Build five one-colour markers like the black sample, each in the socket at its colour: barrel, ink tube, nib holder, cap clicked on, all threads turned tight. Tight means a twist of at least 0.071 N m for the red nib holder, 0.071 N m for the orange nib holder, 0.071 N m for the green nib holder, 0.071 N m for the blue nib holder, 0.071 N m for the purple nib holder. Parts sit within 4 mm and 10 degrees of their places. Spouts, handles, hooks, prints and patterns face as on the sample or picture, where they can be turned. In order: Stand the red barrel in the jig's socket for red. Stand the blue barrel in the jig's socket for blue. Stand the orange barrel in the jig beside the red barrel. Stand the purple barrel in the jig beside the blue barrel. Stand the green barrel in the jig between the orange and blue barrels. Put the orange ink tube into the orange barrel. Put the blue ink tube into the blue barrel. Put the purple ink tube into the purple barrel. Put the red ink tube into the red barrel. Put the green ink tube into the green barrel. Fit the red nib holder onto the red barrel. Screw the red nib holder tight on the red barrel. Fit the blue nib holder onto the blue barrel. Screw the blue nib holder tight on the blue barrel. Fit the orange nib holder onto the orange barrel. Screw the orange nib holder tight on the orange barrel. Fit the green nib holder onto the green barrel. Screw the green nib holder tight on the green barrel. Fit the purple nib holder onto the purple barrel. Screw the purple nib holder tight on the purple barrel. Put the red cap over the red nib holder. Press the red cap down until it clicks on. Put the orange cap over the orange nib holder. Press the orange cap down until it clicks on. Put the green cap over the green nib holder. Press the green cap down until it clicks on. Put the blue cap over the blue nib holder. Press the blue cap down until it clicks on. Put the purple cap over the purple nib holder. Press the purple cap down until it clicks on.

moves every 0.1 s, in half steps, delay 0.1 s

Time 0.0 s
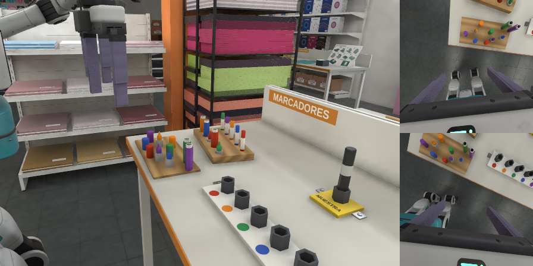C520 R451533398500600500562500421128e437482326 L424534464500600500562500421128e374484517

hold
B505500498
B517500493
B532500487
B545499482
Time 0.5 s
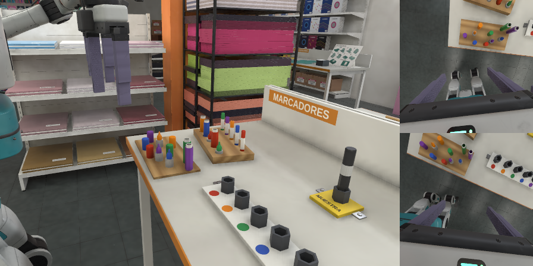C520 R453533399500600500560500420128e438482327 L428534465500600500561500420128e377484519

B552499478
B553499478
B547499480
B536499485
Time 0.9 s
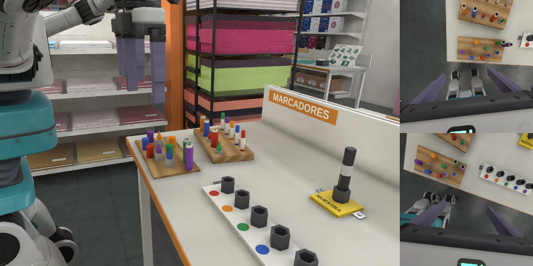C520 R471533406500600500555500417128e450482334 L450535474500600500555500417128e400484529

B521500491
hold
hold
hold
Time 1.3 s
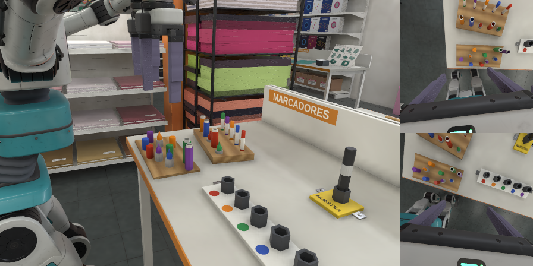C520 R477533408500600500553500415128e456482337 L457535476500600500553500415128e412484534

hold
hold
hold
hold
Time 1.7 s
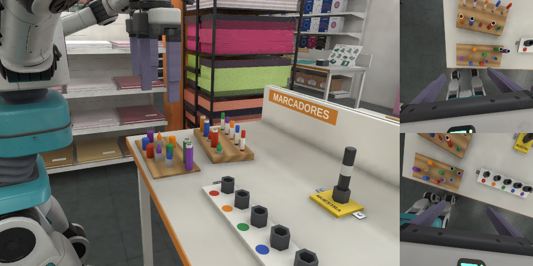C520 R476533407500600500553500415128e455482337 L456534476500600500553500415128e411484533

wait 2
R502500498502502500500
R502500496
R502500496504504502500e494506494
R504500496506506502500e491508489
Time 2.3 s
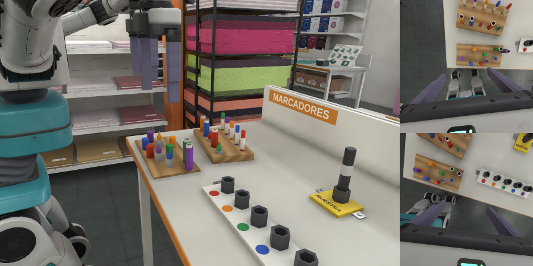C520 R477533407500600501552501415128e455483336 L457534476500600500553500416128e412484533

R504502494506506502500
R504502494508508504500e493516488
R506502494510508505500
R506502494510508505500e493524486
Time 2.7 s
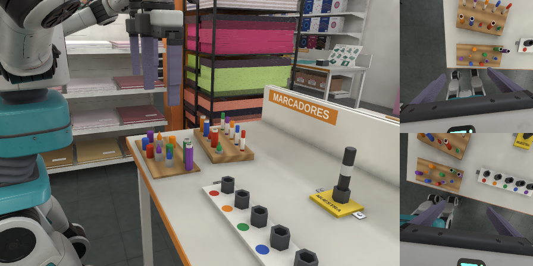C520 R477534406497600506548507412128e454486334 L457534476500600500553500415128e412484533

R506504496510508505500e491518487
R506504498512508507500e495526488
R506506500514506507500e497534488
R506508504514506507500e501536490
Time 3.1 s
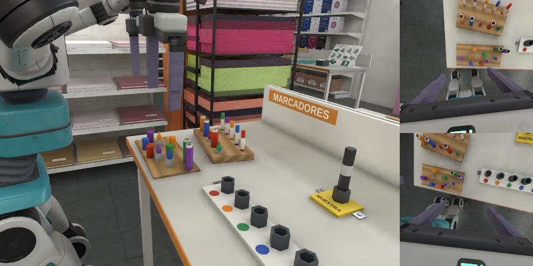C520 R479534405494599515542516411128e453492331 L457534476500600500553500415128e412484533

R506508508513506509500e504534494
R505508510513504509500e504536494
R505508514513502509500e510540499
R505508520513500509500e518538505
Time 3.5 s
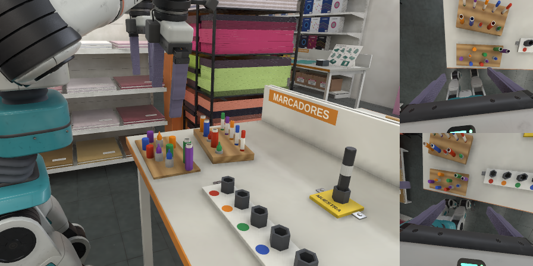C520 R480536407489596526537529412128e453500329 L457535476500600500553500415128e412484533

R504508526513498509500e522538507
R502508530513496509500e523534511
R502506532511494509500e525534516
R502504536510492507500e531528522 Le500498498
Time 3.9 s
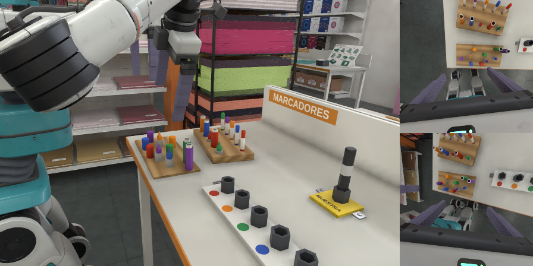C520 R481538412481591536536540416128e457509331 L457535476500600500553500416128e412484533

R500502540508492506500e535522524
R497498544508490506500e538516530
R497498544504488504500e536504532 Le498498502
R499498542502488502500e536496532
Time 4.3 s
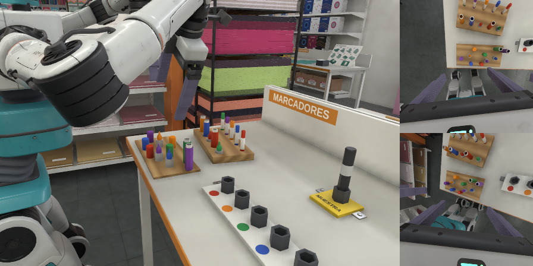C520 R481538421474588540539548421128e465514336 L457534476500600500553500415128e412484533

R498494540500488500500e534492534 Le498498500
R498494538496488500500e532484536 Le498500500
R500494534494488498500e530476536 Le500504500
R500492532492490496500e526470536
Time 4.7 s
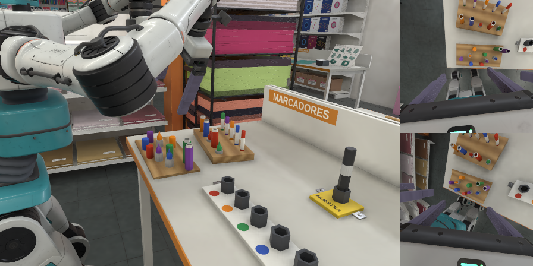C520 R481537430469588537546547425128e473512344 L457535476500600500553500416128e411484533

R500492528492492494500e522468533
R505490524490492491500e518462531
R507490518489494489500e512452529
R509488515489496489500e508452527
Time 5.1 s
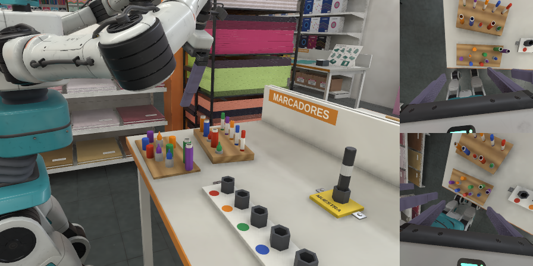C520 R481535436471591528553540425128e478505352 L457534476500600500553500415128e411484533

R511488509487498489500e505452524
R512488505487498487500e501452522
R514486503487500487500e497452520
R516484499487502487500e493450518
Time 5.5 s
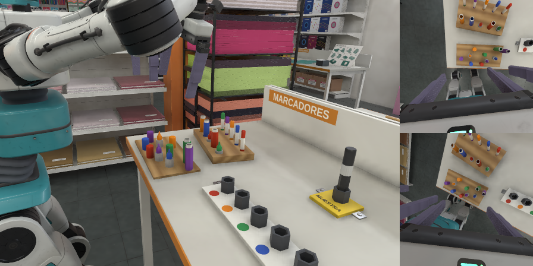C520 R483533438479596518558527423128e479494358 L457535476500600500553500415128e411484533

R518484495489504487500e489454513
R518484493489504487500e487458509
R517484491491504489500e487460509
R517484491491506489500e486464507
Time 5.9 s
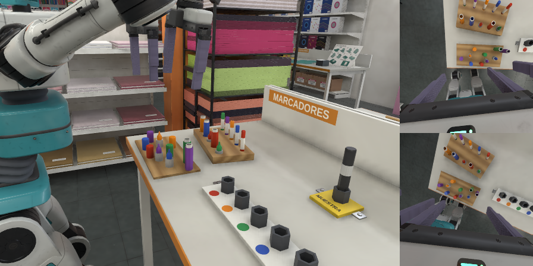C520 R487529437488599509558515420128e477483361 L457535476500600500553500415128e411484533

R517486489493506490500e486468505
R515486489492504492500e486470505
R513486491494504492500e488476505
R510488493494504494500e490482503
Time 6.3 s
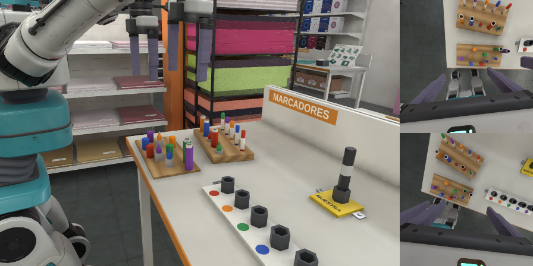C520 R491526435495600503556505417128e474476362 L457534476500600500553500415128e411484533

R508492492496504496500e492484502
R504494494496502496500
R502496496
hold
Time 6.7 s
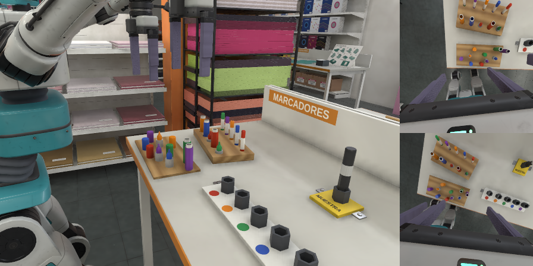C520 R493524433500600500554500416128e472473363 L457534476500600500553500415128e411484533

hold
hold
R500500500500502500460 L492500508
R500500500500502500460 L481500519e481490521
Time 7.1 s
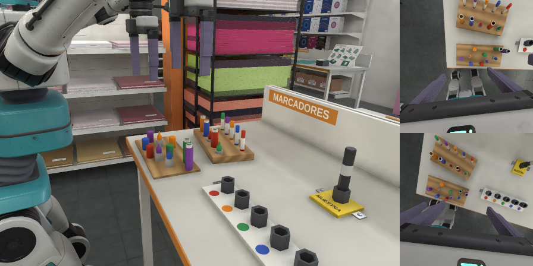C520 R493524433500600500554500416128e472473363 L456535476500600500553500415128e411484533

R500500502500500500460 L464500534e464482538
R500502502 L447498549e453488555
R504510508502500498460 L434500560e444500567
R511522519504504496460 L426500568
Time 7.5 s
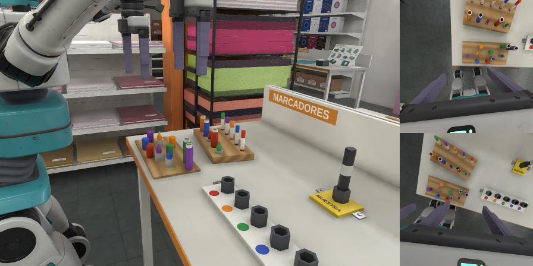C520 R493524434500600500553500415090e472473363 L447534484501600500553500415128e404481542

R522542533504506492460 L424500572
R531558546507508488474e513502521 L422500571
R537570556509510485500 L422500571
R538574560509512483500 L422500571
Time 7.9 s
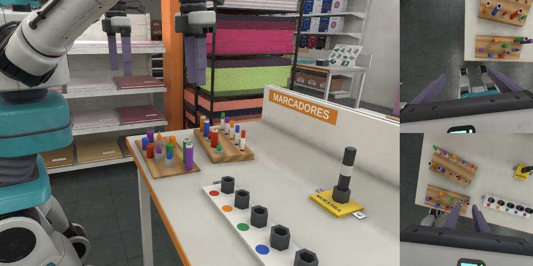C520 R498534442507600504549500413035e474474366 L430535500501600500553499416128e389484557

R538576562509512483500 L422500571e407520547
R540576563509510483500 L423500574e401522540
R540576563509510483500 L421498573e398528534
R540572561509512483500 L424500572e398530526
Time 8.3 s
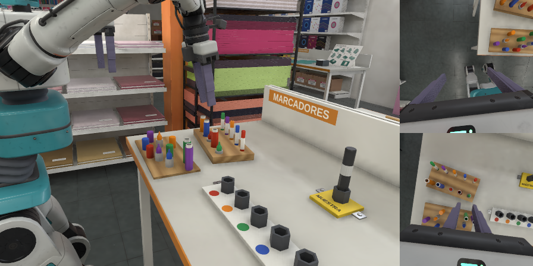C520 R507551455520598508541499409035e479476375 L414535516501600500553499416128e368489568

R535566552509510485500 L432500564e407528516
R528558542507508486500 L441500555e419526507
R518546527505506490500e514524527 L458500538e444518503
R511532515e513530509 L475500523
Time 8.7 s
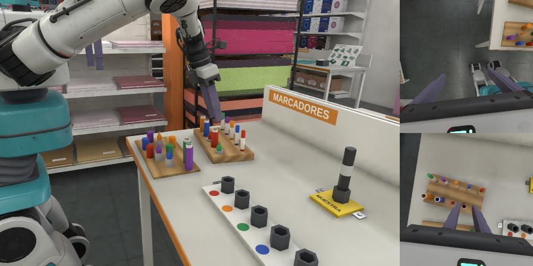C520 R514565465531595511535499406035e483479386 L399535529501600500554499416128e346495572

R506520504502500498500 L489500511
R502510500
hold
R500502500
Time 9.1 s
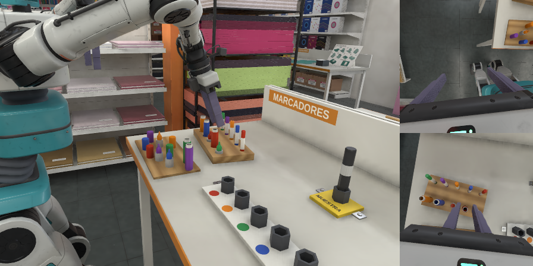C520 R515569467532594512534500406035e485483387 L397535531500600500553500415128e342497572

L500500500
hold
hold
R500500500500490500500
R498500502500478500500
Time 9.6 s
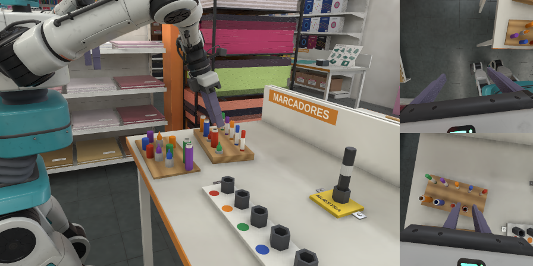C520 R515569467532594512534500406035e485483387 L397535531500600500553500415128e342497572

R498500502500462500500
R498502502500448500500
R496504502500444500500
R496508502500448500500
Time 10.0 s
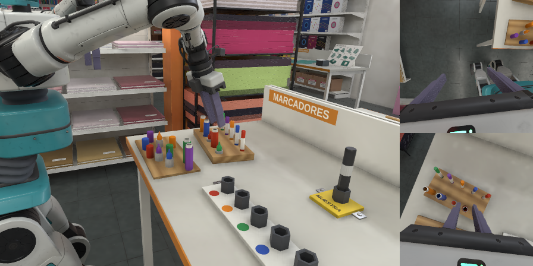C520 R515569467528594520558500419035e485486382 L397535531500600500553500415128e342497572

R498524502500462500500
R498542502500476500500
R500552500e506514504
R500552500
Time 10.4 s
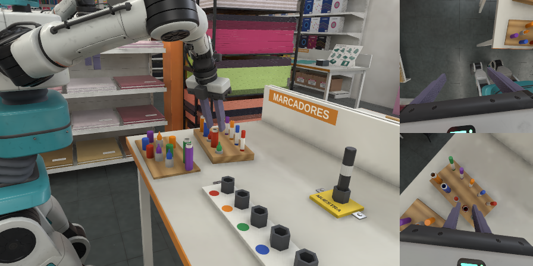C520 R514575467521594527580500440035e486491378 L397535531500600500553500415128e342497572

R500536500
R500520500500500500478
R500508500
hold
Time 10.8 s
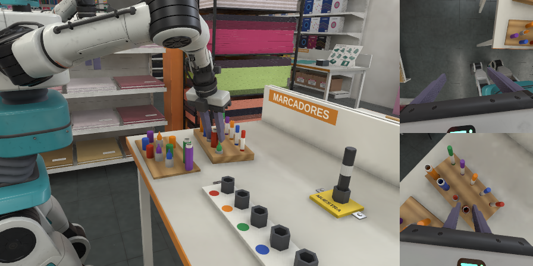C520 R514583467520594527580500440035e487494379 L397535531500600500553500415128e342497572

hold
hold
hold
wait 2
R500488500
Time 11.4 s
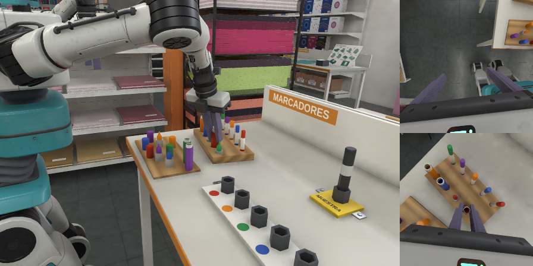C520 R514583467520594527580500440019e487494379 L397535531500600500553500416128e342497572

R500474500
R500454498
R501436490500502500500
R504428470500508500500
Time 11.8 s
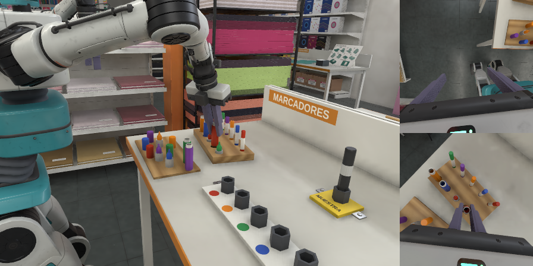C520 R514576467521594528580500440019e487492378 L397535531500600500553500415128e342497572

R505430450500512500500
R507448424500518500500e472488432
R508470404500524502500
R508490396500526502500
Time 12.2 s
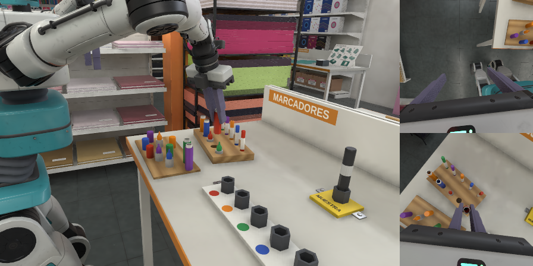C520 R515563454524594526573500432019e482488366 L397535531500600500553500415128e342497572

R508506394498526502500e467546418
R510510392498526500500
R510512392498528500500
R510510394498528500500
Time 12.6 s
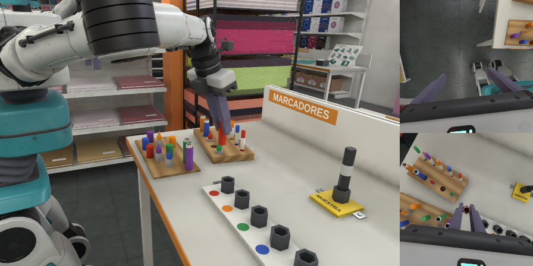C520 R517563430528594521558501418019e473497348 L397535531500600500553500415128e342497572

R510512396498526500500
R508520408498522500500
R504530426498518500500
R505532454498512500500
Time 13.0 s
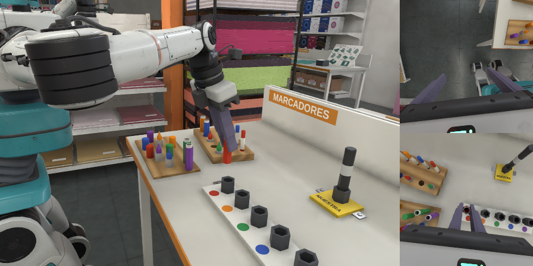C520 R518567409531594515542501409019e462509334 L397535531500600500553500415128e342497572

R503530478
R500522492500502500500
R500512498
hold
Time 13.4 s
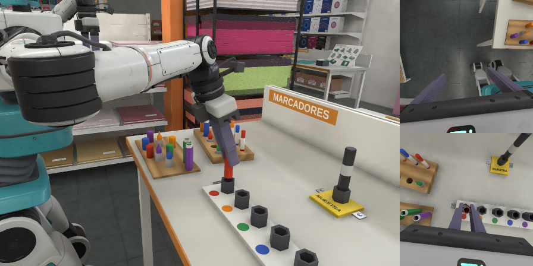C520 R519572404532594513538500408019e458513331 L397535531500600500553500416128e342497572

hold
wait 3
R498504502
R498508502
R498514502
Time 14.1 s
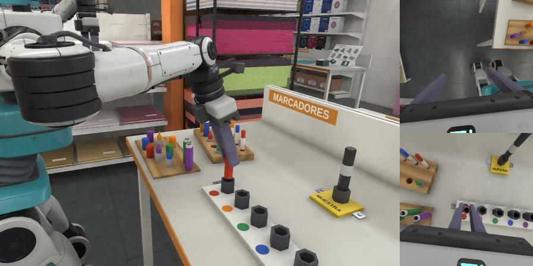C520 R519573404532594513538500408019e458513331 L397535531500600500553500415128e342497572

R498522502
R498530502
R498536500500500500500
R498530500
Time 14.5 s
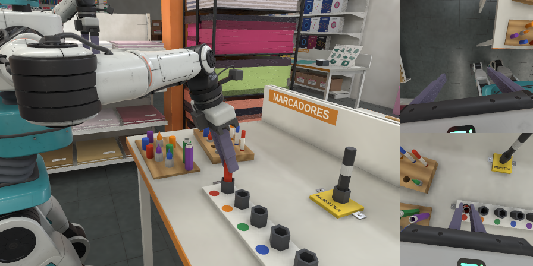C520 R519577405532594513538500408019e458513331 L397535531500600500553500415128e342497572

R498518500
R498508500
hold
hold
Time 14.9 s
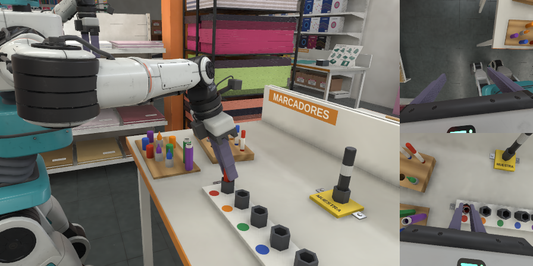C520 R519582405533594513538500408019e458513331 L397535531500600500553500415128e342497572

R498500500500500500516
hold
hold
R498500500
R500498500
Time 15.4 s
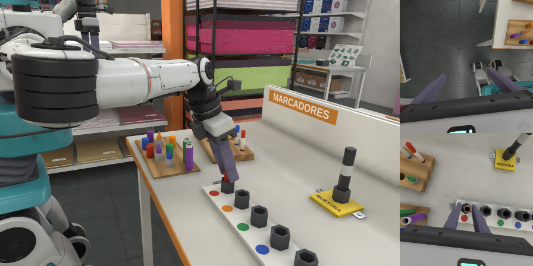C520 R518582405533594513538500408035e458514331 L397535531500600500553500415128e342497572

R500488500
R500474500
R500458500
R500448502
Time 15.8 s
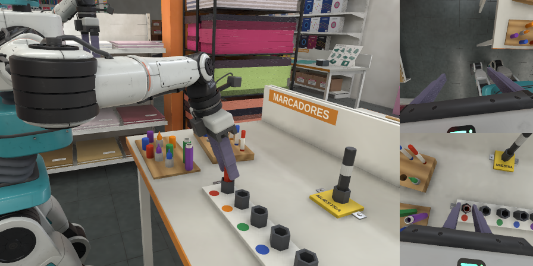C520 R518579405533594513538500408035e458514331 L397535531500600500553500415128e342497572

R499454510500506502500
R499468520500514504500
R496482540498526506500
R492492560498540508500
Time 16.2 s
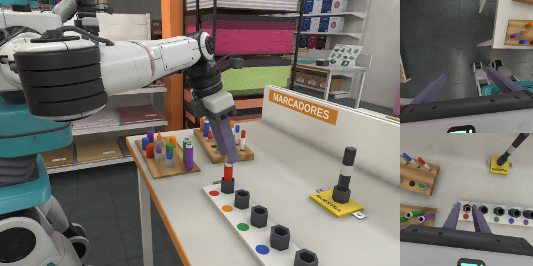C520 R518570407532594512533501406035e461511333 L397535531500600500553500416128e342497572

R489498576498550508500
R487498581499554510500
R485498585501556510500
R485498585501556510500
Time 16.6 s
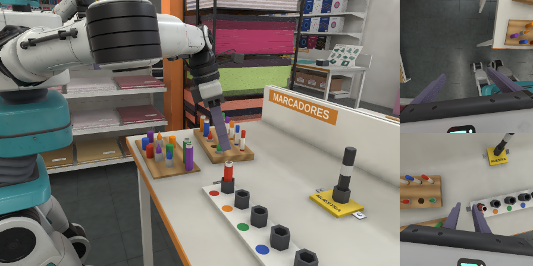C520 R516569422528596499499500400035e476499351 L397535531500600500553500415128e342497572

R485496587503556510500e540466607
R485496587505556510500e530474606
R487496589508556508500e520482595
R487498589508556508500
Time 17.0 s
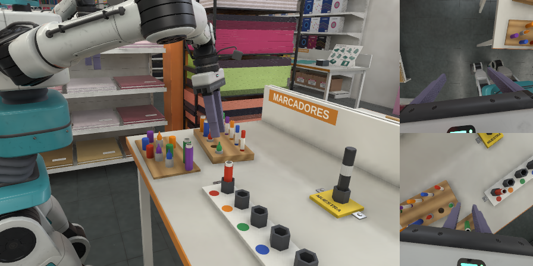C520 R513568441518598491457499410035e485491375 L397535531500600500553500415128e342497572

R487496589508556508500
R485496589508556506500
R487496591510556505500
R487496591512556505500
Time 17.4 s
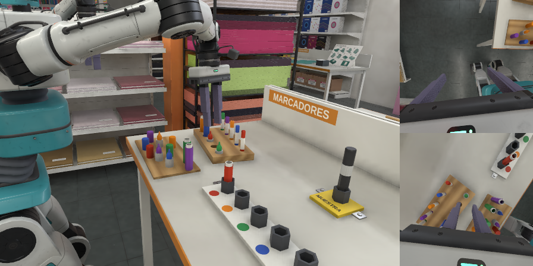C520 R510567461507599490423499436035e488490395 L397535531500600500553500415128e342497572

R487498589512556505500
R489498587510554503500
R491500578510548501500
R492504564508538500500
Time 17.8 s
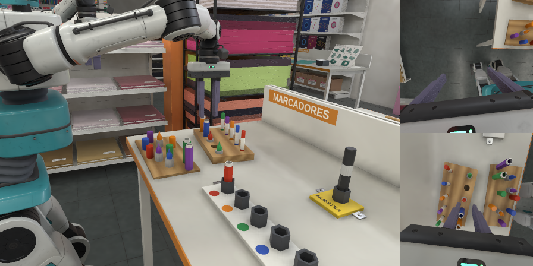C520 R507567481500600495403499474035e486492412 L397535531500600500553500415128e342497572

R496510540506524500500
R499514520504512500500e497504514
R502512506e498498504
R500508502
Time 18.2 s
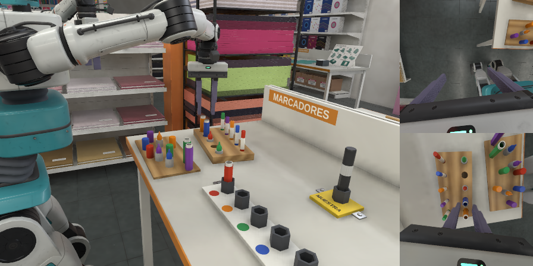C520 R506569491499600500400499494035e485494419 L397535531500600500553500415128e342497572

R500504500
hold
hold
hold
hold
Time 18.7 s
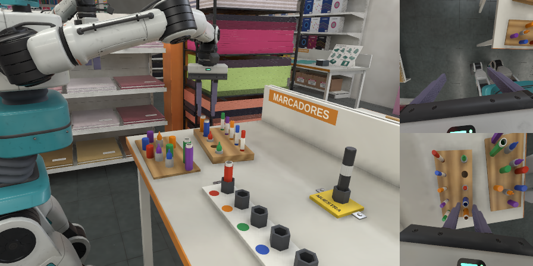C520 R506570491499600500400499494035e485494419 L397535531500600500553500415128e342497572

R502508498500502498500
R502518498500506498500
R504532498500506500500
R504544498500506500500
R502548498
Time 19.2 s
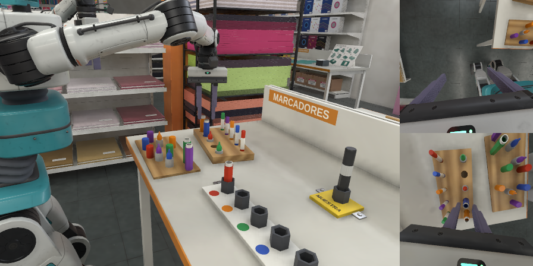C520 R506573491500600500400500497035e485495419 L397535531500600500553500415128e342497572

R500544498
R500532498
R500518500
hold
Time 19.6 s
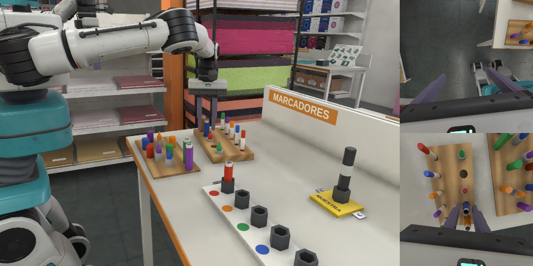C520 R507583490500600500400500499035e486500420 L397535531500600500553500415128e342497572

hold
R500500500500500500478
hold
hold
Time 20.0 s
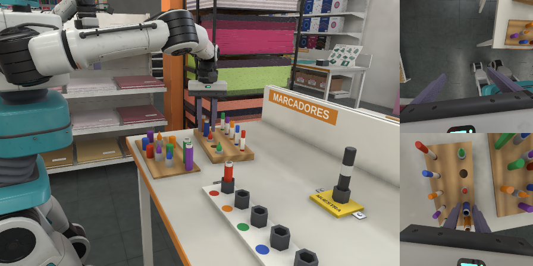C520 R507584490500600500400500499035e486500420 L397535531500600500553500415128e342497572

hold
hold
hold
R500488500
R500472500
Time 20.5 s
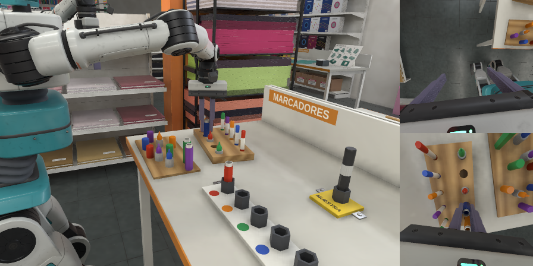C520 R507584490500600500400500499019e486500420 L397535531500600500553500415128e342497572

R500448496
R503430490
R508420468
R513420447500502502500
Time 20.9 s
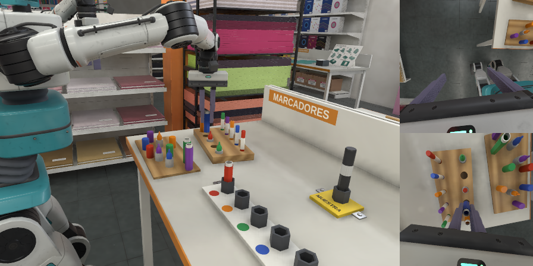C520 R507573489501600500400501499019e486495418 L397535531500600500553500415128e342497572

R519430425
R521448409498502502500
R522468399498504500500e503480410
R524484395e500490406
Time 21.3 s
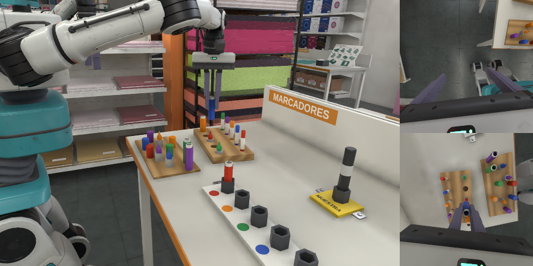C520 R511558474500600500400500500019e487488402 L397535531500600500553500415128e342497572

R524494393500504500500e497500410
R524500393e491506409
R524500393498502502500
R526498393498504502500
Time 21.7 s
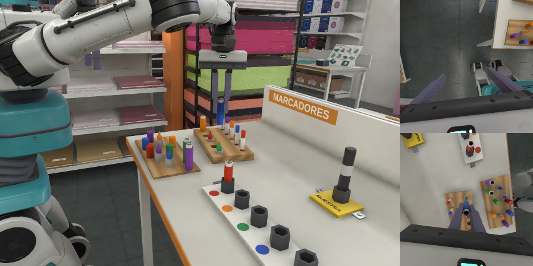C520 R516556450500600501400500503019e486487381 L397535531500600500553500415128e342497572

R526500393
R524500393498504500500
R524500393
R524500393498502500500
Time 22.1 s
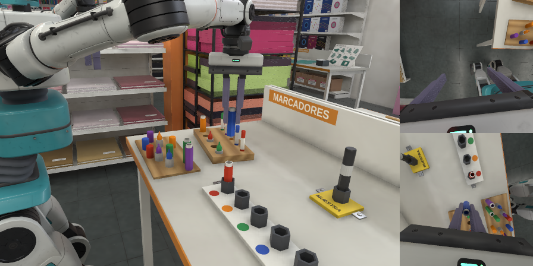C520 R521556427500600500400500506019e481492363 L397535531500600500553500415128e342497572

R524500393500504500500e470518440
R526498393
R526498393498504500500
R526500393498504500500 L500500500
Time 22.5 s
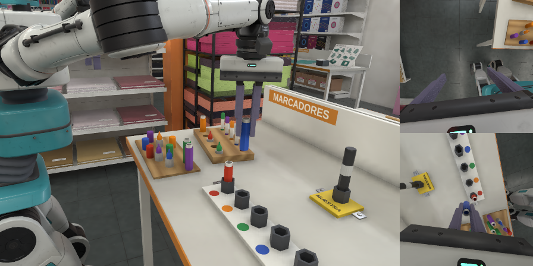C520 R527556403500600501400500508019e474497349 L397535531500600500553500415128e342497572

R524502393
R524508395498502500500
R524522397498504500500
R524538403
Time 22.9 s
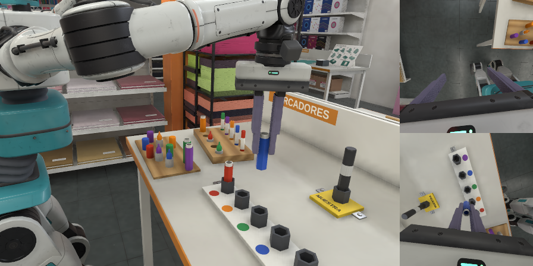C520 R532556379499600501401499510019e469502341 L397535531500600500553500415128e342497572

R521552413498504498500
R518558429
R513552453
R505540476
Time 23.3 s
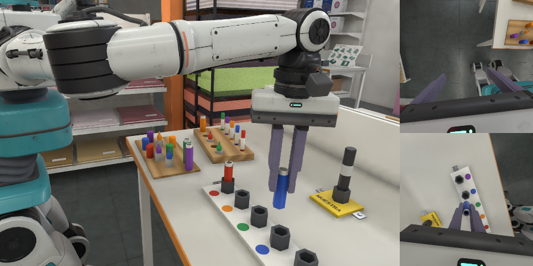C520 R536567360500600500401500513019e465507337 L397535531500600500553500415128e342497572

R500524492500500500500
R500512498
hold
hold
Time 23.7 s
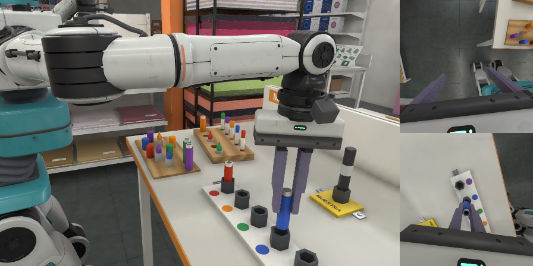C520 R537573357500600500401500513019e465508337 L397535531500600500553500415128e342497572

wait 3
R500502500
R498508500
R496516500
R498522500500502500500
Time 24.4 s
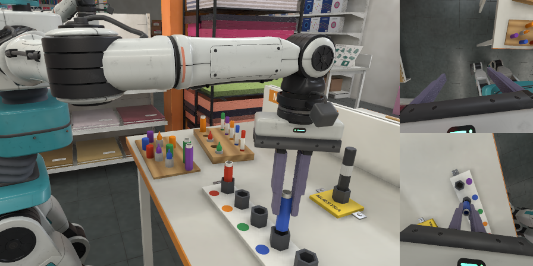C520 R537574357500600500401500513019e465508337 L397535531500600500553500415128e342497572

R500530500
R500536500
R500528500
R500518500
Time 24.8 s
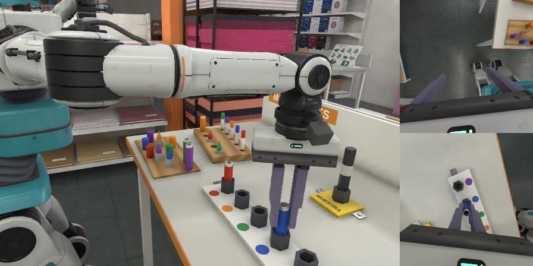C520 R537581357500600500401500514019e465509336 L397535531500600500553500415128e342497572

hold
R500502500
hold
hold
R500500500500500500516
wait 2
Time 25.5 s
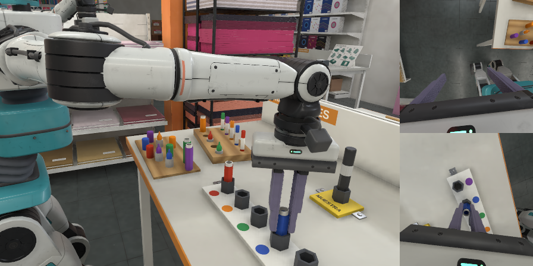C520 R537583357500600500401500514019e465510336 L397535531500600500553500415128e342497572

hold
hold
hold
R500494500
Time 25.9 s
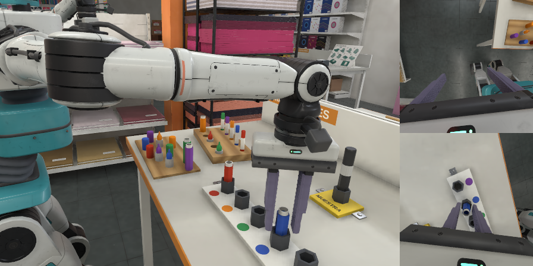C520 R537583357500600500401500514035e465510336 L397535531500600500553500415128e342497572

R500482500
R498462502
R498442506
R495436520500498500500
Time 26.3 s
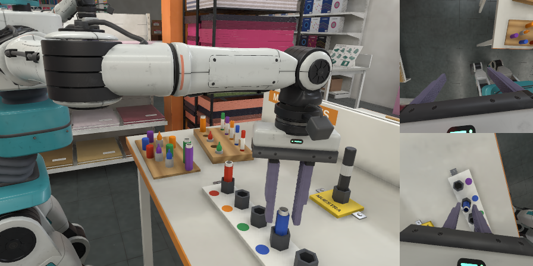C520 R537577357500600500401500514035e464509336 L397535531500600500553500415128e342497572

R491442544500496500500
R486458567498496500500e507482510
R479478589498494500500e513480515
R476492601500494500500e517480519
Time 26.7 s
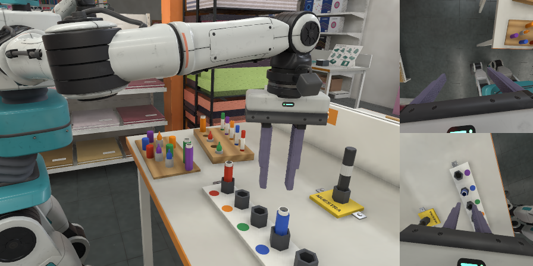C520 R534566369501600499401501511035e465507337 L397534531500600500553500415128e342497572

R476500605502494502500
R476502607502492502500
R476502607502492500500
R474500605500494500500
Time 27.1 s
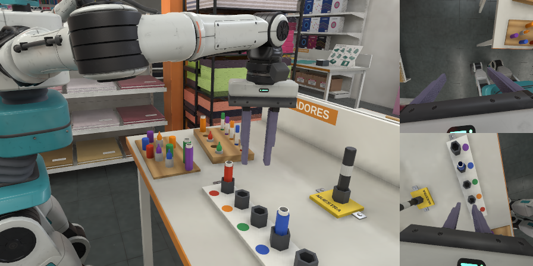C520 R529565392500600499400500505035e470502343 L397535531500600500553500415128e342497572

R474500605502494500500
R476502605502492500500e531472554
R476502607502492500500
R476498607502494500500
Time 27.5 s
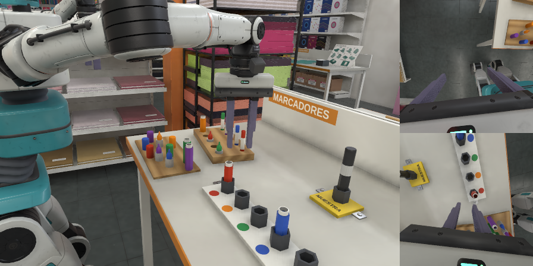C520 R523566415500600499400500500035e477497353 L397535531500600500553500415128e342497572

R476500605502494500500
R476500605500492500500
R476502605500492500500
R476502605502494500500e519484583
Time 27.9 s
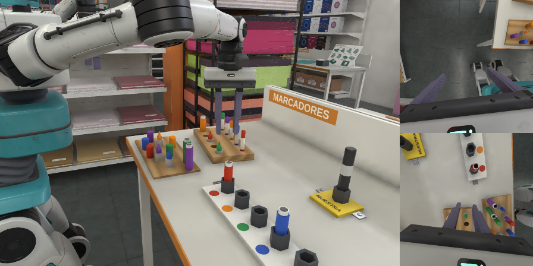C520 R518566438500600499400500494035e484493369 L397534531500600500553500415128e342497572

R476500605502494500500e513484585
R476500605502492500500e509490589
R476500607502492500500
R476500605500494500500
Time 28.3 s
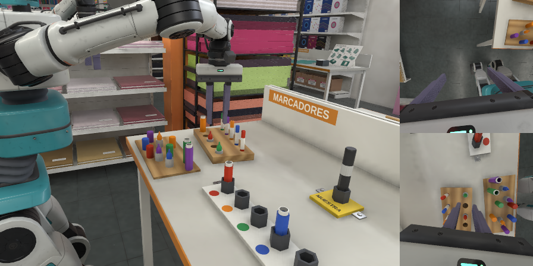C520 R513566462500600499401500489035e488490389 L397535531500600500553500415128e342497572

R476502605500494500500
R476500605502492498500
R476500605502492498500
R478502597502494500500
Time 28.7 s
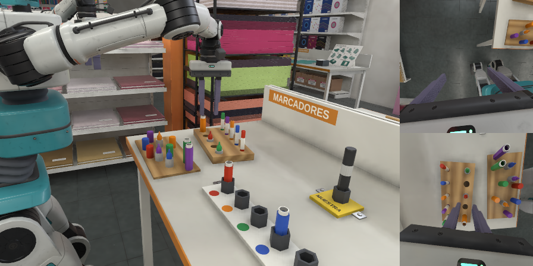C520 R507566485500600499401500484035e486491411 L397535531500600500553500415128e342497572

R481506585502494500500
R486510561
R492514536
R497516516500498498500
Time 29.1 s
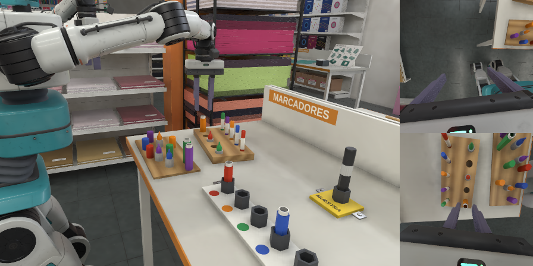C520 R503568501500600499402499481035e481495429 L397535531500600500553500415128e342497572

R502512506
R502506500
hold
hold
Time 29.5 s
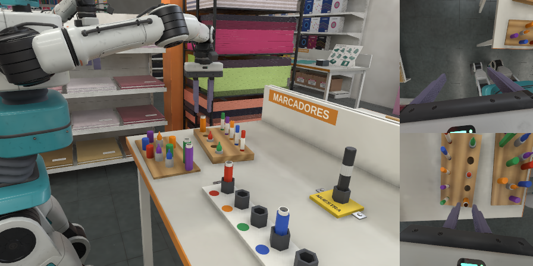C520 R503570503500600499402500480035e480497432 L397535531500600500553500415128e342497572

R500500500
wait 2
R500508500500504500500
R502518500502506500500
R502534500502506500500
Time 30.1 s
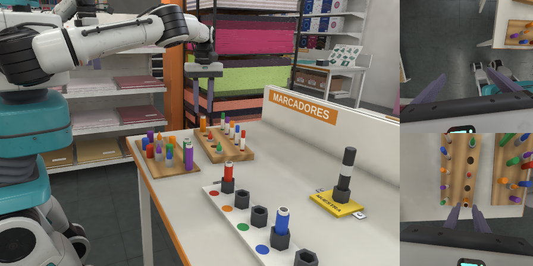C520 R503570503500600500402500481035e480497432 L397535531500600500553500415128e342497572

R502544500500506500500
R500546500
R500544502
R500530500
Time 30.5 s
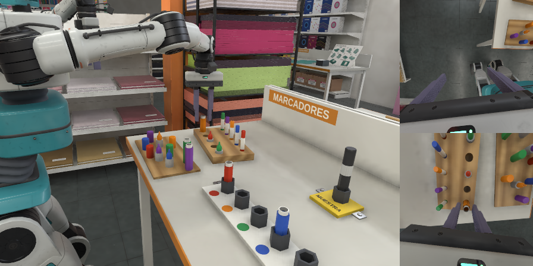C520 R504579503500600500401500485035e481501432 L397535531500600500553500415128e342497572

R500516500
R502506500
hold
R500500500
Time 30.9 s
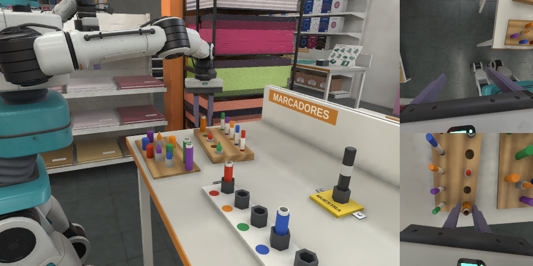C520 R504584503500600500401500485035e481504432 L397535531500600500553500415128e342497572

R500500500500500500478
hold
hold
hold
hold
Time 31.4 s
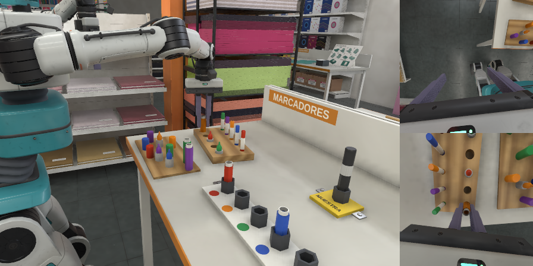C520 R504584503500600500401500485020e481504432 L397535531500600500553500415128e342497572

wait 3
R498488500500500502500
R498472500
R502450496
R503434490e499460486
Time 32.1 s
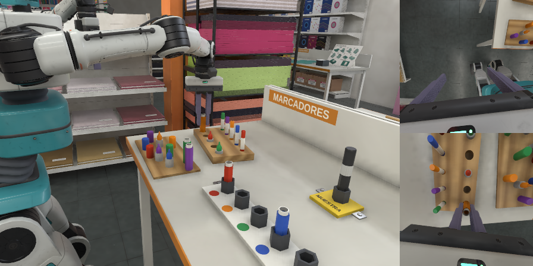C520 R504581503499600500401500485019e481503432 L397535531500600500553500415128e342497572

R506422470500502500500e506448468
R509420448500504500500
R512430429500506502500
R515446413500506502500
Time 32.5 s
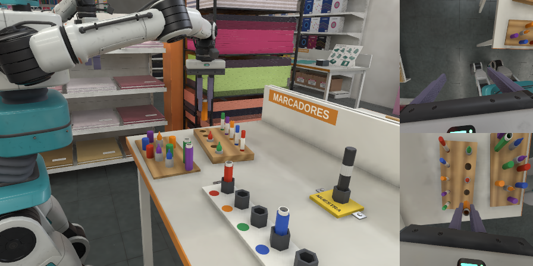C520 R505565496500600501401500486019e482492424 L397535531500600500553500416128e342497572

R518466403500506502500
R518482397498508502500
R518494395498508500500
R518498395498508500500
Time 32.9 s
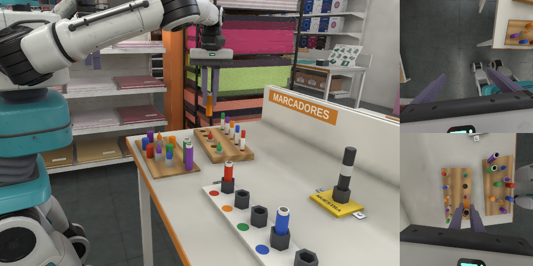C520 R509556476500600501400500492019e486487403 L397535531500600500553500415128e342497572

R518500393498508502500e496498406
R518502393498508502500
R518500395500508500500
R520500395498508500500
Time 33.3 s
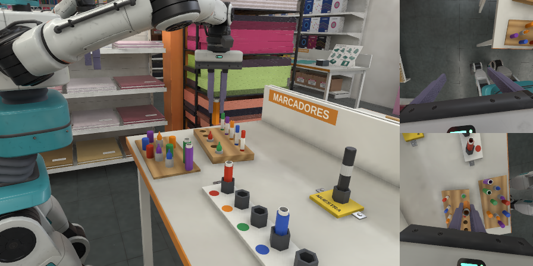C520 R512556452500600501400500498019e486487381 L397535531500600500553500415128e342497572

R520500395498506500500
R518500395498506500500
R518500393498508502500
R520500395498508502500e468520432
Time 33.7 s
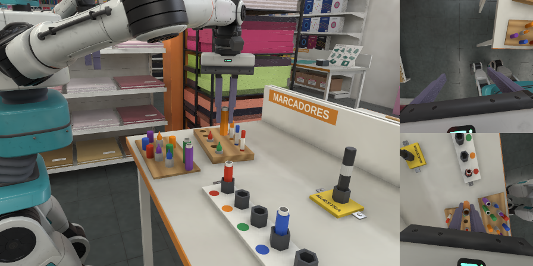C520 R517556429500600501400500503019e481492362 L397535531500600500553500415128e342497572

R520502395498508500500e466524436
R518506397498508500500e464526440
R518522401500508500500
R517536409498506500500
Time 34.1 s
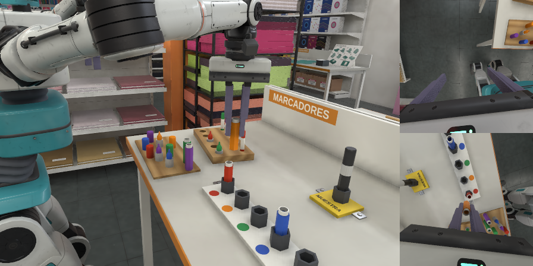C520 R521557405499600501400499509019e473497348 L397535531500600500553500415128e342497572

R512552427498504500500
R509558450498504500500
R506552474
R502540492
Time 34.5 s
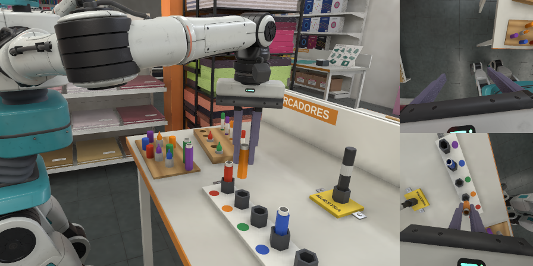C520 R523567389499600500401499513019e468505340 L397534531500600500553500415128e342497572

R500526500
R500512502
R500504502
hold
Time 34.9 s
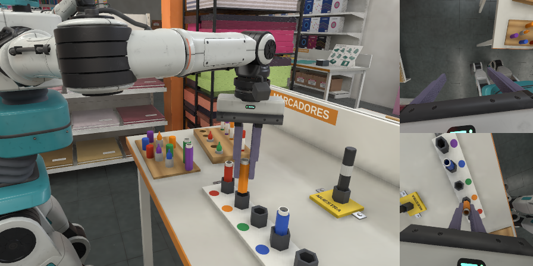C520 R524574388499600500401499513019e467506339 L397535531500600500553500415128e342497572

hold
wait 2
R500504500500500498500
R500508500
R500514498
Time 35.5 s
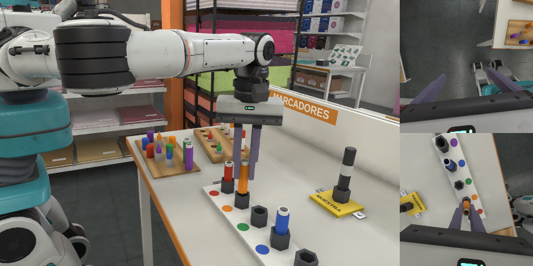C520 R524574388500600500401500513019e467506339 L397535531500600500553500415128e342497572

R500522500
R500530500
R500534500
R500528500
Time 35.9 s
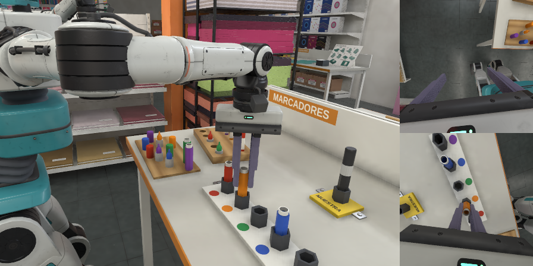C520 R524580388500600500401500513019e467507339 L397535531500600500553500415128e342497572

R500516500
R500506500
R500502500
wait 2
R500500500500500500516
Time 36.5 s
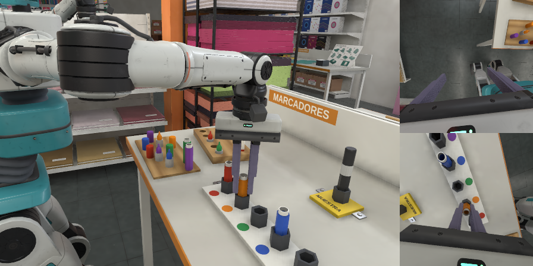C520 R524583388500600500401500513019e467508339 L397535531500600500553500415128e342497572

hold
hold
hold
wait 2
R500494500
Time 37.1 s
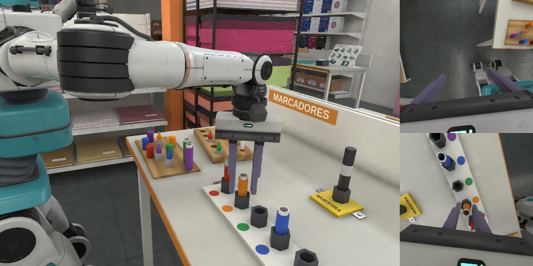C520 R524583388500600500401500513035e467508339 L397535531500600500553500415128e342497572

R500484500
R498466502
R498450504500498500500
R491450513500492500500
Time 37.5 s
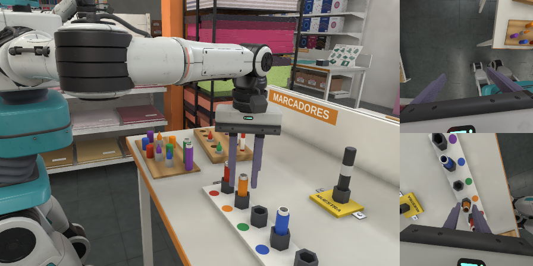C520 R523577388500600500401500513035e467507339 L397535531500600500553500415128e342497572

R480460529500486500500
R467474546500478500500e506482508
R456488561500470502500
R450494569500466502500
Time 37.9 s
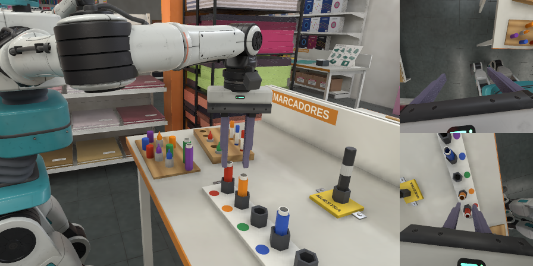C520 R518570396501600500400501500035e468505340 L397535531500600500553500415128e342497572

R450498571500466500500
R450496573500466500500
R448496573500464502500
R448496573502464502500
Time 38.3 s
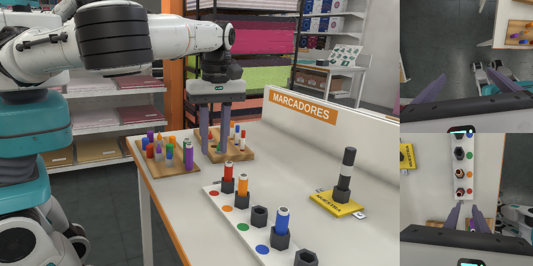C520 R507569412501600499404500473035e472501345 L397535531500600500553500415128e342497572

R450494573502466500500
R452498567502468500500e523474543
R458500560502472500500e520474541
R469506544502478502500
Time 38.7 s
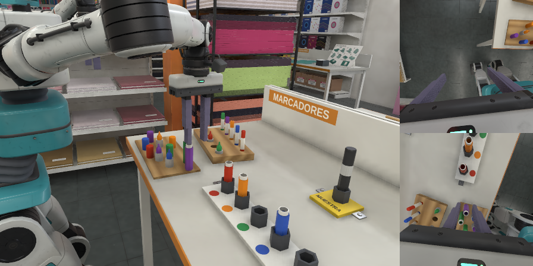C520 R496568428501600500414500450035e477496354 L397534531500600500553500415128e342497572

R482512525500488502500
R493514512500494500500
R498512504
R498508500
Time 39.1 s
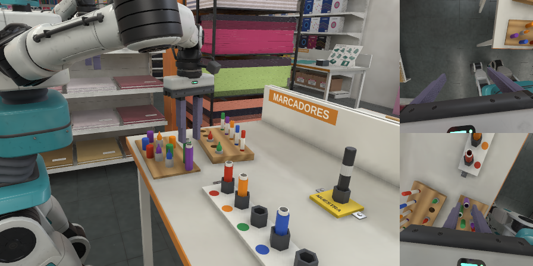C520 R493571433500600500418500442035e480494359 L397535531500600500553500415128e342497572

hold
hold
hold
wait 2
R502500500500506500500
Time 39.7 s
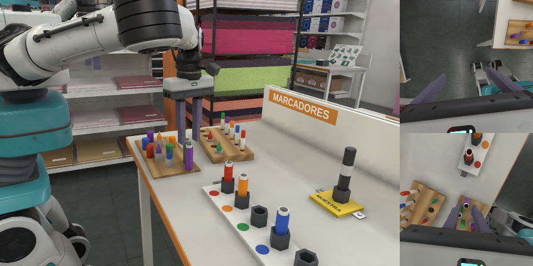C520 R493571433500600500418500442035e480495359 L397535531500600500553500415128e342497572

R502500500500512500500
R500504500500518500500
R500508500500522500500
R500520500500518500500
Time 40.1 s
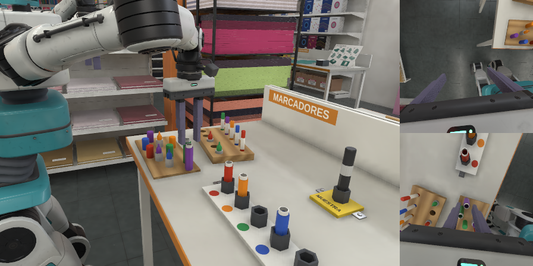C520 R493572433500600500413500451035e480495359 L397535531500600500553500416128e342497572

R500534500500512500500
R500544500
R500544500500502500500
R500532500
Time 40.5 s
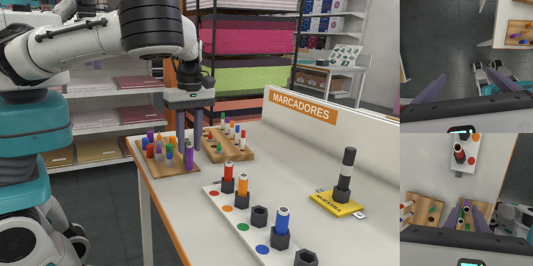C520 R493579433500600500409500458035e481497360 L397535531500600500553500415128e342497572

R500518500
R500508500
hold
hold
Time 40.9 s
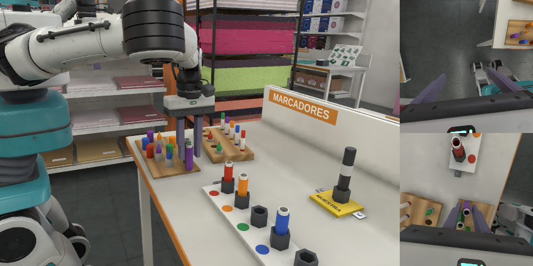C520 R493583433500600500409500458035e482499360 L397535531500600500553500415128e342497572

R500500500502500500478
hold
R500500500500500500500
hold
hold
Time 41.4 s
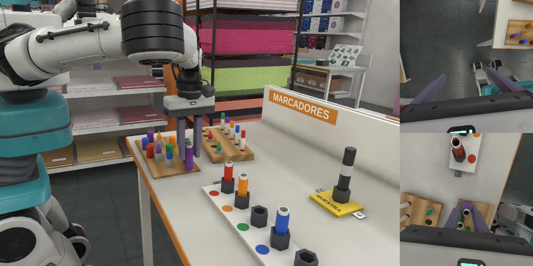C520 R493583433500600500409500458021e482499360 L397535531500600500553500415128e342497572

hold
hold
hold
R502486496
R507470488500498500500
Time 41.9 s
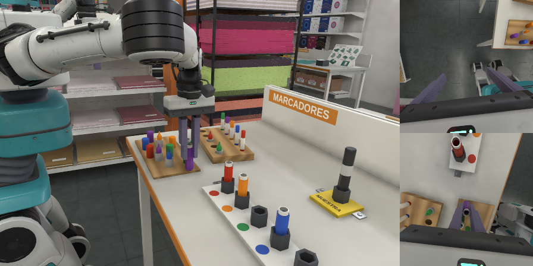C520 R493583432500600500409500458019e482499360 L397535531500600500553500415128e342497572

R516450471500496500500e482490471
R527434452500492500500e472490458
R536428436500490502500
R540430428498490502500
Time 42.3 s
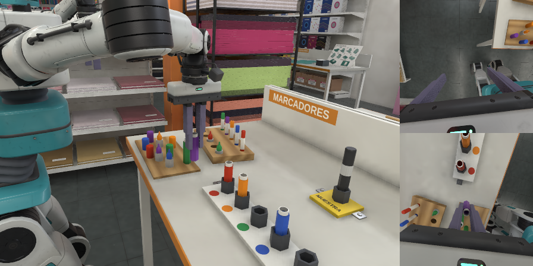C520 R497571425500600501411500454019e478497353 L397535531500600500553500415128e342497572

R545436423498488500500
R547442419498488500500
R549456411498486500500
R552470407498486498500
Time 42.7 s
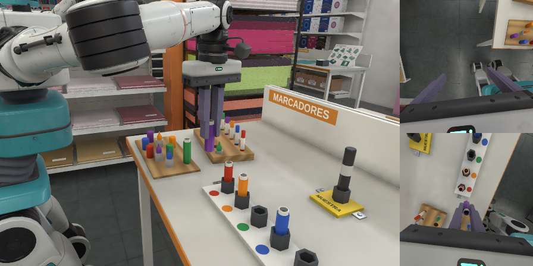C520 R507557407499600501416500446019e470500343 L397535531500600500553500415128e342497572

R556482403498486498500
R556488403498486500500
R556490403498486500500
R556492403496484498500
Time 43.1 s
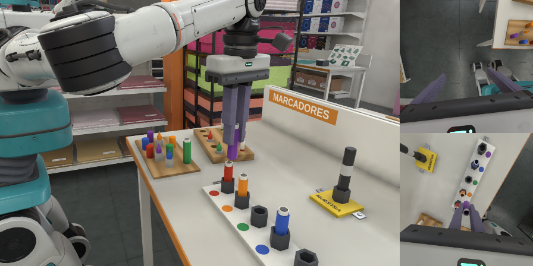C520 R519553386499600501422500437019e465505337 L397535531500600500553500415128e342497572

R556492401496484498500
R556494401498486500500
R556506403498486500500e504490506
R556522405498486498500e510488509
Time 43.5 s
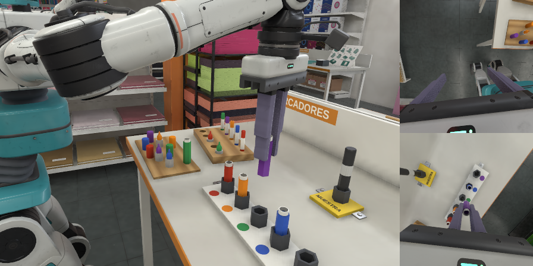C520 R530552365498600501430500429019e464506336 L397535531500600500553500415128e342497572

R553538411498486496500e510494509
R549554419496488498500
R540564436496490498500
R529566456498492498500
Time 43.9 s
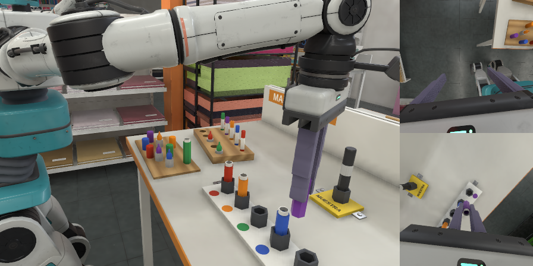C520 R540561346498600501437500422019e467504339 L397534531500600500553500415128e342497572

R518556475
R507542490
R502524500
R500512502
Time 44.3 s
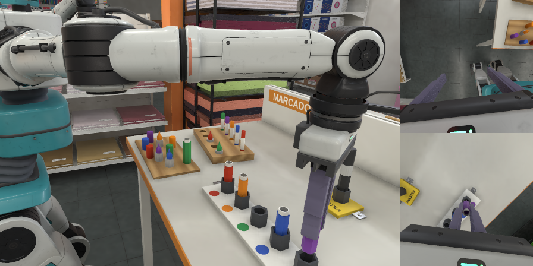C520 R543572341499600500439500421019e469506340 L397535531500600500553500415128e342497572

hold
hold
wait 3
R502504500
R502510500498500498500
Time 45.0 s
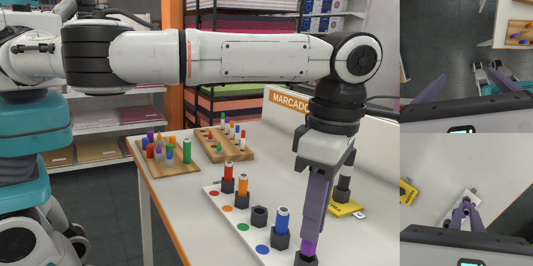C520 R543573341499600500439500421019e468506340 L397535531500600500553500415128e342497572

R500516498
R498522498
R500532500
R500536500
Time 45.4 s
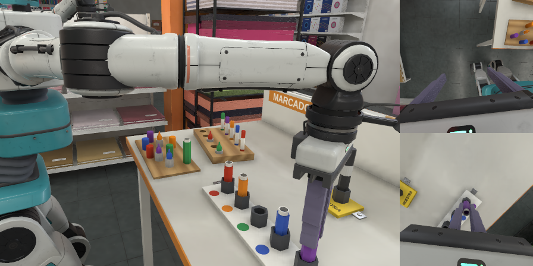C520 R543576341500600500439500421020e468507340 L397535531500600500553500415128e342497572

R500528500
R500518500
hold
R500502500
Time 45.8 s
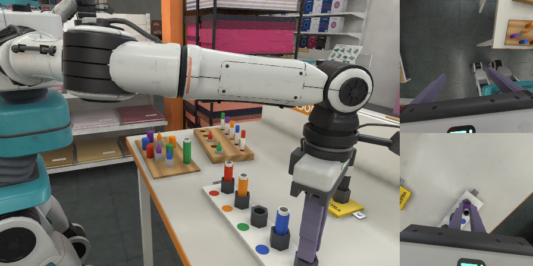C520 R543582341500600500439500421019e468508340 L397535531500600500553500415128e342497572

hold
hold
R500500500500500500516
hold
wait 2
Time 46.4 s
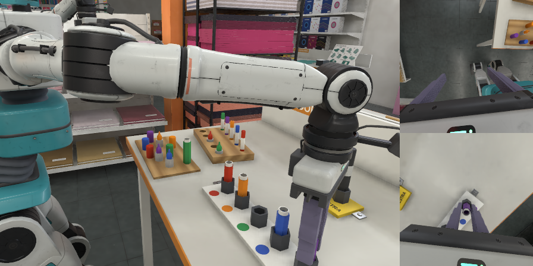C520 R543583341500600500439500421035e468508340 L397535531500600500553500415128e342497572

hold
hold
R500494500
R500482500
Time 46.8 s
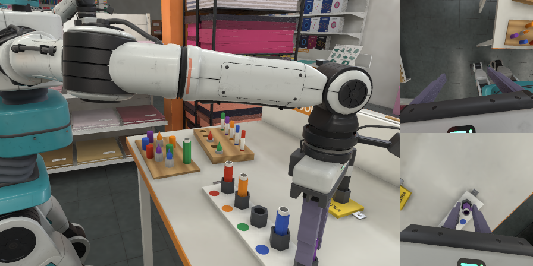C520 R543583341500600500439500421035e468508340 L397535531500600500553500415128e342497572

R500464502
R498442506
R491434517498496498500
R480442537498490496500
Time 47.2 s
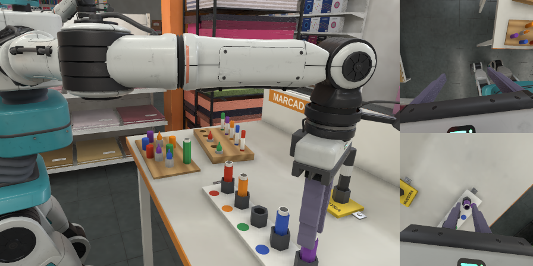C520 R543573342501600500439500420035e468507339 L397535531500600500553500415128e342497572

R468460560496486496500
R459480580494484496500
R452494591496480494500
R450502595496478492500
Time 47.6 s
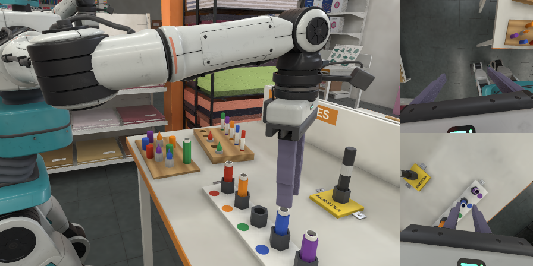C520 R536565357506600496449500414035e463509335 L397535531500600500553500415128e342497572

R450504595496480494500
R450504595498480494500
R450502597498478494500
R450504597498478494500
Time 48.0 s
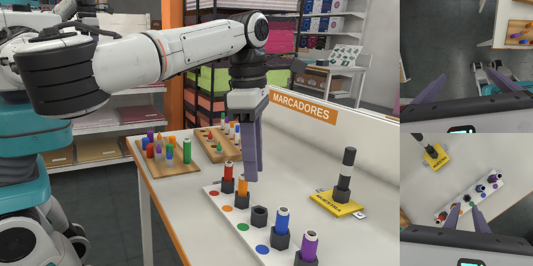C520 R525566378513599494463500407035e460511332 L397535531500600500553500415128e342497572

R452504599498478494500
R450504599498478492500e523474521 Le498500500
R450504599500478492500
R452500597500480492500
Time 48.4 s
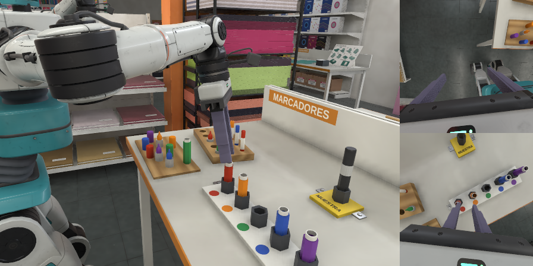C520 R514566399521598495479499402035e464508336 L397535531500600500553500415128e342497572

R450504597500480494500
R452502599500478492500
R450502599500478492500e542458563
R450502597500478492500e542456573
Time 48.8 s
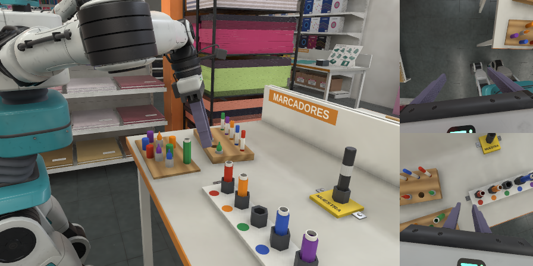C520 R504566421528596498495499400035e473500346 L397535531500600500553500415128e342497572

R454502591502480492500e535462576
R461506582502482494500
R470510560502486496500
R482514537502492498500
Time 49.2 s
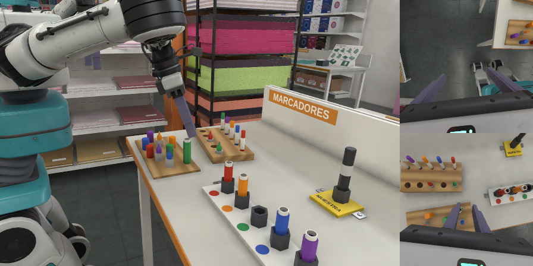C520 R494567440534594502509499400035e481491363 L397535531500600500553500415128e342497572

R493514516
R498512506
R500508500
hold
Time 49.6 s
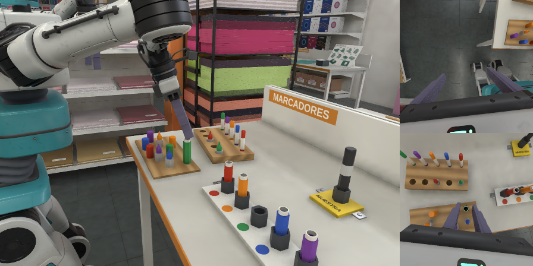C520 R492570443534594504511500401035e483491368 L397535531500600500553500415128e342497572

hold
hold
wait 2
R500506500500504500500
R500514500500508500500
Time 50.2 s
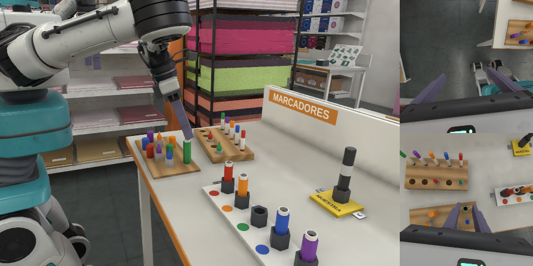C520 R492570443534594504511500401035e483491368 L397535531500600500553500415128e342497572

R500528500500510498500
R500538500500512498500
R500540500500508500500
R500538500
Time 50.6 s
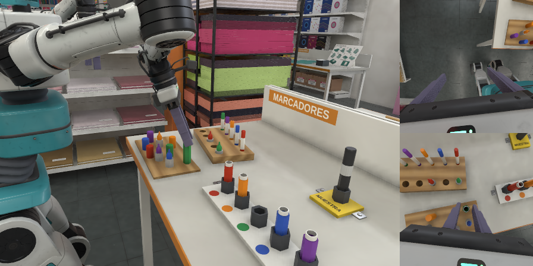C520 R492577443535594501503500400035e485493371 L397535531500600500553500416128e342497572

R498526500
R500514500
R500506500
hold
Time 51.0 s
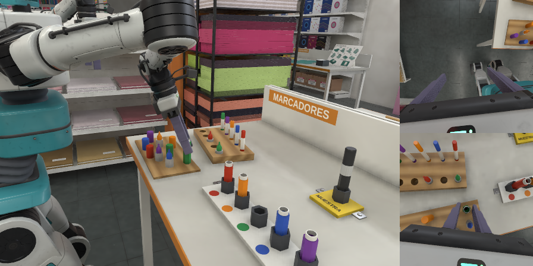C520 R492582443535594501503500400035e486496373 L397535531500600500553500415128e342497572

hold
R500500500500500500478
hold
hold
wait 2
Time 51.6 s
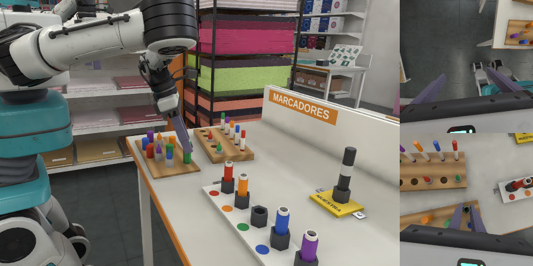C520 R492582443535594501502500400020e486496373 L397535531500600500553500415128e342497572

hold
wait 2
R502488496
R505472490500502500500e491482483
R516450471500508500500
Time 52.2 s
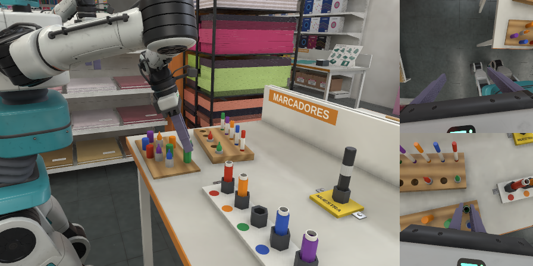C520 R493580442535594501502500400019e486496372 L397535531500600500553500415128e342497572

R527434452500514500500
R536428436500518500500
R542430426500520500500
R545436421498522500500
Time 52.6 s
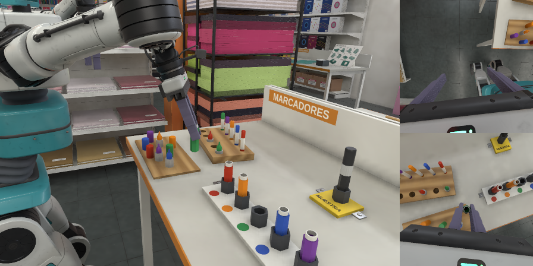C520 R499566431534594498492501400019e480493360 L397535531500600500553500415128e342497572

R545444417498524500500
R549460411498526500500
R554476407498526500500e467526450
R556488403498526498500e467528456
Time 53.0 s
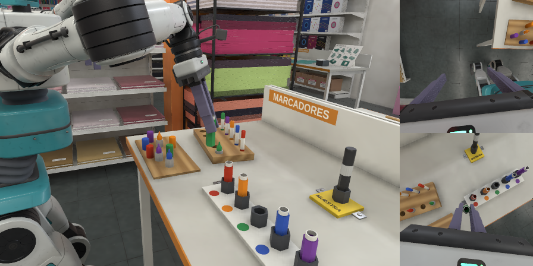C520 R509555412533594492474501404019e472498346 L397535531500600500553500415128e342497572

R556498403498528498500e470532462
R554504403498528498500e474530470
R554508403498526500500
R552520407498526500500
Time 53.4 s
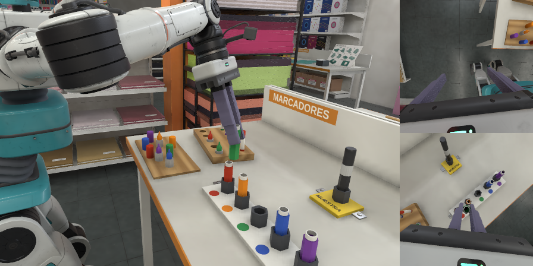C520 R521555390530594485454500411019e465504337 L397534531500600500553500415128e342497572

R549538415498524498500
R538552434498518498500
R525560453498512498500
R513552477500506498500
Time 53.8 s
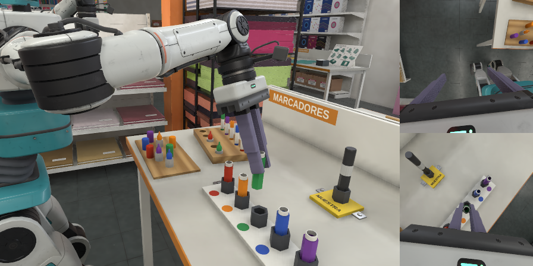C520 R530564373527594480441500419019e461510333 L397535531500600500553500415128e342497572

R506540494
R502524500
R500512500
hold
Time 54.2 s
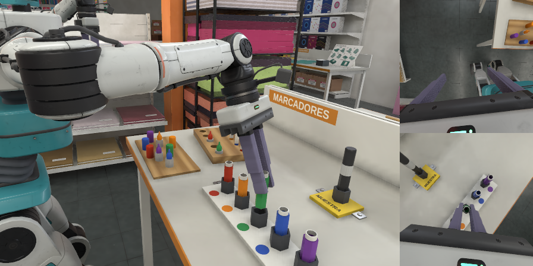C520 R532572372528594479440500420019e460511332 L397535531500600500553500415128e342497572

hold
R500500502
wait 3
R500504500
R500510500498502500500
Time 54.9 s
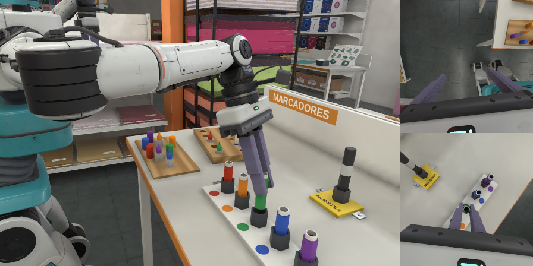C520 R532572372528594480440500420019e460512332 L397535531500600500553500415128e342497572

R498516500
R498522500
R500530500
R500536500
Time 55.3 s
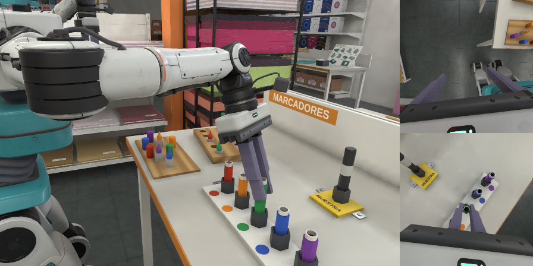C520 R531576372528594478439500421019e460512333 L397535531500600500553500415128e342497572

R500528500
R500518500
hold
R500502500
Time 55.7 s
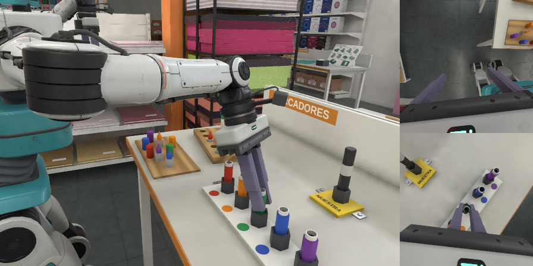C520 R531582372528594478439500421020e460512333 L397535531500600500553500415128e342497572

hold
hold
R500502500500500500511
hold
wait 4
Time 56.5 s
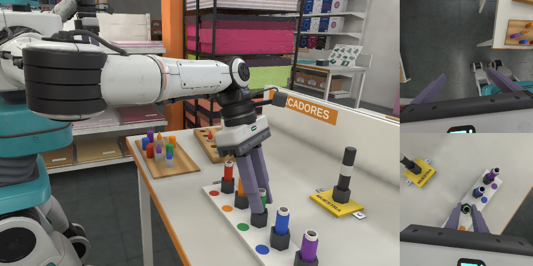C520 R531582372528594479439500421030e460512333 L397535531500600500553500415128e342497572

R500492500
R500482500
R500464502
R500444506500498500500
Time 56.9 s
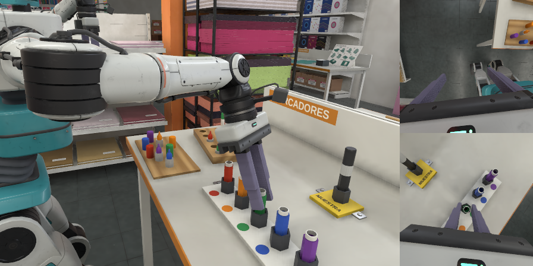C520 R531579372528594479439500421030e460512333 L397535531500600500553500415128e342497572

R501436520500496500500
R500442540500492500500
R500458564500486500500
R499476588500482500500
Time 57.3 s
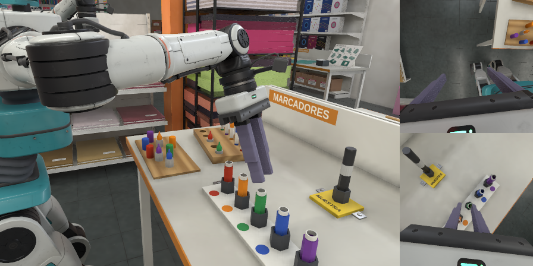C520 R531566378529594480443500418030e462510334 L397535531500600500553500415128e342497572

R498490602500480502500
R500498608500478502500
R500502608502478500500e543462559
R498502608502478500500
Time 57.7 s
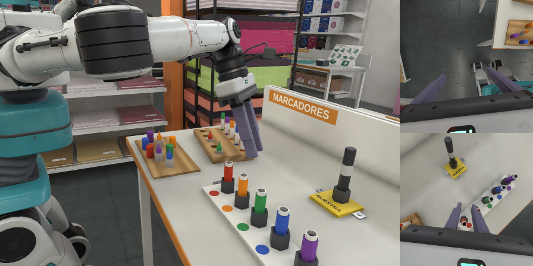C520 R531564401531594484457499410030e472503344 L397535531500600500553500415128e342497572

R498500608502476500500
R498500608502476500500
R498500608500478500500
R498500608500478500500
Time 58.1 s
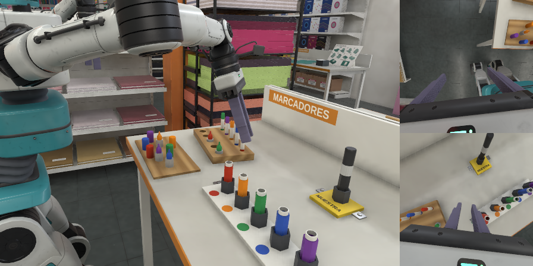C520 R531564425533594490473500404030e480496359 L397535531500600500553500415128e342497572

R498500608502478500500
R498500608502478500500e519486577
R498502608502476500500e515486581
R498500608502476498500
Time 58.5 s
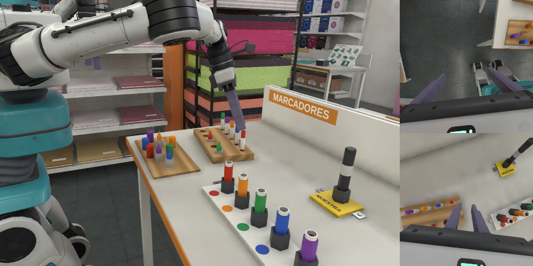C520 R530565449534594496489499401030e487493377 L397534531500600500553500415128e342497572

R498500606502478498500
R498500606500478500500
R496504598500480500500
R497506582502482500500
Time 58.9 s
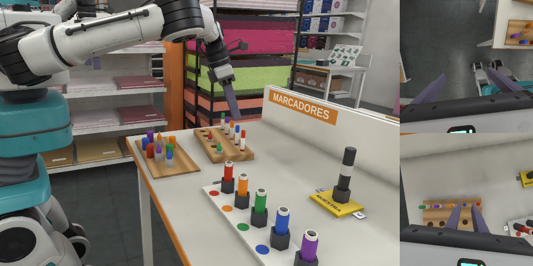C520 R530565472534594502506499400030e489492396 L397535531500600500553500416128e342497572

R499510556502488498500
R500514530502494498500
R501516512
R502510504
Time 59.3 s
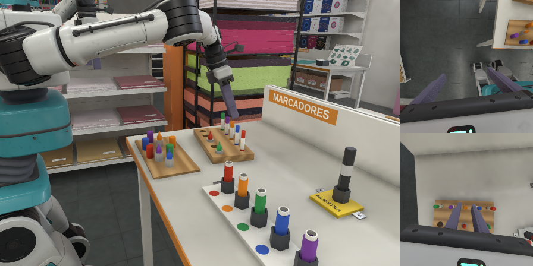C520 R530568483534594505514500401030e488495407 L397535531500600500553500415128e342497572

hold
R500502500
hold
hold
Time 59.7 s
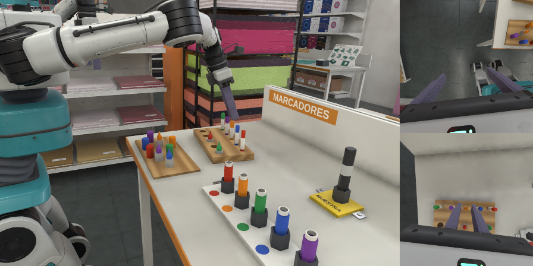C520 R530569483534594505514500401030e488495408 L397535531500600500553500415128e342497572

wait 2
R500506500
R500512498498498500500
R500520498
R500522500
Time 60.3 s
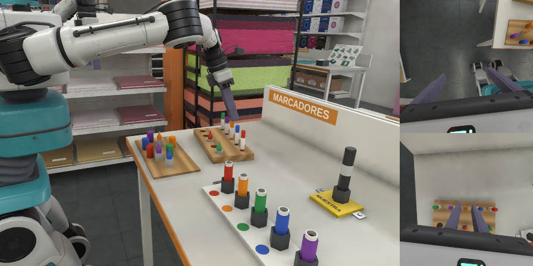C520 R530570483534594505515500401030e488496408 L397535531500600500553500415128e342497572

R500518500
R500512500
hold
hold
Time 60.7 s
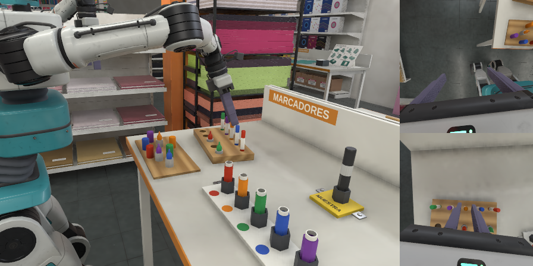C520 R530574483534594505515499401030e489498408 L397535531500600500553500415128e342497572

R500500500500500500479
hold
hold
hold
hold
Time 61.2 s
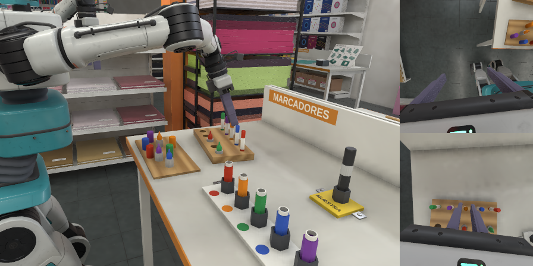C520 R530574483534594505515499401014e489498408 L397535531500600500553500415128e342497572

hold
hold
R500500500500500500497
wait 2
R500488500
R500472500502500500500
R500450500
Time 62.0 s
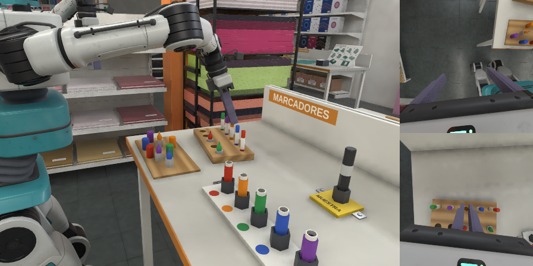C520 R530572483534594505515500401012e489497408 L397535531500600500553500415128e342497572

R500430498
R501418486
R500414470
R497418448e491458449
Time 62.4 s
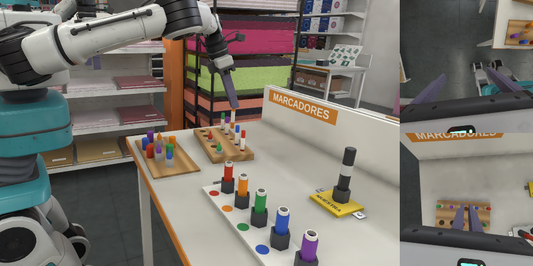C520 R530557481534594506515500401012e488491405 L397535531500600500553500415128e342497572

R496428426
R495446410
R496462400
R496482394
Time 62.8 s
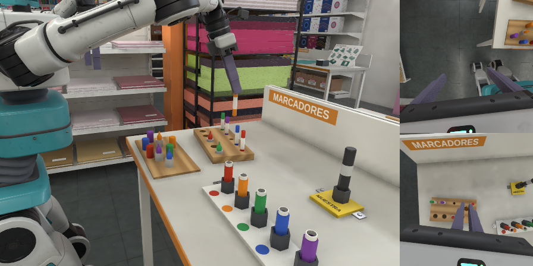C520 R529542464534594506515501401012e486484390 L397535531500600500553500415128e342497572

R496498392
R496506392
R496508392
R494508391e465524410
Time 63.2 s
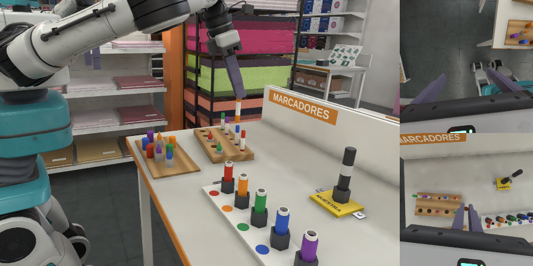C520 R528541440534594506515501401012e482488368 L397535531500600500553500415128e342497572

R494506391e461532414
R494506391e459540421
R496508392498502502500
R496506392
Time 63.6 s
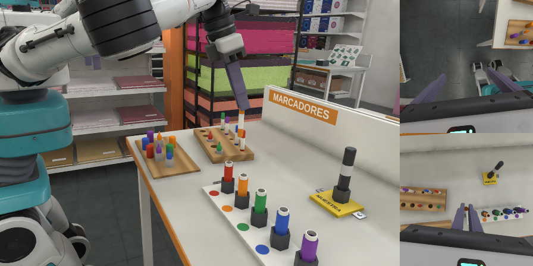C520 R526543416534594506515501401012e473496348 L397535531500600500553500416128e342497572

R494508393
R496518404
R497524422
R497530448
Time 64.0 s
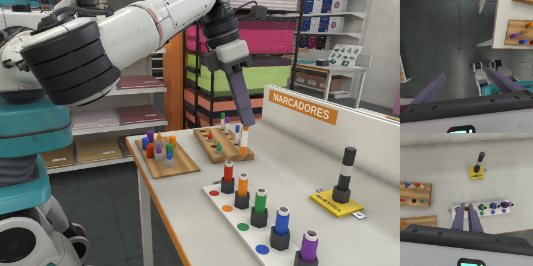C520 R525546394534594506514501401012e462507334 L397534531500600500553500415128e342497572

R498532474
R501524490
R500512498
hold
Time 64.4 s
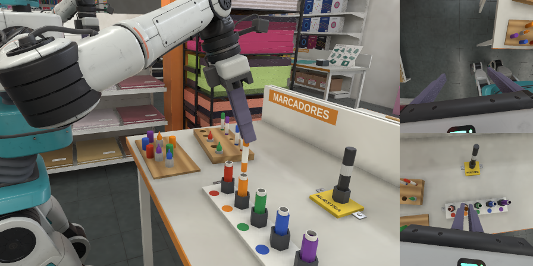C520 R525552388534594505514500401012e457513330 L397535531500600500553500416128e342497572

hold
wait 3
R500504500
R500508500
R500512500
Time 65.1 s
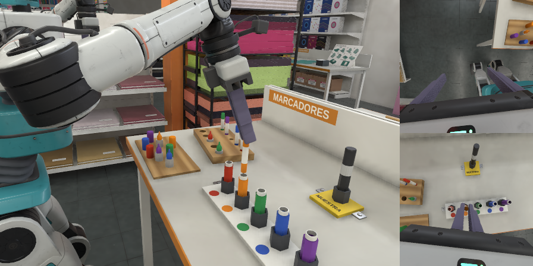C520 R525552388534594505514500401012e457513330 L397535531500600500553500415128e342497572

R500514500
R500512498
R500508498
hold
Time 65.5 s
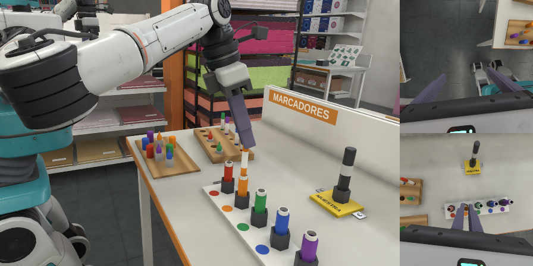C520 R525555388534594505514500401012e456513330 L397535531500600500553500415128e342497572

hold
hold
R500510502
R500524502
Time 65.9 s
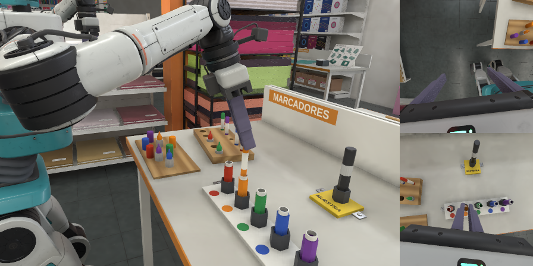C520 R525555388534594505514500401012e456513330 L397535531500600500553500415128e342497572

R500542500
R500554500
R500554498
R500548500
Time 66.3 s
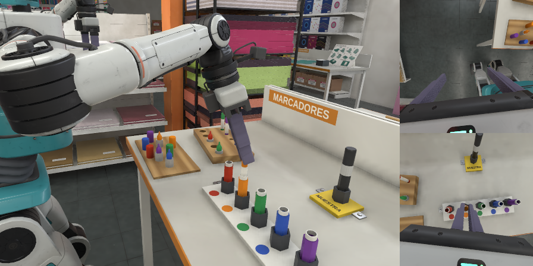C520 R525565388533594505514500401012e455515329 L397535531500600500553500415128e342497572

R500532500
R500518500500500500517
hold
hold
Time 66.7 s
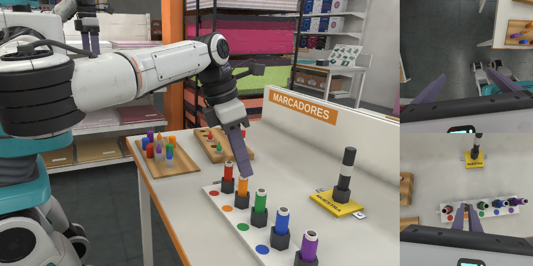C520 R525571388533594505514500401012e454515328 L397535531500600500553500415128e342497572

hold
hold
hold
hold
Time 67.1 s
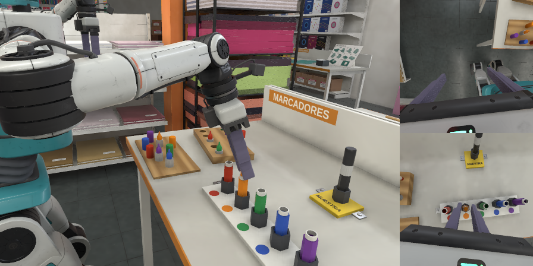C520 R525571388533594505514500401029e454515328 L397535531500600500553500415128e342497572

hold
R500490504
R499476510
R502460528
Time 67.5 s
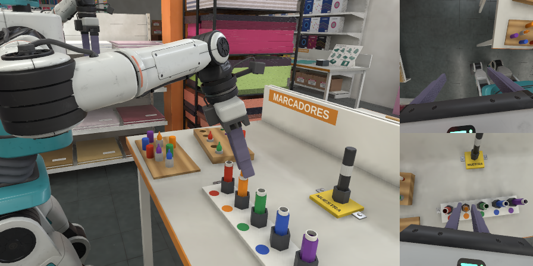C520 R525570389534594505514500401029e454515329 L397535531500600500553500415128e342497572

R505450550
R506456574500500500500
R507470591e559450554
R508486599e559446560
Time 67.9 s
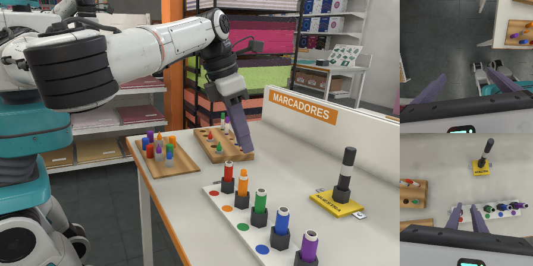C520 R526560402534594505514500401029e462509334 L397535531500600500553500415128e342497572

R510496603e556448567
R508502603e554456575
R508502603e549464581
R510502605e543466585
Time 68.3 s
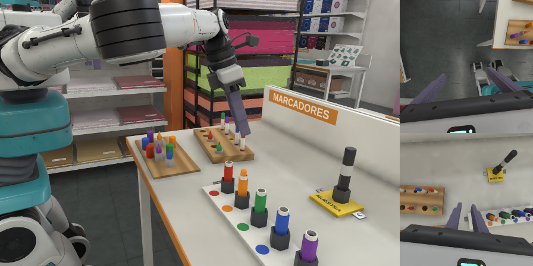C520 R528559424533594504514500401029e475498350 L397535531500600500553500415128e342497572

R510504605502498498500
R508504603
R508502603
R508504603
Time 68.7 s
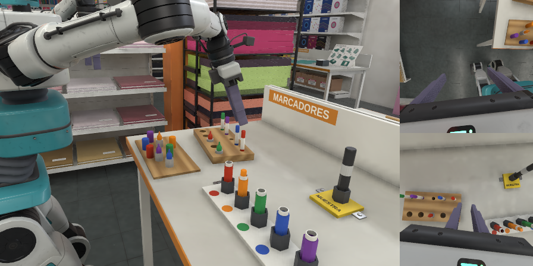C520 R530560447534594505514500401029e484492370 L397535531500600500553500415128e342497572

R508508599
R507516583
R506524564
R506528538
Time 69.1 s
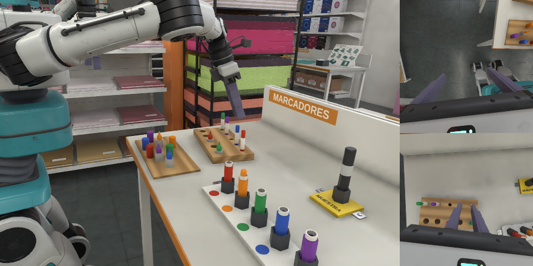C520 R532563467534594505514500401029e488491390 L397535531500600500553500415128e342497572

R503528518
R502518504
R500510500
hold
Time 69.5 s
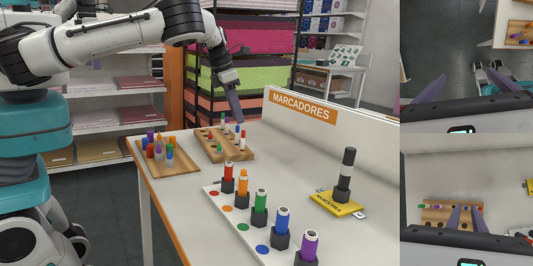C520 R533568471534594505515500401029e489494396 L397535531500600500553500415128e342497572

hold
hold
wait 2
R500506500
R500514500
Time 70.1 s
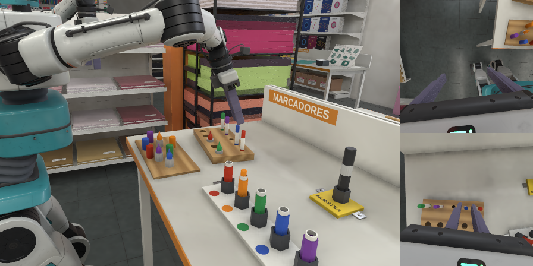C520 R532568471534594505515500401029e489494396 L397535531500600500553500415128e342497572

R502522498498500500500
R502524498
R500520500e500500504
R500512500
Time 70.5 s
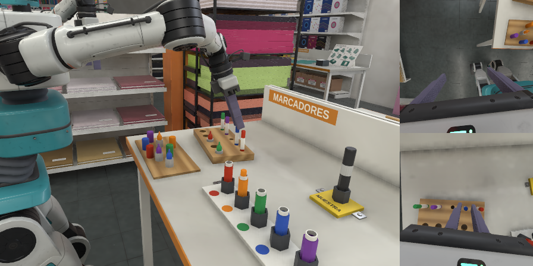C520 R533573471534594505515499401029e489496396 L397535531500600500553500415128e342497572

hold
R500502500
R500500500500500500480
R500500500
hold
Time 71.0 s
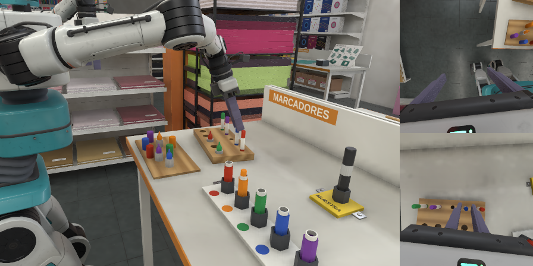C520 R533574471534594505515500401029e489496397 L397535531500600500553500415128e342497572

hold
hold
hold
R500488500
R500474500
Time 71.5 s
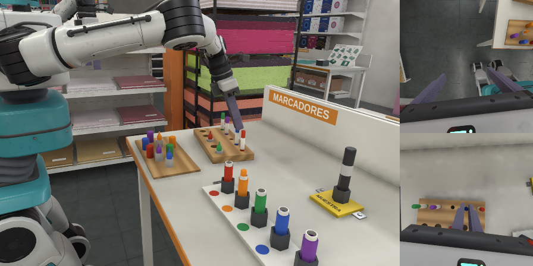C520 R533574471534594505515500401012e489496397 L397535531500600500553500415128e342497572

R500452500
R500434498
R501420488
R502416474500502502500
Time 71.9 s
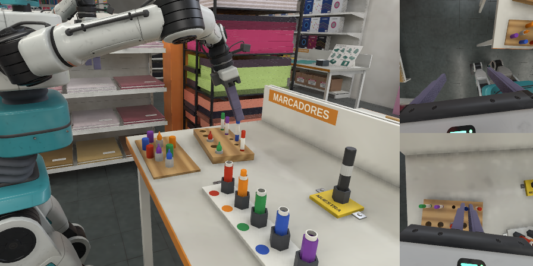C520 R533564471534594505515500401012e488492396 L397535531500600500553500415128e342497572

R503420452
R504428430500502500500
R503442414500502500500
R504458404500504500500
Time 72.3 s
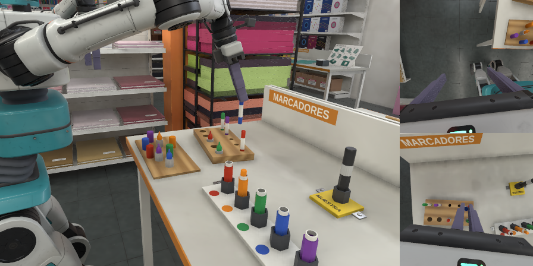C520 R533546461534594505514500401012e486486386 L397535531500600500553500415128e342497572

R506480398e479502415
R506496394
R504502394498504502500
R504504392
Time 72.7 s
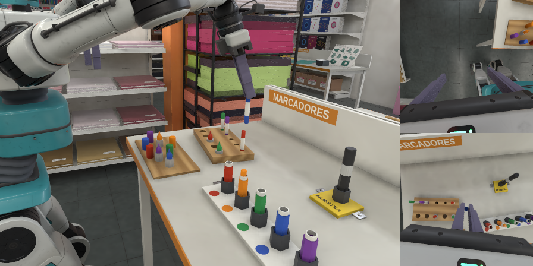C520 R534541439534594505512501401012e481487367 L397535531500600500553500415128e342497572

R506506394498504500500
R506506394500504500500
R506504394500504500500
R504504394
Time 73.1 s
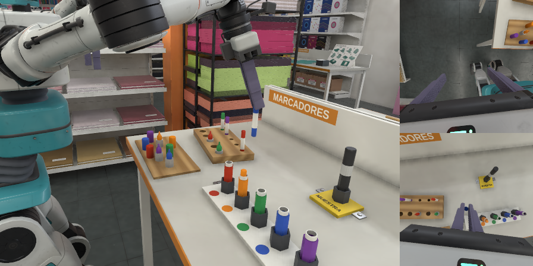C520 R535542415534594504509501400012e474495350 L397535531500600500553500415128e342497572

R504504394498504500500
R504504394
R506506392498504500500
R506506394
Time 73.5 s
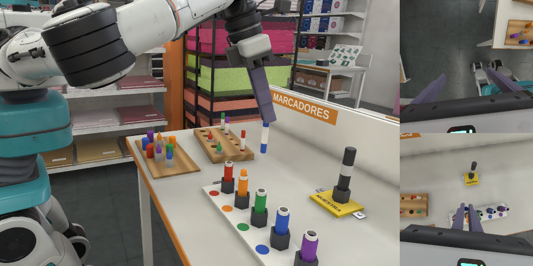C520 R536543391534594503507501400012e465504337 L397535531500600500553500416128e342497572

R506506394498504500500
R506508396500504500500
R503516410
R502526430498502500500
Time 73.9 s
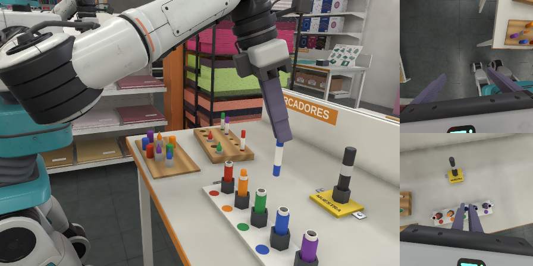C520 R537544368534594502505501400012e456512330 L397535531500600500553500415128e342497572

R503530456e484522493
R501530478e490518495
R502520492500502500500e494510498
R500510500
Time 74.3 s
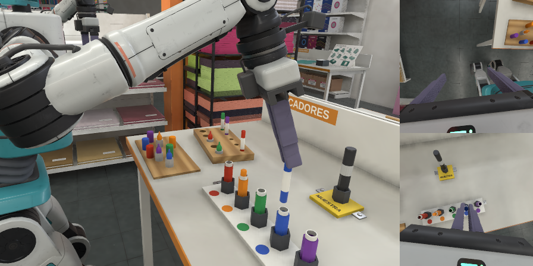C520 R538550357534594502504500400012e452518327 L397535531500600500553500415128e342497572

hold
hold
R500500500
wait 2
R502504500
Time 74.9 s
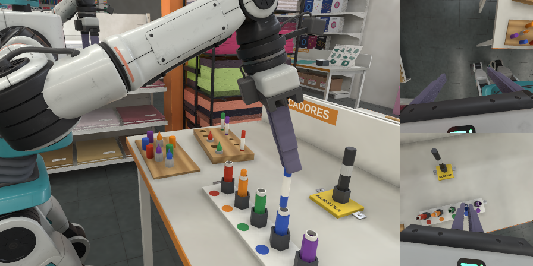C520 R538552357534594501503500400012e452518327 L397535531500600500553500415128e342497572

R502508500
R502510500498500500500
R500512500
R500512502500500498500
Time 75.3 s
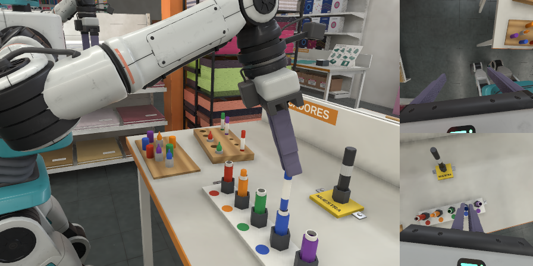C520 R538553357534594501503500400012e452518327 L397535531500600500553500415128e342497572

R500510500
hold
hold
hold
R500510500
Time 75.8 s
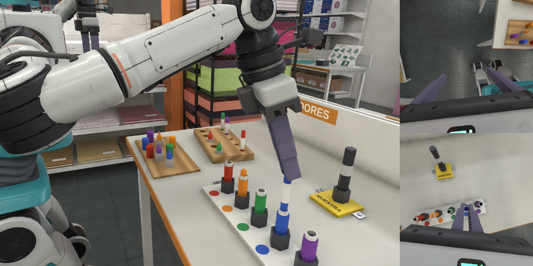C520 R538555357535594501503500400012e451519327 L397535531500600500553500415128e342497572

R500524500
R500542500
R500554500
R500554500
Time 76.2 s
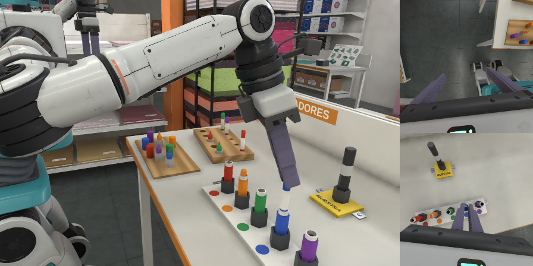C520 R538560357535594501503500400012e450520326 L397535531500600500553500415128e342497572

R500548500e492512498
R500532500
R500516500500500500517
R500506500
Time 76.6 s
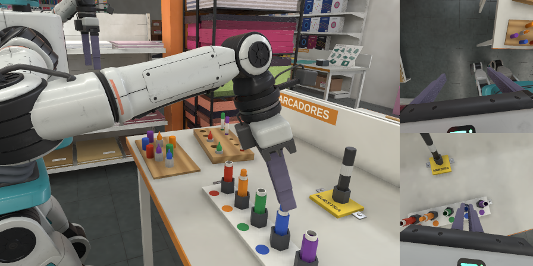C520 R538570357535594501503500400012e448522326 L397535531500600500553500415128e342497572

R500502500
hold
hold
hold
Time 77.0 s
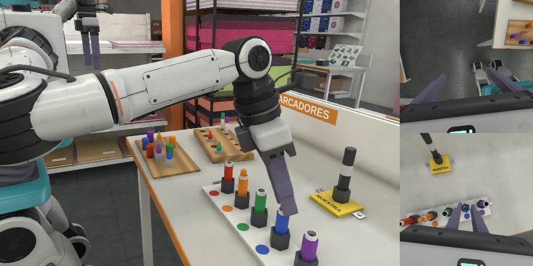C520 R538571357535594501503500400029e448522326 L397535531500600500553500415128e342497572

hold
hold
hold
hold
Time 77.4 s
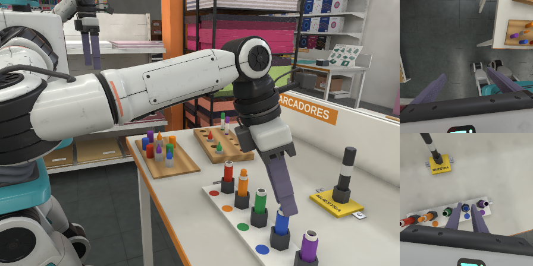C520 R538571357535594501503500400029e448522326 L397535531500600500553500415128e342497572

hold
R500488504
R499474512
R498456534502498500500
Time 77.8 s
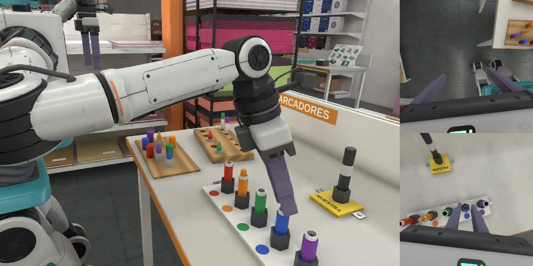C520 R538570357535594501503500400029e448521326 L397535531500600500553500415128e342497572

R495448558
R493456582500498500500
R492472598498496500500
R492488608
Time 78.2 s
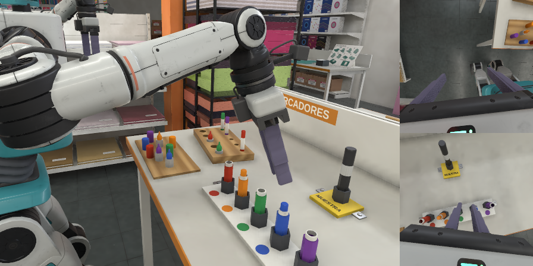C520 R537561369535594502504500400029e453517328 L397535531500600500553500415128e342497572

R491498610502496500500
R489502610502496500500
R489502610502496502500e547454545
R491502610502496500500e549446555
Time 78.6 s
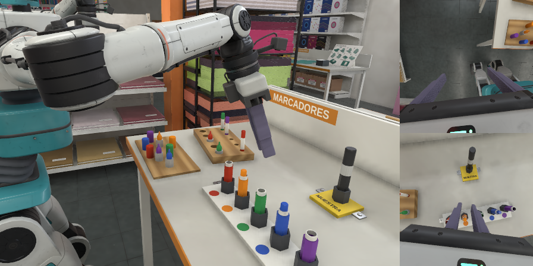C520 R535559393535594502507500400029e463508335 L397535531500600500553500415128e342497572

R492500608500496500500e547452559
R490500608500494500500e546458567
R489502610
R492502608502496500500
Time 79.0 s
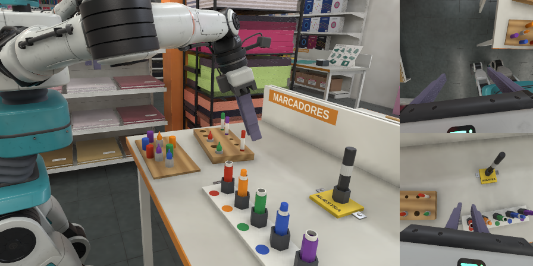C520 R533560417534594503510499401029e474497349 L397535531500600500553500415128e342497572

R492502608502496500500
R491502610502496500500
R489502610502496500500
R490500608500496500500e522484596
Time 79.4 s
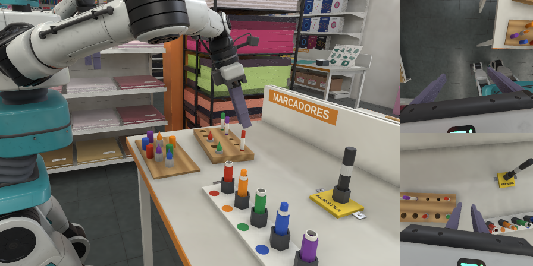C520 R531560441534594504513500401029e483491368 L397535531500600500553500415128e342497572

R492500608500496500500e514484597
R491502610502494500500e508488597
R491502610e504498598
R492502608502496498500
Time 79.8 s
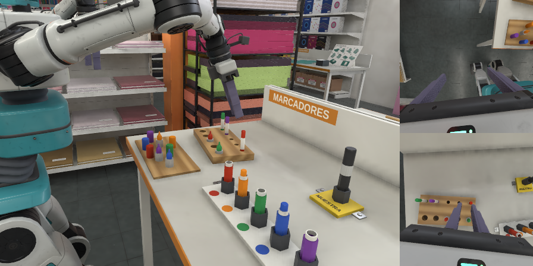C520 R529561465533594505516500401029e487488390 L397535531500600500553500415128e342497572

R490506606500496498500
R492514594500496500500
R493522576502496500500
R497528546
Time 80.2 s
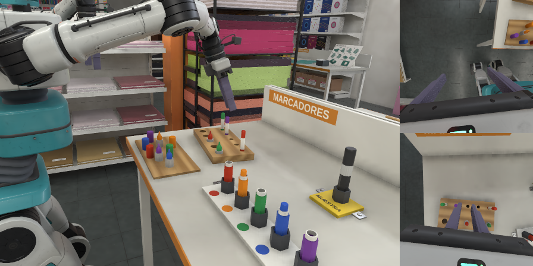C520 R527562488533594505518499402029e486490412 L397535531500600500553500415128e342497572

R499530522
R502522508
R502512502
hold
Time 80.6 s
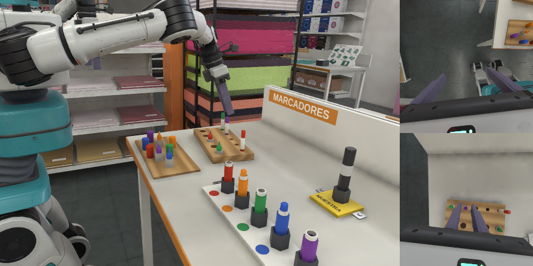C520 R527568495533594507519500402029e485494419 L397535531500600500553500415128e342497572

hold
hold
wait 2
R500506500
R500512500
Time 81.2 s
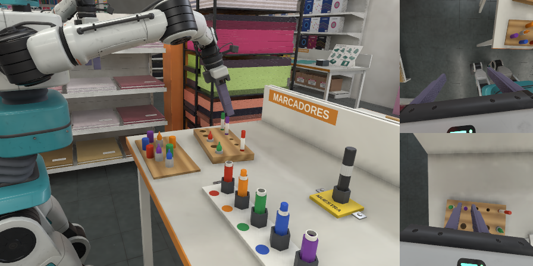C520 R527569495533594507519500402029e485494419 L397535531500600500553500415128e342497572

R500520500
R500522502
R498520502
R500512500
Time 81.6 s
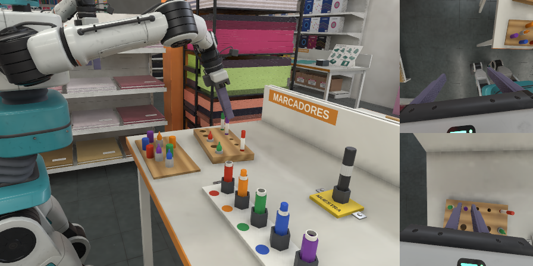C520 R527572495533594507519500402029e485496419 L397535531500600500553500415128e342497572

hold
hold
R500500500500500500480
hold
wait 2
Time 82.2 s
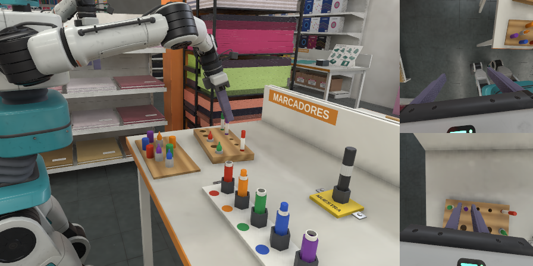C520 R527574495533594507519500402029e485497419 L397535531500600500553500415128e342497572

hold
hold
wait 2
R500488500
R500474500
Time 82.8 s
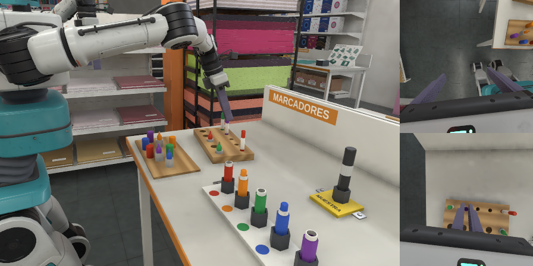C520 R527574495533594507519500402012e485497419 L397535531500600500553500415128e342497572

R500452496
R501434490
R504422472498502500500
R505418452498504500500
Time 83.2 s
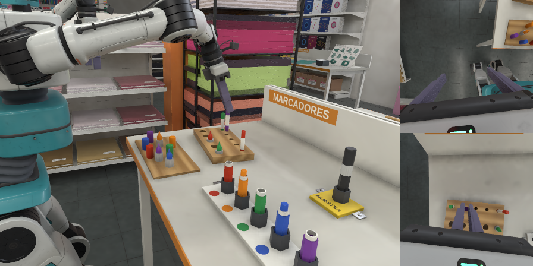C520 R527564494534594507519500402012e485492418 L397535531500600500553500415128e342497572

R508422432500504500500e500454438
R509432420500504500500
R509444410500506500500
R512456407500506500500
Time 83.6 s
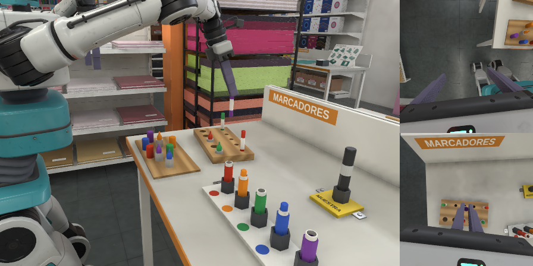C520 R528547481534594506517500401012e485483405 L397535531500600500553500415128e342497572

R514472401498506502500
R514488395498506502500
R512500395500506500500
R512504393500506500500e485512411
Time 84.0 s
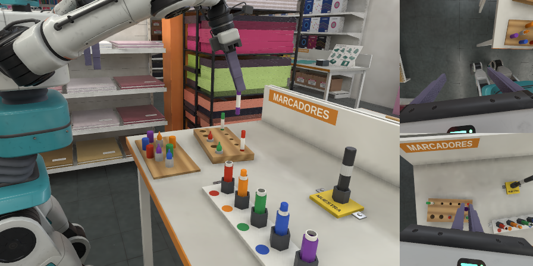C520 R531540459534594504512500401012e484482385 L397535531500600500553500415128e342497572

R512502393498508500500e481512417
R512502395498508502500
R514504395498506502500
R514504393498506500500
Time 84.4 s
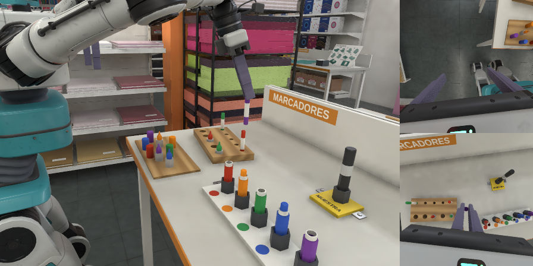C520 R534541435534594503507500400012e480485365 L397534531500600500553500415128e342497572

R512502395500506500500
R512502395500506500500
R514504395498508500500
R514504395498508500500
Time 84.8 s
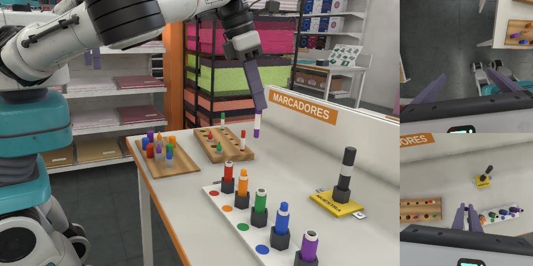C520 R537542412535594502503501400012e473494349 L397535531500600500553500415128e342497572

R514502395498506500500
R512502393498506500500
R512502393500508500500
R512502395500508500500
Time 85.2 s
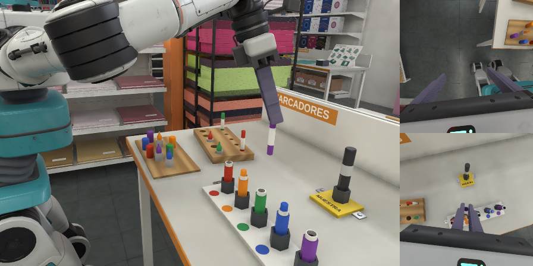C520 R539542388535594499498500400012e466503338 L397535531500600500553500416128e342497572

R512504395498506500500
R514504395498506500500
R514504395498506500500
R512506397498506500500
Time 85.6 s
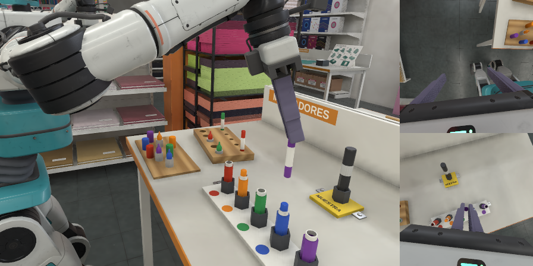C520 R542543365534594498493500400012e459510332 L397535531500600500553500415128e342497572

R511514409500506500500
R508524426500506500500
R507530452e490522493 Le502500500
R503528476
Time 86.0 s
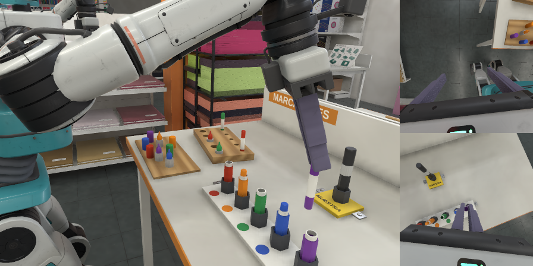C520 R544546345534594497489501401012e455514329 L397535531500600500553500415128e342497572

R502520492498502498500
R500512498
R500504500
hold
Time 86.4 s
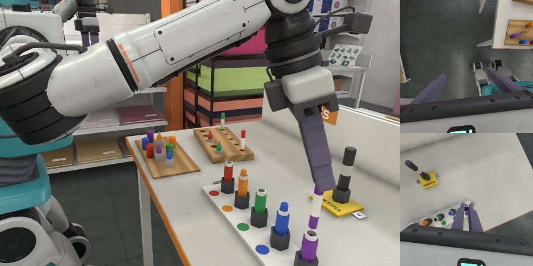C520 R545551341534594496488500401012e454517329 L397535531500600500553500415128e342497572

hold
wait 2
R500504500
R500510500500500502500
R500516498
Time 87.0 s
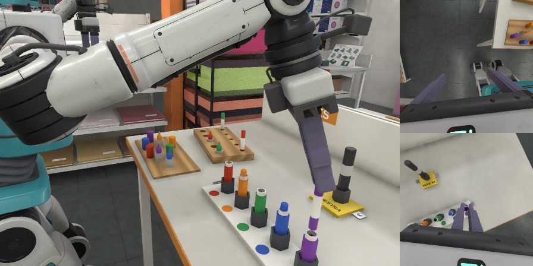C520 R545552341534594496488500401012e454517329 L397535531500600500553500415128e342497572

R500516500
R500514500
R500508500
R500504500
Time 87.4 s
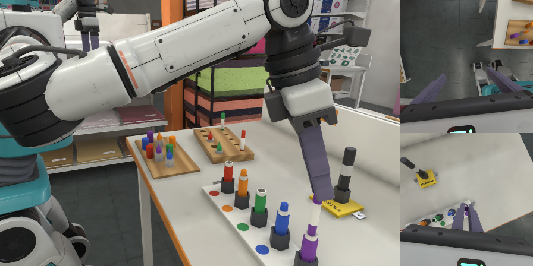C520 R545555341534594495488500401012e453517328 L397535531500600500553500415128e342497572

hold
hold
hold
R500510500
R500524500
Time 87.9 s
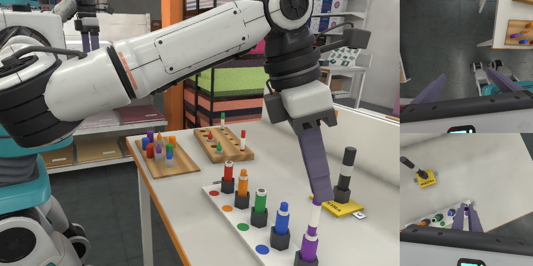C520 R545555341534594496488500401012e453517328 L397535531500600500553500415128e342497572

R500542500
R500554500
R498556500
R500548500
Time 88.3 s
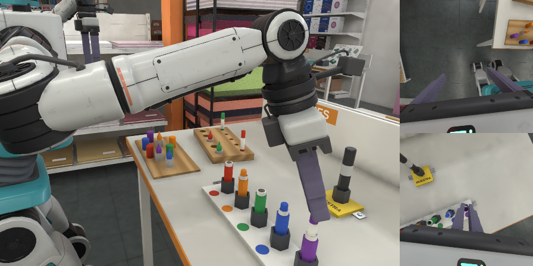C520 R545565341533594495488499401012e452519327 L397535531500600500553500415128e342497572

R500532500
R500518500502500500517
hold
hold
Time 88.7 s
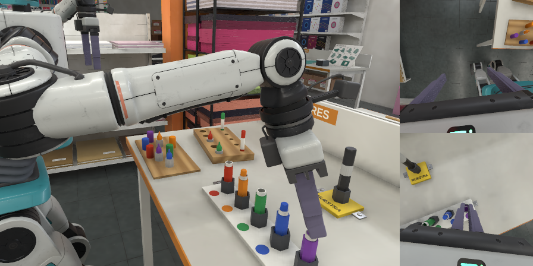C520 R545571341533594496488500401012e450520327 L397535531500600500553500415128e342497572

hold
hold
hold
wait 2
R500488504
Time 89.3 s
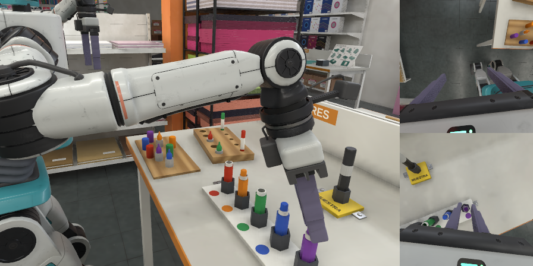C520 R545571341534594496488500401029e450520327 L397535531500600500553500415128e342497572

R499474512
R496456536498498500500
R494446562
R493456586500498500500
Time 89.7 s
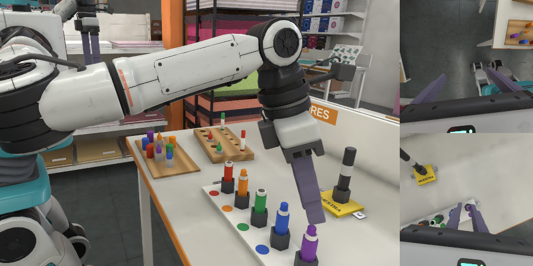C520 R544564347534594496489500401029e451519327 L397535531500600500553500415128e342497572

R492474600500498500500
R490490608500496502500
R489500612
R491504612502496500500
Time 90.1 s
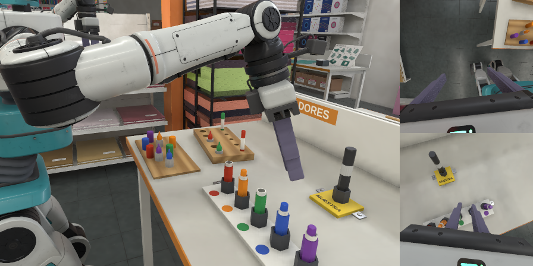C520 R542559369534594496491499400029e457513331 L397535531500600500553500415128e342497572

R491504612e536460534
R489502610502496500500e540450540
R489500610e543454549
R489502612500496500500e545458557
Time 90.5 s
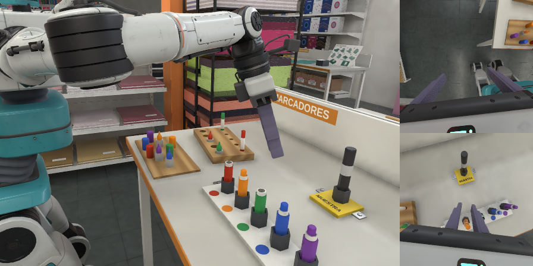C520 R540560393534594497493499400029e466504338 L397534531500600500553500415128e342497572

R491504612e544458565
R491502612502496500500e542462571
R491502610e539466577
R491502610502496500500
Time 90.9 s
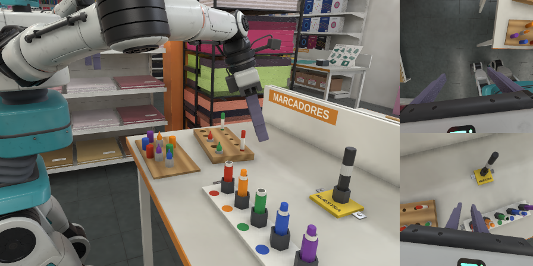C520 R538561418534594498495499400029e476494353 L397535531500600500553500415128e342497572

R489502610
R489502612502496500500
R491504610
R492514598500496498500
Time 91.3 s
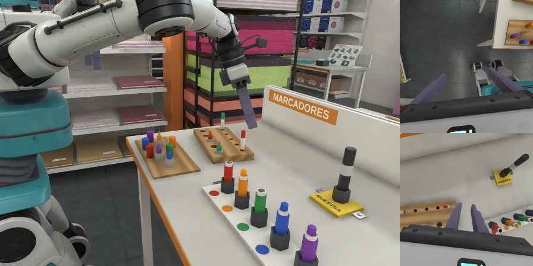C520 R536561442534594499497499400029e484489372 L397535531500600500553500415128e342497572

R493522580e512498573
R495528552e507502549
R496530528
R499524510
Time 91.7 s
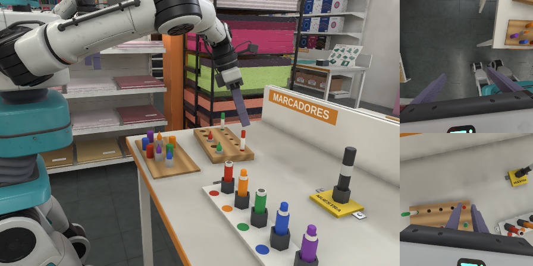C520 R535566458534594498498499400029e487488388 L397535531500600500553500415128e342497572

R502514502
hold
hold
hold
hold
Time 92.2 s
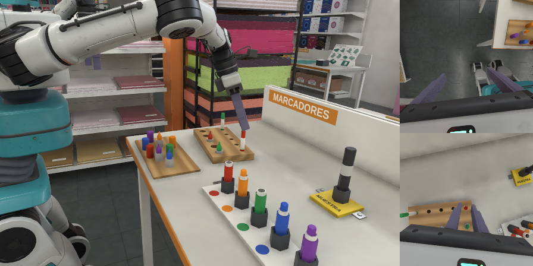C520 R535569458534594499499499400029e488490390 L397535531500600500553500415128e342497572

hold
R500506500502500500500
R502512500
R502518500
R502520500
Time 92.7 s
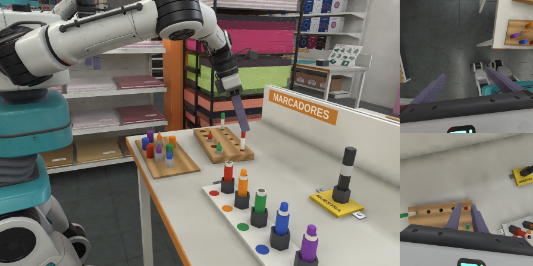C520 R536571458534594500499500400029e488491389 L397535531500600500553500415128e342497572

R500518500
R500510500
R500504500
hold
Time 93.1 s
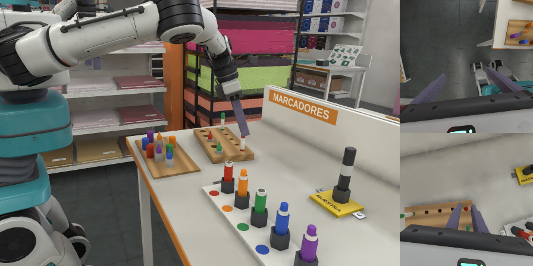C520 R536574458534594500499500400029e488492390 L397535531500600500553500415128e342497572

R500500500500500500480
hold
hold
hold
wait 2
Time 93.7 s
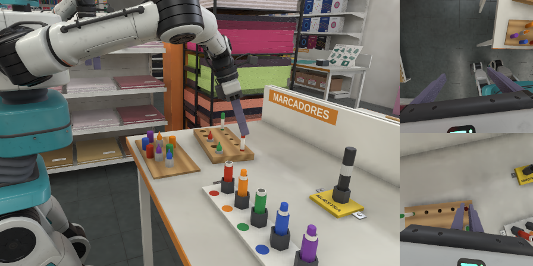C520 R536574458534594500499500400012e488492390 L397535531500600500553500415128e342497572

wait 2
R500490500
R500476500
R500456498
R498440492
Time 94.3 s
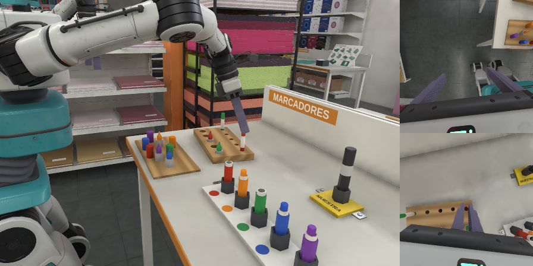C520 R536571458534594500499500400012e488491389 L397535531500600500553500415128e342497572

R493430476
R487428457
R480440435
R475458418e477488420
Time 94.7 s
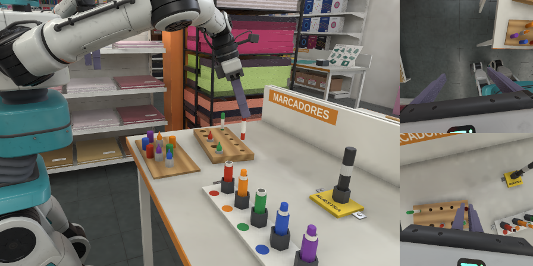C520 R534557453535594500499501400012e486486383 L397535531500600500553500415128e342497572

R473474408e471498412
R472486404e469512410
R472494402
R470496402498500502500
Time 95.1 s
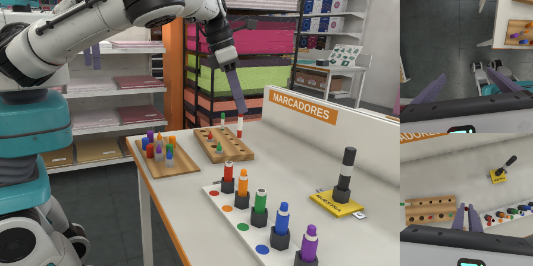C520 R528550434535594500499501400012e479486363 L397535531500600500553500415128e342497572

R470494402
R474494406
R477500420
R482506439
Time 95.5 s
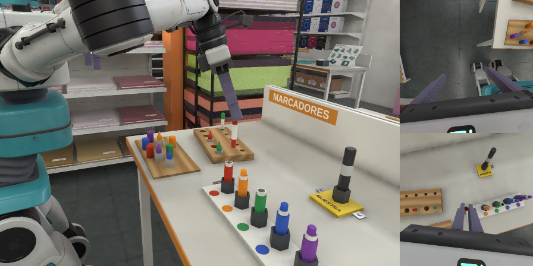C520 R522548413535594501499501400012e470496344 L397535531500600500553500415128e342497572

R488510463
R495514484
R500512494
R500508498
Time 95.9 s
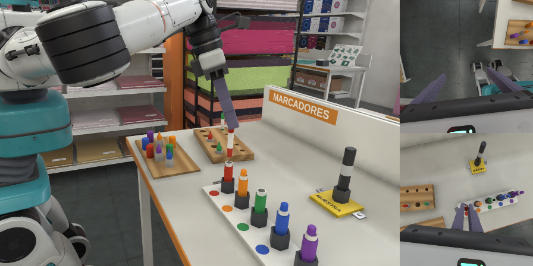C520 R519550404534594500499500400012e465503337 L397535531500600500553500416128e342497572

hold
R500502500
hold
hold
hold
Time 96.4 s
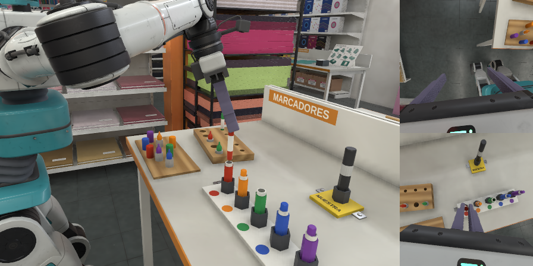C520 R519551404534594500499500400012e465503337 L397535531500600500553500415128e342497572

R498504500
R498508500
R500512500
R500514500
R500512500
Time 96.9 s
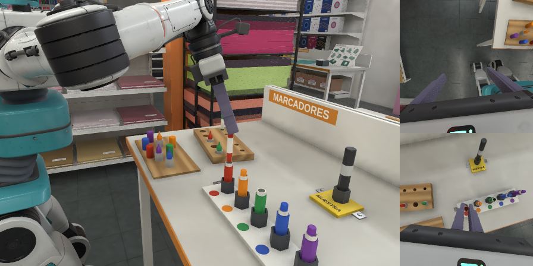C520 R519553404534594499499500400012e465504337 L397535531500600500553500415128e342497572

R500510502
hold
hold
hold
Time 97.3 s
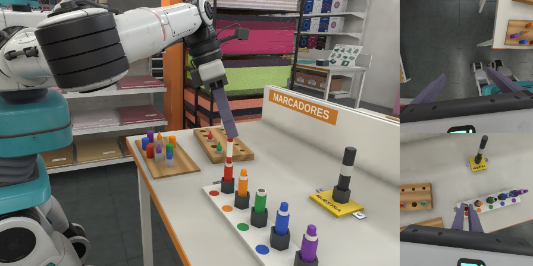C520 R519555404534594500499500400012e465504337 L397535531500600500553500415128e342497572

R500510500
R500524500
R500542498
R500554500500500498500
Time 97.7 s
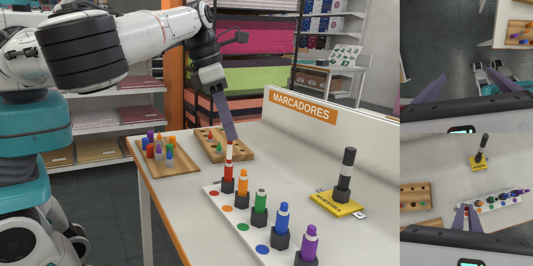C520 R519558404534594499499500400012e465505337 L397535531500600500553500415128e342497572

R500554500
R500546500
R500532500
R498518500500500500517
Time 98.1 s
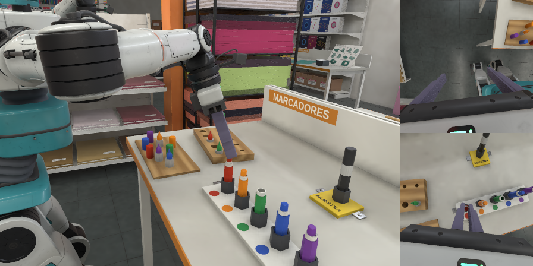C520 R519569404535594499499500400012e464507336 L397535531500600500553500415128e342497572

R500506500
hold
R500500500
hold
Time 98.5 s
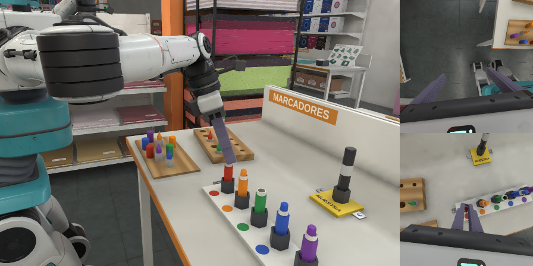C520 R519571404535594499499500400012e464508336 L397535531500600500553500415128e342497572

hold
hold
hold
R500488504
R501472512
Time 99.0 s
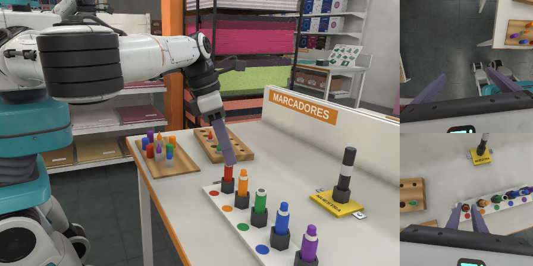C520 R518571404535594499499500400029e464508336 L397535531500600500553500415128e342497572

R504456534502496500500
R503448558500494500500
R503458582500494500500
R504472602500492502500
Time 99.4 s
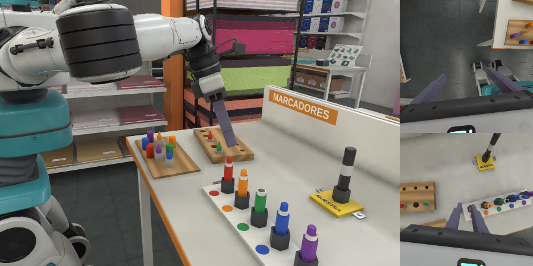C520 R519561414535594501502500400029e468502341 L397534531500600500553500415128e342497572

R505488611500490502500e549444587
R505498611500490500500e543452593
R506504609502490500500e536466594
R505504611502490500500
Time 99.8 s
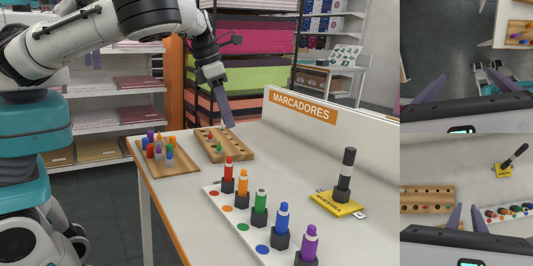C520 R520559437534594502509499400029e480491360 L397535531500600500553500415128e342497572

R505502611502490498500
R505502611502490498500
R505502611502490500500
R505502611500490500500
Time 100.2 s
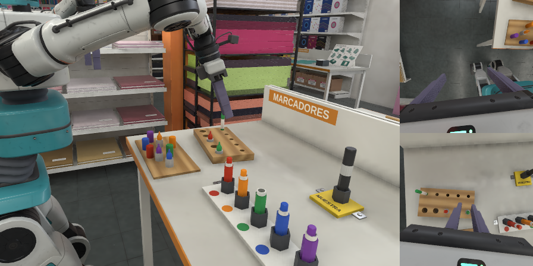C520 R522560462534594505516500401029e486487382 L397535531500600500553500415128e342497572

R505502611500490500500
R505502611502490500500
R507502611502490498500e486508599
R506506607502490498500
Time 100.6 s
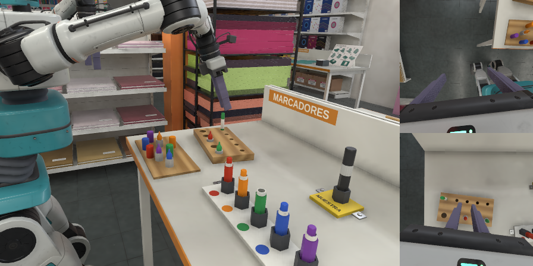C520 R523561486532594507523500403029e487488405 L397535531500600500553500415128e342497572

R506514595502490498500
R505522576502492498500
R505528548
R505530524500498498500
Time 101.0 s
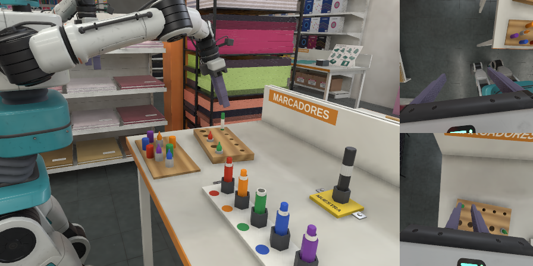C520 R523564506532594510529500404029e482493426 L397535531500600500553500415128e342497572

R504522508
R502512500
hold
hold
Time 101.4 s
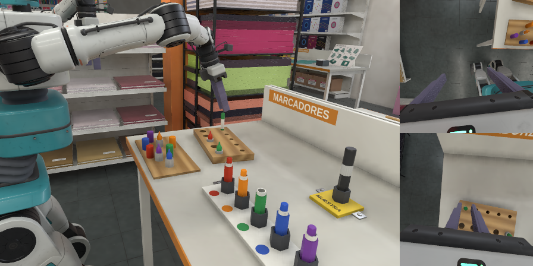C520 R524568508532594510529500404029e481496429 L397535531500600500553500415128e342497572

hold
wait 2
R500506502
R498512502
R498520502
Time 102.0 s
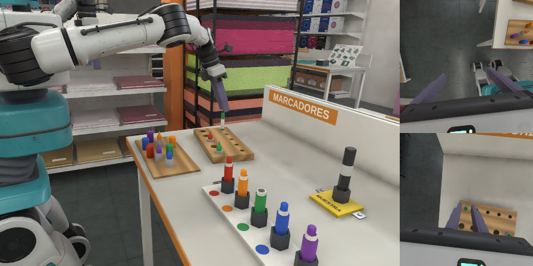C520 R524569508533594510529500404029e481497429 L397535531500600500553500415128e342497572

R498524500500498500500
R500520500
R500512500
hold
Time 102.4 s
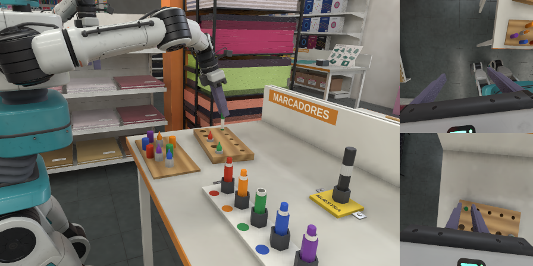C520 R524573508533594510530500405029e482499429 L397535531500600500553500415128e342497572

hold
R500500500500500500480
hold
hold
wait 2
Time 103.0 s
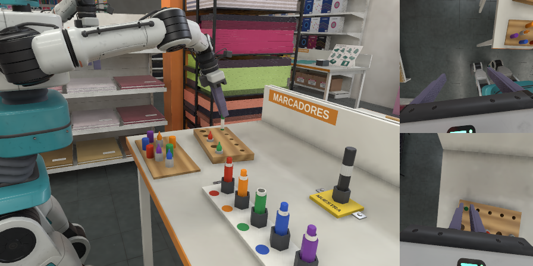C520 R524574508533594510530500405012e482499429 L397535531500600500553500415128e342497572

hold
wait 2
R500488500
R500472500
R500448496
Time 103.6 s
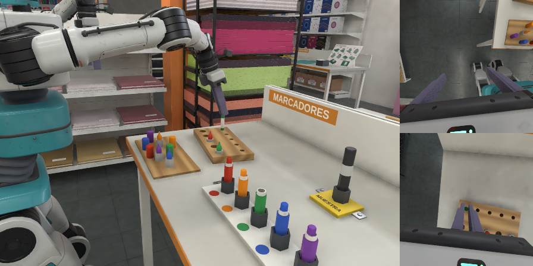C520 R524572508533594510530500405012e482498429 L397535531500600500553500415128e342497572

R501430488
R502420468500502500500
R503418446
R504422428
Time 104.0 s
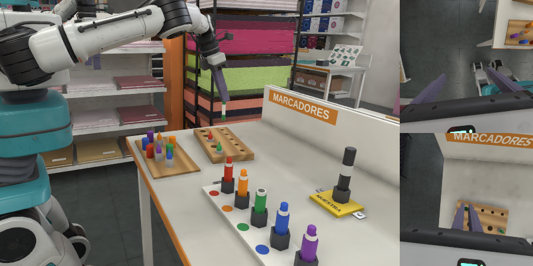C520 R524557503533594510529500404012e482491425 L397535531500600500553500415128e342497572

R507432416500502502500
R508446406e507464412
R506460400498504502500
R506478394
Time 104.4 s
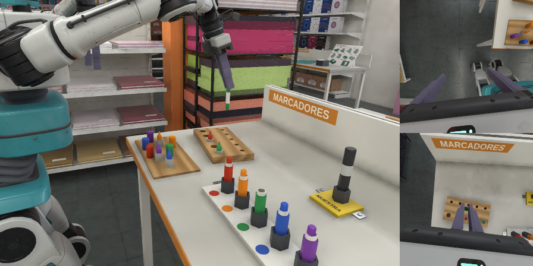C520 R525543484533594511528501404012e484482407 L397535531500600500553500415128e342497572

R506494392
R507502390500502500500
R507504390500504500500
R507504390
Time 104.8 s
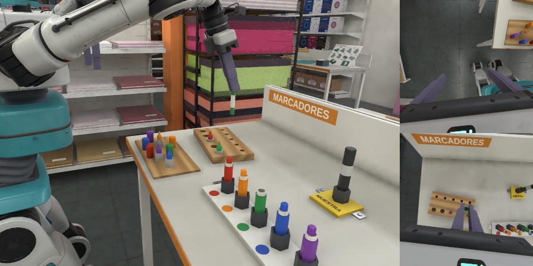C520 R526541460533594510527501404012e484482384 L397535531500600500553500415128e342497572

R509504390498504502500e479518409
R507506390e473522412
R506506392498502500500e469530414
R507504390498502500500
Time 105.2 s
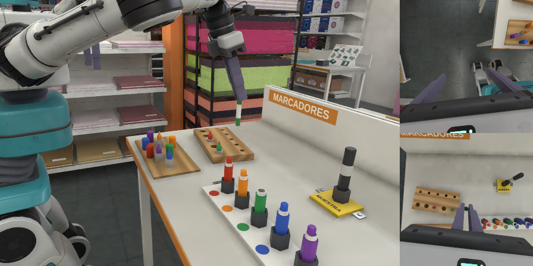C520 R528542436533594509525501403012e479487362 L397535531500600500553500415128e342497572

R509504390498504500500
R507504390
R506504392498504500500
R506504392
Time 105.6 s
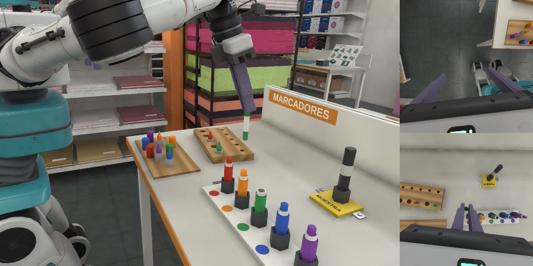C520 R529543412533594509523501403012e471497345 L397535531500600500553500415128e342497572

R509504390
R509506390500504500500
R506508394
R506516406
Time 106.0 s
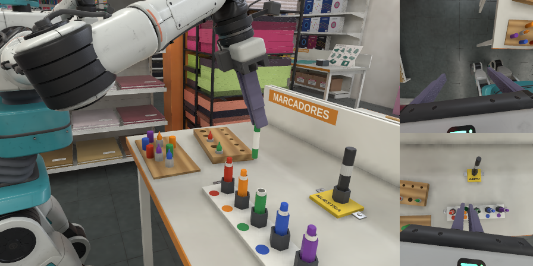C520 R531544388534594508521501402012e461508333 L397535531500600500553500415128e342497572

R505526424498502502500
R503530452
R501530478498502500500
R500522494
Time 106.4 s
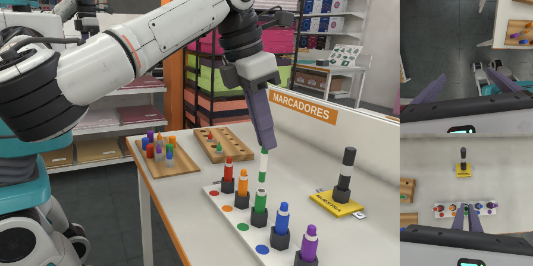C520 R531550373533594507520501402012e454516328 L397535531500600500553500415128e342497572

R500512498
hold
hold
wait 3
R502502502
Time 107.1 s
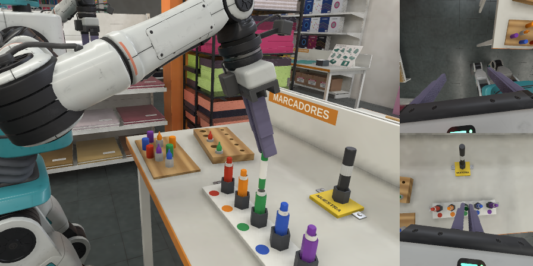C520 R531552373533594507519500402012e452517328 L397535531500600500553500415128e342497572

R502506502
R500510502
R500512500
R500510500
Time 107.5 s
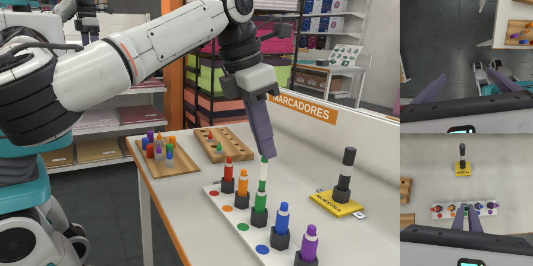C520 R532553373533594507519500402012e452517328 L397535531500600500553500415128e342497572

R500508500e496512500
hold
hold
hold
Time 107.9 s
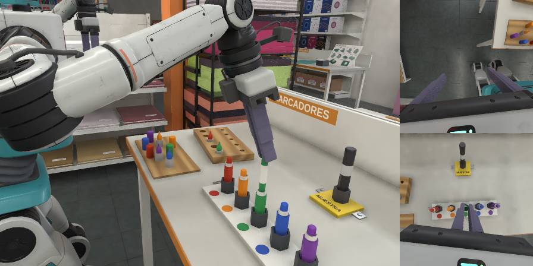C520 R532555373533594507519500402012e452518328 L397535531500600500553500415128e342497572

hold
R500512500
R500524500
R500542500
R500554500
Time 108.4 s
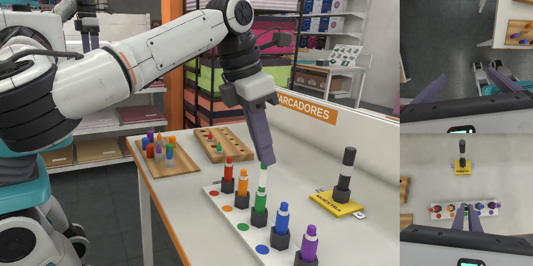C520 R532557373533594507519500402012e452519327 L397535531500600500553500415128e342497572

R500554500
R500548500
R500532500
R500516500500500498517
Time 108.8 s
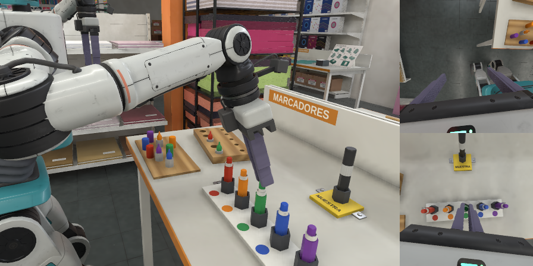C520 R532569373533594507519500402012e449520326 L397535531500600500553500415128e342497572

R500506502
R500502500500500500500
hold
hold
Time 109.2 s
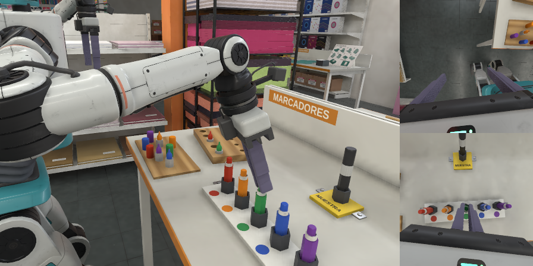C520 R532571373534594507519500402015e448521326 L397535531500600500553500416128e342497572

hold
hold
hold
R500488500500500500508
R500478502
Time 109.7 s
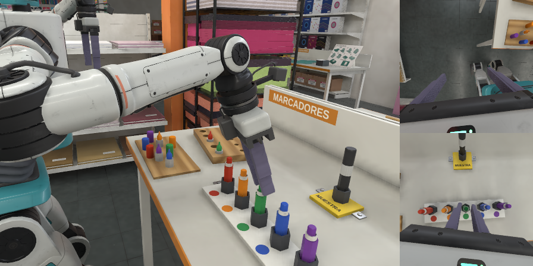C520 R532571373534594507519500402029e449521326 L397535531500600500553500415128e342497572

R497470516500500502500
R494468532500498504500
R489478557498498506500
R483490581498496508500
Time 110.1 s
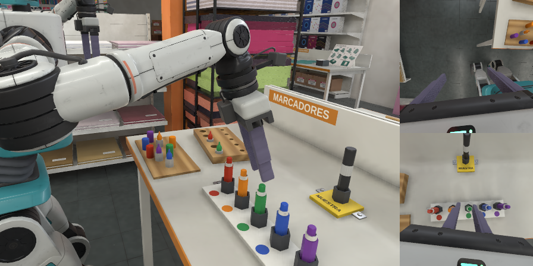C520 R531564378532594507520500402037e451518327 L397535531500600500553500415128e342497572

R478498597498496508500
R478502605499496510500
R476502607499494510500e559444556
R478502607497494510500e558440564
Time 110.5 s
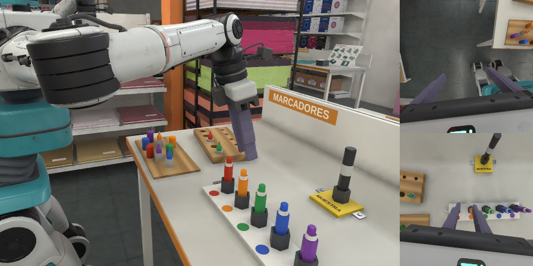C520 R526564400525597506523500403037e463508335 L397535531500600500553500415128e342497572

R478500605497496510500e556444571
R478502607499496510500e551452577
R478500607499494510500
R476500607499494510500
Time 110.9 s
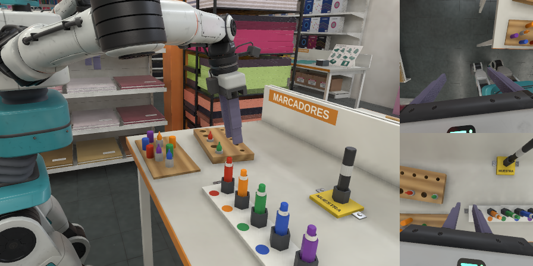C520 R521564423518598504526499404037e475496351 L397535531500600500553500415128e342497572

R478502607499496510500
R478502605499496510500
R478500607497494510500e524480602
R478502607497494510500e518484605
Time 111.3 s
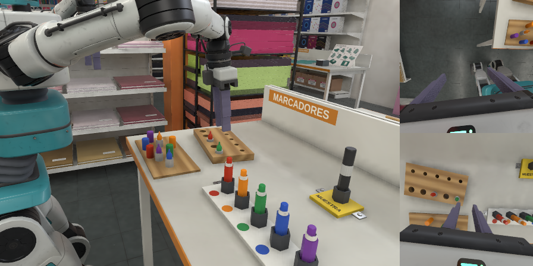C520 R516565447510600503530500404037e484490372 L397535531500600500553500415128e342497572

R478508605498496508500e514496605
R480518601500496508500e508508601
R481532589500496508500
R486544573500496506500
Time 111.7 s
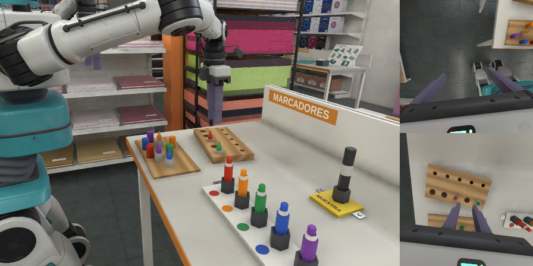C520 R512568470502600500533500406037e488489396 L397535531500600500553500415128e342497572

R491544546
R495536522500498502500
R500522506
R500512502
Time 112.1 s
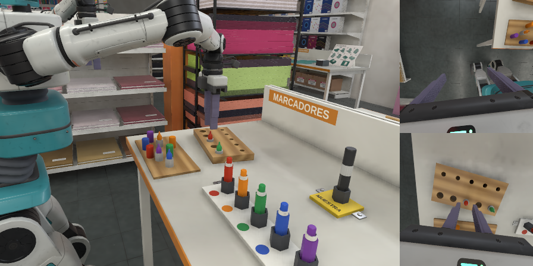C520 R510576478499600499535500406037e488494408 L397534531500600500553500415128e342497572

hold
hold
hold
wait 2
R500512500
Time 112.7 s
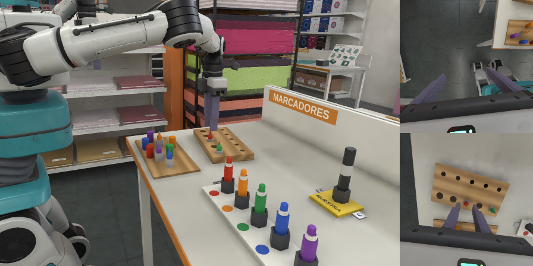C520 R510577478500600500535500406037e488495408 L397535531500600500553500415128e342497572

R500524500502500498500
R500540500
R500548500
R502540500
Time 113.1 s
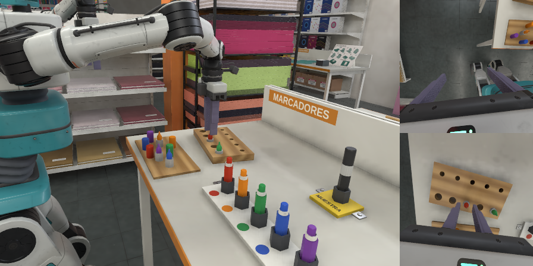C520 R510582478500600500535500406037e489498408 L397535531500600500553500415128e342497572

R502524500
R500510500
hold
hold
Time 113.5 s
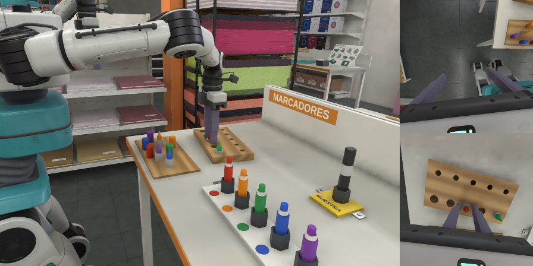C520 R510588478500600500535500406037e489501409 L397535531500600500553500415128e342497572

R500500500500500500480
hold
hold
hold
hold
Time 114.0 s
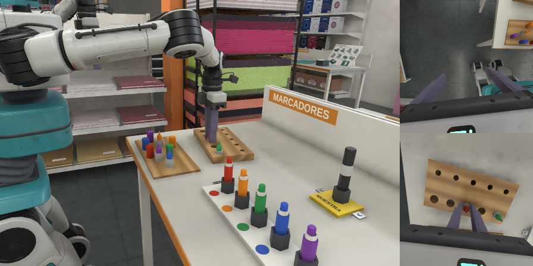C520 R510588478500600501535500406023e489501409 L397535531500600500553500415128e342497572

hold
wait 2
R500488500
R500472498
R500452496
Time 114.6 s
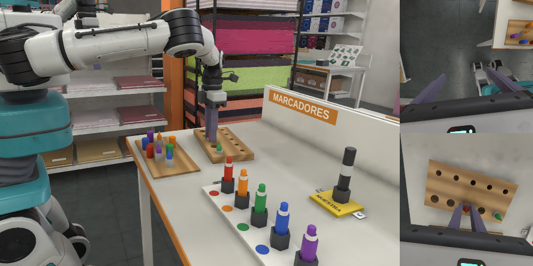C520 R510587478500600501535500406023e489500409 L397535531500600500553500415128e342497572

R501434490e495460488
R502422470498498500500e494454470
R505418450498496500500
R508430428500494502500
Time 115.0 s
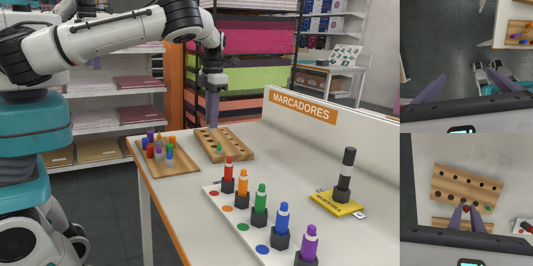C520 R510572474501600500536500407023e488493404 L397535531500600500553500415128e342497572

R509446412500494502500
R510464402498492502500
R510478396498492500500
R510490394498492500500e484504407
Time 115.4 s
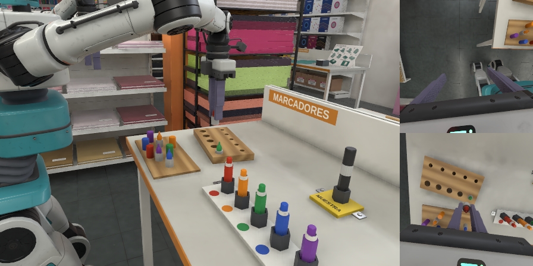C520 R512561454500600501541500409023e487488386 L397535531500600500553500415128e342497572

R510498392498492502500e477508408
R512498393498492502500e475516414
R512498395498492500500e469520414
R510496394500490500500
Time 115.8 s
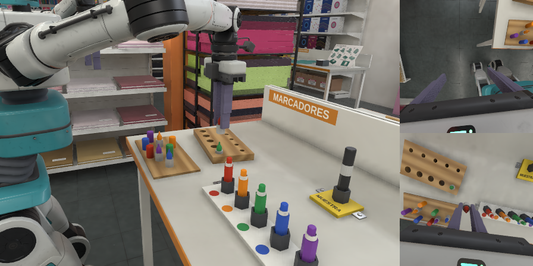C520 R515560430500600500546500411023e482491365 L397535531500600500553500415128e342497572

R510498396498492500500
R510502408498494500500
R509504424498494500500
R505510450
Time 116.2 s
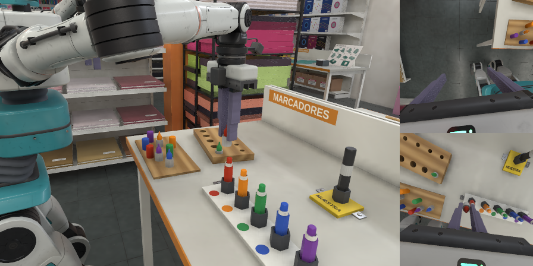C520 R517560409501600501552500414023e474497349 L397535531500600500553500415128e342497572

R504514474498498500500
R503514490
R500510498
hold
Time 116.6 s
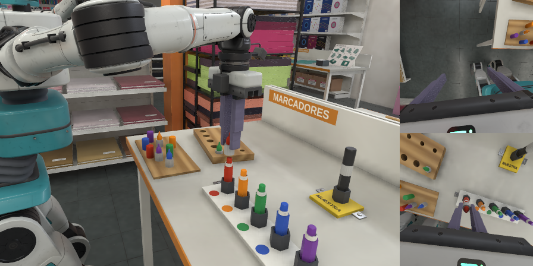C520 R517562404501600500553500415023e471500344 L397535531500600500553500416128e342497572

hold
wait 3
R502504500
R502508502502500502500
R502516502
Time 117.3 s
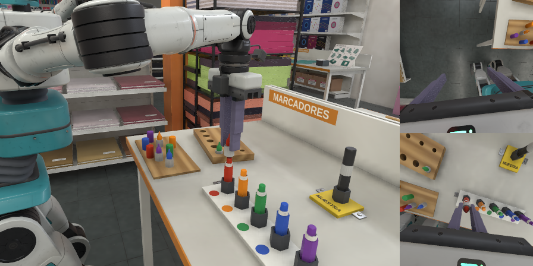C520 R517563404500600500553500415023e471501344 L397535531500600500553500415128e342497572

R502520500
R502520500
R500518500
R500514500
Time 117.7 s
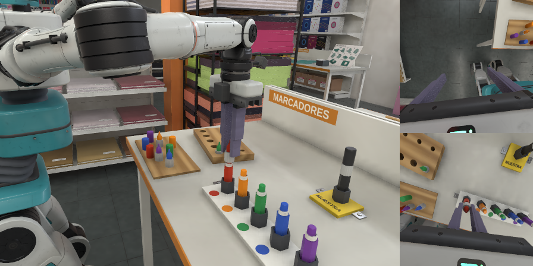C520 R518567404500600501553501415023e472501344 L397535531500600500553500415128e342497572

R500508500
R500504500
hold
hold
R500504500500546500500
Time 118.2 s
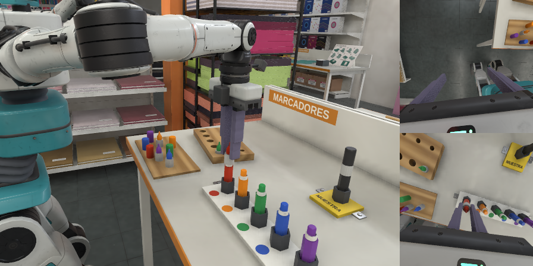C520 R518568404500600501553501415023e472502344 L397535531500600500553500415128e342497572

R500504500500592500500e498492500
R500504500500610500500
R500504500500612502500
R500504500502610502500
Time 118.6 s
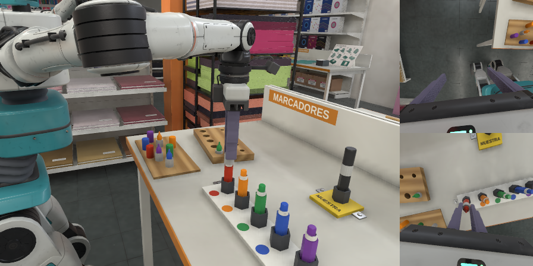C520 R518568404501600500490500400023e472501344 L397535531500600500553500415128e342497572

R500504500502610500500
R500504502500612500500
R500504502500612502500e500492502
R500504502502612500500
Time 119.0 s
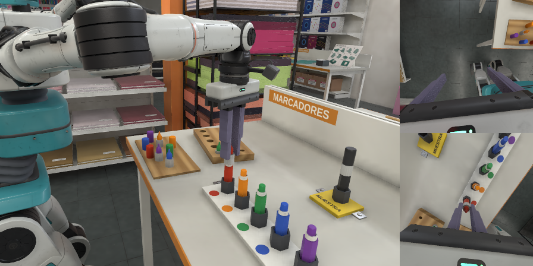C520 R518569404500600500420500440023e472502344 L397535531500600500553500415128e342497572

R500504500502612500500
R500504500502610500500
R500504500500610500500
R500504500500612502500e500492502
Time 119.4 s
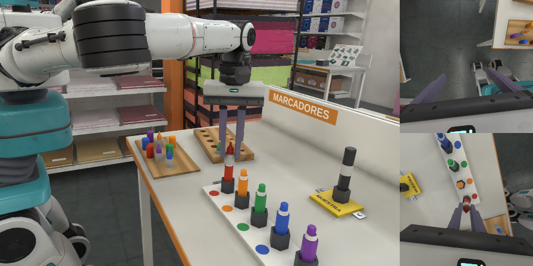C520 R518569404500600501402500519023e471501344 L397534531500600500553500415128e342497572

R500504500500612502500
R500504502500612500500
R500504502500612500500
R500504500502610502500
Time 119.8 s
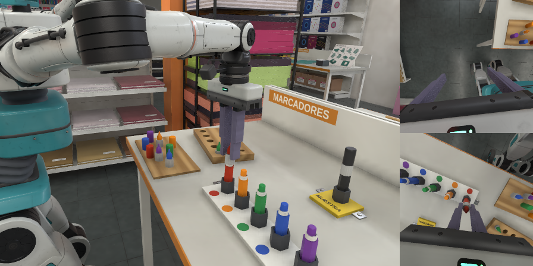C520 R518569404501600500449500586023e471500345 L397535531500600500553500415128e342497572

R500504500502610502500
R500504500502612500500
R500504500500612500500
R500504502500612502500
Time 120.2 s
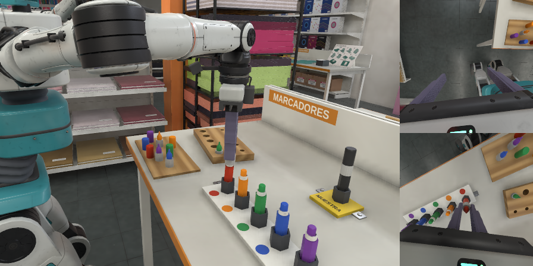C520 R518569404501600501530499595023e471501344 L397535531500600500553500415128e342497572

R500504502500612502500
R500504500502610500500
R500504500502610500500e498498498
R502504500500612502500
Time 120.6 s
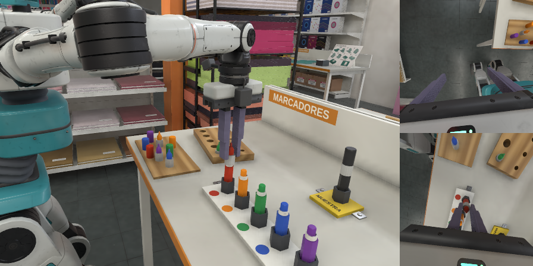C520 R517569404500600501591499542023e472502344 L397535531500600500553500415128e342497572

R502504500500604502500
R500502500500564500500
R500502500500524500500
hold
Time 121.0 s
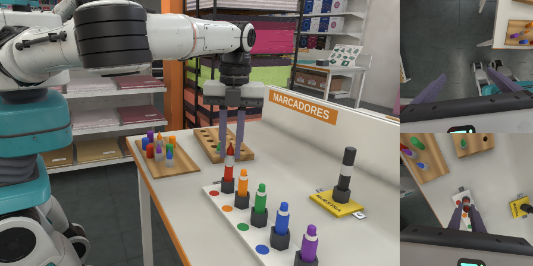C520 R518569404500600501599500483023e472501344 L397535531500600500553500416128e342497572

hold
R500502500500500500510
hold
hold
hold
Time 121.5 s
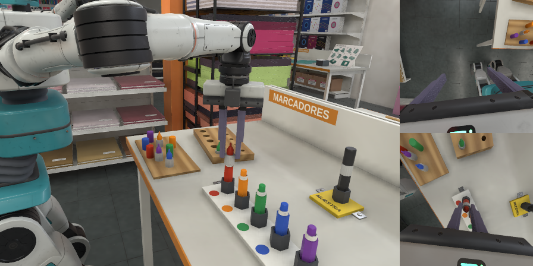C520 R518569404500600500598500482033e472501344 L397535531500600500553500416128e342497572

R500500500500492500500
R500500500500452500500
R500502500500412500500e498498498
R500502500500394500500
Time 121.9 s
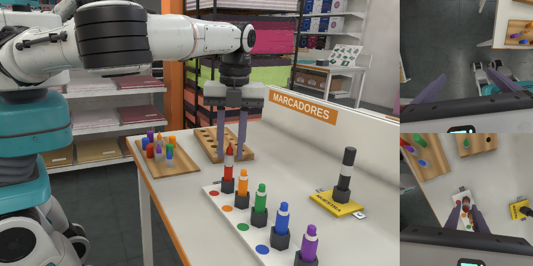C520 R518569404500600500600500498033e472501344 L397535531500600500553500415128e342497572

R500502500500390498500
R500502500500390498500
R500502500500390500500e500500500
R500502500500390500500
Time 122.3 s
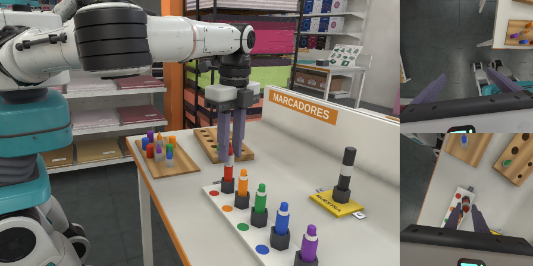C520 R518570404500600501570499571033e472502344 L397535531500600500553500415128e342497572

R502502500500390500500
R500502500500390500500e498500498
R500502500500388498500
R500502500500388498500
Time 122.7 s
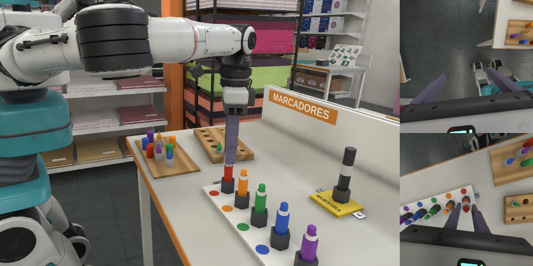C520 R518570404500600500494500600033e472502344 L397535531500600500553500416128e342497572

R500502500500390500500e500498500
R500502500500390500500
R500502500500390500500
R500502500500390500500
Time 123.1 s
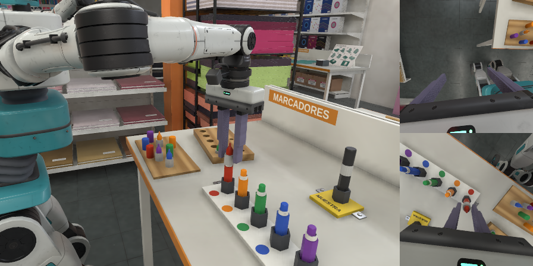C520 R518571404500600500421500562033e472502344 L397534531500600500553500415128e342497572

R500502500500390500500
R500502500500390500500e498500498
R500502500500390500500
R500502500500390498500
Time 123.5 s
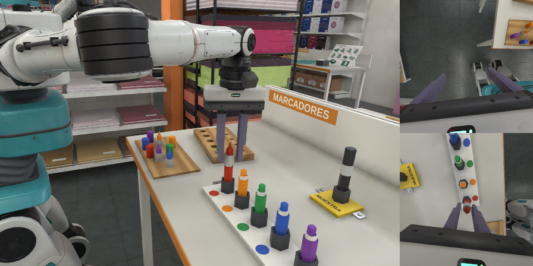C520 R518571404500600500401500483033e472503344 L397535531500600500553500416128e342497572

R500502500500390500500e500500500
R500502500500390500500
R500502502500398500500
R500502500500436500500
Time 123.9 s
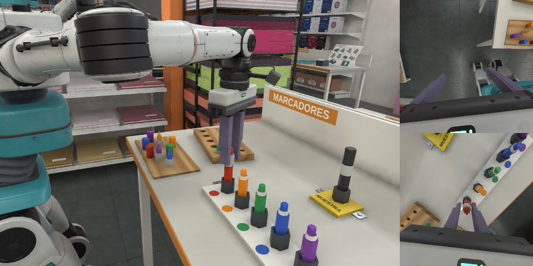C520 R518572404500600501447501416033e472503344 L397535531500600500553500415128e342497572

hold
hold
R500500500500500500484
hold
hold
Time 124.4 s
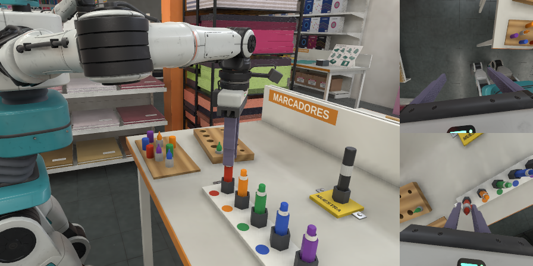C520 R518572404500600501472501404033e472504344 L397535531500600500553500415128e342497572

hold
hold
hold
R500500500500508500500
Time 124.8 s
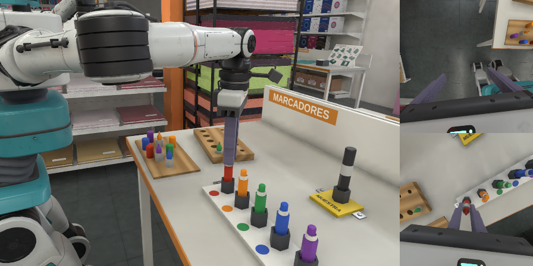C520 R518572404500600501472500404023e472504344 L397535531500600500553500415128e342497572

R500500500500546500500e498490500
R500500502500588500500
R500500502500606500500
R500500502502610500500
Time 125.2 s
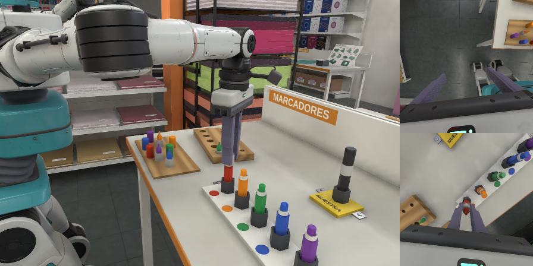C520 R518572404500600500441500419023e472502345 L397535531500600500553500415128e342497572

R500500502502610500500
R500500502502610500500
R500500500502610500500e498498498
R500500500502610500500
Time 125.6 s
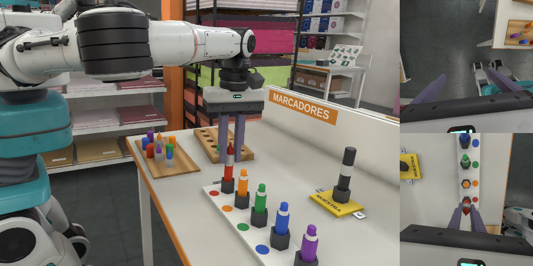C520 R518572404500600500401500489023e472503344 L397534531500600500553500415128e342497572

R500500500500610500500
R500500502500610500500
R500500502500610500500e500492502
R500500500502610500500
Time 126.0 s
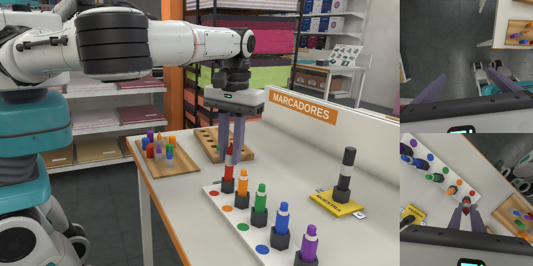C520 R518572404500600500425500566023e472503344 L397535531500600500553500415128e342497572

R500500500502610500500
R500500502502612502500
R500500502500612502500
R500500502500610500500e500496500
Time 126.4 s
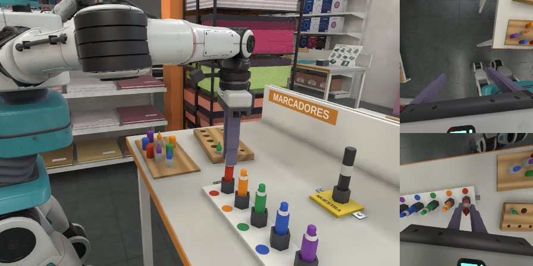C520 R518572404500600500500500600023e472502344 L397534531500600500553500415128e342497572

R500500502502610500500
R500500502502610500500
R502500502502610500500
R502500502502610500500e498494500
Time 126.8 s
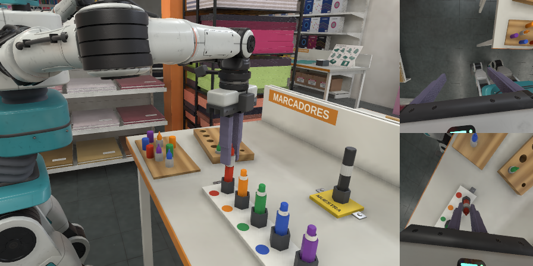C520 R518572404500600500574500567023e472502344 L397535531500600500553500416128e342497572

R500500500502610500500
R500500500502602500510
R502500500500564500500
R502500500500522500500
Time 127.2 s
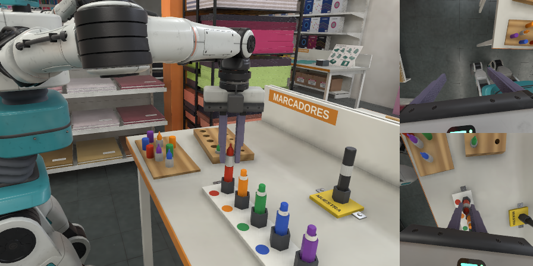C520 R518572404500600501600500493023e472502344 L397535531500600500553500415128e342497572

R500500502
R500502500500492500500
R500500500500454500500
R500500500500412500500
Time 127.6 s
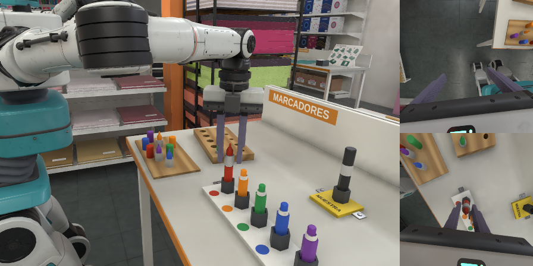C520 R518572404500600500599500485033e472502345 L397535531500600500553500415128e342497572

R500500500500394498500e498498498
R500500498500390498500
R500500500500390500500
R500500500500390500500
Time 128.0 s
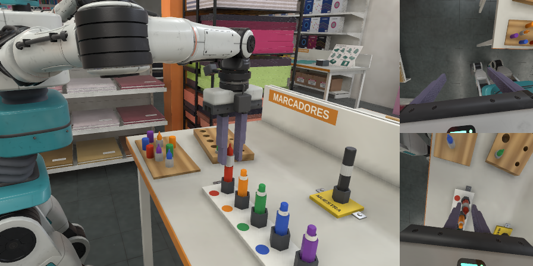C520 R518572404501600501583499555033e472502344 L397534531500600500553500416128e342497572

R500500500500390500500
R498500500500390500500e498498498
R498500500500390500500
R500500500500390498500
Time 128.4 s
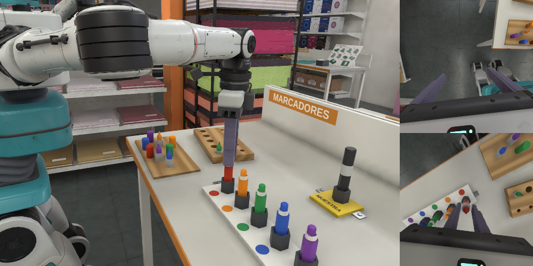C520 R518572404500600501515500599033e472502344 L397535531500600500553500415128e342497572

R502500500500390498500
R500500500500390500500e500500500
R500500500500390500500
R500500500500388500500
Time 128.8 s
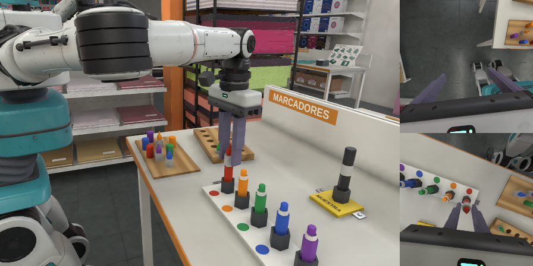C520 R518572404500600501436500577033e472503344 L397535531500600500553500415128e342497572

R500500500500390500500e498500498
R500500500500390498500
R500500500500390498500
R500500500500390500500e500498500
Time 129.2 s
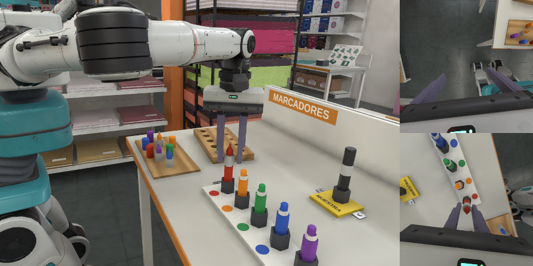C520 R518572404500600501400500504033e472503344 L397535531500600500553500415128e342497572

R500500500500390500500
R500500500500390500500
R500502500498390500500
R500500500500398498500e500494502
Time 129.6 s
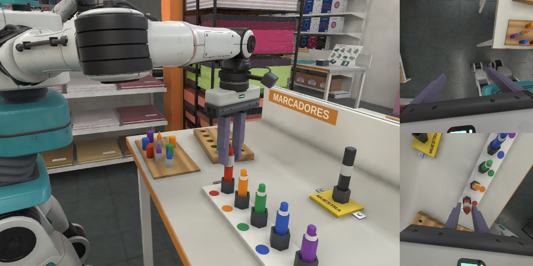C520 R518572404500600501430501429033e472503344 L397535531500600500553500415128e342497572

R500500500500436500500
R500498500500476500500
hold
hold
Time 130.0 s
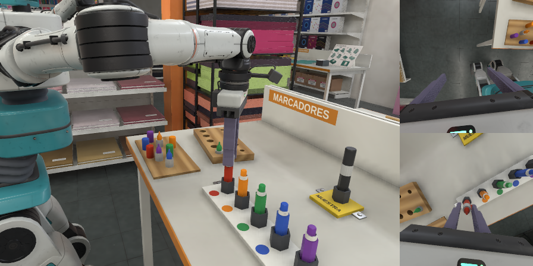C520 R518572404500600501473501404033e472503344 L397535531500600500553500415128e342497572

R500500500500502500484
hold
hold
hold
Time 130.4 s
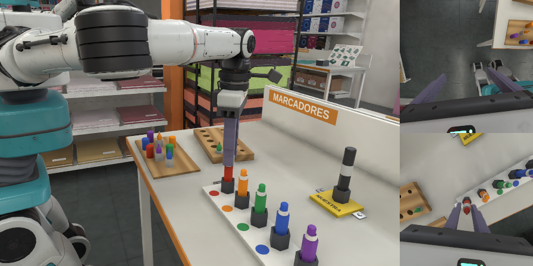C520 R518572404500600501472501404023e472503344 L397535531500600500553500415128e342497572

R500500500500508500500
R500500500500546500500
R500500500500588500500
R500500500500606500500
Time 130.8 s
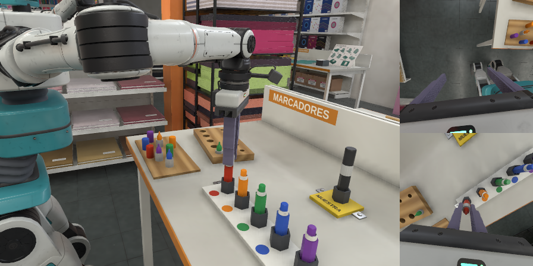C520 R518572404500600500458500409023e472503344 L397535531500600500553500415128e342497572

R500500502502610500500
R500500502502610500500
R500500502502610500500e500492502
R502500500500610500500
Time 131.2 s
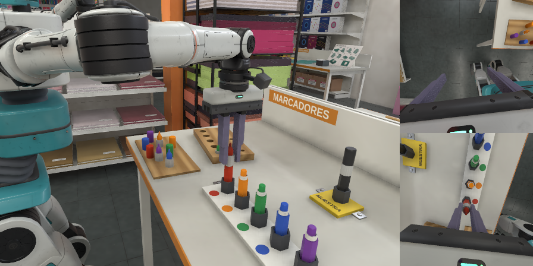C520 R518572404500600500405500468023e472503344 L397535531500600500553500415128e342497572

R502500500500610500500
R500502500502610500500
R500502500502610500500
R500500500500610500500
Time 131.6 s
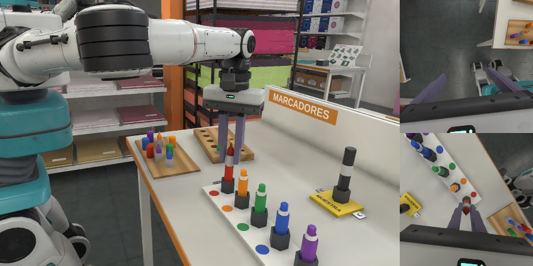C520 R518572404500600501413500549023e472503344 L397535531500600500553500415128e342497572

R500500502500610502500e500496500
R500500502500610502500
R500500502500610500500
R500500500502610500500e498494500
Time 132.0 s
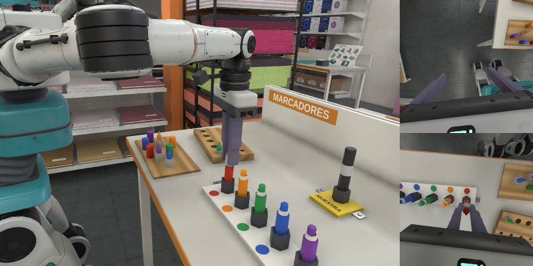C520 R518572404500600500478500598023e472502345 L397534531500600500553500415128e342497572

R500500500502612500500
R500500502502612500500
R500500502500610500500
R500500502500610500500
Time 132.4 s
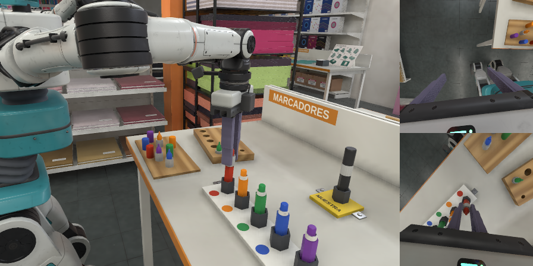C520 R518572404500600500559500581023e472502344 L397535531500600500553500415128e342497572

R502500502502610500500
R502500500502610500500e498498498
R500500500502602500510
R500500500500564500500
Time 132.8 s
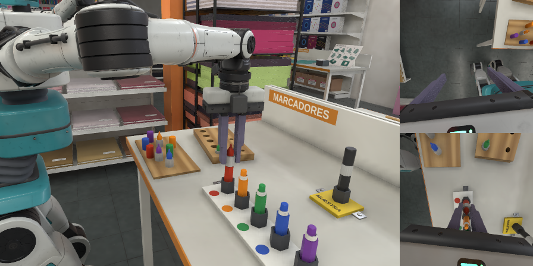C520 R518572404500600501599500511023e472502344 L397534531500600500553500415128e342497572

hold
hold
R500500500500500500500
hold
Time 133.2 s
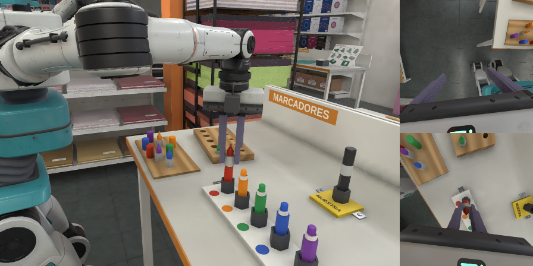C520 R518572404500600500599500483023e472502344 L397535531500600500553500415128e342497572

hold
hold
R500500500500492500500
R500500500500454500500
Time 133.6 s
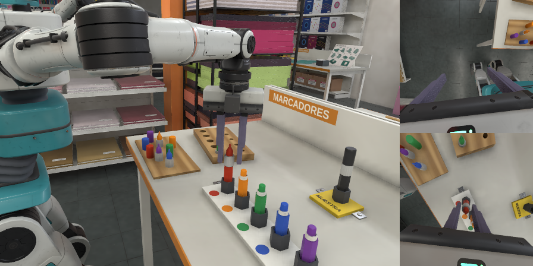C520 R518572404500600500598500483033e472502344 L397535531500600500553500415128e342497572

R500500500500412500500
R500502500500394500500e498498498
R500500500500390498500
R500498500500390498500
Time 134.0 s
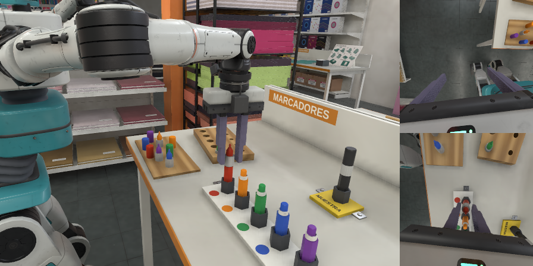C520 R518572404500600500593500537033e472502344 L397535531500600500553500415128e342497572

R500500500500390500500
R500500500500390500500e500494502
R500502500500390500500
R500498502500390498500
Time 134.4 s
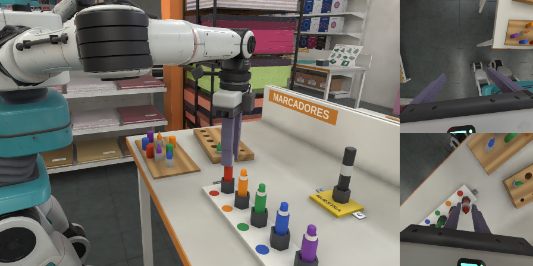C520 R518572404500600500535500594033e472502344 L397535531500600500553500415128e342497572

R500500500500390500500
R500500500500390500500
R500502500500390500500
R500500500500390498500e498498498
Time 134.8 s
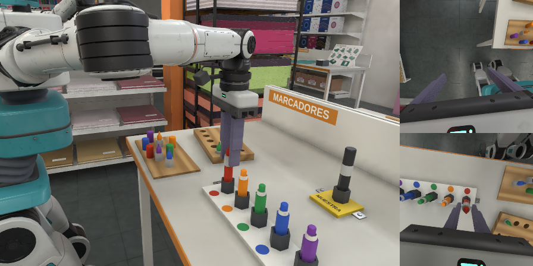C520 R518572404500600500454500589033e472503345 L397535531500600500553500415128e342497572

R500500498500390500500
R500500500500388500500
R500500500500390500500
R500500500500390500500e500500500
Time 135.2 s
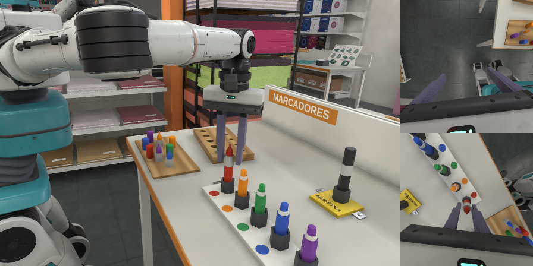C520 R518572404500600500403500525033e472503344 L397535531500600500553500415128e342497572

R500500500500390500500
R500500500500390498500
R500500500500390498500e496498496
R500500500500390500500
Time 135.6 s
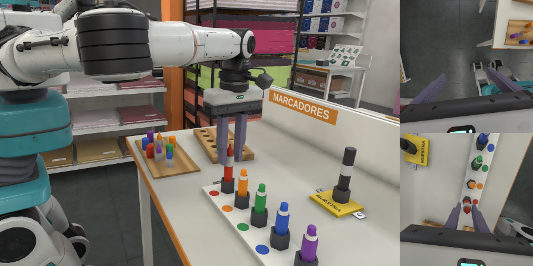C520 R518572404500600501417501445033e472503344 L397535531500600500553500415128e342497572

R500498500500390500500
R500500500500390500500
R500502500500390500500
R500500500500390498500e500494502
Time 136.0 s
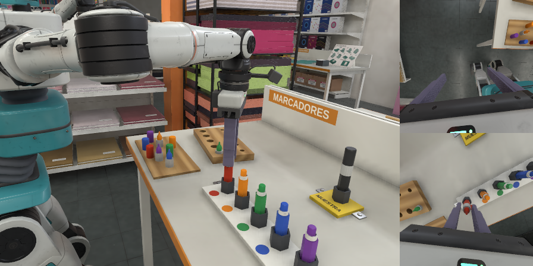C520 R518572404500600501485501401033e472504344 L397535531500600500553500415128e342497572

R500500500500396498500
R500498500498436500500
R500500500498478500500
hold
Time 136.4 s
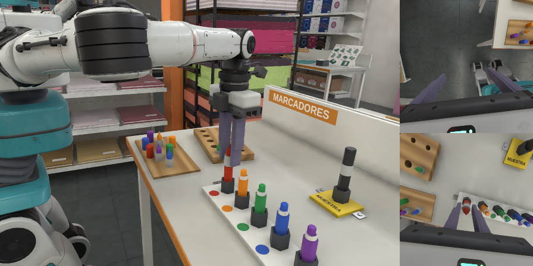C520 R518572404500600501552501414033e472503344 L397535531500600500553500415128e342497572

R500500500500500500480
hold
hold
hold
hold
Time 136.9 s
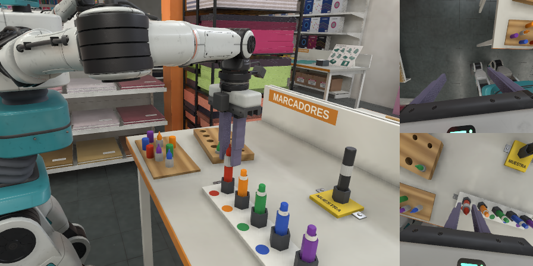C520 R518572404500600500553500415023e472503344 L397535531500600500553500415128e342497572

hold
hold
hold
R500502500500548500500
R500502500500594500500
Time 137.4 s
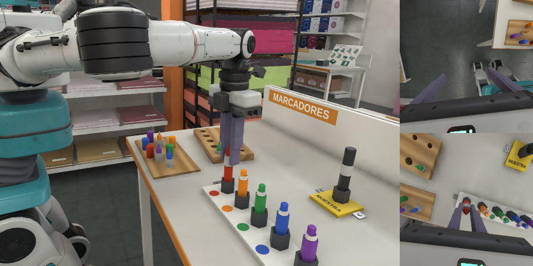C520 R518572404500600500549500413023e472503344 L397535531500600500553500415128e342497572

R500502500502608500500
R500502500502610500500
R498504502502610502500e500498500
R500504502502610502500
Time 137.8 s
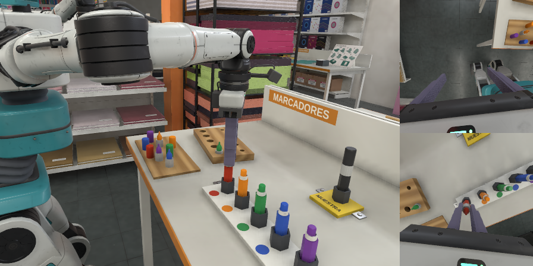C520 R518572404501600500469500405023e472504344 L397534531500600500553500415128e342497572

R500504502502610500500
R500504504502610500500
R500504504502610500500e498498498
R500504504502610500500
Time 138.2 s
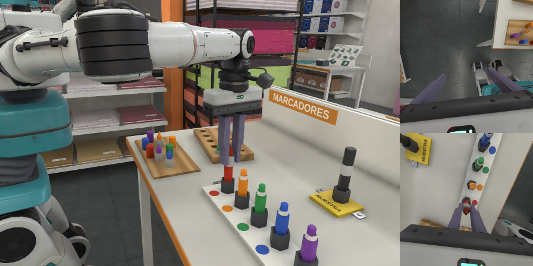C520 R518572404500600500409500459023e472503344 L397535531500600500553500415128e342497572

R502506504502610500500
R502506504502610500500e498498498
R502506502502610500500
R502506502502610500500
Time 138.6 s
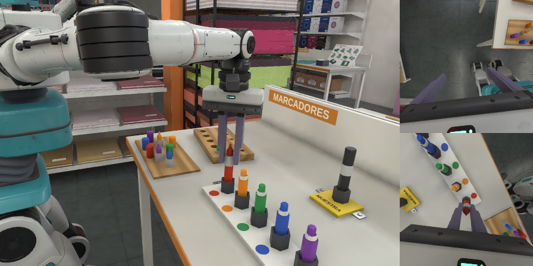C520 R517572404500600500408500540023e472503345 L397534531500600500553500416128e342497572

R502506502502610500500
R502508502500610500500e498494500
R502508502500610500500
R502508500502610500500
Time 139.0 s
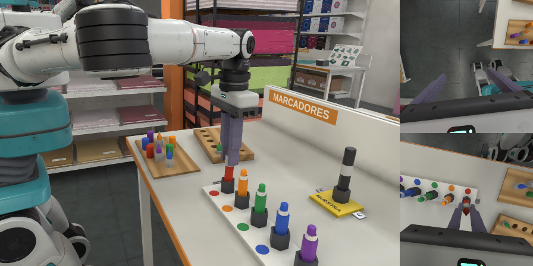C520 R518572404500600500468500595023e472502345 L397535531500600500553500415128e342497572

R502508500502610500500
R500508500502612500500
R500508502502612502500e500496500
R502508502502610502500e500496500
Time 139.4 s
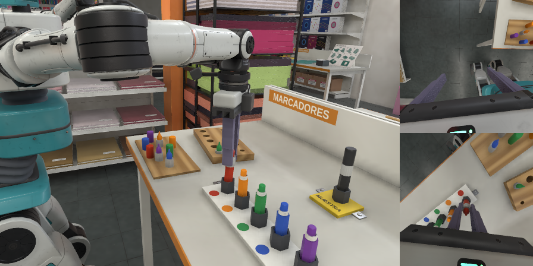C520 R517573404501600500550500587023e472503344 L397534531500600500553500415128e342497572

R502508502502610500500e498498498
R502506500502610500500e498500498
R502506500502610500500
R502506500502604500500
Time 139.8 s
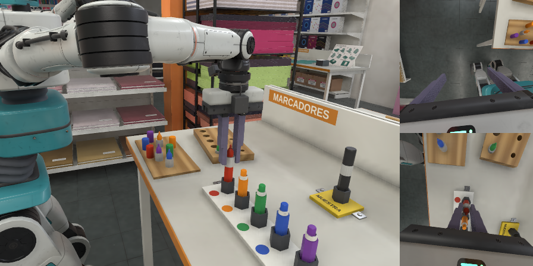C520 R517573404500600500598500522023e472502345 L397535531500600500553500416128e342497572

R502506500500566500500
hold
R502506498500506500500
hold
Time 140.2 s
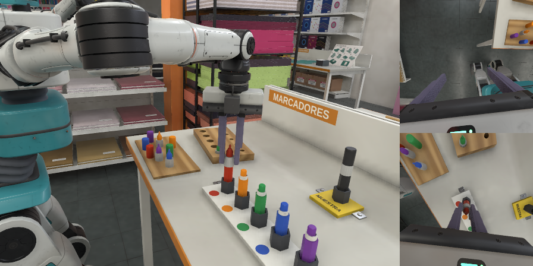C520 R517573404500600500599500483023e472502345 L397535531500600500553500415128e342497572

R502506498500502500510
hold
hold
hold
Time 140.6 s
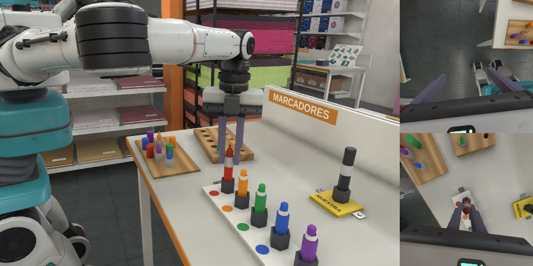C520 R517573404500600500599500483033e472502344 L397535531500600500553500415128e342497572

R500500500500492500500
R500498500500454500500
R500498500500412498500
R500498500500394498500e498494500
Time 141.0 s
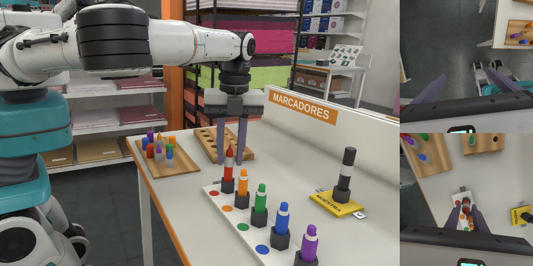C520 R518573404500600500600500507033e472502345 L397535531500600500553500416128e342497572

R500498500500390500500
R502498500500390500500
R500500500500390500500
R500500500500390498500
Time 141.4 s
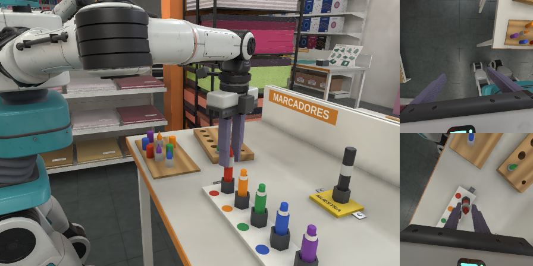C520 R518573404500600500562500578033e472502345 L397534531500600500553500415128e342497572

R500498500500390498500
R500500500500390500500e500496500
R500500500500390500500
R500498500500390500500
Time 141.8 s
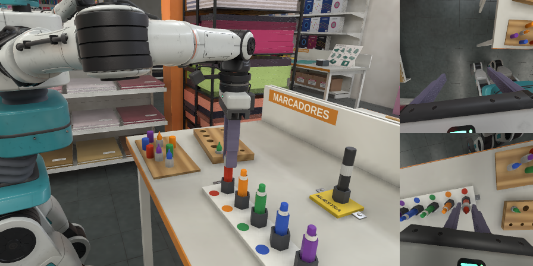C520 R518573404500600500483500599033e472503344 L397534531500600500553500416128e342497572

R500500500500390500500
R500500500500390500500
R500498500500396498500e498494500
R500498500500436500500
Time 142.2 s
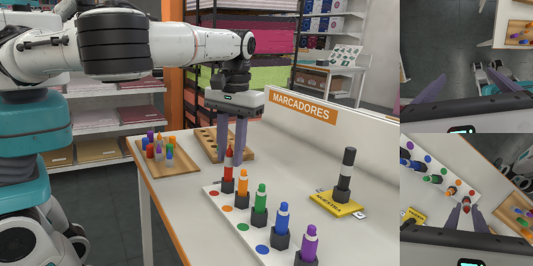C520 R518573404500600500416500554033e472503344 L397535531500600500553500416128e342497572

R500498500500478500500
hold
R500500500500500500480
hold
hold
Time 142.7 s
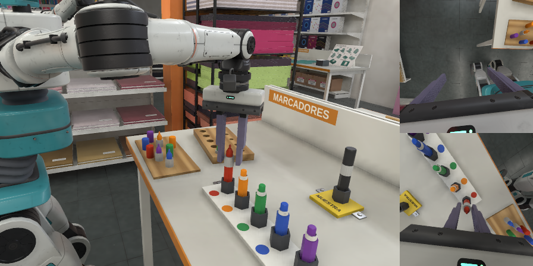C520 R518572404500600500407500537033e472502344 L397534531500600500553500415128e342497572

hold
hold
hold
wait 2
R500502500500546500500
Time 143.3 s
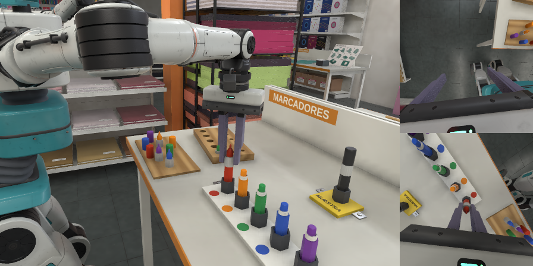C520 R518572404500600500407500537023e472502344 L397535531500600500553500415128e342497572

R500504500500594500500
R502506500500610500500
R500508498502612500500
R498506500502612502500
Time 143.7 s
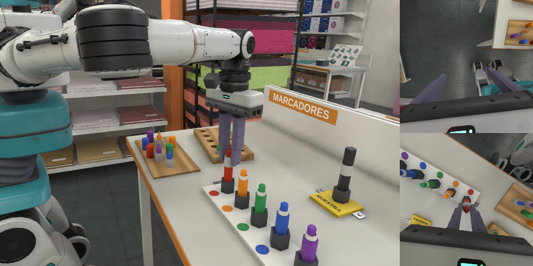C520 R518573404500600500440500580024e472503345 L397535531500600500553500415128e342497572

R498506500500612502500e500496500
R498504502500612502500
R498504502502612502500
R498504504502612502500
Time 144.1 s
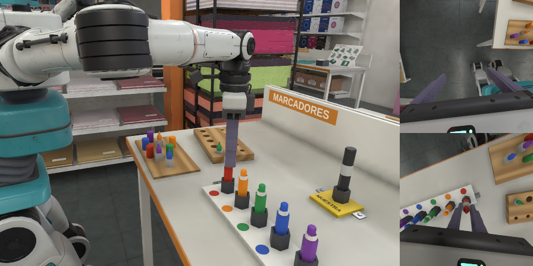C520 R518573404500600500519500598024e472502344 L397534531500600500553500416128e342497572

R500502504500612500500e500492502
R502502504500612500500
R502502504502612500500
R502502502502612500500
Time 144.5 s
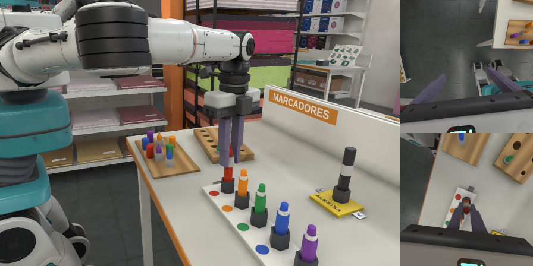C520 R517573404500600500586500551023e472502345 L397535531500600500553500415128e342497572

R504502502500606500500
R502500500500566500500
R502500500
hold
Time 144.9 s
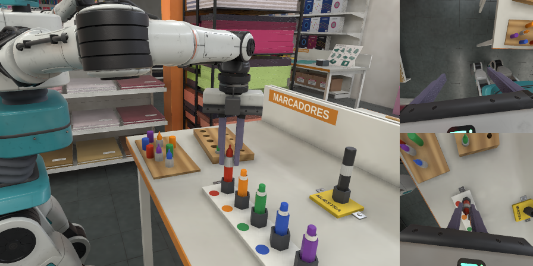C520 R517574404500600500599500485023e472502344 L397535531500600500553500416128e342497572

hold
R502500500500502500514
hold
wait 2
R500500500500502500500
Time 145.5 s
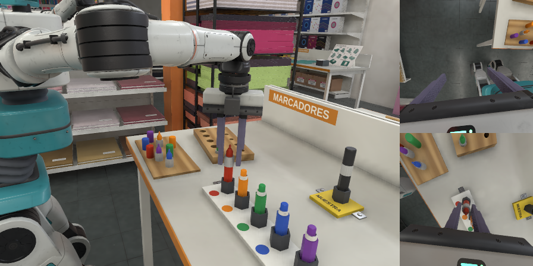C520 R518574404500600501599500483037e472503344 L397535531500600500553500415128e342497572

hold
R500494500
R500484500
R500466500
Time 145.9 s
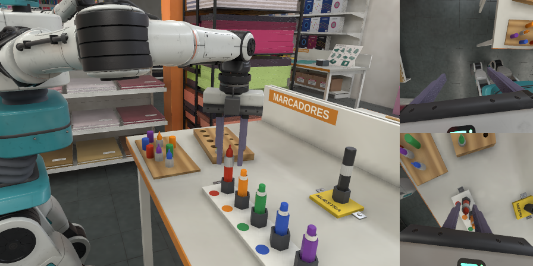C520 R518573404500600501598500483037e472502344 L397535531500600500553500415128e342497572

R500446500e498480502
R498438504500496500500
R489442509500492500500
R479460519500482500500
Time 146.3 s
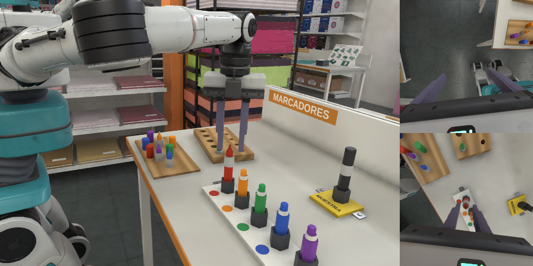C520 R517563404500600501599500484037e471499345 L397534531500600500553500415128e342497572

R464480530500468500500
R451496541498458500500
R443504549498450500500
R441508553500446500500
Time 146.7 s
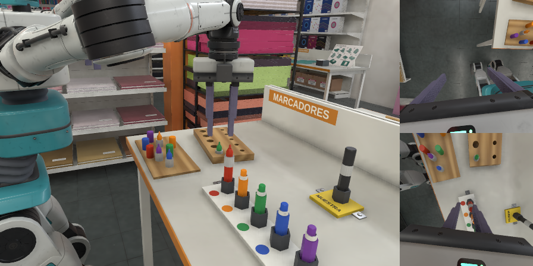C520 R510557411501600500600499506037e472497346 L397535531500600500553500416128e342497572

R439508552500446502500
R439508552500446502500e513482523
R439512552502446500500e512480527
R439522552502448500500
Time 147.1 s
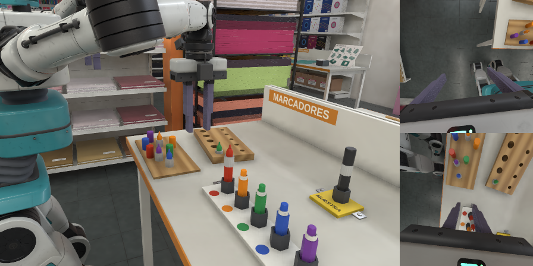C520 R497559422500600500589500546037e475494351 L397535531500600500553500415128e342497572

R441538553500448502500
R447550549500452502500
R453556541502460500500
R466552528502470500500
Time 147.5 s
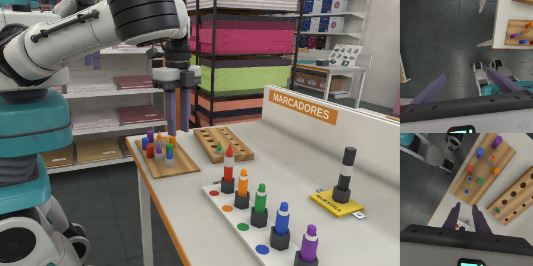C520 R484566434500600499565500576037e480492359 L397535531500600500553500415128e342497572

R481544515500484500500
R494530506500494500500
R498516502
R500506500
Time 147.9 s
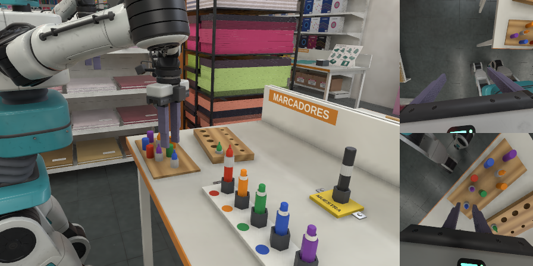C520 R479576438501600499552500585037e483494365 L397535531500600500553500415128e342497572

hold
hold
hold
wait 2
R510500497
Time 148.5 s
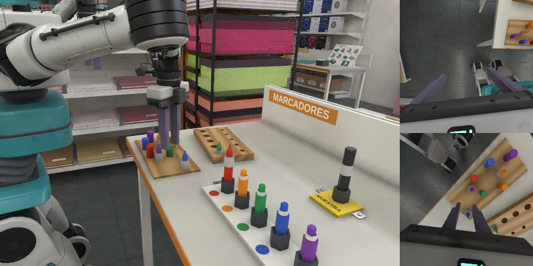C520 R479577438500600500552500585037e483495365 L397535531500600500553500415128e342497572

R520500495500498500500
R535502490
R545500487500498502500e495502486
R539500488e495498488
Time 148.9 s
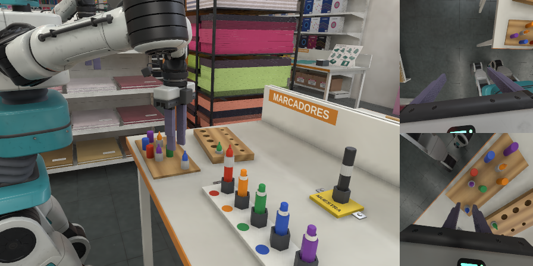C520 R485577436500600500552500586037e482495363 L397535531500600500553500415128e342497572

R526500494
R512500499
R504500500
hold
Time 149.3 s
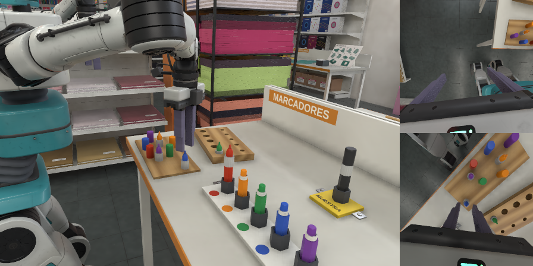C520 R490577435499600500551500586037e482495362 L397535531500600500553500416128e342497572

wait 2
R500508500
R500518500502498498500
R500532500
R500544500500500500500
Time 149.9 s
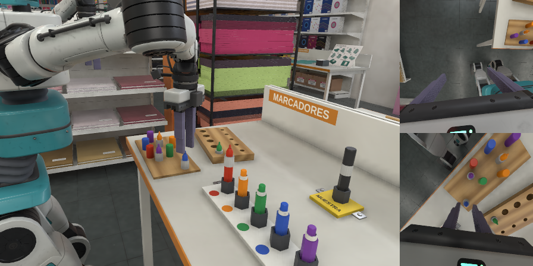C520 R490579435500600500551500586037e482496362 L397535531500600500553500415128e342497572

R500548500
R500544500
R500530500
R500516500
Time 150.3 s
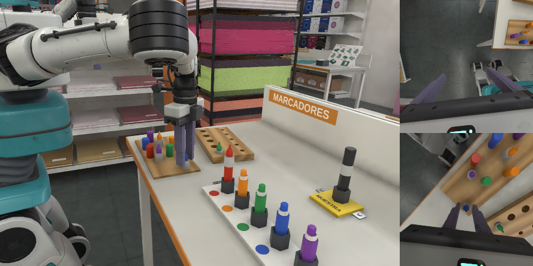C520 R490589435500600500551500586037e483500363 L397535531500600500553500415128e342497572

hold
R500502500
R500500500500500500480
hold
hold
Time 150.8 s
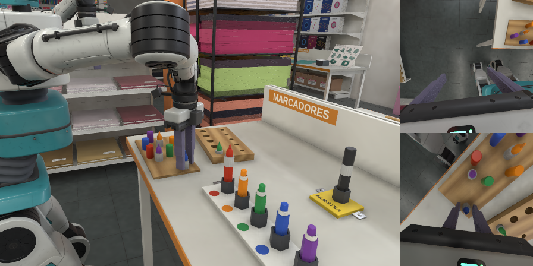C520 R490591435500600500551500586037e484501364 L397535531500600500553500415128e342497572

hold
hold
hold
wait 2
R502488498500496500500
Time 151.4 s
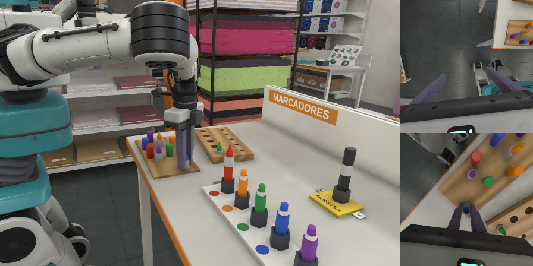C520 R490591435500600500551500586023e484501364 L397535531500600500553500415128e342497572

R504472492500490500500
R513450477500470500500
R524434459498448500500
R531424446498430500500e469490448
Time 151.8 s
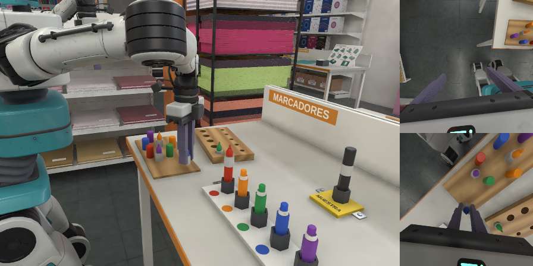C520 R491585433500600501541499591023e482499360 L397535531500600500553500415128e342497572

R538424438500420500500e465494446
R540424434500414500500
R540424432498410500500
R542426430496408500500
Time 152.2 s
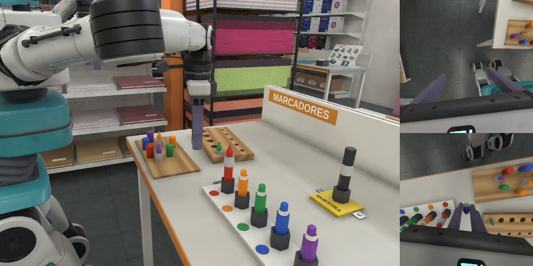C520 R499568420500600501484499599023e474499348 L397534531500600500553500416128e342497572

R542430430498408500500
R544444429498404500500
R547462425498400500500
R549480423498398498500
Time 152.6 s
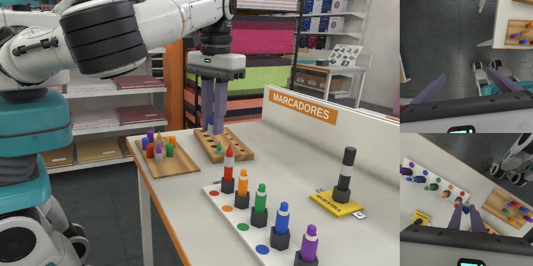C520 R508553404500600501424499565023e469501342 L397535531500600500553500415128e342497572

R547490423498396498500
R547494423498396498500
R549496425498398500500
R549498425498398500500
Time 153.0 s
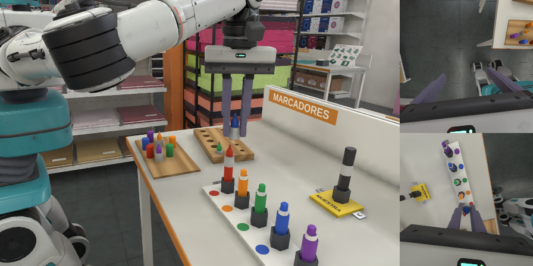C520 R518549387500600501400500493023e466504338 L397535531500600500553500415128e342497572

R547502425498398498500e492498496
R547518423498398498500
R547532425500400498500
R542550432498410498500
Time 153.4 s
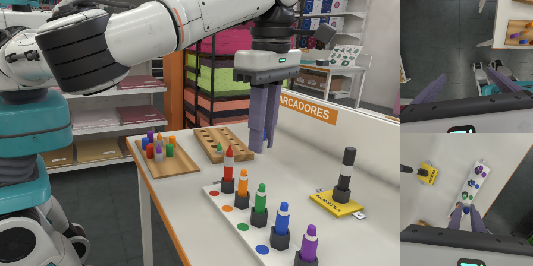C520 R529550370500600501433500425023e465505337 L397535531500600500553500415128e342497572

R535560444498424498500
R524554463498448498500
R513542481498472498500
R506526494498488498500
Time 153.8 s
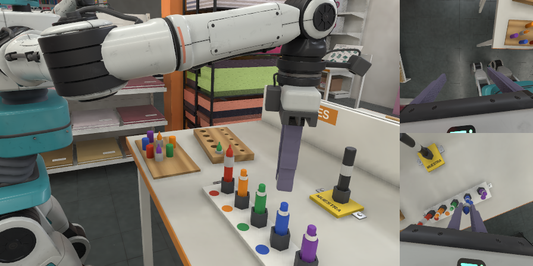C520 R536562358500600501483501402023e465507337 L397534531500600500553500415128e342497572

R502514500500496500500
hold
hold
R500500500
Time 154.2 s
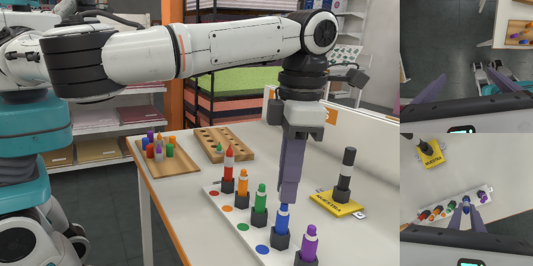C520 R537566357500600500488500401023e465508337 L397535531500600500553500415128e342497572

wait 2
R498504500
R498508500
R500516500
R500520500
R500520500
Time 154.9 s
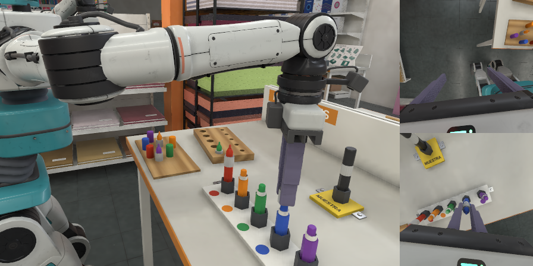C520 R537568357500600500488500401023e465508336 L397535531500600500553500415128e342497572

R500516500
R500512502
R500508502
R500504500
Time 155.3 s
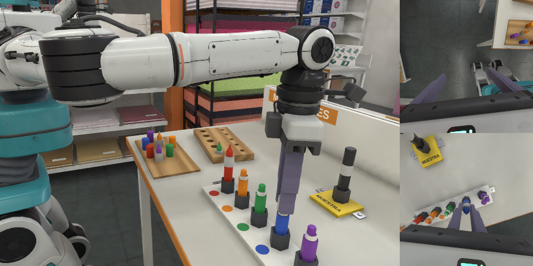C520 R537571357500600500488500401023e464509336 L397535531500600500553500415128e342497572

hold
hold
hold
R500504500500546500500
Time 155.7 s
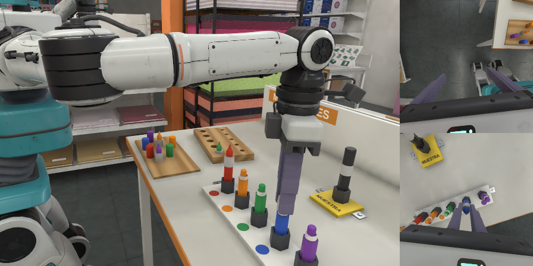C520 R537571357500600500488500401023e465509336 L397535531500600500553500415128e342497572

R500504500500594500500
R500504500500610500500
R500504500502610500500
R500504500502612500500
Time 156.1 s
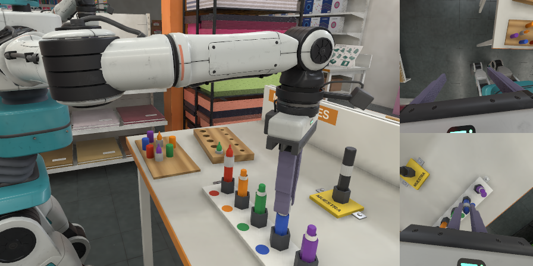C520 R537571357500600500438500421023e465509336 L397535531500600500553500415128e342497572

R500504500500612500500e498496502
R500504500500610500500
R500504500502612500500
R500504500502612500500
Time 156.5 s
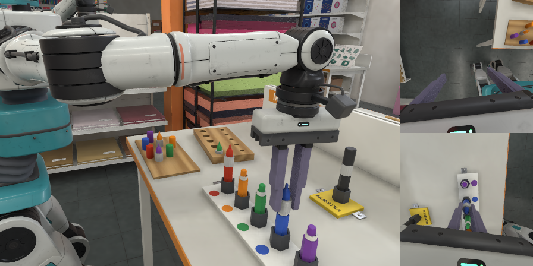C520 R537572357500600500400500493023e465508336 L397535531500600500553500416128e342497572

R500504500500610500500
R500504500500610500500
R500504500500612500500
R500504500500612500500
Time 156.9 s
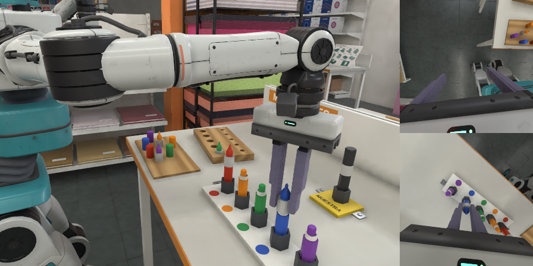C520 R537572357500600500428500569023e465509336 L397535531500600500553500415128e342497572

R500504500500612500500e498494498 Le500500498
R500504500500612500500
R500504500500610500500
R500504500500610500500
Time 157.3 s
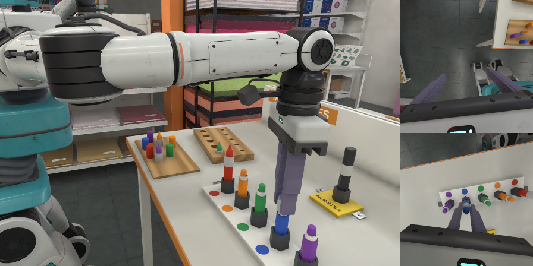C520 R537572357500600500504500600023e465508336 L397535531500600500553500416128e342497572

R500504498500612500500
R500504498500610500500
R500504500500610500500
R500504500500612500500
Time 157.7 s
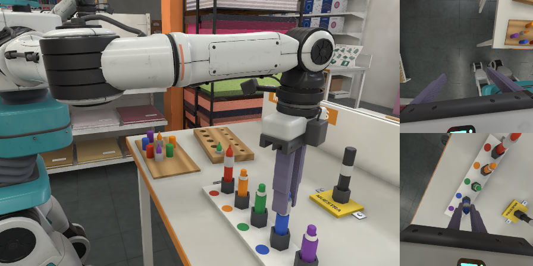C520 R537572357500600500577500564023e465509336 L397535531500600500553500415128e342497572

R500504500500612500500
R500504498500610500500
R500504498500610500500e498496502
R500504500500610500500
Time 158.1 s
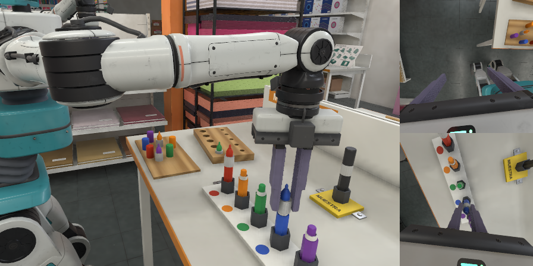C520 R537572357500600500599500486023e465509336 L397535531500600500553500415128e342497572

R500504500500604500500
R500504500500564500500
R500504500502522500500
hold
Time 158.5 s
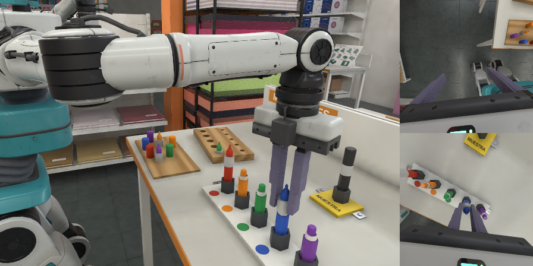C520 R537572357500600500567499426023e465509336 L397535531500600500553500415128e342497572

R500504500500500500500
hold
hold
R500504500500500500510
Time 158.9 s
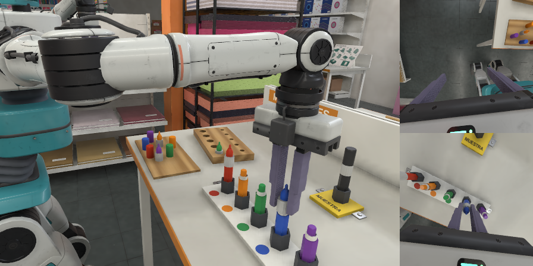C520 R537572357501600500566499425023e464509336 L397535531500600500553500415128e342497572

hold
hold
hold
hold
hold
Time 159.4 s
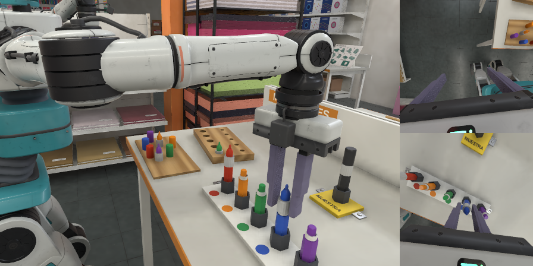C520 R537572357500600500565499424033e464509336 L397535531500600500553500416128e342497572

R500498500500492500500
R500500500500452500500
R500500500500412500500
R500500500500394500500
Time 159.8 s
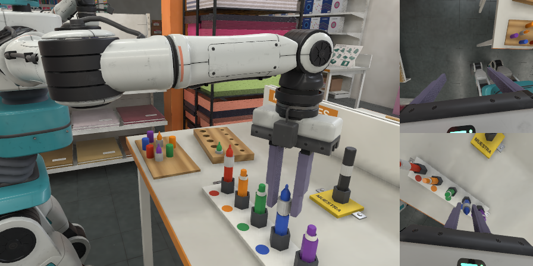C520 R537572357500600500582500443033e464509336 L397535531500600500553500415128e342497572

R500500498500390500500
R500500498500390500500
R500500500500390500500e502494504
R500500502500390500500
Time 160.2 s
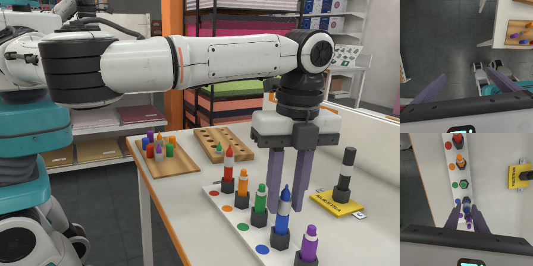C520 R537572357500600500598500522033e464509336 L397534531500600500553500415128e342497572

R500498502500390500500
R500500500498390500500
R500500500500390500500
R500500500500388500500
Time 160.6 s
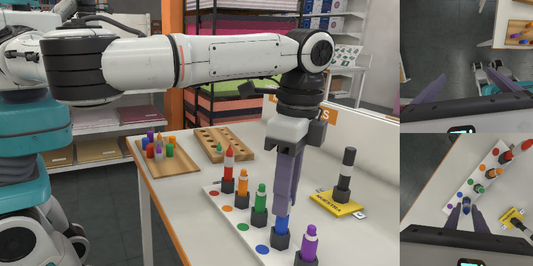C520 R537572357500600500549500587033e465509336 L397535531500600500553500415128e342496572

R500500500500390500500
R500500500500390500500
R500500500500390500500
R500500498500390500500
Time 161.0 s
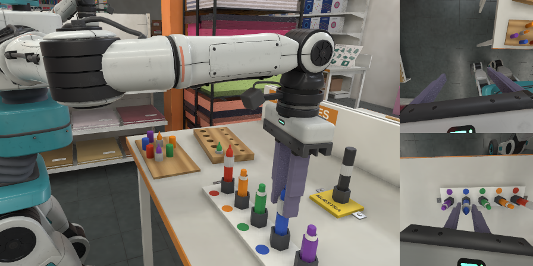C520 R537572357500600500468500595033e465509336 L397535531500600500553500415128e342496572

R500500498500390500500e498494500 Le500502500
R500500500500390500500
R500498502500390500500
R500500500500390500500
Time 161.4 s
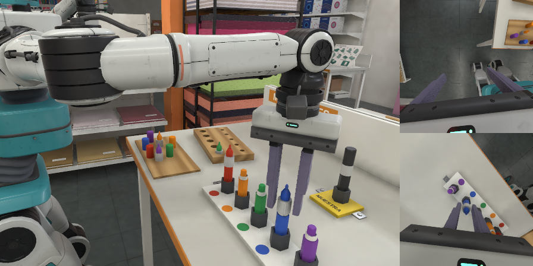C520 R537572357500600500408500539033e464508336 L397535531500600500553500415128e342497572

R500500500500390500500
R500500500500390500500
R500500500500390500500
R500500500500390500500
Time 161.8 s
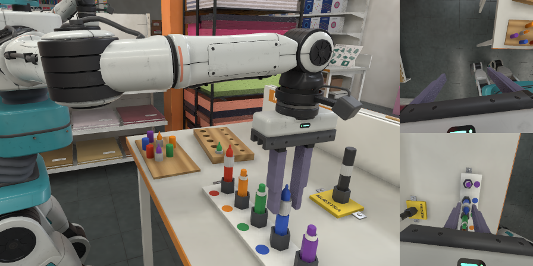C520 R537572357501600500409501458033e464509336 L397535531500600500553500415128e342497572

R500500500500398500500
R500500500500436500500
hold
R500500500498496500500
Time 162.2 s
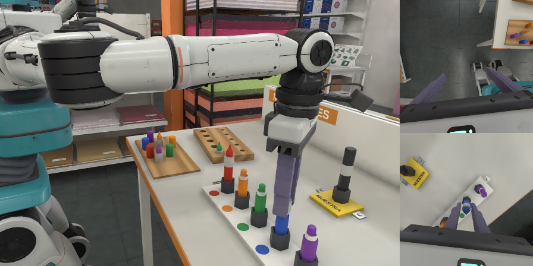C520 R537572357500600501448501414033e464509336 L397535531500600500553500415128e342497572

R500500500498500500484
hold
hold
hold
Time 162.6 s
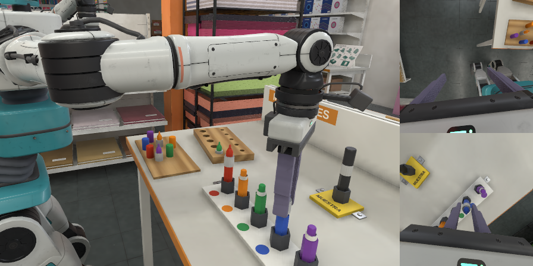C520 R537572357500600500449500414033e464509336 L397535531500600500553500415128e342497572

hold
hold
R500500500500508500500
R500500500502546500500
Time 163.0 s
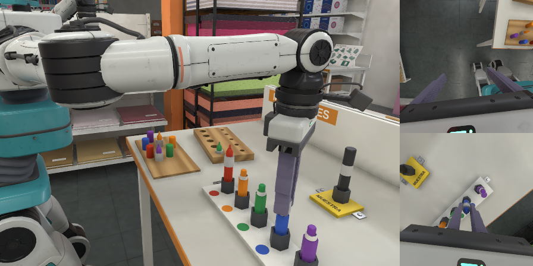C520 R537572357500600500448500415023e464509336 L397535531500600500553500415128e342497572

R500500500502586500500e500494502
R500500500500606500500
R500500500500610500500
R500500500500610500500
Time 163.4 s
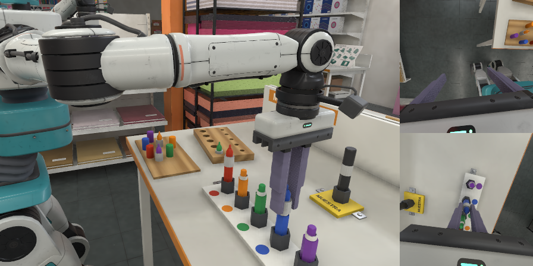C520 R537572357500600500407500463023e464508336 L397535531500600500553500416128e342496572

R500500500500610500500
R500500500500610500500
R500500500500610500500
R500500500500610500500
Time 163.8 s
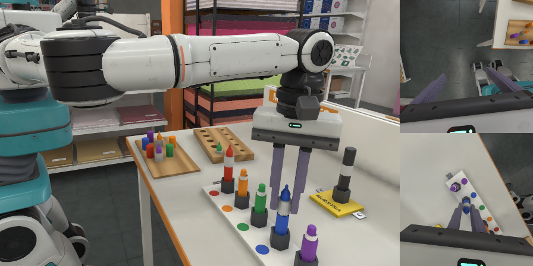C520 R537572357500600500410500544023e465509336 L397535531500600500553500416128e342496572

R498500500500610500500
R498500500500610500500
R498500500500610500500e498494498 Le500500498
R498500500500610500500
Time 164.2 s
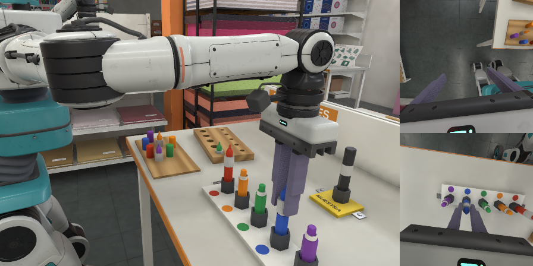C520 R537572357500600500473500596023e465509336 L397535531500600500553500416128e342496572

R500500500500612500500
R500500500500612500500
R500500500500610500500
R500500500500610500500
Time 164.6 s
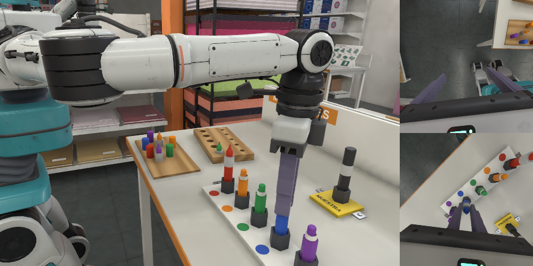C520 R537572357500600500554500584023e464509336 L397535531500600500553500415128e342496572

R500500500500610500500
R500500500500610500500
R500500500500610500500
R500500500500610500500
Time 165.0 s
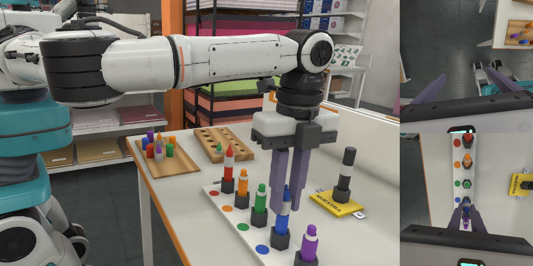C520 R537572357500600500599500517023e465509336 L397535531500600500553500415128e342496572

R500500500502610500500e498494500 Le500502500
R498500500502610500500
R500498500500602500510
R500500502500564502500
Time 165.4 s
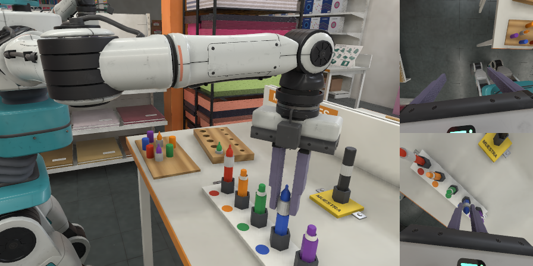C520 R537572357501600500579500438023e464508336 L397535531500600500553500415128e342497572

hold
R500500500500504500500
R500500498500492500500
R500500500500452500500
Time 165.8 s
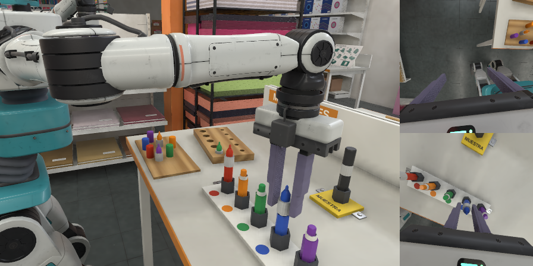C520 R537572357500600500566500425033e465508336 L397535531500600500553500415128e342496572

R500500500500412500500
R500500500500394500500
R500500500500390500500
R498500500500390500500
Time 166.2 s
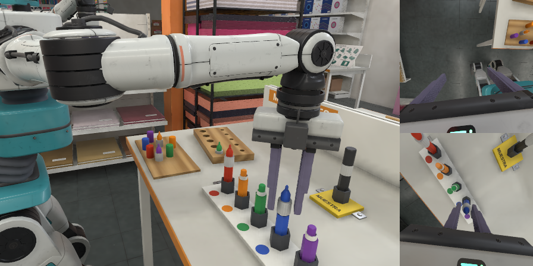C520 R537572357500600500598500481033e465509336 L397535531500600500553500415128e342496572

R500500500500390500500
R500500500500390500500
R500500500500390498500e496496500
R500500500500390498500
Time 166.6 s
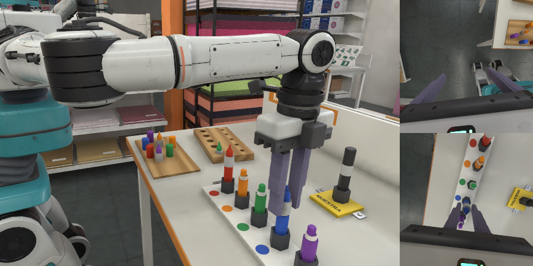C520 R537572357500600500580500560033e465509336 L397535531500600500553500415128e342496572

R500500500500390500500
R500502500500390500500
R500500500500390500500
R500500500500390500500
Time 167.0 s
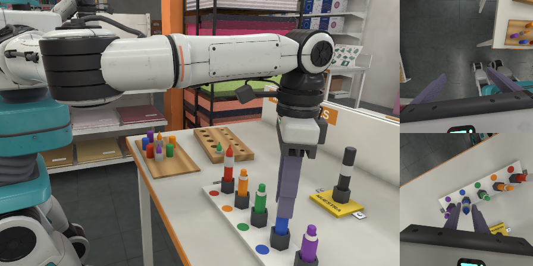C520 R537572357500600500509500600033e464509336 L397535531500600500553500415128e342496572

R500500500500390500500
R500500500500390500500
R500500500500388500500
R500500500500388500500
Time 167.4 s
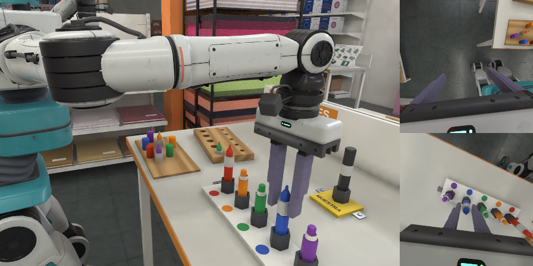C520 R537572357500600500432500573033e465509336 L397535531500600500553500416128e342496572

R500500500500398500500
R500500500500438500500
R500500500500478500500e500492500 Le500500498
hold
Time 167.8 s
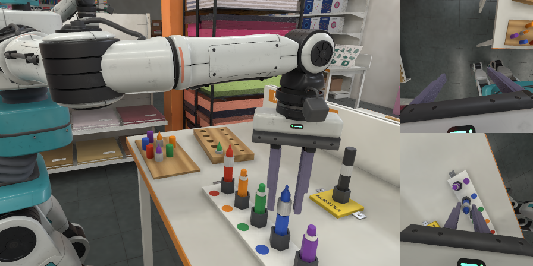C520 R537573357500600500403500523033e465509336 L397535531500600500553500416128e342496572

hold
hold
R500500500500454500500
R500500500500408500500
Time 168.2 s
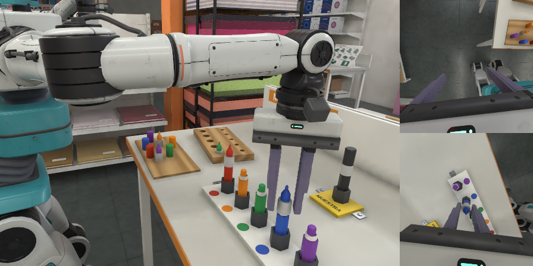C520 R537572357500600500402500518033e464508336 L397534531500600500553500415128e342496572

R500500500500392500500
R500500500500390500500
R500500500500390500500
R500500500500396500500
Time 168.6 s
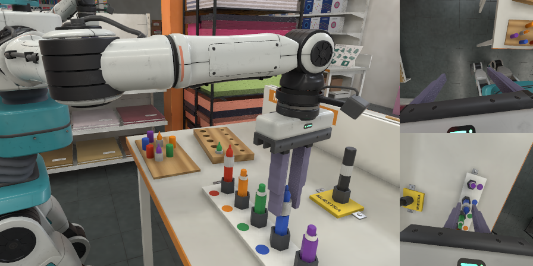C520 R537572357500600500420500440033e464509336 L397535531500600500553500415128e342496572

R500500500500436500500
R500500500500478500500
hold
hold
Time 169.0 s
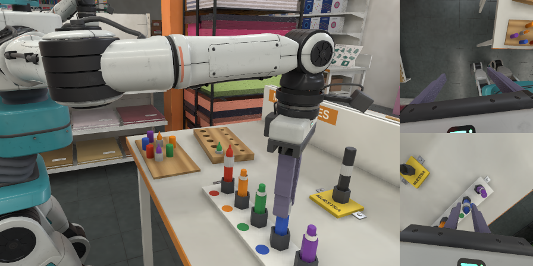C520 R537572357500600500449500414033e464509336 L397535531500600500553500415128e341496572

R500500500500500500484
hold
hold
hold
hold
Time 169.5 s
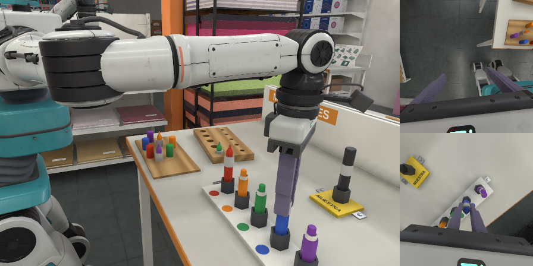C520 R537572357500600500449500414023e464509336 L397535531500600500553500415128e341496572

hold
R500500500500508500500
R500500500500548500500
R500500500500588500500
R500500500500606500500
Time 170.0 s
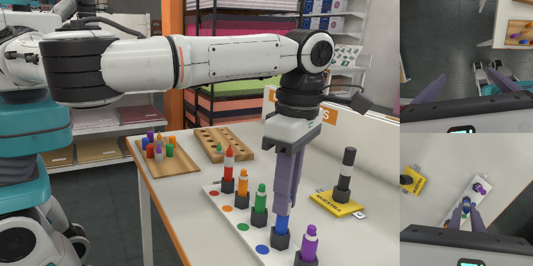C520 R537572357500600500429500429023e464509336 L397535531500600500553500415128e341496572

R500500500500610500500
R500500500500610500500e498494502
R500500500500610500500 Le504504500
R500500500500610500500
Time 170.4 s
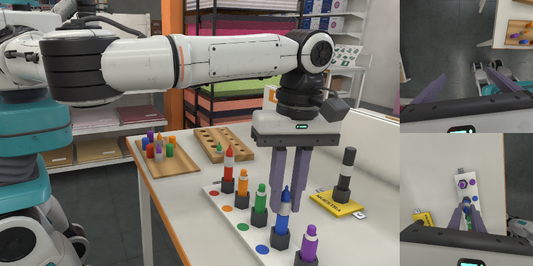C520 R537572357500600500400500504023e464509336 L397534531500600500553500416128e341496572

R498500500500610500500e500498502
R498500500500610500500
R498500500500610500500
R498500500502610500500
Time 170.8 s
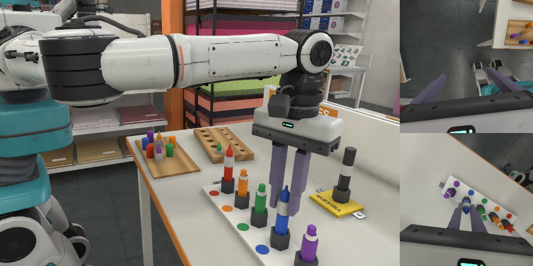C520 R537572357501600500436501577023e464509336 L397534531500600500553500415128e342497572

R500500500502610500500
R500500500500610502500
R500500500500610502500
R498500500500610500500
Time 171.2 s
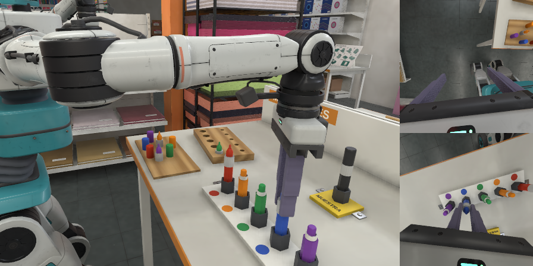C520 R537573357500600500514500599023e465509336 L397535531500600500553500415128e342497572

R498500500500612500500e496496500
R498500500500612500500
R500500500500610500500
R500500500500610500500
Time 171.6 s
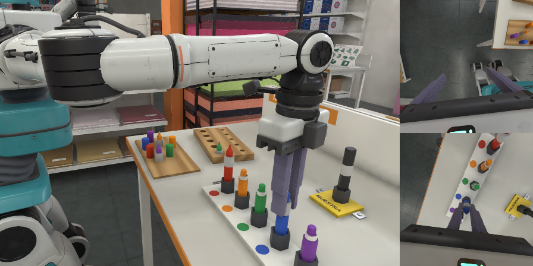C520 R537573357500600500584500555023e464509336 L397535531500600500553500416128e342496572

R500500500500610500500
R500500500500610500500
R500500500500610500500
R500500500502610500500
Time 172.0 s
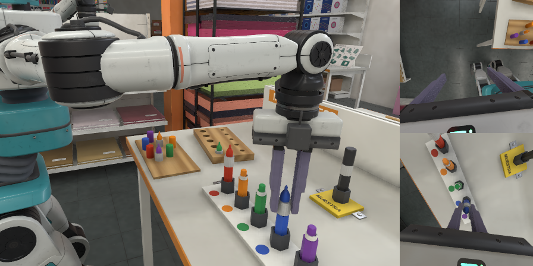C520 R537573357500600500597500475023e464509336 L397535531500600500553500416128e342496572

R500500500502602500510
R500500500500564500500
hold
R500500502500504500500
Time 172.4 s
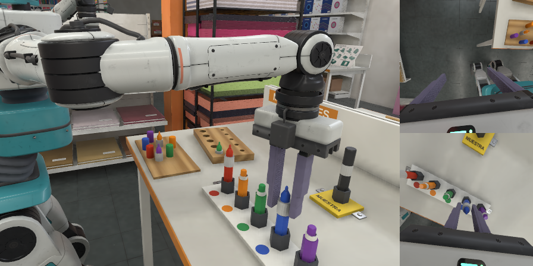C520 R537573357500600500566500425033e464509336 L397535531500600500553500416128e342496572

R500500500500492500500
R500500500500452500500e500492502 Le500500498
R500500500500412500500
R502498500500392500500
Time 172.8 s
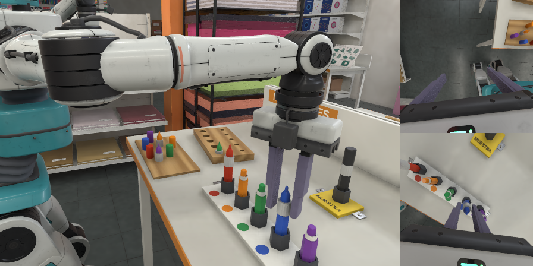C520 R537573357500600500582500442033e464509336 L397535531500600500553500415128e342496572

R498500500500390500500
R500500500500390500500
R500500500500390500500
R500500500500390500500
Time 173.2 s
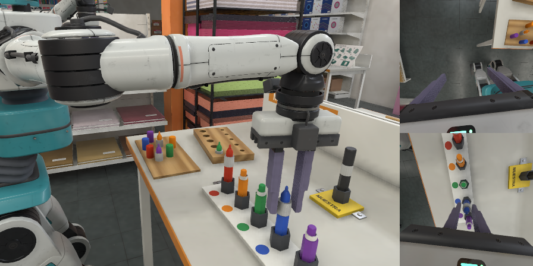C520 R537573357500600500598500522033e464509336 L397534531500600500553500415128e342496572

R500500500500390500500
R500500500500390500500
R500500500500390500500
R500500500500390498500
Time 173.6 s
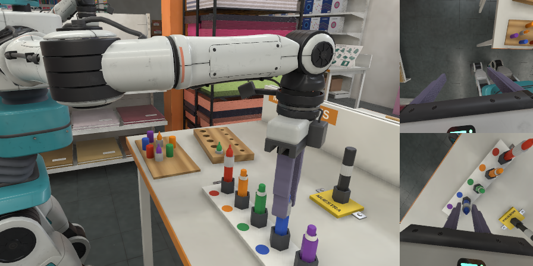C520 R537573357500600500549500587033e465509336 L397535531500600500553500415128e342496572

R500500500500388498500e496496500
R500500500500388500500
R500500500500390500500
R500502500500390500500
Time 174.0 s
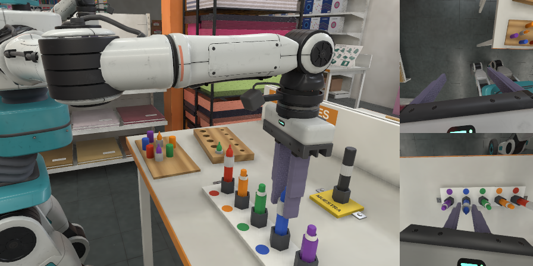C520 R537573357500600500467500595033e464508336 L397535531500600500553500416128e341496572

R500500500500390500500
R500500500500390500500
R500500500500390500500
R500500500500390500500
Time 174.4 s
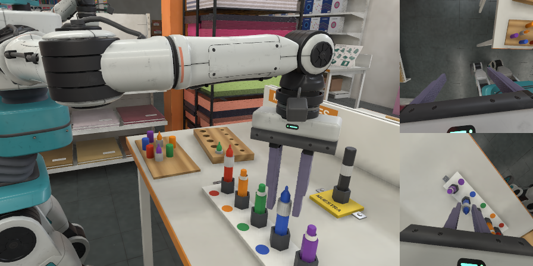C520 R537573357500600500408500539033e464509336 L397535531500600500553500416128e341496572

R500500500500390500500
R500500500500390500500
R500500500500390500500e500494500 Le500500498
R500500500500390500500
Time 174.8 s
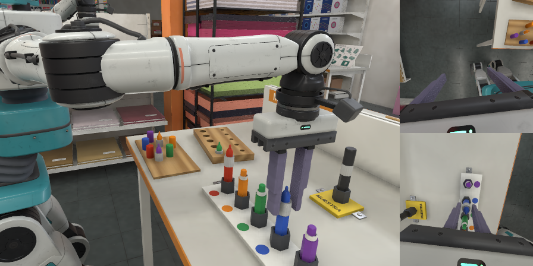C520 R537573357500600500409500458033e465509336 L397535531500600500553500416128e341496572

R502498500500390500500
R500500500498390500500
R500500500500398500500
R498500500500436500500
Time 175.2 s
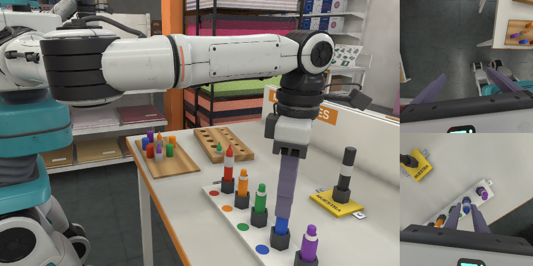C520 R537573357500600500470500405033e465509336 L397534531500600500553500415128e341496572

hold
hold
R500500500500500500480
hold
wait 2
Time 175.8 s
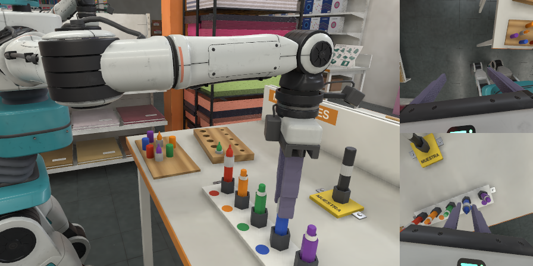C520 R537573357500600500488500401033e464509336 L397535531500600500553500415128e341496572

hold
hold
hold
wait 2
R500502500500546500500
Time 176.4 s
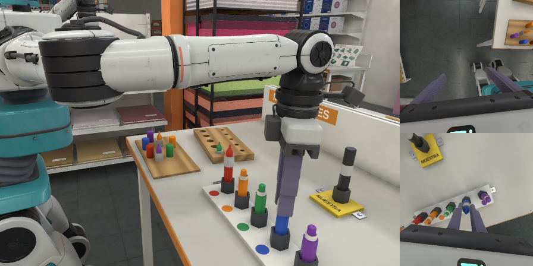C520 R537573357500600500488500401023e464509336 L397535531500600500553500415128e341496572

R500502500500594500500
R500502500500610500500
R500502498500610500500
R500502498500610500500e500496502
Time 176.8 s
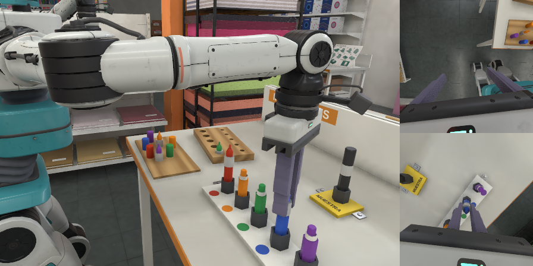C520 R537573357500600500430500429023e464509336 L397535531500600500553500415128e341496572

R500504498500610500500 Le504506502
R500504500500610500500
R500504500500610500500
R500504498500610500500
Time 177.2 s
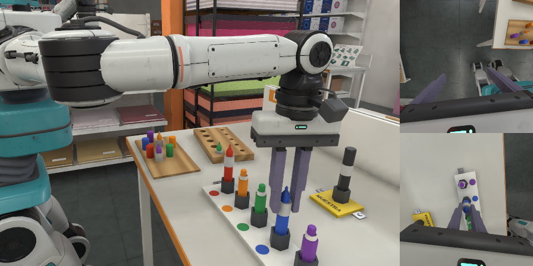C520 R537573357501600500400501505023e464509336 L397535531500600500553500415128e342497572

R498504498502610500500
R498506500502610500500
R498506500500610502500e502494502 Le500502500
R498506500500610502500
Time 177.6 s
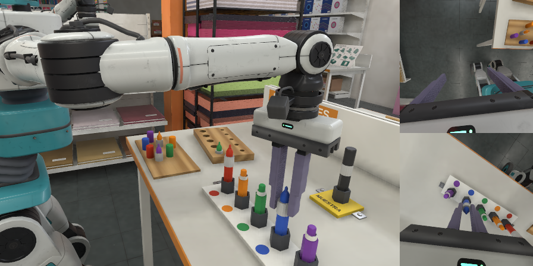C520 R537573357501600500436501577023e464509336 L397535531500600500553500415128e342497572

R498506500502610500500
R498506500502610500500
R498506500502610502500
R498506500500610502500
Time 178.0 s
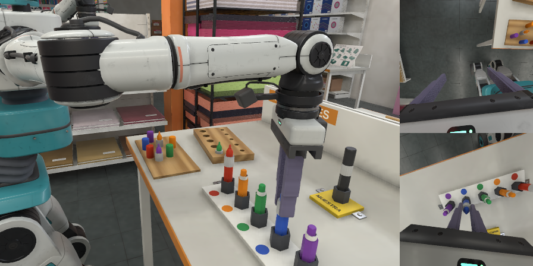C520 R537573357501600500515500599023e464509336 L397535531500600500553500415128e342497572

R498506500500610502500
R498506502502610500500
R498506502502610500500
R498506502502610502500e502494502
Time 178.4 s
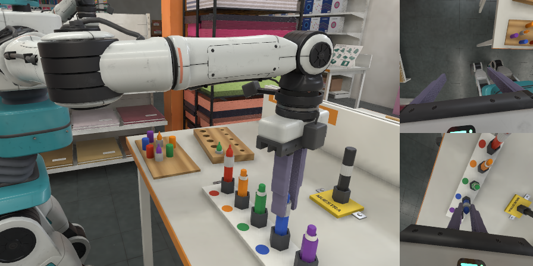C520 R537573357501600500583499555023e464509336 L397535531500600500553500415128e342497572

R500506502502610502500
R500506502500610500500
R500506502500612500500
R500506500502612500500
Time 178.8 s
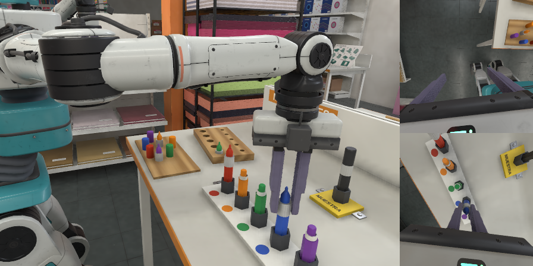C520 R537573357501600500597499476023e464509336 L397535531500600500554500416128e342497573

R498506498502604500500
R498504498500566500500
hold
R498504500500506502500
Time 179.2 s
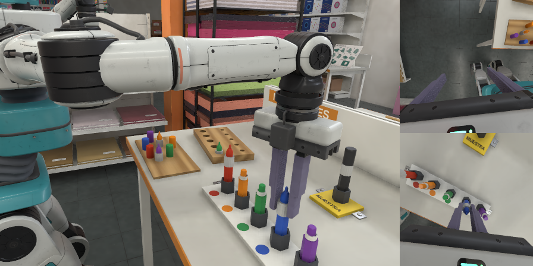C520 R537573357501600500567500426023e464509336 L397535531500600500553500416128e342497573

hold
hold
R498502500500500500514
hold
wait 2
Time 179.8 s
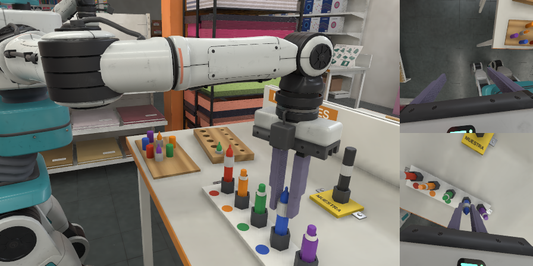C520 R537573357501600500566500425023e464509336 L397535531500600500553500415128e342497573

hold
R502490500
R500474500
R500452502
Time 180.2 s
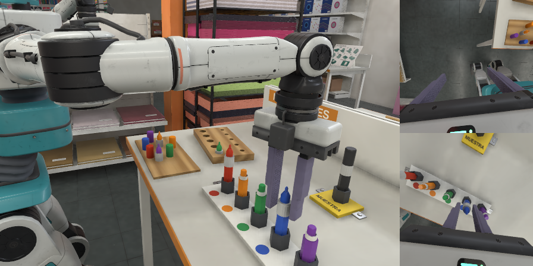C520 R537573357500600500566500425037e464509336 L397535531500600500553500415128e342497573

R500438502
R495438510500494500500
R487448521500488502500
R475470543500476502500
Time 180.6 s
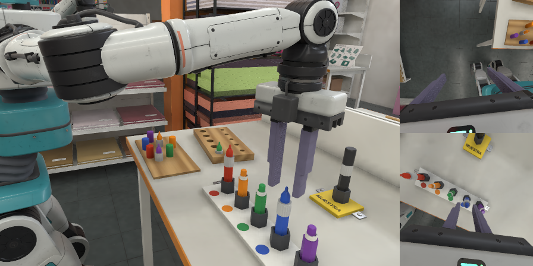C520 R536561358501600500567500426037e465507337 L397535531500600500553500415128e342496573

R464488560500466500500
R456498571500458500500
R451502579500454502500
R451504583500452502500
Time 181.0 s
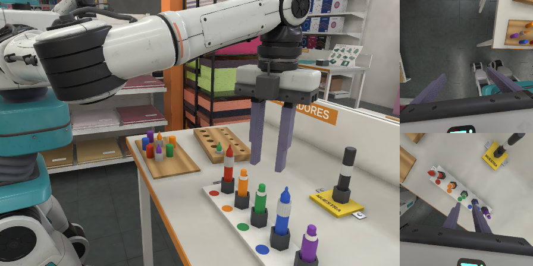C520 R529557370500600500583500444037e464507336 L397535531500600500553500415128e342496573

R449504585502452500500
R449502583502452500500
R451502581502452502500
R451504583500452502500e519482521
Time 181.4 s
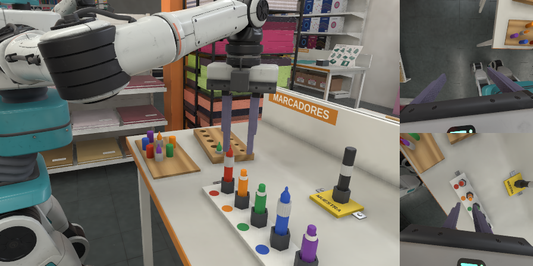C520 R518557388501600500598499478037e465507337 L397535531500600500553500415128e342496573

R451504583500452502500
R451500583502454500500
R449502581502454502500
R451504581502452502500
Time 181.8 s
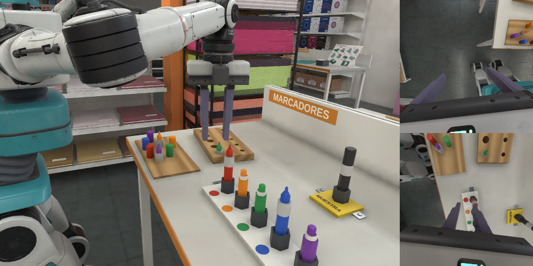C520 R507558407500600499599500514037e471503343 L397535531500600500553500415128e342497573

R451504583502452500500
R449504583502452500500
R451502583500454502500e533474558
R451502583500454500500
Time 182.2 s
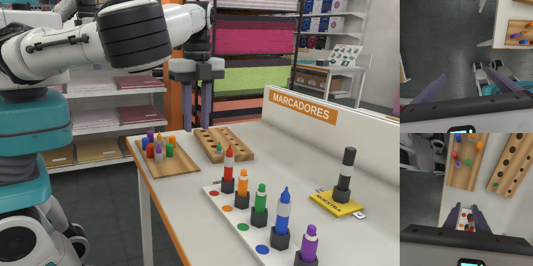C520 R496559425500600500587500549037e478500353 L397535531500600500553500415128e342497573

R451502581502452500500
R451502581502452502500
R451504583502452502500
R451508583502454500500
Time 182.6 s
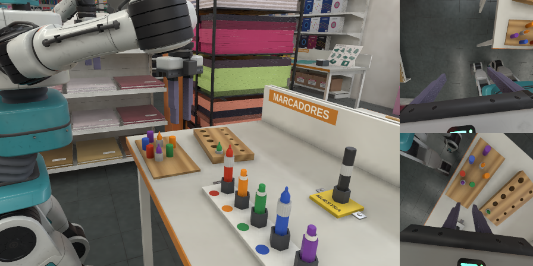C520 R485559443500600499564501577037e485495369 L397534531500600500553500415128e342497573

R451512581502454500500e515488585
R451526581502452500500
R453540579500454500500
R458552568500462500500
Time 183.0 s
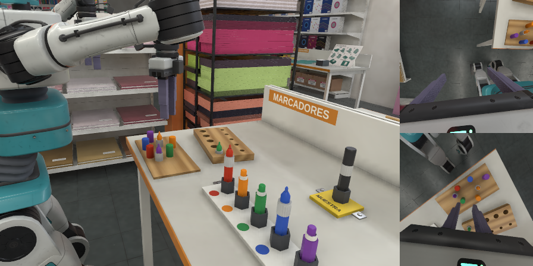C520 R474563462500600500532500595037e489493388 L397534531500600500553500415128e342496573

R467558554502470500500
R480550533502480500500
R491538515502490500500
R498522506
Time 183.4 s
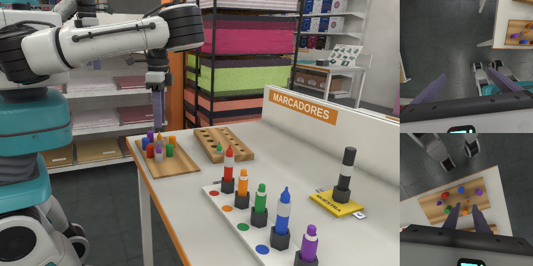C520 R467574474500600499508501600037e490498403 L397535531500600500553500415128e342497573

R500510502
hold
hold
hold
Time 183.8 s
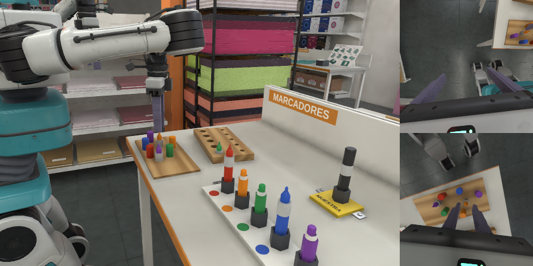C520 R467577474500600500507500600037e490500404 L397535531500600500553500415128e342497573

R500500500
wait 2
R500508500
R500518498
R498532498500498500500
R498544500
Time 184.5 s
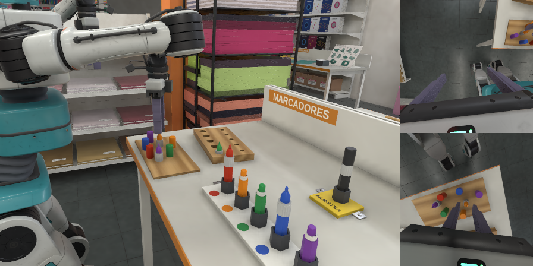C520 R467579474500600500507500600037e490501404 L397535531500600500553500416128e342497573

R498548500
R500542500
R502530500
R500516500
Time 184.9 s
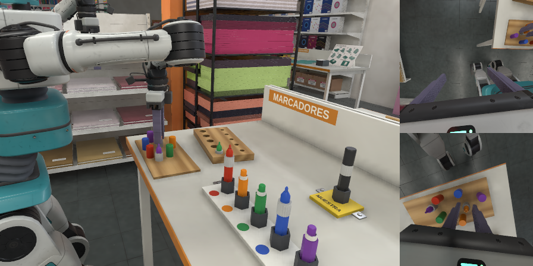C520 R466589474500600500506500600037e490506405 L397535531500600500553500416128e342497573

R500506500
hold
hold
R500500500500500500480
hold
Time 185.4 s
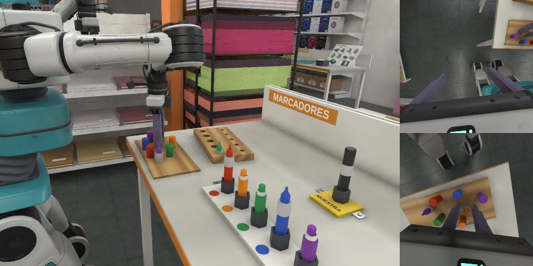C520 R466591474500600500506500600037e490507405 L397535531500600500553500415128e342497573

hold
hold
hold
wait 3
R500488500
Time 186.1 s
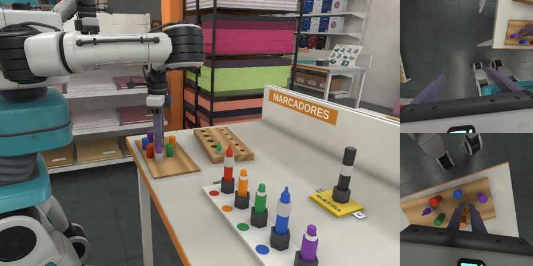C520 R466591474500600500506500600023e490507405 L397535531500600500553500415128e342497573

R502472498502498500500e498476494
R509448489502488500500e499466478
R515430477500472500500
R526422460500452500500
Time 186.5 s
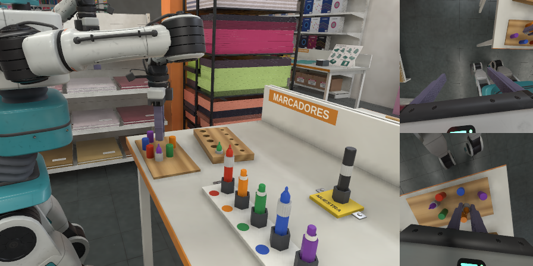C520 R468583472500600501499499600023e490503402 L397534531500600500553500415128e342497573

R537422444498434500500
R542422434498424500500
R544424433498420500500
R546428431498418500500
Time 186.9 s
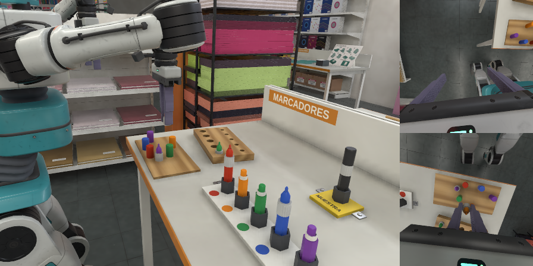C520 R476565460500600501451499587023e489497388 L397535531500600500553500415128e342497573

R548434429498414500500
R551450425498408500500
R553468421498406500500e478506429
R555488421500404498500
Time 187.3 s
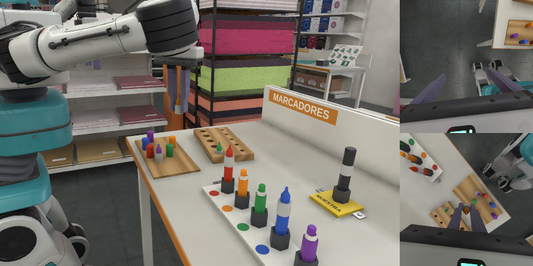C520 R486552444500600500407500538023e486496371 L397535531500600500553500415128e342497573

R555500421500402498500
R555506419498402500500
R555506419498404500500
R555504421498404498500
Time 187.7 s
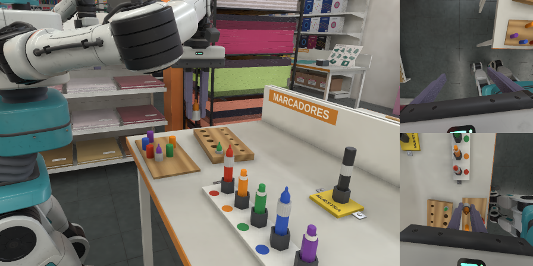C520 R499552426500600501406500466023e480501356 L397535531500600500553500415128e342497573

R553504421498402498500
R553504421498402498500
R555504421498402498500
R555510421498402500500e476506470
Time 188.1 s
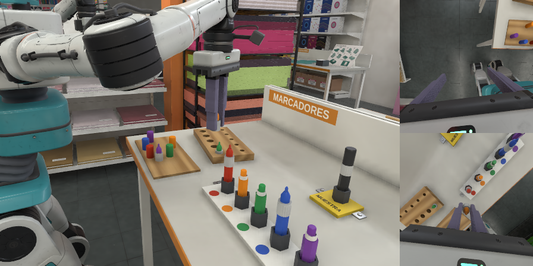C520 R510553408500600501453501412023e474505346 L397535531500600500553500415128e342497573

R553518423500404500500
R546532431500414498500
R538546440498430498500
R526546462498454498500
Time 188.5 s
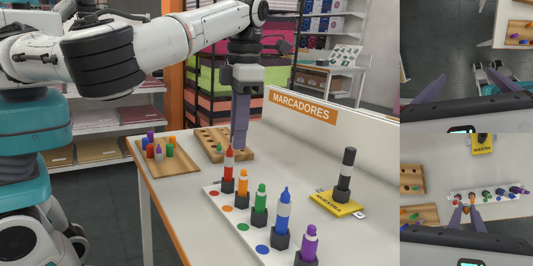C520 R521558392500600501518501402023e469507341 L397535531500600500553500415128e342496573

R513540481500474498500
R506526494500488498500
R502512500
R500504502
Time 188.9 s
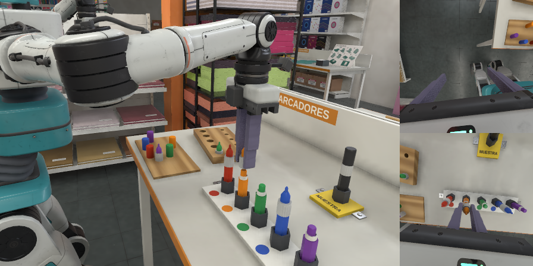C520 R524566388500600501535500406023e467509339 L397535531500600500553500416128e342496573

hold
hold
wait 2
R500504500
R500508500498500500500
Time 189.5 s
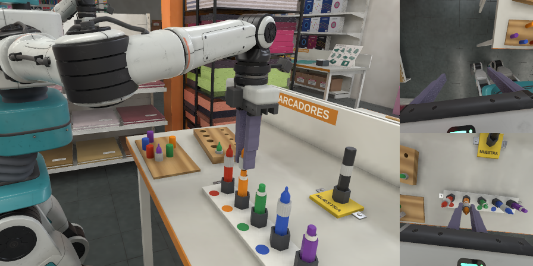C520 R524566388500600501534500406023e467509339 L397535531500600500553500415128e342496573

R500514500
R500520502
R498520500
R500516500
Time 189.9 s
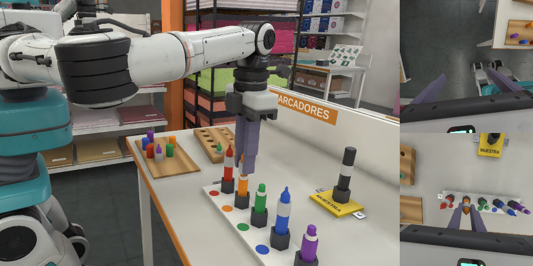C520 R524570388500600500535500406023e468510339 L397535531500600500553500415128e342496573

R500510500
R500508500
hold
hold
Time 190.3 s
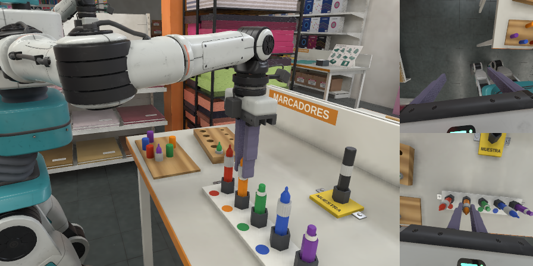C520 R524571388501600500534500406023e467510339 L397535531500600500553500415128e342496573

hold
R500504500500546502500
R500504498500594502500
R500504500500610500500
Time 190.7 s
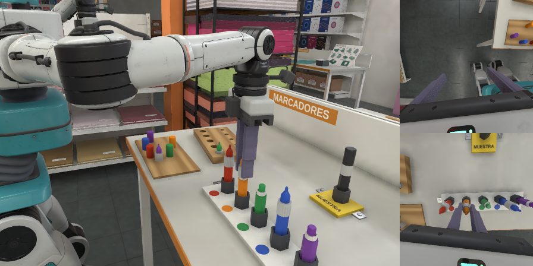C520 R524572388500600500511500401023e467510339 L397535531500600500553500415128e342496573

R500504500500610500500
R500504500500612500500
R500504498500612500500
R500504498500612500500e498494498 Le498500500
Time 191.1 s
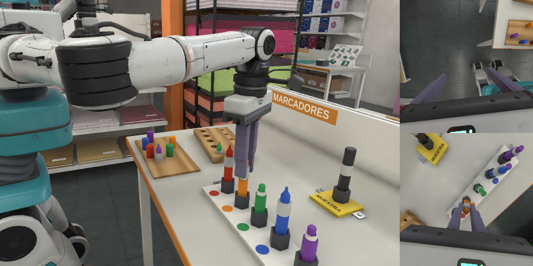C520 R524572388500600500434500425023e468510339 L397535531500600500553500415128e342496573

R500504500500612500500
R500504500500612500500
R500504500500610500500
R500504500500610500500
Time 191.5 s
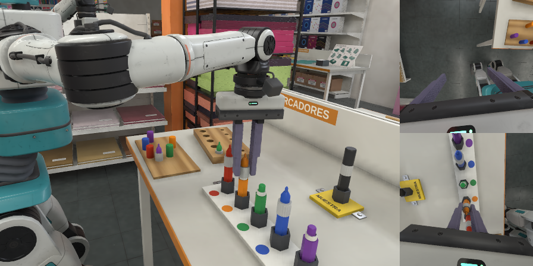C520 R524572388500600500400500499023e468510339 L397535531500600500553500416128e342496572

R500504500500612500500
R500504500500612500500
R500504500500612500500
R500504500500610500500
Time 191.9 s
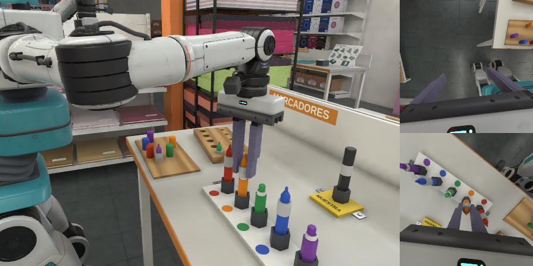C520 R524572388500600500432500574023e468510339 L397535531500600500553500415128e342496572

R500504498500610500500
R500504498500612500500e496496498
R500504500500612500500
R500504500500612500500
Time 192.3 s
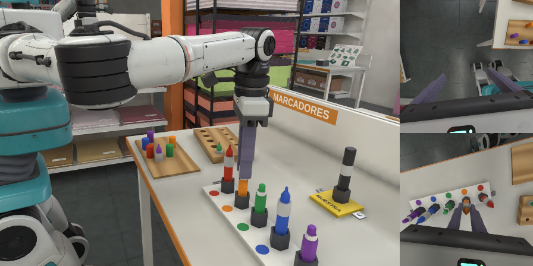C520 R524572388500600500509500600023e467510339 L397534531500600500553500415128e342496572

R500504500500610500500
R500504498500610500500
R500504498500610500500
R500504500500612500500
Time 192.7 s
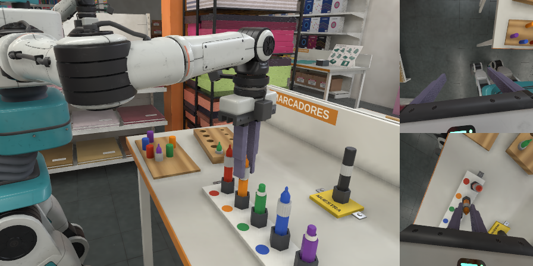C520 R524572388500600500580500560023e467510339 L397535531500600500553500415128e341496573

R500504500500612500500
R500504498500610502500
R500504498500602502500e500494500 Le500500498
R500504498500564500500
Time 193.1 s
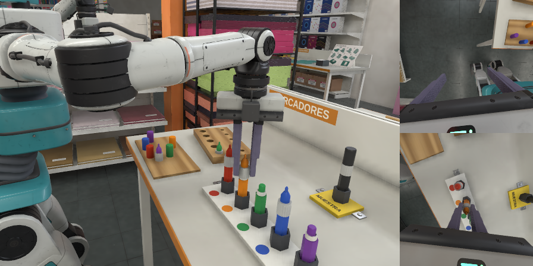C520 R524572388500600500598500481023e467511339 L397535531500600500553500416128e341496573

R500502500500524500500
hold
hold
R498502498500498500510
hold
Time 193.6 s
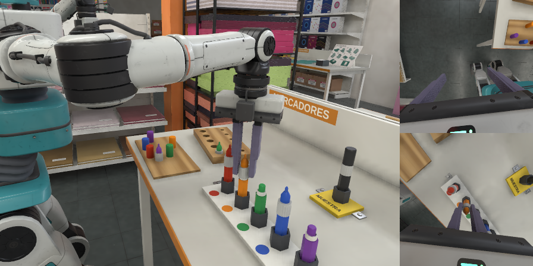C520 R524572388500600500593500462023e467510339 L397534531500600500553500415128e341496572

hold
hold
R500502500
hold
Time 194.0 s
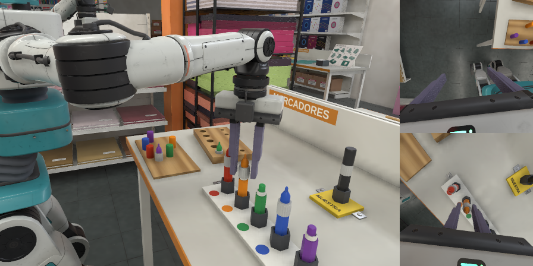C520 R524572388500600500593500463033e467510339 L397535531500600500553500415128e341496572

R502500502500492500500
R502500500500454500500
R500498500500414500500
R498498500500394500500
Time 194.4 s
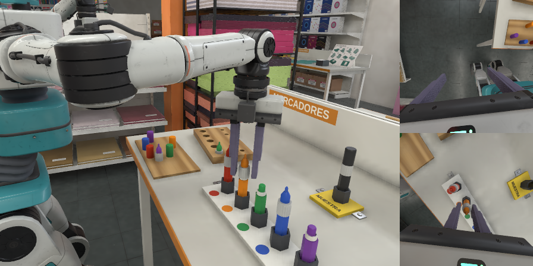C520 R524572388500600500597500477033e467510339 L397535531500600500553500415128e341496572

R500500500500390500500
R500500500500390500500
R500500500500390500500
R500500500500390500500
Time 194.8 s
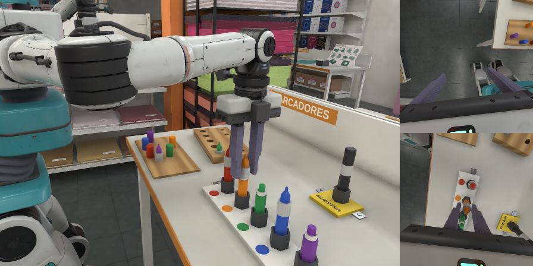C520 R524572388500600500583500555033e467510339 L397535531500600500553500415128e341496572

R500500500500390500500
R500500500500390500500
R500500500500388500500e498494498
R500500500500388500500 Le506504500
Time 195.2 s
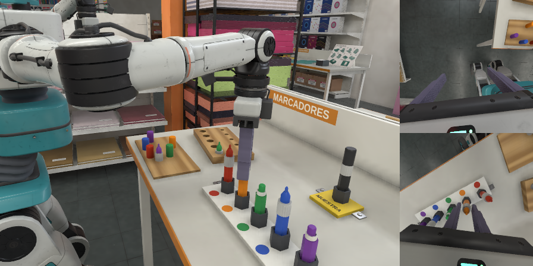C520 R524572388500600500515500599033e468511339 L397535531500600500553500415128e341496572

R500500500500390500500e498498500
R502500500500390500500
R502500500502390500500
R500502500500390500500
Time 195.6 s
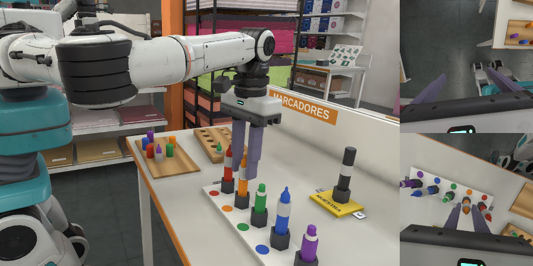C520 R524572388500600499436500577033e468510339 L397534531500600500553500415128e342496573

R500500500500390500500
R500500500500390500500
R500498500500390500500
R500498500500390500500
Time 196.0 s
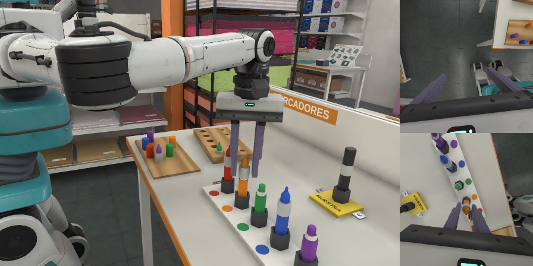C520 R524572388500600500400500504033e467510339 L397535531500600500553500415128e342496573

R500500500500390500500
R500500500500390500500e500494500 Le500500498
R498500500500390500500
R500498500500390500500
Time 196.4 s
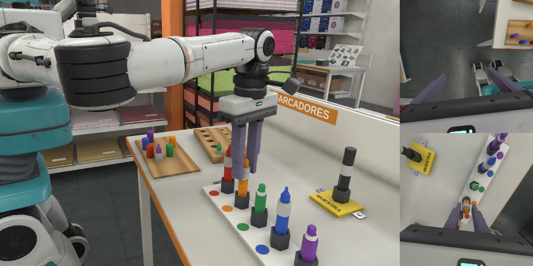C520 R524572388500600500430500428033e467510339 L397535531500600500554500416128e342496572

R500502500498398502500
R500500500500436500500
R500500500500478500500
hold
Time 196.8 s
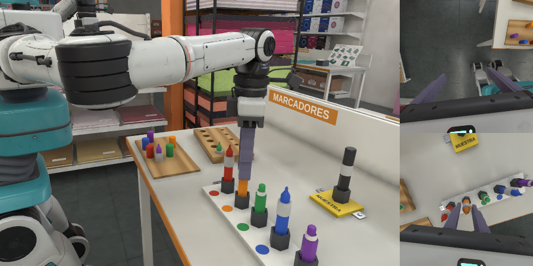C520 R524572388500600500492500400033e467510339 L397535531500600500553500415128e342496572

R500500500500500500484
hold
hold
hold
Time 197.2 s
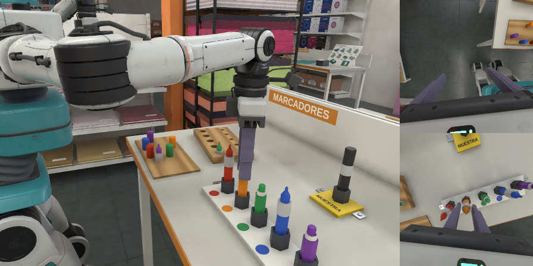C520 R524572388500600500494500400033e467510339 L397535531500600500553500415128e342496572

hold
hold
R500500500500508500500
R500500500500546500500
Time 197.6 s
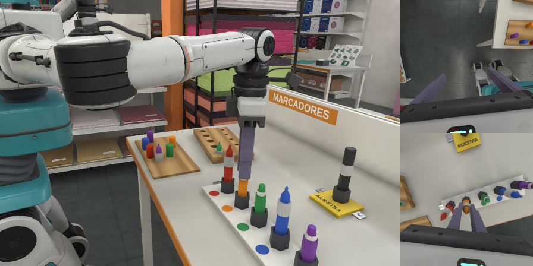C520 R524572388500600500493500400023e467510339 L397535531500600500553500415128e342496572

R500500500500588500500
R500500500500606500500
R500500500500610500500
R500500500500610500500
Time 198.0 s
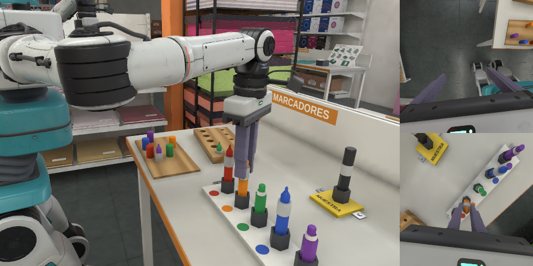C520 R524572388500600500434500425023e467510339 L397535531500600500553500416128e342496572

R500500500500610500500e500496502
R500500498500610500500
R500500498500612500500
R500502498500612500500
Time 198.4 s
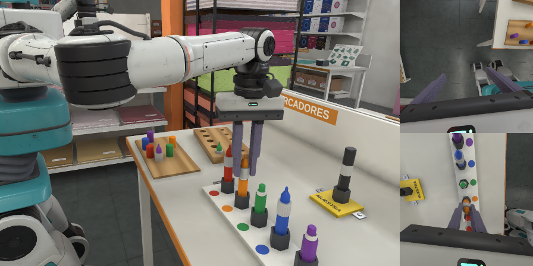C520 R524572388500600500400500499023e467510339 L397535531500600500553500416128e341496572

R500502498498610500500
R500500498498610500500
R500500500500610500500
R500500500500610500500
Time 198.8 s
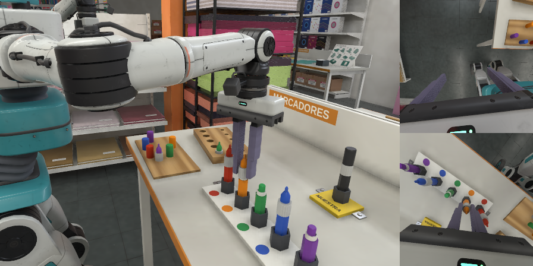C520 R524572388500600500433500574023e467510339 L397535531500600500553500415128e341496572

R500500500500610500500e500494500 Le500502500
R500500500500610500500
R500500500500610500500
R498500500500610500500
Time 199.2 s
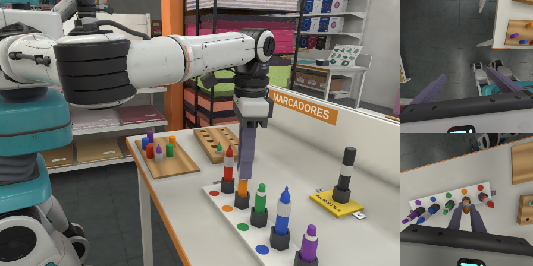C520 R524572388500600500510500600023e467510339 L397535531500600500553500415128e341496572

R498500500500610500500
R500500500500610502500
R500500500500610502500
R500500500500610500500
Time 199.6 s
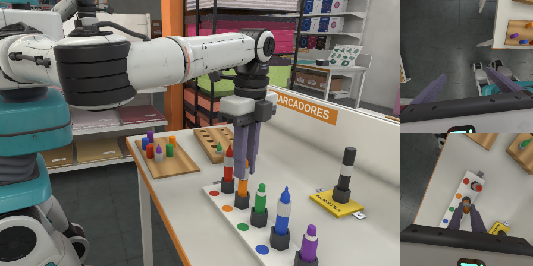C520 R524572388500600500580500560023e467510339 L397535531500600500553500416128e342496572

R498500500500610500500
R500500500500610502500e500494502
R500500500500604502510 Le502502500
R500500500500564500500
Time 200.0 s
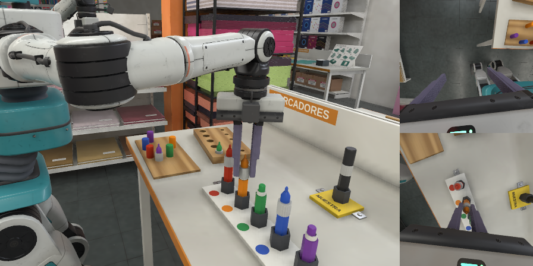C520 R524572388500600500598500481023e467510339 L397534531500600500553500415128e341496572

R500500500500522500500
hold
R500500500500492500500
R500500500500452500500e500494502
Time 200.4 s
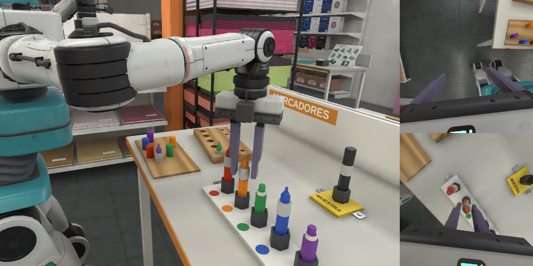C520 R524572388500600500593500463033e467511339 L397534531500600500553500415128e342496572

R500500500500412500500
R500500500500394500500
R498500500498390500500
R500500500498390500500
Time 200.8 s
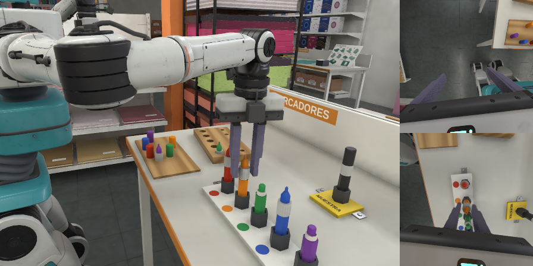C520 R524572388500600500596500527033e467510339 L397535531500600500553500415128e342496573

R500500500500390500500
R500500500500390500500
R500500500500390500500
R500500500500390500500
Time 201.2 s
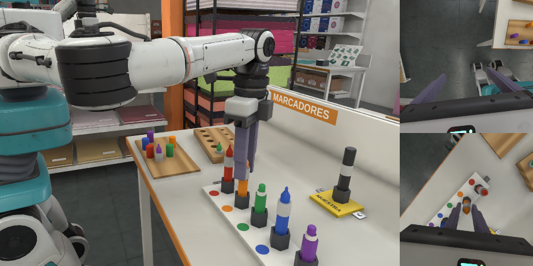C520 R524572388500600500544500590033e467510339 L397535531500600500553500415128e342496573

R500500500500390500500e498494500 Le500500498
R500500500500390500500
R502498500502390500500
R500500500500390502500
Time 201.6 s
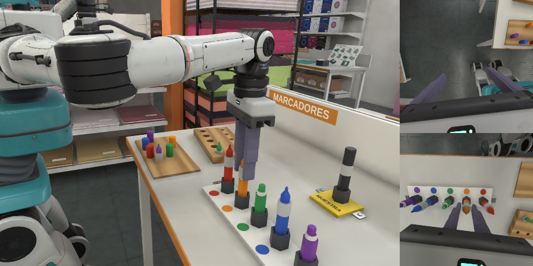C520 R524572388500600500463500593033e467510339 L397535531500600500553500415128e341496572

R500500500500390500500
R500500500500390500500
R500500500500390500500
R500500500500390500500
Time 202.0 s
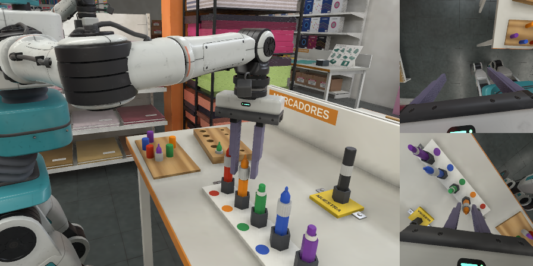C520 R524572388500600500406500535033e467510339 L397535531500600500553500415128e341496572

R500500500500396500500
R500500498500436500500
R500500500500478500500
R500500500
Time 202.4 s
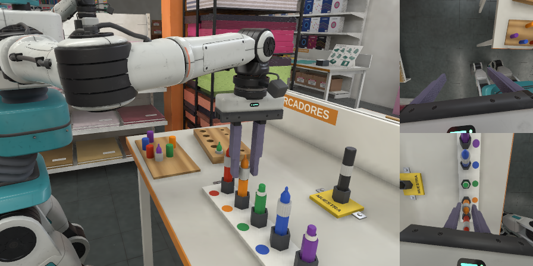C520 R524572388500600500403500476033e467511339 L397535531500600500553500415128e341496572

hold
R500500500500494500500
R500500500500454500500
R500500500500412500500e500494502
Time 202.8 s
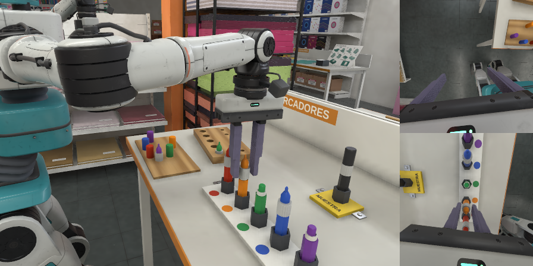C520 R524572388500600500405500469033e467511339 L397535531500600500553500415128e341496572

R500500500500394500500 Le504506502
R500500500500390500500
R500502500500390500500
R500500500500398500500
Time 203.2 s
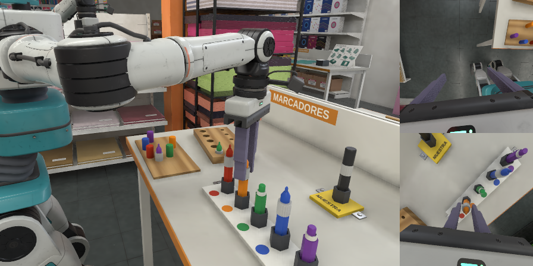C520 R524572388500600500456500410033e467510339 L397535531500600500553500415128e342497573

R500500500500436500500
hold
R500500500
R500500500500500500500
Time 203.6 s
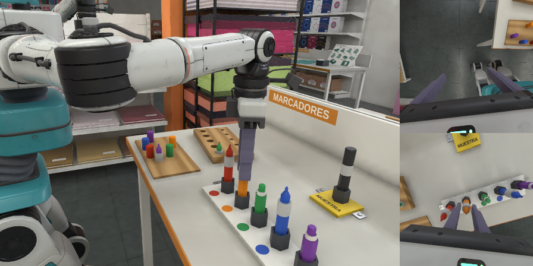C520 R524572388500600500493500400033e467511339 L397535531500600500553500415128e342497573

hold
R500500500500500500484
hold
hold
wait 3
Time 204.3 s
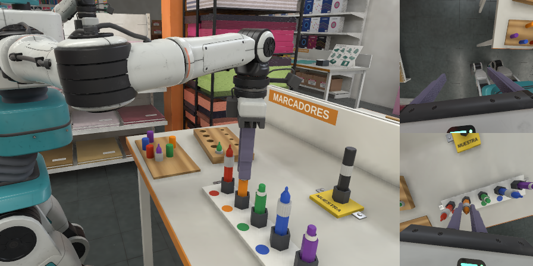C520 R524572388500600500493500400023e467511339 L397535531500600500553500415128e342497573

R500500500500508500500
R500500500500546500500e500494502
R500500500500588500500
R500500500500606500500
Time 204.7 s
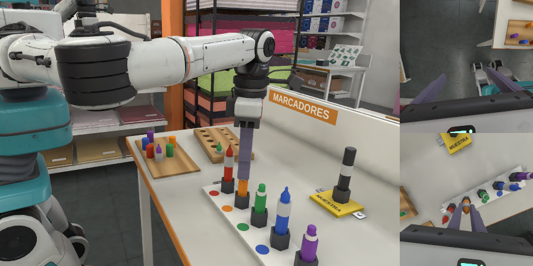C520 R524572388500600500469500405023e467510339 L397534531500600500553500416128e342496573

R500500500500610500500
R500500500500610500500
R500500500500610500500
R500500498500610500500
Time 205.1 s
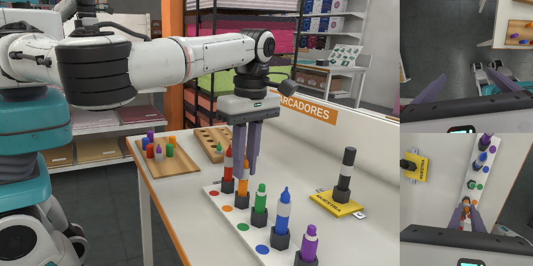C520 R524572388500600500409500458023e467510339 L397535531500600500553500416128e342496573

R500500498500610500500
R500500498500610500500
R500500498500610500500e500494500 Le500500498
R500500498498612500500
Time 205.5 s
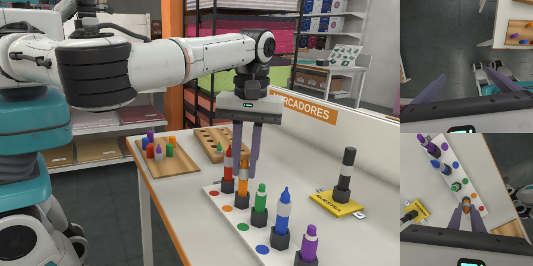C520 R524572388500600500408500539023e467511339 L397535531500600500553500416128e342496573

R500500500498612500500
R498500500500610500500
R498500498500610500500
R498500498500610500500
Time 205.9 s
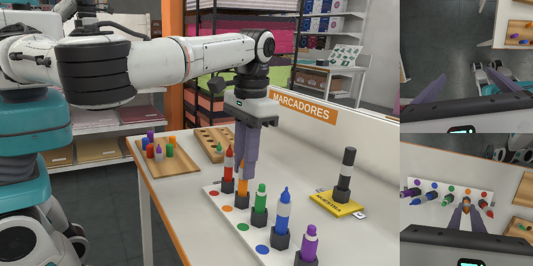C520 R524572388500600500468500595023e467510339 L397535531500600500553500415128e342496572

R500500500498610502500
R500500500498610502500
R500500500500610500500
R498500500500610500500e498496500
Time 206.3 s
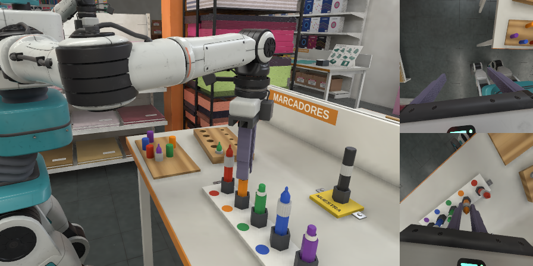C520 R524572388500600500549500587023e468510339 L397535531500600500553500415128e342496572

R498500500500610500500
R500500500500610500500
R500500500500610502500
R500500500500610502500
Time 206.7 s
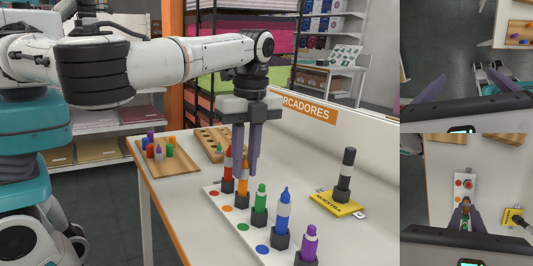C520 R524573388500600500598500522023e467510338 L397535531500600500553500415128e342496573

R500500500500602500510
R498500500500564500500
R500500500500524500500
hold
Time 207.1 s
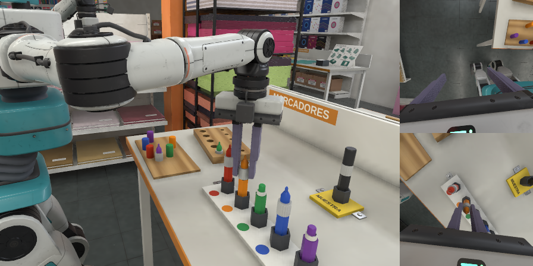C520 R524573388500600500593500463023e467510339 L397535531500600500553500416128e342496573

hold
hold
R500500500500492500500
R500500500500452500500
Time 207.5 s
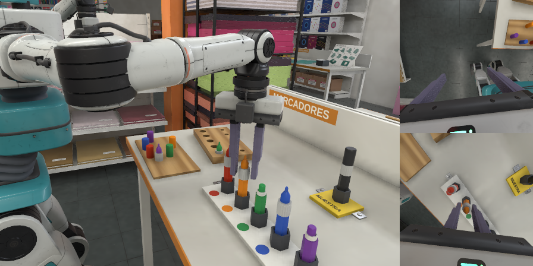C520 R524573388500600500593500463033e467510339 L397535531500600500553500416128e342496573

R500500500500412500500
R500500500500394500500e500494500 Le500502500
R500500500500390500500
R500498500500390500500
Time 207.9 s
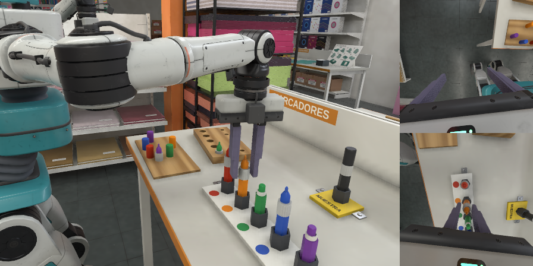C520 R524573388500600500596500527033e467510339 L397535531500600500553500415128e342496573

R498500500500390500500
R500500500500390500500
R500500500500390500500
R502500500500390500500
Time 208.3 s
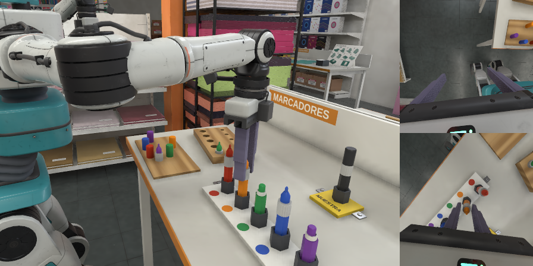C520 R524573388500600500544500590033e467510339 L397535531500600500553500415128e342496572

R500500500500390500500
R500500500500390500500
R500500500500388498500
R500500500500388500500e498494498 Le498500500
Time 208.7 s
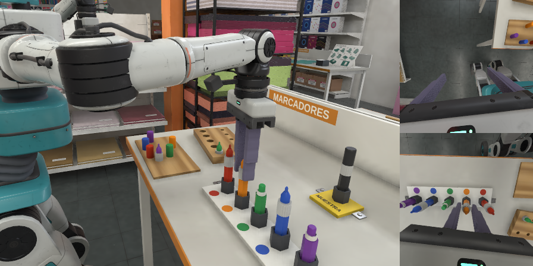C520 R524572388500600500463500593033e468511339 L397535531500600500553500415128e342496572

R500500500500390500500
R502500500500390500500
R500502498500390500500
R500500500500390500500
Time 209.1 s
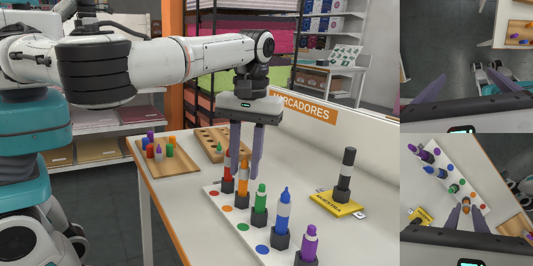C520 R524573388500600500406500534033e467510339 L397535531500600500553500416128e342496572

R498500500500390500500
R500500500500390500500
R500500500500390500500
R500500500500390500500
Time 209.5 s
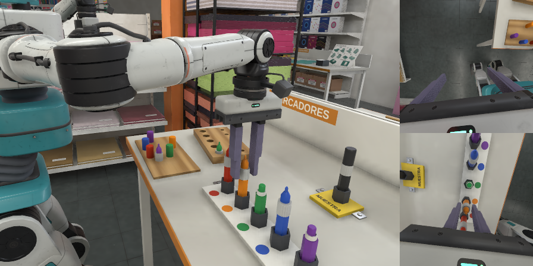C520 R524573388500600500412501453033e467510339 L397535531500600500553500415128e342496572

R500500500500390500500e502494502
R500500500498390500500 Le502502500
R500500500498390500500e500498502
R500500500500390500500
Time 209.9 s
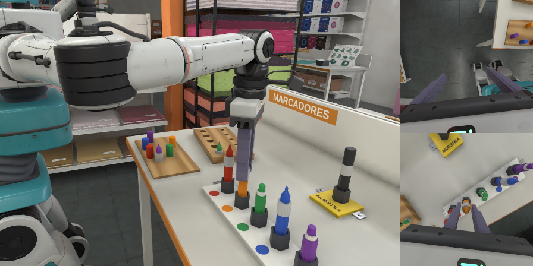C520 R524573388500600500476500403033e467510339 L397535531500600500553500415128e342496573

R500498500500398500500
R500502498500436502500
R500500500
R500500500500498500500
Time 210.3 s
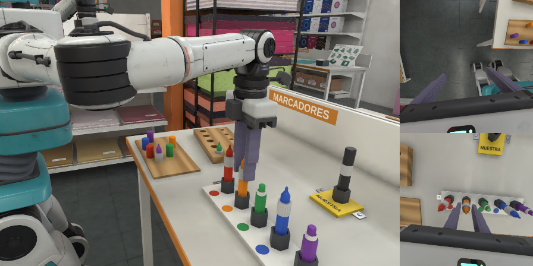C520 R524573388500600500534500406033e467510339 L397535531500600500553500415128e342496573

R500500500500500498480
hold
R500500500
hold
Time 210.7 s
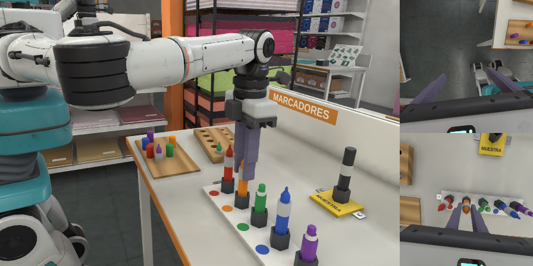C520 R524573388500600500535500406023e467510338 L397535531500600500553500415128e342496573

hold
hold
hold
R500500500500546500500
R500500500500594500500
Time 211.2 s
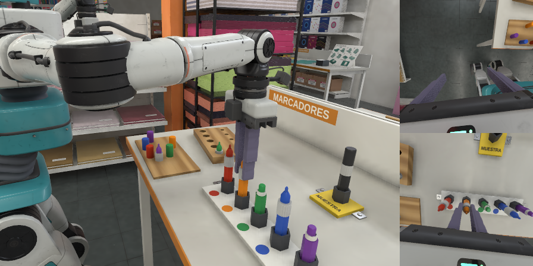C520 R524573388500600500535500406022e467510338 L397535531500600500553500416128e342496573

R500502500500610500500
R500502500500610500500
R500502500500610500500
R500502500500610500500
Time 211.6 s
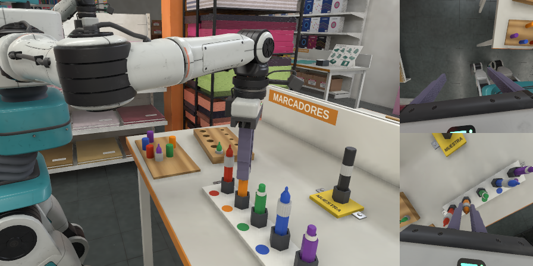C520 R524573388500600500460500408022e467510339 L397535531500600500553500415128e342496573

R500502500500610500500e500494500 Le500500498
R500504498500610500500
R500504498500610500500
R500504498500610500500
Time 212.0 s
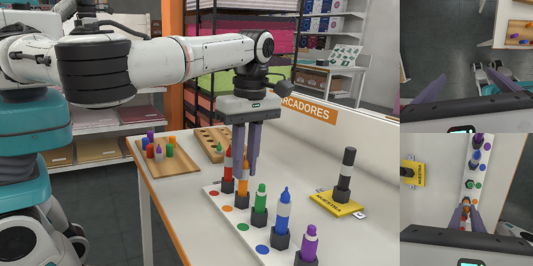C520 R524573388500600500405500468022e467510339 L397535531500600500553500416128e341496572

R500504498500610500500
R500504498500610500500
R500506498500610500500
R498506498500612500500
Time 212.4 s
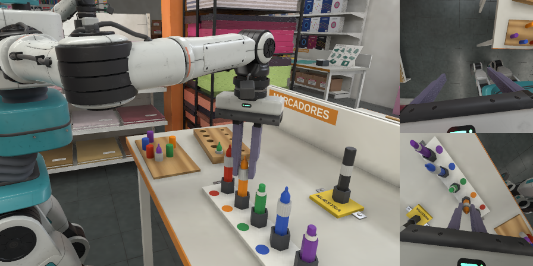C520 R524573388500600500413500549022e468510339 L397535531500600500553500415128e341496572

R498506498500612500500
R498506498500610500500
R498506498500610500500e498496500
R498506498500610502500 Le506504500
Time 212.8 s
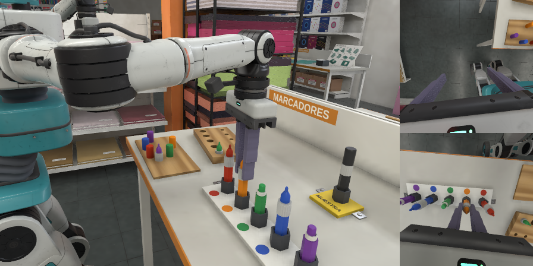C520 R524573388500600500478500598022e467511339 L397535531500600500553500415128e341496572

R498506500500610502500
R498506500498610502500e500498502
R498506500498610502500
R498506500500610500500
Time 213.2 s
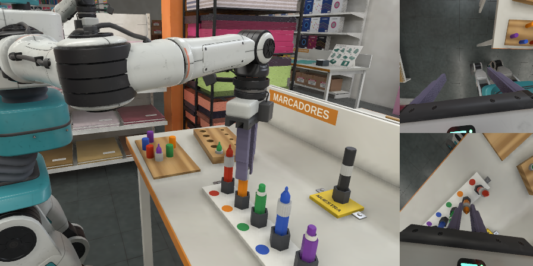C520 R524573388500600500558500581022e467510339 L397534531500600500553500415128e342496573

R498506500500610500500
R498506500500612502500
R500506498500612502500
R500504498500604500500
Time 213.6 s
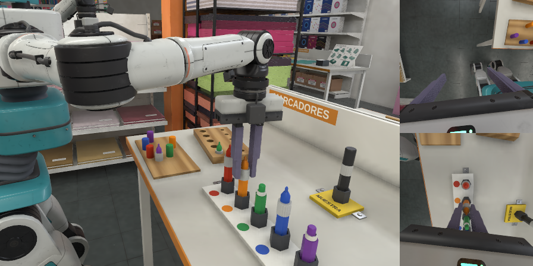C520 R524573388500600500599500512023e467510339 L397535531500600500553500416128e342496573

R498504498500566500500
R498502500500524500500
hold
R500502500
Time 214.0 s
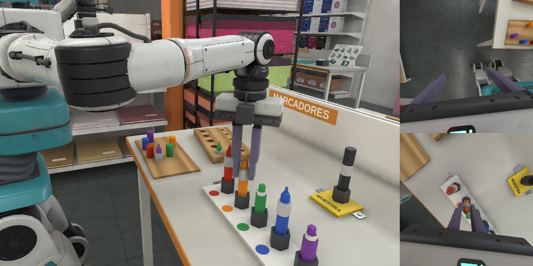C520 R524573388500600500593500463023e467511339 L397535531500600500553500416128e342496573

hold
hold
R500502500500500500514
hold
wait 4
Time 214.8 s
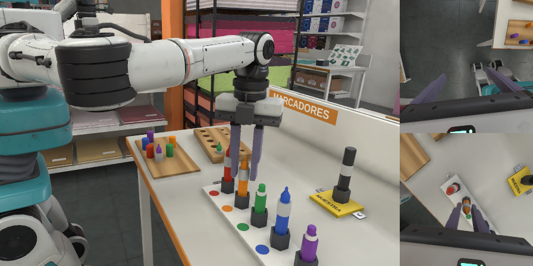C520 R524574388500600500593500463037e467511339 L397535531500600500553500415128e342496573

R500494500
R500484500
R500466500
R500444500
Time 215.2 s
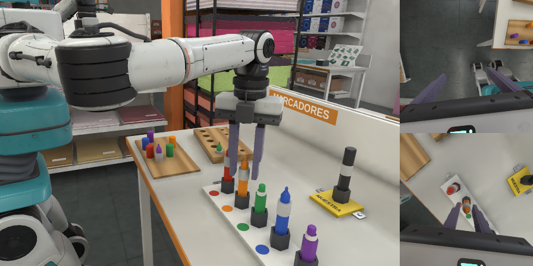C520 R524572388500600500593500463036e467510339 L397535531500600500553500415128e342496573

R500436504500496502500
R499442514500484502500
R496458532500466500500
R493480554500444500500
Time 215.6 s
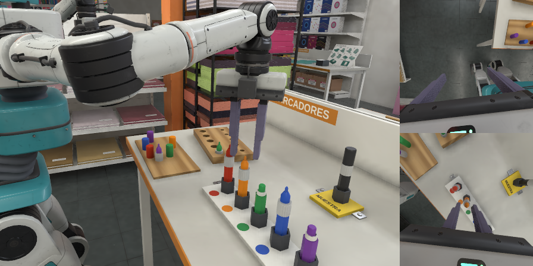C520 R524560389500600500595500468036e469509341 L397535531500600500553500415128e342496573

R492496570500424500500
R489504579500412500500
R489506585500406500500
R489506587500404500500e533492550
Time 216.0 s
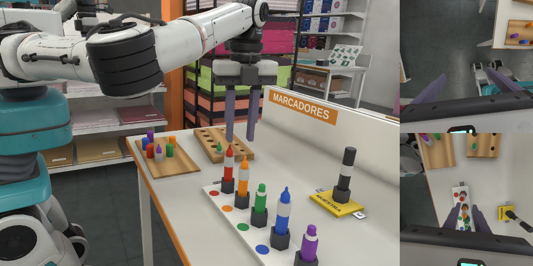C520 R522557404500600500598500521036e475508348 L397535531500600500553500415128e342496573

R489508587502404500500e529490548
R491506588502404500500
R489508585502406500500
R489510585502406500500
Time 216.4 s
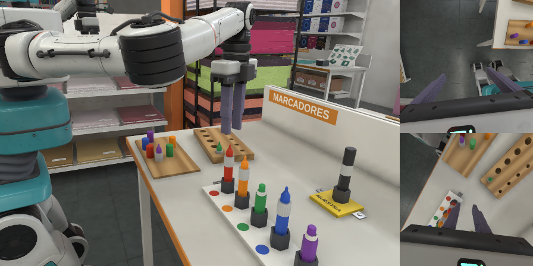C520 R519559423500600500558501581036e483507360 L397534531500600500553500415128e342496573

R489520585502404500500
R489534585500404498500
R491548580500412498500
R492558570502424500500
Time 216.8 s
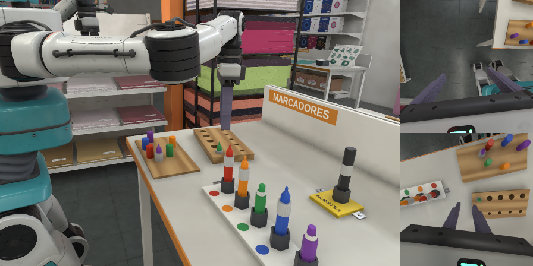C520 R517563442500600500489500599036e488508374 L397535531500600500553500415128e342496573

R493556550502444500500
R496546528502468500500
R499532512502486500500
R500516504
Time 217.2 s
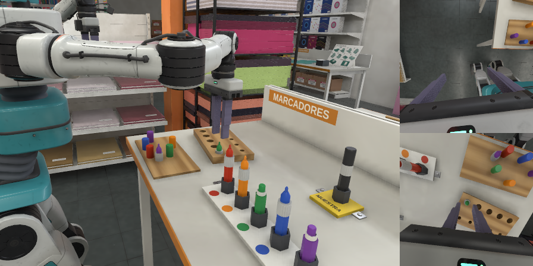C520 R516575453499600500449500586036e490513383 L397535531500600500553500415128e342496573

R500508500500500498500
hold
R500500500500500500500
hold
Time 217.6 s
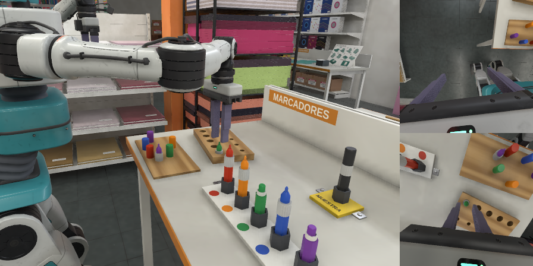C520 R516578454500600500447500585036e490514383 L397535531500600500553500415128e342496573

hold
hold
R500510500e500512498 Le506508498
R500522500
R500538498
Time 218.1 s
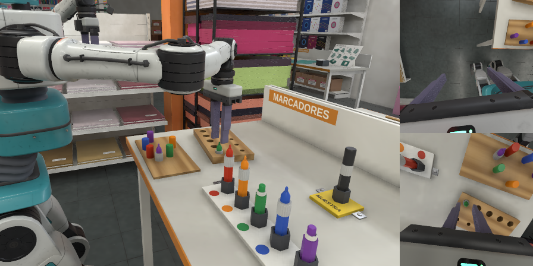C520 R515579454500600500447500585036e490515383 L397535531500600500553500415128e342497573

R500546500
R498540500
R498524500
R500510500
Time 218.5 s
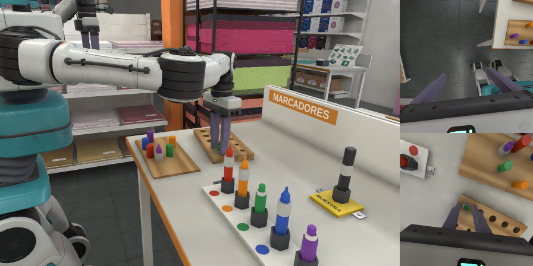C520 R515587454500600500447500585036e490519383 L397534531500600500553500415128e342497573

hold
hold
R500500500500500500480
hold
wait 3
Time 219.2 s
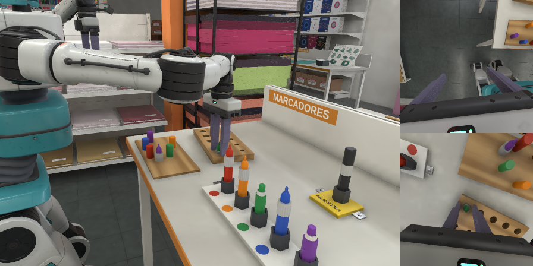C520 R515588454500600500447500585029e490519383 L397535531500600500553500415128e342497573

hold
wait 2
R500488500
R500474500
R500452496500498500500
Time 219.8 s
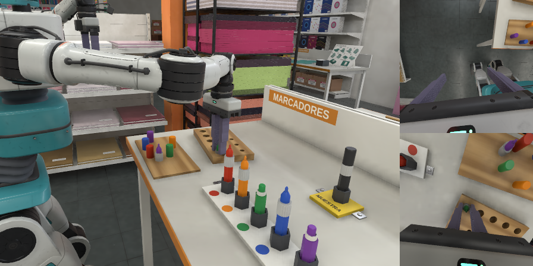C520 R515587454500600500447500585022e490519383 L397535531500600500553500415128e342497573

R502432492500492500500
R503420476500476500500
R507416456498458500500
R512418439498442500500
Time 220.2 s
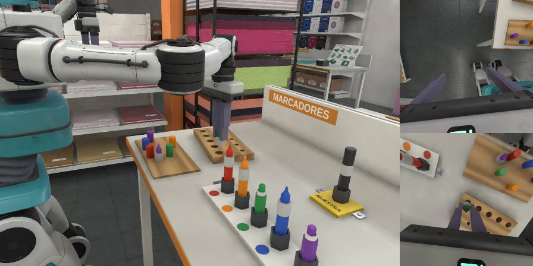C520 R516574451500600500440500580022e490514381 L397535531500600500553500415128e342497573

R514424429500432500500
R515430423500426502500
R515434419498422502500
R515450417498418500500
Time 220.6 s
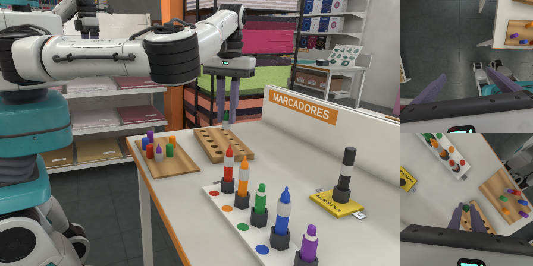C520 R519556436500600501409500541022e487508370 L397535531500600500553500415128e342497573

R517468413498414500500
R517486411498412500500
R517498411500414500500
R517506411498414500500
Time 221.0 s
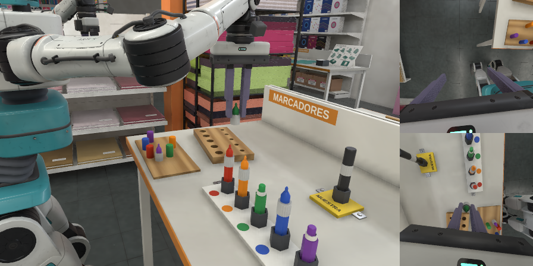C520 R522548417500600500402500479022e482507359 L397535531500600500553500415128e342497573

R517506411498412500500
R517504411498412500500
R517504411500412500500
R517510413500412500500
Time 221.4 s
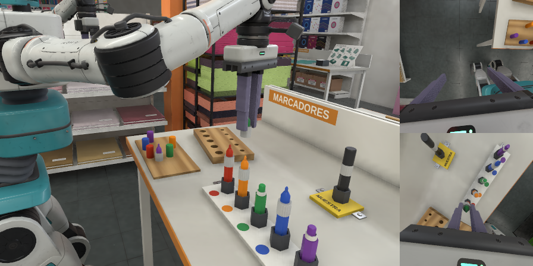C520 R526549397500600500436500423022e475509348 L397535531500600500553500415128e342497573

R517520415498416500500
R515534423498424498500
R512544435498436498500
R509544458500458500500
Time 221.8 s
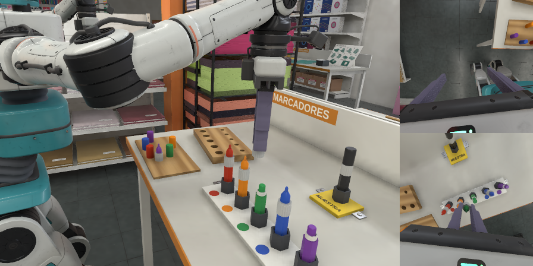C520 R529554379500600500493500400022e469510340 L397535531500600500553500415128e342497573

R505538480500478500500
R502526492498490500500
R500512498
hold
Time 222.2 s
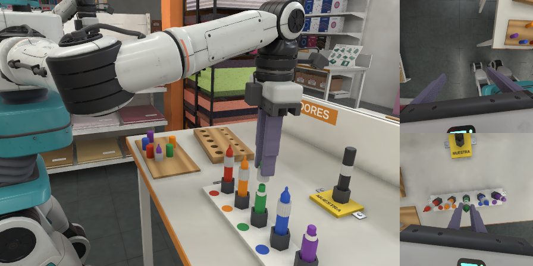C520 R530562373500600500514500401022e466512338 L397535531500600500553500415128e342497573

hold
hold
R500500500
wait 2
R500504500
R498510500502500500500
R498516500
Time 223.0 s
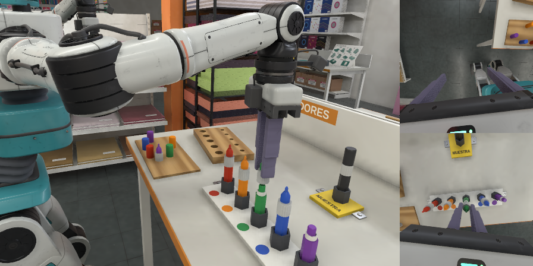C520 R530563373500600500514500401022e466512337 L397535531500600500553500415128e342497573

R498520500
R500520500
R500518500
R500514500
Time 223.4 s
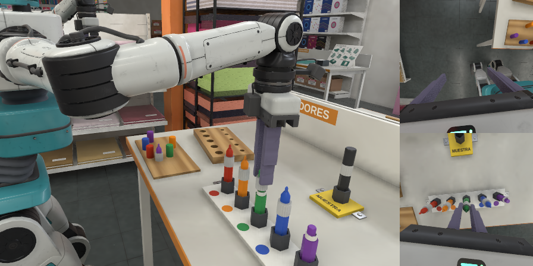C520 R530567373500600501514501401022e465512337 L397535531500600500553500415128e342497573

R500508500
R500506500
hold
hold
R500506500500546500500
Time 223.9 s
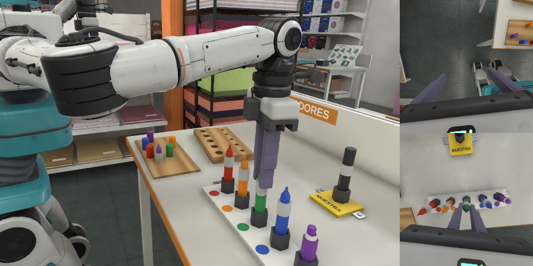C520 R530568373500600501514501401022e465512336 L397535531500600500553500415128e342497573

R500506500500592500500
R500506500500610502500
R500506500500612502500
R500506500500612502500
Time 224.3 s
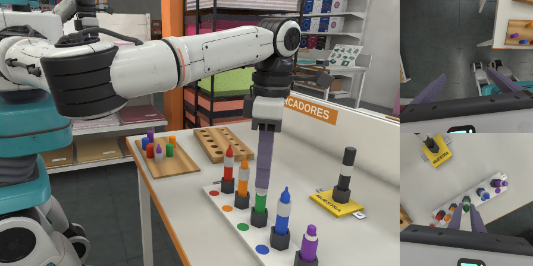C520 R530568373501600500461501408022e465512336 L397535531500600500553500415128e342497573

R498506500502610500500
R498506500502610500500e496494498
R500506500500612502500
R500506500500612502500
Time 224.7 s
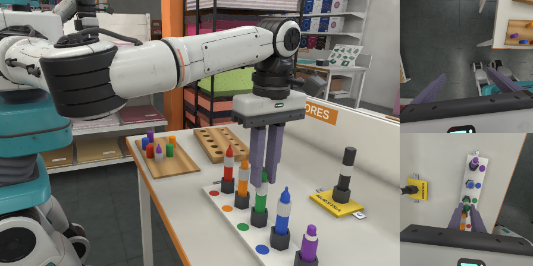C520 R530568373501600501405501467022e465512336 L397534531500600500553500415128e342497573

R500506500500612502500
R500506500502612500500
R500506500502610500500
R500506500500610502500
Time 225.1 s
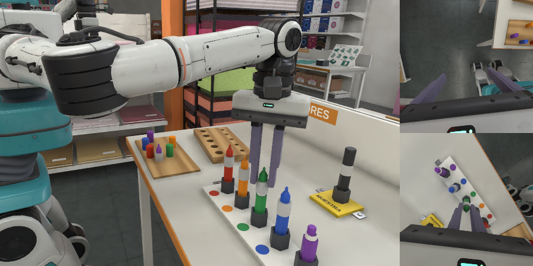C520 R530568373501600500413500549022e465512336 L397535531500600500553500416128e342497573

R500506500500612502500
R500506500500612500500
R498506500500612500500
R500506500502612502500
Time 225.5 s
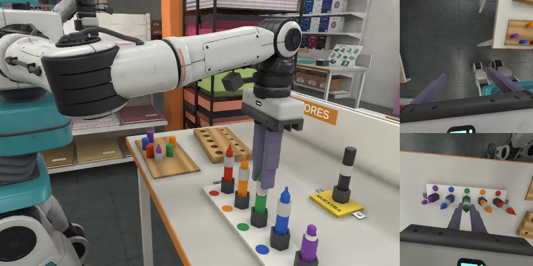C520 R530569373501600500478500597022e465512336 L397535531500600500553500416128e342497573

R500506500502612502500
R500506500500610502500
R500506500500610502500
R500506500500612500500
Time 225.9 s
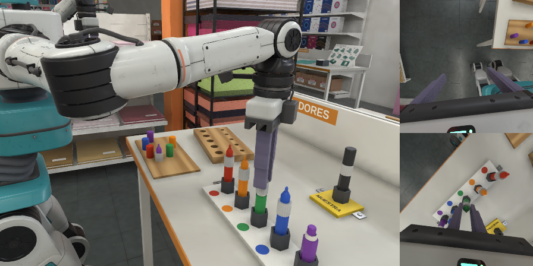C520 R530569373501600501557499582022e465513336 L397535531500600500553500415128e342497573

R500506500500612500500
R500506500500612502500e500494500 Le500500498
R500506500502612502500
R500504500502612500500
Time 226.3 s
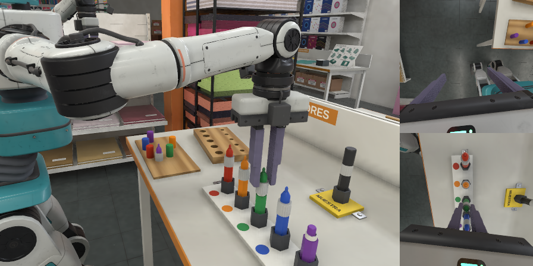C520 R530569373501600500599499512022e465512337 L397535531500600500553500416128e342497573

R498504500500604502500
R500504500500564502500
hold
R500504500500504500500
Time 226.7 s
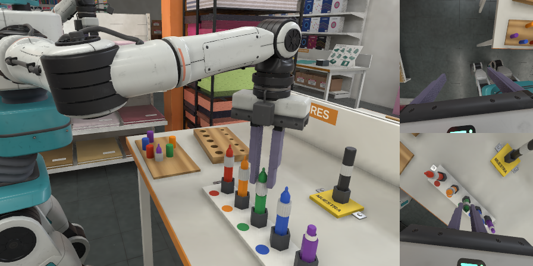C520 R530569373501600500584500446022e465512336 L397535531500600500553500415128e342497572

hold
hold
R500504500500500500510
hold
hold
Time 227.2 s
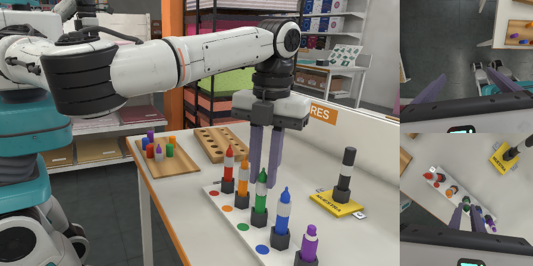C520 R530569373501600500583499445022e465512336 L397535531500600500553500415128e342497572

hold
hold
hold
R500500500500492500500
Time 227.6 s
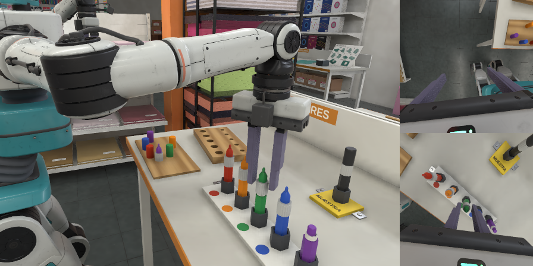C520 R530569373501600500583500445032e465512336 L397535531500600500553500415128e342497572

R500500500500454500500
R500502500500412500500
R500502500500394500500
R500502500500390500500
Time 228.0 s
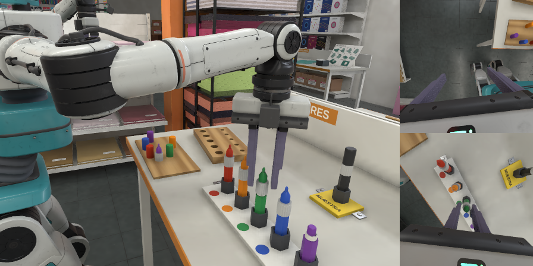C520 R530570373500600501599500486032e465512336 L397535531500600500553500415128e342497572

R500502500498390500500
R500502500498390498500
R500502500500390498500
R500502500500390500500
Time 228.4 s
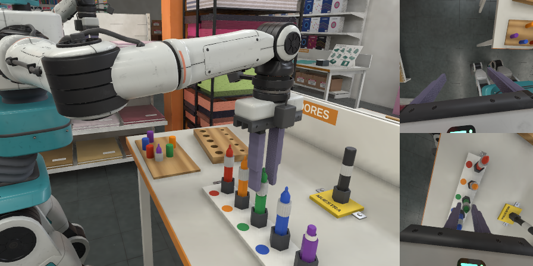C520 R530570373501600500577499564032e465512336 L397535531500600500553500415128e342497572

R500502500500390500500
R500502500500390500500
R500502500500390500500
R500502500500390500500
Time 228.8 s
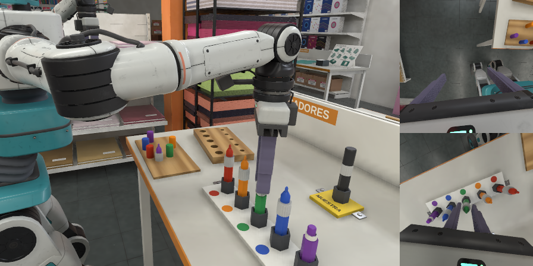C520 R530570373500600500504500600032e465513336 L397535531500600500553500415128e342497572

R500502500500390498500
R500502500500390498500e498492498 Le500500498
R500502500500390500500
R502500500500390500500
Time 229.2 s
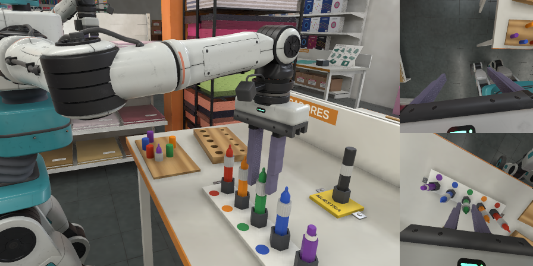C520 R530571373500600501428500570032e465512336 L397535531500600500553500416128e342497572

R500502500498390500500
R500502500500390498500
R498502500500390500500
R500502498500390500500
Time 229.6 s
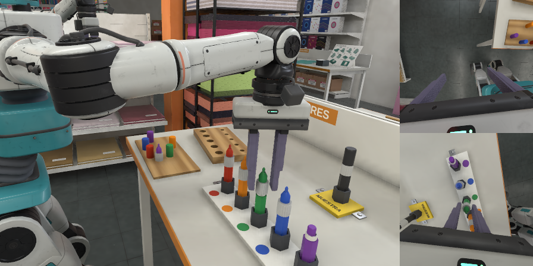C520 R530571373501600501400501494032e465512336 L397535531500600500553500415128e342497572

R502502500500390500500
R500502500500390500500
R500502500498388498500
R500502500498396498500
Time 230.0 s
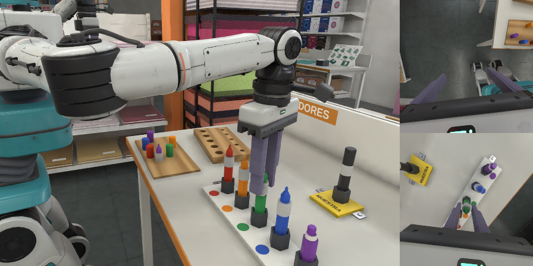C520 R530572373500600501438501421032e465512336 L397535531500600500553500415128e342497572

R500500500500436500500
hold
hold
R500500500500500500484
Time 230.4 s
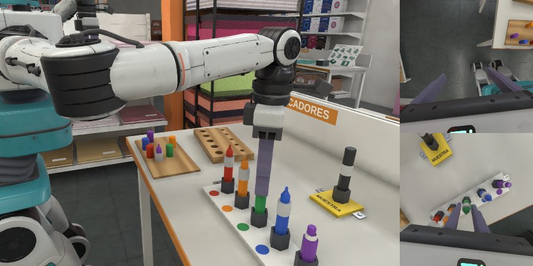C520 R530572373500600501473501404032e465513336 L397535531500600500553500415128e342497572

hold
hold
hold
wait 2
R500500500500508500500
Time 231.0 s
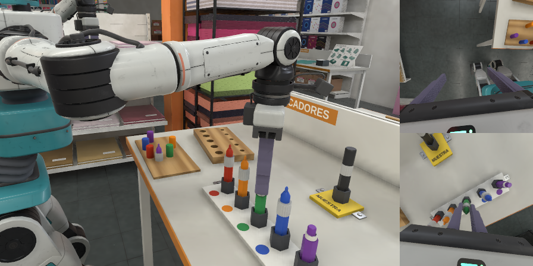C520 R530572373500600501473501404023e465513336 L397535531500600500553500415128e342497572

R500500500500546500500
R500500500500588500500
R500500500500606500500
R500500500500610502500
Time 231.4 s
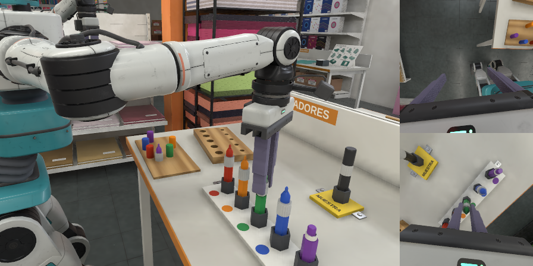C520 R530572373501600500434501425023e465513336 L397535531500600500553500415128e342497572

R500500500502610502500
R498500502502610500500
R498500502500610500500
R500500500500610500500
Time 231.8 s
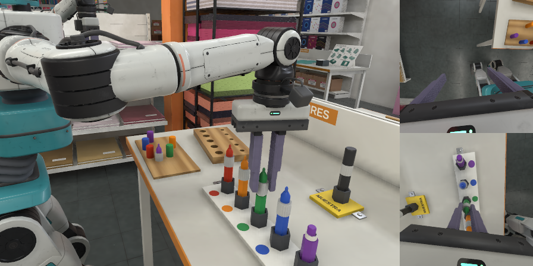C520 R530572373501600500400501499023e465513336 L397535531500600500553500415128e342497572

R500500500502610500500e500492500 Le500500498
R500500500502610500500
R500500500502610500500
R500502500500612502500
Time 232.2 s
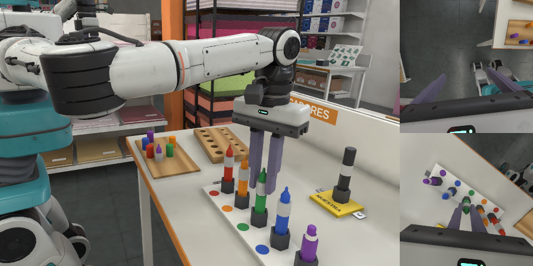C520 R530572373501600501432500573023e464512336 L397535531500600500553500415128e342497572

R500502502500612502500
R500500502500610500500
R500500500502610500500
R500500500502610500500
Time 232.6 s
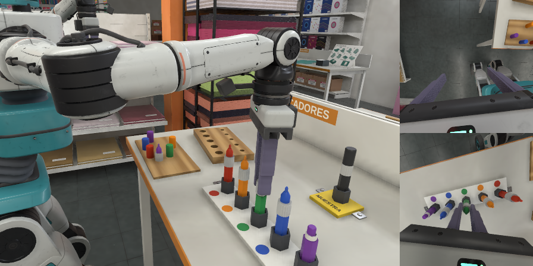C520 R530572373500600500510500600023e465512336 L397535531500600500553500415128e342497572

R500500500500610500500
R500500502500610500500
R500500500502610500500
R500500500502610500500
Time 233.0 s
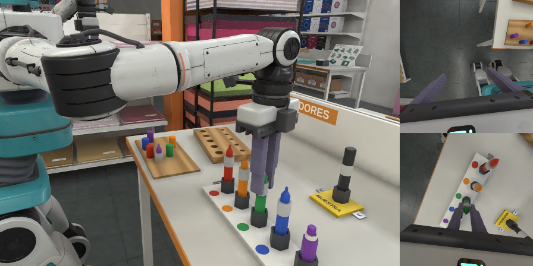C520 R530572373500600500580500560023e465513336 L397535531500600500553500415128e342497572

R500500500502610500500
R500500500500610500500
R500500500500610502500
R500500500502602502510
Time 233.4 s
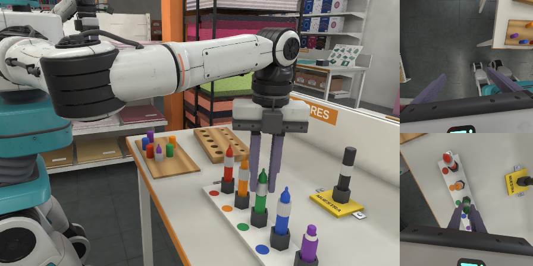C520 R530572373501600500598499480023e464513336 L397535531500600500553500415128e342497572

R500500500500564500500
R500500502500522500500
R500500502500504500500
R500500500500492500500
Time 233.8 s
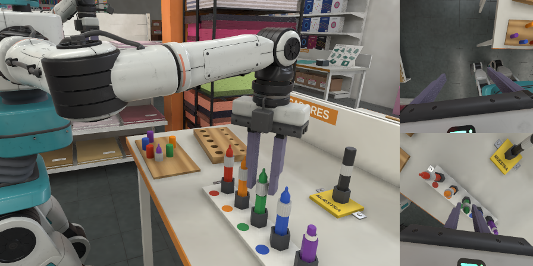C520 R530572373500600500583500444033e465513336 L397535531500600500553500415128e342497572

R500500500500452500500
R500500500500412500500
R500500500500394500500e498492498 Le500502500
R500500500500390500500
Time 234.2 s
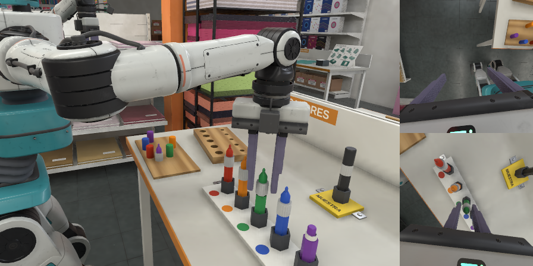C520 R530572373500600500599500486033e465513336 L397535531500600500553500415128e342497572

R500498500500390498500
R498502500500390498500
R500502498500390500500
R500500498498390500500
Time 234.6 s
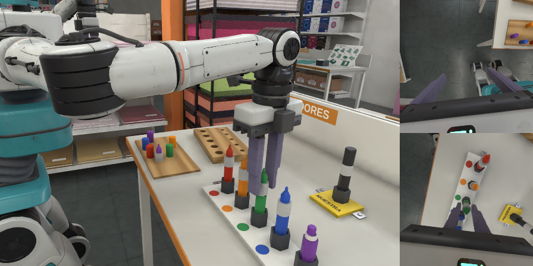C520 R530572373500600501577499564033e464512336 L397535531500600500553500415128e342497572

R500500500500390498500
R500500500500390498500
R500500500500390500500
R500500500498390500500
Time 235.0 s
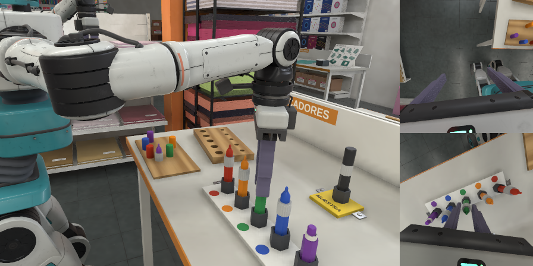C520 R530572373501600501504499600033e464512336 L397535531500600500553500415128e342497572

R500500500500390500500
R500500500500390500500
R500500500500390500500
R500500502500388498500
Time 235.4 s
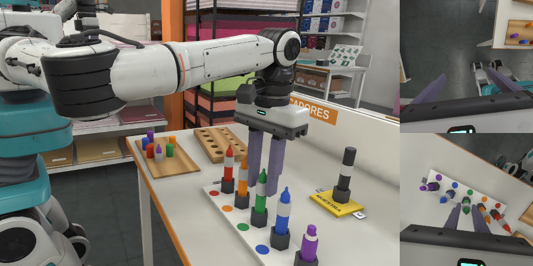C520 R530572373500600500429500570033e465513336 L397535531500600500553500415128e342497572

R502500500500388498500
R500500498500398500500
R500500500500438500500
R500500502500478500500
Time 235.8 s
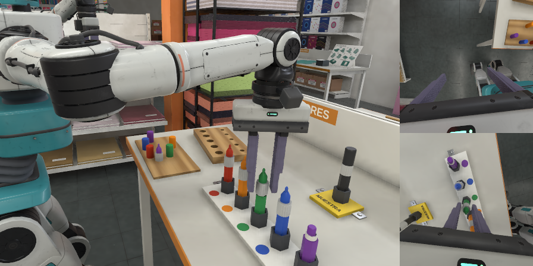C520 R530572373500600501400500500033e464513336 L397535531500600500553500415128e342497572

hold
hold
R500500500500454500500
R500500500500408500500
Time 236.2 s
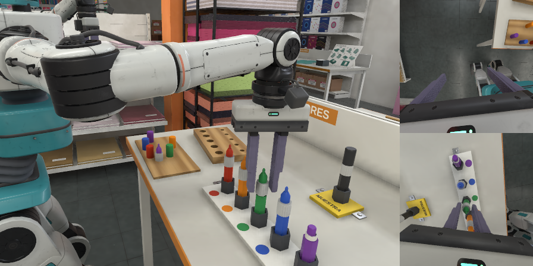C520 R530572373500600501400500491033e465513336 L397535531500600500553500415128e342497572

R500500500498392500500
R500500500498390498500
R500500500500390500500
R500500498500398500500
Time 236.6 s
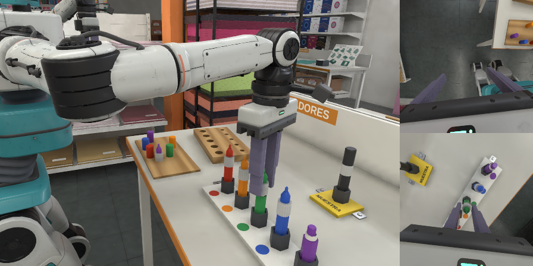C520 R530572373501600500438501421033e465513336 L397535531500600500553500415128e342497572

R500500500500436500500
R500500500500476500500
hold
hold
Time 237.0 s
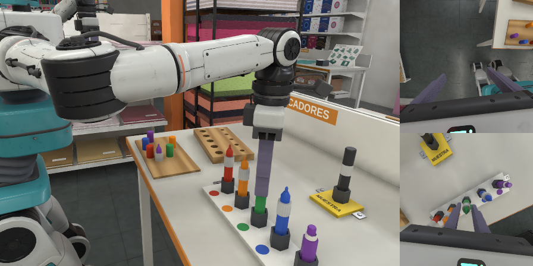C520 R530572373500600501474501404033e465513336 L397535531500600500553500415128e342497572

R500500500500502500484
hold
hold
hold
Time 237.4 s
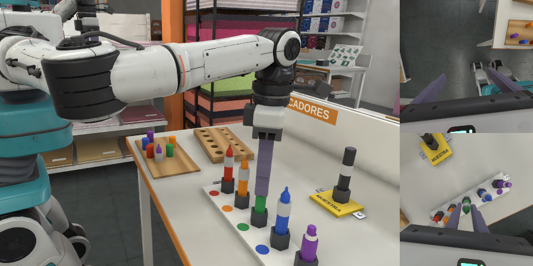C520 R530572373500600501473501404023e465513336 L397535531500600500553500415128e342497572

hold
hold
R500500500500508500500
R500500500500546500500
R500500500500588500500
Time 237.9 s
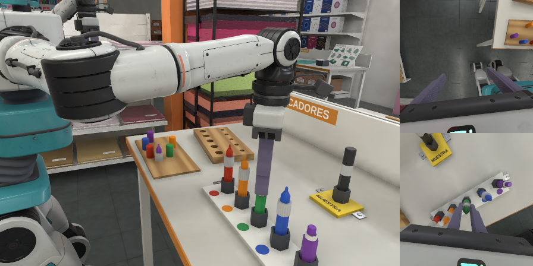C520 R530572373500600501470501404023e465513336 L397535531500600500553500415128e342497572

R500500500500606500500
R500500500500610502500
R500500500500610502500
R500500500500610500500
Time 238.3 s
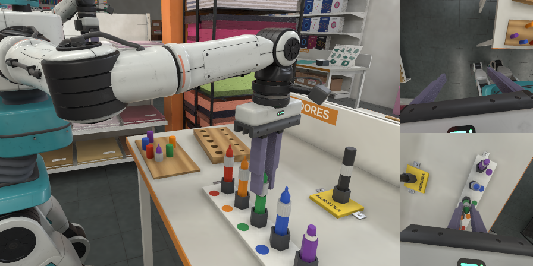C520 R530572373500600500414500449023e465513336 L397535531500600500553500415128e342497572

R498500500500610500500
R498500500502610500500
R500500500502610500500
R500500500500610500500
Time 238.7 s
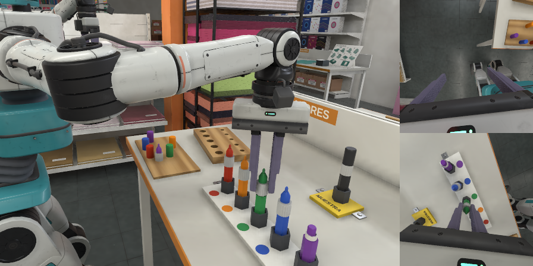C520 R530572373501600500405500530023e465514336 L397535531500600500553500415128e342497572

R500500500500610502500
R500500500502610500500
R500500500500610500500e498492498 Le500502500
R500500502500610500500
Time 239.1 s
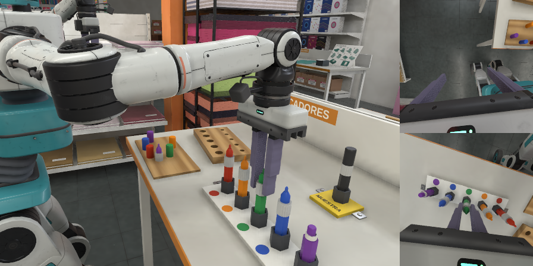C520 R530572373500600500458500591023e465514336 L397535531500600500553500415128e342497572

R500500502502610500500
R500502500502610500500
R500500500502610500500
R500500500500612502500
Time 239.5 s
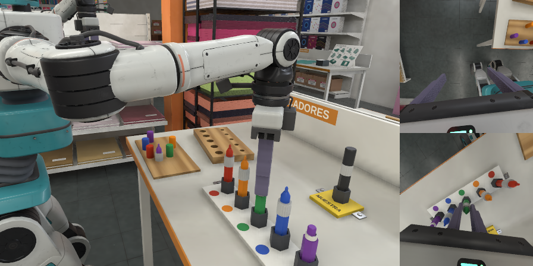C520 R530572373501600500539499592023e464513336 L397535531500600500553500415128e342497572

R500500502500612502500
R500500502502610500500
R500500500502610500500
R500500500500610500500
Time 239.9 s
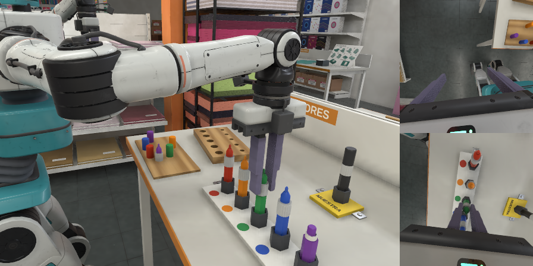C520 R530572373500600500595500532023e465513336 L397535531500600500553500415128e342497572

R500500502500610500500
R500500502500602500510
R500500500502564500500
hold
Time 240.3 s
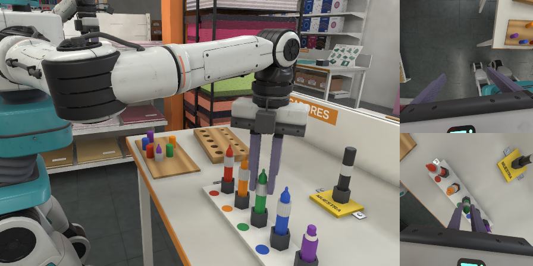C520 R530572373501600500588499453023e465513336 L397535531500600500553500415128e342497572

hold
R500500500500500500500
hold
R500500500500492500500
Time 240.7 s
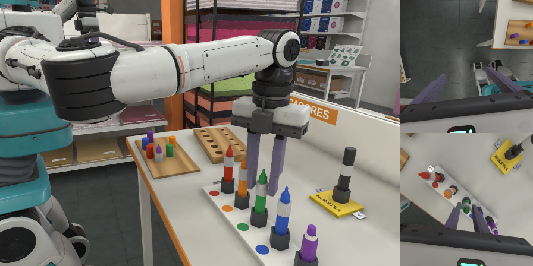C520 R530572373501600501583500444033e465513336 L397535531500600500553500415128e342497572

R500500500500452500500
R500500500500412500500
R500500500500394500500
R500500500498390500500
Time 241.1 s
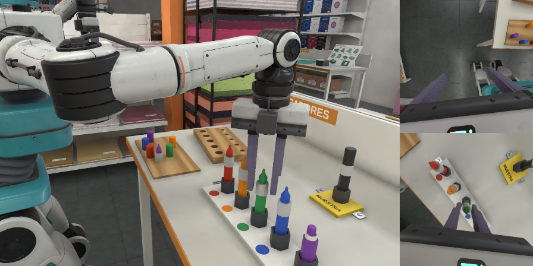C520 R530572373500600501597500476033e465514336 L397535531500600500553500415128e342497572

R500500500498390498500
R500500500500390500500
R500500500500390500500
R500500500500390500500
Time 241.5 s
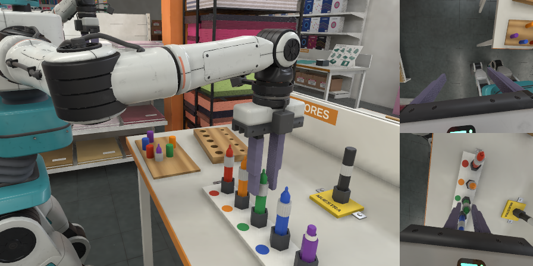C520 R530572373500600500583500556033e465514336 L397535531500600500553500415128e342497572

R500500500500390498500e498494496
R500500500500390498500
R500500500500390500500
R500500500500390500500
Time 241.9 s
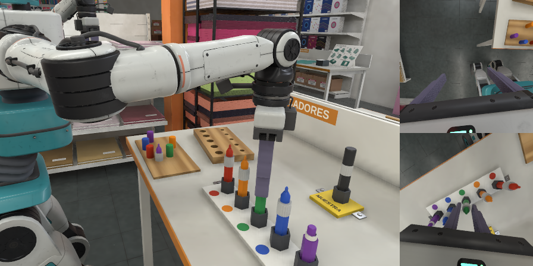C520 R530572373501600501514499599033e465513336 L397534531500600500554500416128e342496573

R500500500500390500500
R500500500500390498500
R500500500500390498500
R500500500498390500500
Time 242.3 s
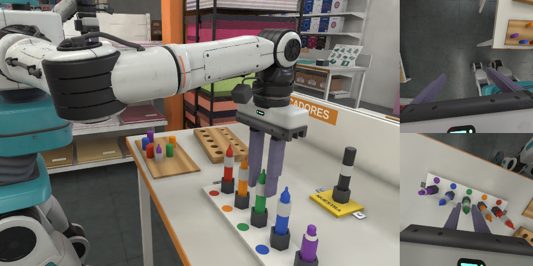C520 R530572373500600501436500577033e465513336 L397535531500600500553500416128e342497572

R500500500498390500500
R500500500500390500500
R500500500500390500500
R500500500500390500500
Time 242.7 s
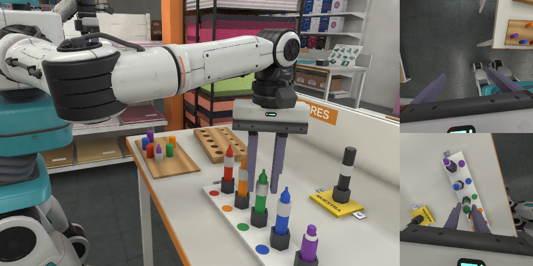C520 R530572373500600500400500504033e465514336 L397535531500600500553500416128e342497573

R500500500500388500500
R500500500500390500500
R500500500500390500500
R500500500498390500500
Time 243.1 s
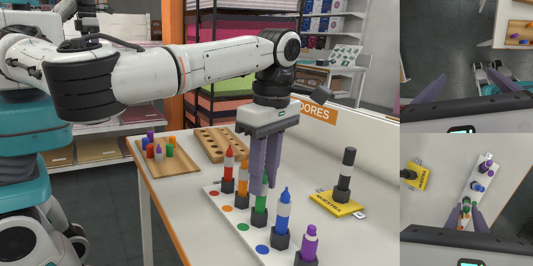C520 R530572373500600501430501428033e465514336 L397535531500600500553500415128e342497573

R500500500498390498500e498492498 Le500500498
R500500500500398498500
R500498500500436500500
hold
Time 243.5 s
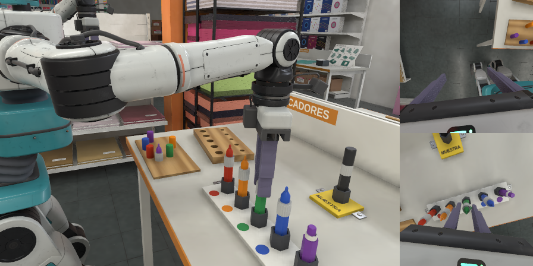C520 R530572373501600501504500400033e464513336 L397535531500600500553500415128e342497572

R500500500500496500500
R500500500500500500480
hold
hold
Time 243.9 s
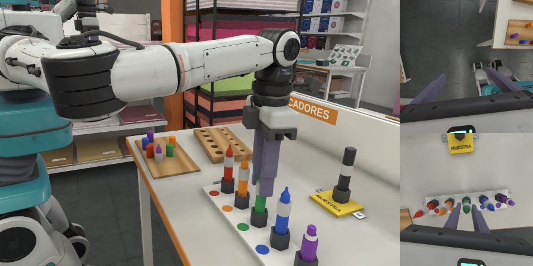C520 R530572373500600500515500401033e465513336 L397535531500600500553500415128e342497572

hold
hold
hold
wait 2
R500502500500546500500
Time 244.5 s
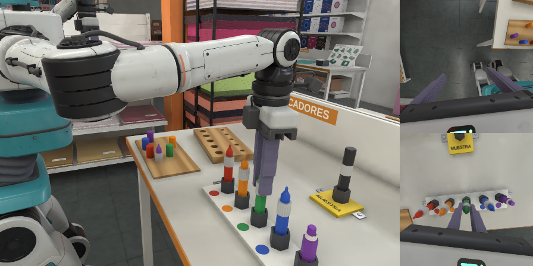C520 R530572373500600500514500401023e465513336 L397535531500600500553500415128e342497572

R500502500500594500500
R500502500502608500500
R500502500502610500500
R500502500502610502500
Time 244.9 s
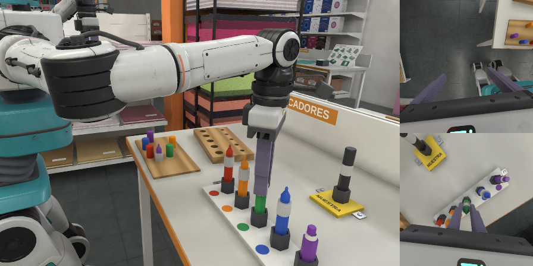C520 R530572373501600500451501413023e465513336 L397535531500600500553500415128e342497572

R500504500500610502500
R500504500500610500500
R498504500500610500500
R500504500502610500500
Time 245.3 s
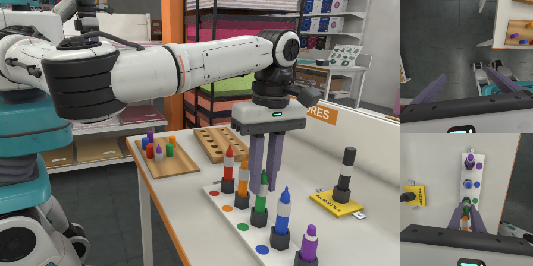C520 R530572373501600500402501478023e465513336 L397535531500600500553500415128e342497572

R500504500502610502500
R500504500502610502500
R500506502500610500500
R500506502500610500500
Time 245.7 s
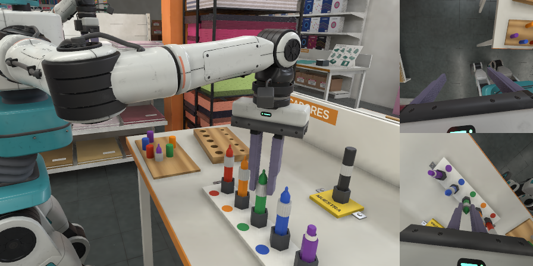C520 R530572373500600500418500558023e465514336 L397535531500600500553500415128e342497572

R500506500502610500500
R500506500502610500500
R500506500502610500500
R500506500502610502500
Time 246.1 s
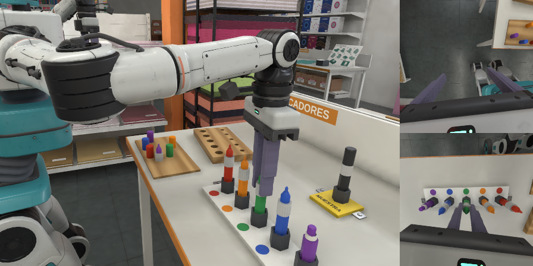C520 R530572373501600500488500599023e465514336 L397535531500600500553500415128e342497572

R500506502502610502500
R500506502500610500500e498494498 Le500500498
R500506502500610500500
R500506500502610500500
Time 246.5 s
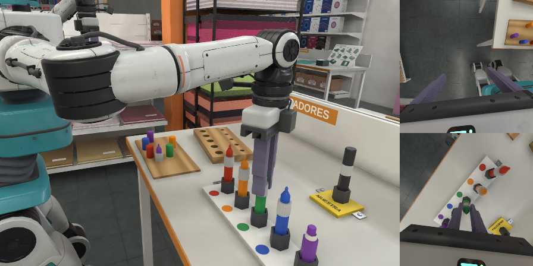C520 R530573373501600500566500575023e465513336 L397535531500600500553500415128e342497572

R500506500502610500500
R500506500502610500500
R500506500502612502500
R500506500500612502500
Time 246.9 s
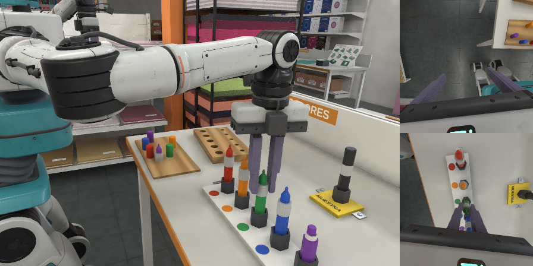C520 R530573373501600501600499502023e465513336 L397535531500600500553500415128e342497572

R500504498500606500500
R498504498500566500500
hold
hold
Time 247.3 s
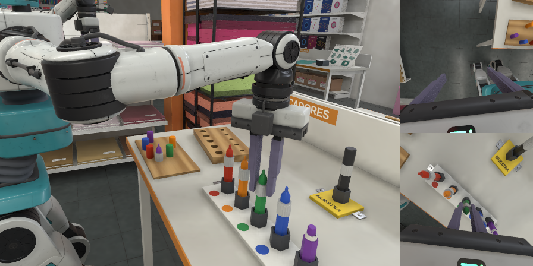C520 R530573373501600500584500445023e465514336 L397535531500600500553500415128e342497572

hold
R498502500500502500514
hold
hold
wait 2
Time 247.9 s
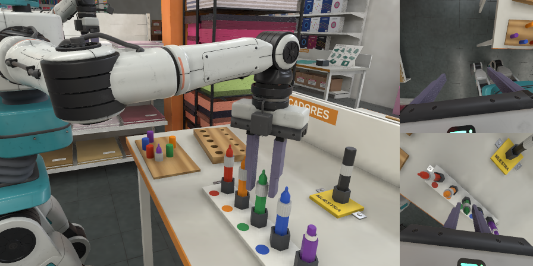C520 R530573373501600500583500445037e464514336 L397535531500600500553500415128e342497572

hold
R500494500
R500482500
R502462500
R502440500500500502500
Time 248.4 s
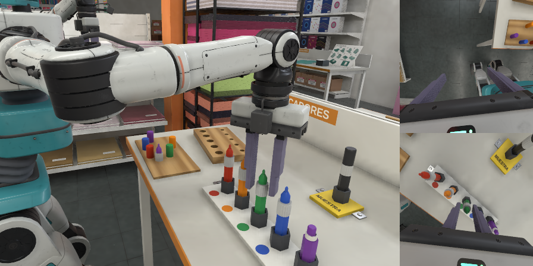C520 R530572373501600500583500444037e464513336 L397535531500600500553500415128e342497572

R496434506500496502500
R487444515500488500500
R474462531500474500500
R459484550500458500500
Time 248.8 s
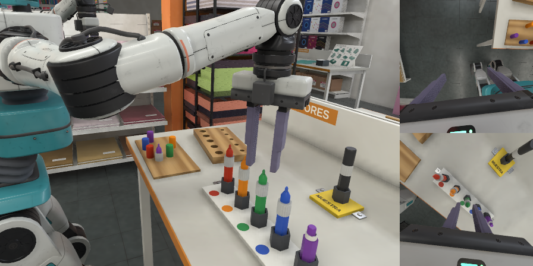C520 R529559374500600501585500448037e466512338 L397535531500600500553500416128e342497572

R448498565500448500500
R442504571500442502500e502496504
R439504575500440502500e506496508
R439506575500440502500e511500511
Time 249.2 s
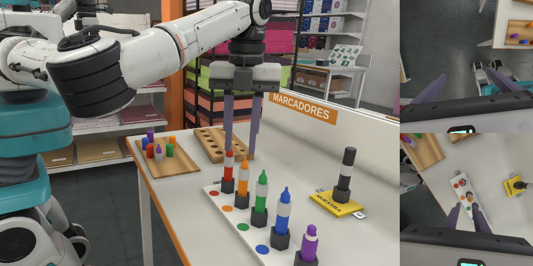C520 R518557387500600500598500483037e466512338 L397534531500600500553500415128e342496572

R441504575502440500500e515500515
R441504575502438500500e519500521 Le500498498
R439504575500438502500e526502530
R439504575500440502500e530504534
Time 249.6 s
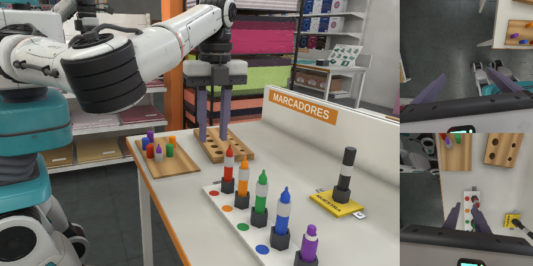C520 R505558404500600500596499529037e470512341 L397535531500600500554500416128e341496572

R441504575502440502500e532502540
R439504575502440502500e535502544
R439506575500440500500e537502552
R441508575500440500500e539502558
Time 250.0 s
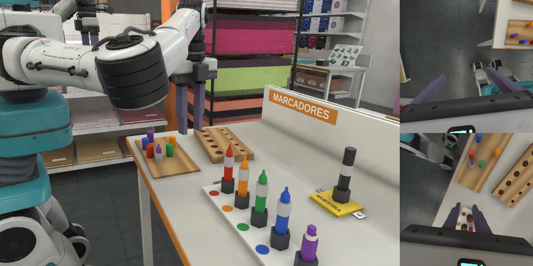C520 R492559421500600500572500569037e477512350 L397534531500600500553500415128e341496572

R441514575502440500500
R439528575502440502500
R444544569500442502500
R450558561500450500500
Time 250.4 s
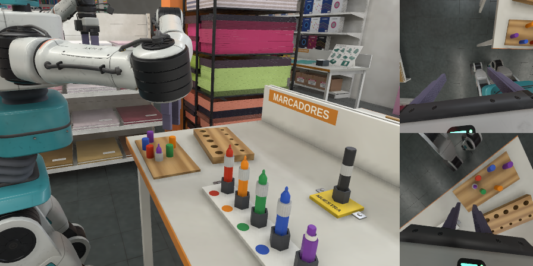C520 R479562437500600500533500594037e485514365 L397535531500600500553500415128e341496572

R463558548502462500500
R478548529502478500500
R489534513502490500500
R496520504
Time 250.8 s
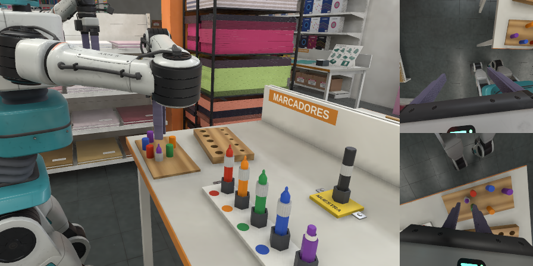C520 R471574448500600499504501600037e489519376 L397535531500600500553500415128e341496572

R500510500
hold
hold
hold
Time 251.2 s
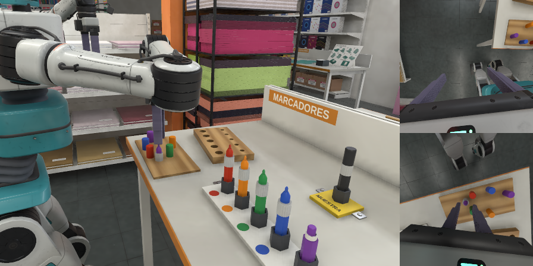C520 R470577448500600500503500600037e488521376 L397535531500600500553500415128e341496572

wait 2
R498508498500498500500
R496518498
R496532498
R498542498
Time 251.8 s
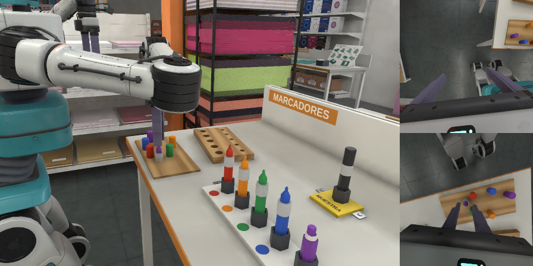C520 R470579448500600500502500600037e488522376 L397535531500600500553500415128e341496572

R498546498500498500500
R498544500
R500532500
R500518500
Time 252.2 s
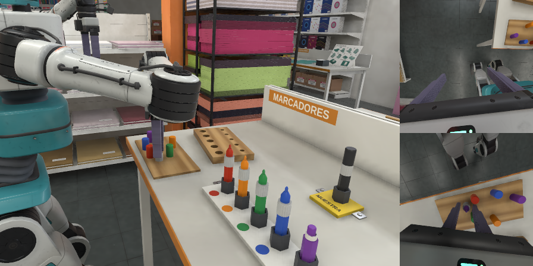C520 R469589447500600500501500600037e487526375 L397535531500600500553500415128e341496572

hold
hold
R500500500500500500480
hold
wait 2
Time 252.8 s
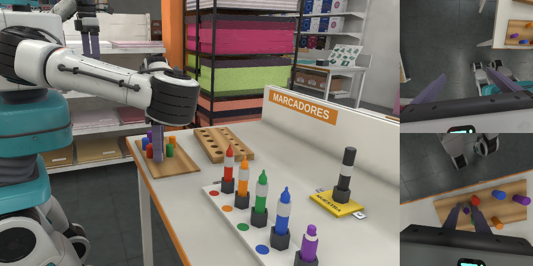C520 R469591447500600500501500600037e487527374 L397535531500600500553500415128e341496572

hold
hold
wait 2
R502488498500498500500
R506472492500494500500e503476490
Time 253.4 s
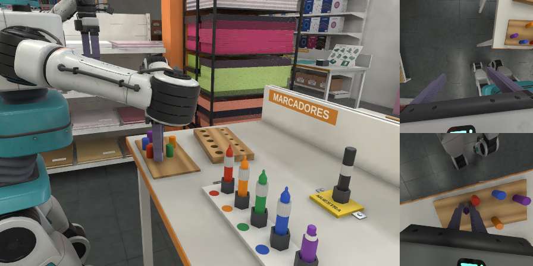C520 R469591447500600500501500600023e487527374 L397535531500600500553500415128e341496572

R517450477502482500500e496468472
R528434460500470500500e491462453
R537428446500460500500
R542426436498452500500
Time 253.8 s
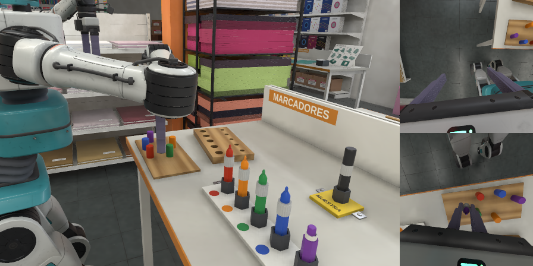C520 R473581442500600501488499599023e486521368 L397535531500600500553500415128e341496572

R546426433498450500500
R546428433498450500500
R548430433500448500500
R548432433498446500500
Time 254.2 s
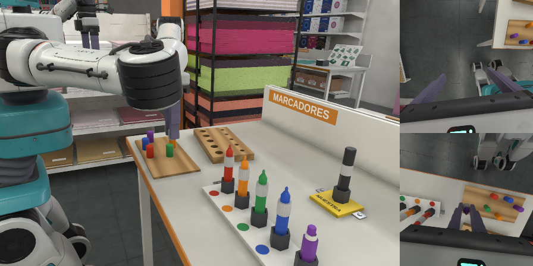C520 R483564428500600501453500588023e480514354 L397534531500600500553500415128e342496572

R550446427498444500500
R555460423498440500500
R557480421498438500500
R557496419500438498500
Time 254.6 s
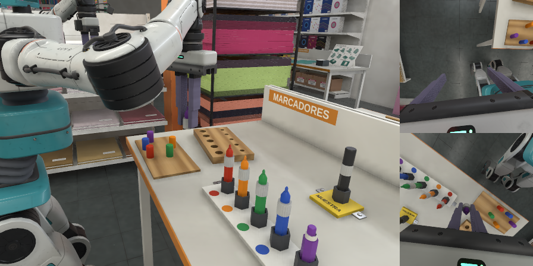C520 R494552412499600501420499561023e473512345 L397535531500600500553500415128e341497572

R555502419500438498500
R557502421498436498500
R557504421498436498500
R557504421498438498500
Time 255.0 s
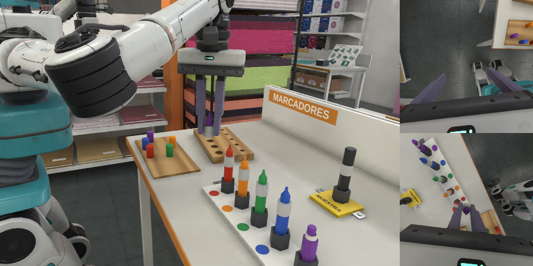C520 R506552394500600501402499518023e466512337 L397534531500600500553500415128e341497572

R557504419500438498500
R555504419498438500500
R557504421498438500500
R557504421498436498500
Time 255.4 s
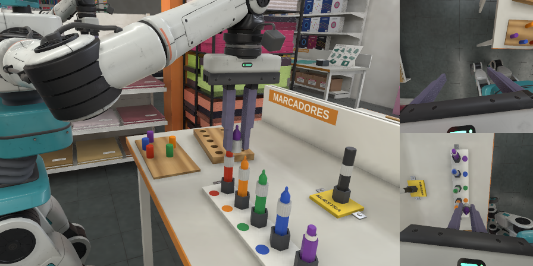C520 R518552376499600501404500471023e462512334 L397535531500600500553500415128e341497572

R557504421498436498500e506496506
R557504421498438498500e511494513
R559510423498438498500e517498517
R557518425498438498500e521502521
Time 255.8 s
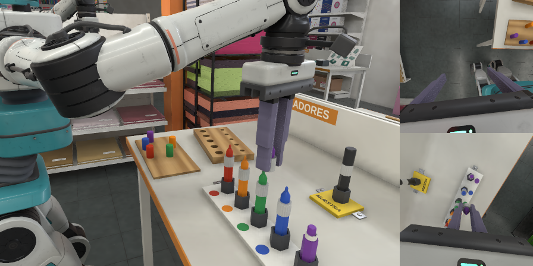C520 R530553359499600501428500431023e464511336 L397534531500600500553500416128e341496572

R550532433498444498500e521504521
R541544444498456498500e517504519
R530546466498470498500e509506511
R517538485498484498500e504504504
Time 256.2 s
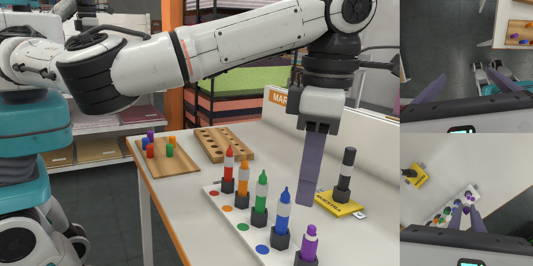C520 R541560343499600501460500408023e469512340 L397535531500600500553500415128e341496572

R508524494
R502512500500498498500
hold
R500502500
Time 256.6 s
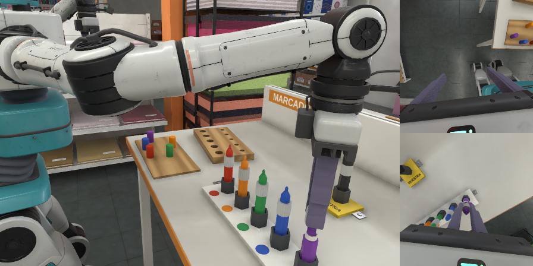C520 R543566341500600500467500405023e469512340 L397535531500600500553500415128e341496572

hold
hold
hold
R502502502
R504508502
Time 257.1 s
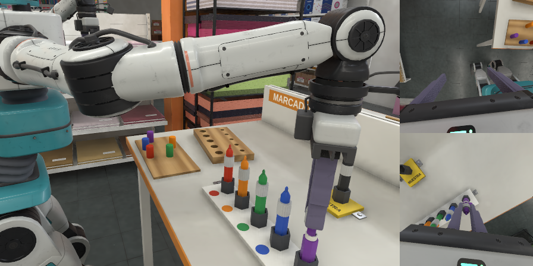C520 R543566341500600500468500405023e469512340 L397535531500600500553500415128e341496572

R502514500
R500520500
R500520500
R502516500
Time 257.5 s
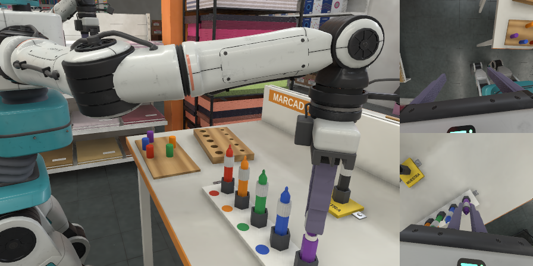C520 R543569341500600500468500405023e469513340 L397535531500600500553500415128e341496572

R500510500
R500508500
hold
hold
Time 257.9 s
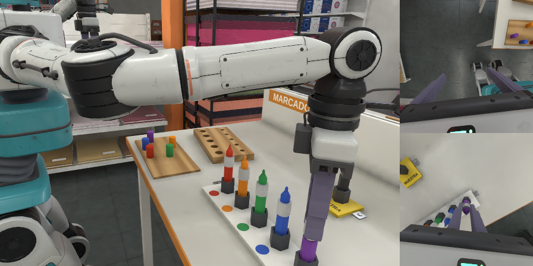C520 R543572341501600500468500405023e469513340 L397535531500600500553500415128e341496572

hold
R500504500500546502500
R500504500500592502500
R500504500500610500500
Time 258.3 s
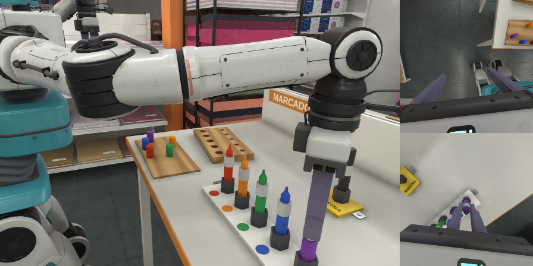C520 R543572341500600500446500416023e469514340 L397535531500600500553500415128e341496572

R500504500500612500500
R500504500500612500500
R502504500500612500500
R502504500502612500500
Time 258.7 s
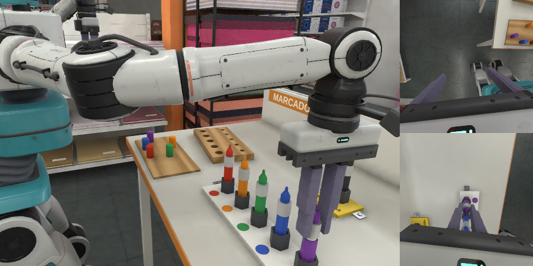C520 R543572341500600500401500483023e469514340 L397535531500600500553500415128e341496572

R502504500502612500500
R502504500500610500500
R502504502500610500500
R502504502500612500500
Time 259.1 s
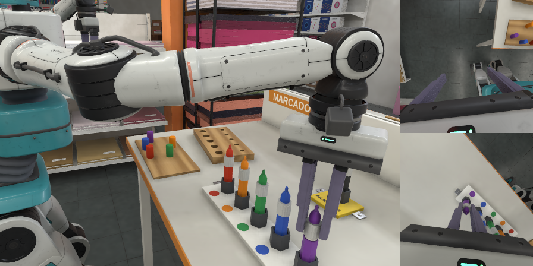C520 R543572341499600500421499562023e469514341 L397535531500600500553500415128e341496572

R502504500500612498500
R502504500500612498500
R502504500500612500500
R502504500500612500500
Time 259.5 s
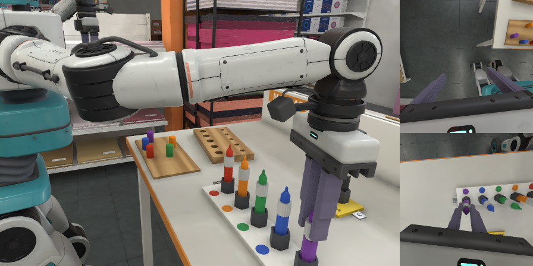C520 R543572341500600500494500600023e469515340 L397535531500600500553500415128e341496572

R502504500500612500500e500496498
R502504500500612500500 Le504508502
R502504500500612500500
R502504500498610500500e500498498
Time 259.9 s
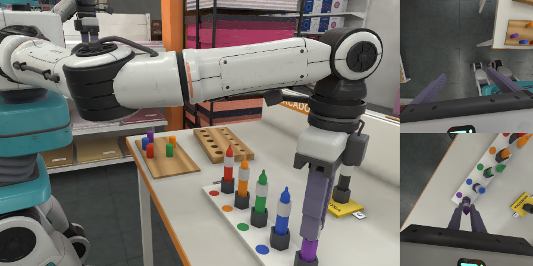C520 R543572342500600501570500571023e469514340 L397535531500600500553500415128e342496572

R502504498498610500500
R502504498500612500500
R502504498500612500500
R502504498500610500500
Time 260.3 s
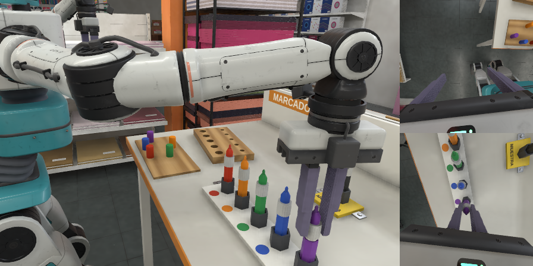C520 R543572342500600500600500495023e469514341 L397535531500600500553500416128e342497572

R500504498500610500500
R500504498500610500500
R500504498500604500500
R500504498500566502500
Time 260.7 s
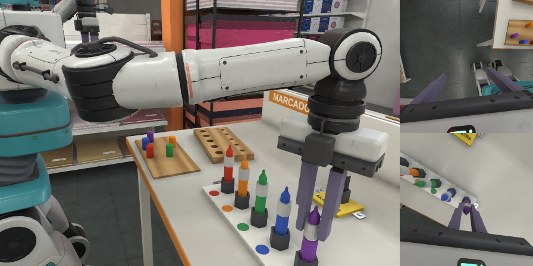C520 R543572342500600501564500424023e469515340 L397535531500600500553500415128e342497572

hold
R500504500
R500504500498500500500
hold
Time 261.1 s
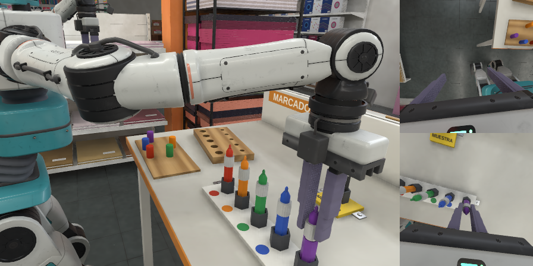C520 R544572342500600500548500412023e469515341 L397535531500600500553500415128e342497572

hold
R500504498500500500510
hold
hold
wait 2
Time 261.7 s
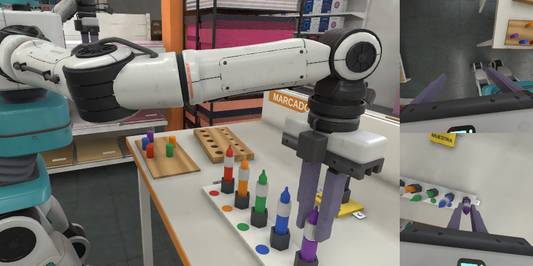C520 R544572341500600500548500412033e469515340 L397535531500600500553500415128e342497572

hold
R500498500500492500500
R500500500500452500500
R500500500500412500500
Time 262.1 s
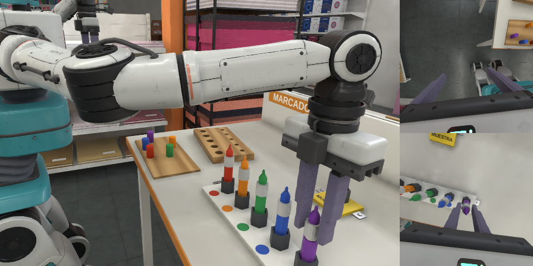C520 R544572341500600500550500414033e469515340 L397535531500600500553500415128e342497572

R500500500500394500500
R500500500500390500500
R500500500500390500500
R500498500500390500500
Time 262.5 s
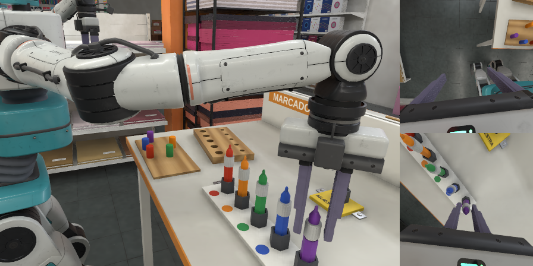C520 R543572341500600500595500470033e469515340 L397535531500600500553500415128e342497572

R500498500500390500500
R500500502500390500500e500494498
R500500502500390500500
R500500500500390500500
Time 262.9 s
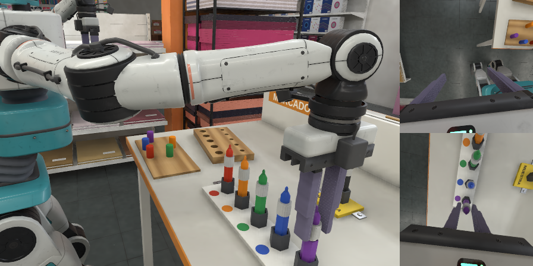C520 R543572341500600500586500551033e469514341 L397534531500600500553500415128e342497572

R500500498500390500500
R500500500500390500500
R500500500500390500500
R500500500500388500500
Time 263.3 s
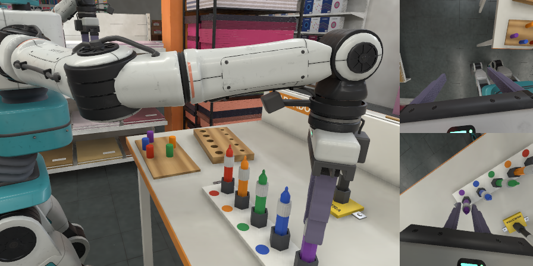C520 R543572341500600500520500598033e469514341 L397535531500600500553500415128e342496572

R500500500502390500500
R500500500502390500500
R500500500500390500500
R500500500500390500500
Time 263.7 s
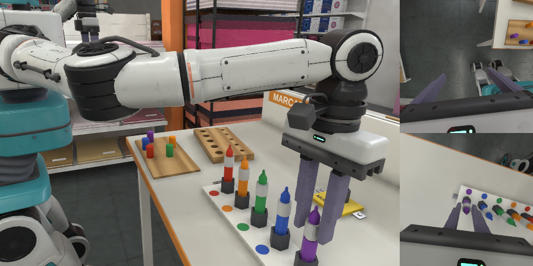C520 R543572341500600500440500580033e469514341 L397535531500600500553500415128e342496572

R500500500500390500500
R500500500500390500500
R500500500500390500500
R500500500500390500500
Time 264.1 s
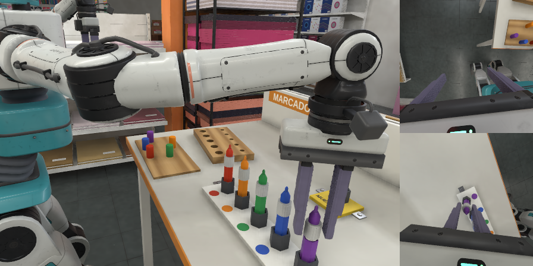C520 R543572341500600500400500509033e469514341 L397535531500600500553500415128e342496572

R500500500500390500500
R500500500500398500500
R500500500500436500500
R500500500500476500500
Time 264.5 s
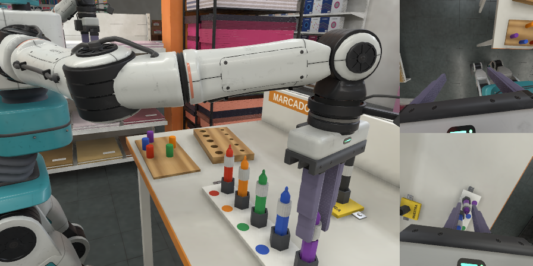C520 R543572341500600500425500434033e469514340 L397535531500600500553500415128e342496572

hold
R500500500500502500484
hold
hold
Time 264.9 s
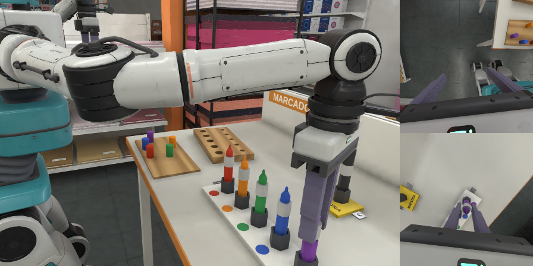C520 R543572341500600500432500427033e469514340 L397535531500600500553500415128e342496572

hold
R500500500500508500500
R500500500500546500500
R500500500500586500500
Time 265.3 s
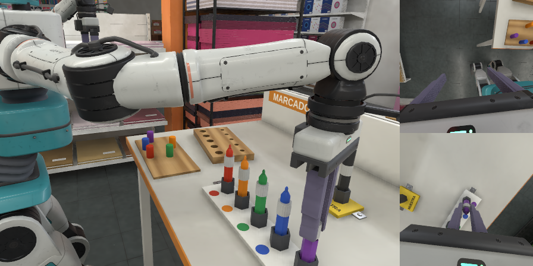C520 R543572341500600500430500429023e469514340 L397535531500600500553500415128e342496572

R500500500500606500500e500494500 Le500500498
R500500500500610500500
R500500500502610500500
R502500500500610500500
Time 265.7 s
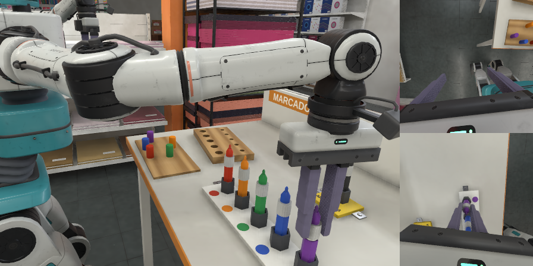C520 R543572341500600500400500494023e469514340 L397535531500600500553500415128e342497572

R502500500500610500500
R500500500500610500500
R500500500500610498500
R500500500500610498500
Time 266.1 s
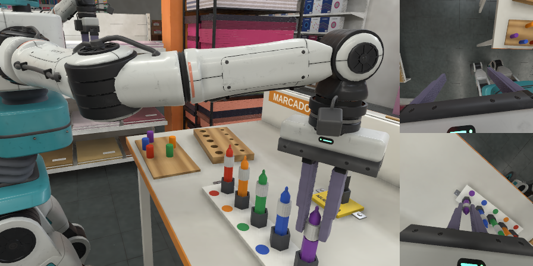C520 R543572341499600500429499570023e469514341 L397535531500600500553500415128e342497572

R502500500500610500500
R502500500500612500500
R502500500500612500500
R502500500500610498500
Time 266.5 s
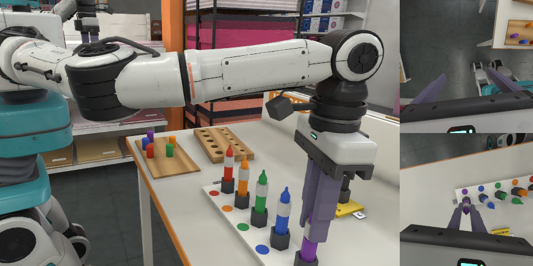C520 R543572341499600500505500600023e469515341 L397535531500600500553500415128e342497572

R502500500500610498500
R500500500500610500500
R502500500500610500500
R502500500498610500500e498496498
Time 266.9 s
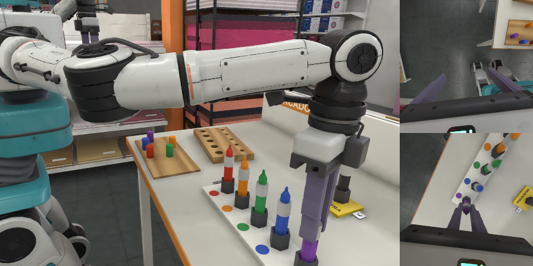C520 R543572341500600500577500563023e469515341 L397535531500600500553500415128e342497572

R500500500500610500500
R502500500500610498500
R502500500500610500500
R502500500500610500500
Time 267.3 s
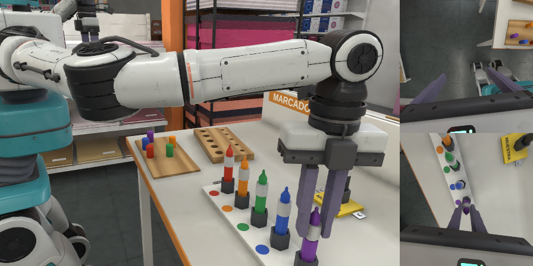C520 R543572341500600500599500485023e469514340 L397535531500600500553500415128e342496572

R502500500500610500500
R502500500500602498510
R502500500500564498500
hold
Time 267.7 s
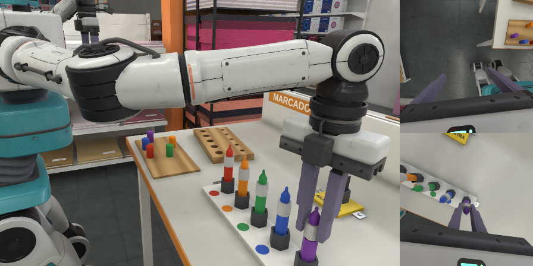C520 R543572341499600500557501418023e469515341 L397535531500600500553500415128e342496572

R502500500500504500500
R500500500498492500500
R498500500498452500500
R498500500500412500500
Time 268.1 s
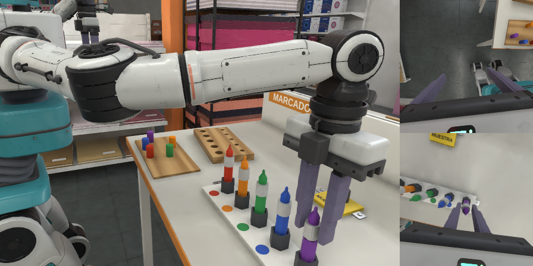C520 R544572341500600500551500414033e469515341 L397535531500600500553500416128e342496572

R500500500500394500500
R500500500500390500500
R500500500500390500500
R500500500500390500500
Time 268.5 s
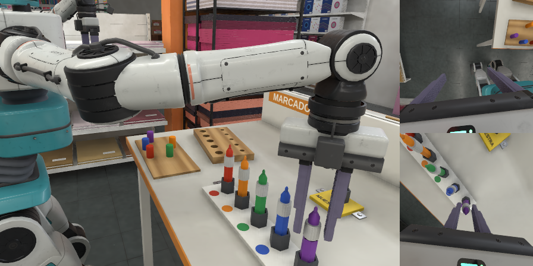C520 R544572342500600500596500471033e469515341 L397535531500600500553500415128e342496572

R500500500500390500500
R500500500500390500500e498494496
R500500500500390500500
R500500500502390500500
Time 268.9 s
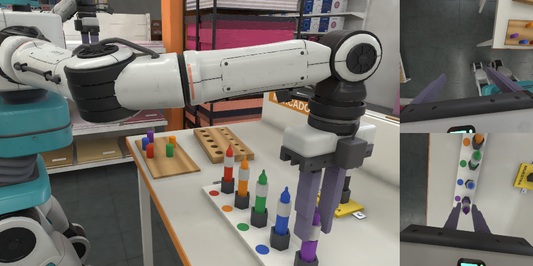C520 R543572342500600500586500551033e469514340 L397534531500600500553500415128e342496572

R500500500500390500500
R500500500500390500500
R500500498500390500500
R500500500500390500500
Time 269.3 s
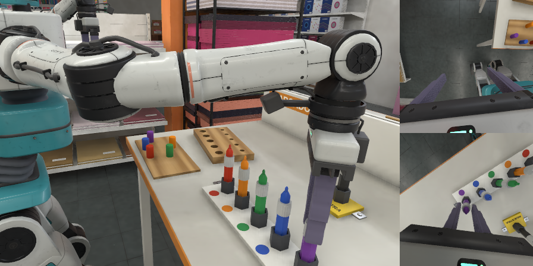C520 R543572341500600500520500598033e469514340 L397535531500600500553500415128e342496572

R500500500500390500500
R500500500502390500500
R500500500502390500500
R500500500500398500500
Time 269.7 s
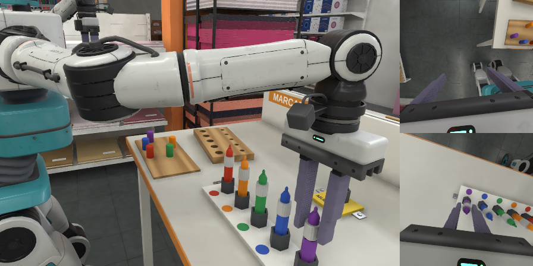C520 R543572341500600500440500580033e469514340 L397535531500600500553500415128e342496572

R500500500500436500500
R500500500500478500500
R500500500500496500500
hold
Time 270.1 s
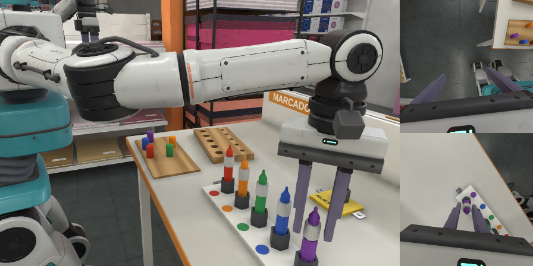C520 R543572341500600500409500542033e469514340 L397535531500600500553500415128e342496572

hold
R500500500500454500500
R500500500500408500500
R500500500500392500500
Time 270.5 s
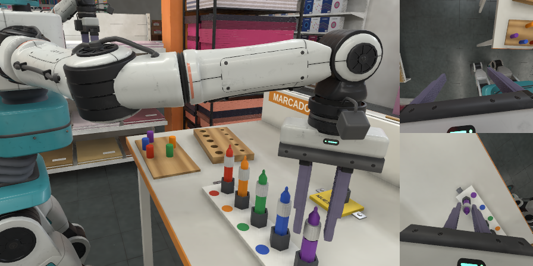C520 R543572341500600500404500529033e469514340 L397535531500600500553500415128e342496572

R500500500500390500500
R500500500500390500500
R500500500500398500500
R500500500500436500500
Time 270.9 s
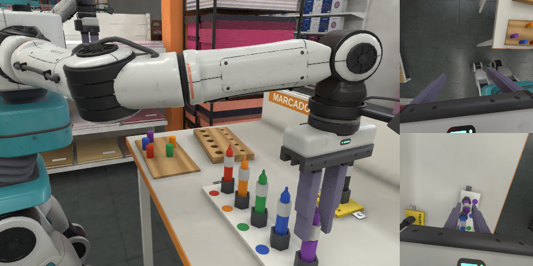C520 R543572341500600500414500449033e469515340 L397535531500600500553500415128e342496572

R500500500500478500500
hold
R500500500500500500500
hold
R500500500500500500484
hold
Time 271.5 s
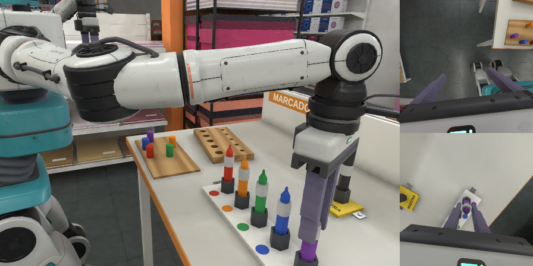C520 R543572341500600500432500427033e469515340 L397535531500600500553500415128e342496572

hold
hold
R500500500500508500500
R500500500500546500500e500494498
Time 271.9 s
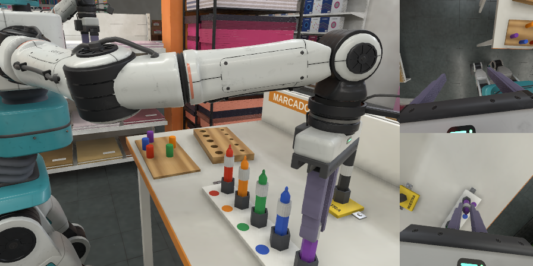C520 R543572341500600500432500427023e469515340 L397535531500600500553500415128e342496572

R500500500500588500500
R500500500500608500500
R500500500500610500500
R500500500500610500500
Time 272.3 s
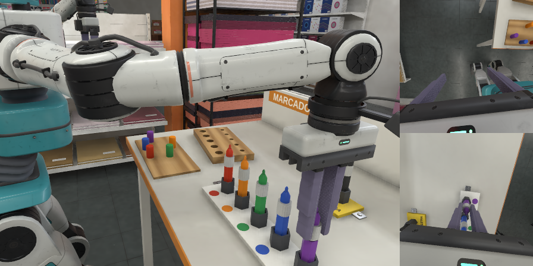C520 R543572341500600500404500474023e469514340 L397535531500600500553500415128e341496572

R500500500500610500500
R502500502500610500500
R502500502500610500500
R502500500500610498500
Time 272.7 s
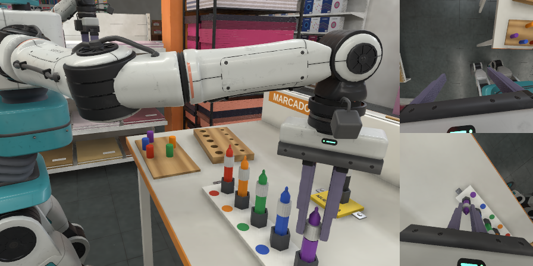C520 R543572341499600500416500554023e469514341 L397535531500600500553500415128e341496572

R502500500500610498500
R502500500500610498500
R502500500500610498500
R502500500500610500500
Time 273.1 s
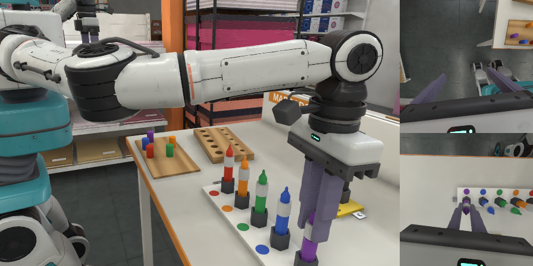C520 R543572341499600500484500599023e469515341 L397535531500600500553500415128e341496572

R502500500500610500500
R502500500500610500500e498494496
R500500500500610498500
R500500500500610498500
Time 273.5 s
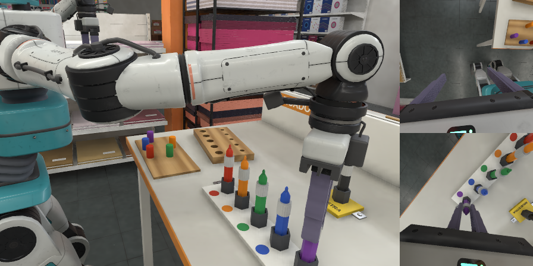C520 R543572341499600500562500578023e469514341 L397535531500600500553500415128e341496572

R502500500500610500500
R502500500500612500500
R502502500500612500500
R502500500500610500500
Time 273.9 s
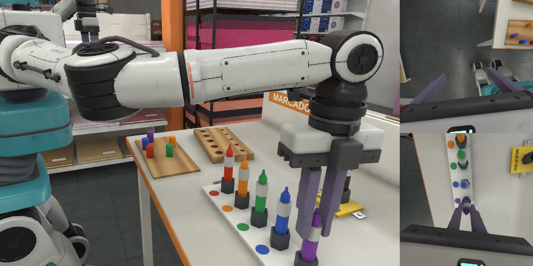C520 R543572341500600500600500506023e469514341 L397535531500600500553500415128e342496572

R502500500500610500500
R500500500498610500500
R500500500498602498510
R502500500500564498500
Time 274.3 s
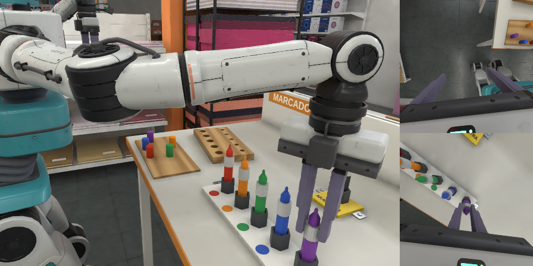C520 R543573341499600500571501430023e469515341 L397535531500600500553500415128e342496572

hold
hold
R498500500500492500500
R498500500500454500500
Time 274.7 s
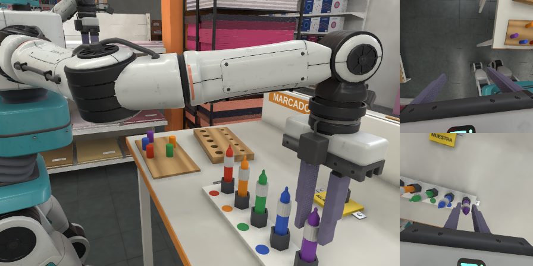C520 R544573342500600500549500413033e469515341 L397535531500600500553500415128e342496572

R500502500500412500500
R500500500500394500500
R500500500500390500500
R500500500500390500500
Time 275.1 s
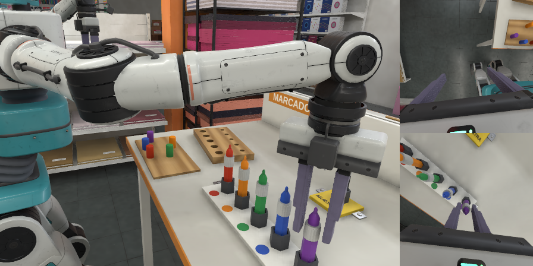C520 R544573342500600500587500451033e469515341 L397535531500600500553500415128e342496572

R500500500500390500500
R500500500500390500500
R500500500500390500500
R500500500500390498500
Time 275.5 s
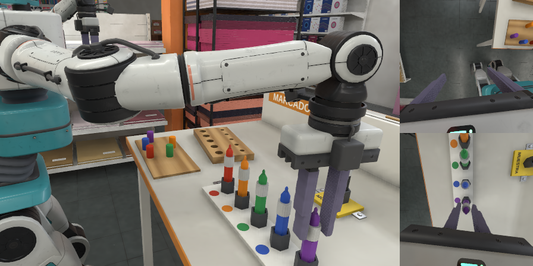C520 R543573341500600500595500532033e469515341 L397535531500600500553500415128e342496572

R500500500500390498500e496492496 Le500502500
R500500498500390500500
R500498500500390500500
R500500500500390500500
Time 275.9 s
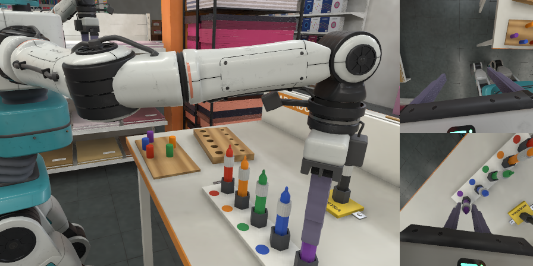C520 R544573341500600500540500592033e469514340 L397535531500600500553500415128e342496572

R500500498500390500500
R500502500500390500500
R500500500500390500500
R500500500500390500500
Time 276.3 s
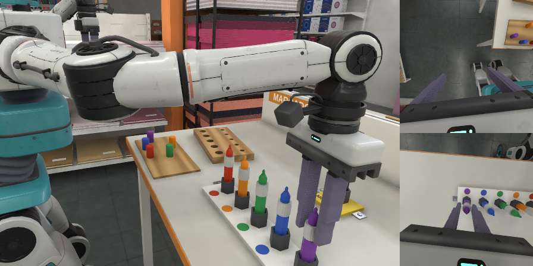C520 R544573341500600500459500591033e469514340 L397535531500600500553500415128e342496572

R500500500500390500500
R500500500500388500500
R500500500500388500500
R500500500500390500500
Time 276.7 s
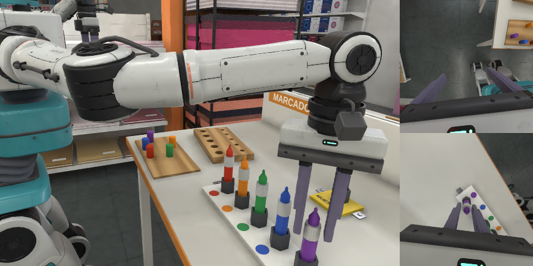C520 R543573341500600500404500530033e469514340 L397535531500600500553500415128e342496572

R500500500500390500500
R500500500500390500500
R500500500500390500500
R500500500500390500500
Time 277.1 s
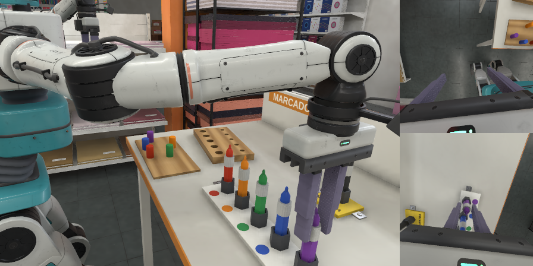C520 R544573341500600500414500449033e469514340 L397535531500600500553500415128e342496572

R500500500500398500500
R500500500500436500500
hold
hold
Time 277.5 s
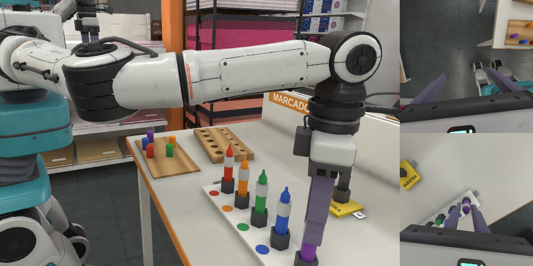C520 R544573341500600500466500406033e469514340 L397535531500600500553500415128e342496572

R500500500500500500481
hold
hold
hold
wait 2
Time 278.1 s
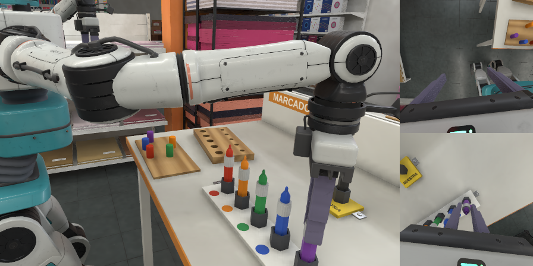C520 R544573341500600500468500405023e469515340 L397535531500600500553500415128e342496572

hold
hold
R500500500500546500500
R500502500500594502500e502494500
R500502500500610502500
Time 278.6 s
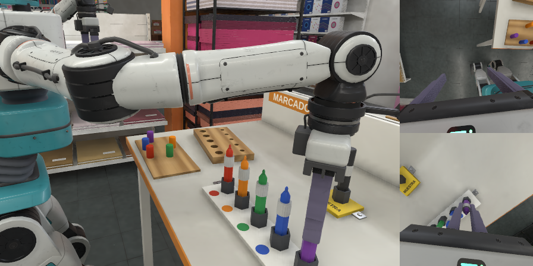C520 R543573341500600500446500416023e469515340 L397535531500600500553500415128e342496572

R500502500500610500500
R500502500500610500500
R500502500500610500500
R502502502500610500500
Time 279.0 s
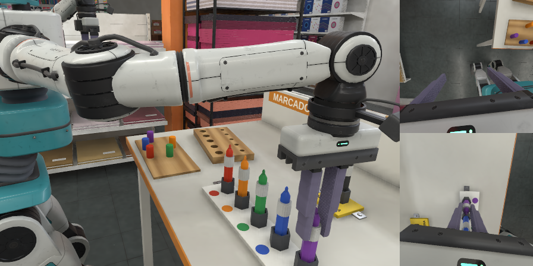C520 R543573341500600500401500484023e469514340 L397535531500600500553500415128e341496572

R502504502500610500500
R502504502500610500500
R502504500500610500500
R502504500502610500500
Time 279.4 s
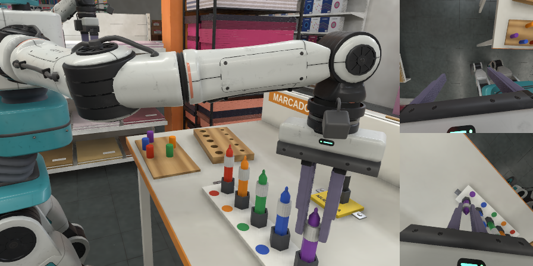C520 R543573341500600500422500563023e469514340 L397535531500600500553500415128e341496572

R502504500500610498500
R502506502500610498500
R504506500500610500500
R504506500500610500500
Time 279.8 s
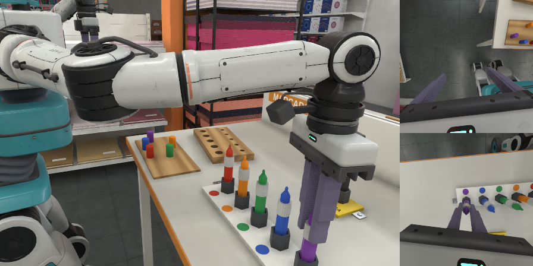C520 R543573341500600500494500600023e469515340 L397535531500600500553500415128e341496572

R504506500500610498500
R502506500500610498500
R502506498500610500500
R502506498500610500500
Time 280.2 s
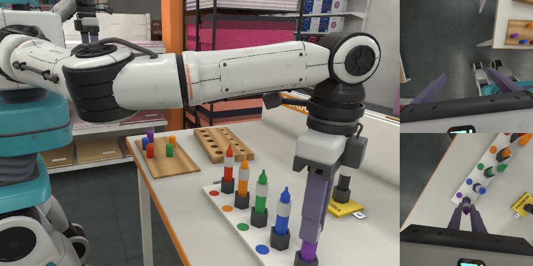C520 R543573342500600500570500571023e469515340 L397535531500600500553500415128e341496572

R502506498500610500500e498494498 Le500502500
R502506498500610500500
R502506498500612500500
R502506498500612500500
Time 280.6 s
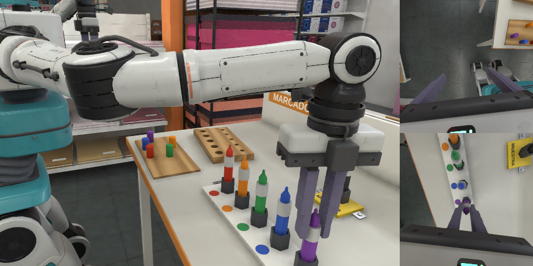C520 R543573342500600500600500496023e469514340 L397535531500600500553500415128e342496572

R502506498500610500500
R502504500500610500500
R502504500500606500500
R500504498500566500500
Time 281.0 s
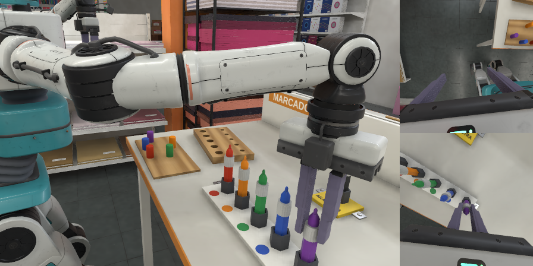C520 R544573342500600500565500424023e469515340 L397535531500600500553500415128e342496572

R498504498500524502500
hold
hold
R500502498500502500514
hold
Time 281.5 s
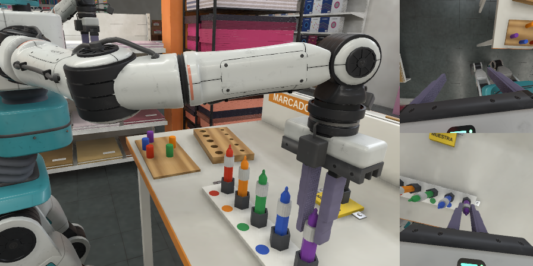C520 R544573342500600500549500413023e469515340 L397535531500600500553500415128e342496572

hold
hold
hold
R500488500
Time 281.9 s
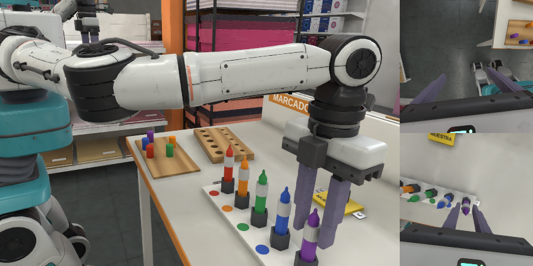C520 R544574341500600500548500412037e469515340 L397535531500600500553500415128e342496572

R500474500
R500454500
R498438502500498500500
R493438512500494500500
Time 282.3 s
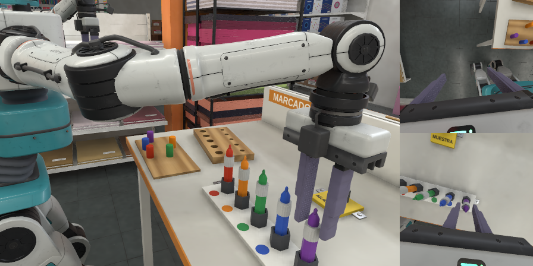C520 R544568341500600500548500412037e470514341 L397535531500600500553500416128e342496572

R485448521500490500500
R472468538498482500500
R458488558500472500500
R448500569500466502500
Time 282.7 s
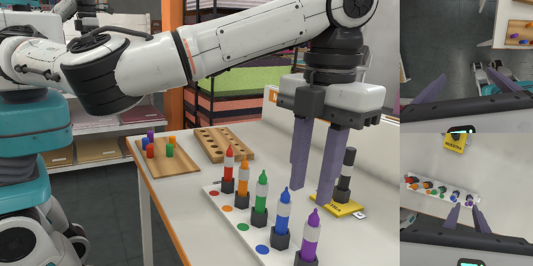C520 R540557346501600500555499417037e468512340 L397535531500600500553500415128e342496572

R443502577500464502500
R441502579502462502500
R441504579502460502500
R441504581502460502500
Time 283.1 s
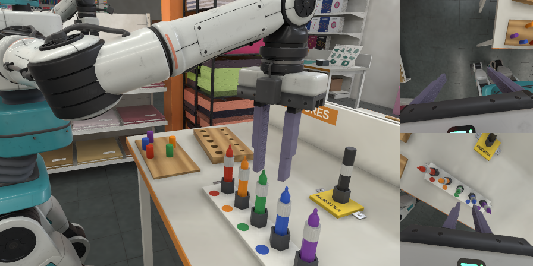C520 R528557362501600499576499435037e462512334 L397535531500600500553500415128e342496572

R441504581502462502500
R443502581502462502500
R443502581502462502500
R441504581502462502500
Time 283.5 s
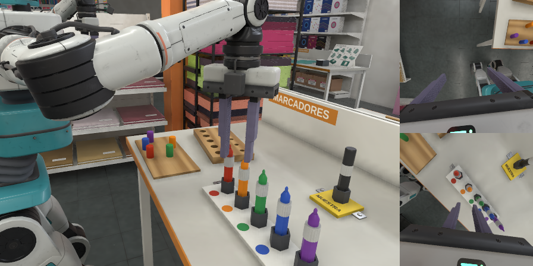C520 R516557380501600499591499459037e461511333 L397535531500600500553500415128e342496572

R443504579502462502500
R443502579502462502500
R443502579502462502500e527500526 Le500502500
R441502579502462502500
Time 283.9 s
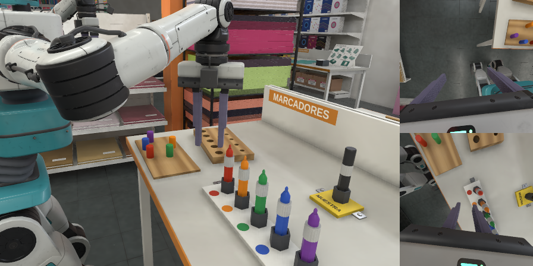C520 R503558397500600499599500488037e465513337 L397535531500600500553500415128e342496572

R443502579500462500500
R443504579500462500500
R443502577502462502500
R443502577502462502500
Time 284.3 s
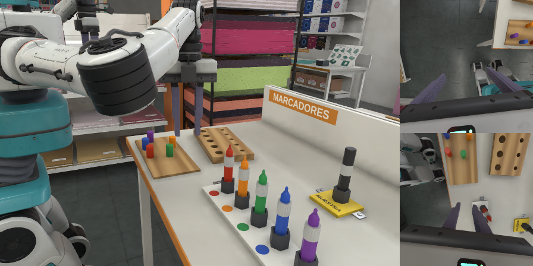C520 R491558414501600499599499517037e473513345 L397535531500600500553500415128e342497572

R443506579502462502500e544494567
R443516579500462500500e540490569
R443528577500462500500e538498574
R443544575502464502500e531516578 Le500500500
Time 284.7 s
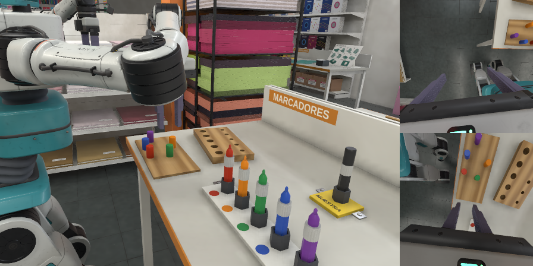C520 R478560432500600499589500545037e483513360 L397534531500600500553500415128e342497572

R448554571502466502500e526524576
R454562563502470500500e518530571
R461562554502474500500
R472552536502482500500
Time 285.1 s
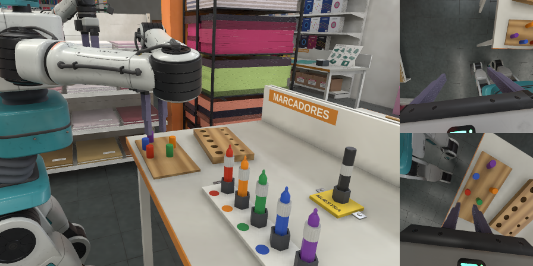C520 R467572447500600499575500566037e489517377 L397535531500600500553500415128e342497572

R487540519502490500500
R496526508
R500512502
R500504500
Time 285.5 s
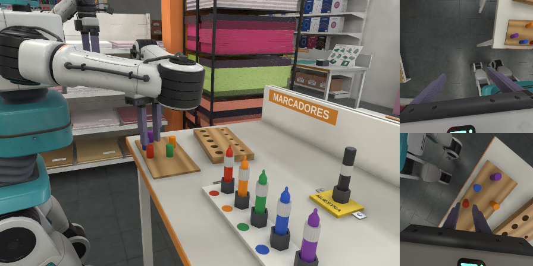C520 R463581453500600500568500573037e490522383 L397535531500600500553500415128e342497572

hold
hold
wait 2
R498508498
R496520498
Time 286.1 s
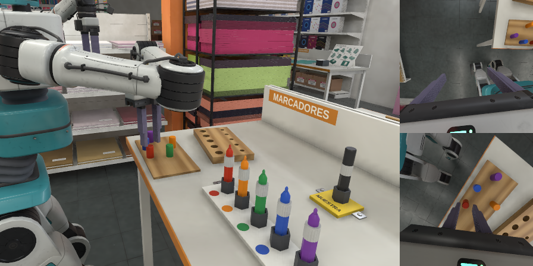C520 R463581453500600500568500573037e490523383 L397535531500600500553500415128e342497572

R496532498
R496538500500498500500
R498532500
R500520500500500500500
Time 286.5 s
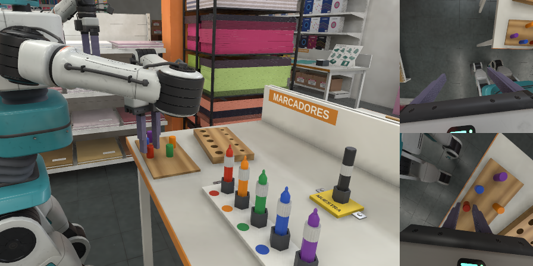C520 R462588452500600500568500573037e489526383 L397535531500600500553500415128e342497572

hold
hold
R500500500500500500474
hold
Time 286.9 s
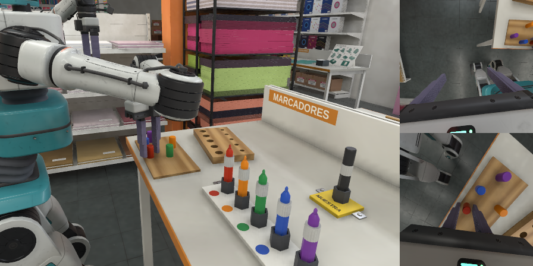C520 R462590452500600500568500573037e489527382 L397535531500600500553500415128e342497572

hold
hold
hold
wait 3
R502490498
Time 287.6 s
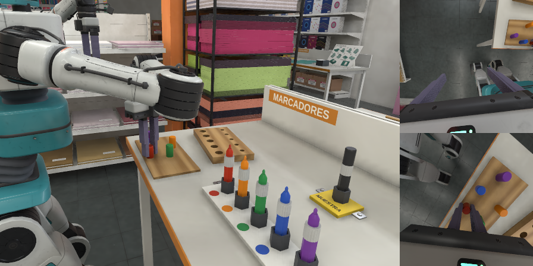C520 R462590452500600500568500573022e489527382 L397535531500600500553500415128e342497572

R508476494
R521456483
R534442470500498500500
R547434459500496500500
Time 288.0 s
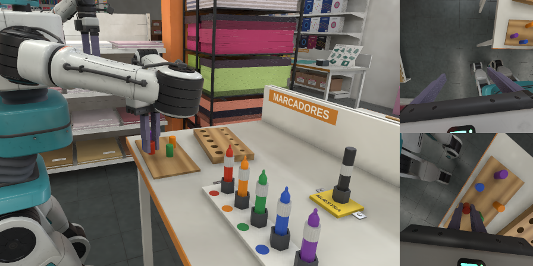C520 R464585451500600500568500573022e489524380 L397535531500600500553500415128e342497572

R555434451
R559434449500498500500
R561436448498496500500
R563440446498496500500
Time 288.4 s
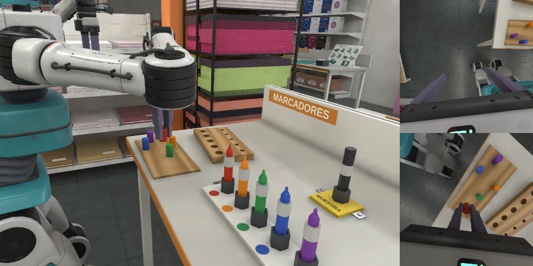C520 R476570440500600501566500575022e486517367 L397535531500600500553500415128e342497572

R563444446
R568454442500496498500
R572466438
R574478434498496500500
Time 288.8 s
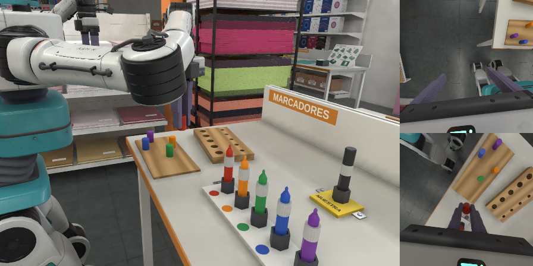C520 R490558428500600501564500577022e481513356 L397535531500600500553500415128e342497572

R576488434498496500500
R576492436498496498500
R574494436500496498500e483492477
R561498446500496498500
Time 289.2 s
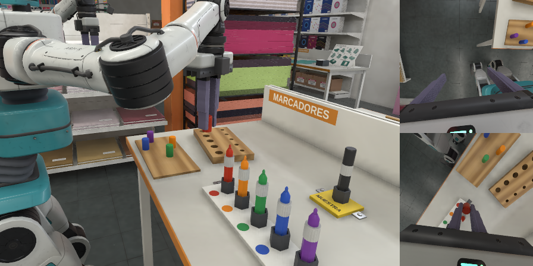C520 R506554414499600500562500579022e477512350 L397535531500600500553500415128e342497572

R547504459
R530510476
R515512491
R504512498
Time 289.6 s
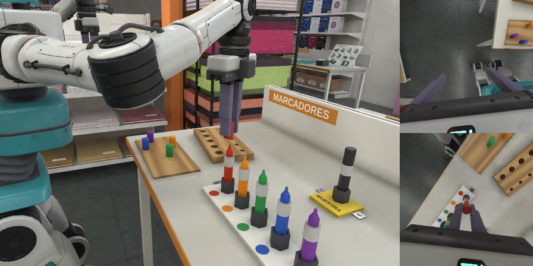C520 R517555404500600500560500580022e475511347 L397535531500600500553500416128e341496572

R500508500
hold
hold
hold
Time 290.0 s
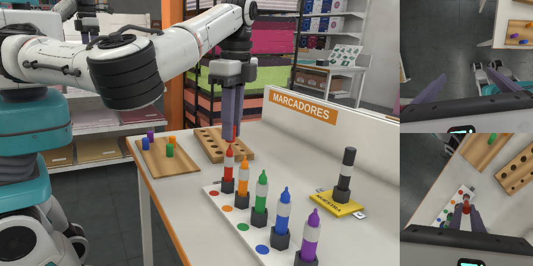C520 R517557404500600500560500580022e474512346 L397535531500600500553500415128e341496572

R500500500
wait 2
R500506500
R500512500
R500524500
R500534500
R500536500
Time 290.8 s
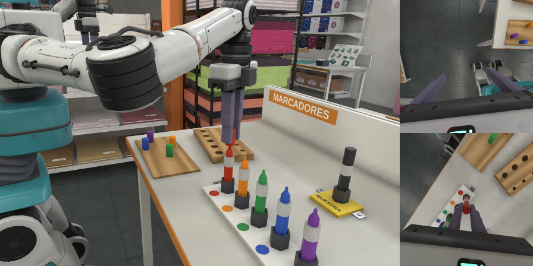C520 R517559404500600500560500580022e474512346 L397535531500600500553500415128e341496572

R500534500
R500530500
R500524500
R500528500
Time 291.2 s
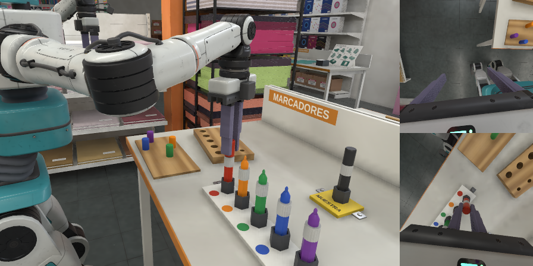C520 R517566404500600500560499580022e473514345 L397534531500600500553500415128e341496572

R500532500498498502500
R500528498
R498526498
R498520498
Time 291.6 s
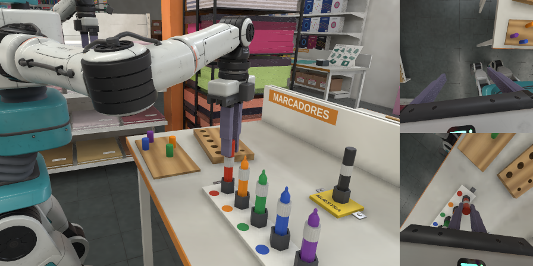C520 R517567404501600500560499580022e473514345 L397535531500600500553500415128e341496572

R500512498
R500498498
R500486498
R500478500
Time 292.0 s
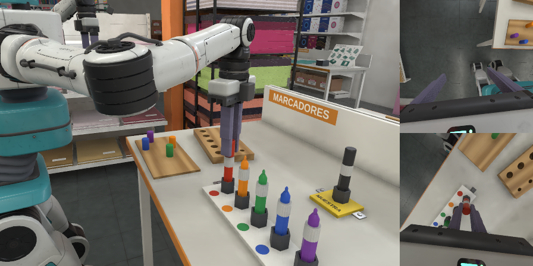C520 R517566404500600500560500580022e473514345 L397535531500600500553500416128e341496572

R498478502
R500488502
hold
hold
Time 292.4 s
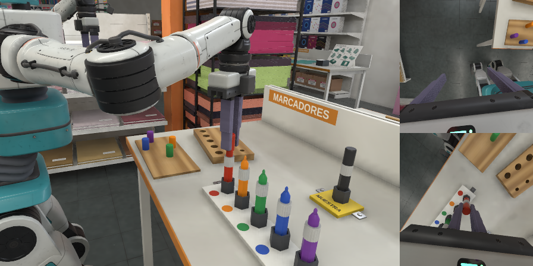C520 R517563404500600500560500580022e474513346 L397534531500600500553500415128e342496572

hold
hold
R500506500500502500500
R500514498
R500522498
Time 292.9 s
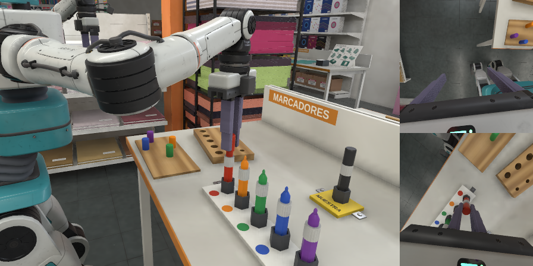C520 R517564404500600500560500580022e474513346 L397535531500600500553500415128e341496572

R500524500
R500524500
R500524500
R500530500500500502500
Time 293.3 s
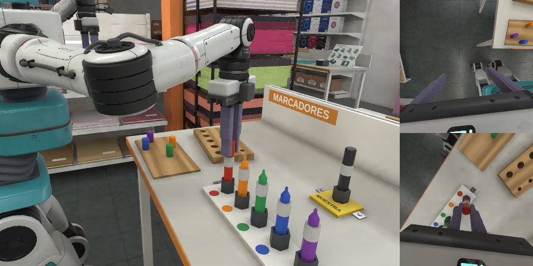C520 R517567404501600500560500580022e473514345 L397534531500600500553500415128e341496572

R500534498
hold
hold
R498526498
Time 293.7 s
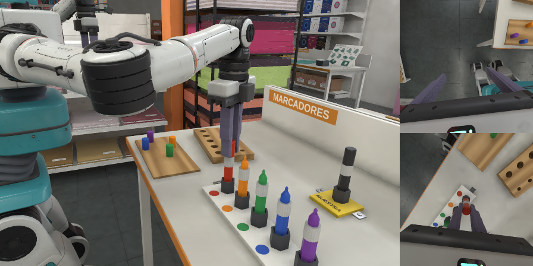C520 R517567404501600501561499580022e473514345 L396535531500600500553500415128e341496572

R498516498
R500502498
R500488498
R500480500
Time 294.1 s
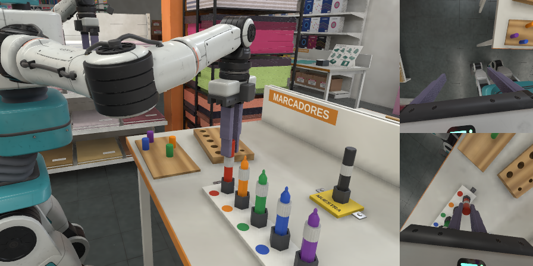C520 R517567404500600500560500580022e473514345 L397535531500600500553500416128e341496572

R498478500
R500488500
hold
hold
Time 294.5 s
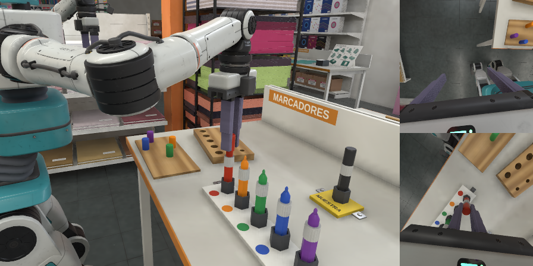C520 R517563404500600500560500580022e474514345 L397534531500600500553500415128e342496572

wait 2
R500504500
R500508500
R500512500
R500514502
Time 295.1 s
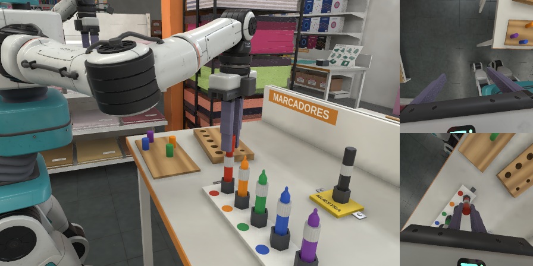C520 R517564404500600500560500580022e474514345 L397534531500600500553500415128e341496572

R500514502
R500510500500500498515
hold
hold
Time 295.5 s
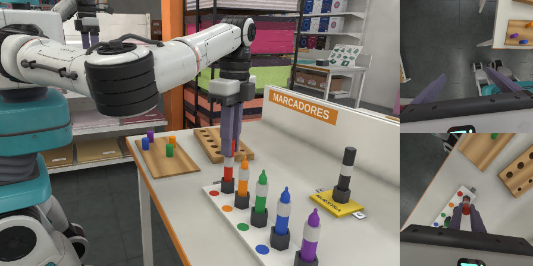C520 R517567404500600500560500580022e473514345 L397535531500600500553500415128e341496572

hold
hold
hold
hold
R500490500
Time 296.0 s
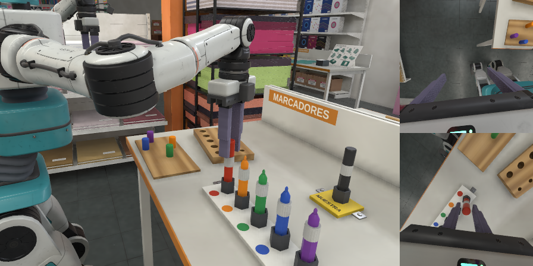C520 R517567404501600500560500580037e473514345 L397535531500600500553500416128e341496572

R500480500
R500468500
R500460500
R500464500
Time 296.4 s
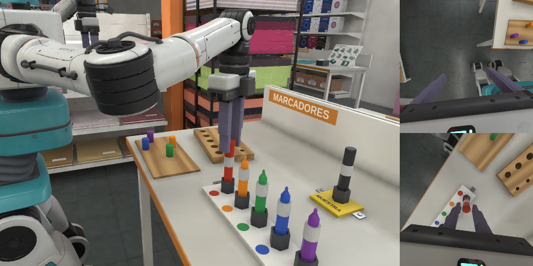C520 R517562404501600500560500580037e473514345 L397535531500600500553500416128e341496572

R500474500
R500486500
hold
hold
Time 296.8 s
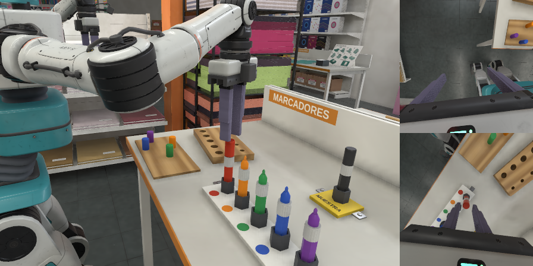C520 R517556404501600500560500580037e474513347 L397535531500600500553500415128e341496572

R500502500500500500463
hold
hold
hold
hold
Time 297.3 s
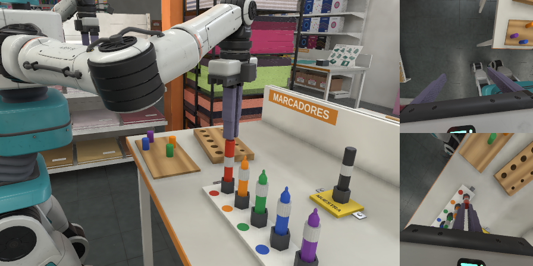C520 R517556404501600500560500580000e474513347 L397535531500600500553500415128e341496572

hold
hold
R500506500
R500512500
R500520500
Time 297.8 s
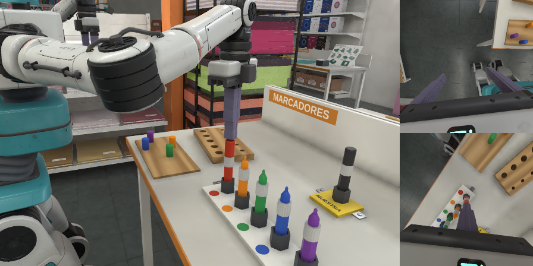C520 R517557404501600500560500580000e474513346 L397535531500600500553500415128e341496572

R500524500
R500528500
R500534498
R500534498500500504500
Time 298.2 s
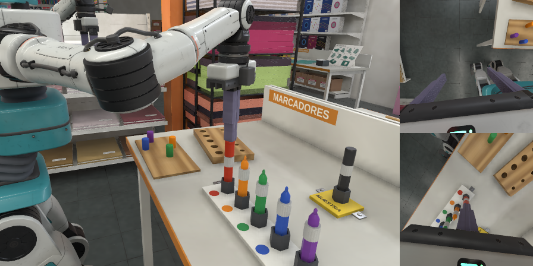C520 R517558404502600501561498580000e474513346 L396535531500600500553500415128e341496572

hold
R500528498
R500522498
R500510498
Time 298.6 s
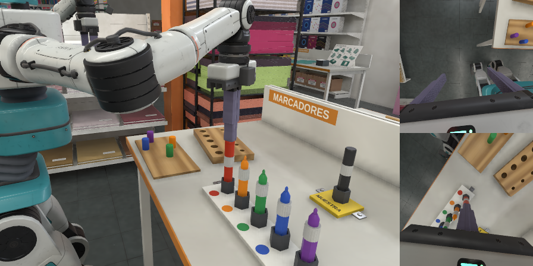C520 R517558404501600501561499580000e474513346 L397535531500600500553500416128e341496572

R500500498
R500492498
R500488500500500500537e500490500 Le500498498
hold
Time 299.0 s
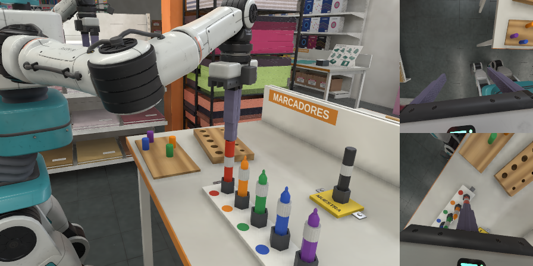C520 R517557404500600500560500580000e474513346 L397535531500600500553500416128e342496572

R500496500
hold
hold
hold
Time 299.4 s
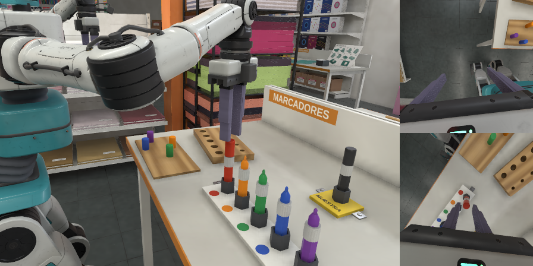C520 R517556404500600500561500580037e474512346 L397534531500600500553500415128e341496572

R500502500
R500510500
R500518500
R500530500
R500538500
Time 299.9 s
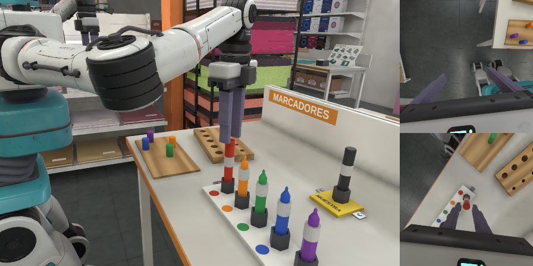C520 R517559404500600500561500580037e474512346 L397534531500600500553500415128e341496572

R500534500
R500524500
R500512500
hold
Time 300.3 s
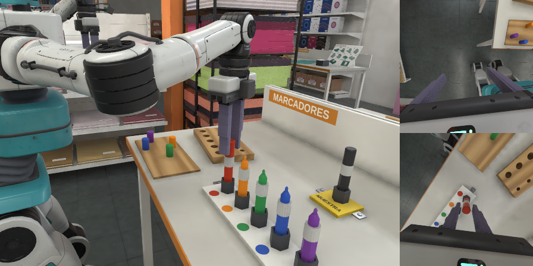C520 R517565404500600500561500580037e473514345 L397534531500600500553500415128e341496572

hold
R500500500500500500474
hold
hold
hold
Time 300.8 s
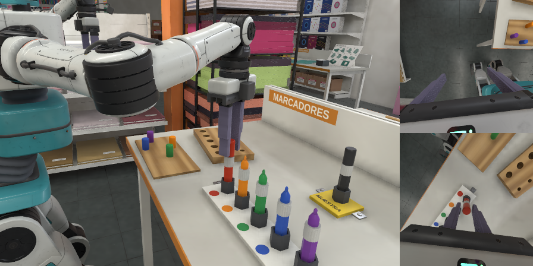C520 R517566404500600500561500580025e473514345 L397535531500600500553500415128e341496572

hold
hold
R500496500
R500490500
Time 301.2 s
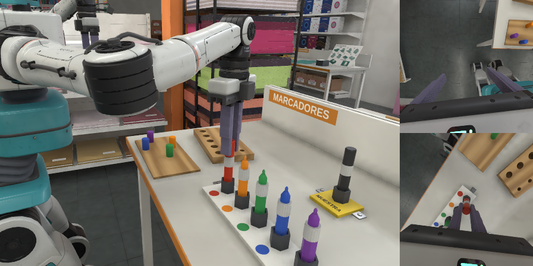C520 R517566404500600500561500580022e473514345 L397535531500600500553500415128e341496572

R500486502
R500486500
R500490500
hold
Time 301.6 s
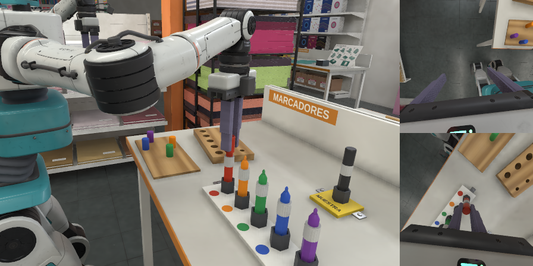C520 R517563404500600500561500580022e473513345 L397535531500600500553500415128e341496572

R502498500
hold
R500500500
hold
hold
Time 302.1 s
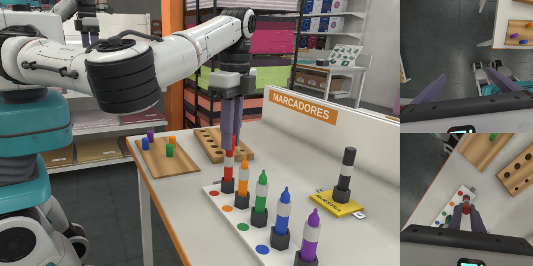C520 R517563404500600500561500580022e474513346 L397535531500600500553500415128e341496572

hold
R500506500
R500512498
R500516498
R500514500500498500515
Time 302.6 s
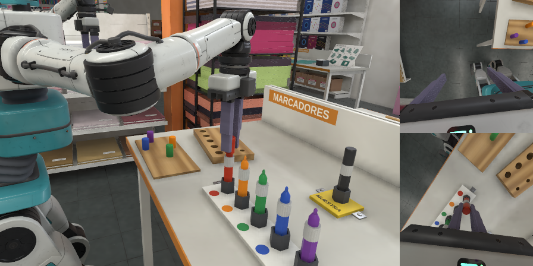C520 R517564404500600500561500580022e473513345 L397535531500600500553500415128e341496572

R500508500
R500502500500500500500
hold
hold
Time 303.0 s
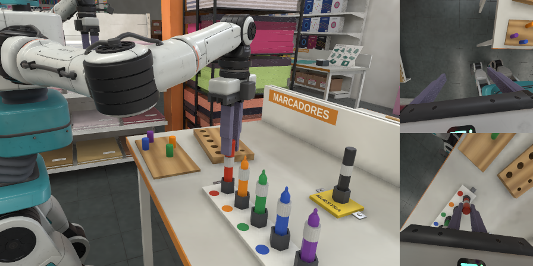C520 R517566404500600500560500580034e473514345 L397535531500600500553500415128e341496572

hold
hold
R500492500
R500480500
R500468502
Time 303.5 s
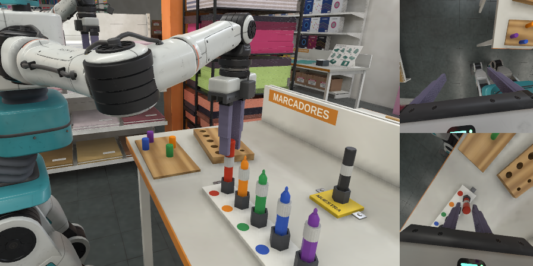C520 R517565404500600500560500580037e473514345 L397535531500600500553500415128e341496572

R500464502
R500468500
R500476498
R500488500
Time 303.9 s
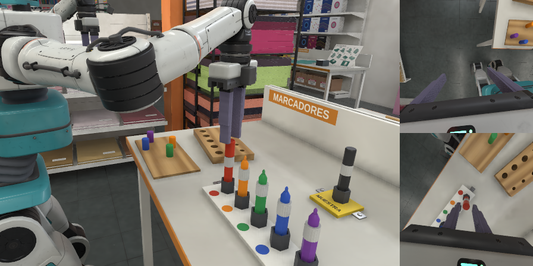C520 R517557404500600500560500580037e474513346 L397535531500600500553500415128e341496572

R500496500
hold
R500500500500500500463
hold
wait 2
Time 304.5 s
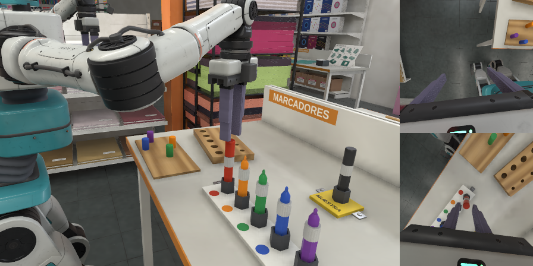C520 R517556404500600500560500580037e474512347 L397535531500600500553500415128e341496572

hold
hold
hold
R500504500
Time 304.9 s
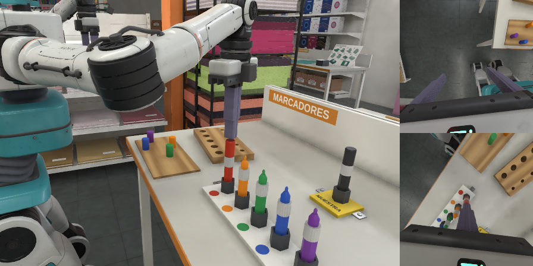C520 R517556404500600500560500580000e474512347 L397535531500600500553500415128e341496572

R500510500
R500516500
R500520500
R500522500
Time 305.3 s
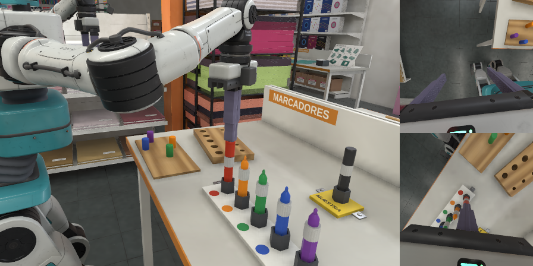C520 R517558404500600500560500580000e474513346 L397535531500600500553500415128e341496572

R500530498
R500536496
R500540496
hold
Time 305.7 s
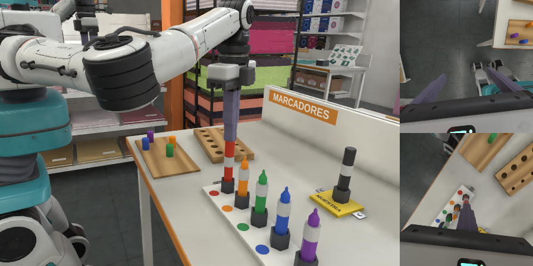C520 R517558404502600501560498580000e474513346 L396535531500600500553500415128e341496572

hold
R502532496
R502524496
R500512496
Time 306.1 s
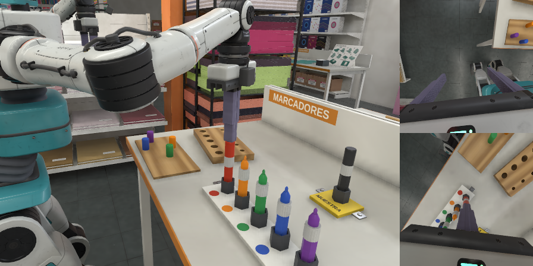C520 R517559404501600501560499580000e474513346 L396535531500600500553500416128e341496572

R500498496
R500490498
R500486500500500500537
R500490502
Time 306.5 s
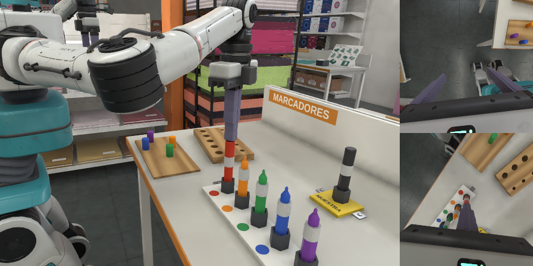C520 R517557404500600500560500580000e474513346 L397535531500600500553500415128e341496572

hold
hold
hold
hold
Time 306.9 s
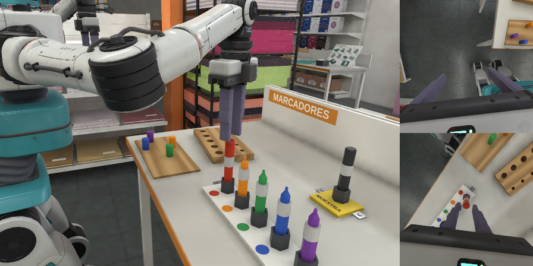C520 R517556404500600500560500580037e475512347 L397534531500600500553500415128e341496572

hold
R500510500
R500520498
R500530498
R500536500
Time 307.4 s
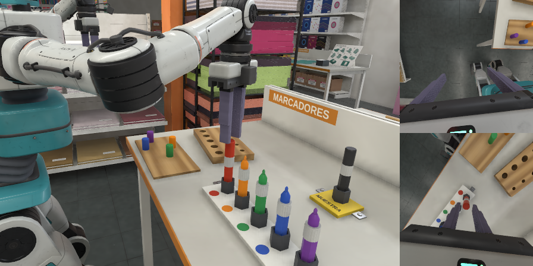C520 R517559404500600500560500580037e474513346 L397534531500600500553500415128e341496572

R500534500
R500524500
R500512500
hold
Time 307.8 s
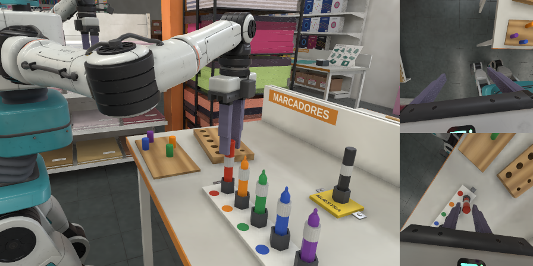C520 R517565404500600500560500580037e473514345 L397534531500600500553500415128e341496572

hold
R500500500500500500474
hold
hold
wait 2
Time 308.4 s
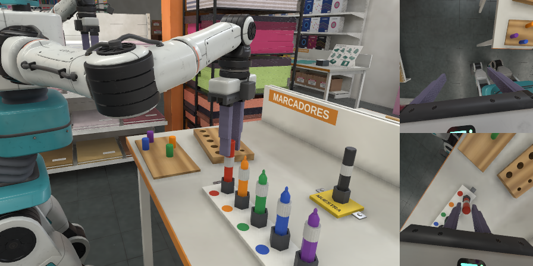C520 R517566404500600500560500580023e473514345 L397535531500600500553500415128e341496572

hold
hold
R500494500
R500488500
R500484500
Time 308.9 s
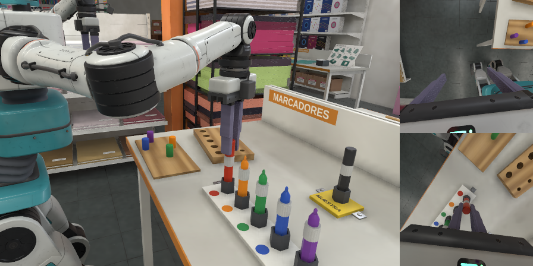C520 R517565404500600500560500580022e473514345 L397535531500600500553500415128e341496572

R500486500
R500492500
hold
hold
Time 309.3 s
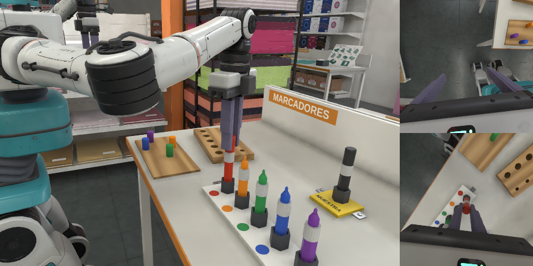C520 R517563404500600500560500580022e474514346 L397535531500600500553500415128e341496572

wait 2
R500502500
R500508500
R500514500
R500516500
R500514500
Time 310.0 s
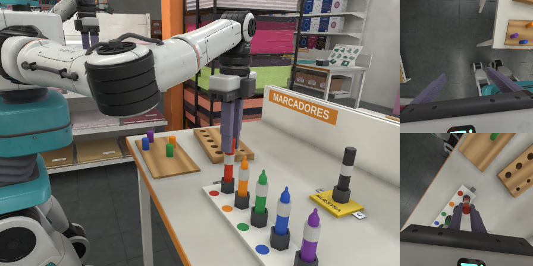C520 R517565404500600500560500580022e474514345 L397535531500600500553500415128e341496572

R500510500
hold
hold
R500504500500500500515
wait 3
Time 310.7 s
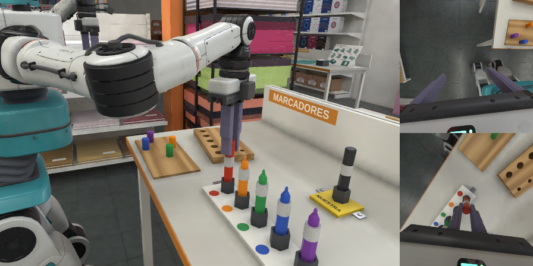C520 R517566404500600500560500580022e473514345 L397535531500600500553500415128e341496572

hold
hold
hold
R500490500
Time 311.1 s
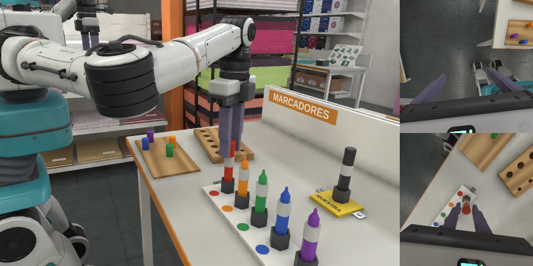C520 R517566404500600500560500580037e473515345 L397535531500600500553500416128e341496572

R500476500
R498460502
R496452508e508484508 Le498500500
R487458521500498500500 Le504508502
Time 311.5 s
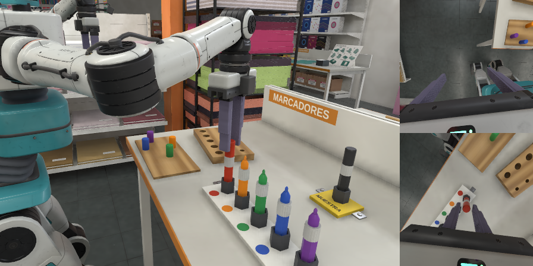C520 R517561404500600500560500580037e474514346 L397535531500600500553500416128e341496572

R478472539500496500500
R464490562500492500500
R455502577500490500500
R449508585500490502500
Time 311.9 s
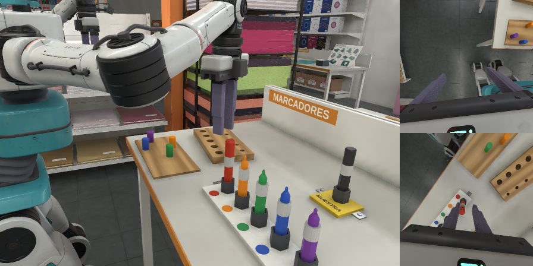C520 R512555412501600500558500582037e477512350 L397534531500600500553500415128e342497572

R449510589500490502500
R449510589500490500500
R449510589502490500500e526490560 Le500500500
R449512587502490500500e522482559
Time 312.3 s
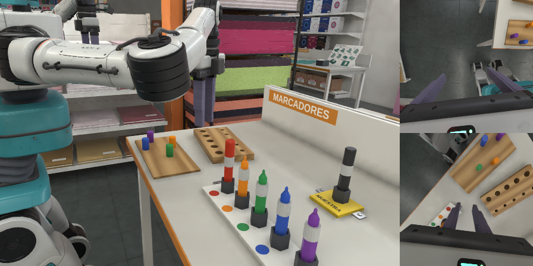C520 R501557432500600499551500586037e484513363 L397535531500600500553500415128e342497572

R449516585500490500500e522488567
R449528585500492502500
R453538581502492502500
R455548577502492500500
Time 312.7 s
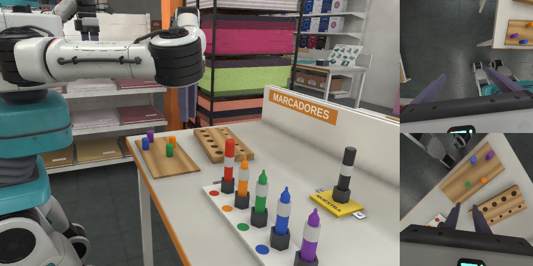C520 R490561451500600499545501589037e489510378 L397534531500600500553500415128e342497572

R458554574502492500500
R460558566502492500500
R467558554502494500500
R480546535502496500500
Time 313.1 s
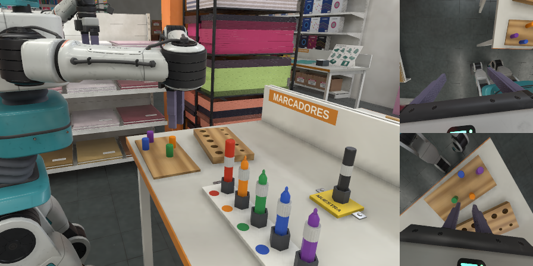C520 R480573467500600500539500592037e491515394 L397535531500600500553500415128e342497572

R491536517
R498522506
R500510500500498500500
R500502500
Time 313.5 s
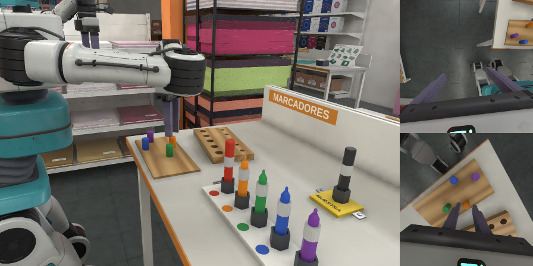C520 R478581472500600500537500593037e491520398 L397535531500600500553500415128e342497572

R500500500500500500500
hold
hold
R500500500
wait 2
R500510500
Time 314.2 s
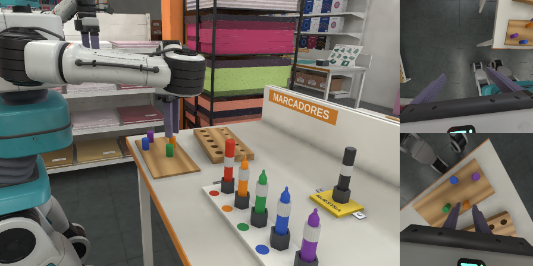C520 R478581472500600500537500593037e491520398 L397535531500600500553500415128e342497572

R500520500
R502532500
R500540502
R500532500
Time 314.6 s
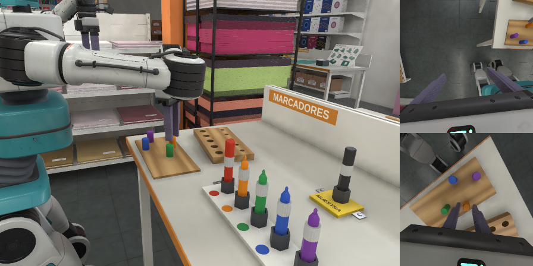C520 R478585472500600500537500593037e491522398 L397535531500600500553500415128e342497572

R500518500
R500508500
hold
hold
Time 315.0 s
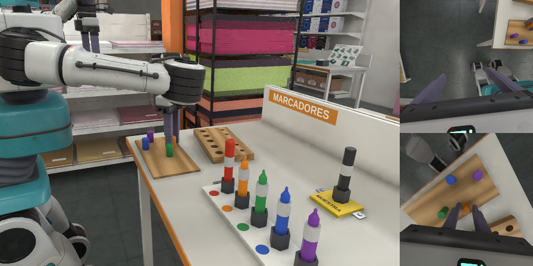C520 R478590472500600500537500593037e490524398 L397535531500600500553500415128e342497572

R500500500500500500474
hold
hold
hold
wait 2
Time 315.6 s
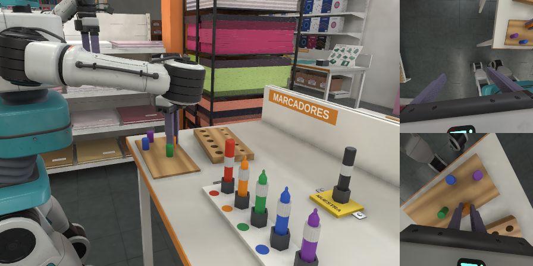C520 R478590472500600500537500593022e490524398 L397535531500600500553500415128e342497572

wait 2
R502486496
R507470488
R516450471500498500500
R525436453500494500500
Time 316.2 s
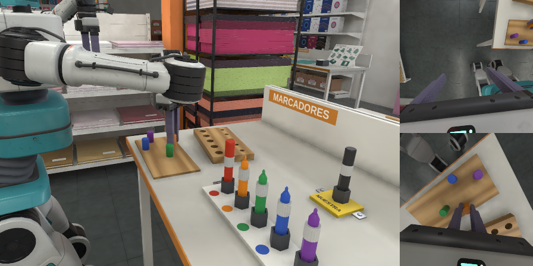C520 R478587471500600500537500593022e491522397 L397535531500600500553500415128e342497572

R534428436500492500500
R540428428498492500500
R543430424498492500500
R541430424498492500500
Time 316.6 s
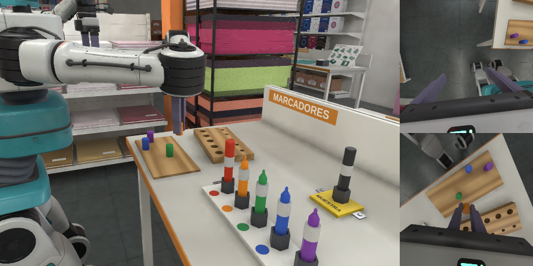C520 R485572458501600501532499595022e490516384 L397535531500600500553500415128e342497572

R541430424498492500500
R543434422498492502500
R545444419500492502500e478478439
R549454415500492500500e474482436
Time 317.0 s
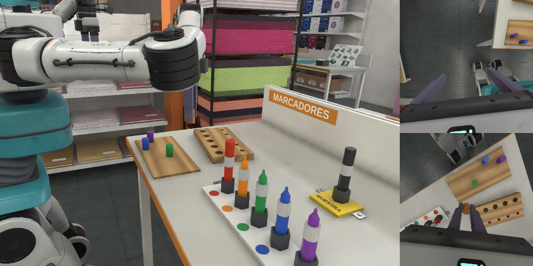C520 R494557441500600500526500597022e487510369 L397535531500600500553500415128e342497572

R552472409498490498500
R552488405498490498500
R554496403500490500500
R554498401500490500500
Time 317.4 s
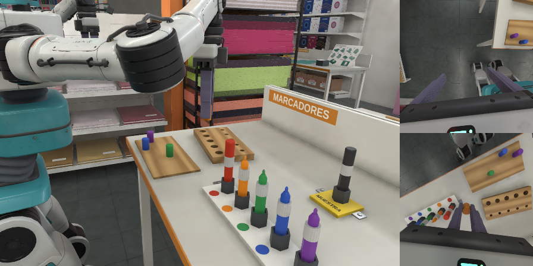C520 R505550421500600500519500598022e480508355 L397535531500600500553500416128e342497572

R554498403498490500500
R554500405498490498500
R547508415498490498500
R540520428498492500500
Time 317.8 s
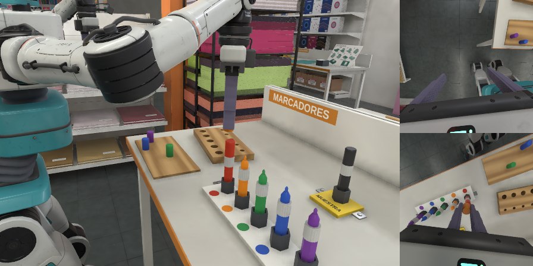C520 R517550400500600501511499599022e473510345 L397535531500600500553500416128e342497572

R527528454498494500500
R513530477
R505522490
R502512498
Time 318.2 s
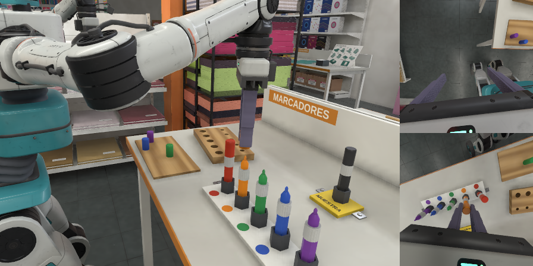C520 R523555388499600500507500600022e470511341 L397535531500600500553500415128e342497572

hold
hold
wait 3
R500506502
R500514502502500500500
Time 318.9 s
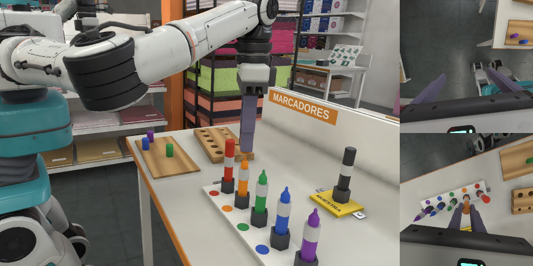C520 R523556388500600500507500600022e470511341 L397535531500600500553500415128e342497572

R500524500
R500534500
R500536500
R500534500
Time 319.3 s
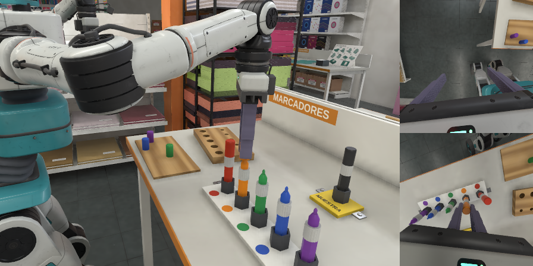C520 R523561388500600501507499600022e469512340 L397535531500600500553500415128e342497572

R500530500
R500526500
R498530500
R498534500
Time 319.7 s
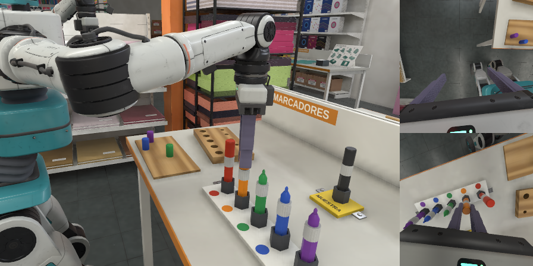C520 R524566388501600501507499600022e468512339 L397534531500600500553500415128e342497572

hold
hold
R500510500
R500502498
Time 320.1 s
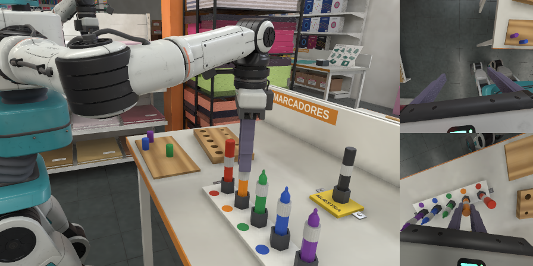C520 R524568389501600501507499600022e468513339 L397535531500600500553500415128e342497572

R500488500
R498476500
R498472500
R500478500
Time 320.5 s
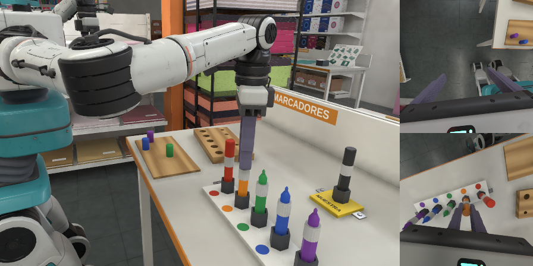C520 R524566388500600501507499600022e468513339 L397535531500600500553500415128e342497572

hold
R500498500
hold
hold
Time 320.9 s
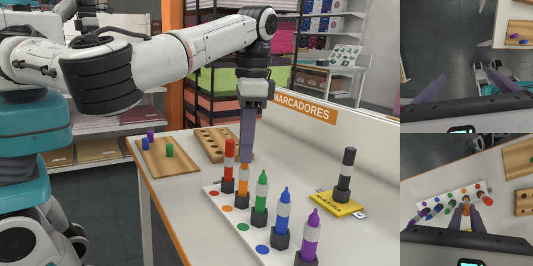C520 R524563388500600501507499600022e468512340 L397534531500600500553500415128e342497572

hold
R500506500
R500514500498500500500
R500522500
R500524500
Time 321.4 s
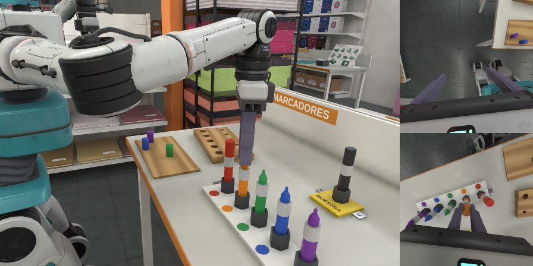C520 R523565388500600500507500600022e468512340 L397535531500600500553500415128e342497572

R500524500
R500522500
R500520500
R500524500
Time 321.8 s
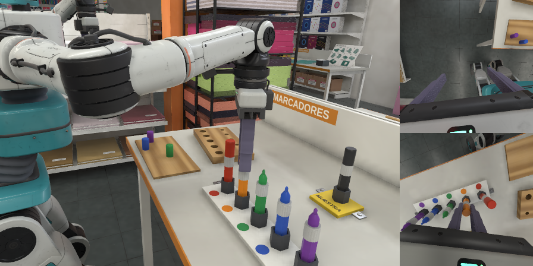C520 R524568388501600500507500600022e468513339 L397534531500600500553500415128e342497572

hold
hold
R500516498
R500506498
R500492500
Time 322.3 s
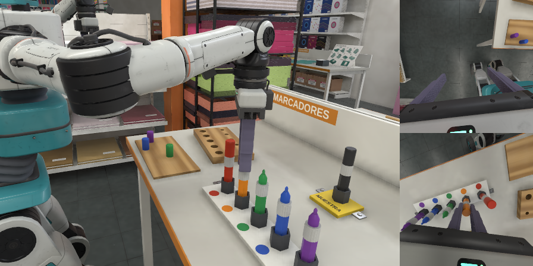C520 R524568388501600500507500600022e468513339 L397535531500600500553500416128e342497572

R500476500
R500470500
R498476500
R500488500
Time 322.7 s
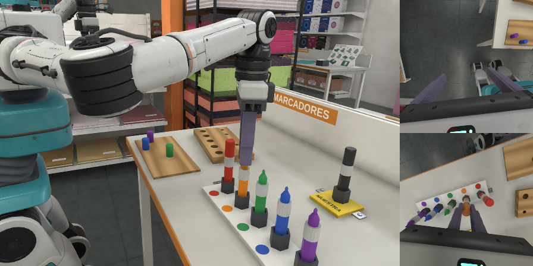C520 R524564388500600500507500600022e469513340 L397534531500600500553500415128e342497572

hold
hold
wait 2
R500506500
R500512500
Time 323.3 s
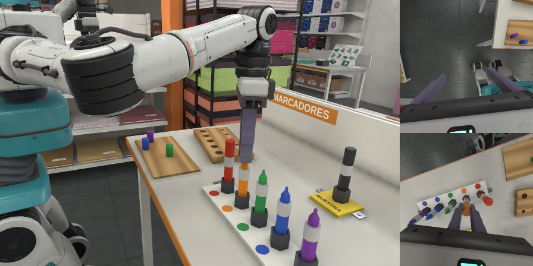C520 R524563388500600500507500600022e469512340 L397534531500600500553500415128e342497572

R498516500
R498514500502500500515
R500508500
hold
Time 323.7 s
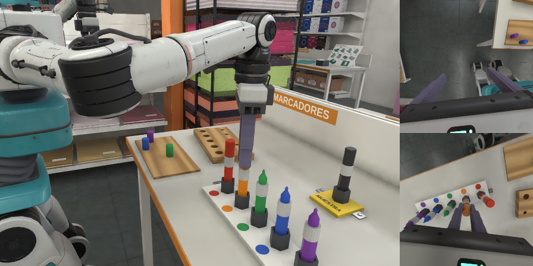C520 R523566388500600500507500600022e468513340 L397535531500600500553500415128e342497572

hold
hold
hold
hold
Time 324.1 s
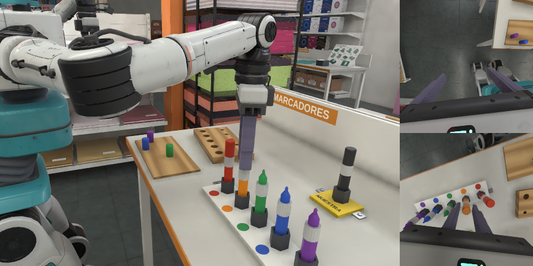C520 R524566388500600501507499600037e468513339 L397535531500600500553500415128e342497572

R500492500
R500480500
R500468500
R500462500
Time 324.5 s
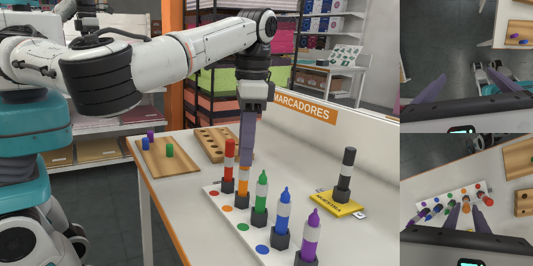C520 R524563388500600501507499600037e468513340 L397535531500600500553500415128e342497572

R500468500
R500476500e502490502 Le498500500
hold
R500496500
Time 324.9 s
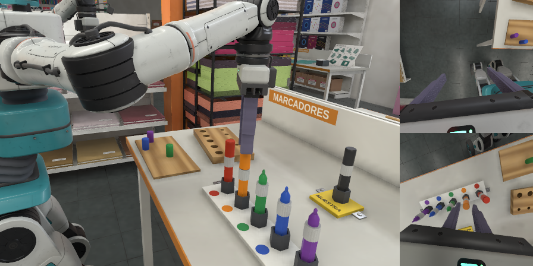C520 R524556388500600501507499600037e469511341 L397535531500600500553500415128e342497572

hold
R500500500500500500463
hold
hold
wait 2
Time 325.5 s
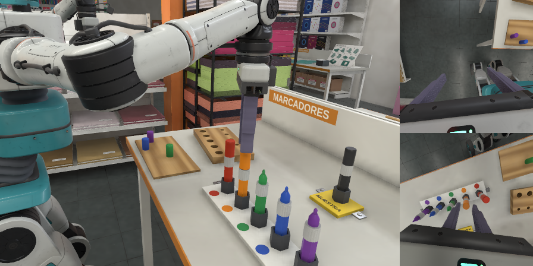C520 R523556388500600501507499600029e469511341 L397535531500600500553500415128e342497572

hold
hold
hold
R500504500
R500510500
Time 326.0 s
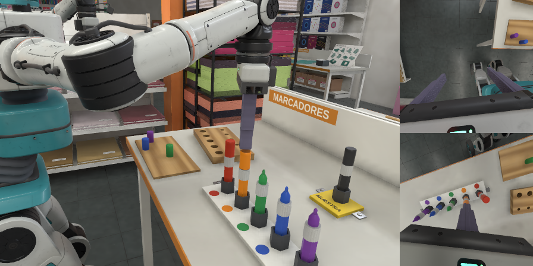C520 R523556388500600501507499600000e469511341 L397535531500600500553500415128e342497572

R500516500
R500522500
R500526500
R500532498
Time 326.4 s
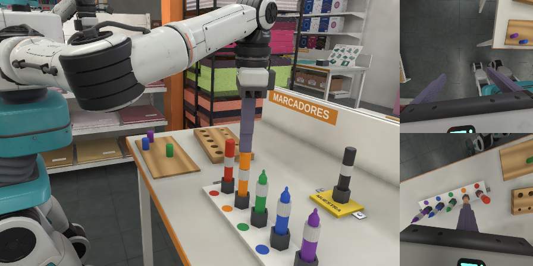C520 R523558389501600501507499600000e469511340 L397534531500600500553500415128e342497572

R500534498
hold
R500532498
R500526498
R500516498
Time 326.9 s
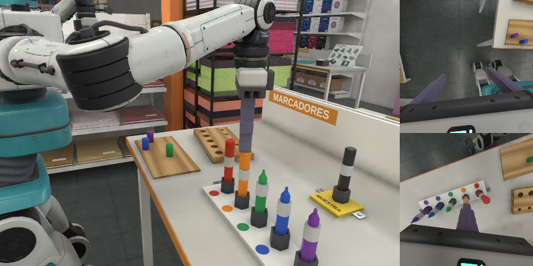C520 R523558389501600501507499600000e469511340 L396535531500600500553500415128e342497572

R500504498
R500496498
R500490500
R500488500500500500537
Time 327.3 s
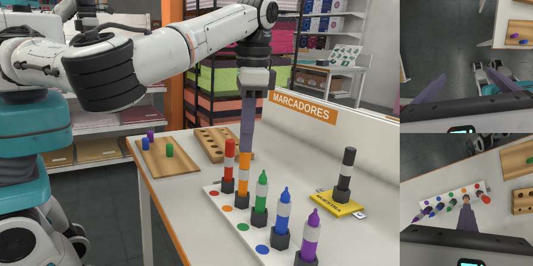C520 R523558388500600501507499600000e469511340 L397535531500600500553500415128e342497572

hold
hold
hold
hold
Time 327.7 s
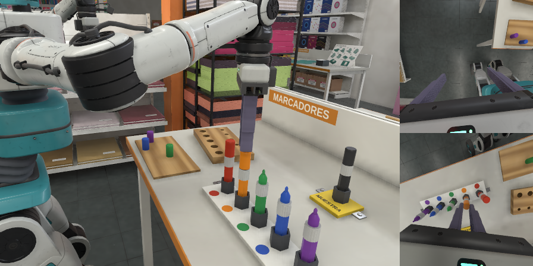C520 R523557388500600500507500600029e469511341 L397534531500600500553500415128e342497572

hold
R500504500
R500514500
R500526500
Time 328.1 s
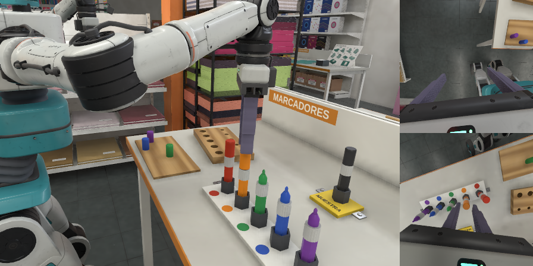C520 R523557388500600501507499600037e469511341 L397534531500600500553500415128e342497572

R500536500
R500536500
R500530500
R500518500
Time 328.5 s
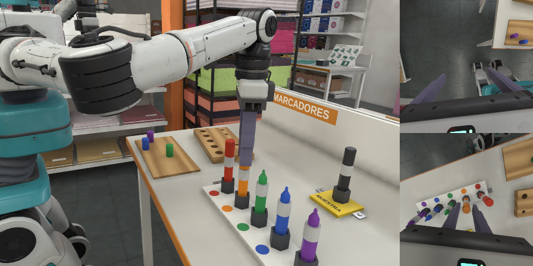C520 R523564388500600500507500600037e468512340 L397535531500600500553500415128e342497572

hold
hold
R500500500500500500474
hold
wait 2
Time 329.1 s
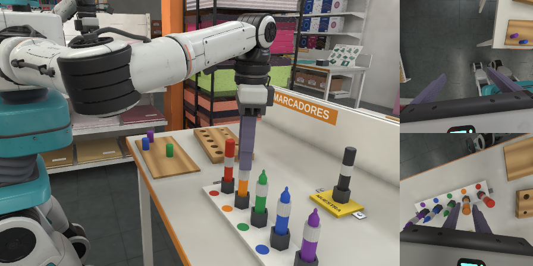C520 R523566388500600500507500600037e468512339 L397535531500600500553500415128e342497572

hold
hold
R500498500
R500494500
R500488500
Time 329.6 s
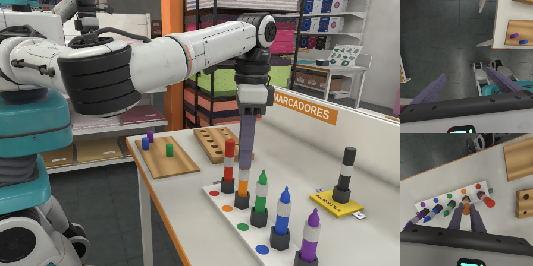C520 R523566388500600500507500600022e468512339 L397535531500600500553500415128e342497572

R500484502
R500486502
R500492500
hold
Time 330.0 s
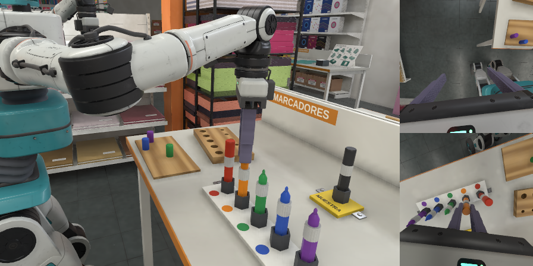C520 R523563389500600500507500600022e468512340 L397535531500600500553500415128e342497572

hold
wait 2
R500506500
R500514500498498500500
R500516498
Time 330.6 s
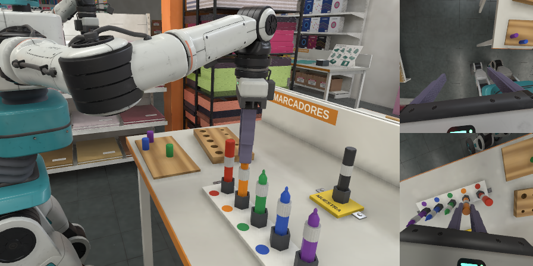C520 R523563388500600500507500600022e468512340 L397535531500600500553500415128e342497572

R500514500500500500515
R500508500
hold
R500500500
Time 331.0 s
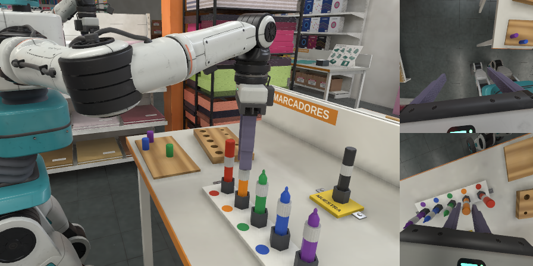C520 R524566388500600500507500600037e468512340 L397535531500600500553500415128e342497572

hold
R500492500
R500480500
R500468500
R500462500
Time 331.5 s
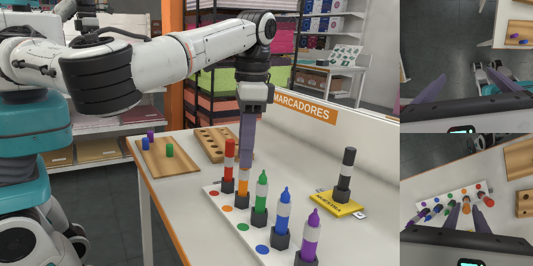C520 R524564388500600500507500600037e468512340 L397535531500600500553500415128e342497572

R500468500
R500476500
R500488500
hold
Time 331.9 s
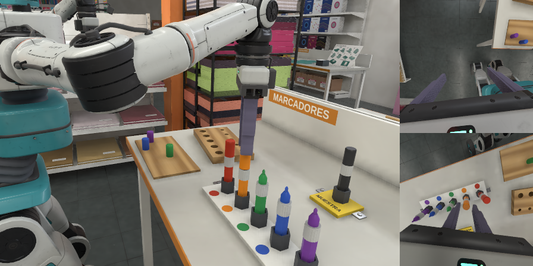C520 R523557388500600500506500600037e469511341 L397535531500600500553500415128e342497572

hold
R500500500500500500463
hold
hold
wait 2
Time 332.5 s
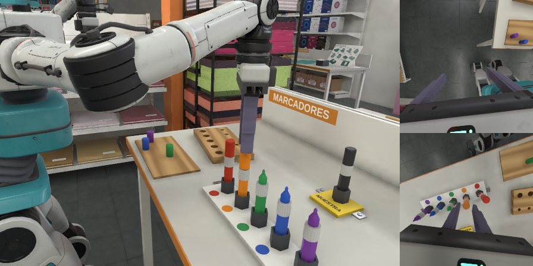C520 R523556388500600500507500600031e470511341 L397535531500600500553500415128e342497572

hold
hold
R500504500
R500510500
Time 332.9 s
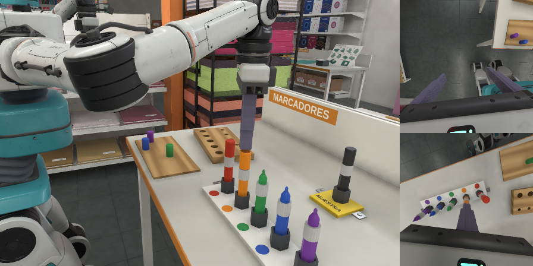C520 R523556388500600500507500600000e470511341 L397535531500600500553500415128e342497572

R500516500
R500520500
R500524498
R500532498
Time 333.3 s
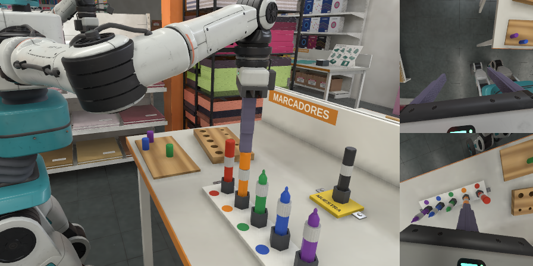C520 R523558389501600500507500600000e469511341 L397534531500600500553500415128e342497572

R500536498
R500540498
R500542498
R500540498
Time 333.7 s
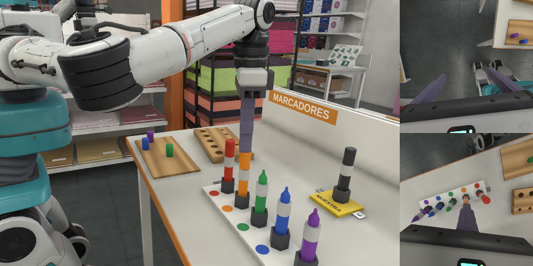C520 R523558389502600500507500600000e469512340 L396535531500600500553500415128e342497572

R500534498
R500526498
R500512498
R500500498
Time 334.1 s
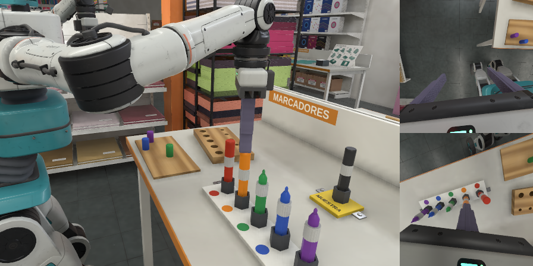C520 R523559389501600500507500600000e469512340 L397535531500600500553500416128e342497572

R500492498
R500486500500500500537
R500488502
R500496500
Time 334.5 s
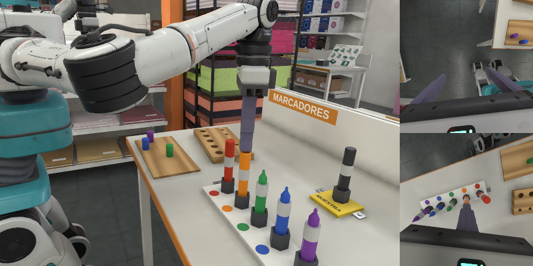C520 R523557388500600500507500600000e470512341 L397534531500600500553500415128e342497572

hold
hold
hold
R500502500
R500510500
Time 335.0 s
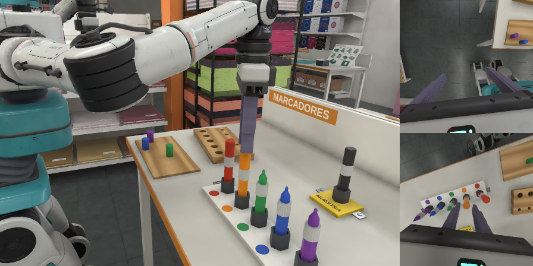C520 R523556388500600500507500600037e470511341 L397534531500600500553500415128e342497572

R500520500
R500530500
R500538500
R500534500
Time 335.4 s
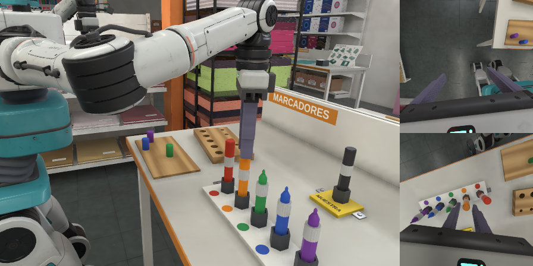C520 R523560388500600500507500600037e469512340 L397534531500600500553500415128e342497572

R500524500
R500512500
R500504500
hold
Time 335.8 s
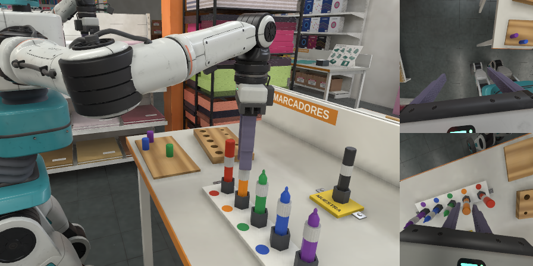C520 R523566388500600500507500600037e468513340 L397535531500600500553500415128e342497572

R500500500500500500474
hold
hold
hold
hold
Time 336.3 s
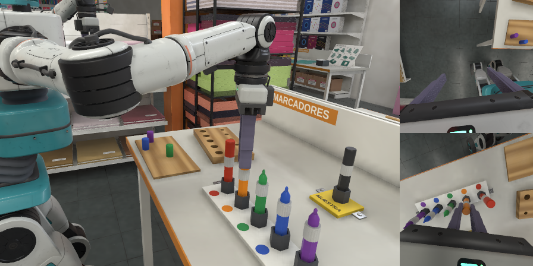C520 R523566388500600500507500600022e468513340 L397535531500600500553500415128e342497572

hold
R500496500
R500490500
R500486502
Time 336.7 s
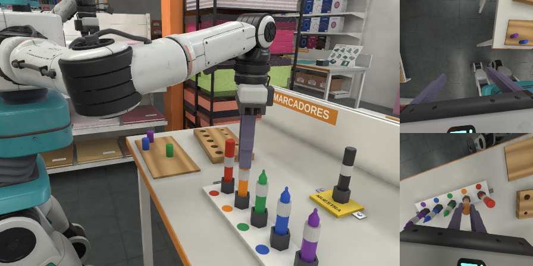C520 R523566388500600500507500600022e468513340 L397535531500600500553500415128e342497572

R500486502
R500488500
hold
hold
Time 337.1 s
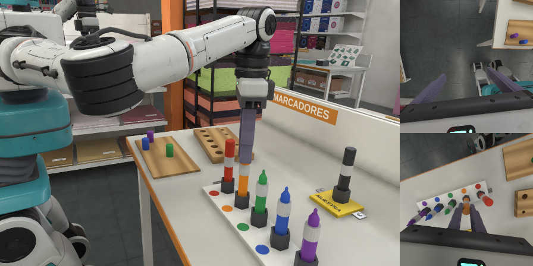C520 R523563388500600500507500600022e469512340 L397535531500600500553500415128e342497572

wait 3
R500504500
R500508500
R500512500
R500514500
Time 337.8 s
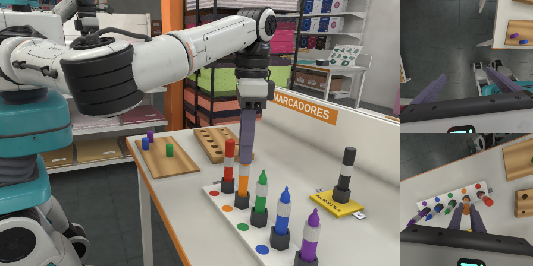C520 R523564388500600500507500600022e469513340 L397535531500600500553500415128e342497572

R500512500
R500510500
hold
hold
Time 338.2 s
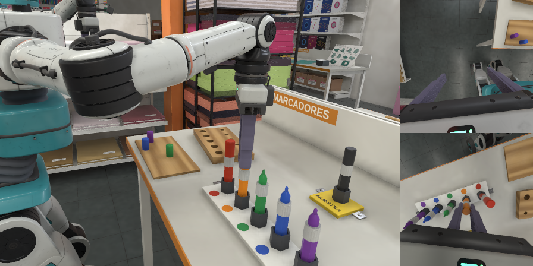C520 R523566388500600500507500600022e468513340 L397535531500600500553500415128e342497572

R500502500502500500515
hold
R500502500500500500500
hold
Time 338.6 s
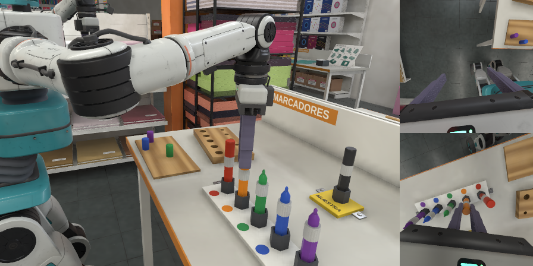C520 R523566388500600500507500600022e468513339 L397535531500600500553500415128e342497572

hold
hold
R500494500
R500484500
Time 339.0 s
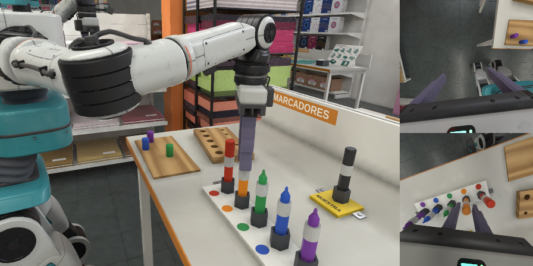C520 R523566388500600500507500600037e468513339 L397535531500600500553500416128e342497572

R500468502
R498454504
R491452513500498500500e506488508
R478464529500496500500e505488510
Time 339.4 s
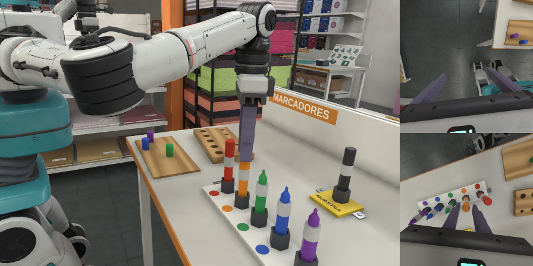C520 R523560389500600500507500600037e469512340 L397535531500600500553500416128e342497572

R465482550500494500500e509490513
R452498569500492500500e513496515
R445506579500492500500e519504519
R441508583500492502500e522502527
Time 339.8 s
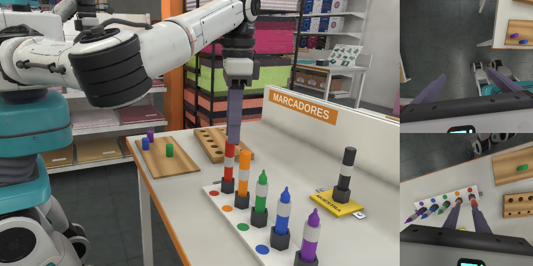C520 R516555399501600500502500600037e471510343 L397535531500600500553500415128e342497572

R439508584502490502500
R441508587502490500500
R439510584500490502500
R441512583500490502500
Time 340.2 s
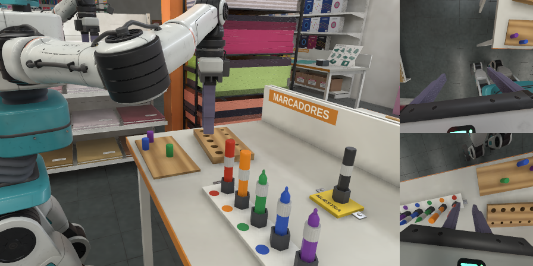C520 R503557418501600500495500600037e477510350 L397535531500600500553500415128e342497572

R443520583502490500500
R443532581502490500500
R445542577500492502500
R448548573502492502500
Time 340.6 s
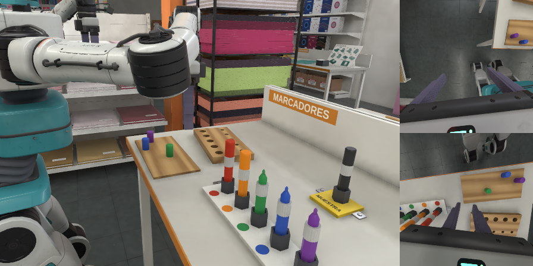C520 R490561436501600500487500599037e484512363 L397535531500600500553500415128e342497572

R452554567502492500500e518516559
R458558560502494500500e514516559
R467554546502494500500
R480544527
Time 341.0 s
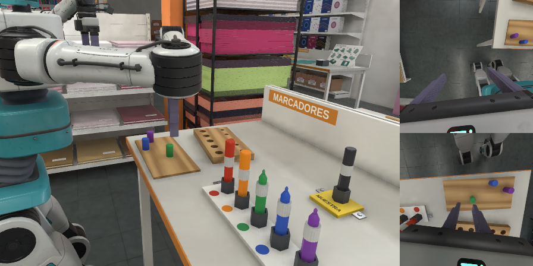C520 R479573451500600500482500598037e489515377 L397535531500600500553500415128e342497572

R491530511
R498518504
R500508502500500500500
hold
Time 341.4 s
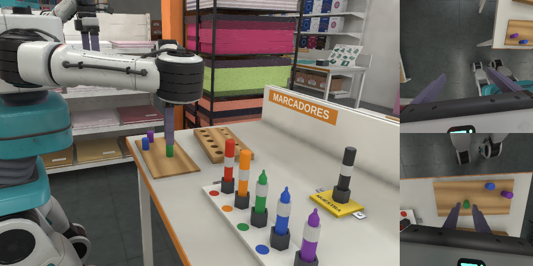C520 R477581455500600501481499598037e490519381 L397534531500600500553500415128e342497572

hold
hold
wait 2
R500510500
R502520498
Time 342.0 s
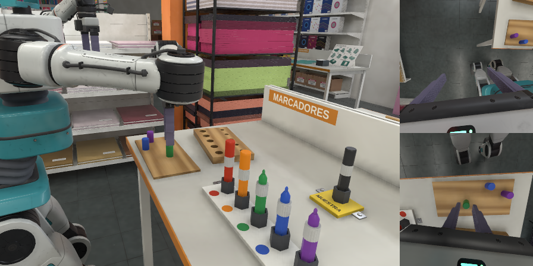C520 R477581455500600500480500598037e490519381 L397535531500600500553500415128e342497572

R502534498
R500542500
R500534500
R500520500
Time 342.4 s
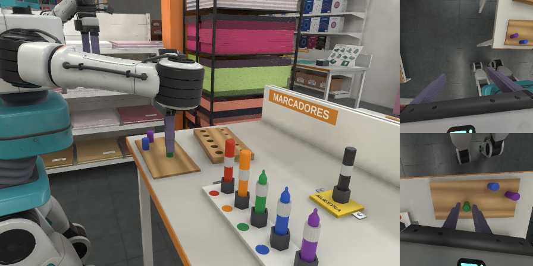C520 R477588455500600500481500598037e489522380 L397535531500600500553500415128e342497572

R500508500
hold
R498500500500500500474
hold
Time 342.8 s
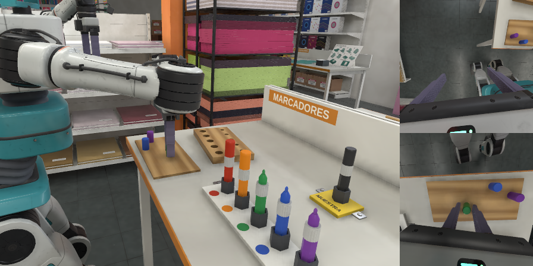C520 R477590455500600500481500598037e489523380 L397535531500600500553500415128e342497572

R500500500
hold
hold
hold
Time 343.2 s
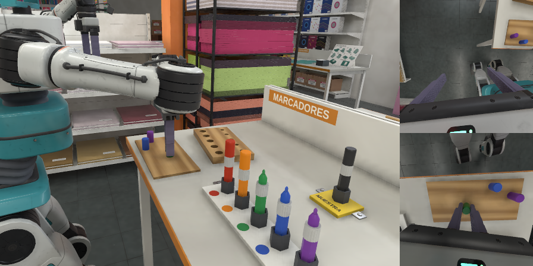C520 R477590455500600500481500598022e489523380 L397535531500600500553500415128e342497572

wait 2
R502490496
R506476492498498500500
R515454477498496500500
R526440460500494500500
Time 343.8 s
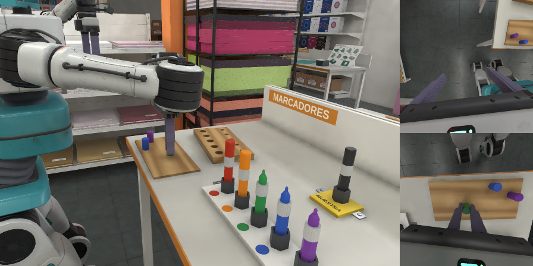C520 R477588454500600500480500598022e489522380 L397535531500600500553500415128e342497572

R535434444500492500500
R542432436498492502500
R544432435498490502500
R544434435500490500500
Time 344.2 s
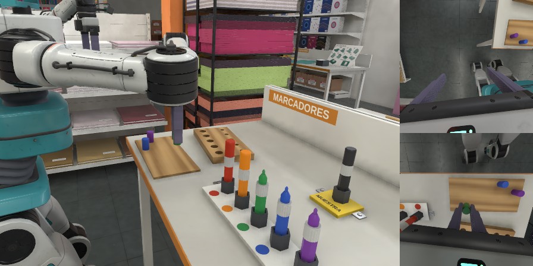C520 R485574443500600500475500597022e487516368 L397535531500600500553500415128e342497572

R544436433500490500500
R544436431498490500500
R546442431498490500500
R548448427498490500500
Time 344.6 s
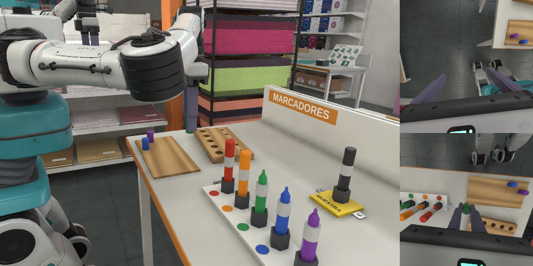C520 R494559428500600500467499594022e481512356 L397535531500600500553500415128e342497572

R553462421498490500500
R555476419498488498500
R557488417500486498500
R557496413500486498500
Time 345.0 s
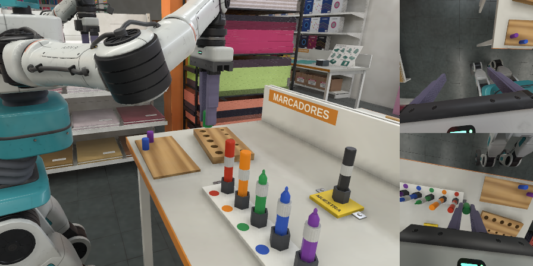C520 R506550411500600500459500591022e475510348 L397535531500600500553500415128e342497572

R557498413498488500500
R557498413498488500500
R557500415498486498500
R555502415498488498500
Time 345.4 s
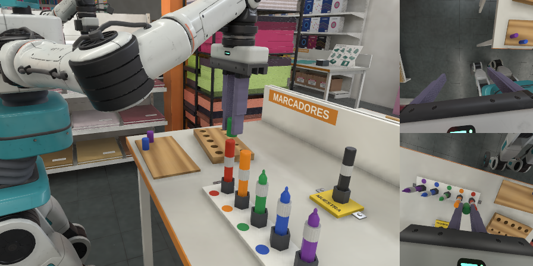C520 R518549392499600500451499587022e470511342 L397535531500600500553500415128e342497572

R548510427498490498500
R538522442500490498500
R524528463
R513528481498498500500
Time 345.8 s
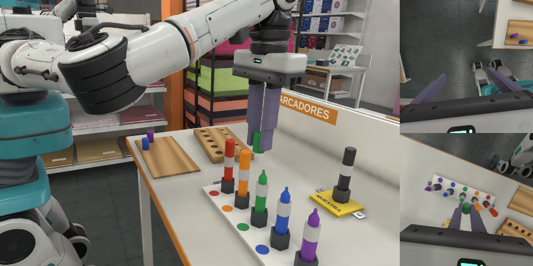C520 R529552375500600500443500582022e468512340 L397535531500600500553500415128e342497572

R506522494498498500500
R502512500
hold
hold
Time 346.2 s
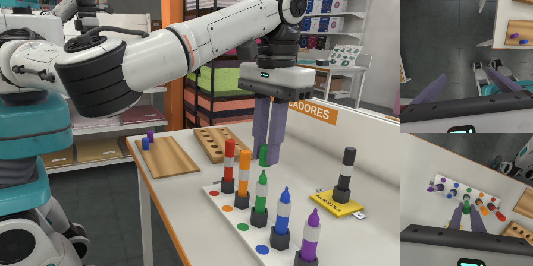C520 R530556373500600499442500581022e468512339 L397535531500600500553500415128e342497572

hold
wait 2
R500506500
R500512500
R500522500502500500500
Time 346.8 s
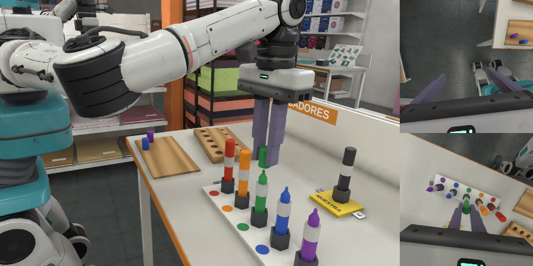C520 R530557373500600500442500582022e468512339 L397535531500600500553500415128e342497572

R500532500
R500536500
R500534500
R500528500
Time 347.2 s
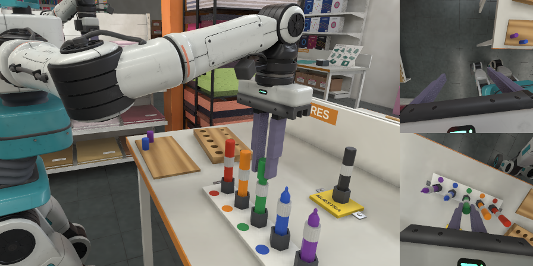C520 R530564373500600500442500582022e466513338 L397535531500600500553500415128e342497572

R500526500
R500530500
R500540500
R498542500
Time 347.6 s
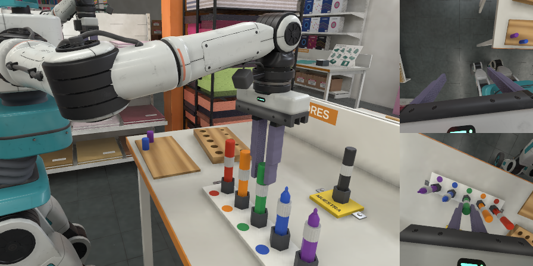C520 R530567373501600501442500582022e465514337 L397535531500600500553500415128e342497572

R498532500
hold
hold
hold
hold
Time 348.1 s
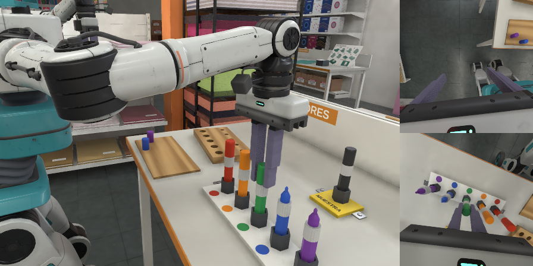C520 R530568373502600501442500582022e465514337 L396535531500600500553500415128e342497572

R498524498
R498512498
R498494498
R498478500
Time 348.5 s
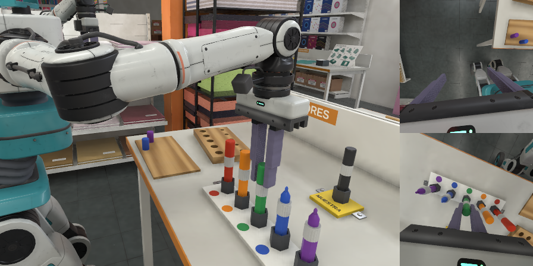C520 R530568373501600501442500582022e465514337 L397535531500600500553500416128e342498572

R500468500
R500472500
R500486500
hold
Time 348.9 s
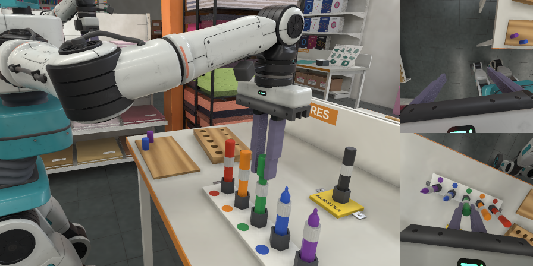C520 R530563373500600501442500582022e466513337 L397534531500600500553500415128e342497572

hold
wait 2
R500506500
R500510500498500498500
R500514500
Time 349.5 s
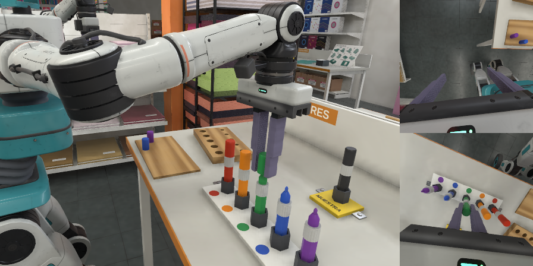C520 R530563373500600500442500582022e466513338 L397534531500600500553500415128e342497572

R500512500500500500515
R500508500
hold
hold
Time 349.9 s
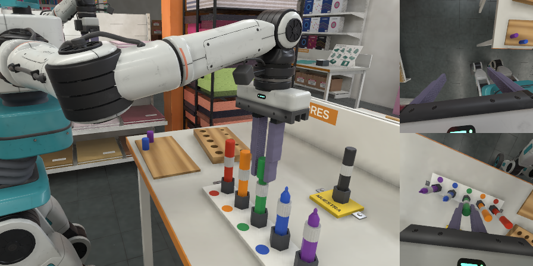C520 R530565373500600500442500581022e466514337 L397535531500600500553500415128e342497572

hold
hold
hold
R500492500
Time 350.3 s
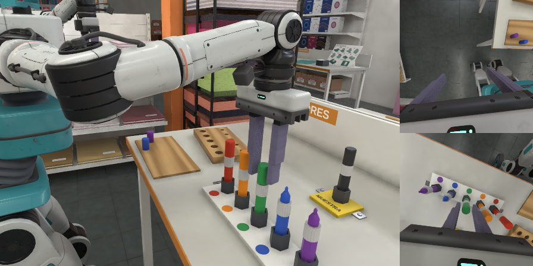C520 R530565373500600500442500581037e466514337 L397535531500600500553500415128e342497572

R500482500
R500470500
R500464500
R500468500
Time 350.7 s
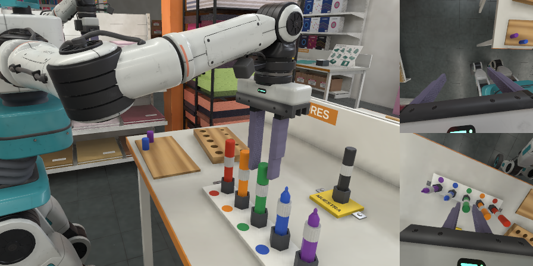C520 R530562373500600500442500581037e466513338 L397535531500600500553500415128e342497572

R500478500
R502488500
hold
hold
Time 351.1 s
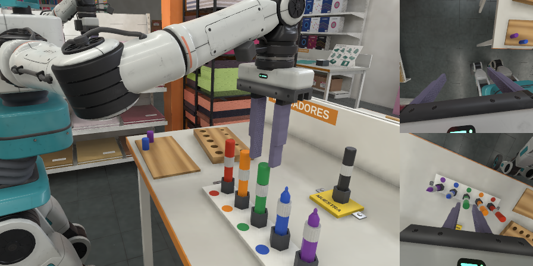C520 R530556373500600500442500582037e467513339 L397535531500600500553500415128e342497572

R500502500500500500463
hold
hold
hold
hold
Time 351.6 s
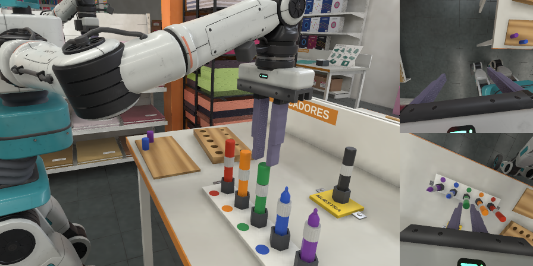C520 R530557373500600500442500581014e467513339 L397535531500600500553500415128e342497572

hold
hold
R500504500
R500510500
R500516500
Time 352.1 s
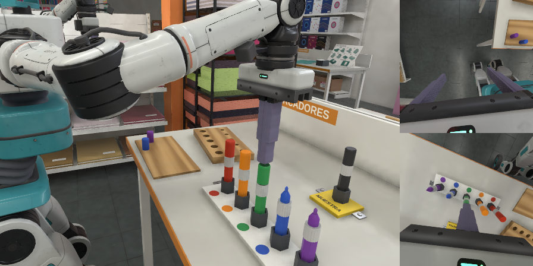C520 R530557373500600500442500582000e467513339 L397535531500600500553500415128e342497572

R500520500
R500524500
R500532500
R500538500
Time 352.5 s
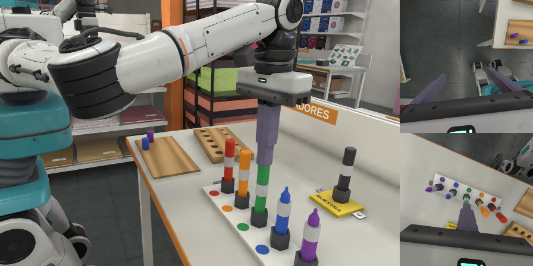C520 R530558373501600500442501582000e467513338 L397535531500600500553500415128e342497572

R502542498
R502542498
hold
R502534498
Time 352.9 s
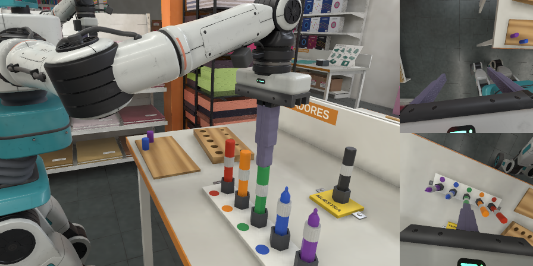C520 R530559373502600500442501582000e466513338 L396535531500600500553500415128e342497572

R502526498
R500514500
R500500500
R500492500
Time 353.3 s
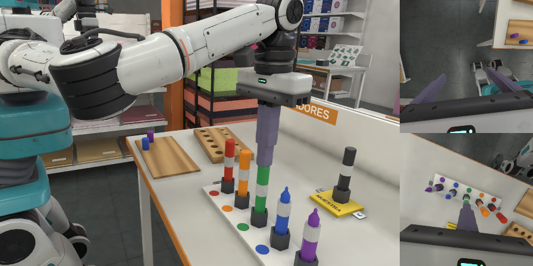C520 R530558373501600500442501582000e467513338 L397535531500600500553500416128e342498572

R500486500500500500537
R500488500
hold
hold
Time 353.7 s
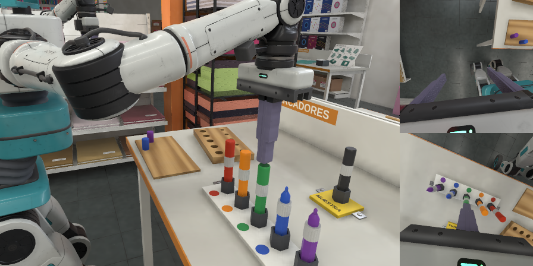C520 R530556373500600500442501582000e467513339 L397534531500600500553500415128e342497572

hold
hold
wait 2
R500502500
R500510500
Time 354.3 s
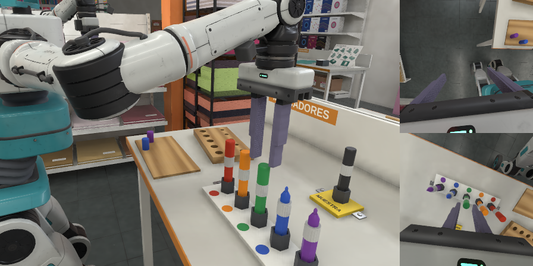C520 R530556373500600500442500582037e467513339 L397534531500600500553500415128e342497572

R500520500
R500530500
R500536500
R500532500
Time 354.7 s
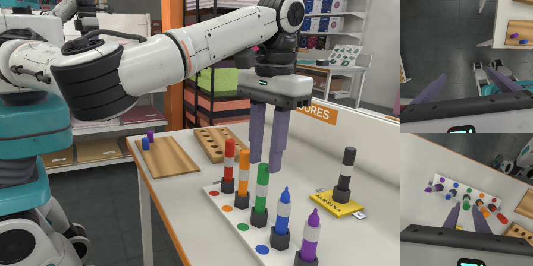C520 R530560373500600500442500582037e467513338 L397534531500600500553500415128e342497572

R500524500
R500512500
R500504500
hold
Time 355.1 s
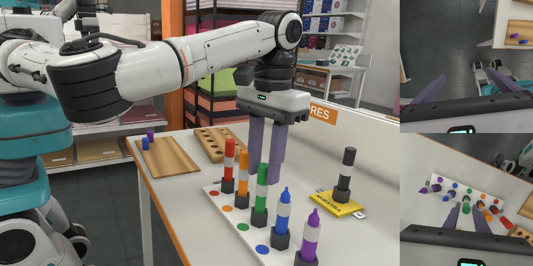C520 R530566373500600500442500582037e466514337 L397535531500600500553500415128e342497572

R500500500500500500474
hold
hold
hold
hold
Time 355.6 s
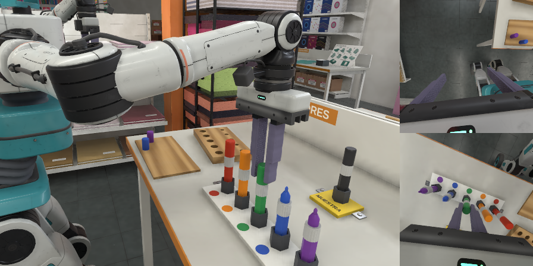C520 R530566373500600500442500582022e466514337 L397535531500600500553500415128e342497572

hold
R500498500
R500492500
R500486500
R500484500
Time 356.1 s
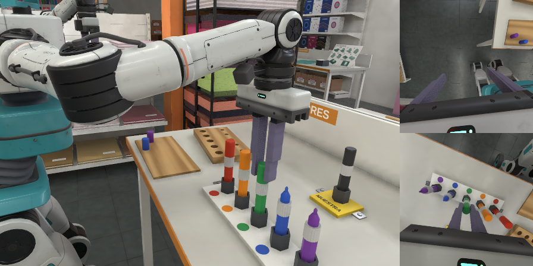C520 R530565373500600500442500582022e466514337 L397535531500600500553500415128e342497572

R500488500
R500494500
hold
hold
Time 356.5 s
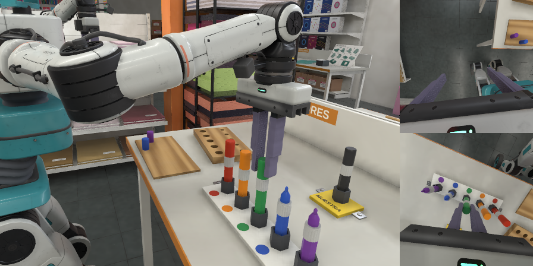C520 R530563373500600500442500582022e466514338 L397535531500600500553500415128e342497572

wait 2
R500504500
R500508500
R500514500
R500516500502500500500
R500514500
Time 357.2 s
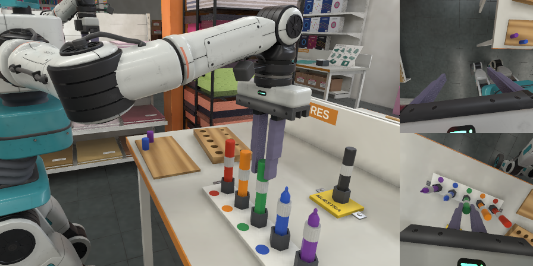C520 R530564373500600500442500581022e466514337 L397535531500600500553500415128e342497572

R500512500
hold
hold
hold
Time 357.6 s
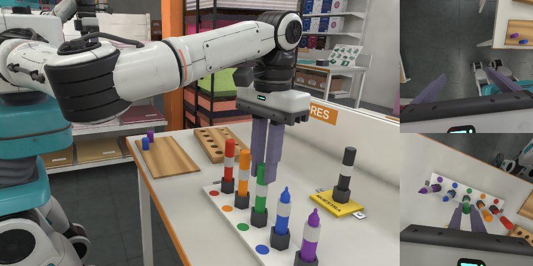C520 R530566373501600500442500582022e466514337 L397535531500600500553500415128e342497572

R500508500500500500515
hold
hold
hold
R500492500
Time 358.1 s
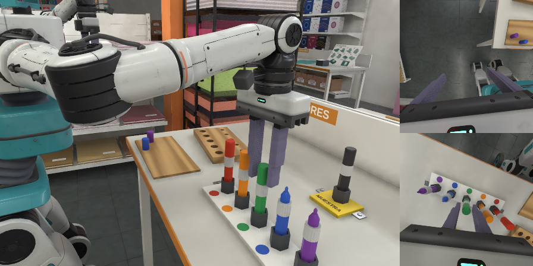C520 R530567373500600500442500582037e465514337 L397535531500600500553500416128e342498572

R500482500
R500468502
R496452504
R487452515
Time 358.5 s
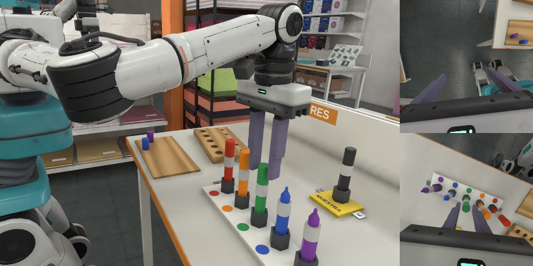C520 R530562373501600501442500582037e466514337 L397535531500600500553500415128e342497572

R474464533
R459482552
R446496571500498502500
R437504580
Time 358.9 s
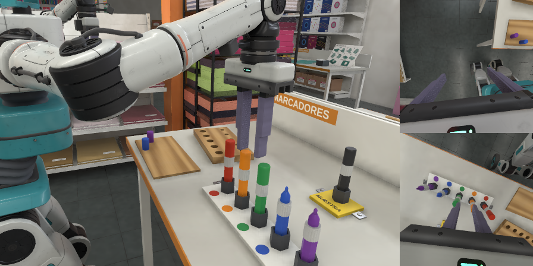C520 R523555382501600500442500581037e467513338 L397535531500600500553500415128e342497572

R435506584
R433506584e515498513
R433506584500498502500e519496519 Le498496498
R433506584
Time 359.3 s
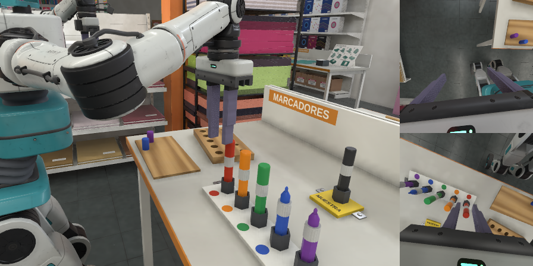C520 R509556400501600500441501581037e469513340 L397534531500600500553500415128e342497572

R433506584
R433506584502498502500
R433506584
R435506584
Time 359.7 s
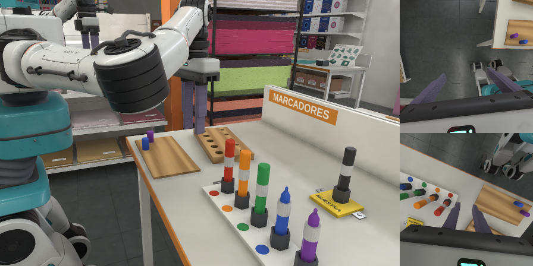C520 R494557419500600500440500580037e476513348 L397534531500600500553500416128e342497572

R435506584
R433506584500498500500e539496577
R433508584e533480580 Le502504502
R435516582e527478582
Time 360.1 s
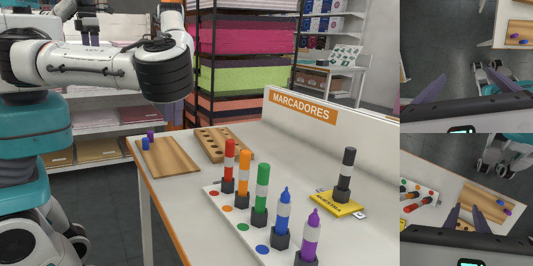C520 R479559437501600499439501579037e485513364 L397534531500600500553500415128e342497572

R439528580502498502500e523498588
R441538577e519514585
R441550575e513518587
R446558567
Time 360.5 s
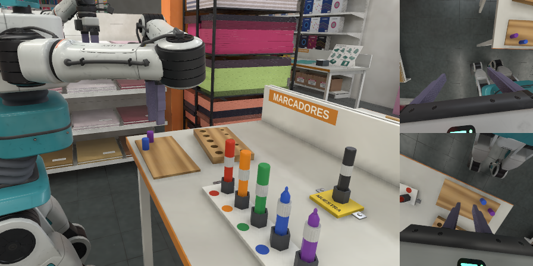C520 R466566455500600499439500579037e490512383 L397534531500600500553500415128e342497572

R452560561
R465556546
R478546527502498500500
R491532511
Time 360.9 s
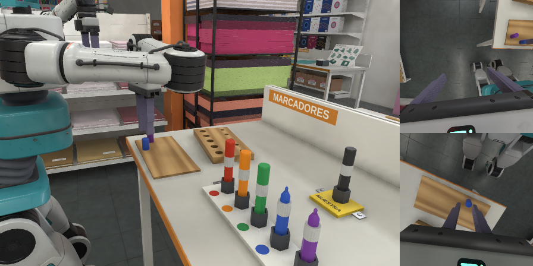C520 R457578467500600499439500579037e491518400 L397535531500600500553500415128e342497572

R498518504
hold
hold
R500500500
hold
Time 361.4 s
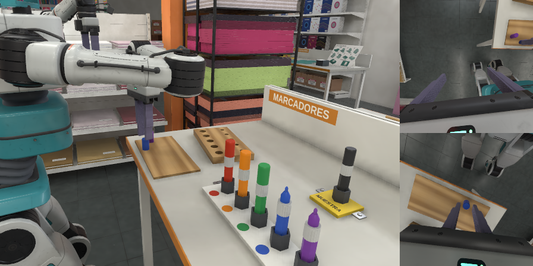C520 R456582468500600500438500578037e491520401 L397535531500600500553500415128e342497572

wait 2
R500508500
R500518500
R500530500
R500538500
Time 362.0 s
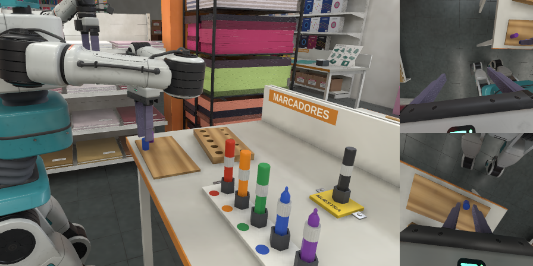C520 R456584468500600500438500578037e491521401 L397535531500600500553500415128e342497572

R500530500
R502518500
hold
R500502500
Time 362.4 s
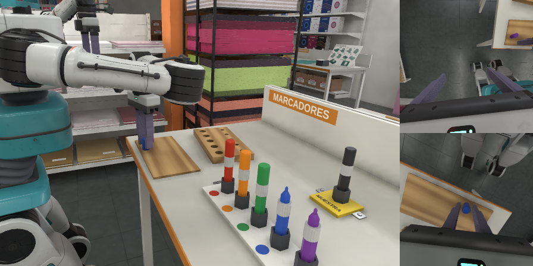C520 R456590468500600500438500578037e490525401 L397535531500600500553500415128e342497572

R500500500500502500474
hold
hold
hold
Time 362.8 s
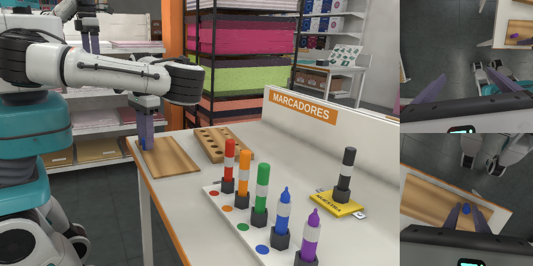C520 R456590468500600500439500579037e490525401 L397535531500600500553500415128e342497572

hold
hold
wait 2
R502488498
R506474492500498500500
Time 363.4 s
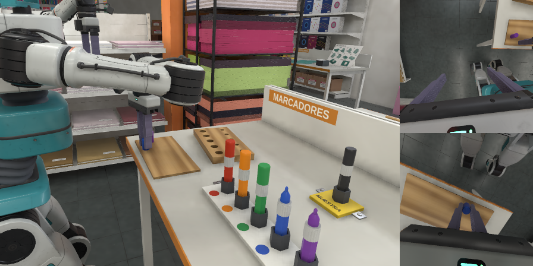C520 R456590468500600500439500579022e490525401 L397535531500600500553500415128e342497572

R518454475
R531438458498496500500
R541430444498494500500
R546430437498494500500
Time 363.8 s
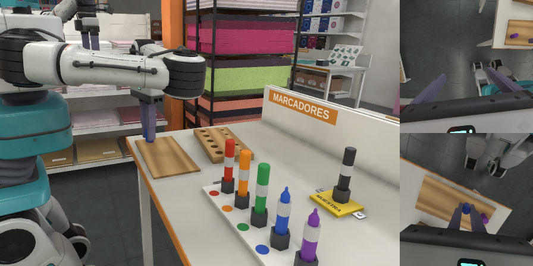C520 R461579461500600500437500577022e491520394 L397535531500600500553500415128e342497572

R548432435500496500500
R548434435498494500500
R550434433498494500500
R550434433498496500500
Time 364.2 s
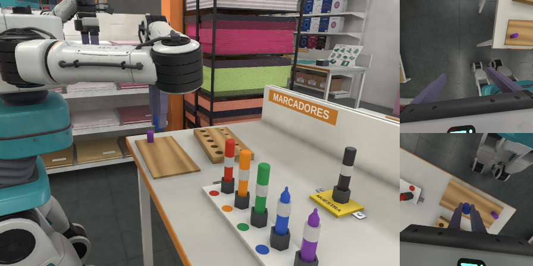C520 R472564446500600500433500574022e489513377 L397535531500600500553500415128e342498572

R552440429498494500500
R557450425498494500500
R559468421498494500500
R561482418498494500500
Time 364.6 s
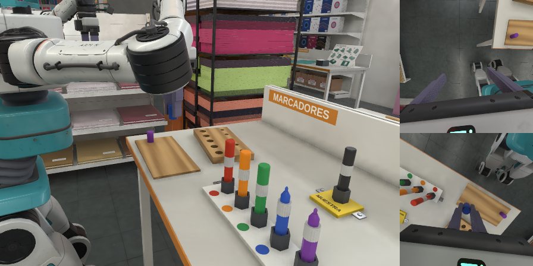C520 R484551430500600500430500572022e484509362 L397535531500600500553500415128e342498572

R563492416500492500500
R565498416500492498500
R563500414498492498500
R563498414498492500500
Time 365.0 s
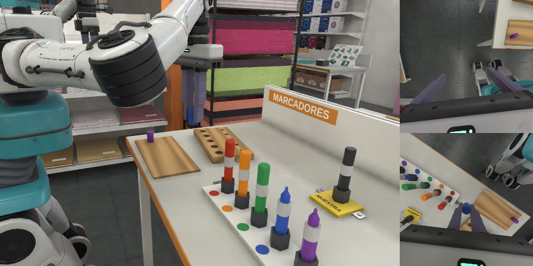C520 R497550412500600500426500568022e475511347 L397535531500600500553500415128e342498572

R563498416498494500500
R565500416498494498500
R565500414498492498500
R563498414500492498500
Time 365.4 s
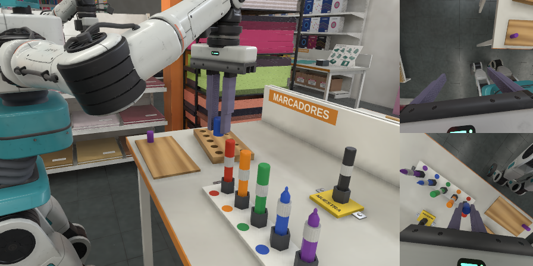C520 R511549393499600500423500564022e469512340 L397535531500600500553500415128e342498572

R563498416500492498500
R565498416498492498500
R565500418498492498500
R563504420498494498500
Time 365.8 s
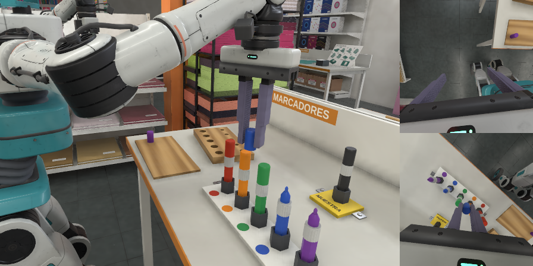C520 R525549373499600500419499559022e466512338 L397535531500600500553500415128e342498572

R556512429498494498500e507494510
R546520443498494498500e508496508
R530526466e504502504
R517528485e498504500
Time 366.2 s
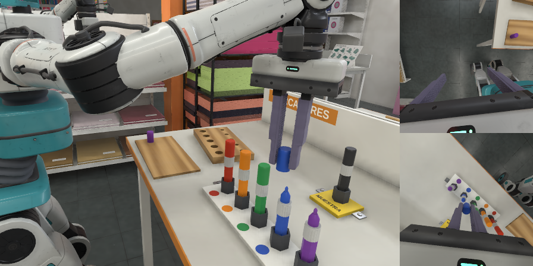C520 R536552358499600500417499556022e468511340 L397535531500600500553500415128e342497572

R506522494e496500498
R502510500
R500504502
hold
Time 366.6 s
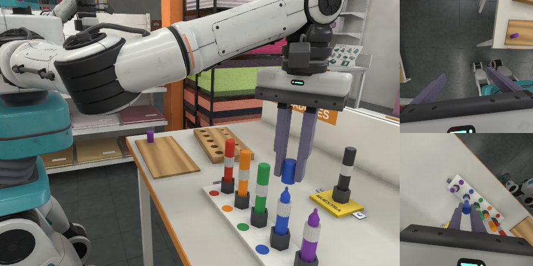C520 R537556357500600499417500556022e468511339 L397535531500600500553500415128e342498572

hold
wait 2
R500504500
R498508500502500500500
R498516500
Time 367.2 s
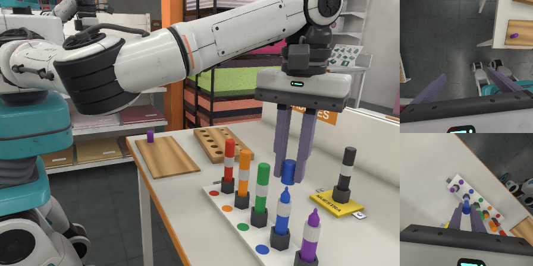C520 R537557357500600500417500556022e468512339 L397535531500600500553500415128e342498572

R498524498
R500530498
R500528500
R500524502
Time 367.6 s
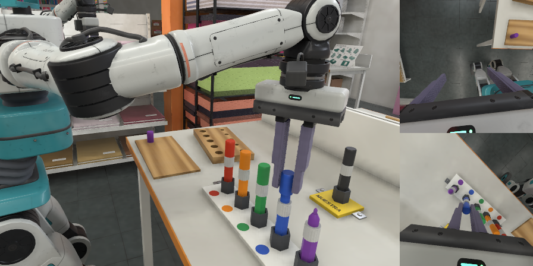C520 R537562357500600500417500556022e466512338 L397535531500600500553500415128e342498572

R500516500500500500515
R500508500
hold
hold
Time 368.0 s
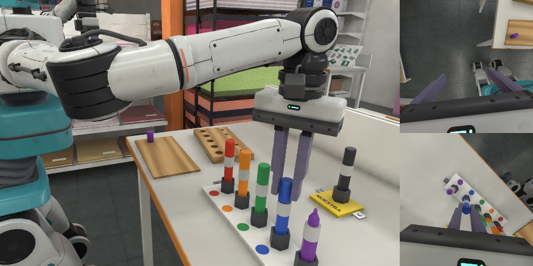C520 R537565357500600500417500556022e466513337 L397535531500600500553500415128e342498572

hold
hold
R500498500
R500492500
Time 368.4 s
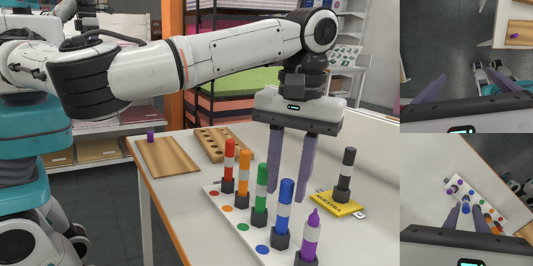C520 R537565357500600500417500556037e466513337 L397535531500600500553500415128e342498572

R500482500
R500470500
R500464500
R500468500
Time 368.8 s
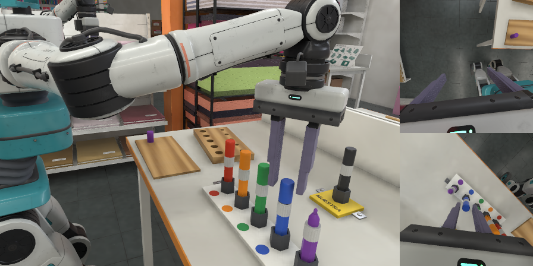C520 R537560357500600500417500556037e466512338 L397535531500600500553500415128e342498572

R500478500
R500488500
hold
hold
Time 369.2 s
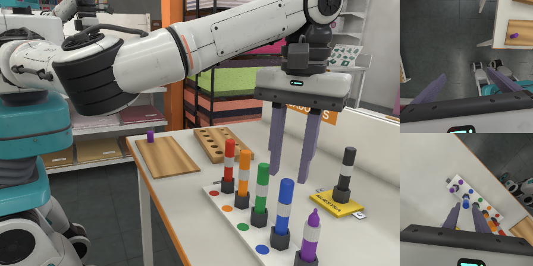C520 R537556357500600500417500556037e467512339 L397535531500600500553500415128e342498572

R500502500500500500463
hold
hold
hold
hold
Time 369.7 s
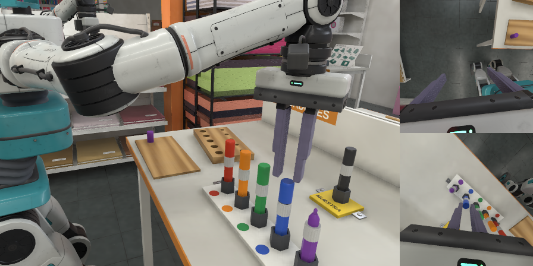C520 R537556357500600500417500556012e467512339 L397535531500600500553500415128e342498572

hold
hold
R502504500
R502510500
R500516500
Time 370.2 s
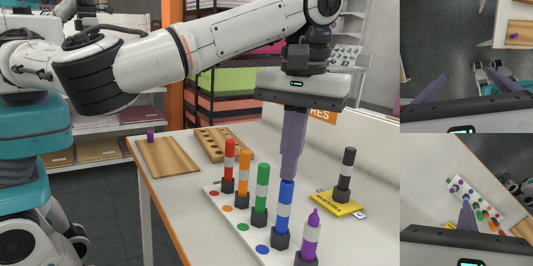C520 R537557357500600500417500556000e467512339 L397535531500600500553500415128e342498572

R498520500
R500522500
R500532498
R500538498
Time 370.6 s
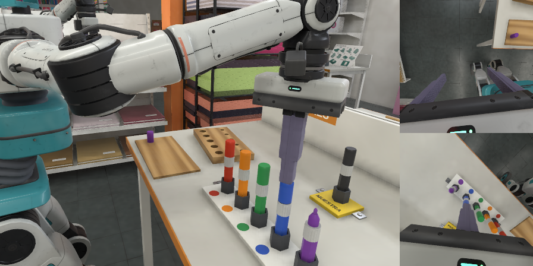C520 R537558357501600500417501556000e467512338 L397535531500600500553500415128e342498572

R500540498
R502542498
R502540498
R502534498
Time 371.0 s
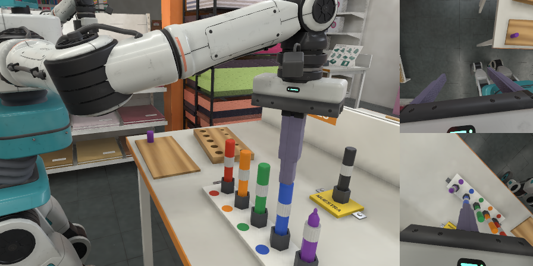C520 R536559357502600500417501556000e466512338 L396535531500600500553500415128e342498572

R500526498
R500512498
R500500498
R500490498
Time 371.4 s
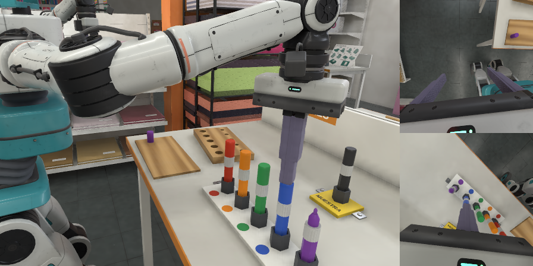C520 R537558357500600500417500556000e467512338 L397535531500600500553500416128e342498572

R500484500500500500537
hold
hold
hold
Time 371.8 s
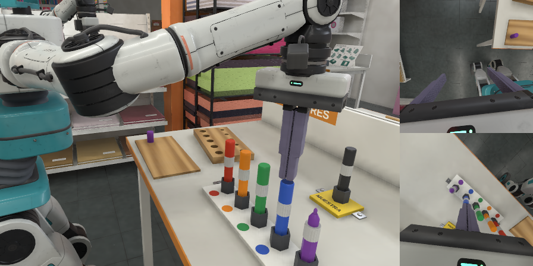C520 R537556357500600500417500556012e467512339 L397534531500600500553500415128e342498572

hold
hold
hold
R500508500
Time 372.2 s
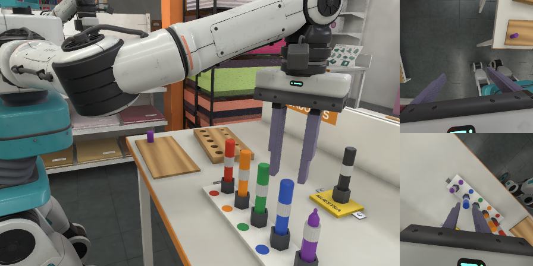C520 R537556357500600500417500556037e467512339 L397534531500600500553500415128e342498572

R500518500
R500532500
R500538500
R500534500
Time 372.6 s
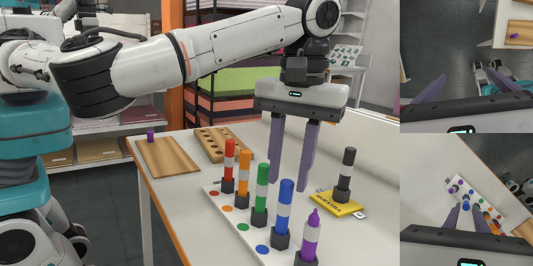C520 R537561357500600500417500556037e467512338 L397534531500600500553500415128e342498572

R500524500
R500512500
hold
hold
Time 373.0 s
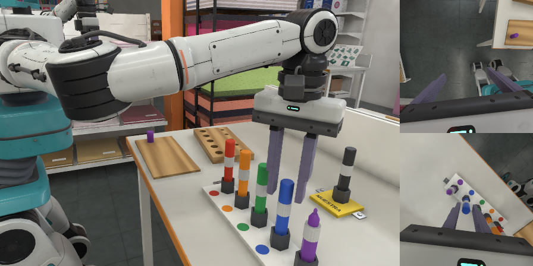C520 R537566357500600500417500556037e466513337 L397535531500600500553500415128e342498572

R500500500500500500474
hold
hold
hold
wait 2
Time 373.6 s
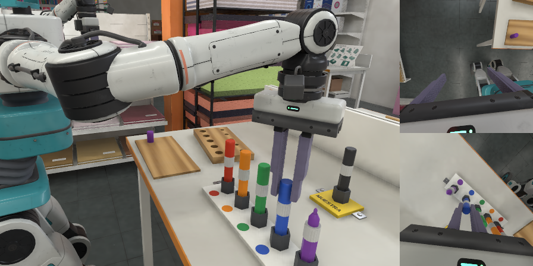C520 R537566357500600500417500556022e466513337 L397535531500600500553500415128e342498572

R500498500
R500494500
R500488500
R500484500
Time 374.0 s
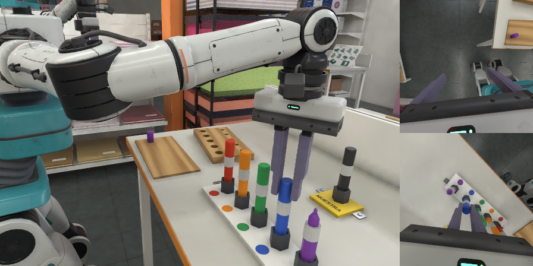C520 R537565357500600500417500556022e466513337 L397535531500600500553500415128e342498572

R500486500
R500492500
hold
hold
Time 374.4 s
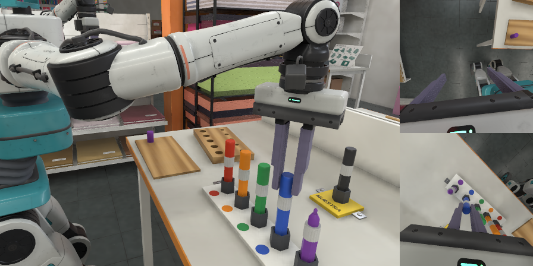C520 R537562357500600500417500556022e466513338 L397535531500600500553500415128e342498572

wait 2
R500504502
R500508500
R500514500
R500516500
R500514500
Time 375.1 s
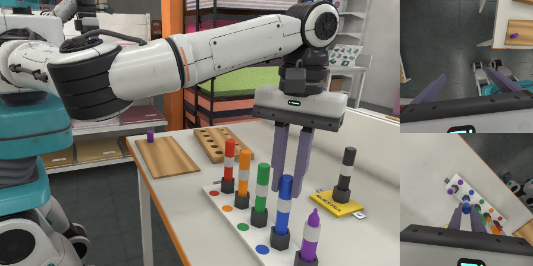C520 R537564357500600500417500556022e466513338 L397535531500600500553500415128e342498572

R500510500
hold
R500506500
hold
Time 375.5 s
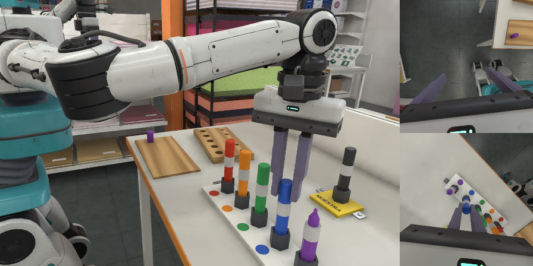C520 R537566357500600500417500556022e466513337 L397535531500600500553500415128e342498572

hold
R500506500500500500515
hold
hold
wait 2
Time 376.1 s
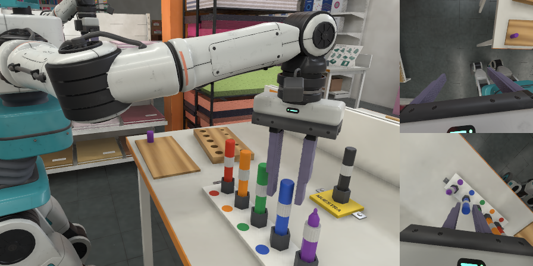C520 R537567357500600500417500555037e466513337 L397535531500600500553500416128e342498572

hold
R500494500
R500482500502500502500
R500466502
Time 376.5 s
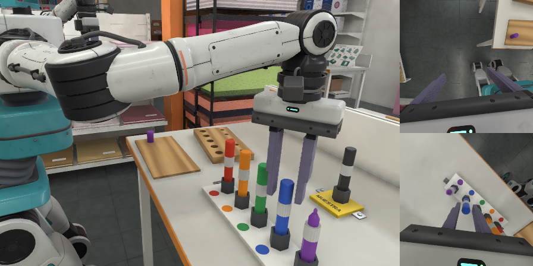C520 R537566357500600500417500556037e466513337 L397535531500600500553500415128e342498572

R498450504
R487452519
R476466539
R462482560
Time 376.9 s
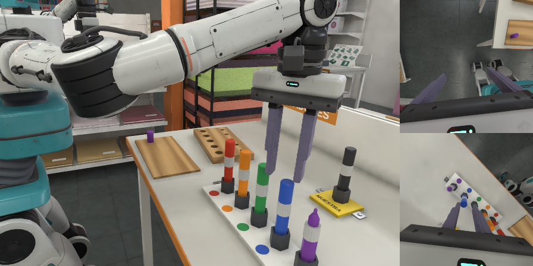C520 R535556360499600501417499555037e467512339 L397535531500600500553500415128e342498572

R449494579
R443502589
R440504593
R440506593
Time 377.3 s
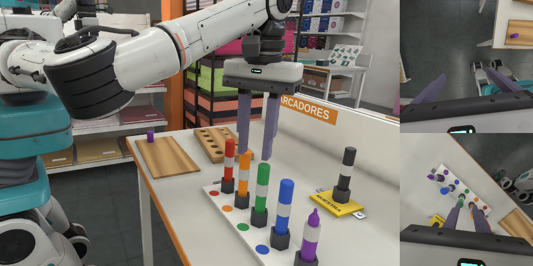C520 R524555378500600500417500556037e466512337 L397535531500600500553500415128e342498572

R440506595
R440504595e519494519 Le500500500
R440504595
R440504595
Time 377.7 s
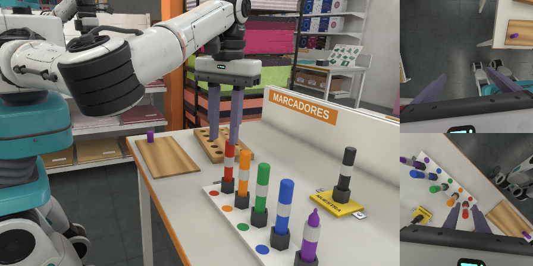C520 R511556398500600500417500556037e468512340 L397534531500600500553500415128e342498572

R440506593
R440504593
R440504595
R440504593e540494565
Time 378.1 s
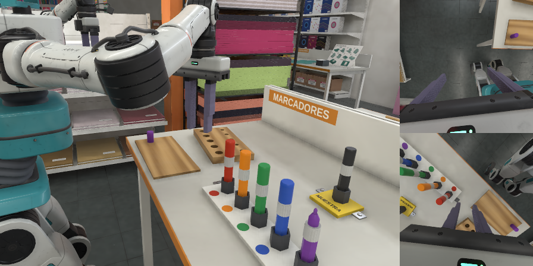C520 R498557419500600500417500556037e476512349 L397535531500600500553500415128e342498572

R442504593e538490568
R442502593
R440502593
R440504593
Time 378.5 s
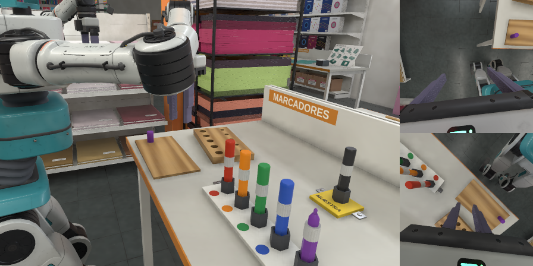C520 R485557439500600500417500556037e485511365 L397535531500600500553500416128e342498572

R440506593e520474593
R442512593e515472591
R445522589
R445538585
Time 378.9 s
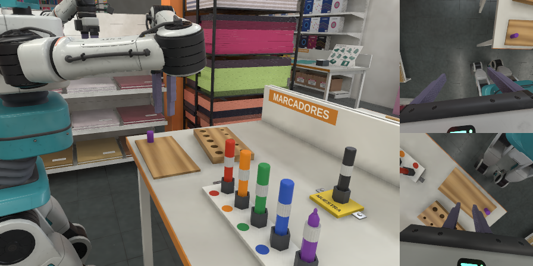C520 R472559460500600500417500556037e490507386 L397534531500600500553500415128e343498572

R449550583
R453556577
R456562569
R467558552
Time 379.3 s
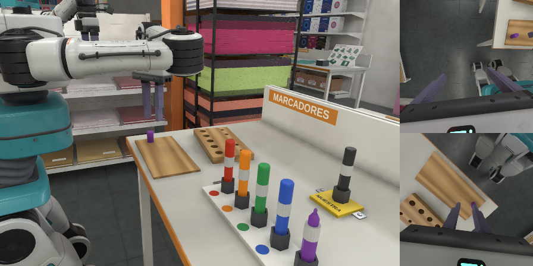C520 R461571477499600500417500556037e490510406 L397535531500600500553500415128e342498572

R480548533
R491534515
R498518504
R500508500
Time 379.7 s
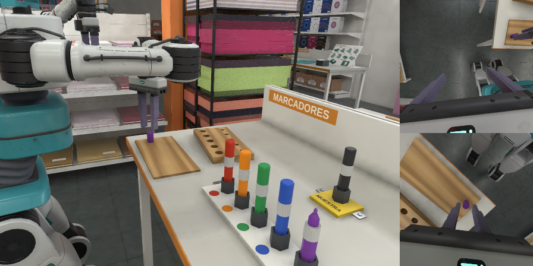C520 R457580484499600500417499556037e488515415 L397535531500600500553500415128e342498572

hold
hold
hold
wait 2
R502510500498500498500
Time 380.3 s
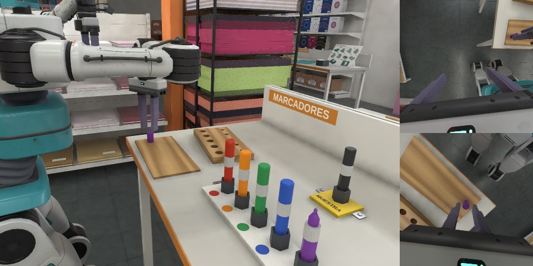C520 R457581484499600501417499556037e488516415 L397535531500600500553500415128e342498572

R502520502
R502534502
R502542502
R502534500
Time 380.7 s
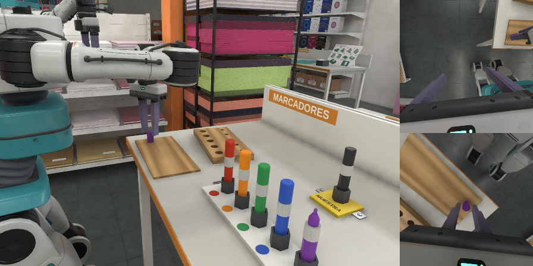C520 R457586484500600500417500556037e488518416 L397535531500600500553500415128e342498572

R500520500
R500510500
hold
hold
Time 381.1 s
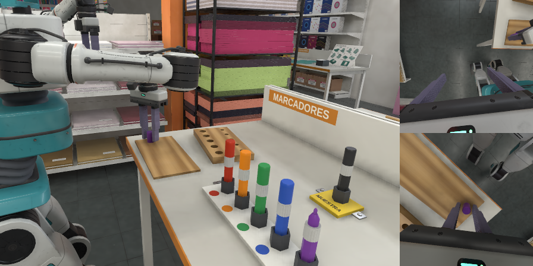C520 R457590484500600500417500556037e488521416 L397535531500600500553500415128e342498572

R500500500500500500474
hold
hold
hold
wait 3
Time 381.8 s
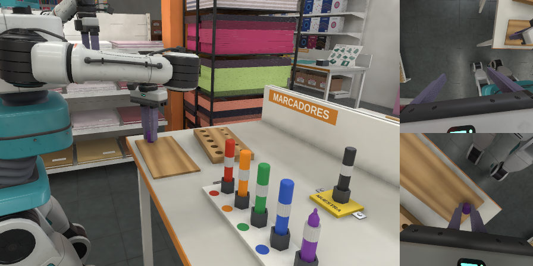C520 R457590484500600500417500556022e488521416 L397535531500600500553500415128e342498572

hold
R502486496
R507472490
R516452473
R527436454
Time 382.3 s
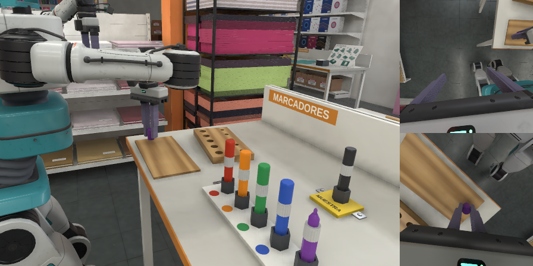C520 R458586483500600500417500556022e488519415 L397535531500600500553500415128e342498572

R536428440
R542428430
R544430427
R544432427
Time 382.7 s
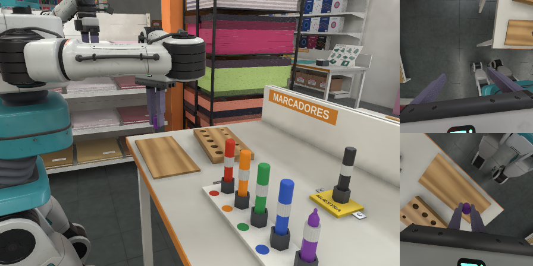C520 R467570469500600501417500556022e491512400 L397535531500600500553500415128e342498572

R544432429
R544434427e491472423
R547442423e485474421
R551454417
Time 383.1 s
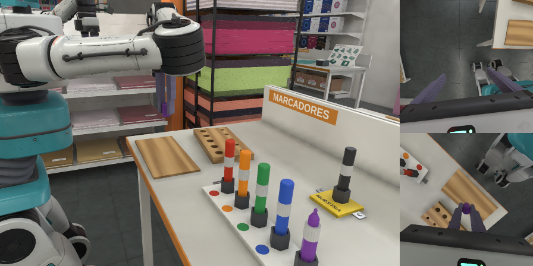C520 R476555452500600500417500555022e490506382 L397534531500600500553500415128e342497572

R555472411
R556486409
R556494407
R558498407
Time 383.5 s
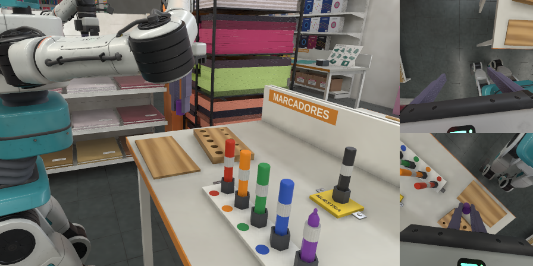C520 R488550433500600500417500555022e484506364 L397535531500600500553500415128e342498572

R558500407
R558500407
R558500407
R558500407
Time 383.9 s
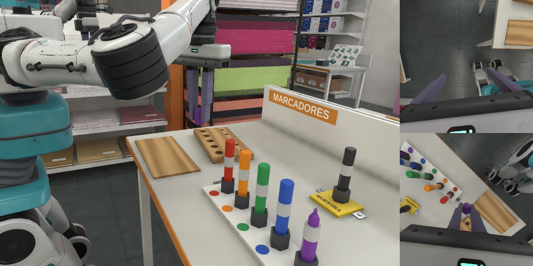C520 R501550412500600500417500556022e476509348 L397535531500600500553500415128e342498572

R558498407
R558498407
R556500407
R556500407
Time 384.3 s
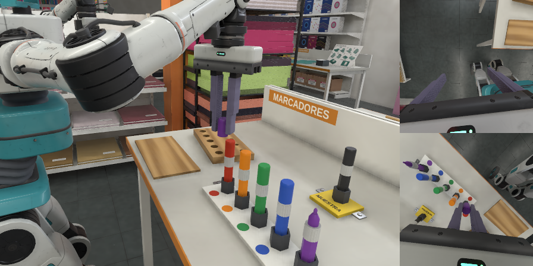C520 R513549391500600500417499556022e468510340 L397535531500600500553500415128e342498572

R558498407
R558498407
R558500407
R558500407
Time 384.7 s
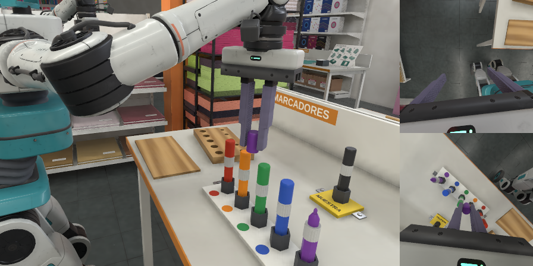C520 R526549371499600501417499556022e465511337 L397535531500600500553500415128e342498572

R560498407
R559500411e519486519 Le500500500
R553510421
R544518433
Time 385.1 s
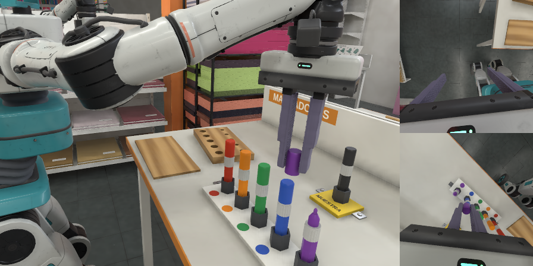C520 R538550350499600501417499556022e468510340 L397535531500600500553500415128e342498572

R531528456
R517530479
R508522494
R504512500
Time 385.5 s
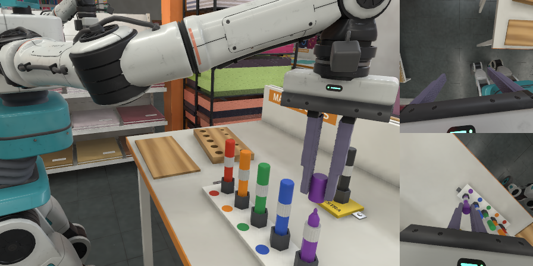C520 R543555342500600500417500556022e471509343 L397535531500600500553500415128e342498572

hold
hold
R500500500
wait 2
R500504500
R498510500
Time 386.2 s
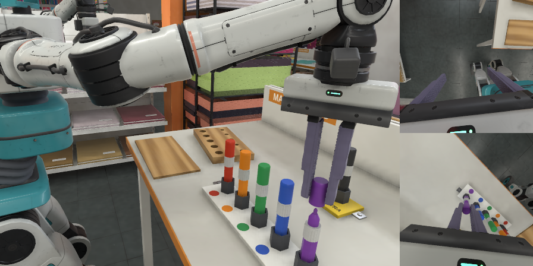C520 R543557342500600500417500556022e471510343 L397535531500600500553500415128e342498572

R498518498502500500500
R498524498
R500528500
R502528500
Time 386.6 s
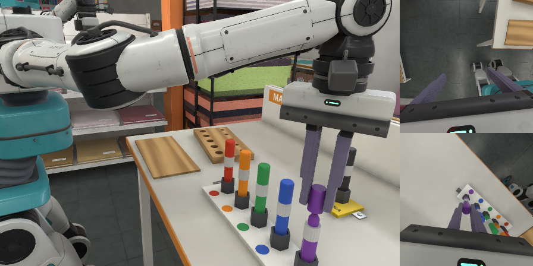C520 R543560341500600501417500556022e470511341 L397535531500600500553500415128e342498572

R500522500
R500516500500500500515
R500508500
hold
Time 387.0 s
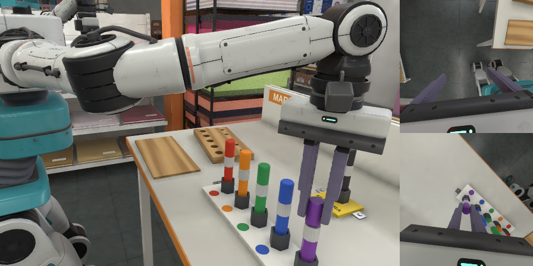C520 R543565341500600500417500556022e469512341 L397535531500600500553500415128e342498572

hold
hold
hold
R500498500
R500492500
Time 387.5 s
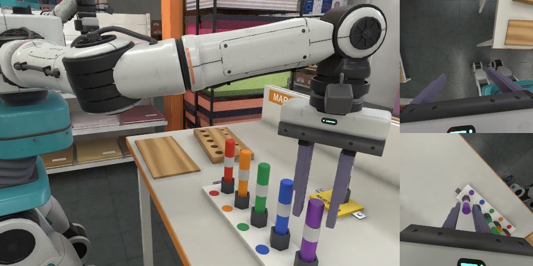C520 R543565342500600500417500556037e469512341 L397535531500600500553500415128e342498572

R500482500
R500470500
R500464500
R500468500
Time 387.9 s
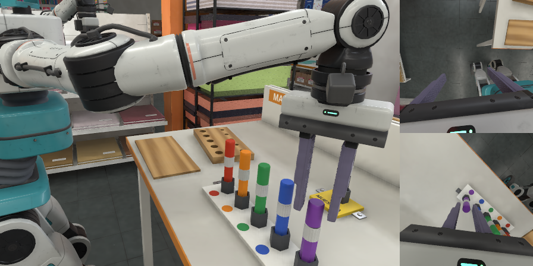C520 R543562341500600501417500556037e470511341 L397535531500600500553500415128e342498572

R500478500
R500488500
hold
hold
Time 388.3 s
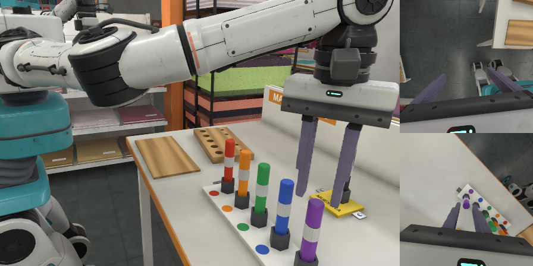C520 R543556341500600501417500556037e471510342 L397535531500600500553500415128e342498572

R500502500500500500463
hold
R500500500
hold
hold
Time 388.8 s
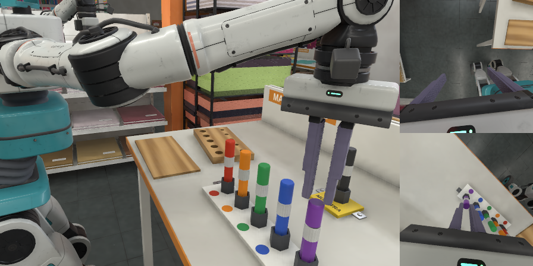C520 R543556341500600500417500556008e471510342 L397535531500600500553500415128e342498572

hold
hold
R500504500
R500510500
R500516500
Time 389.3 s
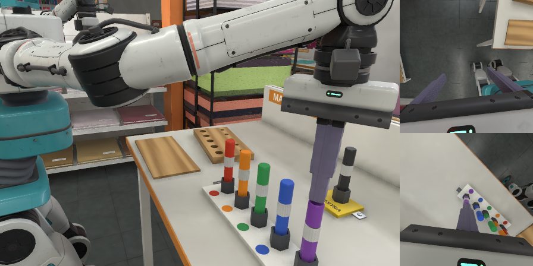C520 R543557342500600501417500556000e471510342 L397535531500600500553500415128e342498572

R500520500
R500524500
R500532498
R500538498
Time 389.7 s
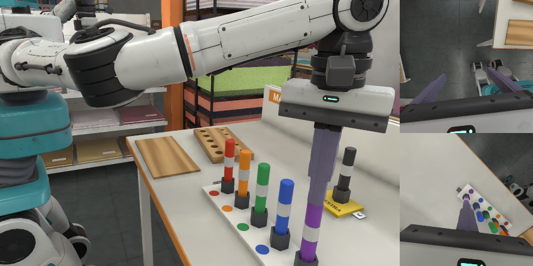C520 R543558342501600500417501556000e470510342 L396535531500600500553500415128e342498572

R502542498
hold
hold
R502534498
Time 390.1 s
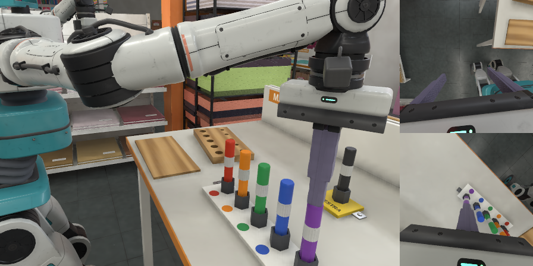C520 R543558342502600500417502556000e470511341 L396535531501600500553500415128e342498572

R502526498
R500514498
R500500498
R500492498
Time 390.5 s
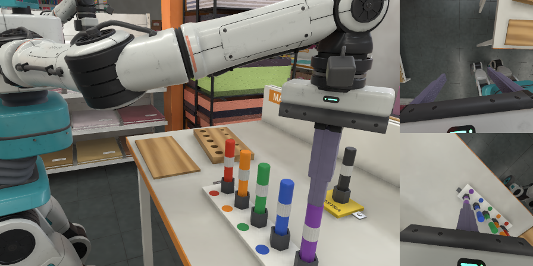C520 R543558342501600500417501556000e470511342 L397535531500600500553500416128e342498572

R500486500500500500537
R500488500500500500500
hold
hold
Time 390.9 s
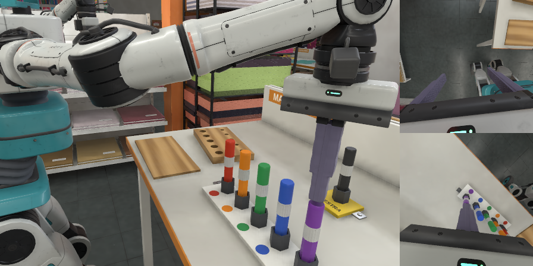C520 R543556341500600500417500556000e471510343 L397534531500600500553500415128e342498572

hold
hold
hold
hold
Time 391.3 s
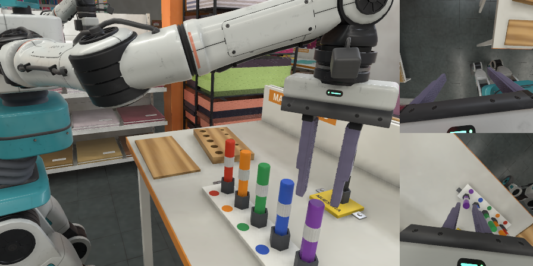C520 R543556341500600500417500556037e471510343 L397534531500600500553500415128e342498572

R500502500
R500510500
R500518500
R500530500
R498538500
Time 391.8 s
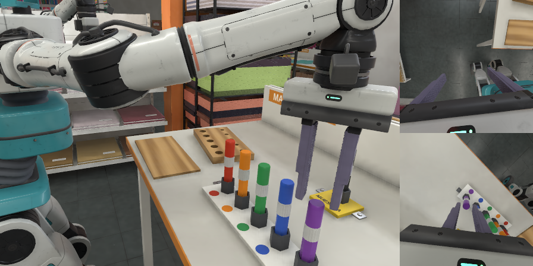C520 R543558342500600500417500556037e471510342 L397534531500600500553500415128e342498572

R500534500
R500524500
R500512500
hold
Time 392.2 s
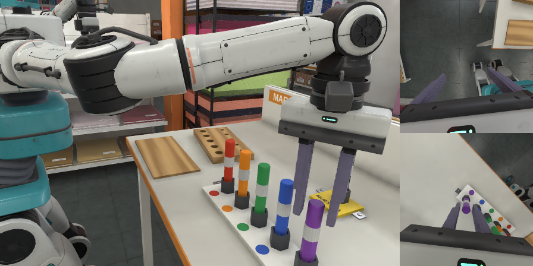C520 R543565342500600500417500556037e469512341 L397534531500600500553500415128e342498572

hold
R500500500500500500474
hold
hold
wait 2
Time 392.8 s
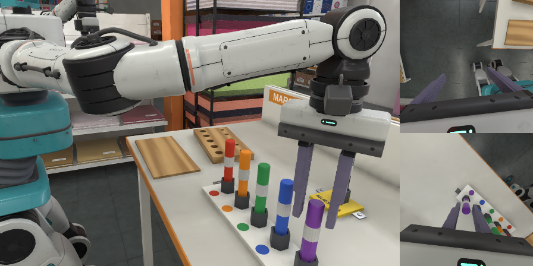C520 R543566341500600500417500556027e469512341 L397535531500600500553500415128e342498572

hold
R500498500
R500494500
R500488500
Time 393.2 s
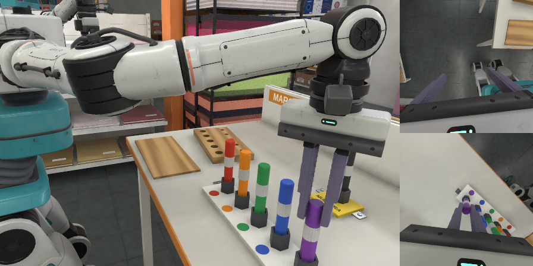C520 R543566341500600500417500556022e469512341 L397535531500600500553500415128e342498572

R500484502
R500486502
R500492500
hold
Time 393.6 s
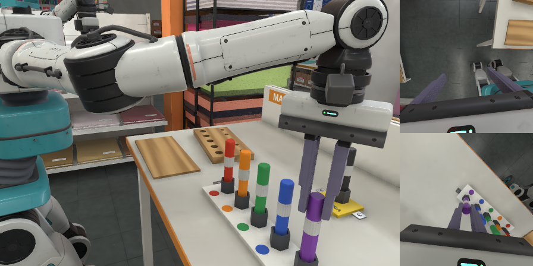C520 R543563342500600500417500556022e470512341 L397535531500600500553500415128e342498572

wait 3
R500504500
R500508500
R500512500
R500516500
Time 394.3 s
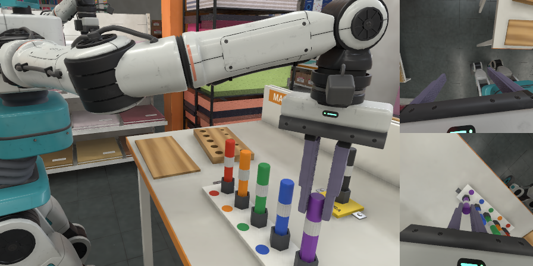C520 R543563342500600500417500556022e470512341 L397535531500600500553500415128e342498572

R500514500
R500508500
R500504500
hold
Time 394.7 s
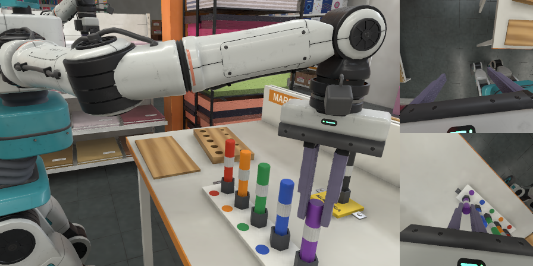C520 R543566342500600500417500556022e469512341 L397535531500600500553500415128e342498572

hold
R500504500500500500516
hold
hold
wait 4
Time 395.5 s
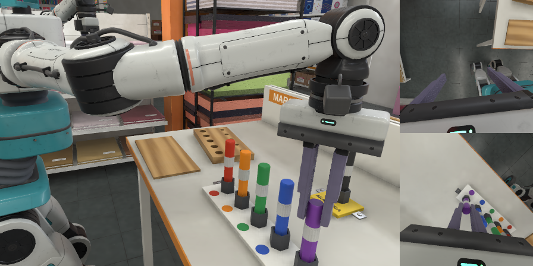C520 R543566342500600500417500556023e469512341 L397535531500600500553500415128e342498572

hold
R500494500
R500486500
R500472500
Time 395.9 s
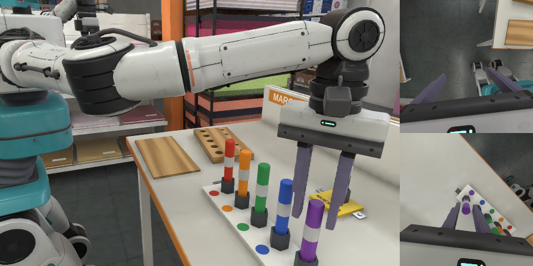C520 R543566342500600500417500556038e469512341 L397535531500600500553500416128e342498572

R500454498
R494442492
R489440483
R482446469
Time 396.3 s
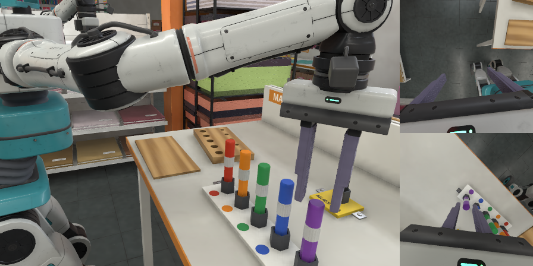C520 R543557341500600500417500556038e470510342 L397535531500600500553500415128e342498572

R473452454
R469460450
R473468456e485486487
R478474461e487478489
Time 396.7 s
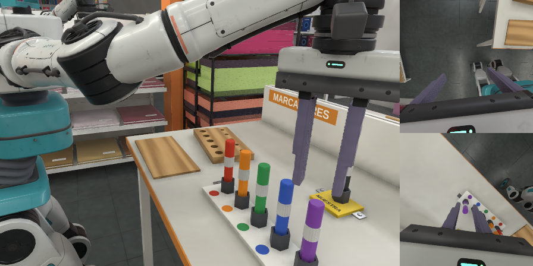C520 R537546332500600500417500556038e468508340 L397535531500600500553500415128e342498572

R482480469e490482491
R487486479e490486493
R495492490
hold
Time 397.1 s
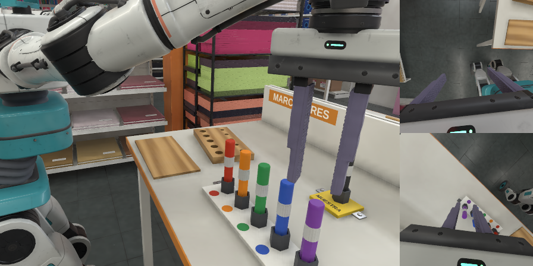C520 R533541325500600500417500556038e466504338 L397535531500600500553500416128e342498572

R500500500
hold
hold
hold
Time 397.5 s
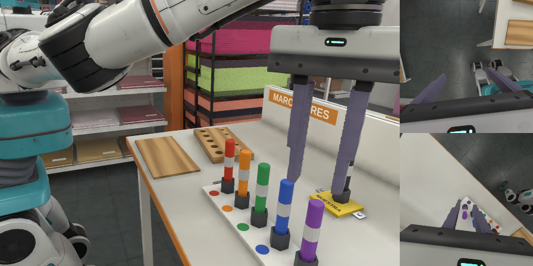C520 R533541325500600500417500556038e466504338 L397535531500600500553500415128e342498572

hold
hold
hold
hold
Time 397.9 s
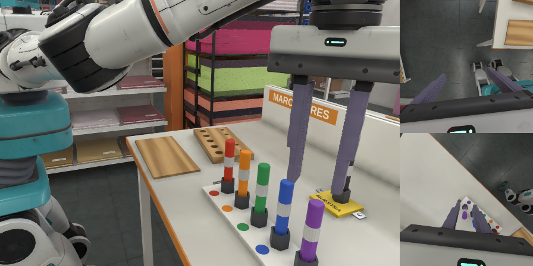C520 R533541325500600500417500556038e466504338 L397535531500600500553500415128e342498572

done
